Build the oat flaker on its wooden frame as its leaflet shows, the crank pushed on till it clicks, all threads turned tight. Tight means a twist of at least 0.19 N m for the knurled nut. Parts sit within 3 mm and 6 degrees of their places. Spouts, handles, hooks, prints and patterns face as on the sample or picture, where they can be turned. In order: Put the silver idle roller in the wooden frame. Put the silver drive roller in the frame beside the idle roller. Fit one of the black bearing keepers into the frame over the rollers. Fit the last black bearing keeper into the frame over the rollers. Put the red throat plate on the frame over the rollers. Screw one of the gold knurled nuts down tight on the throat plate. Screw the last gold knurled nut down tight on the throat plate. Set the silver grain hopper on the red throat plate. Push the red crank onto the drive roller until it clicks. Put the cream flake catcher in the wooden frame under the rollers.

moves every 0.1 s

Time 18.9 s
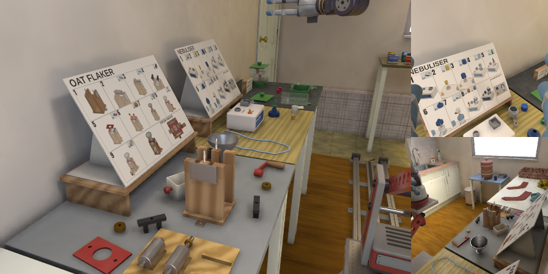C521 R571499564444506583583504556126t518426647i518574647m482574647r482426647e644431456

hold
B503500500
B511500500
B523500500
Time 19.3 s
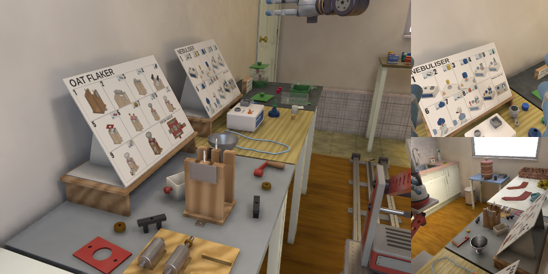C521 R570499562444506583583504556126t518426647i518574647m482574647r482426647e643431455

B535500500
B545501500
B553501499
B560500499
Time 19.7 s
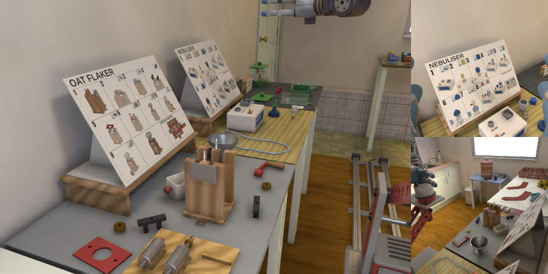C521 R563499544444506583583504556126t518426647i518574647m482574647r482426647e637431438

B565500499
B568501500
B568501500
B567501500
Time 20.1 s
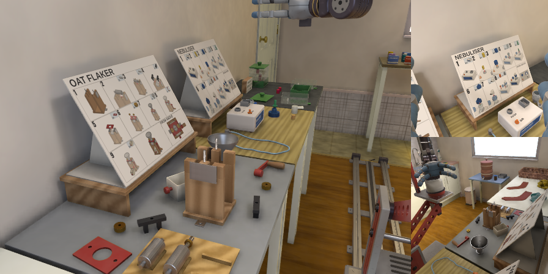C521 R552499518444506583583504556126t518426647i518574647m482574647r482426647e626431412

B564501499
B558501499
B551501499
B542500500
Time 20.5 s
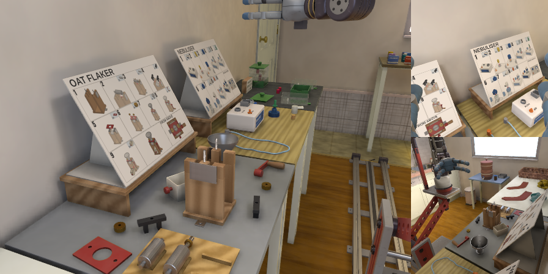C521 R543499496445506583583504555126t518426647i518574647m482574647r482426647e617431389

B533500500
B522501500
B510500500
hold
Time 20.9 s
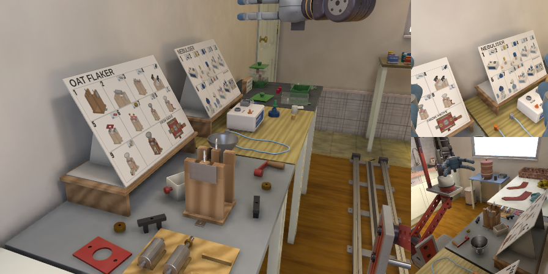C521 R540499488445506583583504555126t518426647i518574647m482574647r482426647e613431380

hold
hold
hold
hold
R497503497500499497500t500503500i500498500m500498500r500502500
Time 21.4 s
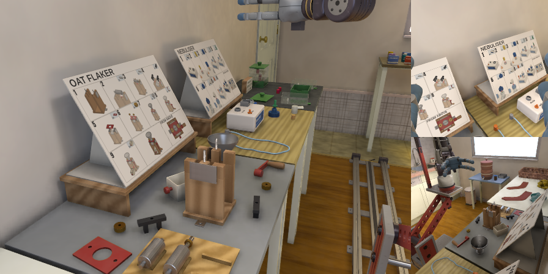C521 R540499489444506583583504555126t518426647i518574647m482574647r482426647e613431380

R493507493499498494500t500506500i500494500m500494500r500506500
R487514488498496489500t500509500i500491500m500491500r500509500
R481519482497494485500t500510500i500490500m500490500r500510500
R476526475497491480500t500509500i500490500m500490500r500510500
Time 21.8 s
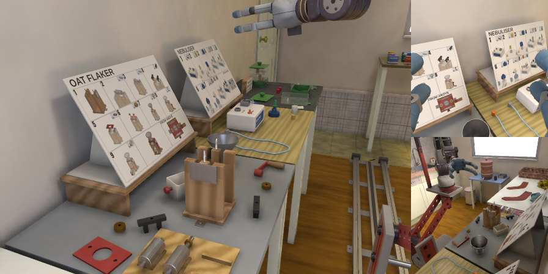C521 R534506483441519579579491561109t518438647i518563647m482563647r482437647e612430378

R472531470496488477500t500507500i500489500m500489500r500510500
R470534467496486476500t500505500i500489500m500489500r500511500
R470534465496485476500t500505500i500489500m500489500r500511500
R470535464497484477500t500506500i500489500m500489500r500511500
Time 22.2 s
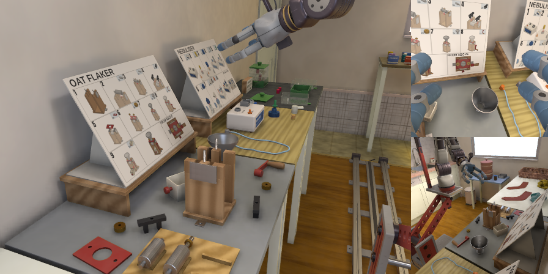C521 R521521468438544565558470576088t518445647i518549647m482549647r482450647e609431377

R470535464497484478500t500507500i500489500m500489500r500511500
R471534465497484480500t500508500i500489500m500489500r500511500
R473533465497484482500t500509500i500489500m500489500r500511500
R474531467498484483500t500509500i500489500m500489500r500511500
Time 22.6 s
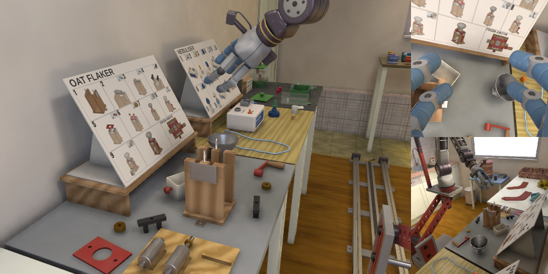C521 R509536453440564549529461587065t518455647i518536647m482536647r482463647e601433378

R475530469498485484500t500509500i500489500m500489500r500511500
R477527471498486486500t500508500i500495500m500495500r500505500
R478526471499487487500t500509500i500496500m500496500r500505500
R478527471499486488500t500510500
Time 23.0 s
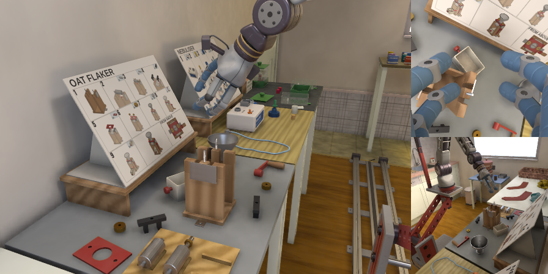C521 R500548441446576536502459591046t518466647i518529647m482529647r482471647e592436380

R478528471499486487500t500506500
R477530470498485487500t500502499i500497499m500497499r500502499
R476531468498484486500t500502500i500499500m500499500r500500499
R475534466499482485500t500502500
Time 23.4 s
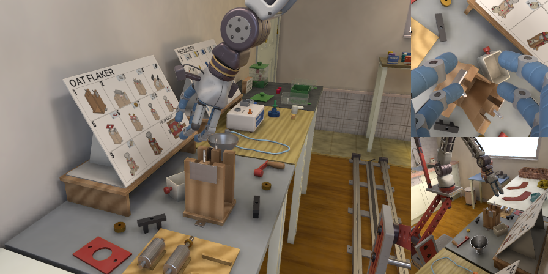C521 R490561428456587523474463589039t518471647i518527647m482527647r482473646e580442382

R474536465499480485500r500499500
R473538464498479484500
R474539464498479484500
R475541464498478484500
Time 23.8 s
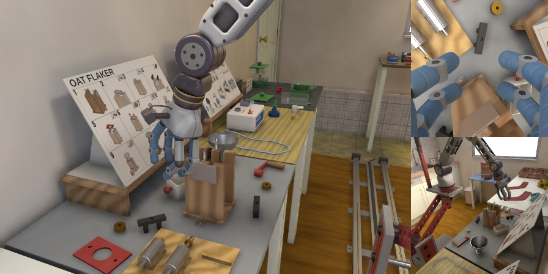C521 R479578413473596510441475577038t518473647i518527647m482527647r482473646e564453381

R476542466498477484500
R478544467497476484500
R482544470497476484500
R486541475497479485500
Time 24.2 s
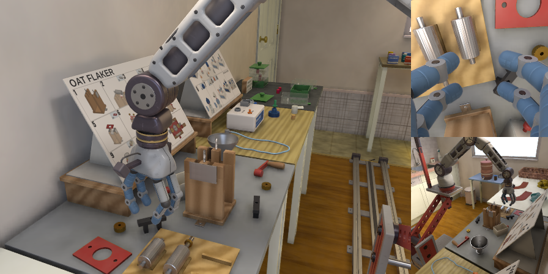C521 R471596399495600501414495552038t518473647i518527647m482527647r482473646e546471379

R491536481497483488500
R495528487497488492500
R498519492498493495500
R499510497499497498500
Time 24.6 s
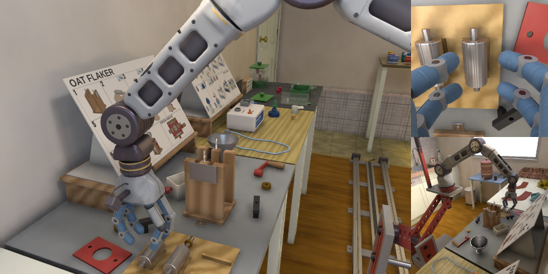C521 R470607394506600498408507538038t518473647i518527647m482527647r482473646e537484378

hold
R500500501500500500500
hold
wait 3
R502502500
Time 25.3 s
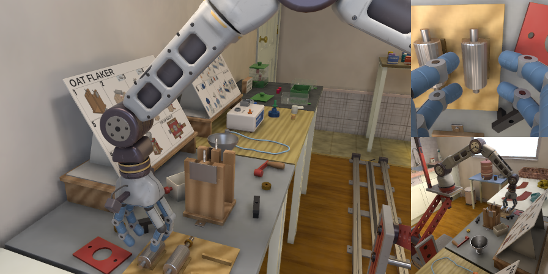C521 R470607394506600498407507537038t518473647i518527647m482527647r482473646e536485378

R505505500
R506509500
R505512500
R503515500
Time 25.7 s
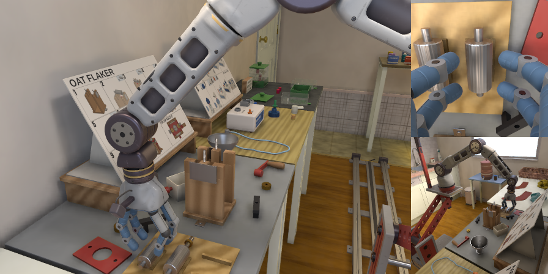C521 R471611394506600498407507537038t518473647i518527647m482527647r482473646e536486378

R502515500t500502500i500497500m500497500r500501501
R501513500t500506500i500494500m500494500r500504501
R501510499r500505500
R501506499t500506500i500494500m500494500r500506500
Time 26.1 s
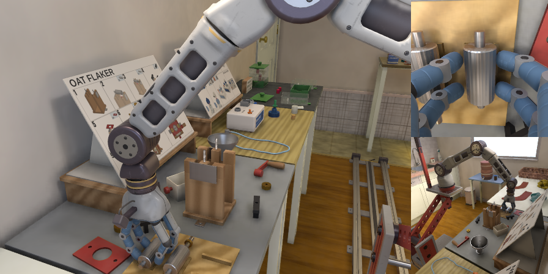C521 R472616394506600498408507537030t518477647i518524647m482524647r482475647e534489379

Rt500506499i500499499m500499499r500506499
R501501500t500501499r500506499
Rt500507497i500488496m500488496r500510497
Rt500520491i500467486m500467486r500528487
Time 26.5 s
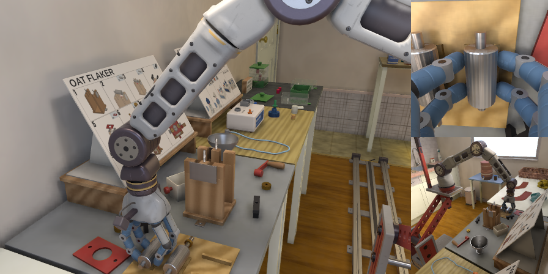C521 R472617394506600498407507537028t518480646i518524647m482524647r482480647e534489379

Rt500532483i500452472m500452472r500542474
Rt500535480i500449467m500449467r500546469
R501498500
R501494500i500451468m500451468
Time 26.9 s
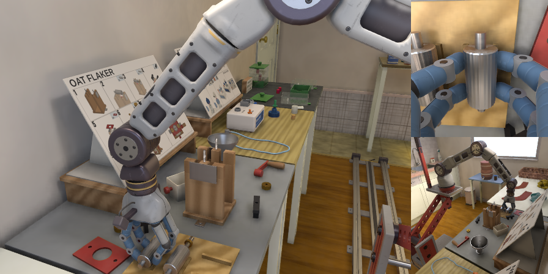C521 R472616394506600498407506537024t518482645i518522646m482521646r482481646e534489379

R501485501500501500500t500534481
R501476503500501501500
R502466507500500503500
R504457511501500504500
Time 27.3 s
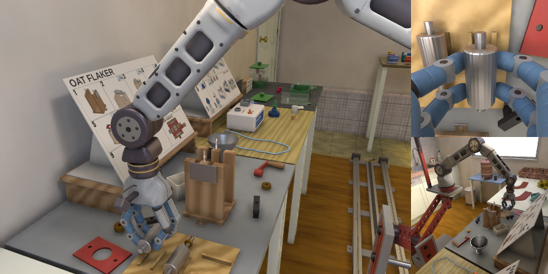C521 R473606396503600498408504538024t518481645i518522646m482521646r482481646e538483379

R508451516502500505500
R511450520503500506500
R515451525503500507500
R517453529503500508500
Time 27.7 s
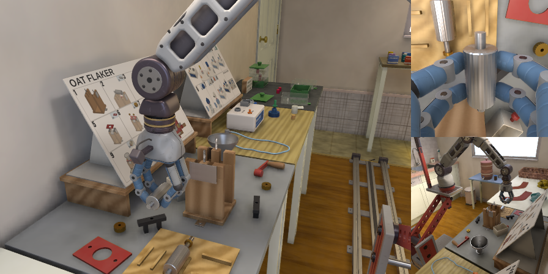C521 R478586405494600502408494538024t518481646i518522646m482521646r482481646e550466380

R520457534503500508500
R522461537503500508500
R524468540503500508500
R525475543503500509500
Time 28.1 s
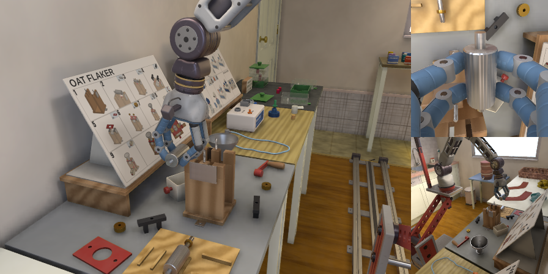C521 R487571421482598506409480537024t518481646i518521646m482521646r482481646e564453385

R526486544503500508500
R526496544504500508500
R523507538503500506500
R520513531503500505500
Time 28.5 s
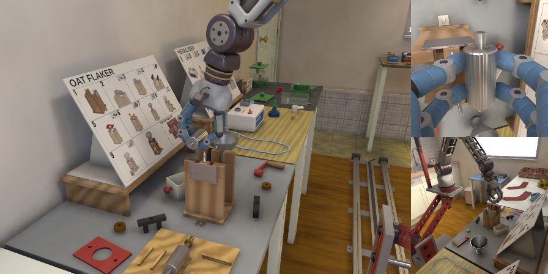C521 R497571438471595511412469536024t518481646i518521646m482521646r482481646e574449391

R514518522502500504500
R511519514502500502500
R505516507501501501500
R502510502
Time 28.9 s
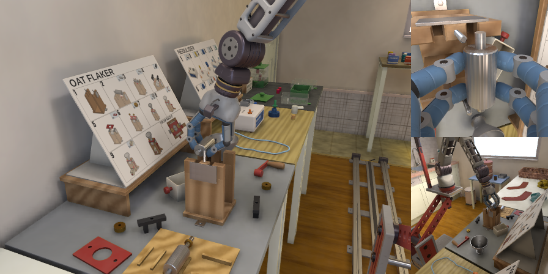C521 R501578444468594513413466536024t519481645i518522646m482521646r482481646e574452396

R500505500
hold
hold
hold
R500499499500499500500
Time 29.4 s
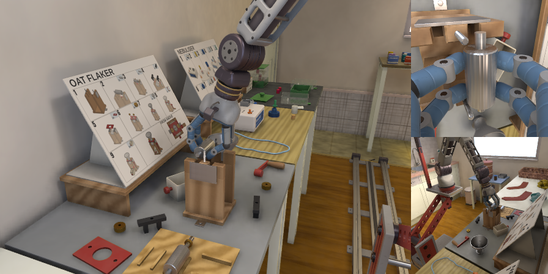C521 R501579444468594513413466536024t519481645i518522646m482521646r482481646e573452397

R500501498501498500500
R500502498
R499504499
R499504500
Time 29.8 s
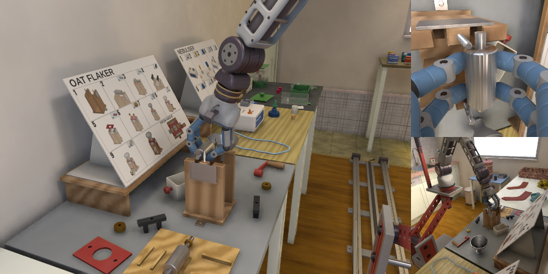C521 R500581443468594513413466534024t519481645i518522646m482521646r482481646e572453397

R500505500
R501504500
R500505500
R500505500
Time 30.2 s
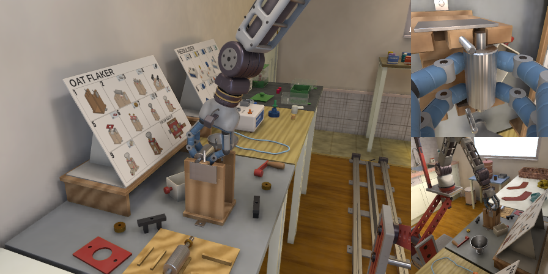C521 R500583443468594513413466534024t519481645i518522646m482521646r482481646e571454398

R500505499
R500504500
R500504500
R501505500
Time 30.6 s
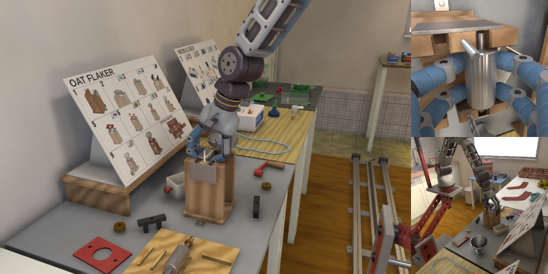C521 R500585443468594513413465535024t519481645i518522646m482521646r482481646e570455399

R501505500
R500505500
R500504500
R500505500
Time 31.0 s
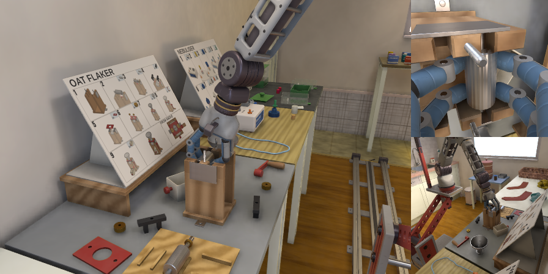C521 R500588443468594513413466534024t519481645i518522646m482521646r482481646e569457399

R500505500
R500505500
R500504500
hold
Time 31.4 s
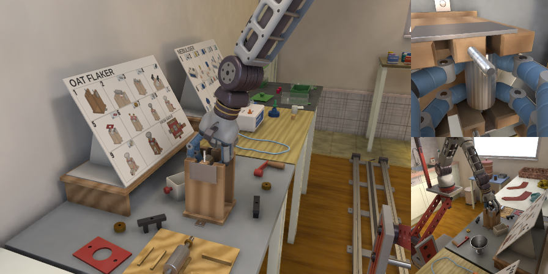C521 R500590443468594513413465534024t519482645i518522646m482521646r482481646e568458400

R501500500
R500499500
hold
R500499500
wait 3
Rt500518493i500471488m500472488r500526489
Rt500501500i500499500m500499500r500501500
Rt500499500i500500501m500500501r500500501
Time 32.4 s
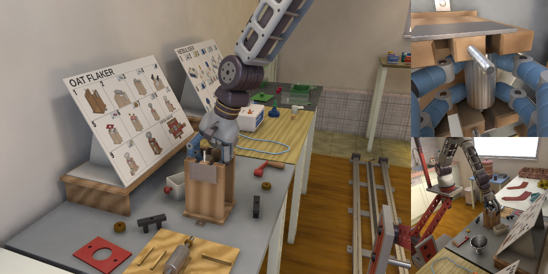C521 R500590444468594513413465534027t519480646i518523647m482523647r482479646e568458400

Ri500501500m500501500r500500499
Rt500500499r500501499
Rt500500499i500500499m500500499r500500499
Rt500496499i500504499m500504499r500496499
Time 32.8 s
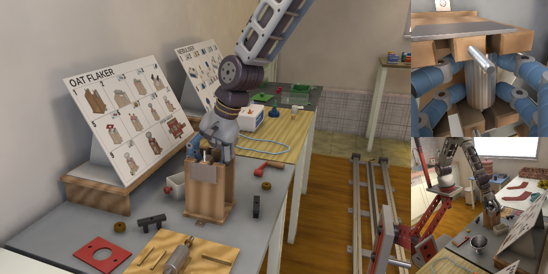C521 R500590443468594513413465534030t519478646i518524647m482524647r482478646e568458400

Rt500493500i500506499m500506499r500492500
Rt500493501i500505500m500505500
Rt500496501i500502500m500502500r500496501
Rt500499501
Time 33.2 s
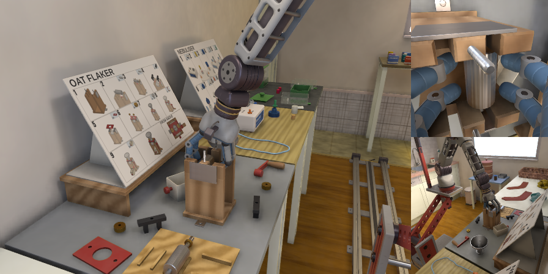C521 R500590443468594513413465534042t519471646i518529646m482529646r482471646e568458400

R501497499
R503493499
R504488498
R505483497
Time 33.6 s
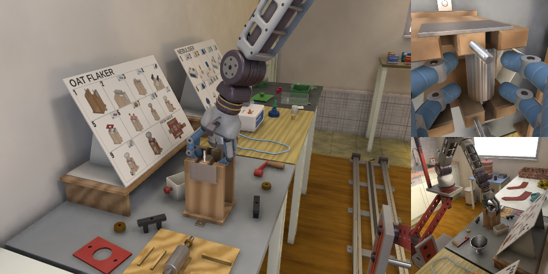C521 R502586443468594513413465534042t519471647i518529646m482529646r482471647e570456399

R504478491
R501475484499500499500t500502500i500499500m500499500r500502500
R496477474498499497500t500503499i500497499m500497499r500504499
R491481466498500496500t500510497i500487497m500487497r500514496
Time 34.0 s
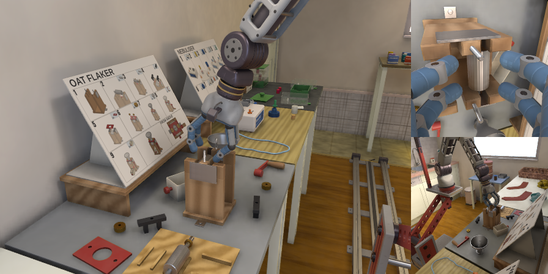C521 R502576436470595512412468534038t516473646i518527646m482527646r482474646e574450393

R484489451497501495500t503517494i500477493m500477493r500522492
R480497449497501494500t501498501i500502501m500502501r500497501
R480508449497501493500
R481516450497501493500i500513504
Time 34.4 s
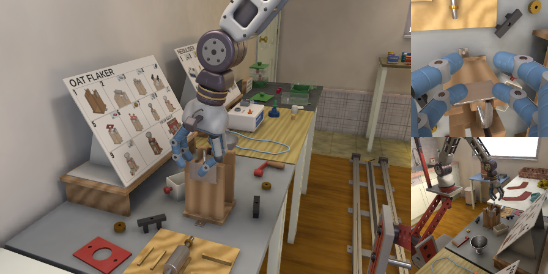C521 R494577414479597509410477536033t518475646i518524646m482523646r482476646e569449383

R483524452497500494500
R485531455497500494500
R487537460497500494500
R490540465497500495500
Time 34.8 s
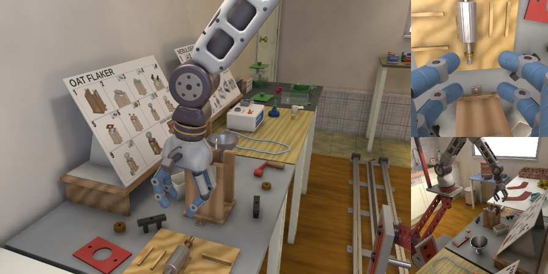C521 R488591396488599505408487537037t518473647i518527646m482527646r482473646e557457376

R494539472498500496500
R497536479499501497500
R498528487499500498500
R500520493499500499500
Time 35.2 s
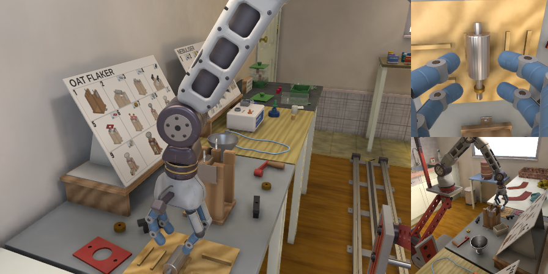C521 R486604388492600503408491537037t518473647i518527646m482527646r482473646e548466373

R501510497
hold
hold
hold
R499503501
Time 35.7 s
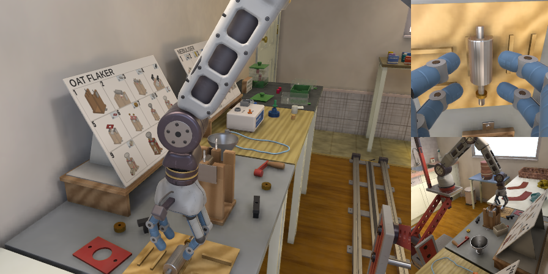C521 R487606387492600503408492538037t518473647i518527646m482527646r482473646e546468373

R499507501
R499512501
R499515501
R498517501
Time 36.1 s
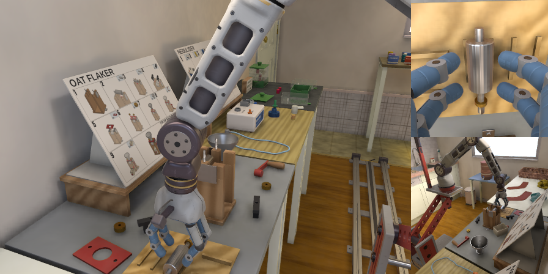C521 R486611388492600503408492538037t518473647i518527646m482527646r482473646e544471374

R498516500t500502500i500499500m500499500r500501500
R499514500t500505500i500495500m500496500r500504500
R500510500
R500506500t500505500i500495500m500496500r500504500
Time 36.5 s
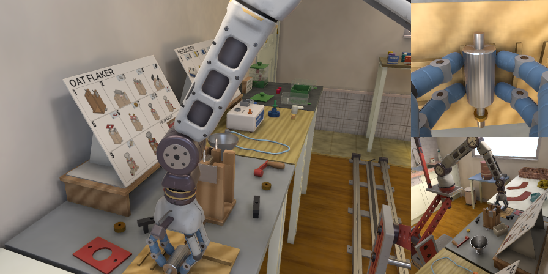C521 R486616388492600503408492538030t518477647i518523647m482524646r482477646e541475375

Rt500502500i500501500m500496500r500504500
Rt501500500m500501500r500504500
Rt500508498i500489497m500491498r500509498
Rt500522491i500469487m500471488r500528488
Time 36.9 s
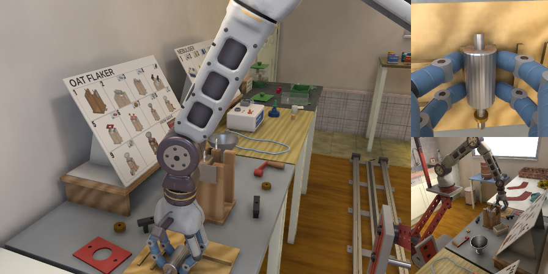C521 R486617388492600503408492538027t518479647i518522646m482522646r482479647e541476375

Rt500533482i500455474m500455474r500543474
Rt500536479i500452469m500453469r500547469
R500496500t500535480m500454470r500546470
R500492501
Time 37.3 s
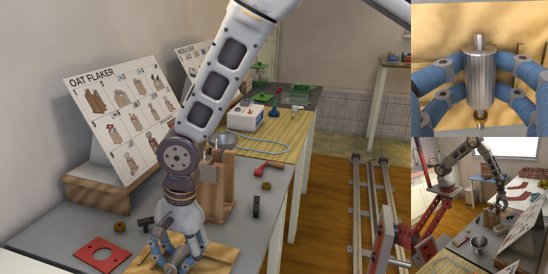C521 R486617388492600503408492538025t519481646i518521646m482521646r482480646e541476375

R501483501500499502500
R504476502501498504500
R508465505502498508500
R512459509504497511500
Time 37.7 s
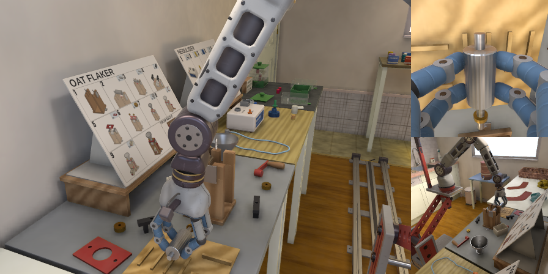C521 R488605390484599505408483535025t519481646i518521646m482521646r482480646e547467374

R516455513505497514500
R518458515505497516500
R515469514504498513500
R510482510503499507500
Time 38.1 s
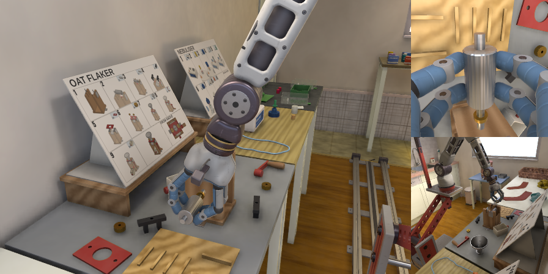C521 R494590395465593511412463530025t519481646i518521646m482521646r482480646e562452375

R506490507502499504500
R506490507502500504500
R506490508502500504500
R506490508501500505500
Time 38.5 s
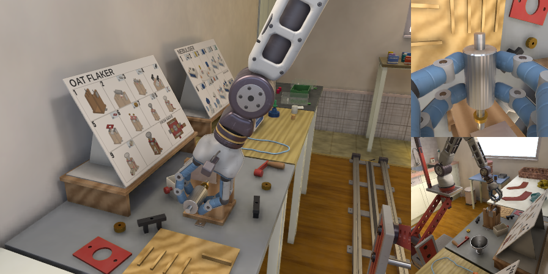C521 R496586398459590513414457528025t519481646i518521646m482521646r482480646e566449375

R505490507501500505500
R506490507501500505500
R512484516503500509500
R519476529505501514500
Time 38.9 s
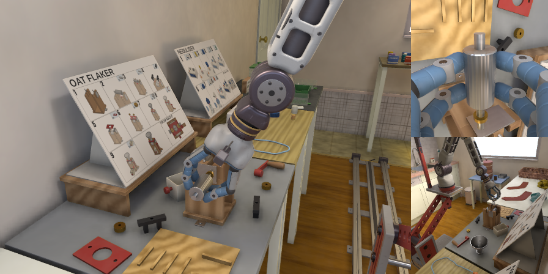C521 R500581404449585516420447527025t519481646i518521646m482521646r482480646e572446377

R524474539507502518500
R524477543508503520500
R522483544508503520500
R519489544508503520500
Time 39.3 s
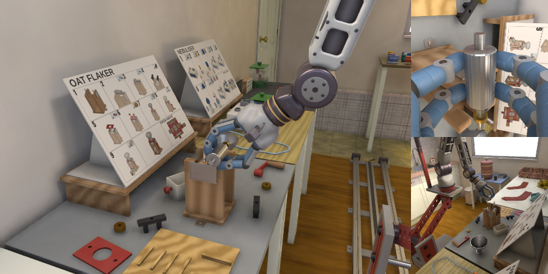C521 R509572422429565527439424522024t519481646i518521646m482521646r482480646e581442385

R514496541508503519500
R510501536507502518500
R504508528505501514500
R499512521504501511500
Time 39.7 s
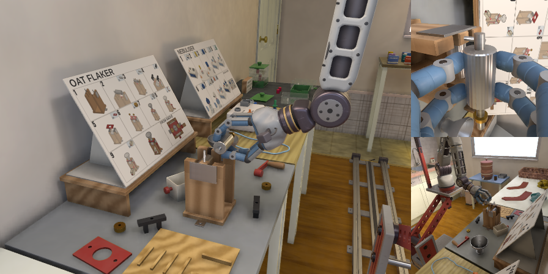C521 R512573436417545533458411516024t519481646i518521646m482521646r482480646e578451401

R494514514503501507500
R492514508
R493512504500500501500
R494509502
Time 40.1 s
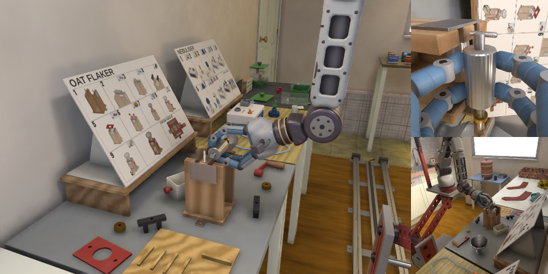C521 R509579440415540534463408515024t519481646i518521646m482521646r482480646e572460409

R497506501
hold
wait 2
R500500500
R500502500501500500500
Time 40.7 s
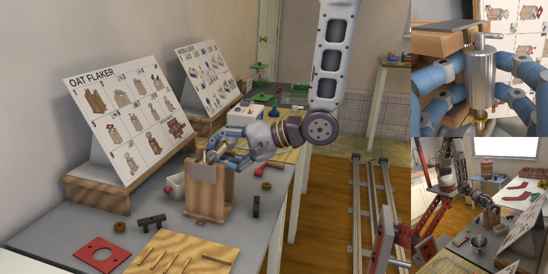C521 R508580440415540535463408515024t519481646i518521646m482521646r482480646e571461409

R500503500502500500500
R500504500
R500504500
R500505500
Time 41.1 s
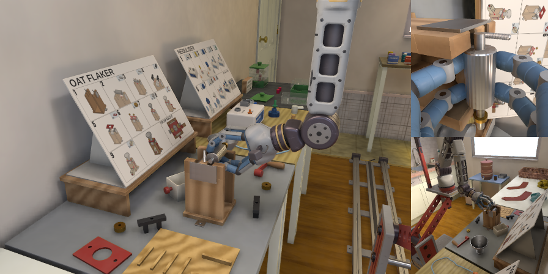C521 R508582440415540535463408513024t519481646i518521646m482521646r482480646e570463410

R500505499
R500505499
R500504500
R500505500
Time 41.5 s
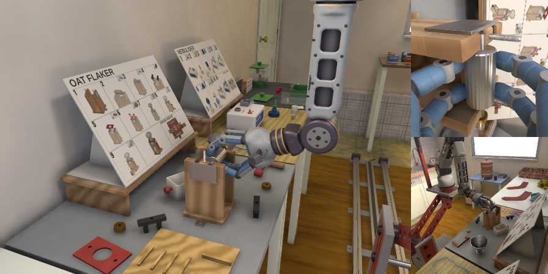C521 R508584440415540535463408513024t519481646i518521646m482521646r482480646e568466412

R500505500
R501505500
R501504500
R500504500
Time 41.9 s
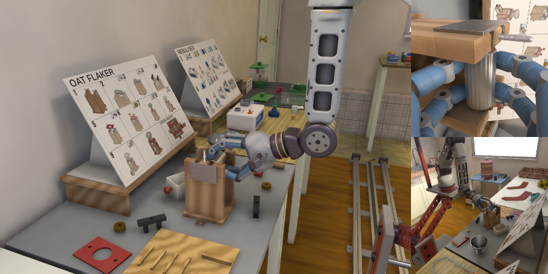C521 R508586440415540535463408514024t519481646i518521646m482521646r482480646e567468413

R500505500
R500505500
R500505500
R500505500
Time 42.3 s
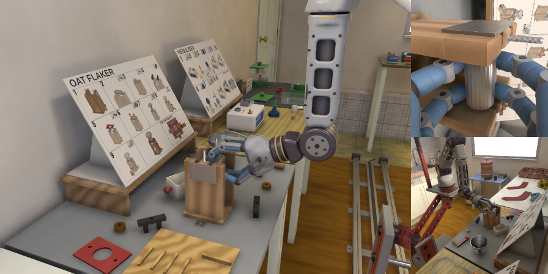C521 R508589440415540535463408513024t519481646i518521646m482521646r482480646e566470414

R500504500
R501503500
R501502500
R500501500
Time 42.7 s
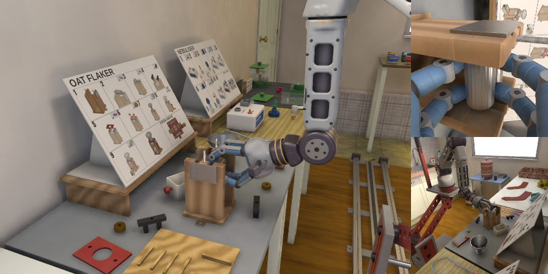C521 R508590440415539535463408513024t519481646i518521646m482521646r482480646e565472415

Rt499534481i501453469m501454469r501545470
hold
R500501500t500531484i501456474m501457474r501542475
Rt500515495i501478492m501478492r501521492
R501500500t501500500i500500501m500499500r500500501
Rt500499500m500500501
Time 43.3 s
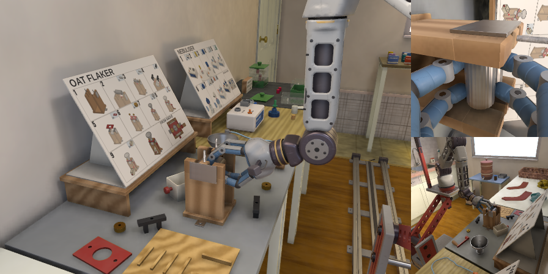C521 R508590440415539535463408514028t519479647i518523647m482523647r482479646e565472415

Ri500500499m500500499r500500499
Rt500500499i500500499m500500499r500500499
Rt500499499i500500499m500500499r500499499
Rt500494500i500504500m500504500r500495500
Rt500493500i500505500m500505500r500494500
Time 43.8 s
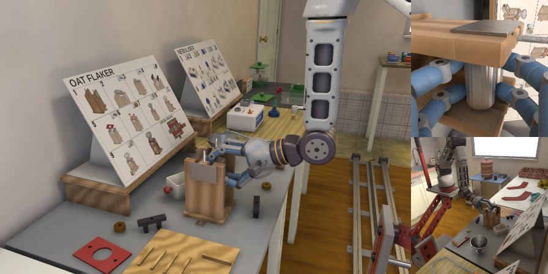C521 R508590440415539535463408513032t518476646i518525646m482524646r482476646e565472415

hold
Rt500498500i500502500
hold
hold
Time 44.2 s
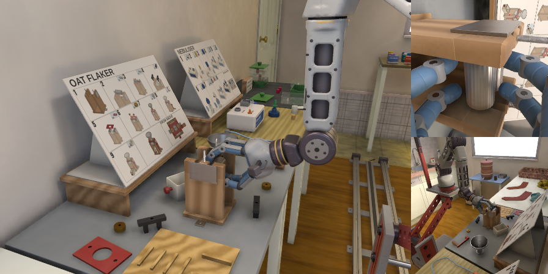C521 R508590440415540535463408513041t518471646i518529646m482529646r482472646e565472415

hold
R503499499
R506497497
R511494495
R515492494500501499500
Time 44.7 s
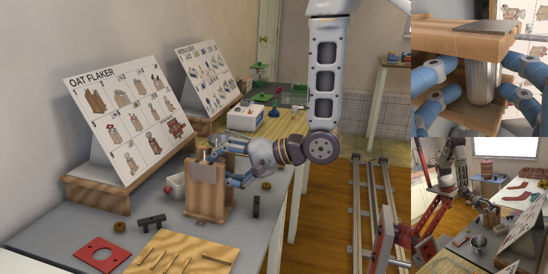C521 R511589439415540535463408513041t518471646i518529646m482529646r482472646e566470415

R517488492500502497500
R517485490500503494500i500499500m500499500
R513481489499504491500t500504500i500495500m500496500r500504500
R507478488498506488500
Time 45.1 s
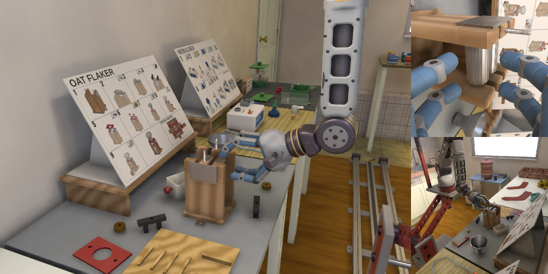C521 R518583435420546538456411516039t518472646i518528646m482528646r482472646e571460408

R500475487496509487500i500495500m500496500
R493474486494511487500t500503500i500496500m500496500r500504500
R483476487490512489500t500501500i500499500m500499500r500501500
R473479487487512491500t500508498i500487496m500488497r500512497
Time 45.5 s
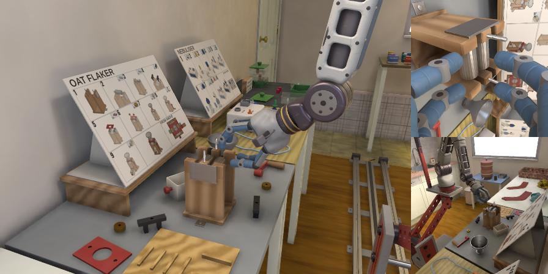C521 R515574430436563544445422531030t518477646i518522646m482523646r482477646e579444387

R464485488483512493500t500500501i500499501m500500501r500500501
R457491488481512495500t500500501i500498500m500498500r500501500
R454498490480511497500t500511497i500486495m500484495r500515495
R454505491479509498500t500500501i500503501m500501501r500499501
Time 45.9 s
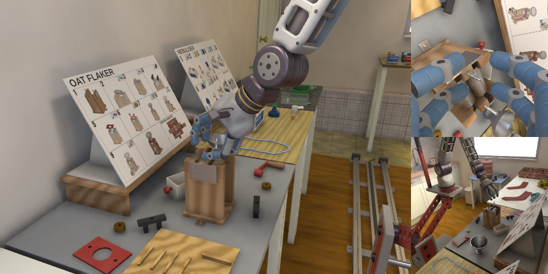C521 R499570424447577535448438558019t518481646i518515645m482517645r482483645e578443380

R457513494479508498500t500498501
R459519495481507498500i500510503m500510503
R461526496481506497500
R462532496480506497500t500499500i500502500
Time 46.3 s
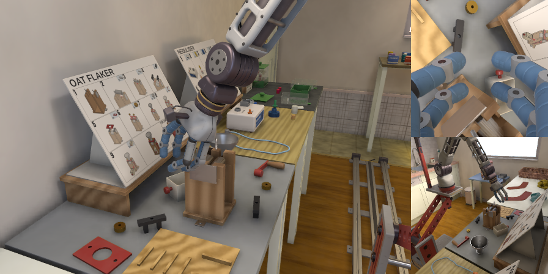C521 R482578422453587516453460579025t518479647i518521647m482521647r482479647e566452385

R465539497479506497500
R470543497479506498500
R476542497481505499500
R482537497484504499500
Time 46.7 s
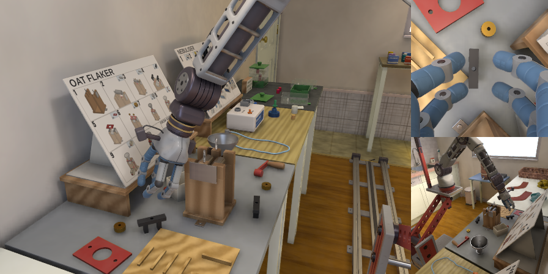C521 R469595420457590494459487590027t518479647i518521647m482521647r482479647e553470395

R489529498488503499500
R494521499492502500500
R498510500496501500500
hold
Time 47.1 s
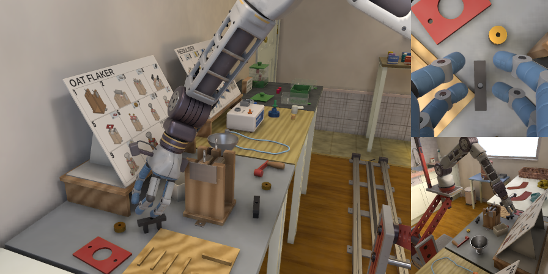C521 R465604419458589483462499593027t518479647i518522647m482521647r482479647e548479399

hold
R500500500
R500501500
R499504500500500501500
R499508500
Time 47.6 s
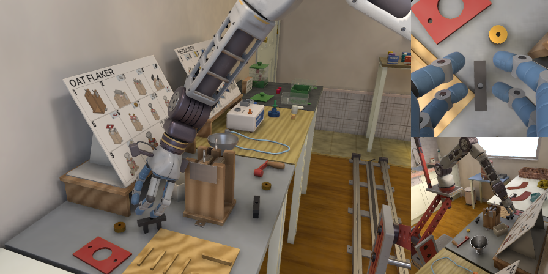C521 R465605419457589483462499593027t518479647i518522647m482521647r482479647e548479399

R499513500
R499515500t500502500i500498500m500498500r500502500
R500515500t500505500i500495500m500494500r500505500
R500511500t500505500i500495500r500505500
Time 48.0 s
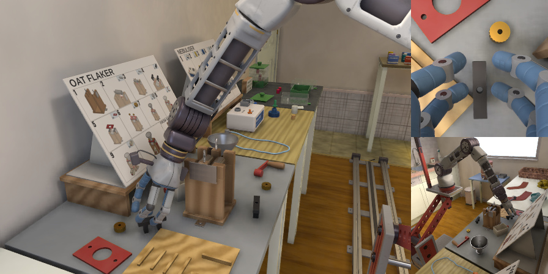C521 R465610419457589483462499593023t518481647i518520647m482519647r482481647e546483400

R500507500t500505500i500495500m500494500r500505500
Rt500505500i500495500m500494500r500505500
Rt500505500i500495500m500494500r500505500
Rt500505500i500495500m500499500r500501500
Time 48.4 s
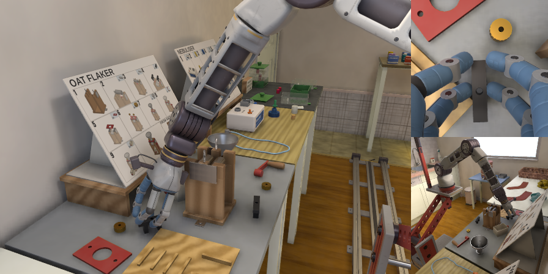C521 R465612419457589483462499593011t518487647i518514647m482514648r482485647e545485401

Rt500505500i500495500m500500499
Rt500505500i500495500
Rt500505500i500494500
Rt500504500i500494500
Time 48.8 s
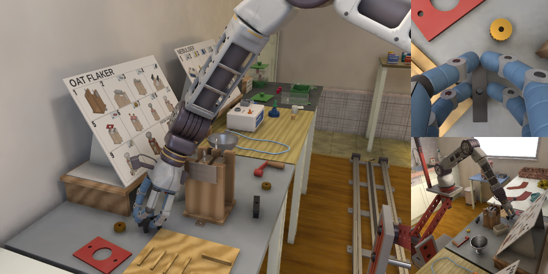C521 R465612419457589483462499593000t518493647i518508647m482515647r482485647e545485401

Rt500502498i500495497m500493497r500507497
R500497500t500506496i500490494m500487495r500513495
R500492501500501500500t500502498i500497497m500494498r500507498
R501482502500504500500
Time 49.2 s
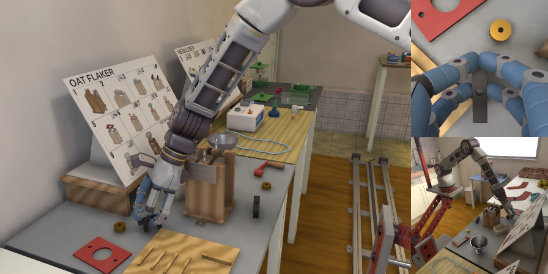C521 R465611419457589483462499593000t518494646i518506646m482514646r482486647e546484400

R501474503500507500500
R503463505500510500500
R506455508500513500500
R510449512500516500500m500494498
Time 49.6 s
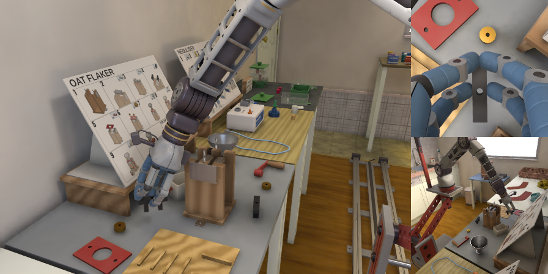C521 R466596421454588490476499597000t518494646i518507646m482514646r482486647e552472397

R513448515500517500500
R519449519500516500500
R524453522500515500500
R529459526500515499500
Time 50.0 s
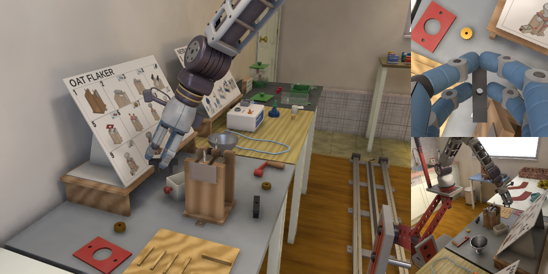C521 R474575429453588500499499600000t518494646i518507646m482514646r482486647e564457393

R533464529500514499500
R537472531500513500500
R540481532500513500500
R539492530500513500500
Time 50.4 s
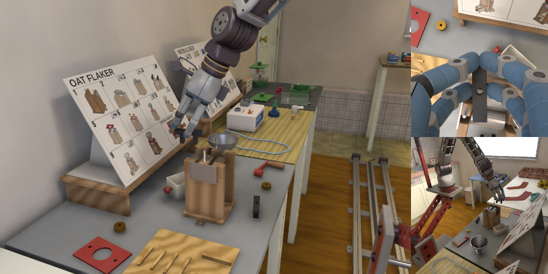C521 R489563442454588510519500598000t518494646i518507646m482514646r482486647e577448393

R537501527500513500500
R530510520500511499500
R523514515500509499500
R514516508500506499500
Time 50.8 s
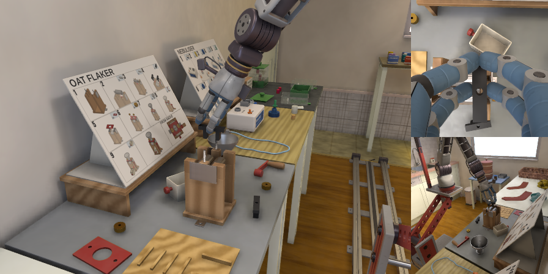C521 R502565451456588517535500594000t518494646i518507646m482514646r482486647e582446396

R508513504500504500500
R503508501
hold
hold
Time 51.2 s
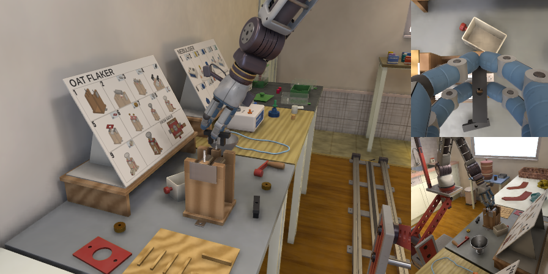C521 R505569452457588518538500592000t518494646i518507646m482514646r482486647e582447397

hold
R499500500
R498501499500499499500
R498503499
R499505500
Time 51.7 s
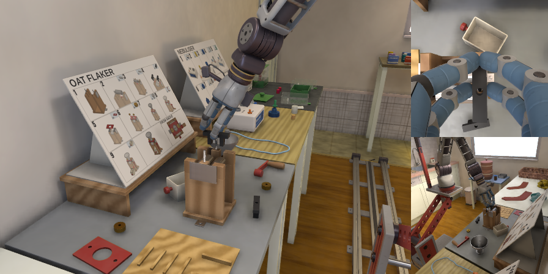C521 R504569452457589518537499593000t518494646i518507646m482514646r482486647e581447397

R500506500
R500506500
R500505500
R500505500
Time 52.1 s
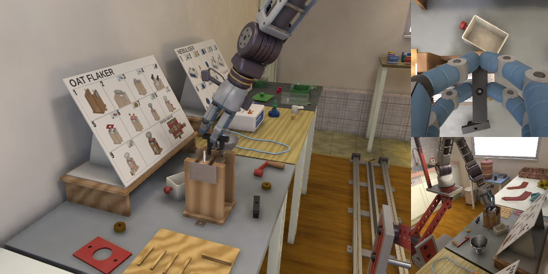C521 R504572452457589518537499593000t518494646i518507646m482514646r482486647e580449398

R500506500
R500506500
R500506500
R500505500
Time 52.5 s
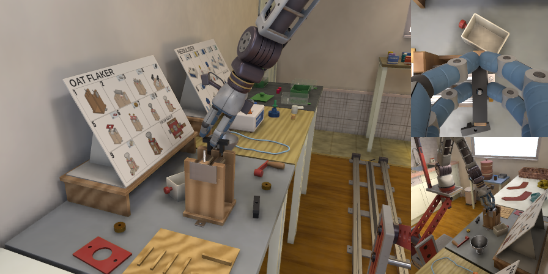C521 R504574452457589518537500593000t518494646i518507646m482514646r482486647e579450399

R500506500
R500506500
R500506500
R500505500
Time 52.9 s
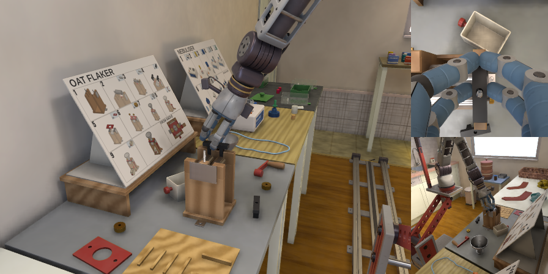C521 R504577452457589518537499593000t518494646i518507646m482514646r482486647e578451400

R500505500
R500505500
hold
R500502500
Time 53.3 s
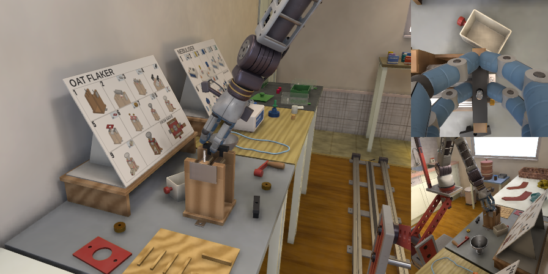C521 R504578452457589518537499593000t518494646i518507646m482514646r482486647e577452401

hold
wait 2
R500500500t500500499i500498499m500496499r500505498
Rt500494500i500505500m500500499r500500499
Rt500487501i500512501m500506500r500495500
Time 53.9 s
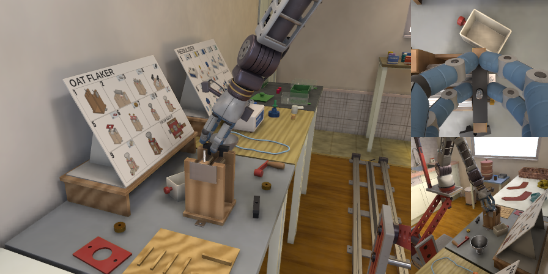C521 R504578452457589518537499593002t518490646i518509646m482515646r482485647e577452401

R499500500t500486501i500514501m500507500r500493500
Rm500507501r500493500
Rt500496500m500504500r500496500
Rm500501500r500499500
hold
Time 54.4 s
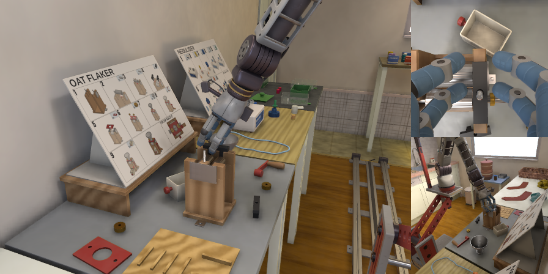C521 R504578452457589518537499593027t518478646i518521647m482522647r482478647e577452401

hold
R500497500
R501492500
R502485499501503502500
R504479498501507504500
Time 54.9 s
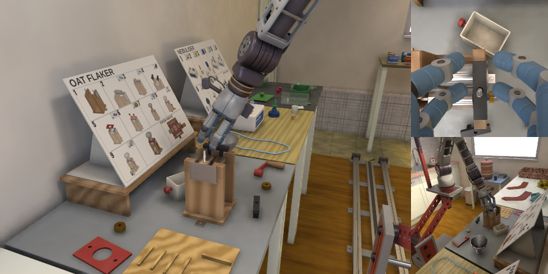C521 R504575452457588519539499592027t518478646i518521647m482521647r482479647e579450399

R507475496501512505500
R511475495501515506500
R516479493500518506500
R520485493499520506500
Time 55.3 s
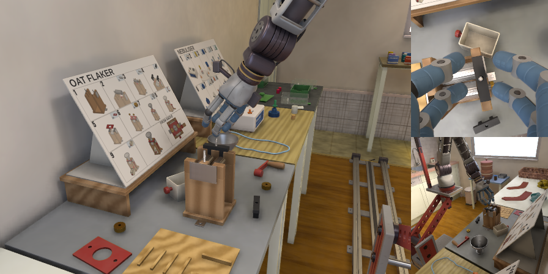C521 R509565450454584529557503582027t518478646i518521647m482521647r482479647e585443392

R521494493499520505500
R522502493499519504500
R522510492499521503500
R522515491500524503500
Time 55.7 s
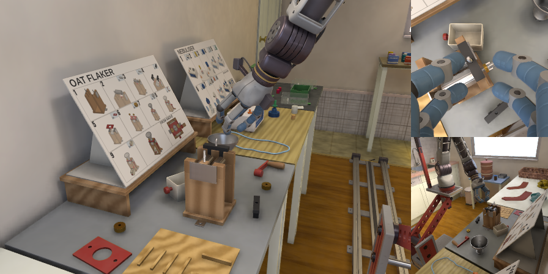C521 R518565448459582540578509562027t518478646i518521647m482521647r482479647e589439387

R523522491500527502500
R523527491501529501500
R521534491503530500500
R519540490504530498500
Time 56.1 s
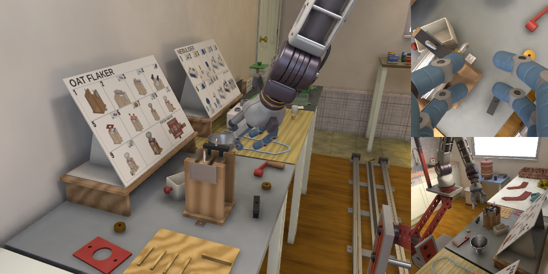C521 R528576444477580555596510526027t518478646i518521647m482521647r482479647e581443386

R514544491505527496500
R510546491506523495500
R506544492506518495500
R504539493505513496500
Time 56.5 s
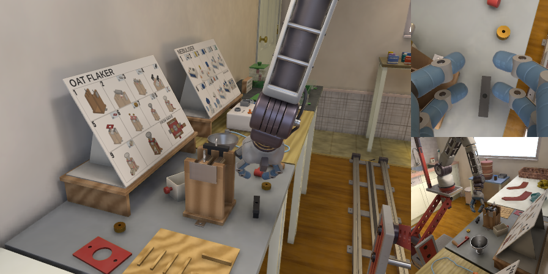C521 R533594441502576565600504492027t518478646i518521647m482521647r482479647e560458387

R502530496503508497500
R500522497502504498500
R499511499
R500504499500500499500
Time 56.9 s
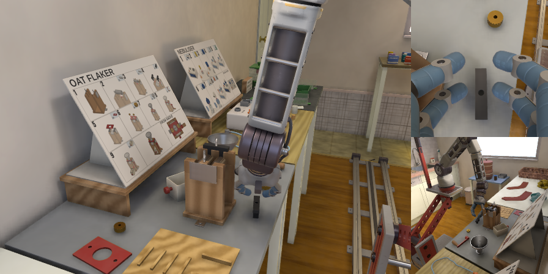C521 R534604439510574567599501484027t518478646i518521647m482521647r482479647e551467388

hold
hold
R499503501
R499507501500501500500
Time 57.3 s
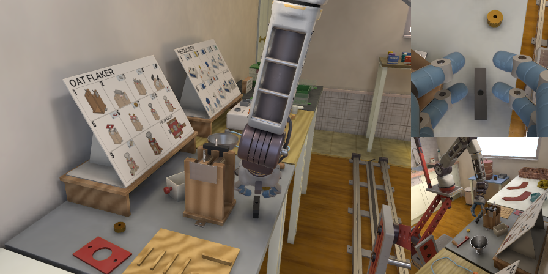C521 R534604440510574567599501484027t518478646i518521647m482521647r482479647e551468388

R500512500
R500515500t500501500i500498500m500498500r500502500
R500515500t500505500i500495500m500495500r500505500
R500512500r500505500
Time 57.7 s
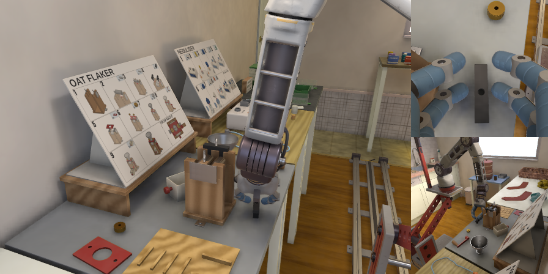C521 R533610440511574567599500483024t518480646i518520647m482520647r482480647e548472389

Rt500505500i500495500m500495500r500505500
R500502500t500505500i500495500m500495500r500505500
Rt500505500i500495500m500495500r500505500
R500500500499500500500t500505500i500495500m500495500r500505500
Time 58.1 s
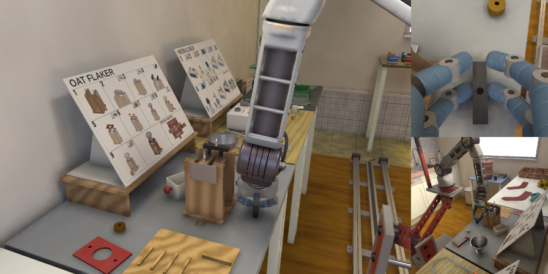C521 R534612440511574567599501483011t518487646i518514647m482515647r482485647e547474389

R500500500t500505500i500495500m500500499r500500499
Rt500505500i500495500m500500499r500500499
Rt500505500i500495500
Rt500505500i500495500
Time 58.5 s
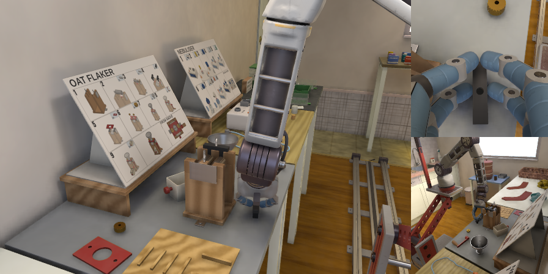C521 R534612440511574566599500483000t518493647i518508647m482515647r482485647e547474390

Rt500501499i500496498m500496498r500505498
R500497500t500505497i500491495m500490496r500511496
R500493500500499500500t500501498i500496497m500495498r500506498
R499486501500496501500m500495499
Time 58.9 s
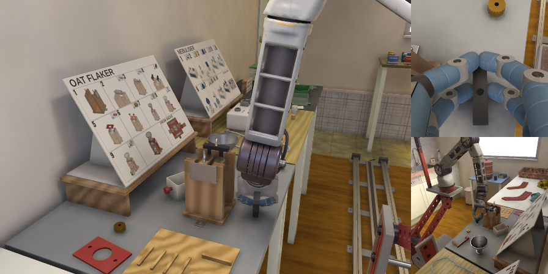C521 R534610440511574566599500484000t518494646i518506646m482514646r482486646e548472389

R498481501499492502500
R497475501498487504500
R496471500498483505500
R496469498498480505500
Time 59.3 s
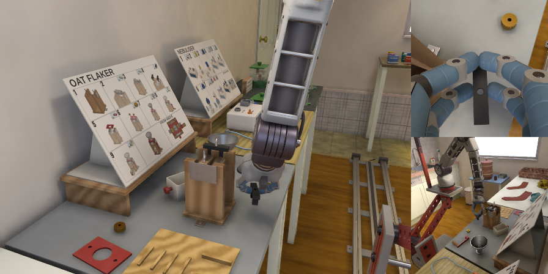C521 R532600440495576565600505501000t518493646i518506646m482515646r482486646e557462389

R495468496497479505500
R494466495497478506500
R492465495497478506500
R489464495499478506500
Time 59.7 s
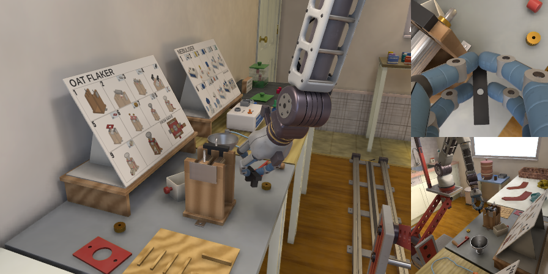C521 R528586438470576557594514531000t518493646i518506646m482515646r482486646e572449388

R485462495500477505500
R481462494502477504500
R476462495504476503500
R470466496505475501500
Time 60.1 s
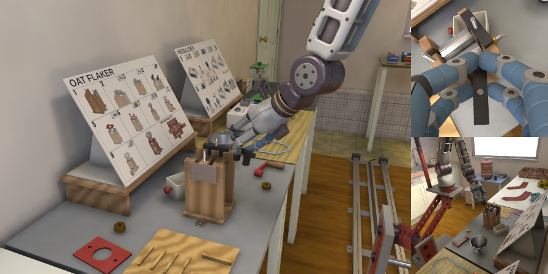C521 R520570435448573545578517561000t518493646i518506646m482515646r482486646e586440384

R465472497506475499500
R462483497507476497500
R463493497507477496500
R469505498506480495500
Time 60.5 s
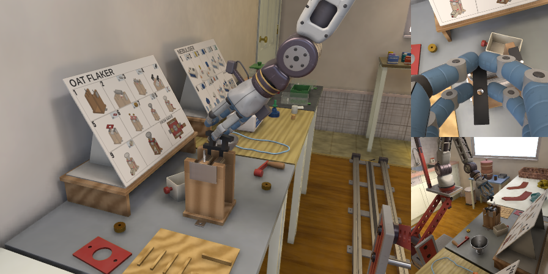C521 R505562434438571532553507585000t518493646i518506646m482515646r482486646e587439384

R476512499505485495500
R485514499504490496500
R492512499502494498500
R498508500
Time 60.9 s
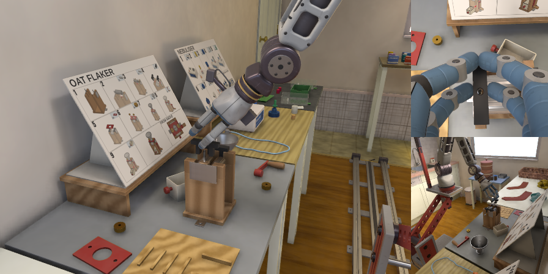C521 R498567433437573526538500592000t518493646i518506646m482515646r482486646e581443387

hold
hold
R500500500
R500500500500500499500
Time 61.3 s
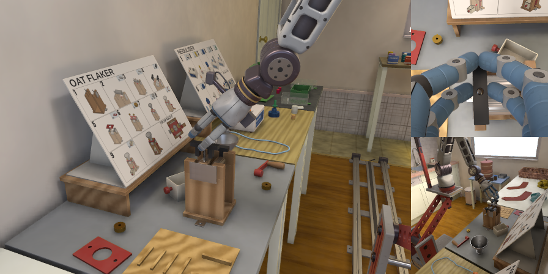C521 R498568433437573526538500593000t518493646i518506646m482515646r482486646e580444388

R499501500500501497500
R498501500499502496500
R498503500
R499505500
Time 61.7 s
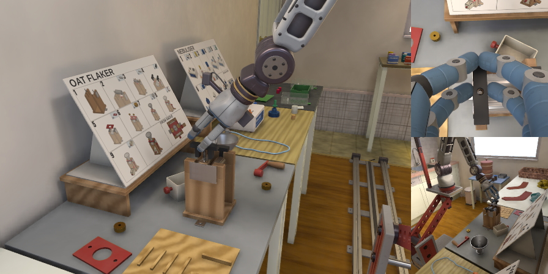C521 R497569433441576526540499592000t518493646i518506646m482515646r482486646e580444387

R500506500500500499500
R500506500
R500505500
R500505500
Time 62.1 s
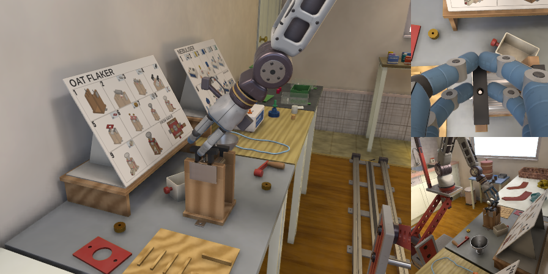C521 R497571433441577526539499592000t518493646i518506646m482515646r482486646e578445388

R500505500
R500506500
R500506500
R500506500
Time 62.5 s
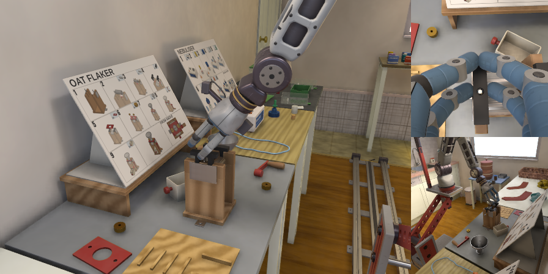C521 R497574433441577526539499592000t518493646i518506646m482515646r482486646e577446389

R500506500
R500505500
R500505500
R500506500
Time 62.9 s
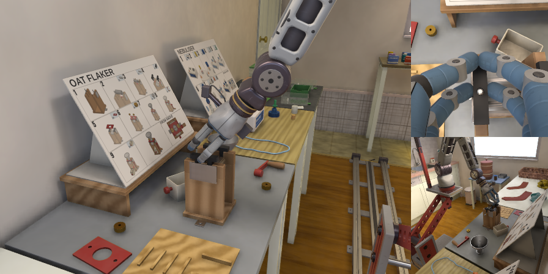C521 R497576433441577526539499592000t518493646i518506646m482515646r482486646e575448390

R500506500
R500505500
hold
hold
hold
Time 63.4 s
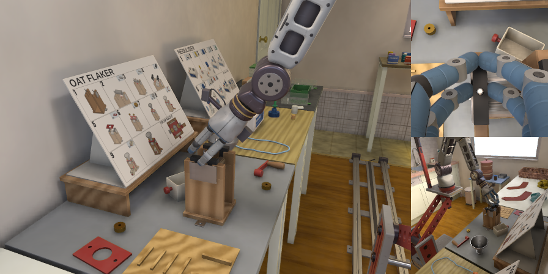C521 R497578433441577526539499592000t518493646i518506646m482515646r482486646e574449391

R500500500t500501500i500499500m500496499r500503499
Rt500494500i500505500m500500499r500499499
R500499500t500488501i500512501m500505500r500494500
Rt500487501i500514501m500507500r500493501
Rr500494501
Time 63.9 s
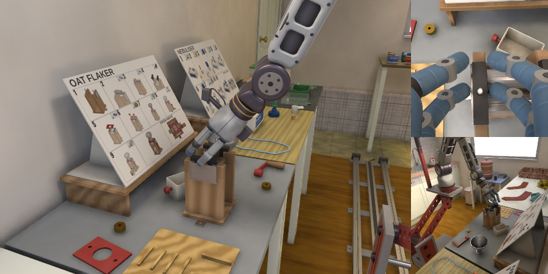C521 R497577433441577526539499592021t518481647i518518647m482520646r482481646e574449391

Rt500496500
Rm500501500
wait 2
R500497500
R499493500
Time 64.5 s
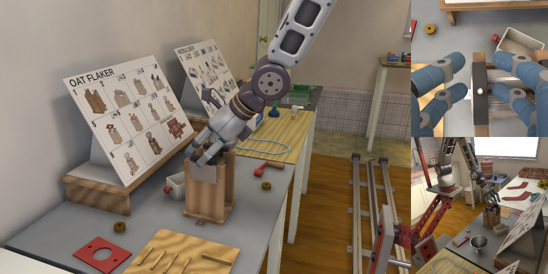C521 R497577433441577526539499592027t518479647i518521647m482522646r482479647e574448391

R494487498500501498500
R487483496499502496500t500498500i500502500m500501500r500499500
R478481492498503493500t500495500i500505500m500505500r500495500
R469483490498504491500t500492500i500508500m500508500r500492500
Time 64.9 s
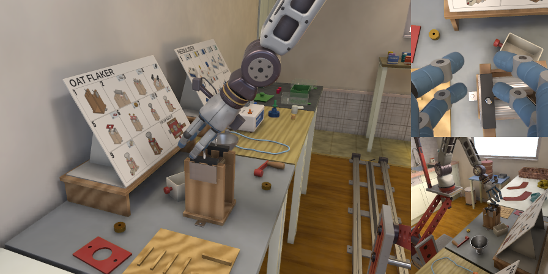C521 R492571432446580527542498591030t518477647i518523647m482523647r482477647e575446386

R459490482496505489500t500490500i500511500m500511500r500489500
R453498476494505488500t500489500i500512500m500511500r500488500
R450507471493504487500t500489500i500512500m500512500r500488500
R450516470493503487500t500489500i500512500m500512500r500488500
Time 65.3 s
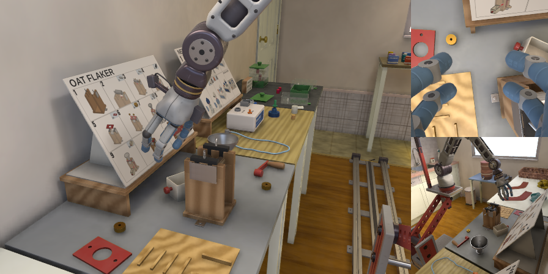C521 R474569423463590523547497588056t518464647i518536647m482535647r482464647e564453381

R452525469493502488500t500489500i500512500m500512500r500488500
R456531470492502489500t500491500m500509500
R461538473492503490500t500495500
R465544475492503490500
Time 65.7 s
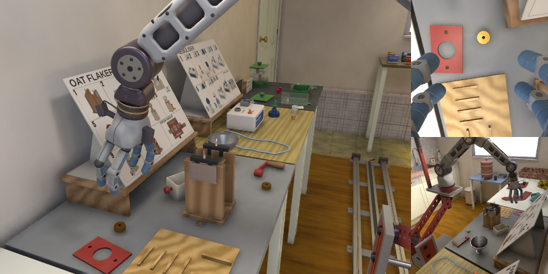C521 R455582410479597514550498587079t518452647i518547647m482547647r482453647e545472379

R471549477493502490500
R477551480493502491500
R484548483494502492500
R489542487495502493500
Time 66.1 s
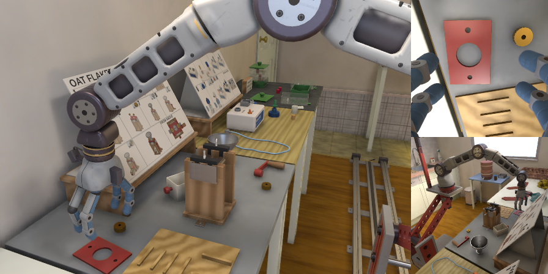C521 R446603401494600504553500585080t518452647i518548647m482548647r482452647e531498379

R494532492496501496500r500499500
R497523495497501498500
R499511498
hold
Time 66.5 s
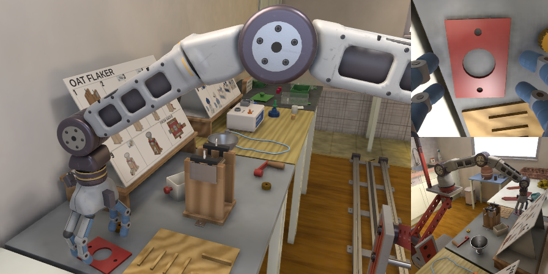C521 R444613398499600500554501584080t518452647i518548647m482548647r482452647e527510379

hold
hold
R500502500
R499505500500499499500
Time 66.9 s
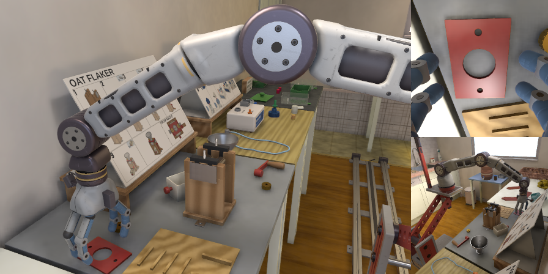C521 R444613398498600500554501584080t518452647i518548647m482548647r482452647e527510379

R499510500
R500512500t500502500i500499500m500498500r500501500
R500512501t500505500i500496500m500495500r500504500
R500509501
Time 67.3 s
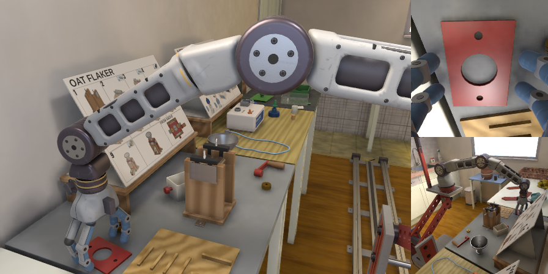C521 R444617398499600500553500585078t518453647i518547647m482547647r482452647e527514379

R500505500t500504500i500496500m500495500r500504500
Rt500503500i500495500m500495500r500504500
Rt500504500m500495500r500505500
Rt500504500i500495500m500495500r500505500
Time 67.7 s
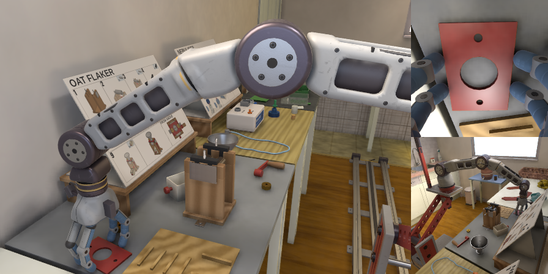C521 R444619398499600500553501585067t518459647i518541647m482541647r482458647e526515379

Rt500499500i500495500m500500499r500500499
Rt500503499i500495499m500495499r500505499
R500501500t500506499i500492499m500491499r500509499
hold
Rt500507500i500491499m500491500r500509500
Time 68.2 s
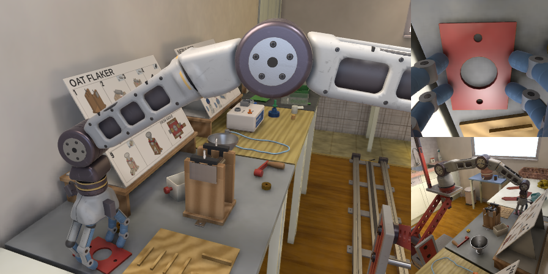C521 R444618398499600500553501585057t518463646i518536646m482535646r482463646e526514379

Rt500507500i500490499m500490499r500510499
Rt500507500i500489499m500489499r500511499
Rt500506499i500488498m500488498r500513498
Rt500508499i500487498m500486498r500515498
R501499500t500509498i500485497m500485497r500516497
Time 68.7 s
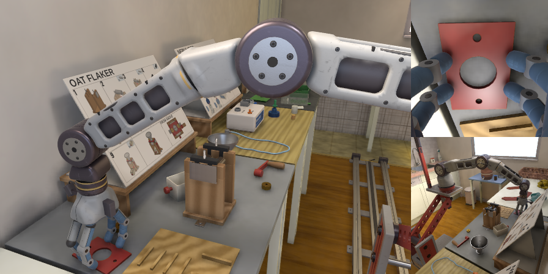C521 R444618398499600500553501585053t518466647i518534646m482534646r482463646e526514379

R501495501500498500500t500510498i500484497m500483497r500518497
R503484504501495500500t500511497i500483496m500482496r500519496
R505474507500490500500i500481496m500481496r500521496
R510463511500484500500t500512497m500480495
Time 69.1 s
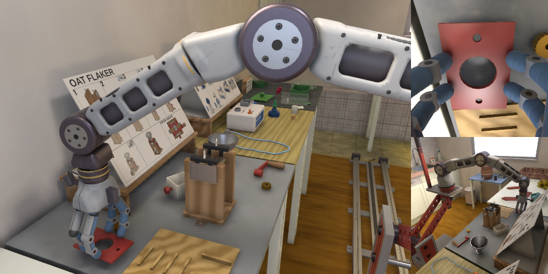C521 R445611400499600500544500590053t518466646i518534646m482534647r482463646e528509380

R515457515500479500500
R520452519500475500500
R524452522500472499500
R529453524500471499500
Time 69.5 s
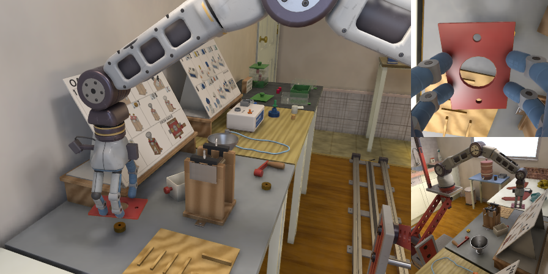C521 R454591408499600500508500600053t518466646i518534646m482534647r482463646e535490383

R532456525500471499500
R535459527500471499500
R536462528500470499500
R539465529500470500500
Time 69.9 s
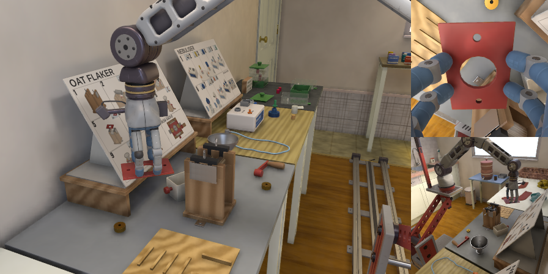C521 R469574420499600501466499594053t518466646i518534646m482534647r482463646e547473387

R541470530500470500500
R544474531500469499500
R545479531500468499500
R544487529500469499500
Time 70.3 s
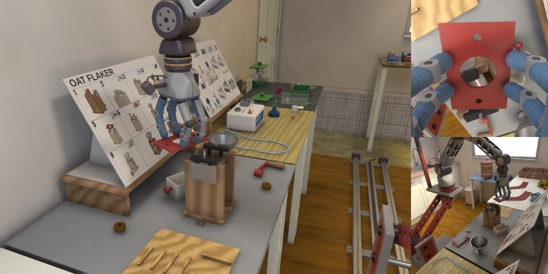C521 R488564433499600501428499569053t518466646i518534646m482534647r482463646e561459392

R541496527500470499500
R535504522500475499500
R527508516500480499500
R517510509500487499500
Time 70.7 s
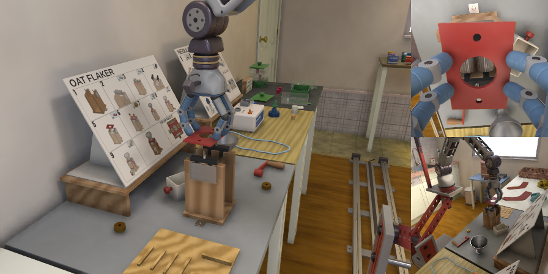C521 R502566441499600501409499541053t518466646i518534646m482534647r482463646e568455395

R509510505500492500500
R503507502
hold
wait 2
R500500499
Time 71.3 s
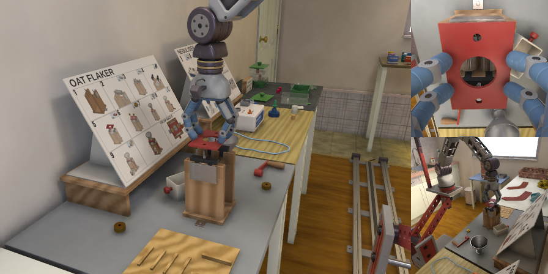C521 R503569442499600501407499537053t518466646i518534646m482534647r482463646e569455397

R500501498
R500503498501500500500
R500505499
R500506500
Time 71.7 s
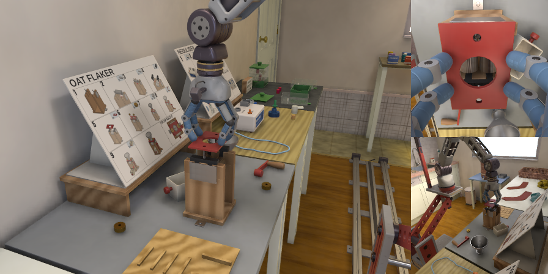C521 R503569441499600501407499537053t518466646i518534646m482534647r482463646e568455396

R500506501
R500505500
R500505500
R500505500
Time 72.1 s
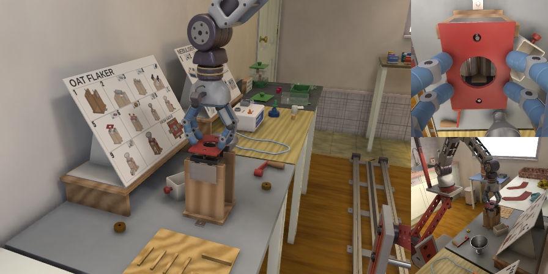C521 R503572441499600501407499537053t518466646i518534646m482534647r482463646e568456397

R500506500
R500506500
R500506500
R500505500
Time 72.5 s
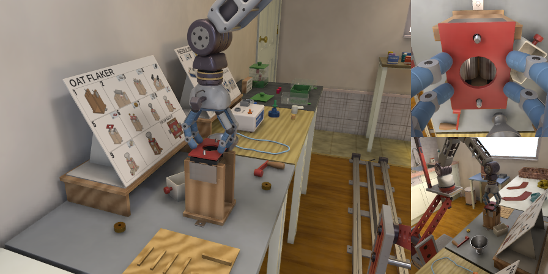C521 R503575441499600501407499537053t518466646i518534646m482534647r482463646e567457398

R500505500
hold
R500501500
R500500500
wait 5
Rt500510498i500483496m500482496r500519496
R500499500t500502500i500494499m500493499r500508499
Rt500491500i500508500m500508500r500495500
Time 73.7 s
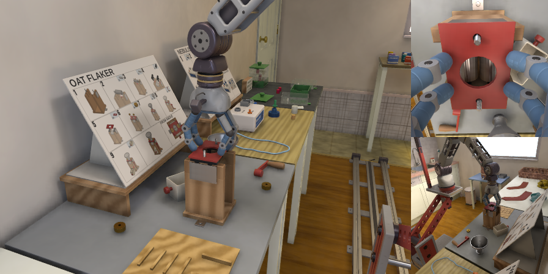C521 R503576441499600501407499537053t518466646i518534646m482534647r482463646e566458398

Rt500486500i500514500m500514500r500489500
Rt500486500i500515500m500516500r500487500
Rt500493500i500509500m500509500r500492500
Ri500503500
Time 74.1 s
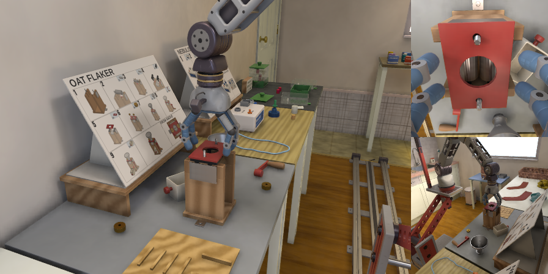C521 R503576441499600501407499537080t518452646i518548646m482548647r482452647e566458398

hold
hold
R500497500
R501492501500499500500
R504486505500494500500
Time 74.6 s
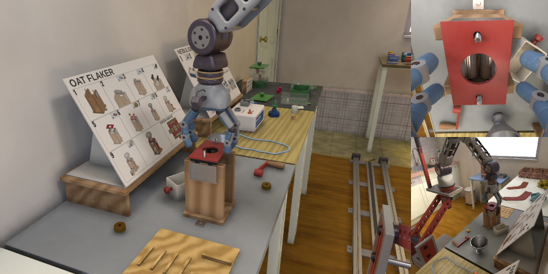C521 R503573442499600501407499536081t518452646i518548647m482548647r482452647e567457397

R510483511500489500500t500503500i500498500m500499500r500502500
R518483519499481499500t500506500i500495500m500495500r500505500
R526485526499474499500t500509500i500491500m500492500r500509500
R533495532500467500500t500511500i500489500m500489500r500511500
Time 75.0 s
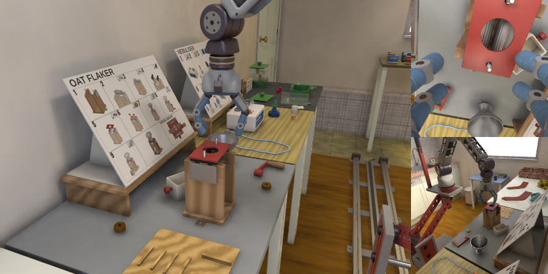C521 R512567450500600501400499506067t518459646i518542647m482543647r482458647e573454399

R539506535500463500500t500511500i500488500m500488500r500511500
R540519534500460499500t500511500i500488500m500488500r500511500
R538530531500460499500t500510500i500488500m500488500r500512500
R534540525500461500500t500505500i500495500m500495500r500505500
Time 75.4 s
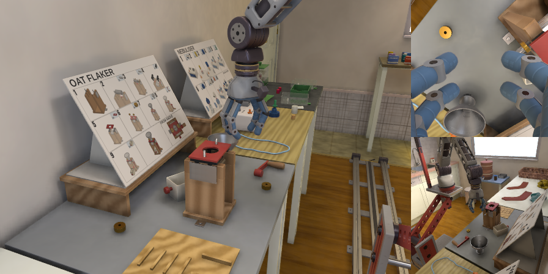C521 R528576464500600501413500451040t518472647i518528647m482529647r482471647e579455408

R530547520500463500500t500504500i500495500m500495500r500505500
R525551514500464500500t500503499i500496499m500495499r500504499
R520553510500467500500t500508498i500489497m500489497r500511497
R515549505500472500500t500501500i500499500m500498500r500501500
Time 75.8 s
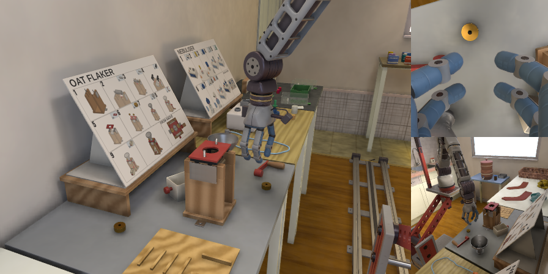C521 R538598470499600500447500415027t518478645i518521645m482521645r482478645e578464419

R512543502501478499500t500498501i500502501m500502501
R508532500501485500500
R504522500500491500500
R501511500500496500500
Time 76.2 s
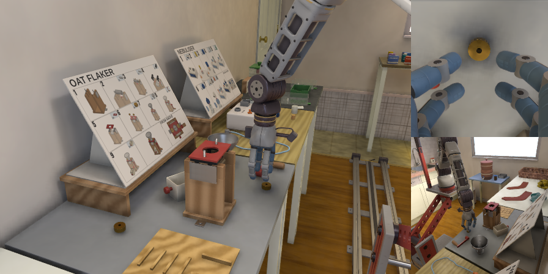C521 R541610470500600500465500406034t518475647i518525646m482525647r482475646e576472425

hold
hold
hold
R500503500
R500508501
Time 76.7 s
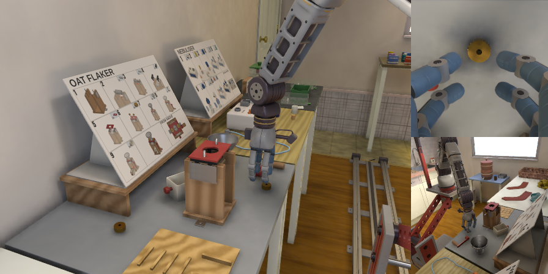C521 R541611470500600500465500406034t518475647i518525646m482525647r482475646e575473425

R500513501
R499515501t500502500i500499500m500498500r500501500
R499515500t500505500i500495500m500495500r500505500
R500512500m500495500
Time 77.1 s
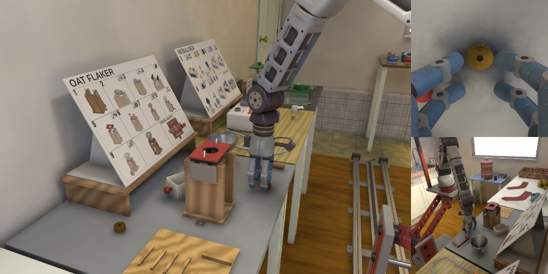C521 R541617470500600500465500406028t518478647i518522646m482522647r482477647e573477427

R501507500t500505500i500495500m500495500r500505500
Rt500505500i500495500m500495500r500505500
R500500500t500505500i500498500m500495500r500505500
Rt500499500i500501500m500495500r500505500
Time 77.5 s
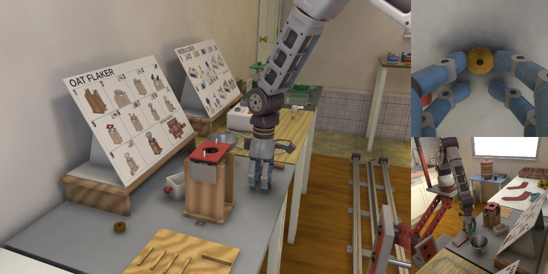C521 R541618470500600500465500406023t518482647i518520647m482517647r482483647e573478428

Rm500495500r500505500
Rm500495500r500505500
Ri500499500m500495500r500505500
Rm500495500r500505500
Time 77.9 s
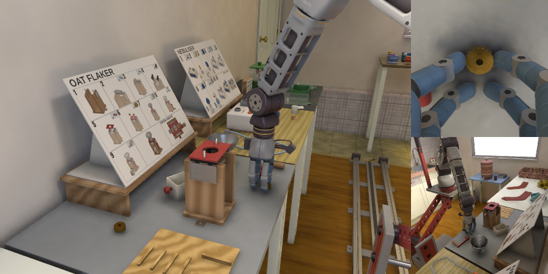C521 R541619470500600500465500406025t518480647i518521647m482511647r482489647e573478428

Rm500494500r500505500
Rm500494500r500505500
Rr500505500
Rt500506498i500492497m500493496r500506497
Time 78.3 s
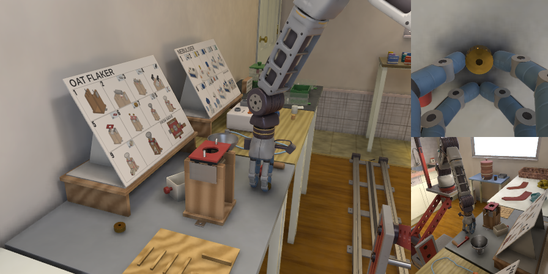C521 R541619470500600500465500406025t518480647i518520647m482506647r482493647e573478428

Rt500512496i500484494m500486492r500514493
Rt500516494i500478491m500480488r500519489
Rm500481490
Ri500480492
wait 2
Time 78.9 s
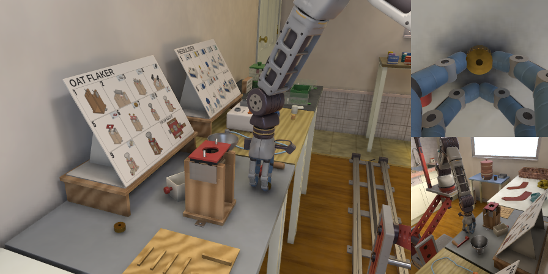C521 R541619470500600501465500406020t518482646i518518646m482505646r482494646e573478428

R500496500500499500500
R499492499
R498483497500496500500
R496473494500493500500
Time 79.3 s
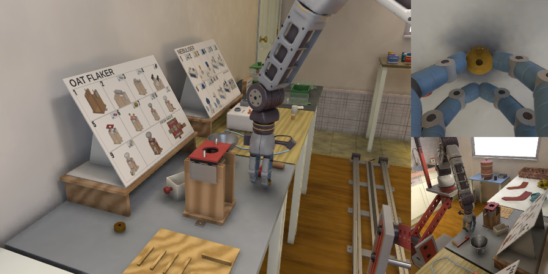C521 R540614469500600501469500405020t518482646i518518646m482505646r482494646e574476427

R493461490500488500500
R489453486500484500500
R486448482500480500500
R483447478500477500500
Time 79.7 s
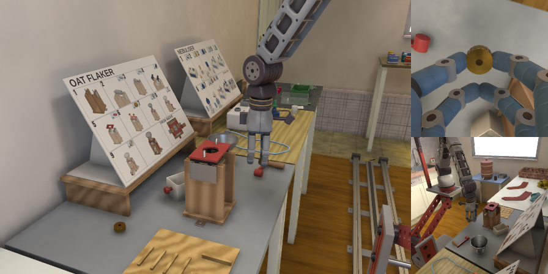C521 R535594463499600501493501400020t518482646i518518646m482505646r482494646e577463417

R479448475500474500500
R476451473500473499500
R472455472500474499500
R467460470499474500500
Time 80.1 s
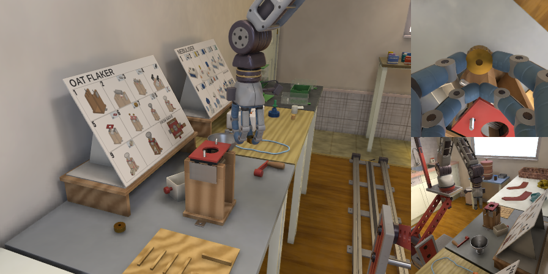C521 R525573451499600502531502405020t518482646i518518646m482505646r482494646e579452403

R463466468499474500500
R460473466500475500500
R458484466500477500500
R459494467500479500500
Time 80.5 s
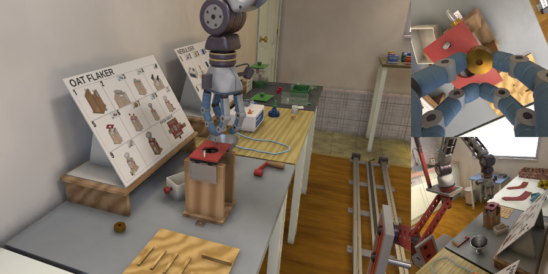C521 R508564437499600501562502422020t518482646i518518646m482505646r482494646e575449393

R465504472499483500500
R473510478499488500500
R482513487500492500500
R490512492
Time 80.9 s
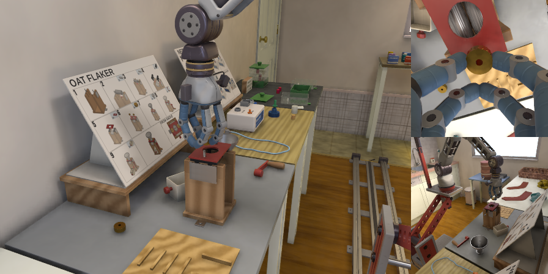C521 R498567429500600501574501433020t518482646i518518646m482505646r482494646e567454390

R496507498500498501500
hold
hold
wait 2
R500502500
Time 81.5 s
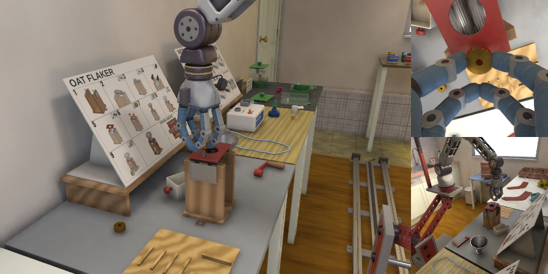C521 R497569429499600501575501434020t518482646i518518646m482505646r482494646e566454390

R500503500
R500505500
R500505500499500500500
R500506500
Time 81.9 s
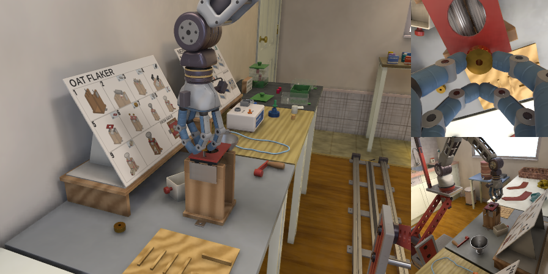C521 R497571429499600500575501434020t518482646i518518646m482505646r482494646e565455391

R500505500
R500505500
R500505500
R500505500
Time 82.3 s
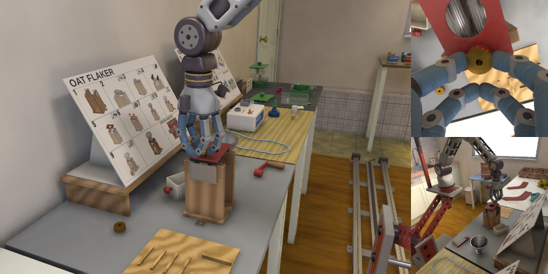C521 R497573429499600500575501434020t518482646i518518646m482505646r482494646e564456391

R500505500
hold
R500500500
hold
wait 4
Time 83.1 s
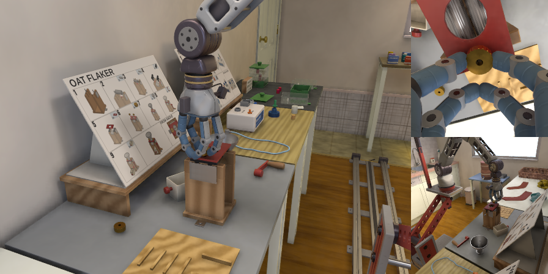C521 R497574429499600500575501434019t519483646i518518646m482505646r482494646e564456392

R500500500500504500500
R498500502500523500500t500515494i500478492m500480489r500520489
R496500505500544500500t500516493i500478491m500479488
R496500508500556500500r500521488
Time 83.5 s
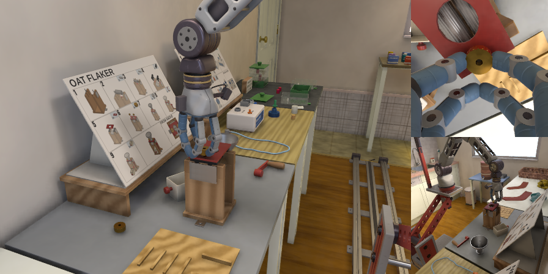C521 R496574430499600500551501414019t518482646i518518646m482505646r482494646e563457392

R497500509500558500500i500478491
R499500509500558500500
R501500509500557500500
R503501508500557500500
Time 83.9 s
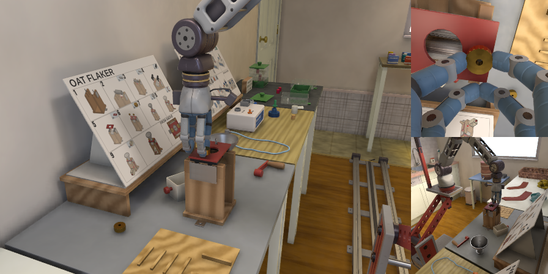C521 R495574434499600500470500405019t518483646i518518646m482505646r482494646e563458394

R504501507500558500500
R506500506500558500500
R507500505500558500500
R508501504500558500500
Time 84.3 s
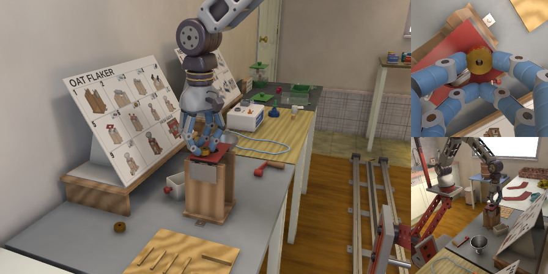C521 R498574436499600500414500449019t518483646i518518646m482505646r482494646e564458395

R509500502500558500500
R509500500500557500500
R508500498500557500500
R508500496500558500500
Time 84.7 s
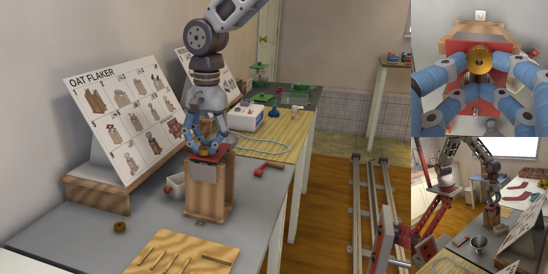C521 R502574436499600500408500539019t518483646i518518646m482505646r482494646e566456395

R507500495501558500500
R506500494501558500500
R504500492500558500500
R503501492500558500500
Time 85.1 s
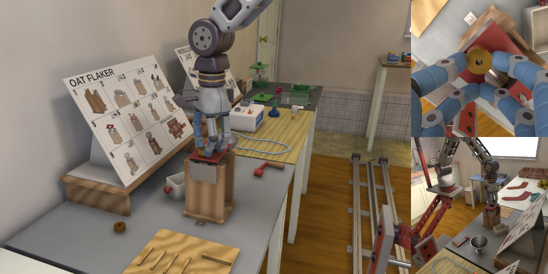C521 R504574434499600500468499595019t519483646i518518646m482505646r482494646e568454394

R501501492500557500500
R499500492500557500500
R497500492500558500500
R496501492500558500500
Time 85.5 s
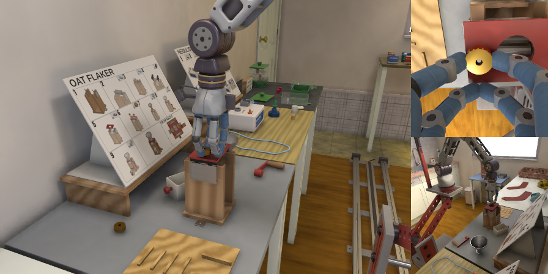C521 R504574430499600500548500588019t518482646i518518646m482505646r482494646e568454392

R494501494500558500500t500512495i500483494m500484492r500516492
R493501495500558500500t500504499i500494499m500494498r500506498
R492500496500558500500t500499500i500501500m500501500r500499500
R492501498500558500500
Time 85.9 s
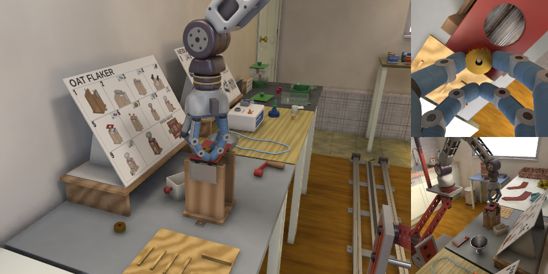C521 R501574428499600500597501523022t518481646i518519647m482506646r482493646e566454391

R492501500500550500500
R498501500500510500500t500500499i500501500m500500499r500500499
R506502500500466500500t500498500i500503500m500502500r500498500
R510502501500443500500t500493500i500507500m500509500r500492500
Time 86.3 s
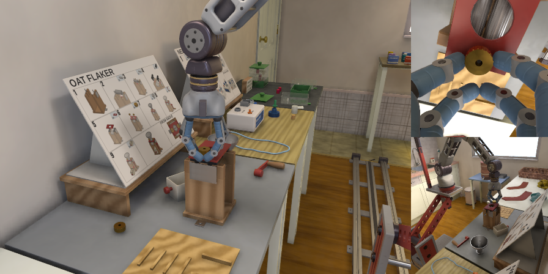C521 R500575428499600500600501506025t518479646i518521647m482507646r482492646e566455391

R509500504500438500500t500490501i500507500m500514501r500486501
R508500506500438500500t500494500m500515500r500486500
R507500507500438500500t500499500i500501500m500511500r500490500
R505500508500438500500t500502500i500499500m500506500
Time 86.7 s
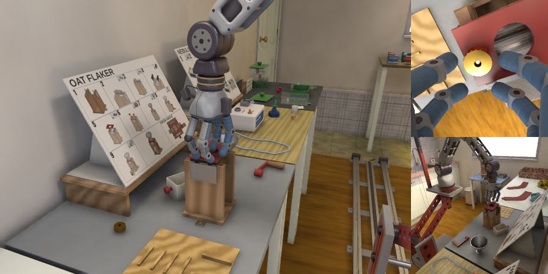C521 R504575430499600500558500581040t518472646i518527647m482522646r482478646e567454392

R503500509500438500500t500503500i500498500
R501500510500438500500
R499500510500438500500t500502500
R496500509500438500500
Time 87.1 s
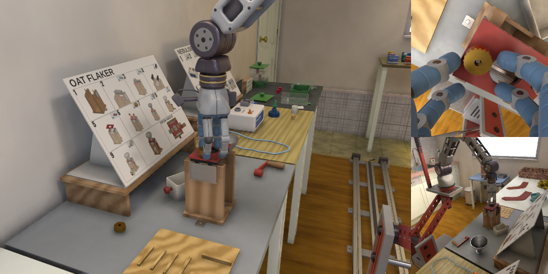C521 R504575434499600500472499596035t518474647i518525647m482524646r482476646e568455394

R494500508500438500500
R493500506500438500500
R492500505500439500500
R491500503500439500500
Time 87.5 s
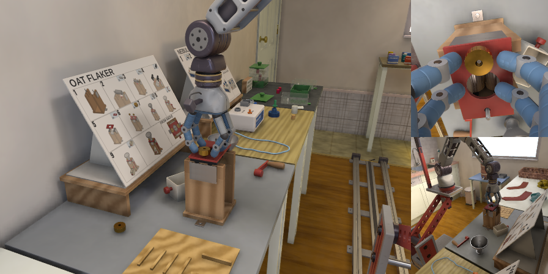C521 R501575437499600500408499539034t518475647i518525647m482524646r482476646e566457396

R490500501500438500500
R490500498500438500500
R491500496500438500500
R492500495500438500500
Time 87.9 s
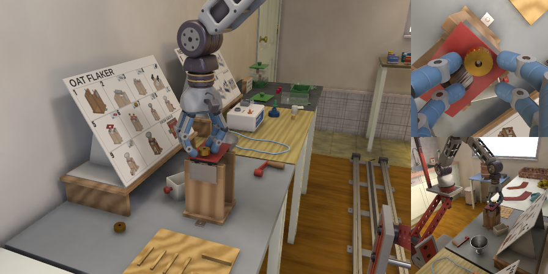C521 R497575436499600500412499452034t518475647i518525647m482524646r482476646e564459396

R493500494500438500500
R495500492500438500500
R497500490500438500500
R499500490500438500500
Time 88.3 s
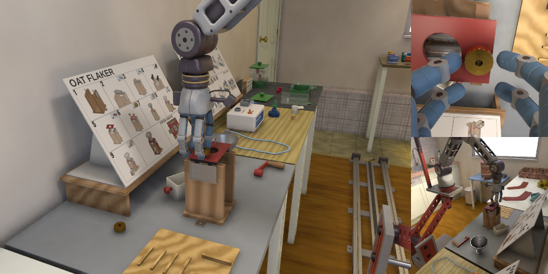C521 R495575433500600500483500401034t518475647i518525647m482524646r482476646e562459394

R502500491500438500500t500502500i500498500m500499500r500501500
R504500492500439500500t500505500i500495500m500496500r500504500
R505500493500443500500
R503500495500463500500t500505500i500495500m500496500r500504500
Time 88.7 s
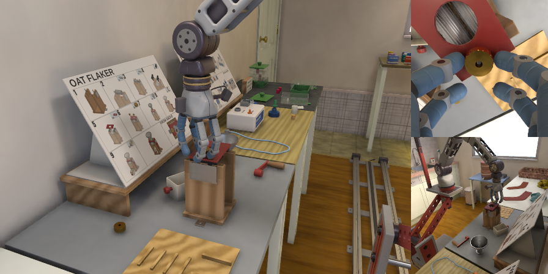C521 R496575430500600500557501418028t518478646i518522647m482522646r482478646e563457392

R501500498500485500500i500496500m500496500r500504500
Rt500503499i500495499m500495499r500504499
Rt500509497i500487495m500488496r500512496
R500500501500505500500t500514494i500479491m500481492r500519492
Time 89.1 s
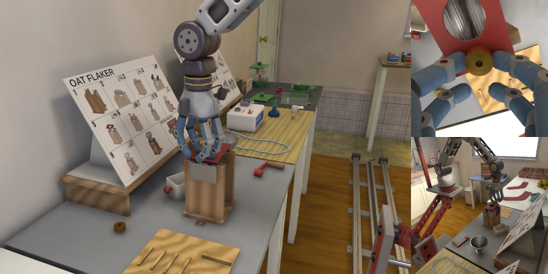C521 R497575429500600501574501433021t518481646i518519646m482515645r482484645e563457392

R498500503500525500500t500515493i500479490m500483492r500517492
R496500506500548500500t500517493i500478491m500488495r500512495
R496500509500559500500t500515495i500481493m500494498r500506498
R498499510500562500500t500514495
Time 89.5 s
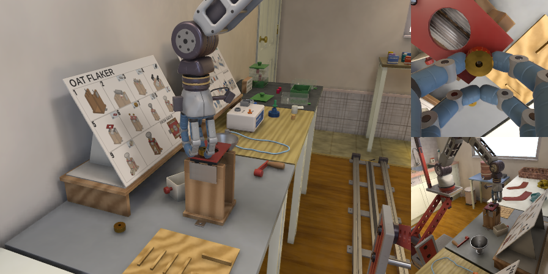C521 R495575431500600500526500403019t518483646i518518646m482506642r482494641e563458393

R500499510500562500500t500513496i500482494m500495499r500504499
R502500509500562501500t500510497i500485495m500498500r500501500
R504500508500562500500t500507497i500488496m500502501r500498501
R506500507500562500500t500506498i500491497m500504501r500496502
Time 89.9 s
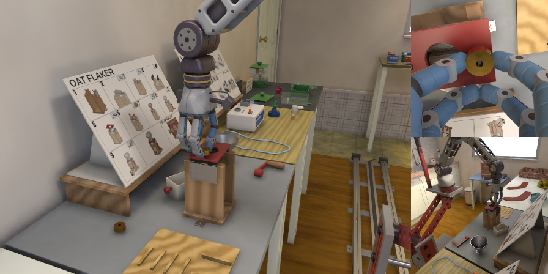C521 R496575435499600500441500419020t518482647i518518646m482507643r482493643e563459395

R507500506500562500500t500505498i500493498m500506502r500494502
R509500504500562500500t500504499i500495499m500506502r500494502
R509500502500562500500t500503499i500496499m500506502r500495502
R510500500500562500500
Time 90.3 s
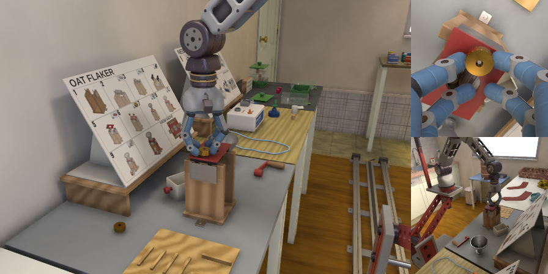C521 R500575437499600500400499496021t518482647i518519647m482513645r482487645e565458396

R509500498500562500500t500504498i500494498m500501500r500499500
R508500496500562500500t500505498i500493497m500498499r500502499
R507501494500562500500t500506498i500491497m500496499r500503499
R506500493500562500500t500510497i500487496m500493497r500507497
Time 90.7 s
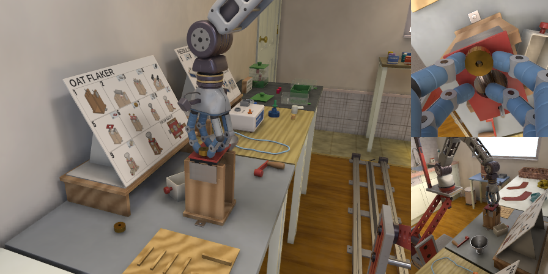C521 R503575435499600500435499576021t518482646i518518646m482513645r482487645e567456395

R504500491500562500500t500512496i500484494m500490496r500510496
R502500491500561500500i500485495m500493497r500507497
R500500491500561500500t501509497i500487496m500498500r500501500
R498500491500562500500t501507498i499490497m500503502r500497502
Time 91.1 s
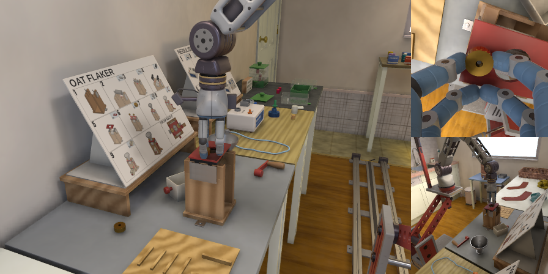C521 R504575431499600500518500598020t518482646i518518646m482507642r482493642e568454393

R496500492500563500500t500505498i499493498m500505502r500495502
R494500493500562500500t500504499i499494499m500506502r500494502
R493500494500562500500t500504499i499496499m500506502r500494502
R492500496500562500500t500503499i500497499m500503501r500497501
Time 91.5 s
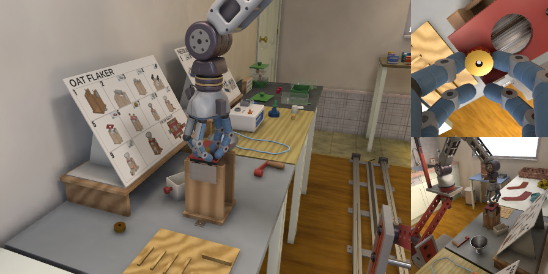C521 R502575428499600501588500547021t518481647i518519647m482513645r482487645e566454391

R491501498500562500500t500501500i500499500m500499500r500501500
R492501500500554500500t500500499i500500499m500497499r500503499
R498500500500512500500t500499500
R505499500500467500500i500501500m500499499r500501499
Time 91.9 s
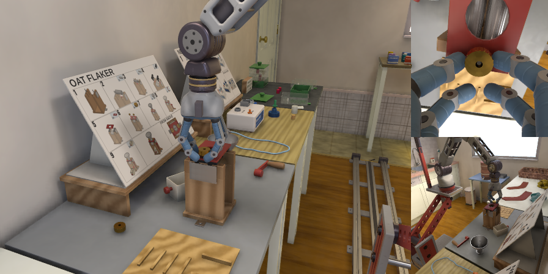C521 R499575428499600500599501488024t518480647i518520646m482511644r482488645e565456391

R509499501500444500500t500499500i500501500m500501500r500499500
R509499503500439500500t500497500i500503500m500503500r500497500
R508500505500438500500t500494500i500506500m500509501r500491501
R507500507500438500500i500505500m500511502r500490502
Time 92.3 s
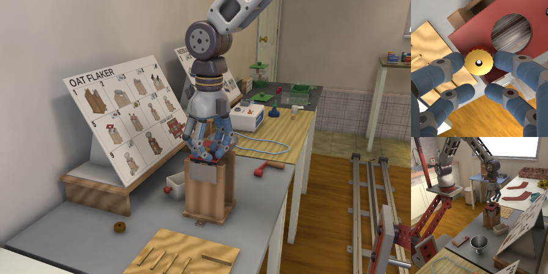C521 R502575428499600501582500557028t518478647i518522647m482513644r482487644e567454391

R505500508500438500500t500498500i500502500m500509502r500491502
R503500509500438500500m500506501r500494501
R501500509500438499500
R499500510500438499500
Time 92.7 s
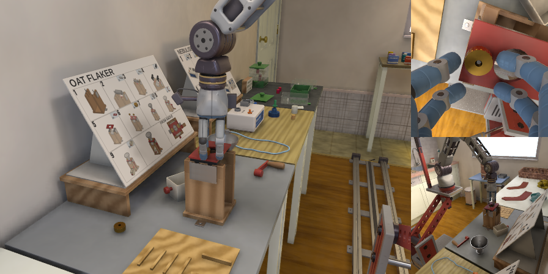C521 R504575432499600501495499600035t518474647i518525647m482524646r482476646e568454393

R497500509500438500500m500501500
R495500508500438500500
R493500506500438500500
R492500505500438500500
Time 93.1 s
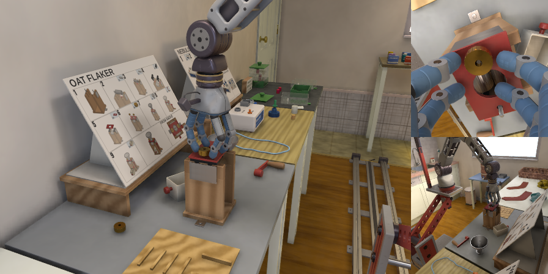C521 R502575436499600501419499558035t518474647i518525647m482524646r482476646e566456395

R491500503500438500500
R491500501500438500500
R490500499500438500500
R491500497500438500500
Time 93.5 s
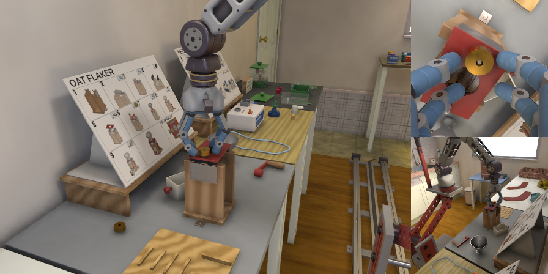C521 R499575437499600500404499473034t518474647i518525647m482524646r482476646e564458396

R492501495500438499500
R494500494500439500500
R495500492500439500500
R497500491500438500500
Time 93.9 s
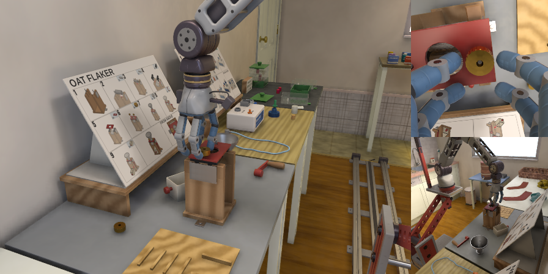C521 R496575434499600500461500408034t518474647i518525647m482524646r482476646e563459394

R498500490500438500500
R501500491500438500500t500503499i500498500m500499500r500501500
R503500491500438500500t500506499i500495500m500496500r500504500
R505500492500442500500i500495500
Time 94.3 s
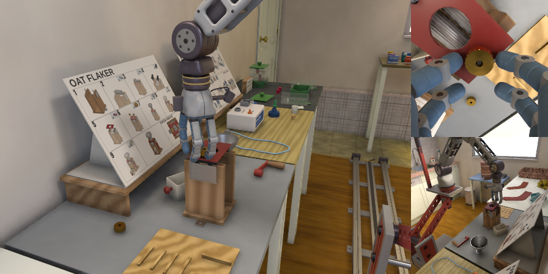C521 R496575430499600500548501412030t518477646i518523647m482523646r482477646e563458392

R504500495500463500500t500504500i500495500m500496500r500504500
R501500499500486500500t500503500i500496500m500496500r500504500
R500500500t500502499i500496498m500497499r500503499
Rt500507497i500488495m500490496r500510496
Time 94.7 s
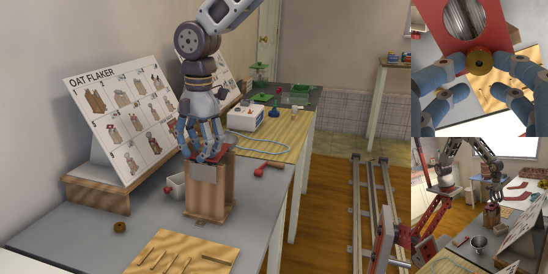C521 R497575429499600500574501433023t518481646i518519647m482519646r482481646e564457392

R500500500500504500500t500513495i500480492m500483493r500518493
R497500503500525500500t500514494i500479491m500482492r500518492
R496500507500548500500t500516494i500478491m500487495r500513495
R496499509500559500500i500478491
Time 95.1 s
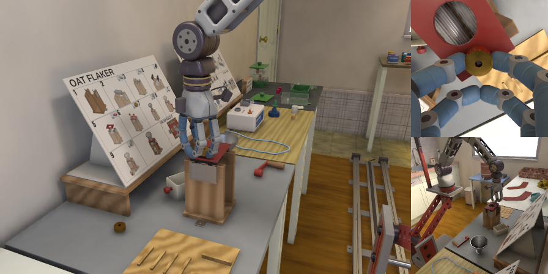C521 R496575430499600500546500411019t518482645i518517646m482506641r482494641e563458392

R498499509500561500500
R500500510500562500500m500492497
R502500510500562500500t500514495i500479492m500494498r500506498
R504500509500562500500t500512496i500481493m500495498r500505498
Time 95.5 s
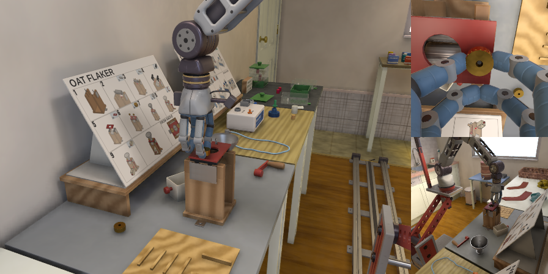C521 R496575434499600500460500408019t518483646i518518646m482506642r482494642e563459395

R506500507500562500500t500511496i500482493m500496498r500504498
R507500506500562500500t500509497i500485495m500499500r500501500
R509500504500562500500t500508498i500487496m500501501r500499501
R509500502500562500500t500507498i500489497m500502501r500498501
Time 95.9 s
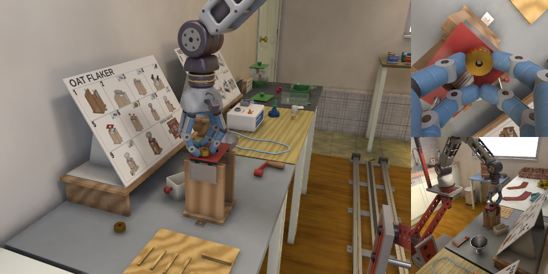C521 R499575436499600500403499474020t518482646i518518646m482507643r482493643e564458396

R510500500500562500500t500506498i500490497m500503501r500497501
R509500498500562500500t501504499i500493498m500505502r500495502
R509500496500562500500t501503499i500494498m500506502r500494502
R508501494500562500500t500502499i500495499m500506502r500494502
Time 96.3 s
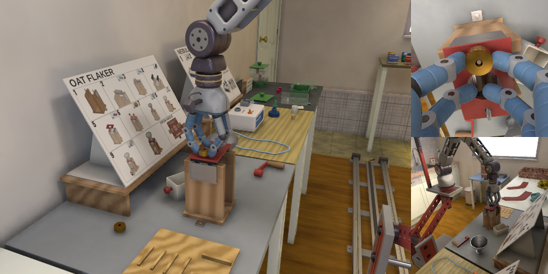C521 R503575436499600500420499559021t519482647i518519647m482512644r482488645e567456395

R506501493500562500500i500496499m500505501
R504500491500561500500t500503499i500495498m500502500r500499500
R502500491500561500500t500506498i500490497m500496499r500504499
R500500490500562500500t500510496i500485494m500490496r500510496
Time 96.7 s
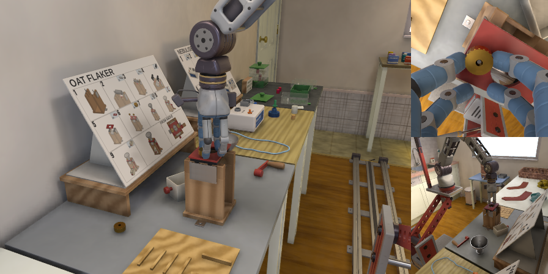C521 R504575432499600501495499600021t518481646i518519647m482515645r482486645e568454393

R498500491500562500500t500512495i500481493m500487495r500512495
R496500492500562500500t500511496i500483494m500492497r500508497
R494500493500562500500i500484494m500497499r500503499
R492500494500562500500t500510497i500487495m500499500r500501500
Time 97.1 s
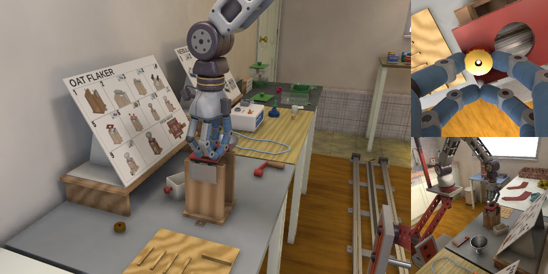C521 R503575429499600501575500566020t518482646i518517646m482507642r482494642e567454391

R491500496500562500500t500507498i500490497m500500501r500500501
R491500498500562500500t500502499i500497499m500499500r500501500
R492500500500554500500t500499500i500499500m500500499r500500499
R498500500500513500500i500501500m500500499r500500499
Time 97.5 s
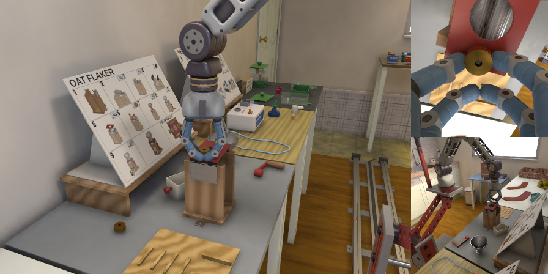C521 R499575428500600500599501486022t518481646i518519647m482507643r482493643e565456391

R505499500500467500500t500499500m500501500r500499500
R509499501500443500500i500501500m500501500r500499500
R509500504500438500500t500497499i500502499m500503500r500497500
R508500505500438500500t500494500i500505500m500510502r500490502
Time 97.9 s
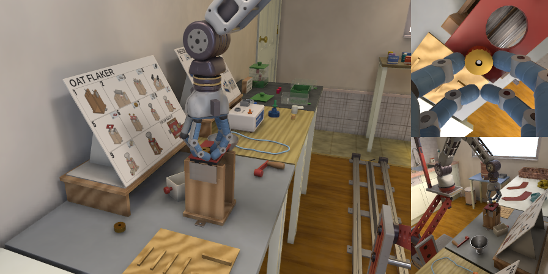C521 R502575428499600501588500548026t518479646i518521647m482509642r482492643e566454391

R507500507500438500500i500505500m500513503r500487503
R505500508500438500500t500498500m500512503r500488503
R503500509500438500500i500501500m500508502r500492502
R501500509500438500500m500505501r500495501
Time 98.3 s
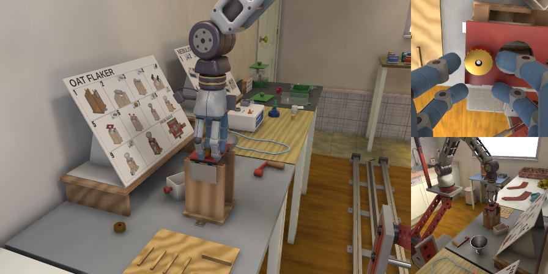C521 R504575431499600501517500599035t518474646i518525647m482522646r482478646e568454393

R499500510500438500500m500503501
R497500509500438499500
R495500508500439499500
R493500506500439500500
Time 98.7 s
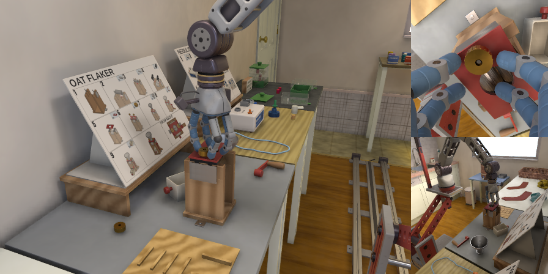C521 R503575435499600501434499575034t518475646i518525647m482525646r482476646e567456395

R492500505500438500500
R491500503500438500500
R491500501500438500500
R491500499500438500500
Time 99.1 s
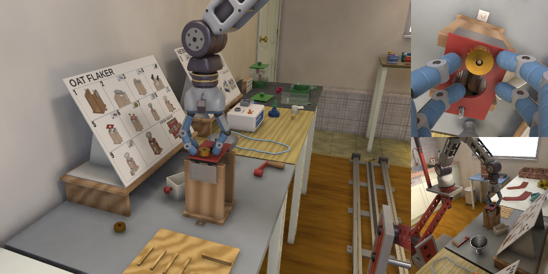C521 R500575437499600500400499495034t518475646i518525647m482525647r482476646e565458396

R491500497500438500500
R492500495500438500500
R493500493500438500500
R495500492500438500500
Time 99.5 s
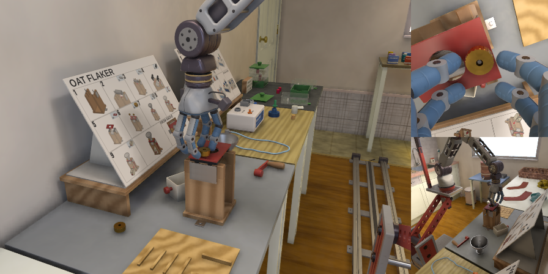C521 R496575435499600500442500419034t518475646i518525647m482525647r482476646e563459395

R497500491500438500500
R499500490500438500500
R501500490500438500500i500498500m500498500r500501501
R503500492500439500500t500504501i500494500m500495500r500504501
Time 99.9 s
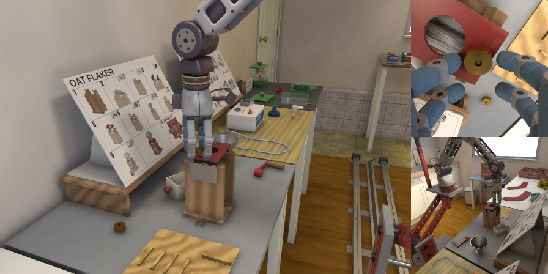C521 R496575431499600500528500404034t518475646i518525647m482524647r482476646e563458393

R504500493500443500500
R503500495500463500500t500504500i500494500m500495500r500506500
R502500498500485500500t500503500i500499500m500499500r500502500
Rt500505498i500493497m500494498r500508497
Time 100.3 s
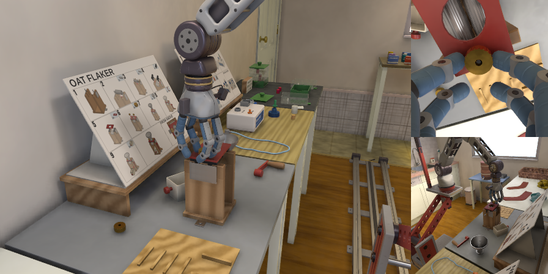C521 R497575429499600500574501433024t518479647i518519647m482519647r482481647e564457392

R500500501t500510496i500485494m500486495r500514494
R499500501500505500500t501515494i500477490m500479491r500521490
R497500503500525500500t500515494m500483492r500517492
R496499506500548500500t500515494i500476490m500489495
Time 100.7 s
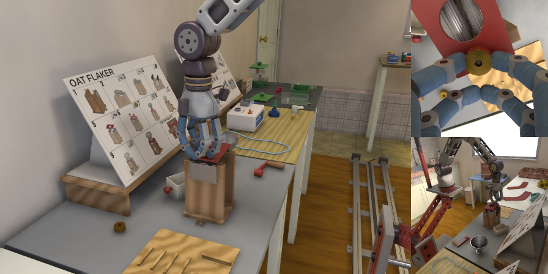C521 R496575429499600500564500423020t518482646i518517646m482506641r482495641e563457392

R496499509500559500500t500515495i500478491m500491497r500509497
R498499510500561500500r500508497
R500499510500562500500t501513495i500479491m500492497r500507497
R502500510500562500500t500511496i500482493m500495498r500504498
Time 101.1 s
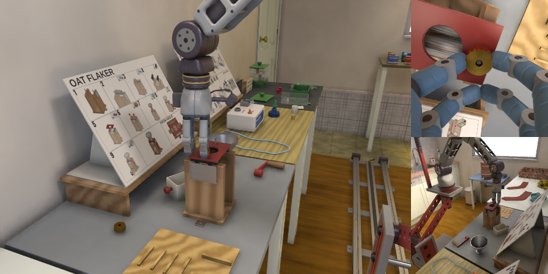C521 R495575433499600500482500402019t518482646i518518646m482506642r482495642e563459394

R504500509500562499500t500507498i500487496m500499500r500500501
R506500507500562499500t500505498i500490497m500503501r500497502
R508500506500562500500t500504499i500492498m500505502r500496502
R509500504500562500500t500503499i500494498m500506502r500495502
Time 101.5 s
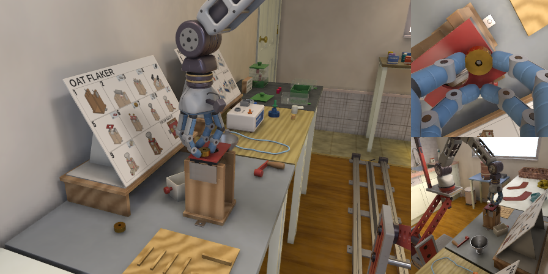C521 R497575436499600500417500444021t518481646i518518647m482508643r482492643e564459396

R510500502500562500500t500502500i500495499m500506502r500495502
R510500500500562500500r500495501
R510500498500562500500i500496499m500503501r500497501
R508501496500561500500t500501499
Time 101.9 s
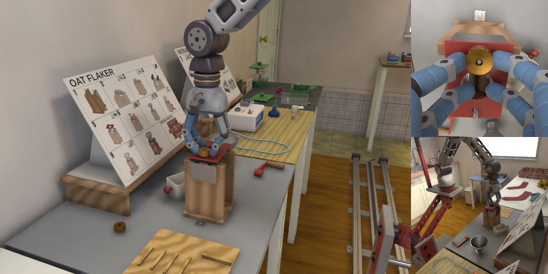C521 R502575436499600500408499540022t518481647i518519647m482514645r482486645e566457396

R507501494500561500500m500502500r500498500
R506500492500562500500i500497499m500502500r500498500
R504500491500562500500t500504499i500493498m500498499r500502499
R502500491500562500500t500508497i500488495m500492497r500508497
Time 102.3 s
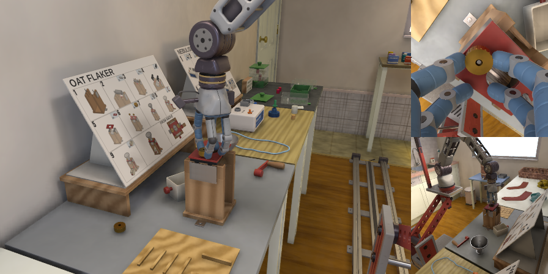C521 R504575433499600501474499596022t518481646i518519647m482516645r482485645e568455394

R500500490500562500500t500512496i500481493m500486495r500515495
R498500490500562500500t501513495i500480492m500486494r500514494
R496500491500562500500t501511496i500482493m500492497r500508497
R494500493500562500500t500508497i500486495m500498500r500501500
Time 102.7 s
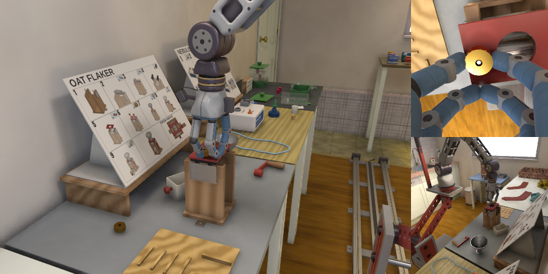C521 R504575429499600501559500581020t519482646i518518646m482507642r482495642e567454392

R492499494500562500500t500506498i500489496m500502501r500498501
R491499496500562500500t500504499i500493498m500502501r500498501
R491500498500562500500t500501500i500497500m500500499r500500499
R492500500500554500500t501500500i500499500m500499499r500501499
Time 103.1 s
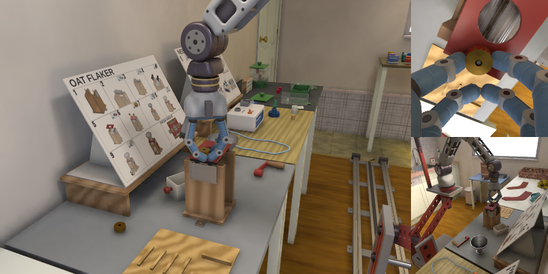C521 R500575428500600500600500504021t518481647i518518647m482508643r482493643e565455391

R498499500500512500500t500500499i500500499
R505499500500467500500t500500499i500501499m500501500r500499500
R509499501500443501500t500499499
R509500504500438500500t500497500i500503500m500503500r500497500
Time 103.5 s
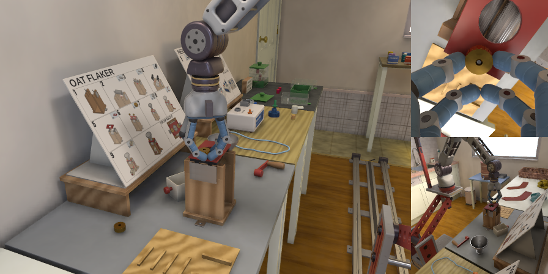C521 R501575428499600500596501527025t519480646i518521647m482509643r482493643e566455391

R508500506500438500500t500493500i500505500m500510502r500490502
R507501507500438500500m500513503r500486503
R506500508500438500500t500498500i500503500m500512503r500487503
R503500508500438500500m500508502
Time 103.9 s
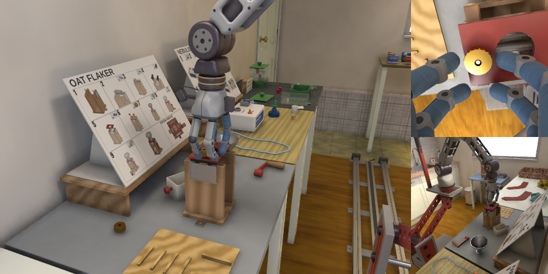C521 R504575431499600501538500592036t519473646i518525647m482520645r482480645e568454392

R501500509500438500500r500495501
R499500510500438500500
R497500509500438500500
R495500508500438500500
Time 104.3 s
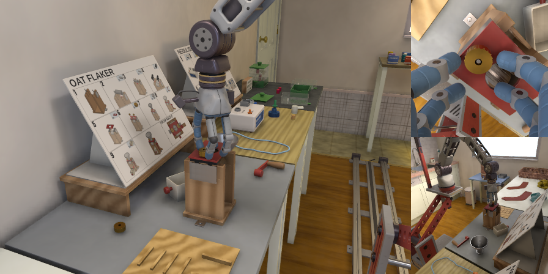C521 R504575434499600500452499588035t519475646i518525647m482524646r482476646e567455394

R493500507500438500500
R492500505500439500500
R491500503500439500500
R490500501500438500500
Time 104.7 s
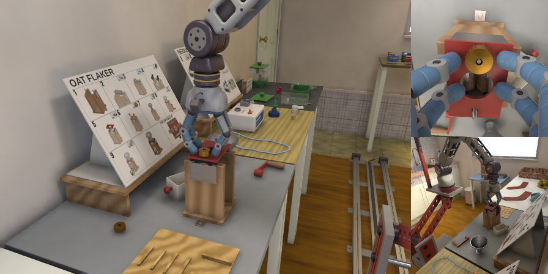C521 R501575437499600500402499518035t519475646i518525647m482524646r482476646e566457396

R490500499500438500500
R491500496500438500500
R492500495501438500500
R493500494501438500500
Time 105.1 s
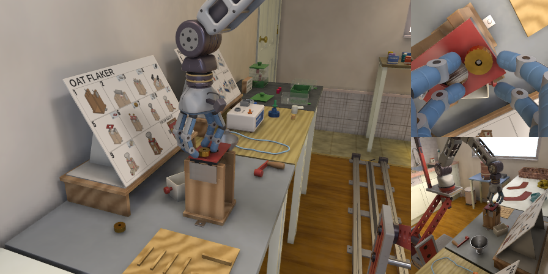C521 R497575436499600500425500434035t519475646i518525647m482524646r482476646e563459395

R495500492500438500500
R497500491500438500500
R499500490500438500500
R501500490500438500500i500498500m500499501r500501501
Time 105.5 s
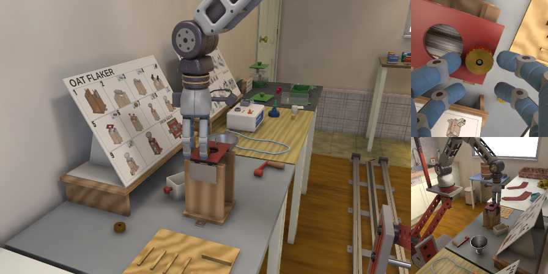C521 R495575432499600500505501400035t519475646i518525647m482524646r482476646e563458393

R503500491500439500500t500504501i500495500m500496501r500504501
R505500493500443500500i500495500m500495500r500505500
R504500496500463500500t500504500i500495500m500494500r500506500
R502500498500485500500t500503500i500499500m500498500r500502500
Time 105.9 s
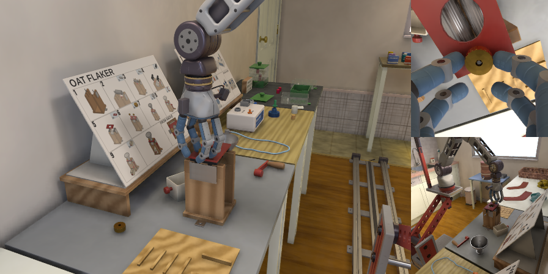C521 R497575429499600500572501431026t519478647i518520647m482520647r482480647e564457392

Rt500505498i500493498m500493498r500507498
R500500500t500511496i500485494m500485494r500515494
R499500501500505500500t500518493i500475489m500476489r500524489
R497500503500525500500t500527487i500462479m500467480r500533480
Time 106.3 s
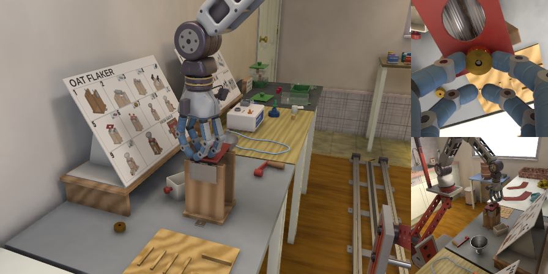C521 R497575429499600500572501431020t519482646i518518646m482506642r482494642e564457392

R496499506500546500500t500533481i500454469m500467475r500533476
R496499508500557500500t500533480
R498499510500560500500t500534480i500454469m500467476r500533476
R500499510500561500500i500454468
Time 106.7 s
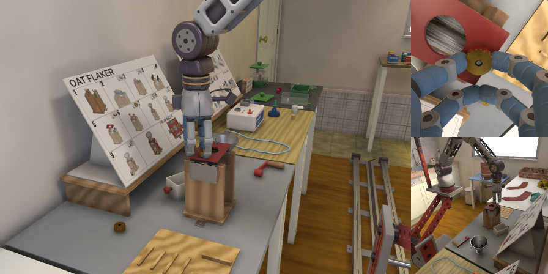C521 R495575432499600500506500400018t519483645i518517645m482505641r482495641e563458393

R502499509500560500500
R504499509500560500500
R505499508500560500500
R507499506500560500500
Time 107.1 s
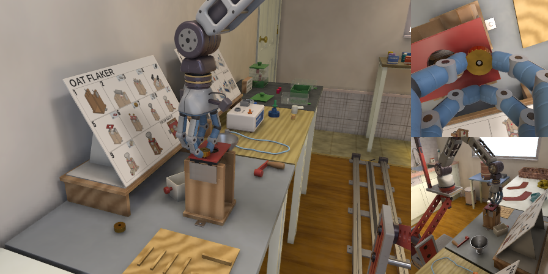C521 R497575435499600500427499431018t519483645i518517646m482505641r482495641e563459395

R508499505500560500500
R509499503500560500500
R509499501500560500500
R509499499500560500500
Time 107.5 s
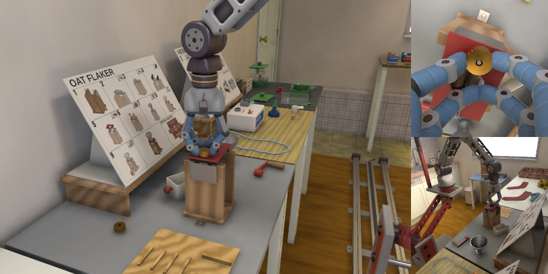C521 R500575437499600501401499511018t519483645i518517646m482505641r482495641e565457396

R509499497499559500500
R507499496499552500500
R505499496500544500500
R504499495500539500500
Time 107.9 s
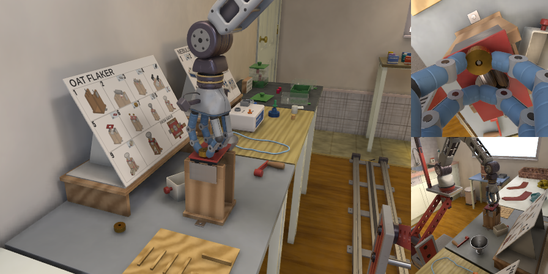C521 R503575435499600500435499576018t519483645i518517646m482505641r482495641e567456395

R503499495500538500500
R503499495500538500500
R502499494500538500500
R501499494500538500500
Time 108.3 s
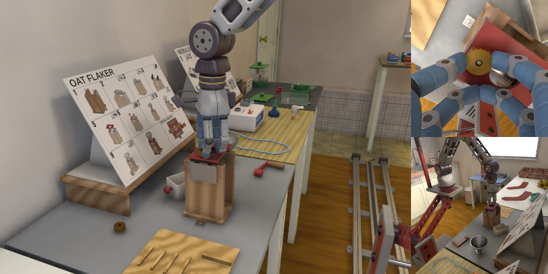C521 R504575433499600501485499599018t518483645i518517646m482505641r482495641e567455394

R500499494500538500500
R500499494500539500500
R499499494500539500500
R498499495500538500500
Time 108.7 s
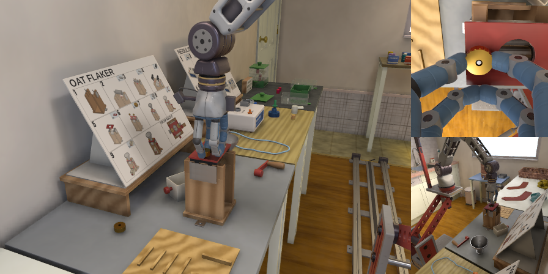C521 R504575430500600501540500592018t518483645i518517646m482505641r482495641e567454392

R497499495500538500500
R496499496500539501500
R496499496500537501500
R496499498500529500500
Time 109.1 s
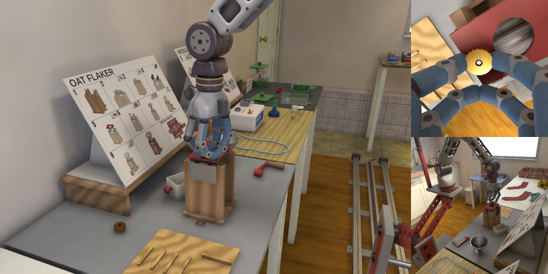C521 R502575428499600500581501559018t517483645i518517646m482505641r482495641e567454391

R497500499500520500500
R498500499500514500500
R499499499500513500500
R499499499500514500500
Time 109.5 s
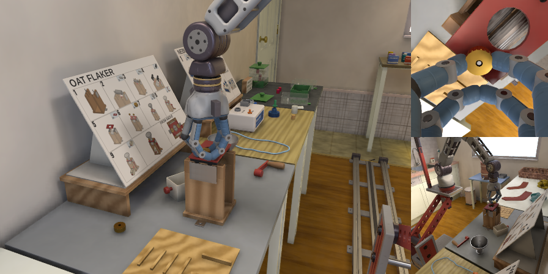C521 R501575428500600500592500538018t517483645i518517646m482505641r482495641e566455391

R500500500500498500500
R501500500500493500500
hold
R500500500i499453468
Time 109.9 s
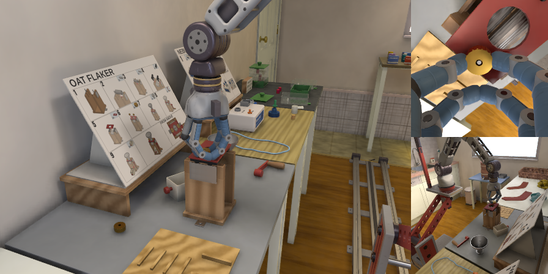C521 R502575428500600500592500540018t517483645i518517646m482505641r482495641e566455391

Ri499453468m500467475
Rt501528486i499460477m500472482r500528482
R500499500t501511496i499483494m500488495r500512495
Rt500499500i500499500m500499500r500501500
Ri500500499m500500499r500500499
Ri500500499m500500499r500500499
Rt500500499i500500499m500500499r500500499
Rt500498500i500501500m500501500r500499500
Rt500493500i500506500m500509501r500491501
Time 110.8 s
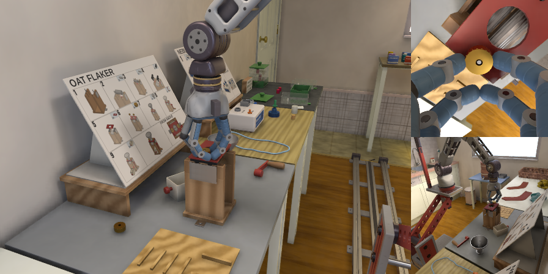C521 R502575428499600500592500539024t517480646i518520646m482507642r482493642e566454391

Rt501491500i500508500m500515503r500485503
Rt501494501i500506501m500515504r500485504
Rt501499501i500502501m500511503r500489503
R500499500
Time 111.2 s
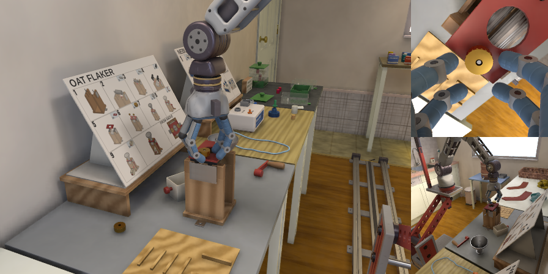C521 R502575428499600500592500539039t518472646i518527647m482522646r482477646e566454391

R500497500m500504501r500497501
R499494500t500501500
R493490499500499500500
R486486498500498500500t500501500i500499500m500499500
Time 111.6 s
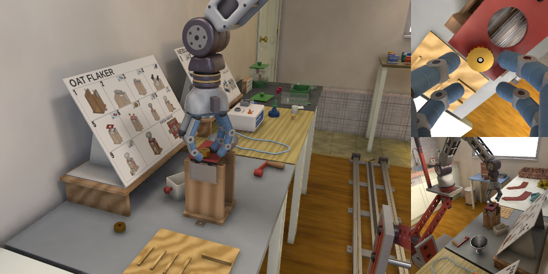C521 R501573428499600500592500540037t518474647i518526647m482526647r482475647e567454391

R475486496500497500500m500499500
R467490494500496500500
R457500491500494500500
R452510490500493500500
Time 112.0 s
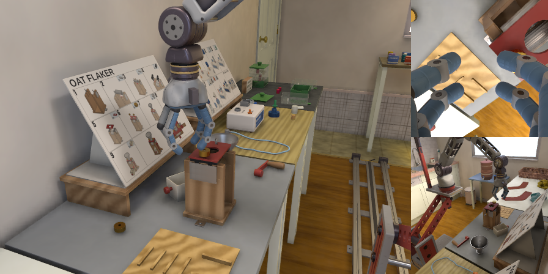C521 R487568426499600500589500545035t518474647i518526647m482525647r482474647e560459389

R451523489500492500500
R454532489500492501500
R458540489500492501500
R462544490500492501500
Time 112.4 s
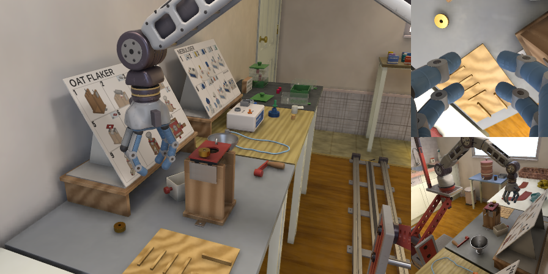C521 R468581421500600500583500555035t518474647i518526647m482525647r482474647e545476389

R467547491500493501500
R471548491500494501500
R477545492500496501500
R482540494500497501500
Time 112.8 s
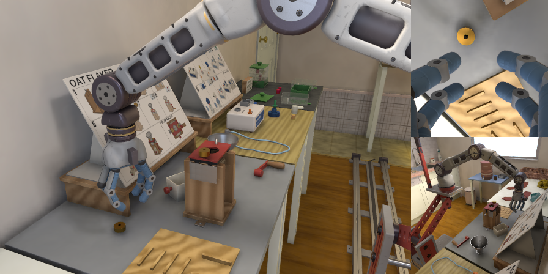C521 R455600417500600500578500562035t518474647i518526647m482525647r482474647e535496389

R488530496
R493522497
R497511499
R499504500500499500500
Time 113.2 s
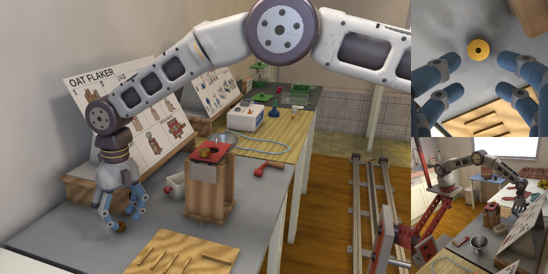C521 R451610416499600500577501564035t518474647i518526647m482525647r482474647e531505389

R500500500
hold
R500500500
R500503500
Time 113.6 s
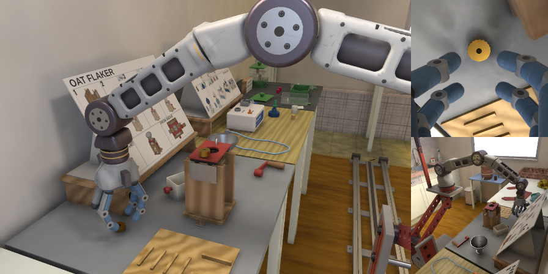C521 R451610416499600500577501564035t518474647i518526647m482525647r482474647e531505389

R500508500
R500513500
R500516500501501501500t500502500i500498500m500498500r500502500
R500515500t500505500i500494500m500495500r500505500
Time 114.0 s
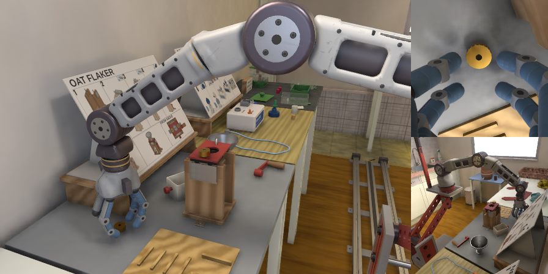C521 R451616416499600501577501564033t518475647i518525647m482524647r482475647e531508389

R500513500500500500500t500505500m500495500r500505500
R500507500t500505500i500494500m500495500r500505500
R500502500t500505500i500494500m500494500r500505500
R500500500t500505500i500494500m500494500r500505500
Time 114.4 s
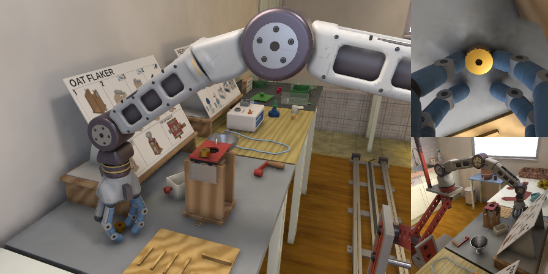C521 R451618416499600500577501564023t518480647i518519647m482519647r482481647e530510389

Rt500500499i500499500m500494500r500505500
Rt500500499i500500499m500494500r500505500
Rm500494500r500505500
Rm500494500r500506500
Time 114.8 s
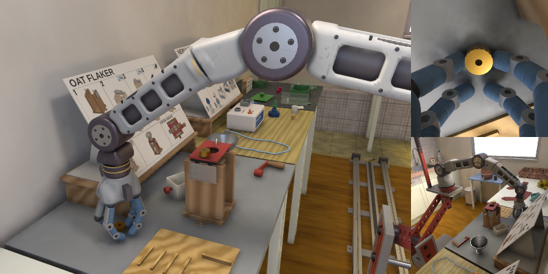C521 R451619416499600500577501564023t518480647i518520647m482511647r482487647e530510389

Rm500494500r500506500
Rm500494500r500506500
Rr500506500
Rt500504499i500493498m500494497r500506497
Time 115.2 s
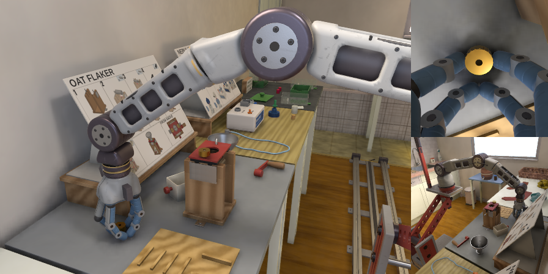C521 R451619416499600500577501564023t518480646i518520647m482506648r482493648e530510389

Rt500509497i500485495m500487493r500512493
R500499500t500514495i500479492m500481489r500519489
R500496500500499500500r500518490
R501492500500497500500t500515495m500481490
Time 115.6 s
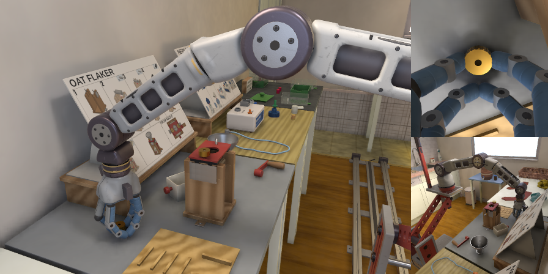C521 R451618416499600500576501565020t518482646i518517646m482504646r482494646e530510389

R503485500500491500500r500518491
R506478500500484500500
R511470501500473499500
R515464502500464499500
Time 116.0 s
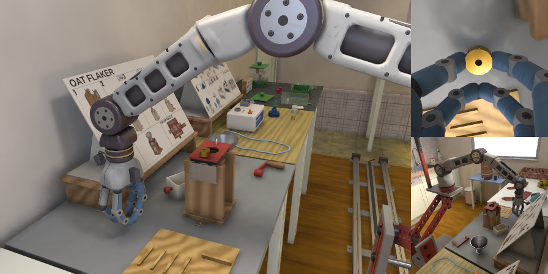C521 R455607416499600500554500584019t518482647i518517646m482504646r482494646e533501389

R520459503499457499500
R525457505499452499500
R528456507500450500500
R529457510500450500500
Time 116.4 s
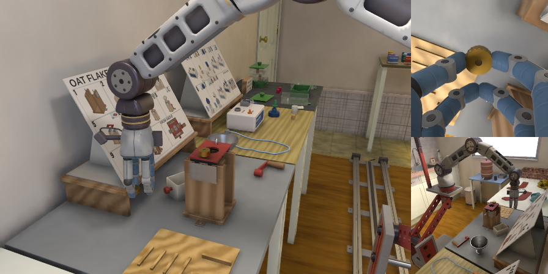C521 R466590418499600500488500599019t518482647i518517646m482504646r482494646e541483389

R529460512500450500500
R529463514500449500500
R529467515500449500500
R527471517500450500500
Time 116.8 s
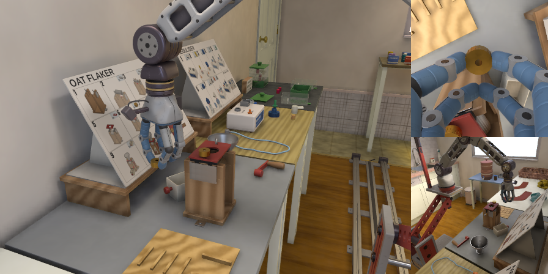C521 R478575424498600500425498566019t518482647i518517646m482504646r482494646e552467390

R525475517501450500500
R524478517501449500500
R522482516501449500500
R520485516501450500500
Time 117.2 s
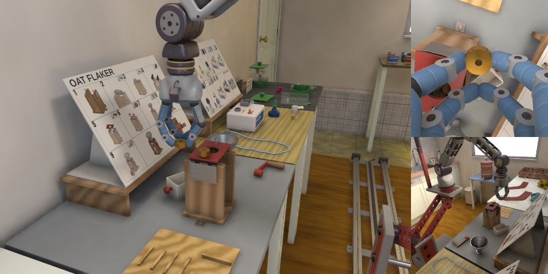C521 R488566431497600501400497498019t518482647i518517646m482504646r482494646e561459391

R519488516502450500500
R518490516502449500500
R517492515502449499500
R515494515501450499500
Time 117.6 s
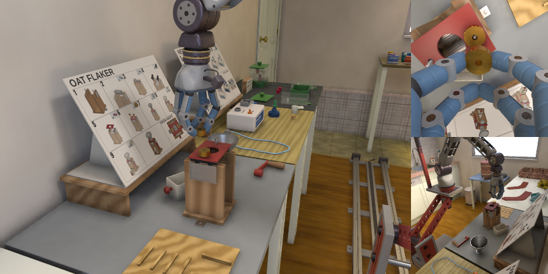C521 R495562438496600502427499432019t518482647i518517646m482504646r482494646e567455393

R515496515501450499500
R514499515501450499500
R513501513502449499500
R511504512501450498500
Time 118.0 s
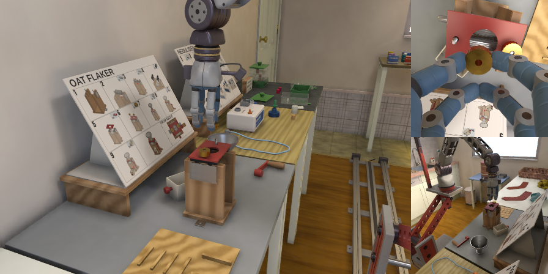C521 R501562444497600502491501400019t518482647i518517646m482504646r482494646e570454396

R509506510501451498500
R507510509500453498500
R505512507500459499500
R502513505500467499500
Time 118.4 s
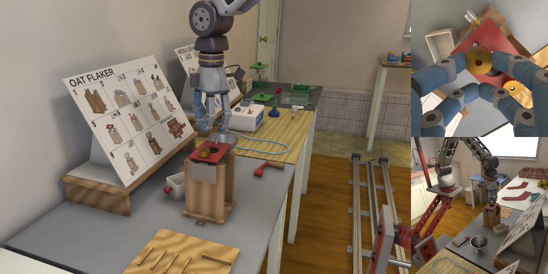C521 R504566447499600501551501414019t518482647i518517646m482504646r482494646e570455399

R501511502500478500500
R501509501500488500500
R501506500500495500500
hold
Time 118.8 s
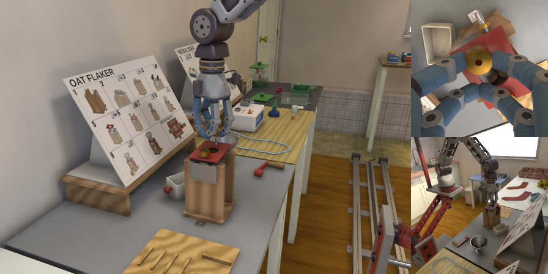C521 R504570448499600500565501424019t518482647i518517646m482504646r482494646e569457400

hold
R500499500500500500500
hold
R499501500
R499503500
R500505500500500499500
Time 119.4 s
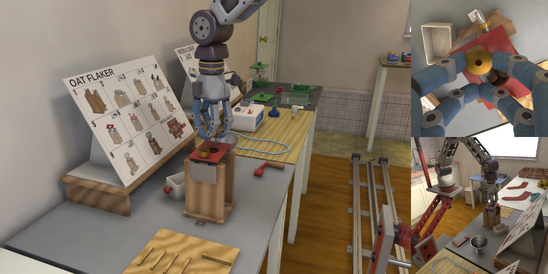C521 R504570448499600500565501424019t518482647i518517646m482504646r482494646e568457400

R500505500
R500505500
R500505500
R500506500
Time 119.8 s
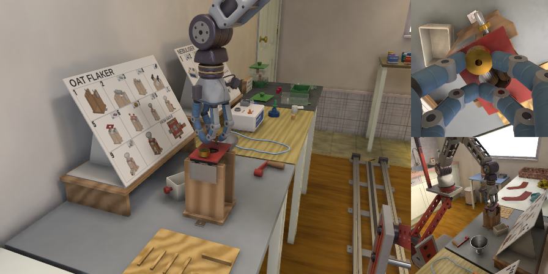C521 R504573448499600500565501424019t518482647i518517646m482504646r482494646e567458401

R500506500
R500505500
R500504500
hold
R500500500
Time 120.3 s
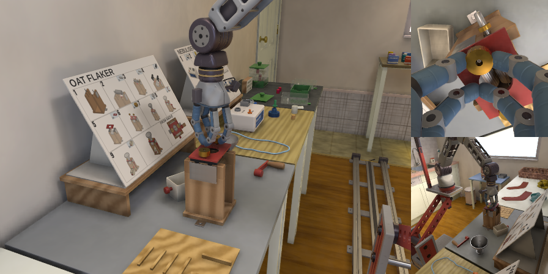C521 R504574448500600501565501424019t518482647i518518647m482504646r482494646e567459401

hold
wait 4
R500500500500504500500
R498500503500525500500t500516493i500478491m500479488r500520489
R496501506500547500500r500521489
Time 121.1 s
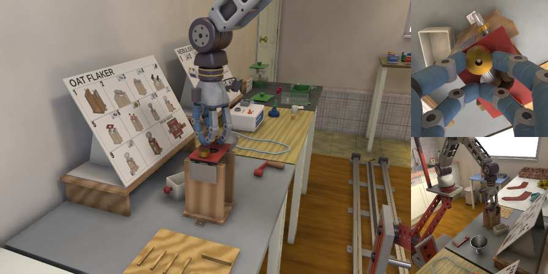C521 R504574448499600501560501420019t518482647i518518647m482504646r482494646e567459401

R497501509500559500500
R499500509500561500500
R501500509500562501500
R503500509500562501500
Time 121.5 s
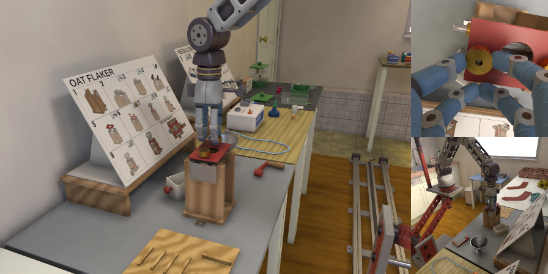C521 R503574452499600500470500405019t518483646i518518647m482504646r482494646e566461403

R504500508500562500500
R506501507500562500500
R508500505500562500500
R509500503500562500500
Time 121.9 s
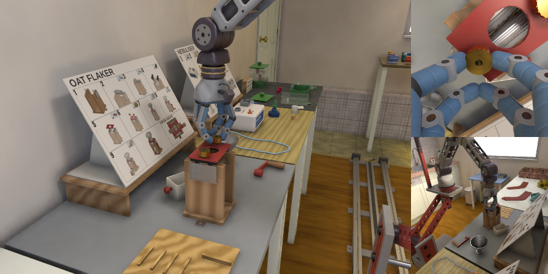C521 R506574455499600500407499464019t518482646i518518647m482504646r482494646e568461405

R509501501500562500500
R509500499500562500500
R509500497500562500500
R508500495500562500500
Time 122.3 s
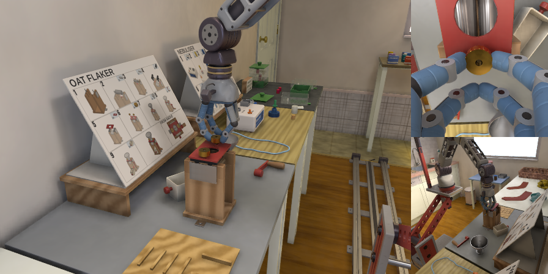C521 R510574455499600500413499550019t518482646i518518647m482504646r482494646e570459405

R507500494500562500500
R505501492500562500500
R503500491500562500500
R501500491500562500500
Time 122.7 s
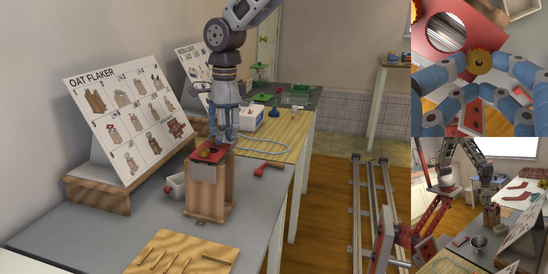C521 R512574451499600500485500599019t518482646i518518647m482504646r482494646e571457403

R499501491500562500500
R497500491500562500500
R495500492500562500500
R493501493500562499500t500512495i500483494m500484492r500516492
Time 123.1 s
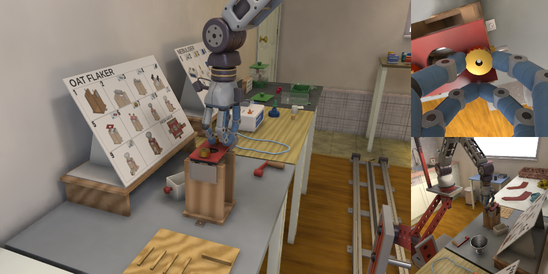C521 R511574448499600500559501580019t518482646i518518647m482504646r482494646e571456401

R492500495500562499500t500504499i500494499m500494498r500506498
R491500497500562500500t500499500i500501500m500501500r500499500
R491501499500562500500
R492501500500554500500
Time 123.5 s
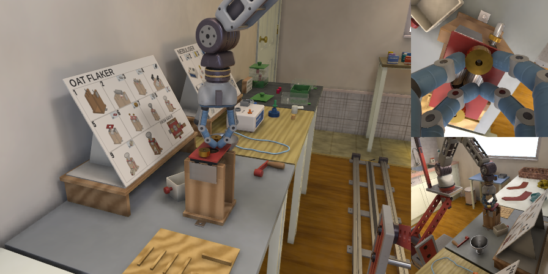C521 R507574446499600500600501493023t518480647i518519647m482506647r482492646e569457400

R498501500500512500500t500500499i500500499m500500499r500500499
R506501499500467500500t500498500i500502500m500502500r500498500
R509501500500444500500t500493500i500506500m500508500r500492500
R509500503500439500500t500489500i500508500m500514500r500485500
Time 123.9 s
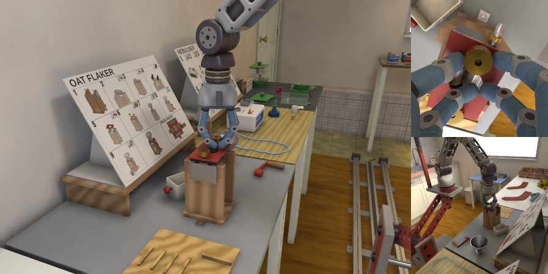C521 R508575446499600500599500516028t518478647i518522647m482509646r482490646e569457400

R509500505500438500500t500493500i500505500m500516501r500486501
R508500506500438500500t500499500i500501500
R506500507500438500500t500503500m500507500
R504500509500438500500t500503500i500498500r500498500
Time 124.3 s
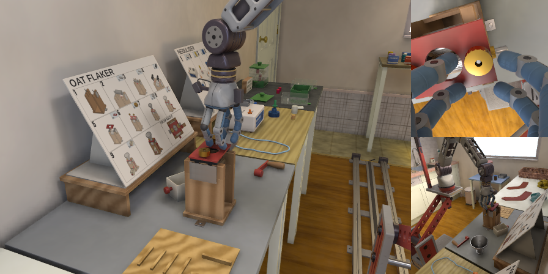C521 R511575449499600501549500587038t518472647i518526647m482524647r482476647e571456401

R502500510500438500500t500503500i500499500
R500500510500438500500
R497500509500438500500
R495500509500438500500
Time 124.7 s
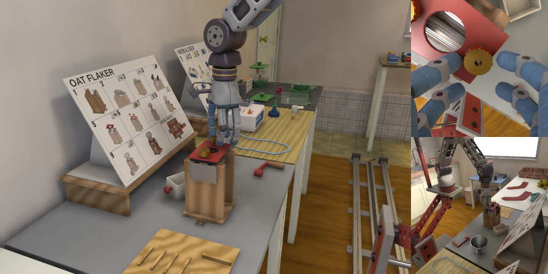C521 R512575453499600501463499593034t518475647i518525647m482525646r482475647e571457403

R493500508500438500500
R493500506500438500500
R491501503500438500500
R491501501500438500500
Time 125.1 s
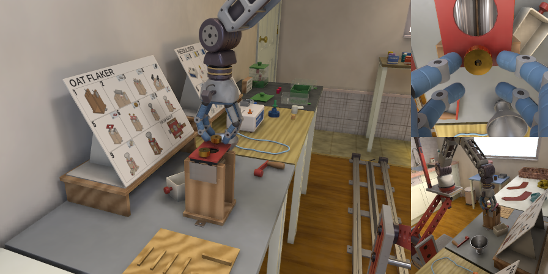C521 R509575455499600500404499528034t518475647i518525647m482525646r482475647e569460405

R490500500500438500500
R491499498500438500500
R491500495500438500500
R492500494500438500500
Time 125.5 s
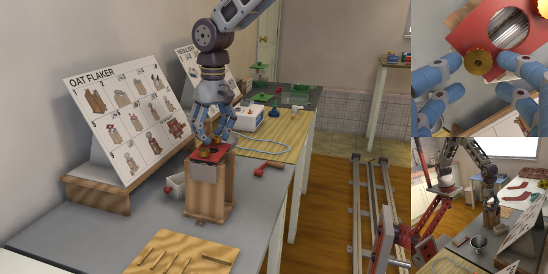C521 R505575454499600500418499443034t518475647i518525647m482525646r482475647e567462405

R494500493500439500500
R496500491500439500500
R498500490500438500500
R500500490500438500500t500502500i500498500m500499500r500502500
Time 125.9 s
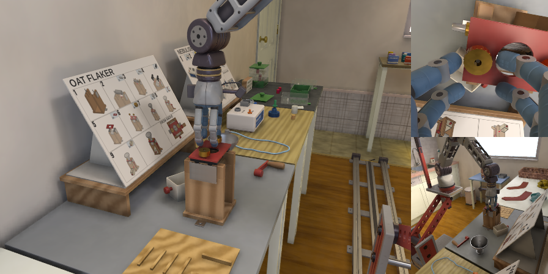C521 R503575451499600500493500400034t518475647i518525647m482525646r482475647e566461403

R503500491500438500500t500505500i500495500m500495500r500505500
R504500493500442500500i500495500r500505500
R504500496500463500500t500505500i500495500m500495500r500505500
R501500498500486500500t500501500i500499500m500498500r500501500
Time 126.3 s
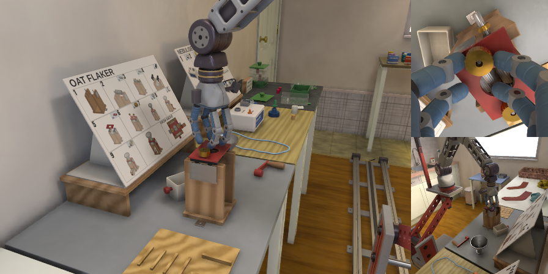C521 R504575448500600500564500423024t518480647i518520647m482521646r482480647e567460401

R500500500t500504499i500493498m500494498r500507498
Rt500510496i500485494m500486495r500515494
R500500501500504500500t500516493i500477490m500479491r500522490
R498500503500525500500
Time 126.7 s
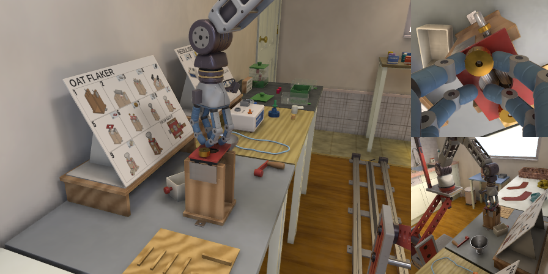C521 R504575448500600500564500423020t518482646i518518646m482508642r482494642e567460401

R496499507500548500500t500516494i500478491m500490496r500510496
R497499509500559500500t500515495i500479492m500492497r500507498
R499499509500562500500t500514495i500480492m500493498
R501500509500562500500t500512496i500482494m500495499r500504499
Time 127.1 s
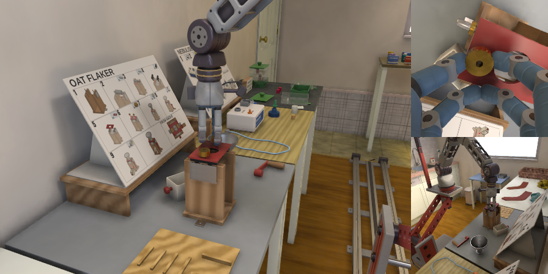C521 R503575451499600500492500400019t518482646i518518646m482507642r482495642e566461403

R503500509501562500500t500509497i500486495m500499500r500501500
R505500508501562500500t500507498i500490497m500502501r500497501
R507500506500562500500t500505499i500492498m500505502r500495502
R508500505500562500500t500504499i500494499m500506502r500494502
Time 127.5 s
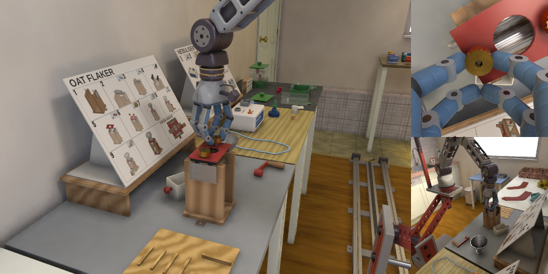C521 R505575454499600501417500444021t518482647i518518646m482509644r482492643e567461405

R509500503500562500500t500503499i500496499m500506502r500494502
R509500501500562500500i500496499m500505501r500495502
R509500499500562500500t501502499i500497499
R509500497500562500500i500498499m500503501r500497501
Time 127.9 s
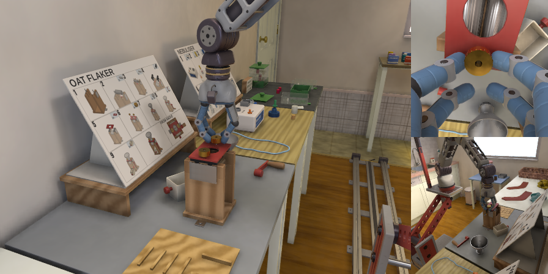C521 R509575455499600500405499530022t518481647i518519647m482515645r482486646e569460405

R508500495500562500500t500503499i500497499m500501500r500499500
R506501493500562500500t500506498i500493498m500497499r500503499
R505501492500562500500t500508497i500490496m500493497r500507497
R503500491500562500500t500509497i500489496m500492497r500508497
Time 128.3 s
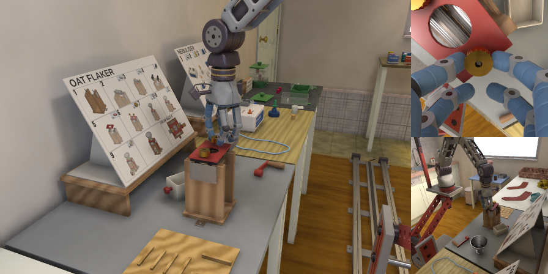C521 R512575452499600500464500593021t518481647i518518646m482513645r482488645e571458404

R501500490500562500500
R498500490500561500500r500502499
R497500491500561500500t500507498i500490497m500501501r500499500
R495500492500562500500t500505498i500492497m500503501r500497501
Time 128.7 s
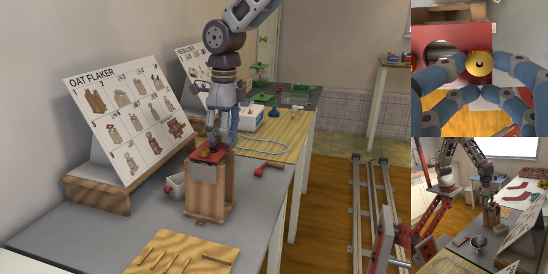C521 R511575448499600500550500587020t518482646i518519646m482509643r482493643e571456402

R493500494500562500500t500504499i500494498m500505502r500496502
R492500495500562500500t500503499i500495499m500505502r500495502
R491500497500562500500t500502499i500496499m500503501r500497501
R491500499500562500500t500501500i500498500m500499500r500501500
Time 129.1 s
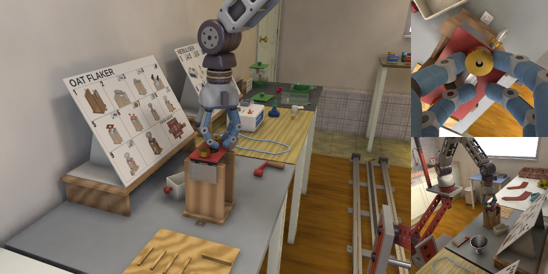C521 R508575446499600500599501515022t518482647i518519647m482513645r482488645e569457400

R492500501500554500500t500500499i500500499m500497499r500503499
R498499500500513500500t500499500i500501500m500498499r500502499
R505499500500467500500r500500499
R509499500500443500500t500499500i500501500m500501500r500499500
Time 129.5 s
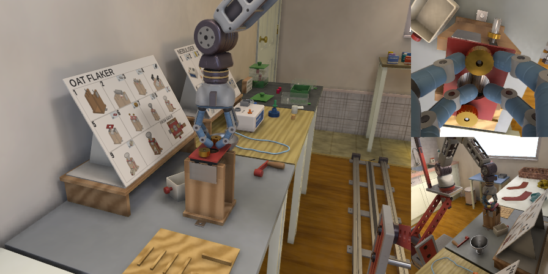C521 R507575446499600500599501484024t518480646i518520647m482511644r482490644e569457400

R509500502500438500500t500497500i500503500m500503500r500496500
R509500504500438500500t500494500i500506500m500509501r500490501
R508500506500438500500t500495500i500505500m500510502r500489502
R506500507500438500500t500498500i500502500m500509502r500490502
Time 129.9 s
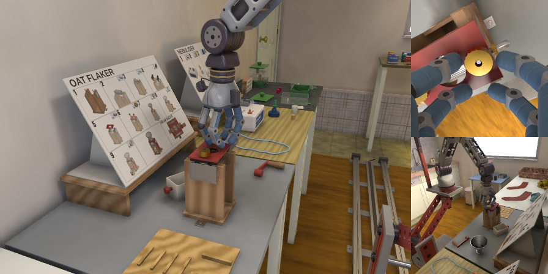C521 R511575448499600500567500574034t518475647i518525647m482518645r482482645e571456401

R504500508500438500500m500506502
R502500510500438500500r500496501
R500500510500438500500
R498501509500438500500m500501500
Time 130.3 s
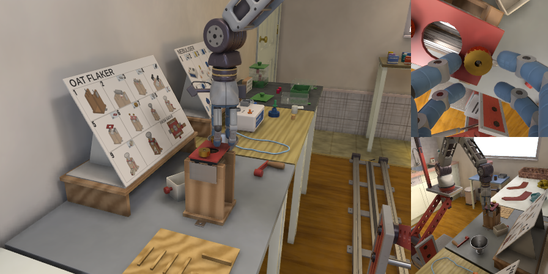C521 R512575452499600500484500599035t518475647i518526647m482524647r482476646e571457403

R496500508500438500500
R494500507500439500500
R493500506500439500500
R491500504500438500500
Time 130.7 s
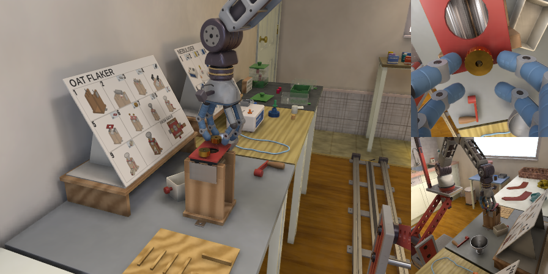C521 R510575455499600500413499549035t518475647i518526647m482524647r482475646e570459405

R491500502500438500500
R490500500500438500500
R491500498500438500500
R491500496500438500500
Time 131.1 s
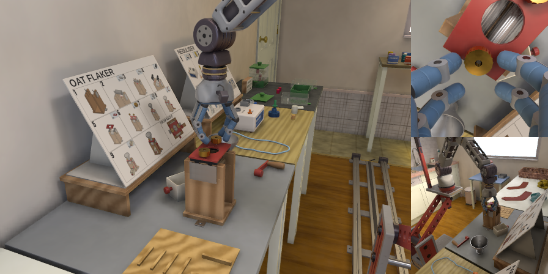C521 R506575455499600500407499463035t518475647i518526647m482524647r482475646e567461405

R493500494500438500500
R494501493500438500500
R496500491500438500500
R498500490500438500500
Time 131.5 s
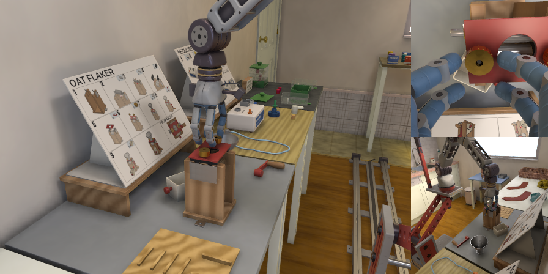C521 R503575452499600500472500404035t518475647i518526647m482524647r482475646e566461404

R500500491500439500500t501502500i500498500m500498500r500501500
R502500492500439500500t501505500i500495500m500495500r500504500
R504500492500442500500t500505500i500495500m500495500
R503500495500463500500t500505500i500495500m500495500r500504500
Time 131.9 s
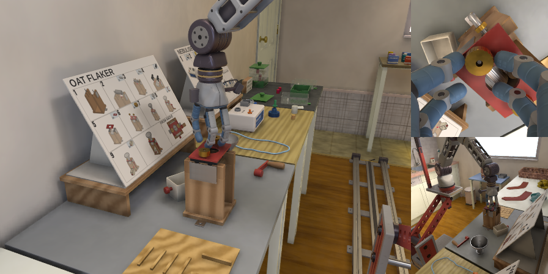C521 R504575448499600500555501417027t519479647i518522647m482521647r482478646e567460402

R501500498500486500500t500504500i500495500r500504500
Rt500503499i500495498m500495498r500504499
Rt500509497i500487495m500487495r500512496
R499500501500504500500t500514493i500480491m500481491r500518492
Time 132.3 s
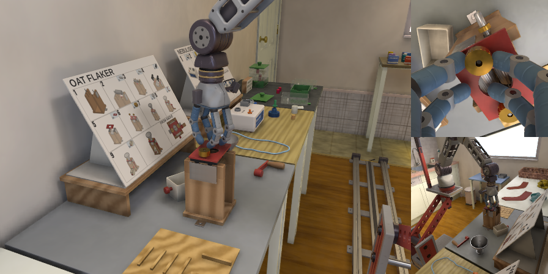C521 R504575448499600500565501424021t519481647i518518646m482514645r482484645e567459401

R498499504500525500500t500514494i500481492m500485493
R497499507500548500500t500514495i500481493m500491497r500509497
R497499509500559500500m500495499r500506498
R499499509500561500500t500513496i500482494r500505499
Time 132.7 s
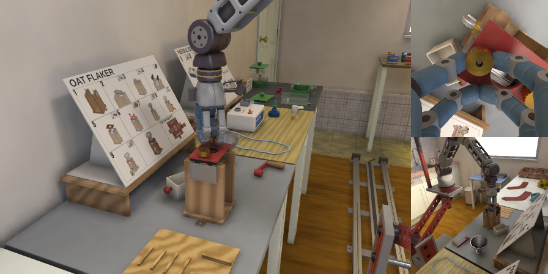C521 R503575450499600500515500401020t518483646i518518646m482505642r482493642e566461403

R501499509500562500500t500511496i500484494m500498499r500503499
R503500509500562500500t500508497i500489496m500501501r500499501
R505500508500562500500t500506498i500492498m500504502r500496502
R507500506500562500500t500505498i500494498m500505502r500495502
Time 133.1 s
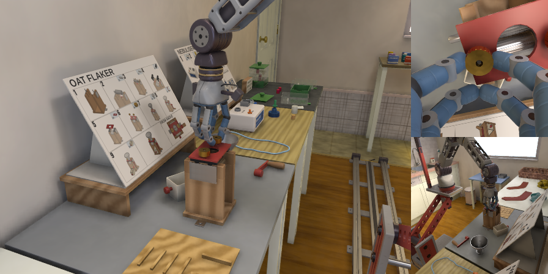C521 R504575454499600500432500427020t518482647i518518646m482507643r482491643e567462405

R508500505500562500500t500504499i500495499m500506502r500494502
R509500503500562500500t500503499i500496499m500505502r500495502
R509500501500562500500i500497499m500504502r500496501
R509500499500562500500t500503499m500503501r500497501
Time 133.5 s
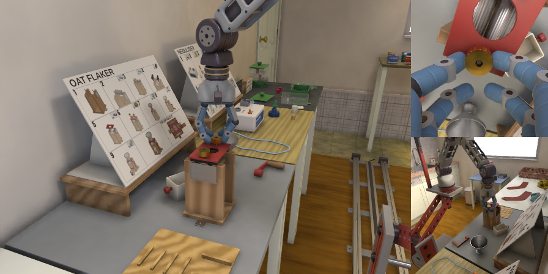C521 R508575455499600500400499508022t518481647i518519647m482513645r482485646e569460405

R509500497500562500500
R508500495500562500500t500504499i500496499m500500499r500500499
R506500493500562500500t500505498i500494498m500498499r500502499
R504500492500562500500t500506498i500493498m500496499r500504499
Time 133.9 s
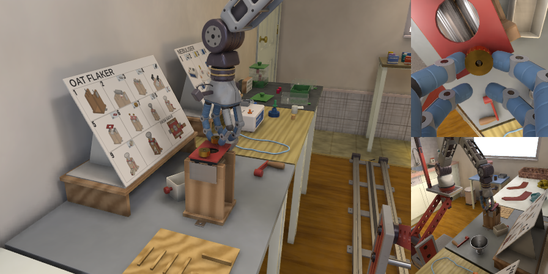C521 R511575453499600500444499583021t518481647i518519647m482513645r482485645e570458404

R503500491500562500500t500508497i500490497m500495498r500506498
R501500491500562500500t500509497i500489496m500494498r500506498
R498500491500562500500t500508498i500490497m500497499r500503499
R496500491500562500500t501506498i500492498m500500501r500499501
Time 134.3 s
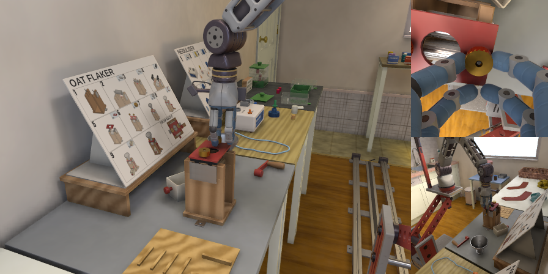C521 R512575449499600500530500596020t518482647i518518646m482508643r482490643e571457402

R495500492500562500500t501505498i500494498m500503501r500497501
R493500493500562500500t501504498i500495498m500504501r500495501
R492500495500562500500t500503499i500496499m500505501r500495501
R491500497500562500500t500502499i500497499m500503501r500497501
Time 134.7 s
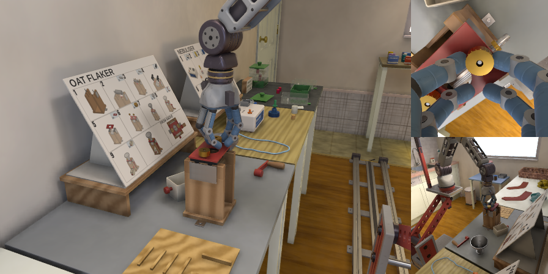C521 R509575446499600500593500536021t519482646i518519647m482512644r482486645e569457400

R491500499500562500500t500501500i500499500m500499500r500501500
R492500501500554500500t500499500m500497499r500503499
R498499501500512500500i500501500m500498499r500502499
R505499500500467500500t500499500
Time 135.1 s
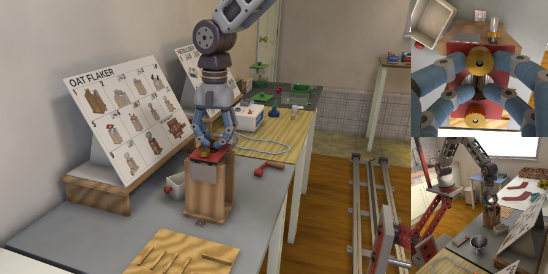C521 R506575446500600500597500476024t518480647i518520647m482511644r482487644e568458401

R509499500500443500500t500499500i500501500m500501500r500499500
R510500502500438500500t500497500i500503500m500504501r500497501
R509500504500438500500t500494500i500506499m500510501r500491501
R508500506500438500500i500505500m500511502r500491502
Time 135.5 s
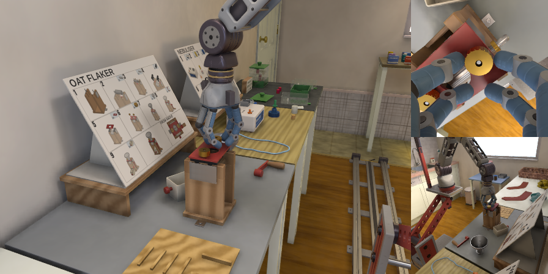C521 R510575447499600500582500557030t518477647i518523647m482514645r482484645e570456401

R506500507500438500500t500498500i500502500m500509502r500492502
R504500508500438500500m500506501r500495501
R502500509500438500500
R500500510500438500500
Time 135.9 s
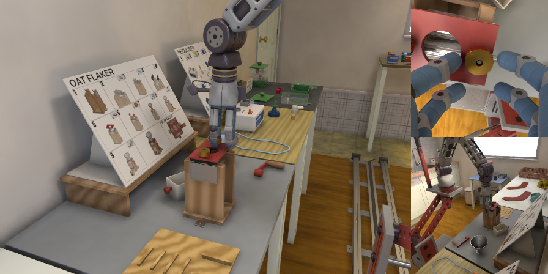C521 R512575450499600501506499600035t518475647i518526647m482524646r482476647e571456402

R498501509500438500500
R496501508500438500500
R494500508500438500500
R492499506500439500500
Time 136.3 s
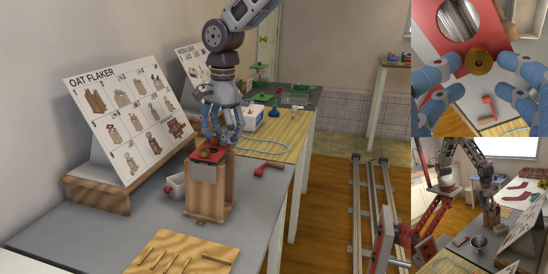C521 R510575454499600501426499567034t518475647i518525647m482524646r482476646e570459404

R491500504500439500500
R491500502500438500500
R491500500500438500500
R491500497500438500500
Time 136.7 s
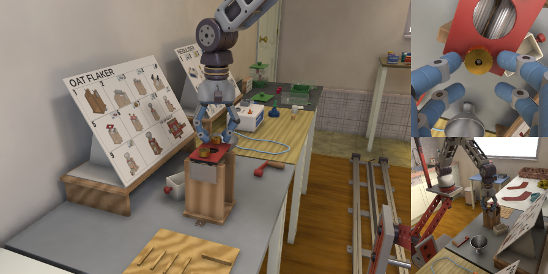C521 R507575455499600500401499484034t518475647i518525647m482524646r482476646e568461405

R491500496500438500500
R492500495500438500500
R494500493500438500500
R496500491500438500500
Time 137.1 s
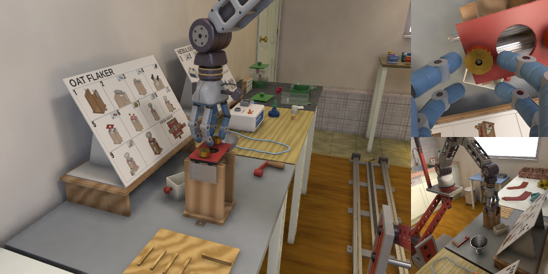C521 R503575453499600500451499413034t518475647i518525647m482524646r482476646e566462404

R498500490500438500500
R500500490500438500500t500502500i500498500m500499500r500501500
R502500491500439500500t500506500i500494500m500496500r500505500
R504500493500443500500
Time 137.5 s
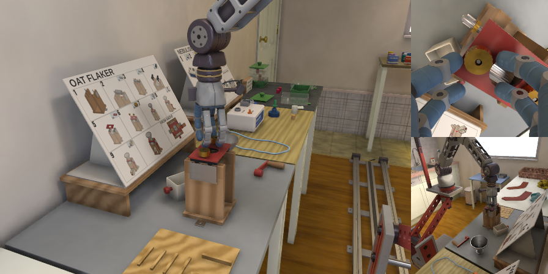C521 R503575449500600500537500407030t518477647i518523647m482523646r482477646e566460402

R503500495500463500500t500505500i500494500m500496500r500505500
Rm500496500r500504500
R500500500t500505498i500494497m500495498r500506498
R500500500500500500500t500511496i500485494m500487495r500513495
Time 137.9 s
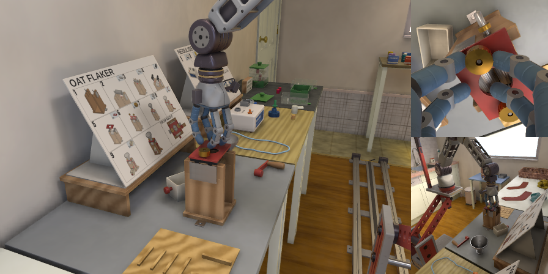C521 R504575448500600500565500424022t519481647i518519647m482518646r482483646e567459401

Rt500515494i500479491m500482493r500518492
R500500501500504500500i500480492m500486494r500514494
R498500504500525500500t500515494m500492497r500508497
R497500507500547500500t500512496i500484495m500498500r500502500
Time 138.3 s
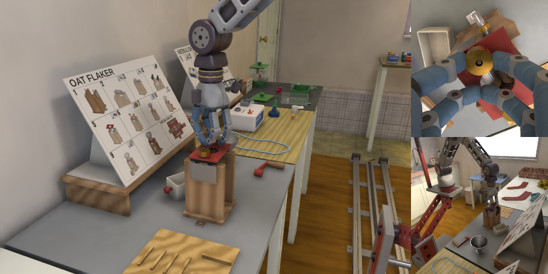C521 R504575448499600500554500416019t518482646i518518646m482507641r482494641e566460402

R497499509500559500500t500510497i500486496m500500501r500500501
R499500509500562500500t500508498i500489497m500503502r500497502
R501500509500562500500t500506498i500491497m500505502r500495502
R503500509500562500500t500505498i500493498m500506502r500494502
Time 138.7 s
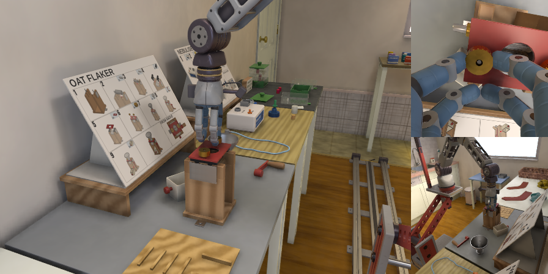C521 R503575452499600500470500405020t518482647i518518647m482509644r482492643e566461404

R505500508500562500500t500504499i500495499m500506502r500494502
R507500506500562500500i500496499r500495502
R508500505500562500500t500503499m500504501r500496501
R509501503500562500500i500497499
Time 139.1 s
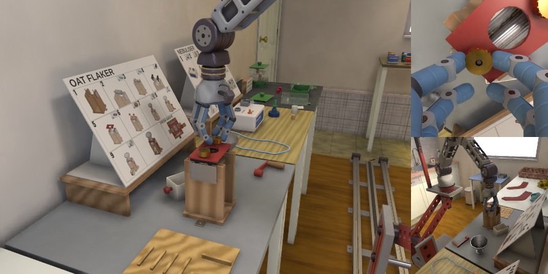C521 R506575455499600500407499464021t518481647i518519647m482515645r482486646e568461405

R509500501500562500500m500503501
R509500499500562500500m500501500
R509500496500562500500t500506498i500493498m500497499r500503499
R508500495500562500500t500507497i500491497m500495498r500505498
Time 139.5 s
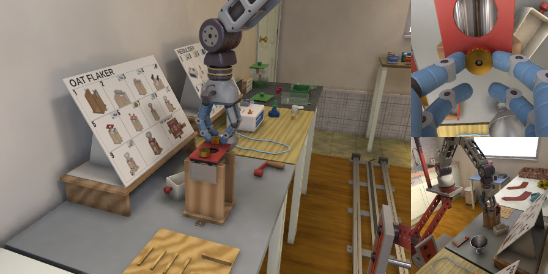C521 R510575455499600500414499550021t518481647i518519647m482517646r482485645e570459405

R506501493500562500500t500508497m500494498r500506498
R504500492500562500500i500490497
R503500491500562500500m500497499
R501500491500562500500
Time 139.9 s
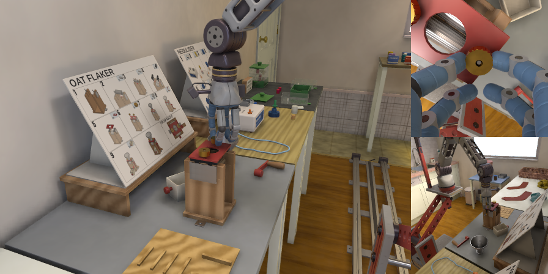C521 R512575451499600501485499599020t518482647i518518647m482511644r482490644e571457403

R499500491500562500500i500491497m500500501r500499500
R496500491500562500500t501506498i500492498m500502501r500498501
R495500492500562500500i499493498m500503501
R493500493500562500500t500505499i499494498m500503501r500497501
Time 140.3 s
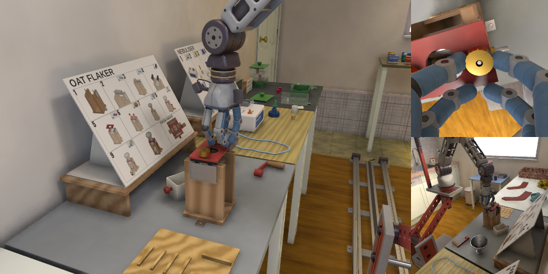C521 R511575448499600501568500573021t518482647i518519647m482512644r482489644e570456401

R492500495500562500500t500504499m500503501r500497501
R491500497500562500500t500503499i500496498r500498500
R491500499500562500500t500501500i500498500m500499500r500501500
R492500501500553500500t500500499i500500501
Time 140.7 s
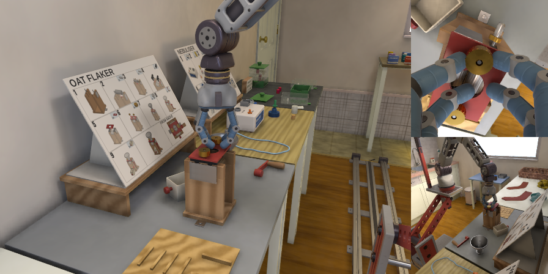C521 R507575446500600501600500492022t518481647i518519647m482514645r482487645e568457400

R498500501500512500500t500499499i500501500m500499499
R505500500500467500500t500499500m500501500r500499500
R509499500500443500500t500499500i500501499m500502500
R509499502500439500500t500497500i500503500m500504500r500496500
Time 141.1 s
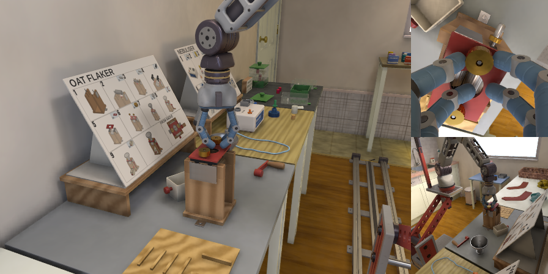C521 R508575446500600501599500516025t518480647i518521647m482514645r482487645e569457400

R509500504499438500500t500494500i500506500m500508501r500491501
R508500506499438500500t500495500i500504500m500508501r500491501
R506500507500438500500t500498500m500507501r500492501
R504500508500438500500r500495501
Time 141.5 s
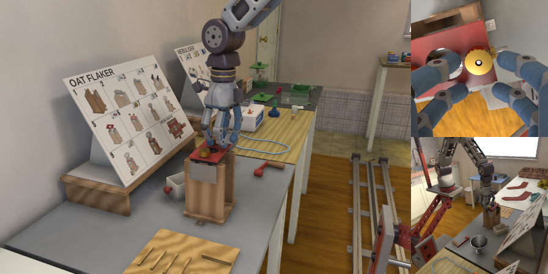C521 R511575449499600500549500587035t518475647i518526647m482522646r482478646e571456401

R502500509500438500500i500499500m500503501
R500500510500438500500
R498500509500438500500
R496500509500438500500
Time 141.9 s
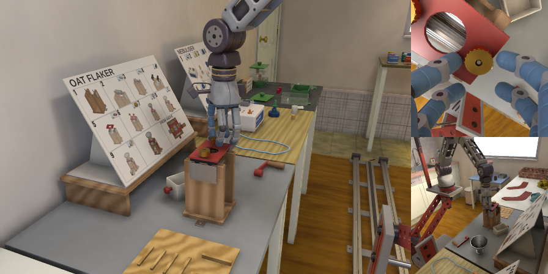C521 R511575452499600501462499593034t518475647i518525647m482525647r482476646e571458403

R494500507500438500500
R493500506500438500500
R491500504500438500500
R491501502500439500500
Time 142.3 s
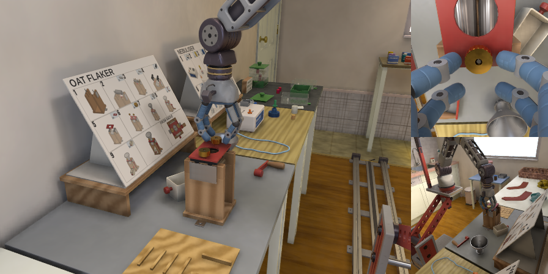C521 R509575455499600500404499528034t518475647i518525647m482525647r482476646e569460405

R490500500500439500500
R491500498500438500500
R491500496500438500500
R493500494500438500500
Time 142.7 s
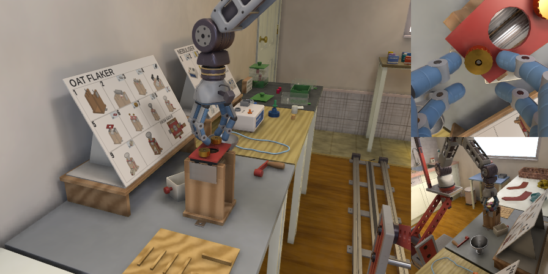C521 R505575454499600500418499443034t518475647i518525647m482525647r482476646e567461405

R494500492500438500500
R496500491500438500500
R498500491500438500500
R500500491500438500500t500502500i500497500m500498500r500501500
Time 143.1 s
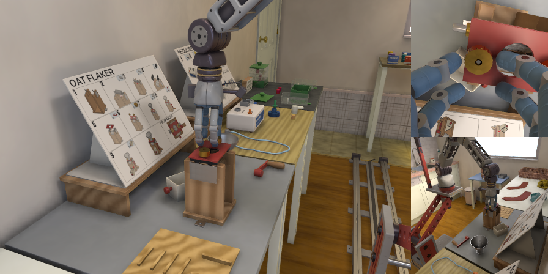C521 R503575451499600500494500400034t518475647i518525647m482525647r482476646e566461403

R502500491500438500500t500505500i500494500m500495500r500504500
R504500492500443500500t500505500
R503500495500464500500t500505500i500495500m500495500r500504500
R501500498500486500500t500501500i500498499m500499500r500501500
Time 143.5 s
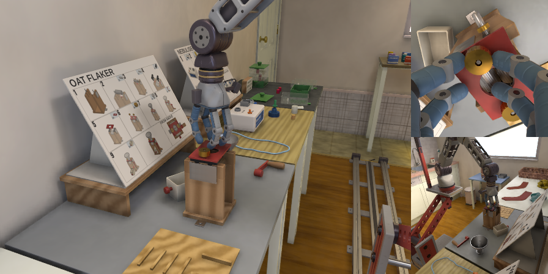C521 R504575448499600500563501423024t518480647i518520647m482520647r482480646e567459401

R500500500t500506498i500490496m500491497r500508497
Rt500512495i500481492m500483493r500516494
R499500501500504500500t500519492i500472487m500475488r500525489
R498499504500524500500t500528485i500460476m500468480r500533481
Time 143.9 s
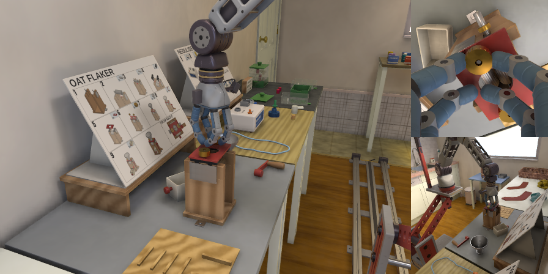C521 R504575448499600500564500423019t518482646i518518646m482505641r482493641e567460401

R497499507500546500500t500533481i500454469m500470479r500531479
R497499509500558500500t500535480i500453467m500469478r500532478
R499499509500560500500m500469478
R501499509500560500500
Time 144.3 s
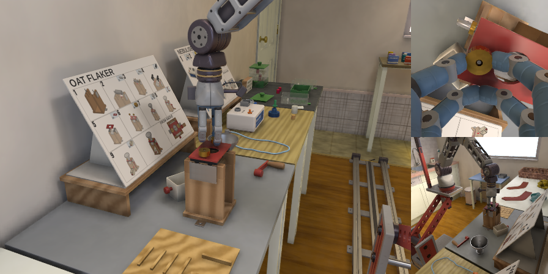C521 R503575451499600500494500400018t518483645i518517646m482504640r482495641e566461403

R503499509500560500500i500452467r500531477
R504499508500560499500
R506499506500560499500
R507499505500560500500
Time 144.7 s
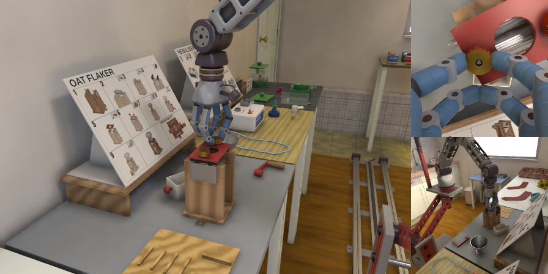C521 R505575454499600500420500440018t518483646i518517646m482504640r482495641e567462405

R509499503500561500500
R509499501500561500500
R509499499500560500500
R508499497500560500500
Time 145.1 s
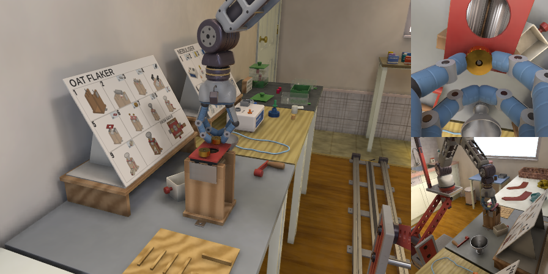C521 R508575455499600500403499523018t518483645i518517646m482504640r482495641e569460405

R507499496500559500500
R506499495500551500500
R504499495499543500500
R503499495499539500500
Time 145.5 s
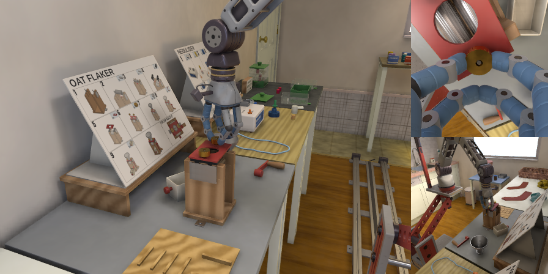C521 R511575453499600500444499583018t518483646i518517646m482504640r482495641e570458404

R502499495500539500500
R501499494500539500500
R500499494500538500500
R500499494500538500500
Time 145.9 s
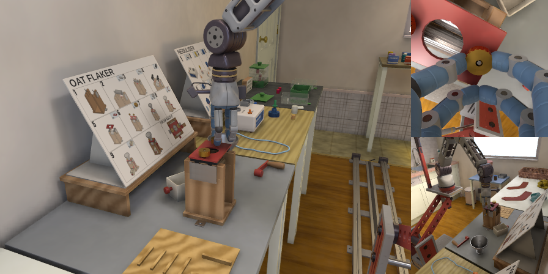C521 R512575451499600500497500600018t518483646i518517646m482504640r482495641e571457403

R499499494500538500500
R498499495500538500500
R498499495500538500500
R497499495500539500500
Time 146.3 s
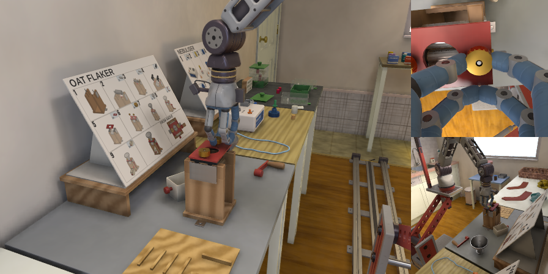C521 R511575448500600500550500587018t517483645i518517646m482504640r482495641e571456401

R496499495500539501500
R496499496500538501500
R495499497500538500500
R494499497500539500500
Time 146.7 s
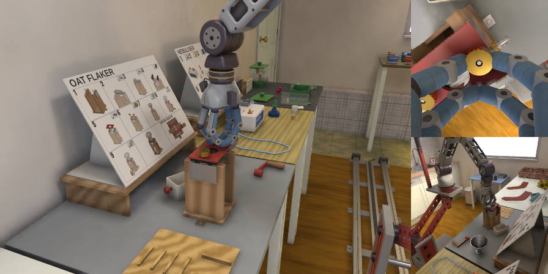C521 R509575447499600500588500548018t517483645i518517646m482504640r482495641e570457401

R495499498500537500500
R496499499500529500500t502533480i499452466
R497500499500520500500i499452466
R498499499500515500500i498452466
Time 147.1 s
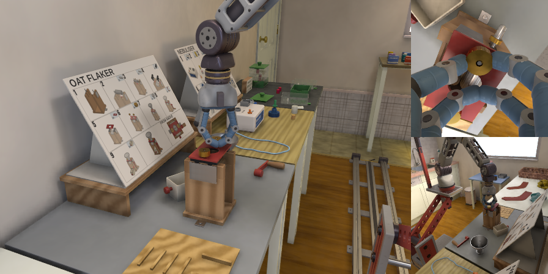C521 R508575446500600500600500509018t516483645i518517646m482504640r482495641e569457401

R500500500500497500500i498452466
Ri498452466
Ri498452467
Rt502533481i498452467
Ri498452467
Rt501524488i498463480m500477486r500523486
R500499501t500508497i499488496m500493497r500508497
Rt499500500i500499500m500499500r500500501
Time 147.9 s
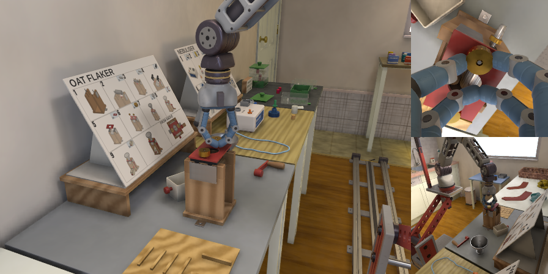C521 R508575446500600500599500512020t517482646i518518647m482505641r482494642e569457400

Rt500499500i500500499m500500499r500500499
Ri500500499m500500499r500500499
Rt501500499m500500499r500500499
Rt500498500i500502500m500502500r500498500
Rt501492500i500507500m500512502r500489502
Rt501490500i500508500m500515504r500485503
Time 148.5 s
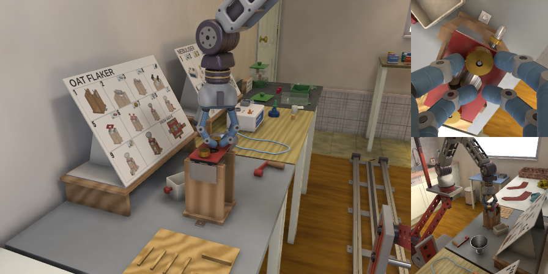C521 R508575446500600500599500511032t517476646i518524646m482513642r482487643e569457401

Rt501494500i500505500m500514504r500486503
Rt501499501i500501500m500510503r500490503
R500499500t500502501
R500496500r500497501
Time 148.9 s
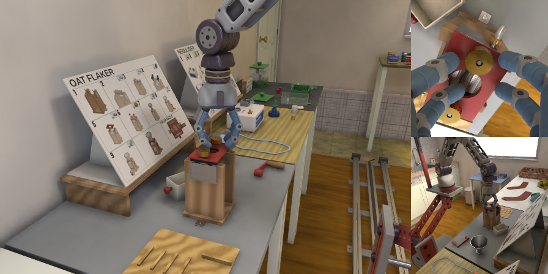C521 R508575446500600500599500511038t518473647i518527646m482525646r482475646e569457401

R500493502501500500500t500501500
R500489507503499501500m500501501
R501487515505498502500t500498500i500502500m500503501r500497500
R502487526508497503500t500495500i500505500m500506500r500494500
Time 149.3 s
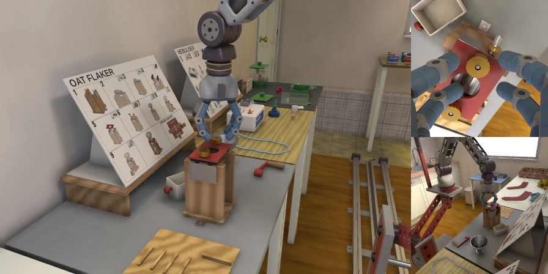C521 R508570451498600505599502513039t518473647i518527646m482527647r482473646e571455400

R502489536510496504500t500491500i500509500m500509500r500491500
R503495545512495504500t500490500i500511500m500511500r500489500
R504503553514495504500t500489500i500512500m500512500r500489500
R505510556514495504500t500489500i500512500m500512500r500488500
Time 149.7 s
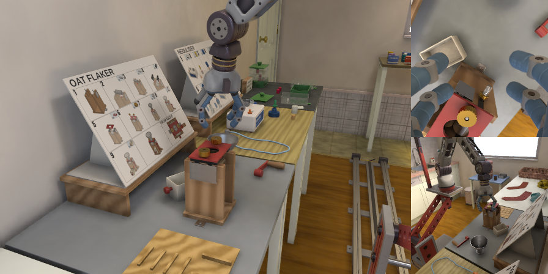C521 R509569471491597523598504520064t518460647i518540647m482539647r482461647e573456404

R506513557513495504500t500489500i500512500m500512500r500488500
R506518556513494503500t500489500i500511500m500512500r500488500
R506521554512494502500t500489500i500511500m500512500r500488500
R507525551511493502500t500489500i500511500m500512500r500489500
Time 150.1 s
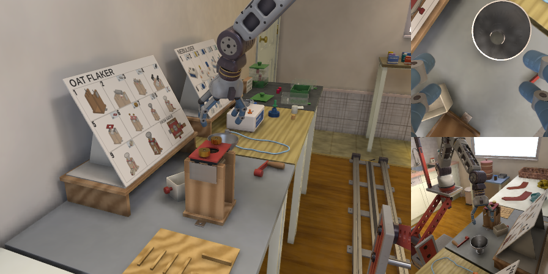C521 R512576495485591538596503529091t518446647i518553647m482554647r482446647e573463414

R508528547510493501500t500489500i500512500m500511500r500489500
R507529537508494501500t500491500i500510500m500509500r500491500
R506527527506495501500
R505522518504496500500
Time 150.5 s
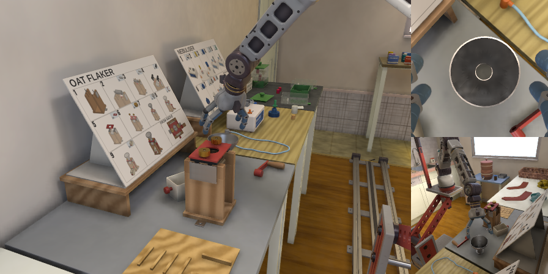C521 R515587510481587545593501537113t518436647i518564647m482564647r482436647e573473424

R503517510503497500500
R501509504
hold
R500500500
hold
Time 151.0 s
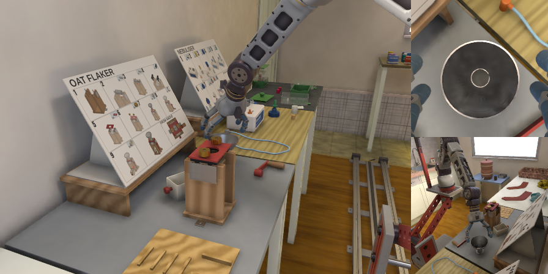C521 R515591511480586547592500539114t518435647i518565647m482564647r482436647e572476426

R500501500
R500505500
R500509500
R500514500
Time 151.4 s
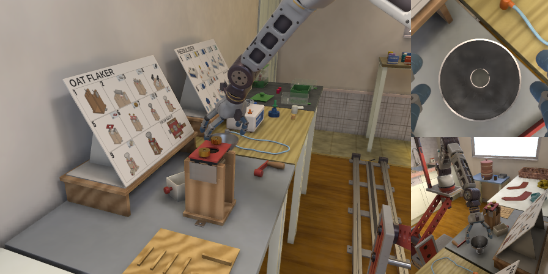C521 R515593512480586547592500539114t518435647i518565647m482564647r482436647e572477426

R500517500
R500518500
R500517501t500503500i500499500r500501500
R500515500t500505500i500496500m500497500r500504500
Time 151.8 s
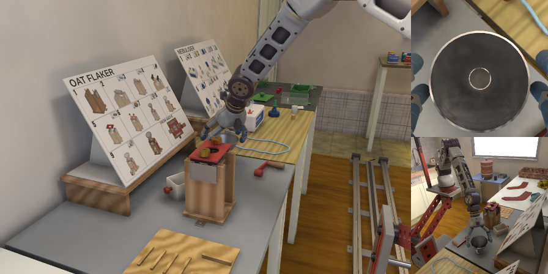C521 R515601512480586547592500539111t518437647i518564647m482564647r482436647e570482429

R500512500t500505500
R500506500i500496500m500497500r500504500
Rt500502500i500496500m500497500r500504500
Ri500496500m500497500r500504500
Rt500502500i500496500m500497500r500504500
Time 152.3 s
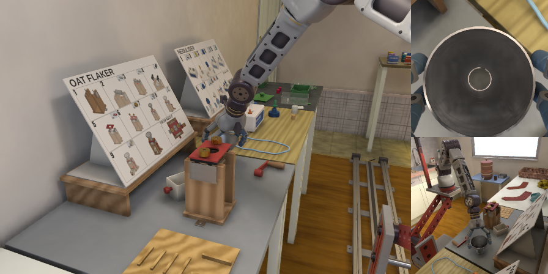C521 R515603512480586547592500539099t518442647i518557647m482559647r482443647e570484429

Rt500502500i500496500m500497500r500504500
Rt500503500i500496500m500497500r500504500
Rt500503500i500496500m500497500r500504500
Rt500503500i500496500m500497500r500504500
Rt500498500i500501500m500497500r500504500
Rm500496500r500505500
Rr500505500
Rm500496500r500505500
Rm500496500r500505500
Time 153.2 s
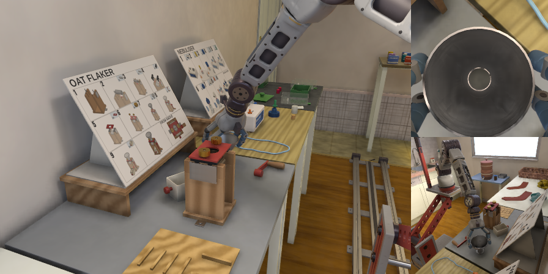C521 R515603512480586547592500539097t518442647i518555647m482551647r482454647e570484429

Rm500496500r500505500
Rm500496500r500499500
Rm500496500r500499500
Rm500496500
Rm500496500
Rm500496500
Rt500503500m500500499
Rt500509500i500493501m500494500r500507500
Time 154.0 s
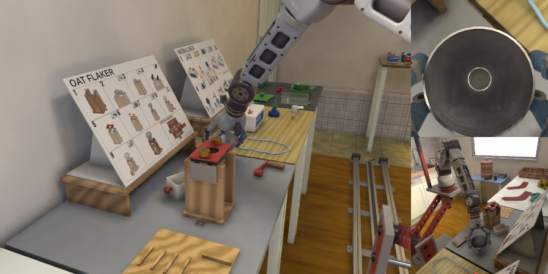C521 R515603512480586547592500539097t518443647i518556647m482545647r482454647e570484429

Rt500513500i500487501m500488499r500513499
Rt500514500i500483501m500483499r500517499
Ri500483500m500483498
hold
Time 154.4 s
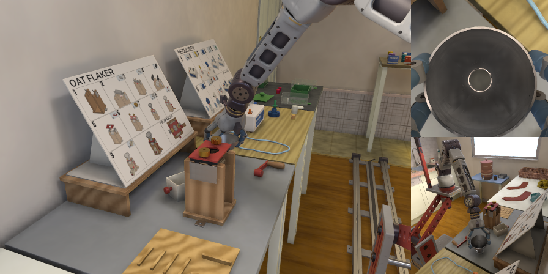C521 R515603512480586547592500539090t518448647i518554647m482544647r482458647e570484429

R500496499i500483500r500513499
R500491498
R499482494
R499473489500499500500
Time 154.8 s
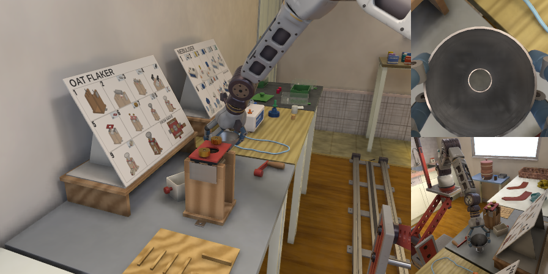C521 R515599511480586547592500539090t518447647i518554647m482543647r482458647e570481428

R498461481500498500500
R498454474500497499500
R497451466500496499500
R497451461499496500500
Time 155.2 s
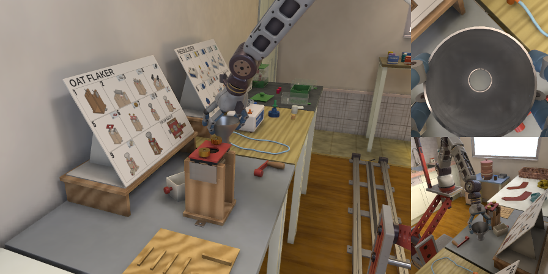C521 R514581500478586546590500543090t518447647i518554647m482543646r482458647e574466418

R497452457499496500500
R497455454500495500500
R497459451500495500500
R496463449499495500500
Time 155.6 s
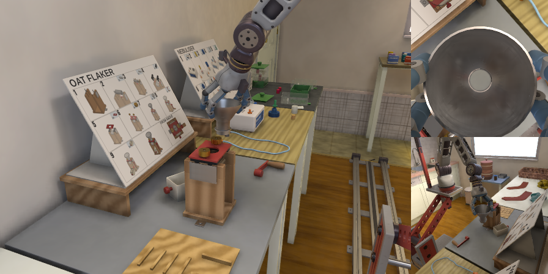C521 R513562481475586545587500549090t518447647i518554647m482543646r482458647e581450402

R495468446499495500500
R494474443499494500500
R492483443500495499500
R491493446500496499500
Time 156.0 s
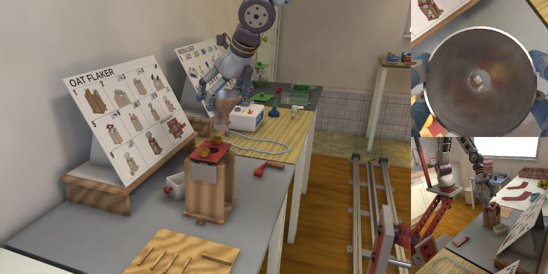C521 R510551457472586543583500555090t518447647i518554647m482543646r482458647e587440386

R491503454499496500500
R492509465499497500500
R493513478500498500500
R494512488
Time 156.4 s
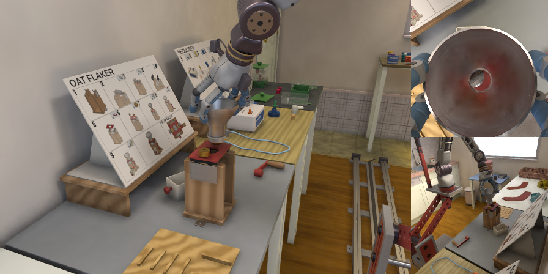C521 R507554442470586541581500559090t518447647i518554647m482543646r482458647e586438380

R497508495499499500500
hold
R500500500
hold
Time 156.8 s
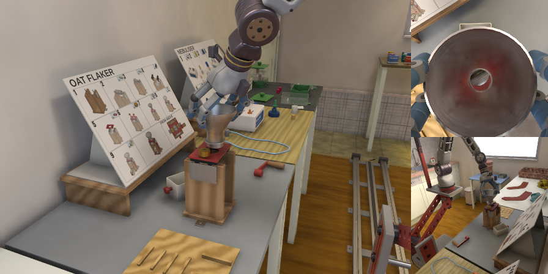C521 R506556441470586540580500560090t518447647i518554647m482543646r482458647e585439381

hold
R499500501
R497501502501500501500
R496501502
R496501501501500501500
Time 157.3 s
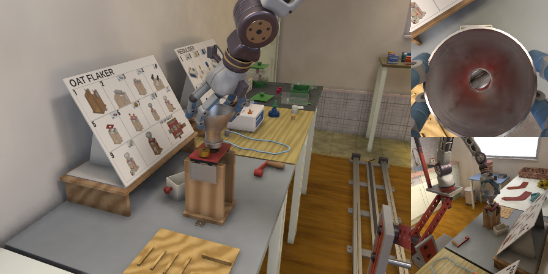C521 R505557441469586541580500560090t518447647i518554647m482543646r482458647e584440381

R497502501501500501500
R498503501
R499504500
R499505500
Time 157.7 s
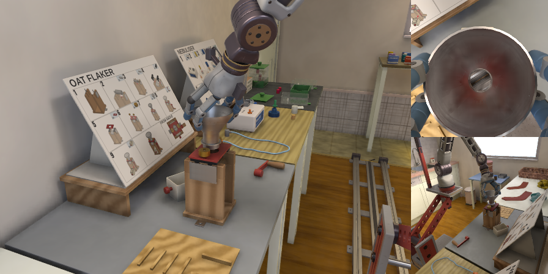C521 R504558442468585542580501560090t518447647i518554647m482543646r482458647e583440381

R500506500
R500506500
R501505500
R500505500
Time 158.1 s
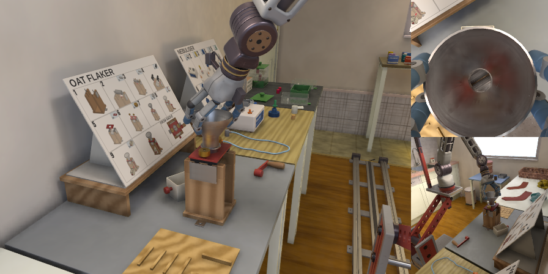C521 R503560442468585542580501560090t518447647i518554647m482543646r482458647e582441382

R500505500
R500505500
R500505500
R500505500
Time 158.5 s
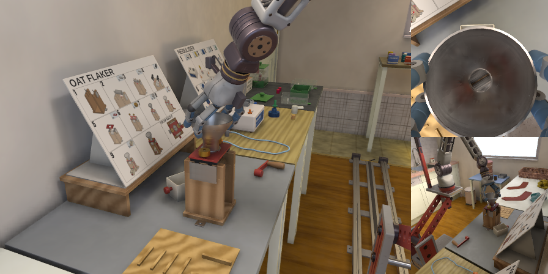C521 R503562442468585542580501560090t518447647i518554647m482543646r482458647e580442383

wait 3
Rt500507501i500491501m500492500r500506500
R500500500t500501500i500499500m500499500r500501500
Rt500499500i500501500m500501500r500499500
hold
Rt500499500i500501500m500501500r500499500
Rt500499500r500499500
Rt500496500i500504500m500504500r500495500
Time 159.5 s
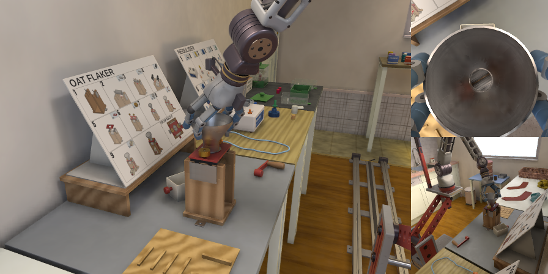C521 R503563442468585542580501560095t519445646i518556647m482545646r482457647e580442383

Rt500494500i500508500m500512500r500489500
Rt500493500i500511500m500516500r500484500
Rt500492500i500511500m500515500r500484500
Rt500492500i500510500m500512500r500486500
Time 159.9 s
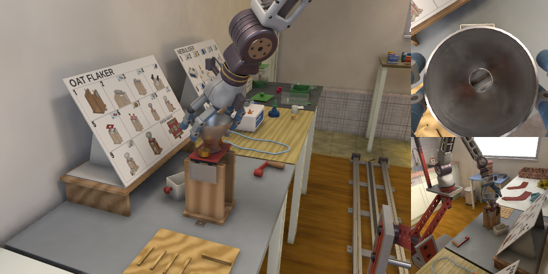C521 R503563442468585542580501560114t519437647i518567647m482560647r482441647e580442383

hold
Rt500499500i500501500
Ri500498500
R500499500i500497500
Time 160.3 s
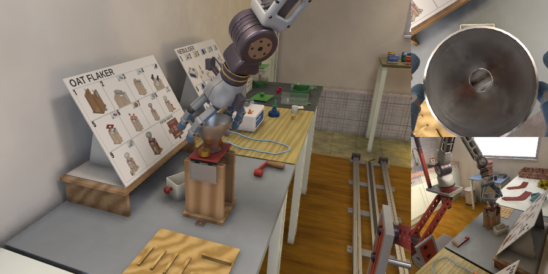C521 R503563442468585542580501560123t519433647i518571647m482567647r482433647e580442383

R500498500i500498500
R500496500i500498500
R500492500i500498500
R501488501i500498500
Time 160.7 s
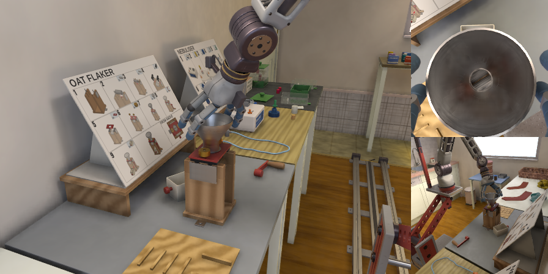C521 R503561442468585542580501560119t519433647i518568647m482567647r482433647e581442383

R502484502501500500500
R505480504t500501500m500498500r500501500
R509478507501499498500t500505500i500497499m500495500r500505500
R513478512501499497500t500508500i500493499m500492500r500508500
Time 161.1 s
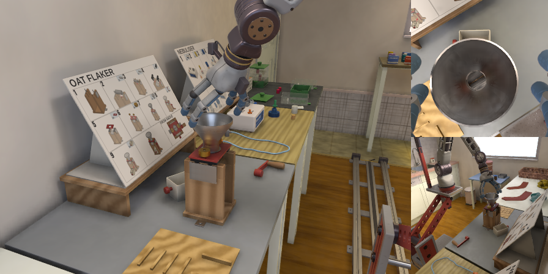C521 R506553443469585543580499560115t519435647i518566647m482565647r482435647e586439381

R517481516501499496500t500510500i500491500m500490500r500510500
R521484521501498496500t500508500i500490500m500489500r500510500
R525490525501498494500t500506500i500490500m500489500r500511500
R528496529500499493500t500505500i500489500m500489500r500511500
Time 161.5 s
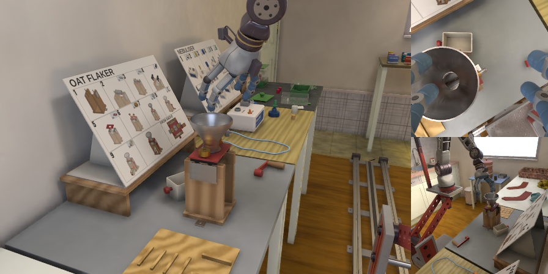C521 R514547452473586543578493562093t519446647i518554647m482552647r482447647e592436381

R529503531498499492500t500506500i500489500m500489500r500511500
R529509531497499492500t500507500i500488500m500489500r500511500
R528514531497498492500t500507500i500488500m500488500r500512500
R527518530496498492500t500508500i500488500m500488500r500512500
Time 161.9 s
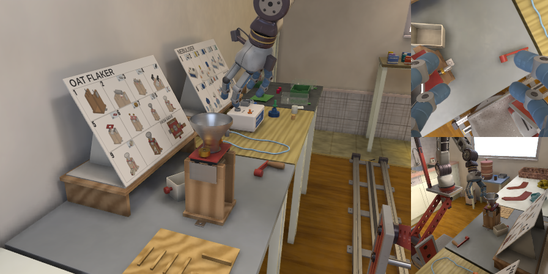C521 R527550464482590539576487564071t519453647i518541647m482539647r482460647e593438388

R525523528494498493500t500508500i500488500m500488500r500512500
R524527526493497493500t500508500i500488500m500488500r500512500
R522530525493496493500t500509500i500489500m500495500r500505500
R520533522493496494500t500510500i500495500m500495500r500506500
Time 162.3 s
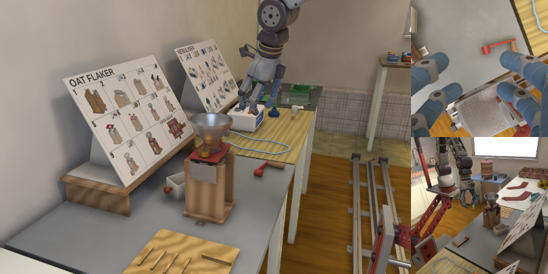C521 R537561476490595530571486569047t519464647i518527647m482526647r482473647e591444400

R517536520492496495500t500511500i500496500m500497500r500504500
R516538518492495496500i500499500m500499500r500501500
R513540515492495496500t500503499i500492498m500493498r500507498
R512541512491495497500t500501500i500499500m500499500r500501500
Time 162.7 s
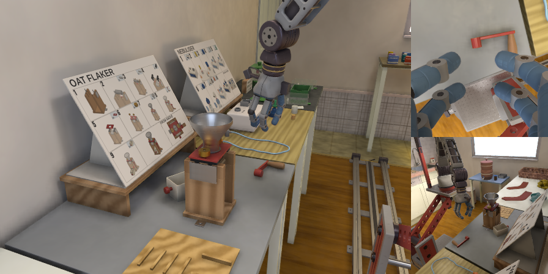C521 R544577483495598518565490575032t519474646i518523646m482523646r482477647e588454414

R509543510491494498500t500503500
R508543508492494498500t500504499i500497499m500497499r500504499
R506541506493495499500t500501500i500501500m500501500r500499500
R505538504493495499500t500501500i500499500m500499500r500501500
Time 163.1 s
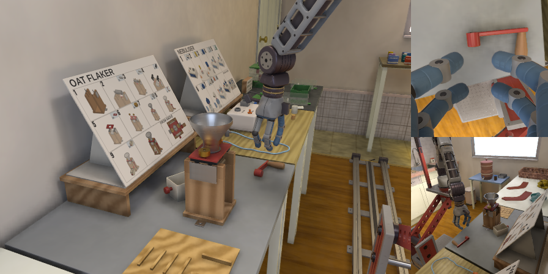C521 R548595486497600505559497581027t519477646i518520646m482520646r482480646e585466426

R503532502495496500500i500502501m500502501r500497501
R502526501496497500500
R502519501
R500514500498499500500i500501500
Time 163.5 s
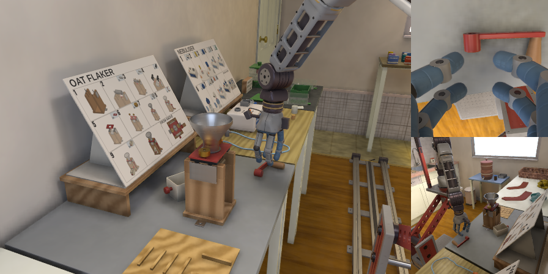C521 R549606487497600499555502584028t519477646i518522647m482522647r482478647e583475432

R500508499499499500500
hold
hold
hold
R499502499
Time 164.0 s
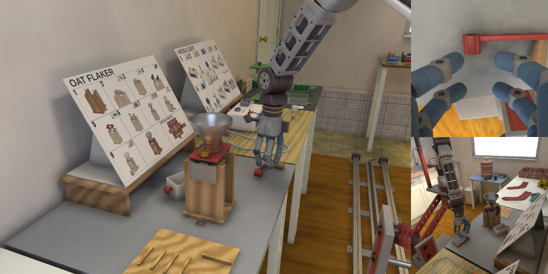C521 R549609487497600498554503584029t519477646i518522647m482522647r482477647e583476433

R498505497
R497510496
R497514495
R497516497
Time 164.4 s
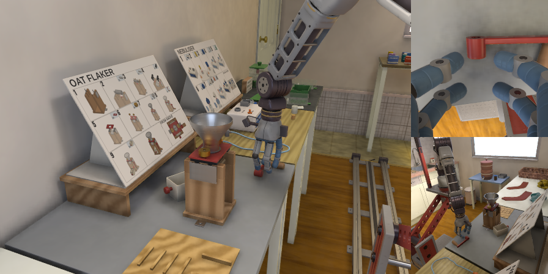C521 R548611485497600498554503584029t519477646i518522647m482522647r482477647e581479434

R499515499t500501500i500498500m500498500r500502500
R500513500t500504500i500495500m500495500r500506500
R500510499m500495500
R500505500t500504501i500495500m500495500r500506500
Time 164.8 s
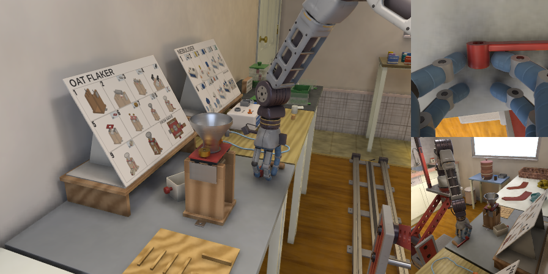C521 R547618485497600498554503584022t519481646i518519647m482518647r482482647e580482435

R500502500t500504501i500495500m500495500r500506500
Rt500499500i500501500m500495500r500506500
Ri500501500m500495500r500506500
Rm500495500r500506500
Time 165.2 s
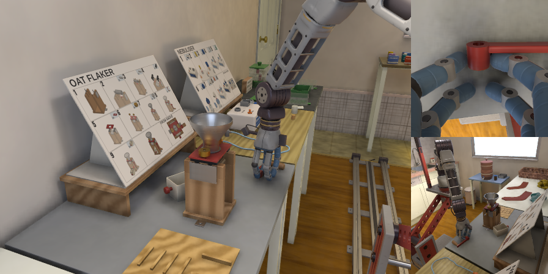C521 R547618485497600498554503584022t519481647i518519647m482513647r482488647e580482436

Rm500495500r500506500
Rm500495500r500506500
Rm500494500
Rt500507498i500489496m500490496r500510495
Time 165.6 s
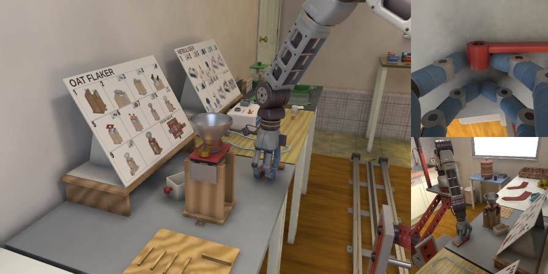C521 R547618485497600498554503584023t519480647i518519647m482508647r482494647e580483436

Rt500521491i500469485m500472483r500528482
Rt500532482i500456471m500459466r500542465
Rt500534479i500454467m500457462r500544461
Ri500456468m500457463r500543462
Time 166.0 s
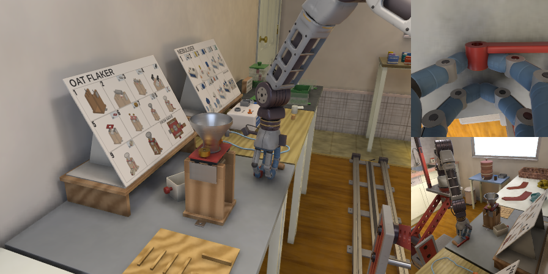C521 R547618485497600498554503584014t519484645i518514645m482505645r482496646e580482436

R500497500t500533481i500456469m500458464
R500494500499498500500r500543463
R499491500498494499500i500458470
R498486501497490498500t499528483i500457468
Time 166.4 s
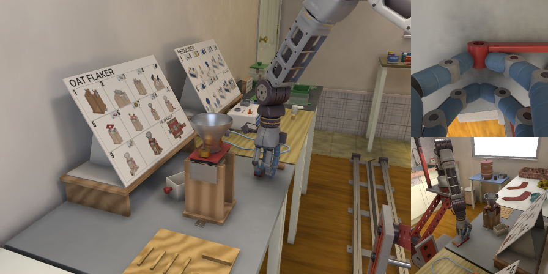C521 R547616485498600497551504586010t519488644i518513645m482505645r482496645e580481435

R496481501496484496500
R494479501494478495500
R491480500492473495500t500521487i500467475m500457464r500544462
R490482499490470494500
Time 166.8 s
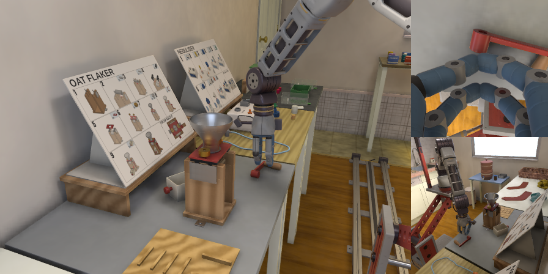C521 R545608485506599489524509597000t518495641i518504641m482505645r482496645e578481434

R491487498491475495500t500491506i500506505m500499501r500500501
R495493499t500493506i500504505
R499498499499497499500t500495505i500503504
Rt500501502i500499502
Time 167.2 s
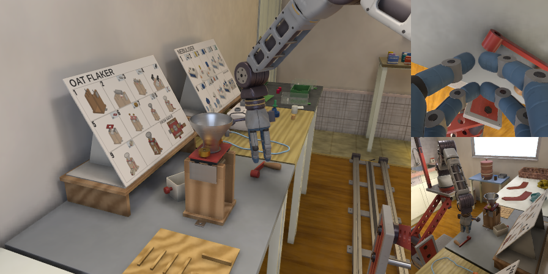C521 R543604484514598484502516599003t518488646i518508646m482507647r482494647e575484434

Rt500505500i500496500
Rt500502500i500502500m500502499r500497499
R500500500501502500500t500497500i500507500m500506499r500494499
R501501500502505501500t500493500i500510500m500509500r500491500
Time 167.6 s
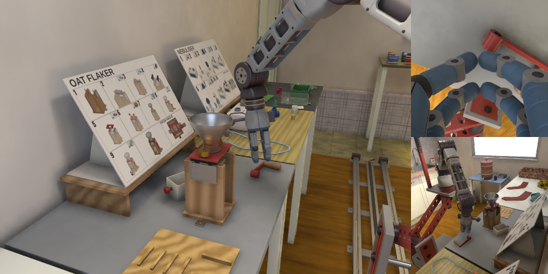C521 R543604484514598484503515599002t518490647i518508647m482509647r482492647e575483433

R501502499503509502500t500490500i500511500m500511500r500489500
R502503499505514503500t500490500i500511500m500511500r500489500
R503503499506519504500
R504504499507523505500
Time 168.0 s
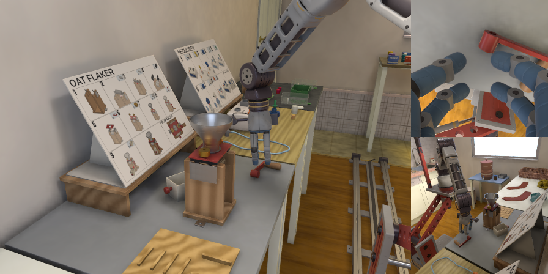C521 R543605484507599489521510597026t518479647i518521647m482521647r482480647e577480433

R504506499507524505500
R504506499506521504500
R503505499504516503500
R501505499503510503500
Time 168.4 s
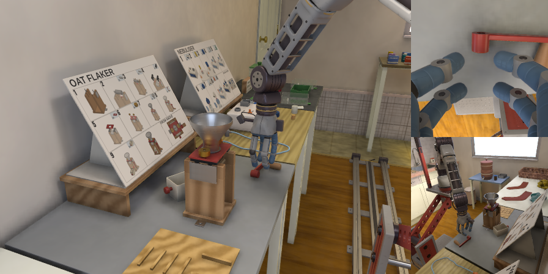C521 R545607483499600496549504587028t518478647i518522647m482522647r482478647e580476432

R500504500502505502500
R500502500
hold
hold
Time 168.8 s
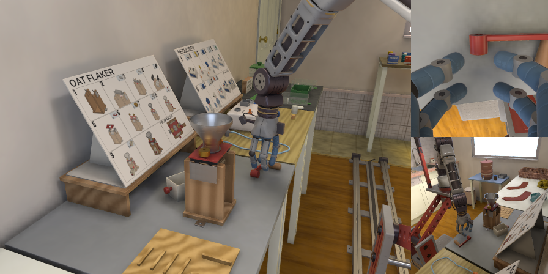C521 R545609483497600498553503585029t518478647i518522647m482522647r482478647e580476432

R500503500
R500506499
R499511499
R499514499499500499500
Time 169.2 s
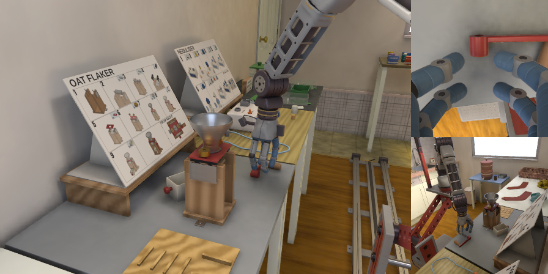C521 R545611483497600498553503585029t518478647i518522647m482522647r482478647e580478432

R500516500
R500515500t500502500i500498500m500498500r500502500
R500513500t500506500i500495500m500495500r500505500
R499510499
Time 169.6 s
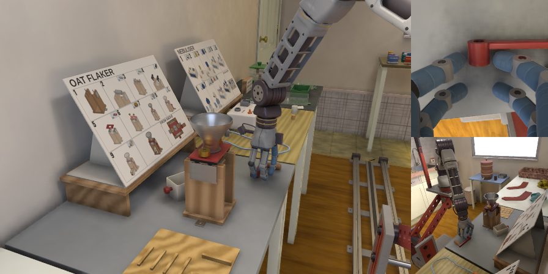C521 R544617483498600497553504585025t518480647i518521647m482521647r482480647e578482434

R500505500t500506500i500495500m500495500r500505500
R500502500t501500500i500499500m500495500r500505500
Rm500495500r500505500
Rt500500499m500495500r500505500
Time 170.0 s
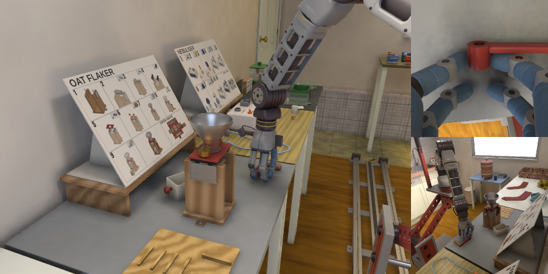C521 R544618483498600497553504585021t519482647i518519647m482515647r482486647e578483435

Rm500495500r500505500
Rm500495500r500505500
Rm500495500r500505500
Rm500495500r500505500
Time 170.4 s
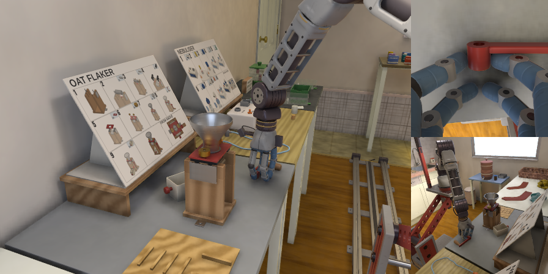C521 R544618483498600497553504585021t518482647i518519647m482509647r482491647e578483435

Rm500495500r500505500
Rt500514495i500480492m500482491r500518491
Rt500527487i500463479m500466476r500534476
Rt500535479i500453466m500457462r500543462
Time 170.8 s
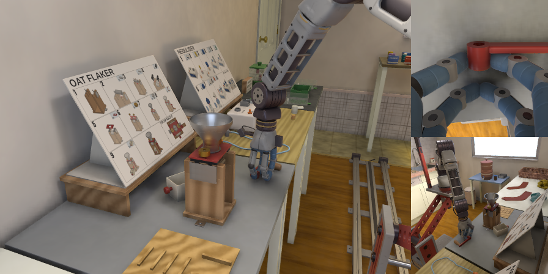C521 R544619483498600497553504585017t518484646i518517646m482505646r482495646e578483435

hold
R500497500i500453467m500458464r500542463
R500494500500498500500r500542464
R499491500499494499500i500455469
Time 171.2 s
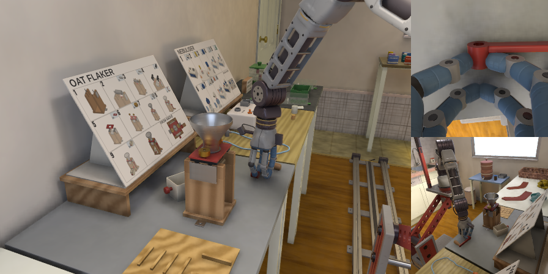C521 R544617483498600497552504585010t518488644i518514645m482505645r482496645e578482434

R498488500497490497500
R496483501495483496500
R494481500493478495500t500522486i500465473m500457464r500543463
R492481500491473494500t500521487
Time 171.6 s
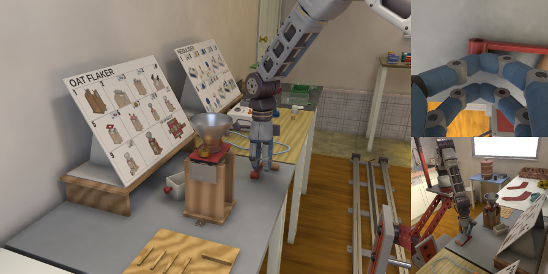C521 R543611483504599491532507594000t518496641i518505642m482505645r482496645e577482433

R491483499490472494500t500489506i500507504m500501501r500499501
R493490499493481496500t500493506i500503504m500499501r500500501
Rt500495505m500499501
Rt500501502i500499502
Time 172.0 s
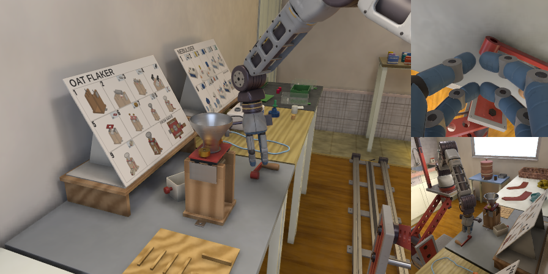C521 R541606482514598484506515599003t518489646i518508645m482507647r482493647e574485433

R500500500500500500500t500501500i500502501m500503499r500497499
R501500500501502501500t500497500i500505500m500507499r500493499
R502500499502506502500t500493499i500509500m500510499r500490499
R504500499505511503500t500490500i500511500m500512500r500489500
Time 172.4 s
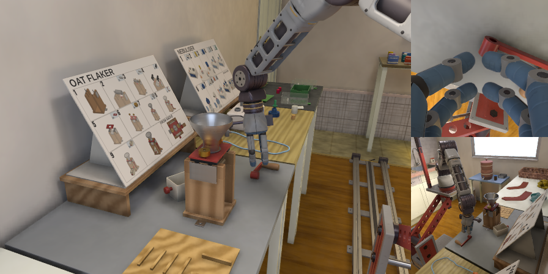C521 R541606482512598485509514599009t518487647i518512646m482512646r482488646e574484433

R505501498507517504500t500491500i500510500m500510500r500490500
R507502498508520506500
R508503498507521506500t500497500i500504500
R507504498506517505500
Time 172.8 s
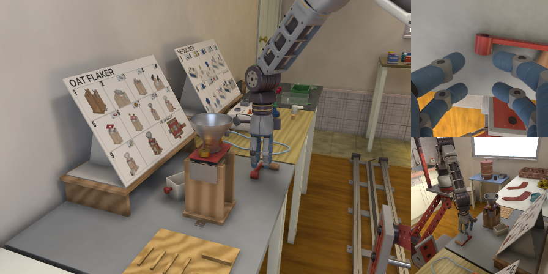C521 R543607482502600493535506594027t518478647i518522646m482522646r482478646e579477431

R504505498504513504500m500501500
R502504499503507502500
hold
hold
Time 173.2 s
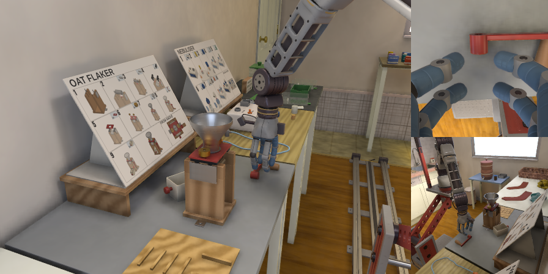C521 R544608481498600498546503589029t518478647i518522646m482522646r482478646e580475431

hold
R500504500
R500508500
R500512500
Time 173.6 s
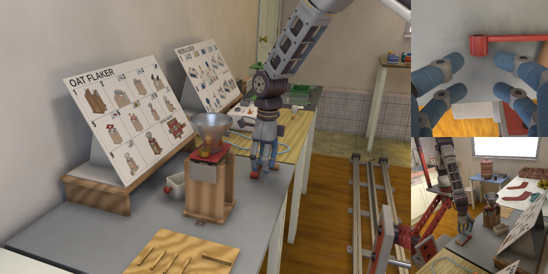C521 R544611481498600498546503589029t518478647i518522646m482522646r482478646e579476431

R500514500
R499516499499500500500
R499515499t500502500i500499500m500499500r500501500
R500513500t500505500i500495500m500495500r500504500
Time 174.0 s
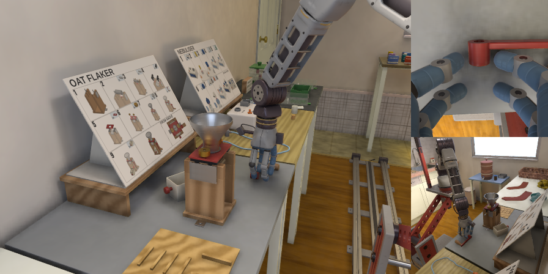C521 R544617481498600497546504589027t518479647i518522646m482522646r482478646e578481433

R500511500
R500506500t500505500i500495500m500495500r500504500
Rt500502500i500495500m500495500r500504500
Rt500499500i500501500m500495500r500504500
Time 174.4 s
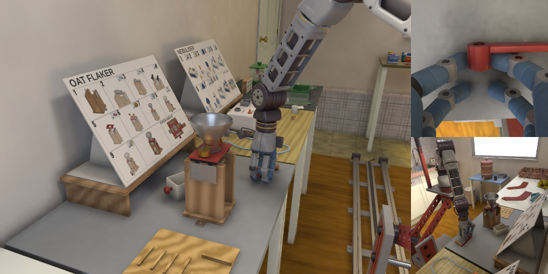C521 R544619481498600497546504589020t518482647i518518647m482516646r482483646e577483434

Ri500501500m500495500r500504500
Rm500495500r500504500
Rm500495500r500504500
Rm500495500r500504500
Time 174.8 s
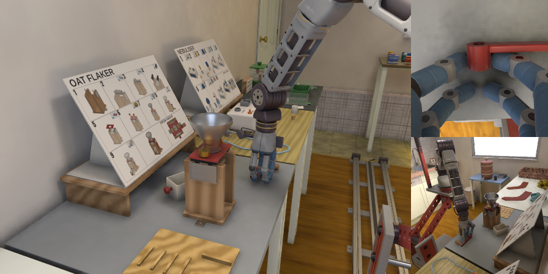C521 R544619481498600497546504589022t518481647i518519647m482510647r482488646e577483434

Rm500495500r500504500
Rm500495500r500504500
Rr500504500
Rr500504500
Rr500505500
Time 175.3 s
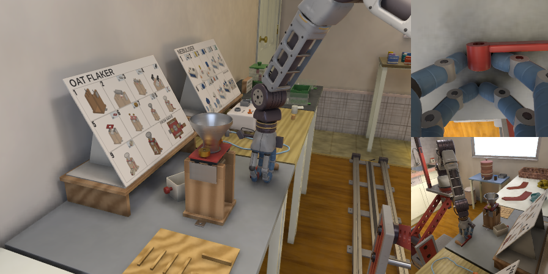C521 R544619481498600497546504589022t518481647i518519647m482506647r482492647e577483434

Rt500507497i500489496m500490495r500509495
Rt500503500i500497500m500498500r500503500
Ri500497499m500496498r500504498
Rt500508497i500488496m500486493r500514494
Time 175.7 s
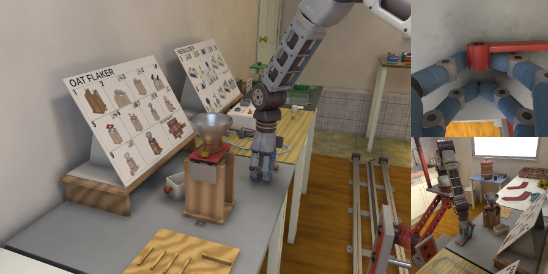C521 R544619481498600497546504589019t518483647i518518647m482506647r482493647e577483434

Rt500515493i500478490m500477487r500523487
Rt500518492i500475488m500474484r500527485
R500498500t500516493r500526485
R500495500t500516493i500476489m500474485
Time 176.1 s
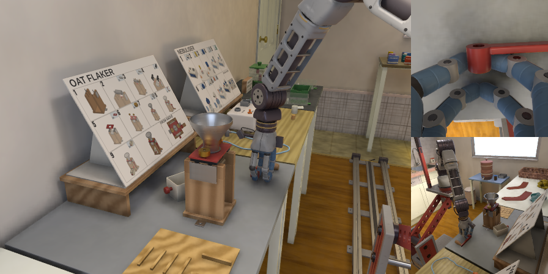C521 R544619481498600497546504589015t518485646i518516646m482505646r482495646e577483434

R500493500
R500492500i500476489
R500494500
hold
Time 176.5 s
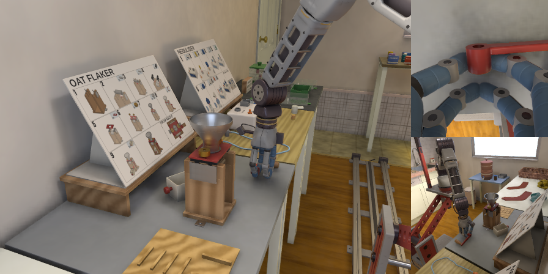C521 R544616481498600497546504589014t518485645i518516646m482505646r482495646e578481433

hold
R500498500500498500500
R499495500499495499500
R497491500497489498500
R494488500496484496500
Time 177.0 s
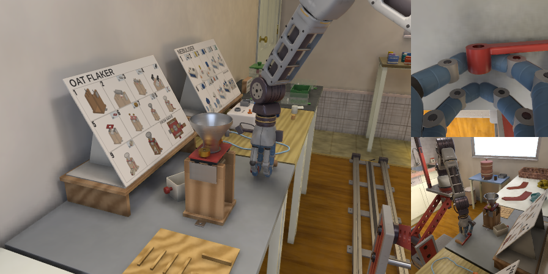C521 R544614481499600495538505592014t518485645i518515646m482505646r482495646e578480433

R493484501494478495500
R491481500492473494500
R489481500490471494500
R487482499489470494500
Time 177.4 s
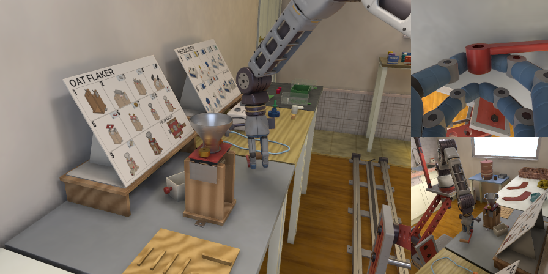C521 R540607481511598486504514599014t518485645i518515646m482505646r482495646e574483432

R487483498488470494500
R485484497488470494500
R484485496488471494500
R483486495487472494500
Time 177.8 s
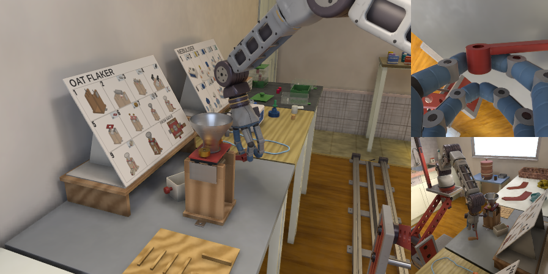C521 R535600479527593477464532588014t518485645i518515646m482505646r482495646e567491432

R481487494486472494500
R479488492485472495500
R478488489485474495500
R478490486486476495500
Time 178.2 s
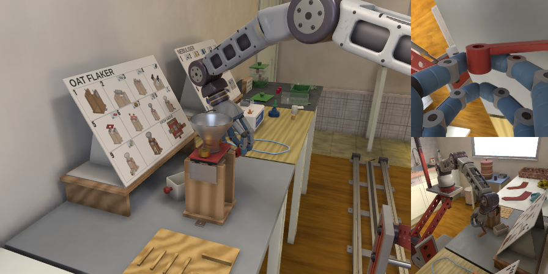C521 R527594476545585473437551558014t518485645i518515646m482505646r482495646e558503430

R481492484488480495500
R484494483490485496500
R489496486494490497500
R492498489497494498500
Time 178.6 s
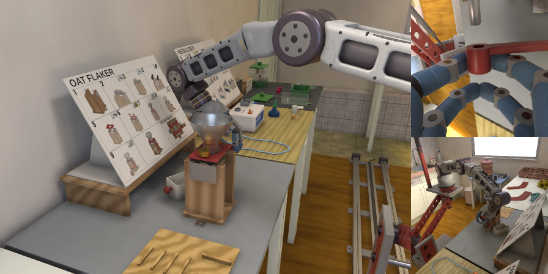C521 R520591469556579473429562534014t518485645i518515646m482505646r482495646e551512426

R497500494498498500500
hold
R500500500
hold
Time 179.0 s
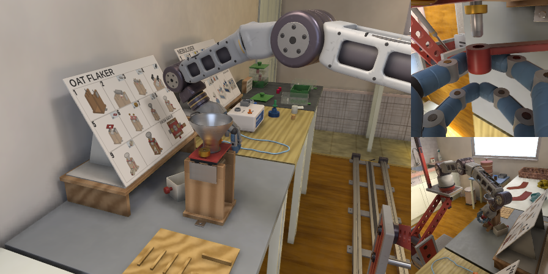C521 R519591468556578473429562532014t518485645i518515646m482505646r482495646e551512425

hold
R499500499499500498500
R499500498499500497500
R498500496498501497500
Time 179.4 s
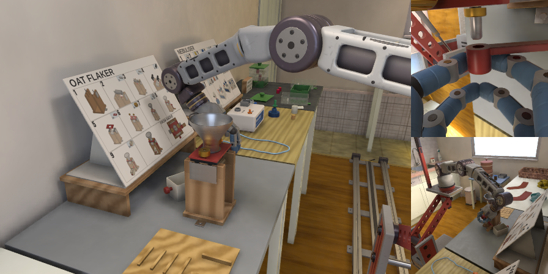C521 R519591467558576472430564531014t518485645i518515646m482505646r482495646e550515425

R498500496498501498500
R497501495
R498499495500500499500
R498499495
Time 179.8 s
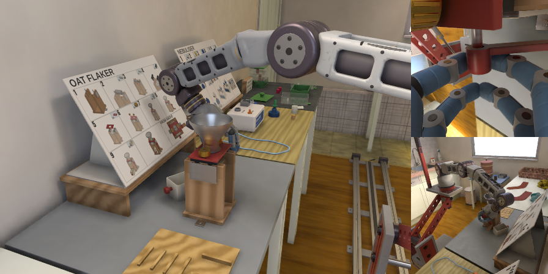C521 R518591465560575470432567531014t518485645i518515646m482505646r482495646e549517424

R498500496
R499500496
R499500496
hold
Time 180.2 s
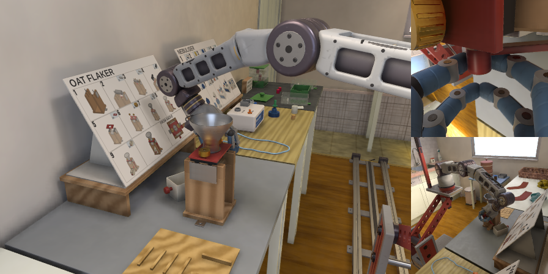C521 R517591463560574470432567531014t518485645i518515646m482505646r482495646e548516424

hold
hold
R499500499t500524487i500465479m500463473r500536474
R498500497t500531481i500456470m500456462r500544463
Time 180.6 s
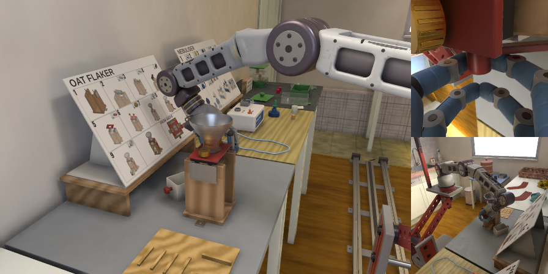C521 R517591463560574470432567531013t518486645i518515645m482504646r482495646e548516423

R498500495t500531481i500456469m500455461r500545462
R497500494
R496498494i500459471
R496498494
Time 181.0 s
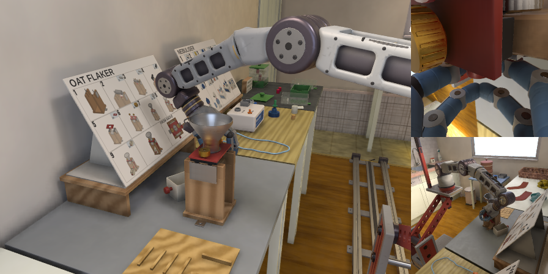C521 R517591461560574471432567531009t518487645i518512645m482504646r482495646e548514422

hold
R496498496
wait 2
R496498498t501516492i500477488m500474484r500526484
R495497499t501500500i500499500m500499500r500501500
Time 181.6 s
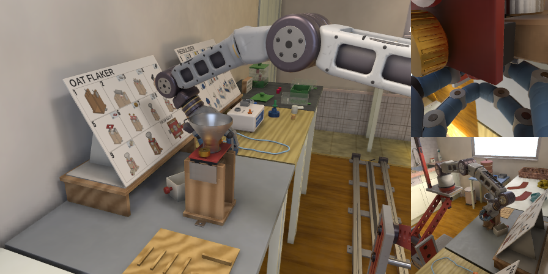C521 R517591461560574471432567531009t518487645i518512645m482504646r482495646e548514422

Rt500499500i500501500m500501500r500499500
R496497499
Rt500501499i500500499m500500499r500500499
Rt500501499
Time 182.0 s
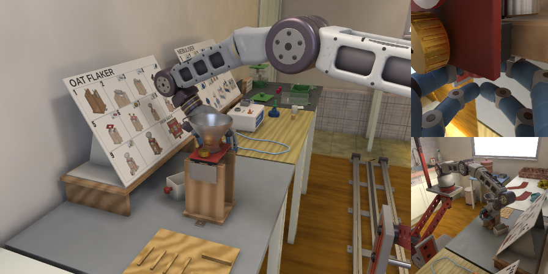C521 R516591461560574471432567531016t518483646i518515646m482507647r482493647e548515422

Rt500497499i500503499m500504499r500496499
Rt500491500i500508500m500510500r500489500
Rt501489501i500509500m500513501r500486501
Rt501493502i500509501m500512501
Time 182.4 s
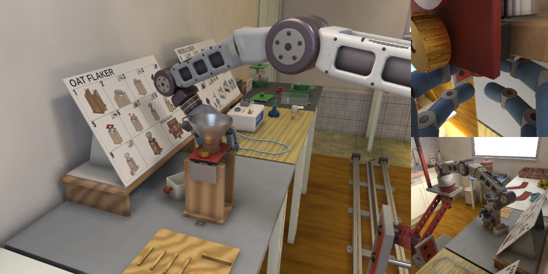C521 R516590461560574471432567531029t518476645i518521646m482515646r482484646e547515422

Rt500499501i500508500
Rt500502501i500507501r500497500
Rt500503500
R500500502t500503500
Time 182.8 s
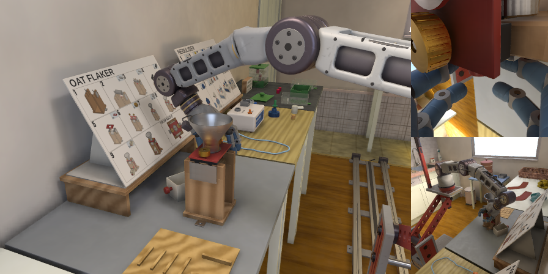C521 R516590461560575471432567531036t518475647i518526646m482522647r482478647e547515422

R500500506500500501500
R500499511502501502500t500502500i500501501
R499497516505503504500t500502500i500499500m500497500r500502500
R495497521509505508500t500505500i500494500m500495500r500505500
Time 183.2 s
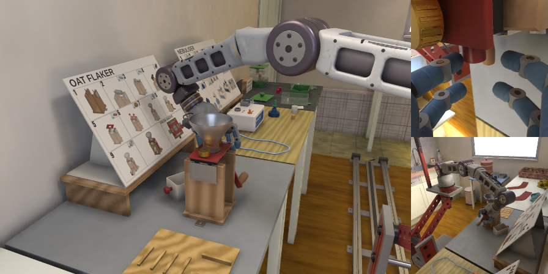C521 R515590465557577472431564534036t518477647i518529647m482522647r482478647e549516424

R491498524512507512500t500501500i500491500
R485499522515509515500t500501500i500495500r500502500
R478501519516511517500t500509497i500488496m500487495r500513495
R471505513517512518500t500502500i500498500m500500499r500501500
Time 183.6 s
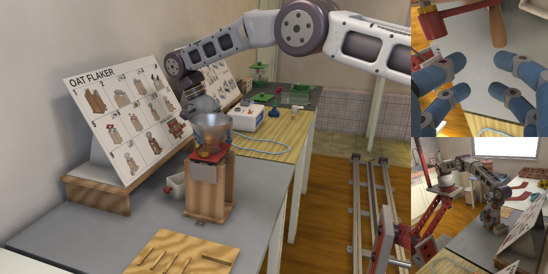C521 R509590475537591483426540554023t518482646i518521646m482515646r482484646e552506425

R467509507516512519500t500501500i500497500m500502500
R464512498515512519500m500506502
R463516491513512519500
R466517484510511517500
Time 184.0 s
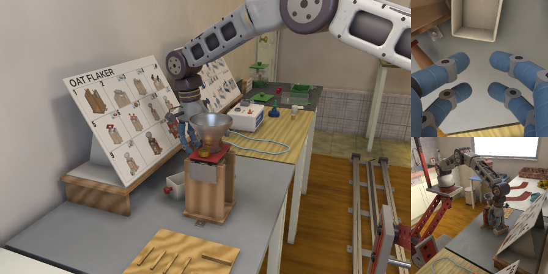C521 R493595475510599499432508572019t518483646i518518646m482517646r482483647e553495420

R473516483507509515500
R481513485505507511500
R489511489503504507500
R495506494501502503500
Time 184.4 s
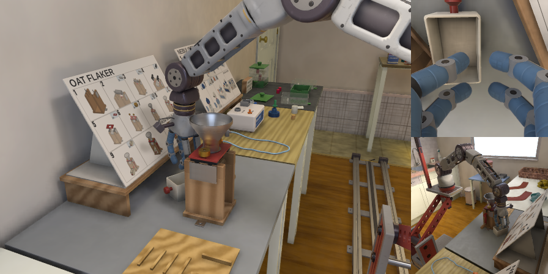C521 R484601470494600507440491579019t518483646i518518646m482517646r482483647e552490416

R498502498
hold
hold
hold
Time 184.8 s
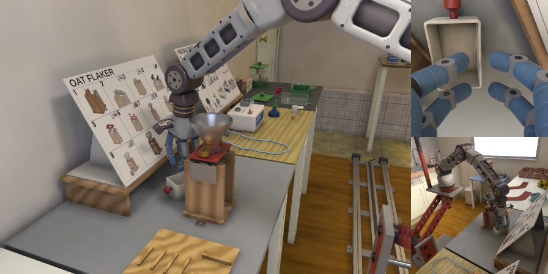C521 R484601469494600507440491580019t518483646i518518646m482517646r482483647e551491415

hold
R501503501
R501506502
R501511502
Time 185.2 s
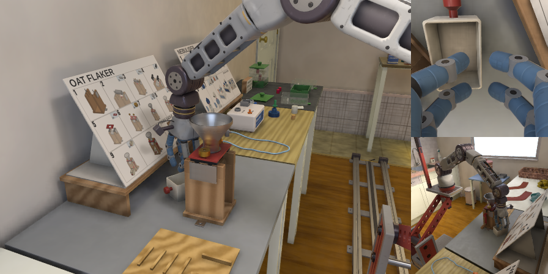C521 R484602470494600507440491580019t518483646i518518646m482517646r482483647e551491416

R500514502
R500515502
R500514501t500501500i500499500m500499500r500502500
R500512501t500504500i500496500m500495500r500505500
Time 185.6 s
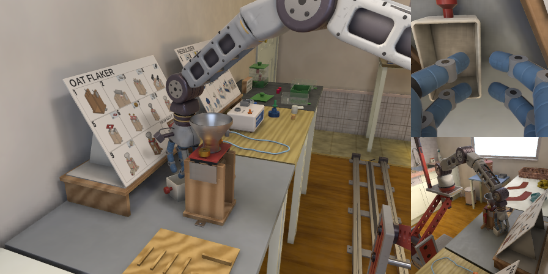C521 R484608470494600507440491580019t518483646i518518646m482517646r482483647e550495417

R499510500r500505500
R499506500t500504500i500496500m500495500r500505500
R500502500t500504500i500496500m500495500r500505500
Rt500504500i500496500m500495500r500505500
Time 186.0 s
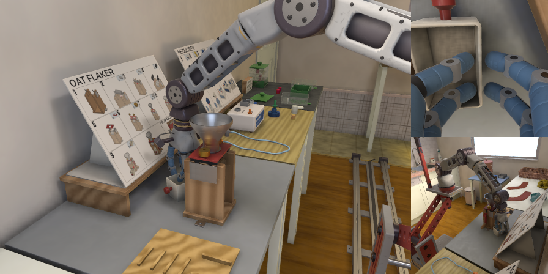C521 R484611471494600507440491580009t518488646i518513646m482511647r482489647e550497417

Rt500504500i500496500m500495500r500506500
Rt500504500i500496500m500495500r500505500
Rt500504501i500496501m500499500r500501500
Rt500502500i500496500m500500499r500500499
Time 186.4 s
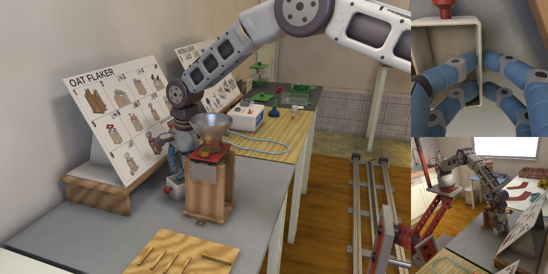C521 R484611471494600507440491580001t518492647i518509647m482509647r482492648e550497417

Rt500502499i500497499m500494498r500507498
Rt500507496i500489494m500486494r500515494
Rt500512494i500483491m500479491r500521490
Rt500513493i500481490m500478489r500522488
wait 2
R499496501501498500500m500479489r500521489
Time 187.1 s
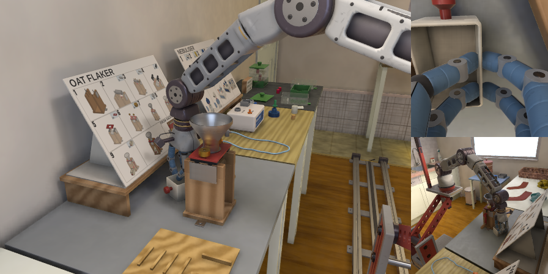C521 R484611471494600507440491580000t518494646i518508646m482507647r482494647e550497417

R499491503501496501500
R499484507502491502500
R501477511502486503500
R502468514504479503500
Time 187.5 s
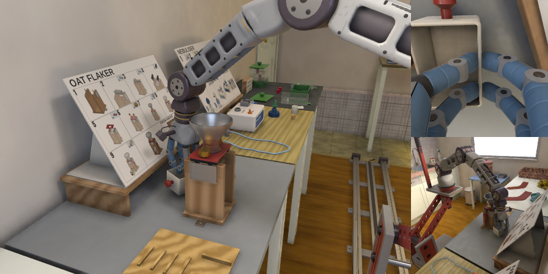C521 R484605473491599509431487571000t518494646i518508646m482507647r482494647e552493417

R504462517506474503500
R508459517507470503500
R514460517507468502500
R523463513508466500500
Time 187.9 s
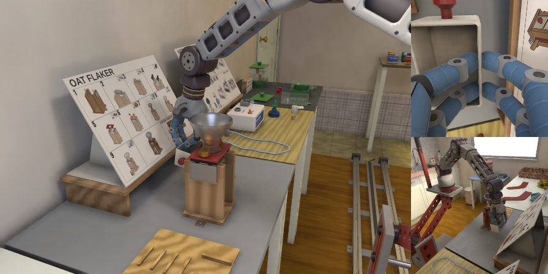C521 R487588480482598513409479536000t518494646i518508646m482507647r482494647e559481418

R529468508508466499500
R537476503506466497500
R542486498505466495500
R546498492504466494500
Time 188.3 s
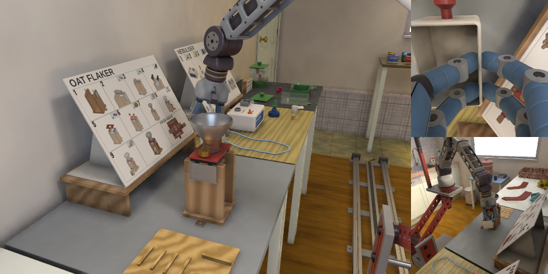C521 R502578482479597513403481486000t518494646i518508646m482507647r482494647e570468416

R547508487502467494500
R546520484500469493500
R543528482499472493500
R538536481497476493500
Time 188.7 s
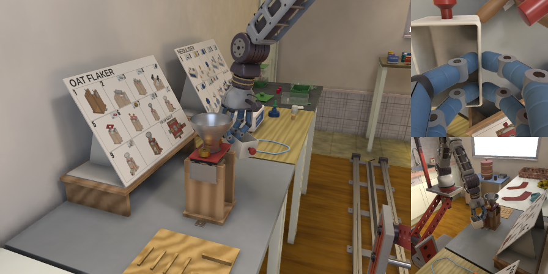C521 R521585475484598506417490445000t518494646i518508646m482507647r482494647e577463417

R533540482495480494500
R526541484495485495500
R521538487495490496500
R514532490496494497500
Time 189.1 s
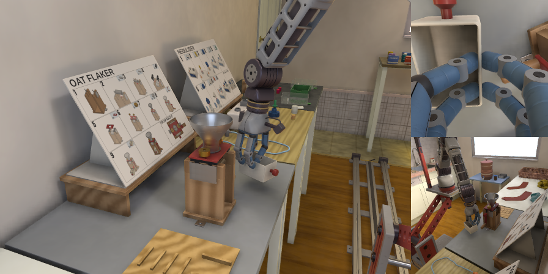C521 R533602468490599496432491428000t518494646i518507646m482507647r482494647e576468422

R509526493498497498500
R504519496499499498500
R501512499
R500505500
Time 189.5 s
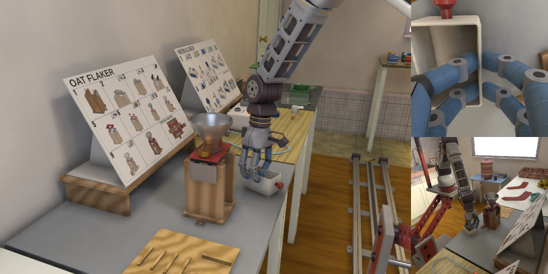C521 R535610466493600494433491426000t518494646i518508646m482507647r482494647e574474425

R500501500
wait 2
Rt500506497i500490495m500489495r500511495
R500499500t500499500i500499500m500499500r500501500
Ri500501500m500501500r500499500
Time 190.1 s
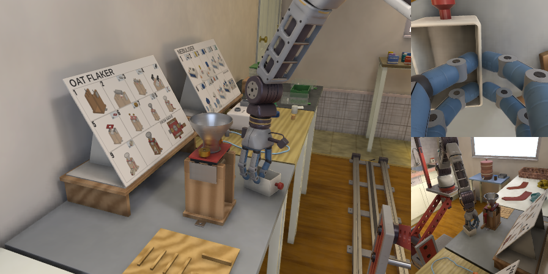C521 R535611466493600494433491426000t518492646i518508647m482508647r482493648e574474425

hold
Rt500500499i500501499m500500499r500500499
Rt500499500m500501500r500499500
Rt500495500i500505500m500505500r500495500
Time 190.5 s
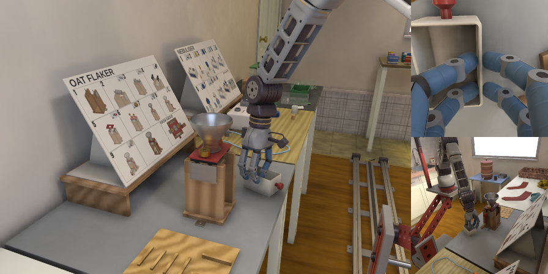C521 R535611466493600494433491426003t518491646i518510646m482510647r482491647e574474425

Rt500491500i500508500m500509499r500489499
Rt500492500m500507499r500491499
Rr500495500
hold
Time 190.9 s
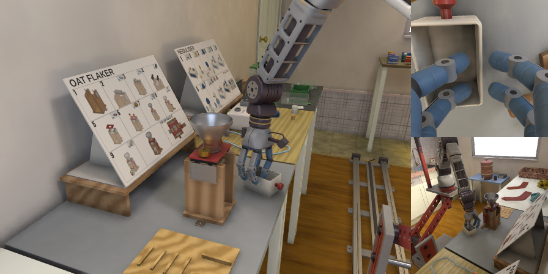C521 R535611466493600494433491426019t518483646i518517646m482517646r482482647e574474425

R500497500
R501493501t500500501
R502488501499504501500
R502485501498510502500t500497500i500502500m500503500r500497499
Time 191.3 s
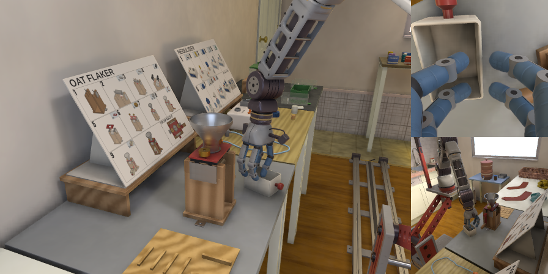C521 R535608467492600494432490428019t518482647i518518646m482518646r482483647e575472425

R503483501496518503500t500495500i500504501m500505501r500495500
R504483501494526504500
R506485500492535504500i500503500m500503500
R507489500489542505500r500499500
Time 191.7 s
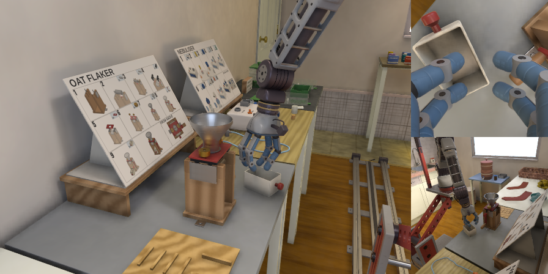C521 R537601467482598490408480465028t518478647i518522647m482522647r482478647e581467424

R508491500488545505500
R508492501487545505500
R509492500485545504500
R511493500484545504500
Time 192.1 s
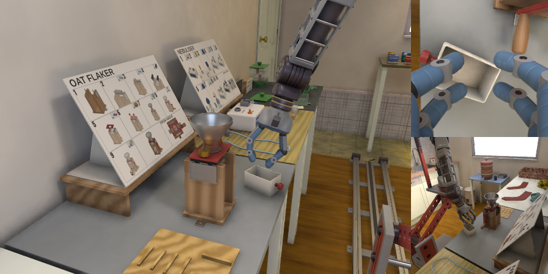C521 R541597467467594487410473533029t518478647i518522646m482523647r482478647e588464426

R512495499483545504500
R513495500483545504500
R514496500482544503500
R515497499481544503500
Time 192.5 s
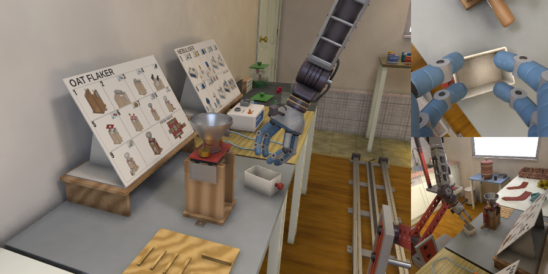C521 R546595467454588489452485586029t518478647i518522646m482523647r482478647e595461427

R516499498480544503500
R517500498479543503500
R517501497479543503500
R518503496478543502500
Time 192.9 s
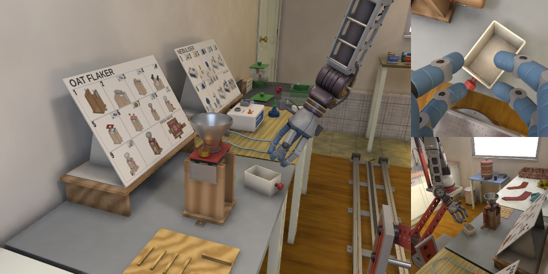C521 R553595466445583496514514598029t518478647i518522646m482523647r482478647e601460428

R519507495477542502500
R518511494477540502500
R516515492480535502500
R512516492483529501500
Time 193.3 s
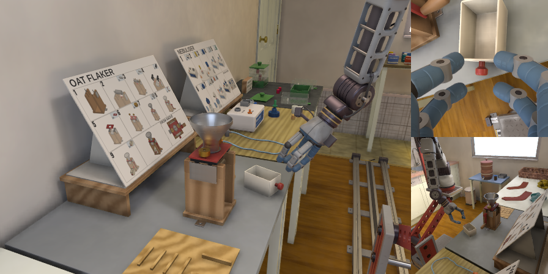C521 R560600463441581502560543568029t518478647i518522646m482523647r482478647e606461431

R507515492488521500500
R503512493492513500500
R501507496496506500500
hold
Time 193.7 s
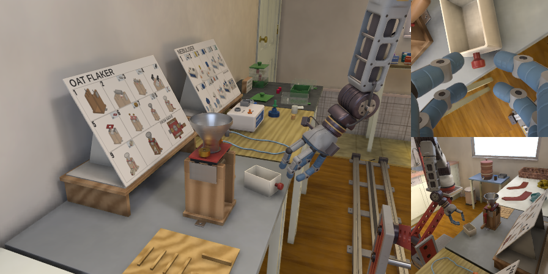C521 R561604461441581503570549552029t518478647i518522646m482523647r482478647e606463433

hold
hold
R498503499
R497507497
R495511494
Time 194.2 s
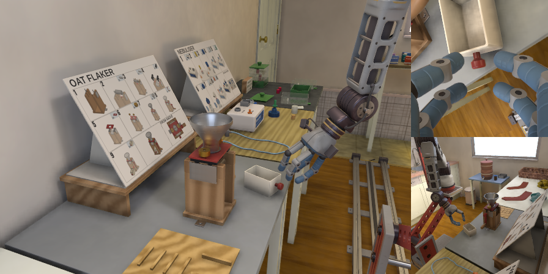C521 R560606460441581503570549552029t518478647i518522646m482523647r482478647e605465434

R495513493
R494514494
R494514494
R494514494
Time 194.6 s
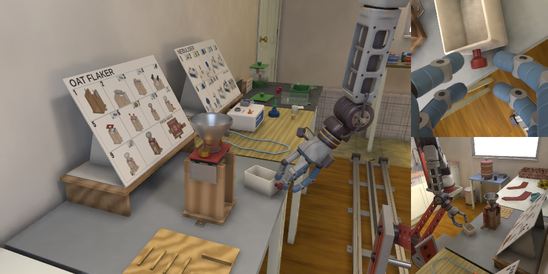C521 R558612458441581503570549552029t518478647i518522646m482523647r482478647e601469436

R495514494t500502500i500499500m500498500r500502500
R496512495t500505500i500496500m500495500r500506500
R497509496t500505500
R498505497t500505500i500496500m500495500r500506500
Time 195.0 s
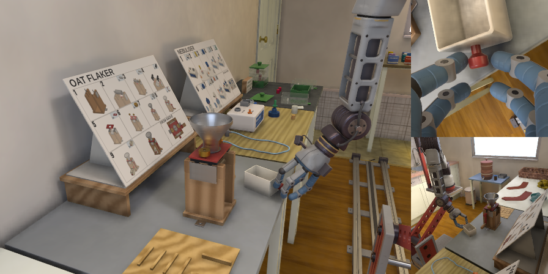C521 R556617456441581503570549552021t518482647i518519646m482518647r482483647e599473438

Rt500505500i500496500m500495500r500506500
R500500500t500505500i500496500m500495500r500506500
Rt500503500i500495500m500495500r500506500
Rt500500499i500501500m500495500r500506500
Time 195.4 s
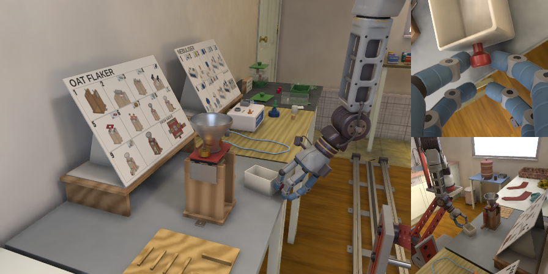C521 R556617455441581503570549552016t518485647i518517647m482513647r482490647e598473439

Ri500501500m500495500r500506500
Rm500495500r500506499
Rm500495500
Rm500495500r500502500
Rt500512495i500480492m500482491r500518490
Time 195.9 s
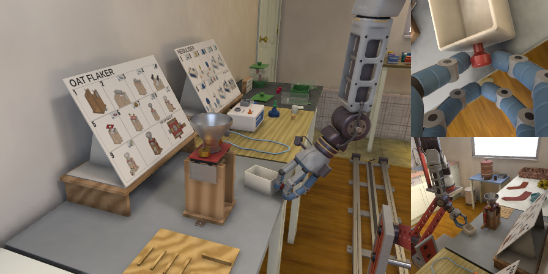C521 R556617455441581503570549552018t518485646i518518647m482508647r482494647e598473439

Rt500525487i500463479m500466476r500535475
Rt500534479i500453466m500456461r500545460
Rt500531480i500458470m500457463r500544462
R501497501t500525484i500466475r500544462
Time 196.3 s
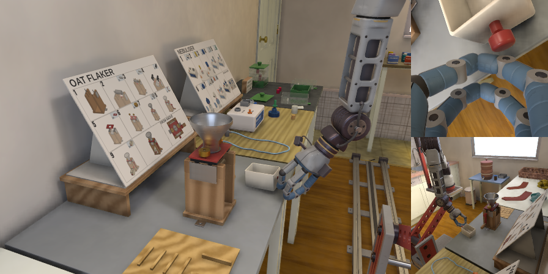C521 R556617455441581503570549552000t518495642i518504641m482505645r482496645e598473439

R502493501500499500500t500492504i500509505m500501501r500500501
R502494501t500496504i500505505m500499501
Ri500504505
Rt500501502i500500503
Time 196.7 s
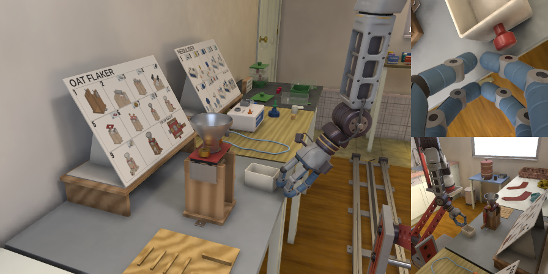C521 R557615456441581503570549553002t518491646i518509646m482507647r482494647e599472438

R500498500501499500500t500497500i500503500m500505499r500494499
R500494500503497499500t500493500i500507499m500508499r500490499
R500488501506494498500t500490500i500510500m500511500r500488500
R500480504509490496500t500490500i500511500m500512500r500488500
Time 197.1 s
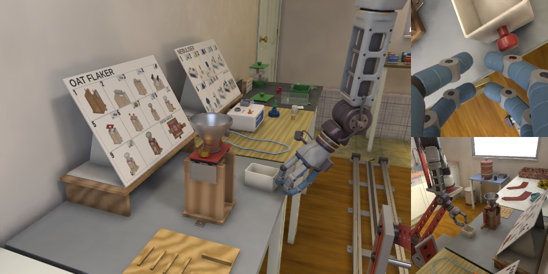C521 R557612456442582504568545558014t518485646i518514646m482514646r482486646e599469436

R501474508513487494500
R504475513516485493500i500505500
R506481516516484492500
R506490518513486493500
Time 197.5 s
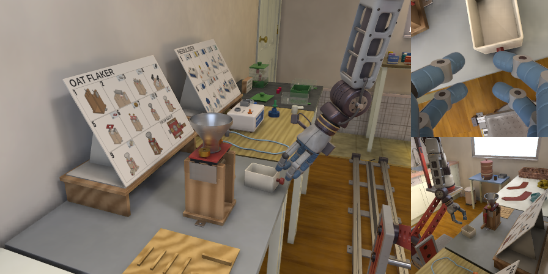C521 R559603461449586510557525578028t518478646i518522646m482522646r482478646e601460428

R505498516510490494500
R505506511506493495500
R504510505503496497500
hold
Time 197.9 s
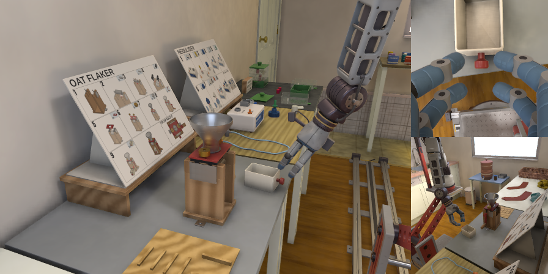C521 R561604466454588513549513586028t518478646i518522646m482522646r482478646e601460428

R501502501
R500500501500500499500
hold
R500500500500500500500
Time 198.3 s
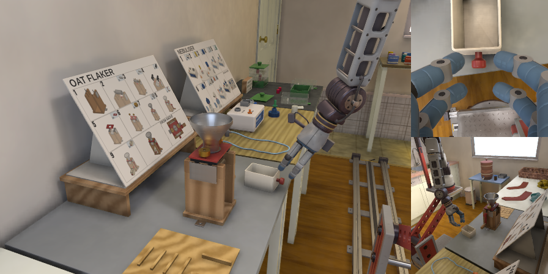C521 R561605466455588513549512586028t518478646i518522646m482522646r482478646e600461429

hold
R500500499
R499501499
R499505499
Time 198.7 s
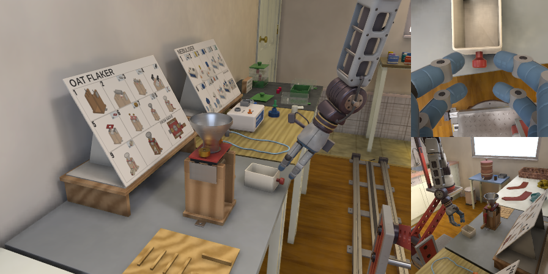C521 R561605466455588513549512586028t518478646i518522646m482522646r482478646e600461429

R499510499
R499514499
R499517498
R499518498
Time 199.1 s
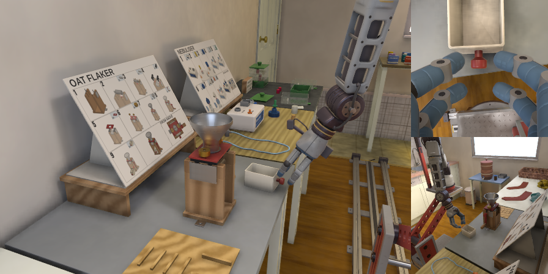C521 R560609466455588513549512586028t518478646i518522646m482522646r482478646e599465432

R499517498t500502500i500498500m500498500r500502500
R499515498t500504500i500495500m500495500r500504500
R499512498t500504500r500504500
Rt500504500i500495500m500495500r500504500
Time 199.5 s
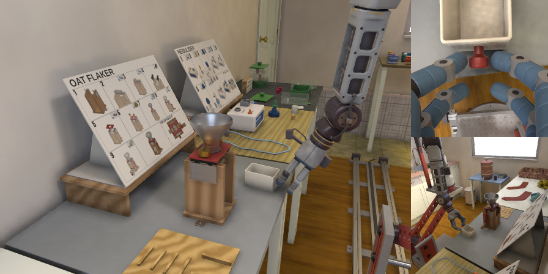C521 R560617465455588513549512586021t518482646i518519646m482519646r482481646e597470436

Rt500504500i500495500m500495500r500504500
Rt500504500i500495500m500495500r500504500
R500500500t500499500i500501500m500495500r500504500
Rt500499500i500501500m500495500r500505500
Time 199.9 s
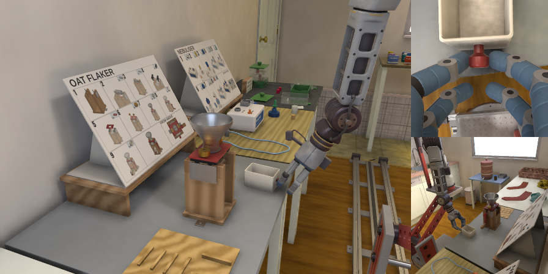C521 R560617465455588513549512586017t518484647i518516647m482513647r482486646e597470436

Rm500495500
Rm500495500r500505500
Rm500495500r500505500
Rm500495500r500505500
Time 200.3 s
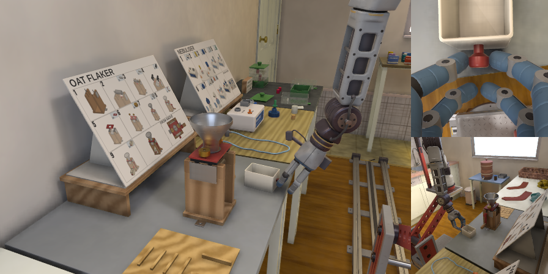C521 R560617465455588513549512586019t518483647i518517647m482508647r482491647e597471436

Rr500505500
Rt500507498i500489496m500491496r500509496
Rt500501500i500499500m500498500r500501500
Rt500503499i500496499m500494498r500505498
Rt500512495i500483493m500481490r500518491
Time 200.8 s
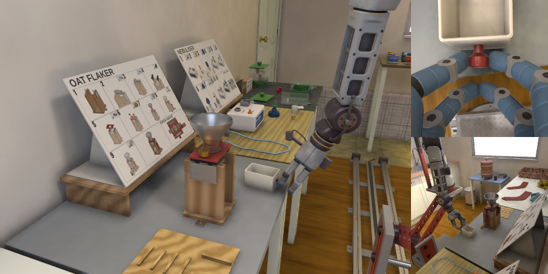C521 R560617465455588513549512586016t518484647i518516647m482506647r482493647e597471436

Rt500521490i500470484m500470480r500531481
Rt500524488i500466481m500466476r500535477
hold
R500499500
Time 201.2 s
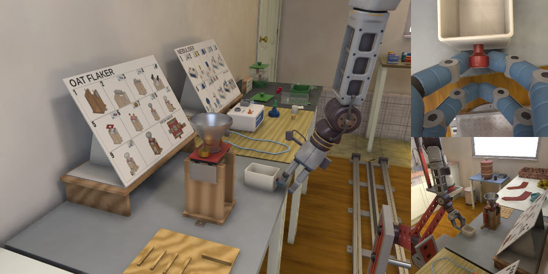C521 R560617465455588513549512586012t518486646i518514646m482504646r482495646e597471436

R500496500
R500491498500499500500
R500484492501496501500
R499479482501493502500
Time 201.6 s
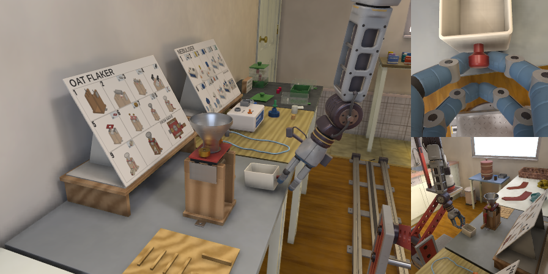C521 R560613463454588512547512588012t518486646i518514646m482504646r482495646e597467434

R497476470501490504500
R495479458501488505500
R492488450501487505500
R489498448501486505500
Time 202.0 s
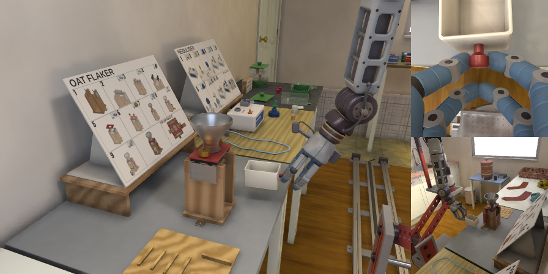C521 R558605447447585506531513594012t518486646i518514646m482504646r482495646e598460427

R487506455501487504500
R488512465501490503500
R490514478500493503500
R493512488500496502500
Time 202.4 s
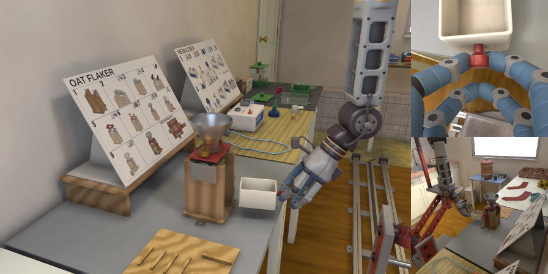C521 R552609431443582499516512598012t518486646i518514646m482504646r482495646e590464427

R497507496
hold
R500500500
hold
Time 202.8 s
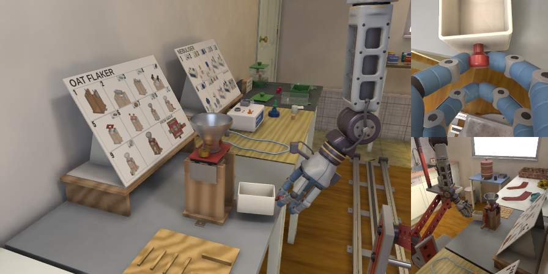C521 R551611430443582499515512598012t518486646i518514646m482504646r482495646e589466428

hold
R498500500
R496500501
R495500501
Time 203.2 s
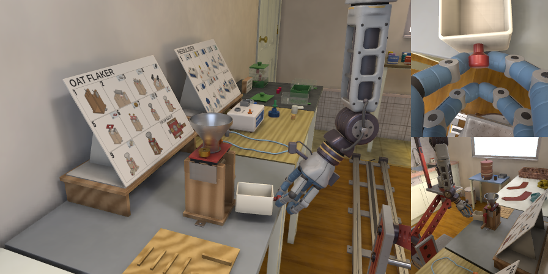C521 R550611430443582498515512598012t518486646i518514646m482504646r482495646e588466428

R495500501499499501500
R495501501
R495501501
R495501500
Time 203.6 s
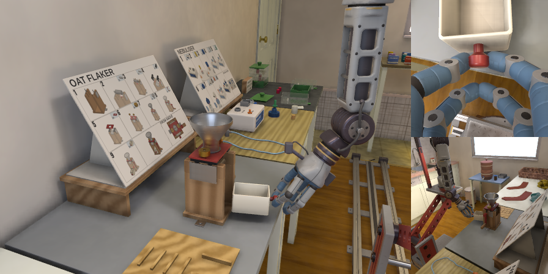C521 R548611431442581497514513598012t518486646i518514646m482504646r482495646e587466428

R495500501
R495500501499500500500
R495500501
R496500502
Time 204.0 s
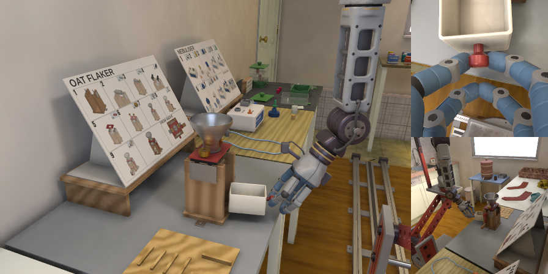C521 R546612431442582496514514598012t518486646i518514646m482504646r482495646e586467427

R497500503
R499500504
R500500505
R501500505
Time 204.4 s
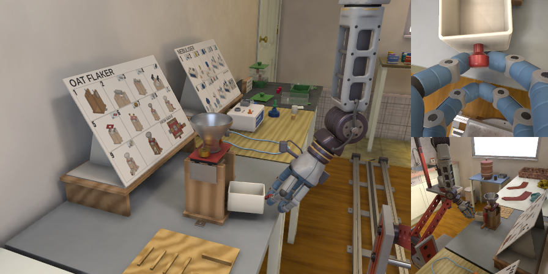C521 R546612433442582496514514598012t518486646i518514646m482504646r482495646e586467427

R500500503500501500500
R498500501500502500500
R496500498500503500500
R496500497500504500500
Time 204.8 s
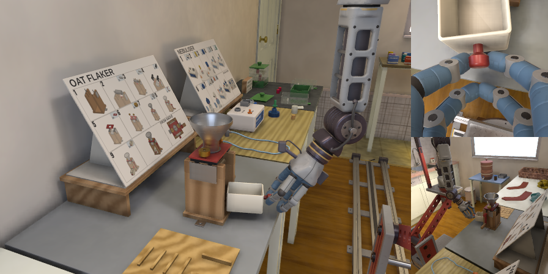C521 R545612433442582498517514598012t518486646i518514646m482504646r482495646e585467427

R496500497500505500500
R496500497500504501500
R495500497500504501500
R495500497500504500500
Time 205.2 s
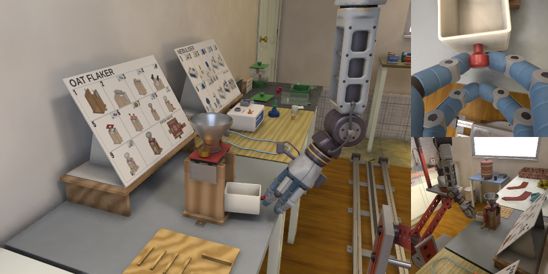C521 R543612432442581501523515596012t518486646i518514646m482504646r482495646e583467426

R496500497500503500500
R498500499500502500500t501516493i499476489m500474485r500526485
Ri499477490m500475486r500525486
R500500500i499477489
Rt500518491i499473486m500472482r500528482
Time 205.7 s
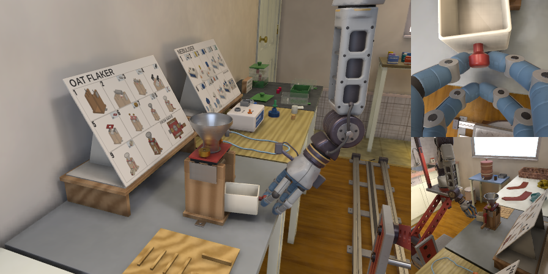C521 R542612431442581503525514596012t518486646i518514646m482504647r482494646e581467425

Rt500521489i499469483m500467478r500532479
R497500499500502500500t500523488i499467481m500466476r500534477
R493501498500504500500t500519491i499471485m500470481r500530481
R489501496500505500500t500512495i499480491m500479488r500521488
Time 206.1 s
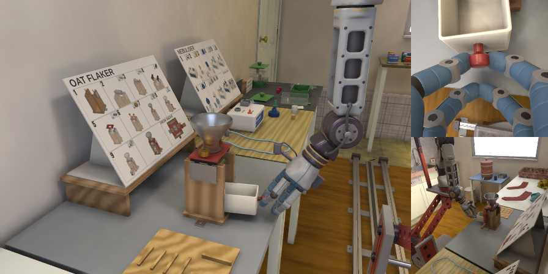C521 R541612431442581504527515595012t518486645i518514646m482504646r482495646e580467424

R487501496501506500500t501509497i499485494m500483492r500517492
R484502497501506500500i499485494m500483491
R483503499500505500500t500510496i499485494
R481504502500504500500i499485494
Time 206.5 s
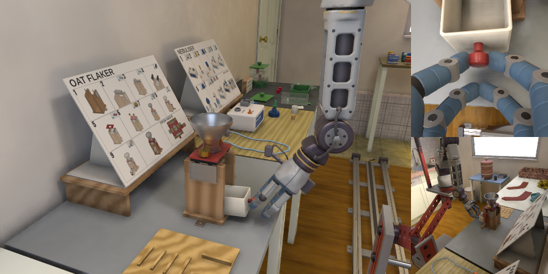C521 R534613430443582509535514593013t519485646i518514646m482505647r482494647e574468420

R481504505500503500500
R481503506
R482502507
R484502506
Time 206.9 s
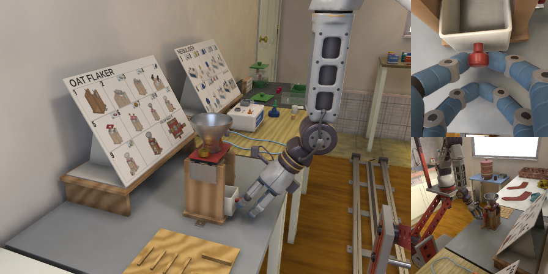C521 R526614432443582511537514592013t518485646i518514646m482505647r482494647e569470418

R487502505500500499500
R491501504
R495501502
hold
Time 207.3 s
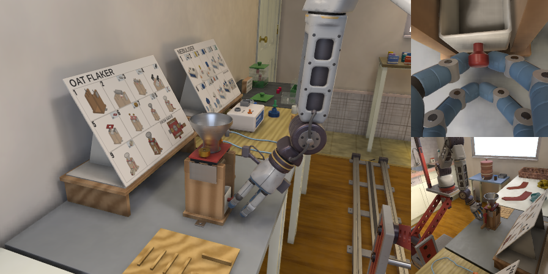C521 R522615434444582510538514592013t518486646i518514646m482505647r482494647e568471417

R499500500
hold
hold
Rt500507497i499490496m500488494r500512494
R501499500t500502499i500497499m500496498r500504498
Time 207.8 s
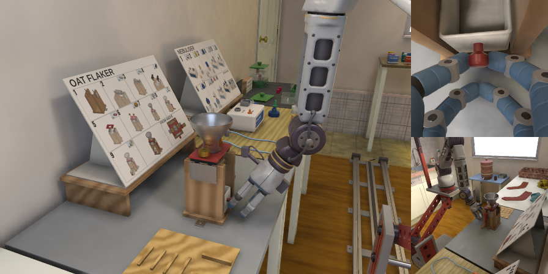C521 R522615434444582511538514592013t518485646i518514646m482505647r482494647e568471417

Rt500499500i500501500m500501500r500499500
hold
Rt500499500
Rt500499500i500501500m500501500r500499500
Rt500497500i500503500m500503500r500497500
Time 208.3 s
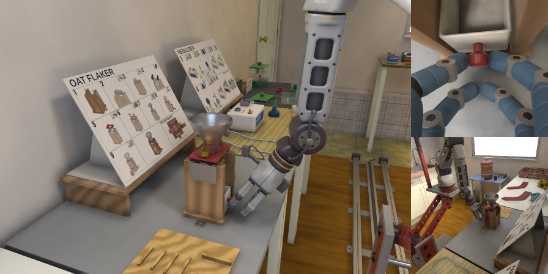C521 R522615434444582511538514592018t518483646i518517646m482507647r482492647e568470417

Rt500493500i500507500m500508500r500492500
Rt500490500i500510500m500514499r500485499
Rt500493500i500507500m500514499
Rt500498500i500503500
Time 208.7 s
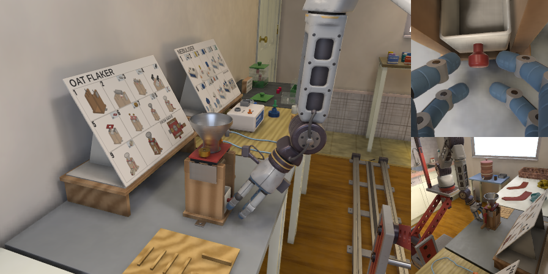C521 R522615434444582511538514592036t518474646i518525647m482520646r482479646e568470417

Rt500501500i500499500r500496500
R501497500t500502500
R504494499t500502500
R508488499499499500500
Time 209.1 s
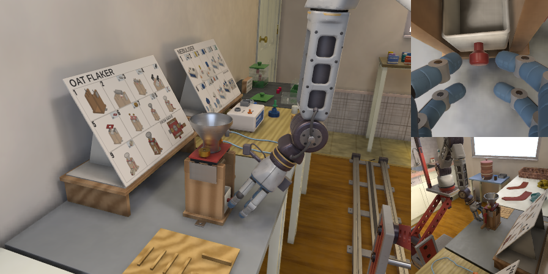C521 R523613434444582510537514592032t518476646i518524646m482523646r482476646e569469416

R511483499
R515475499499497500500
R517469499499495500500t500498500i500502500m500503500r500498500
R519465501500492500500t500494500i500506500m500506500r500494500
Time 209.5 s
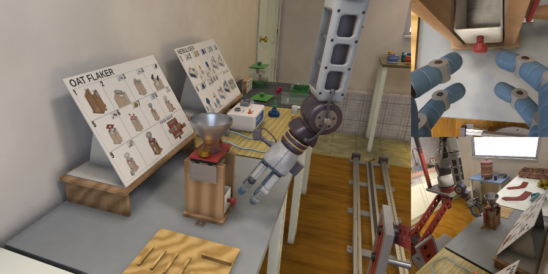C521 R530602433443582506532515593034t518475646i518525647m482525646r482475646e577460414

R519463502501490499500t500491500i500509500m500509500r500491500
R519462504502488498500t500490500i500511500m500511500r500489500
R518463506504488497500t500489500i500511500m500512500r500489500
R516466507506488496500t500489500i500512500m500512500r500488500
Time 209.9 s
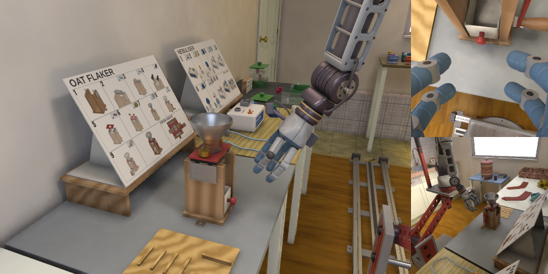C521 R538586435445584501517510598059t518462647i518537647m482537646r482463646e591448407

R514469506507488496500t500489500i500512500m500512500r500488500
R511474506507490496500t500492500i500509500m500509500r500491500
R508480505506493496500t500495500r500494500
R504489503503496498500
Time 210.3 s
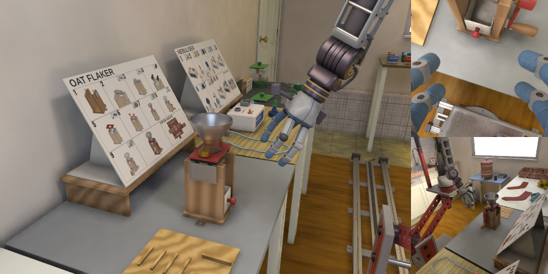C521 R542576437450586502505500600078t518453647i518547647m482547646r482453647e599440398

R501497501501498499500
Ri500501500
hold
hold
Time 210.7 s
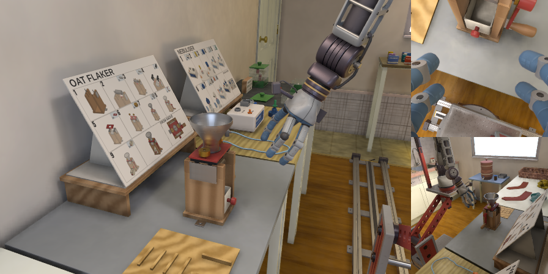C521 R542576437450587502504500600079t518452647i518548647m482548646r482452647e600440398

hold
hold
hold
hold
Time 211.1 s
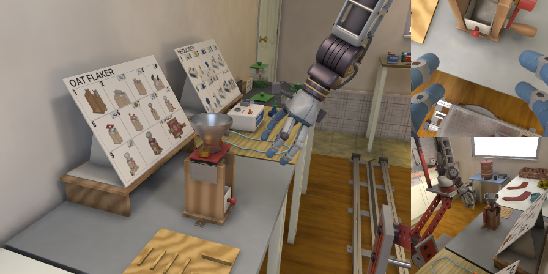C521 R542576437450587502504500600080t518452647i518548647m482548646r482452647e600440398

hold
hold
hold
hold
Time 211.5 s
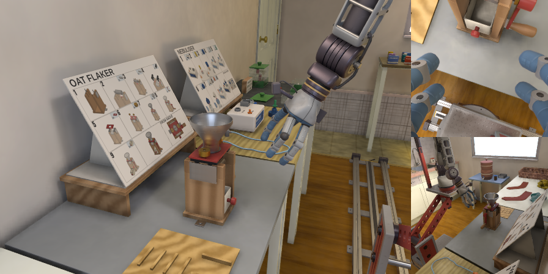C521 R542576437450587502504500600080t518452647i518548647m482548646r482452647e600440398

done
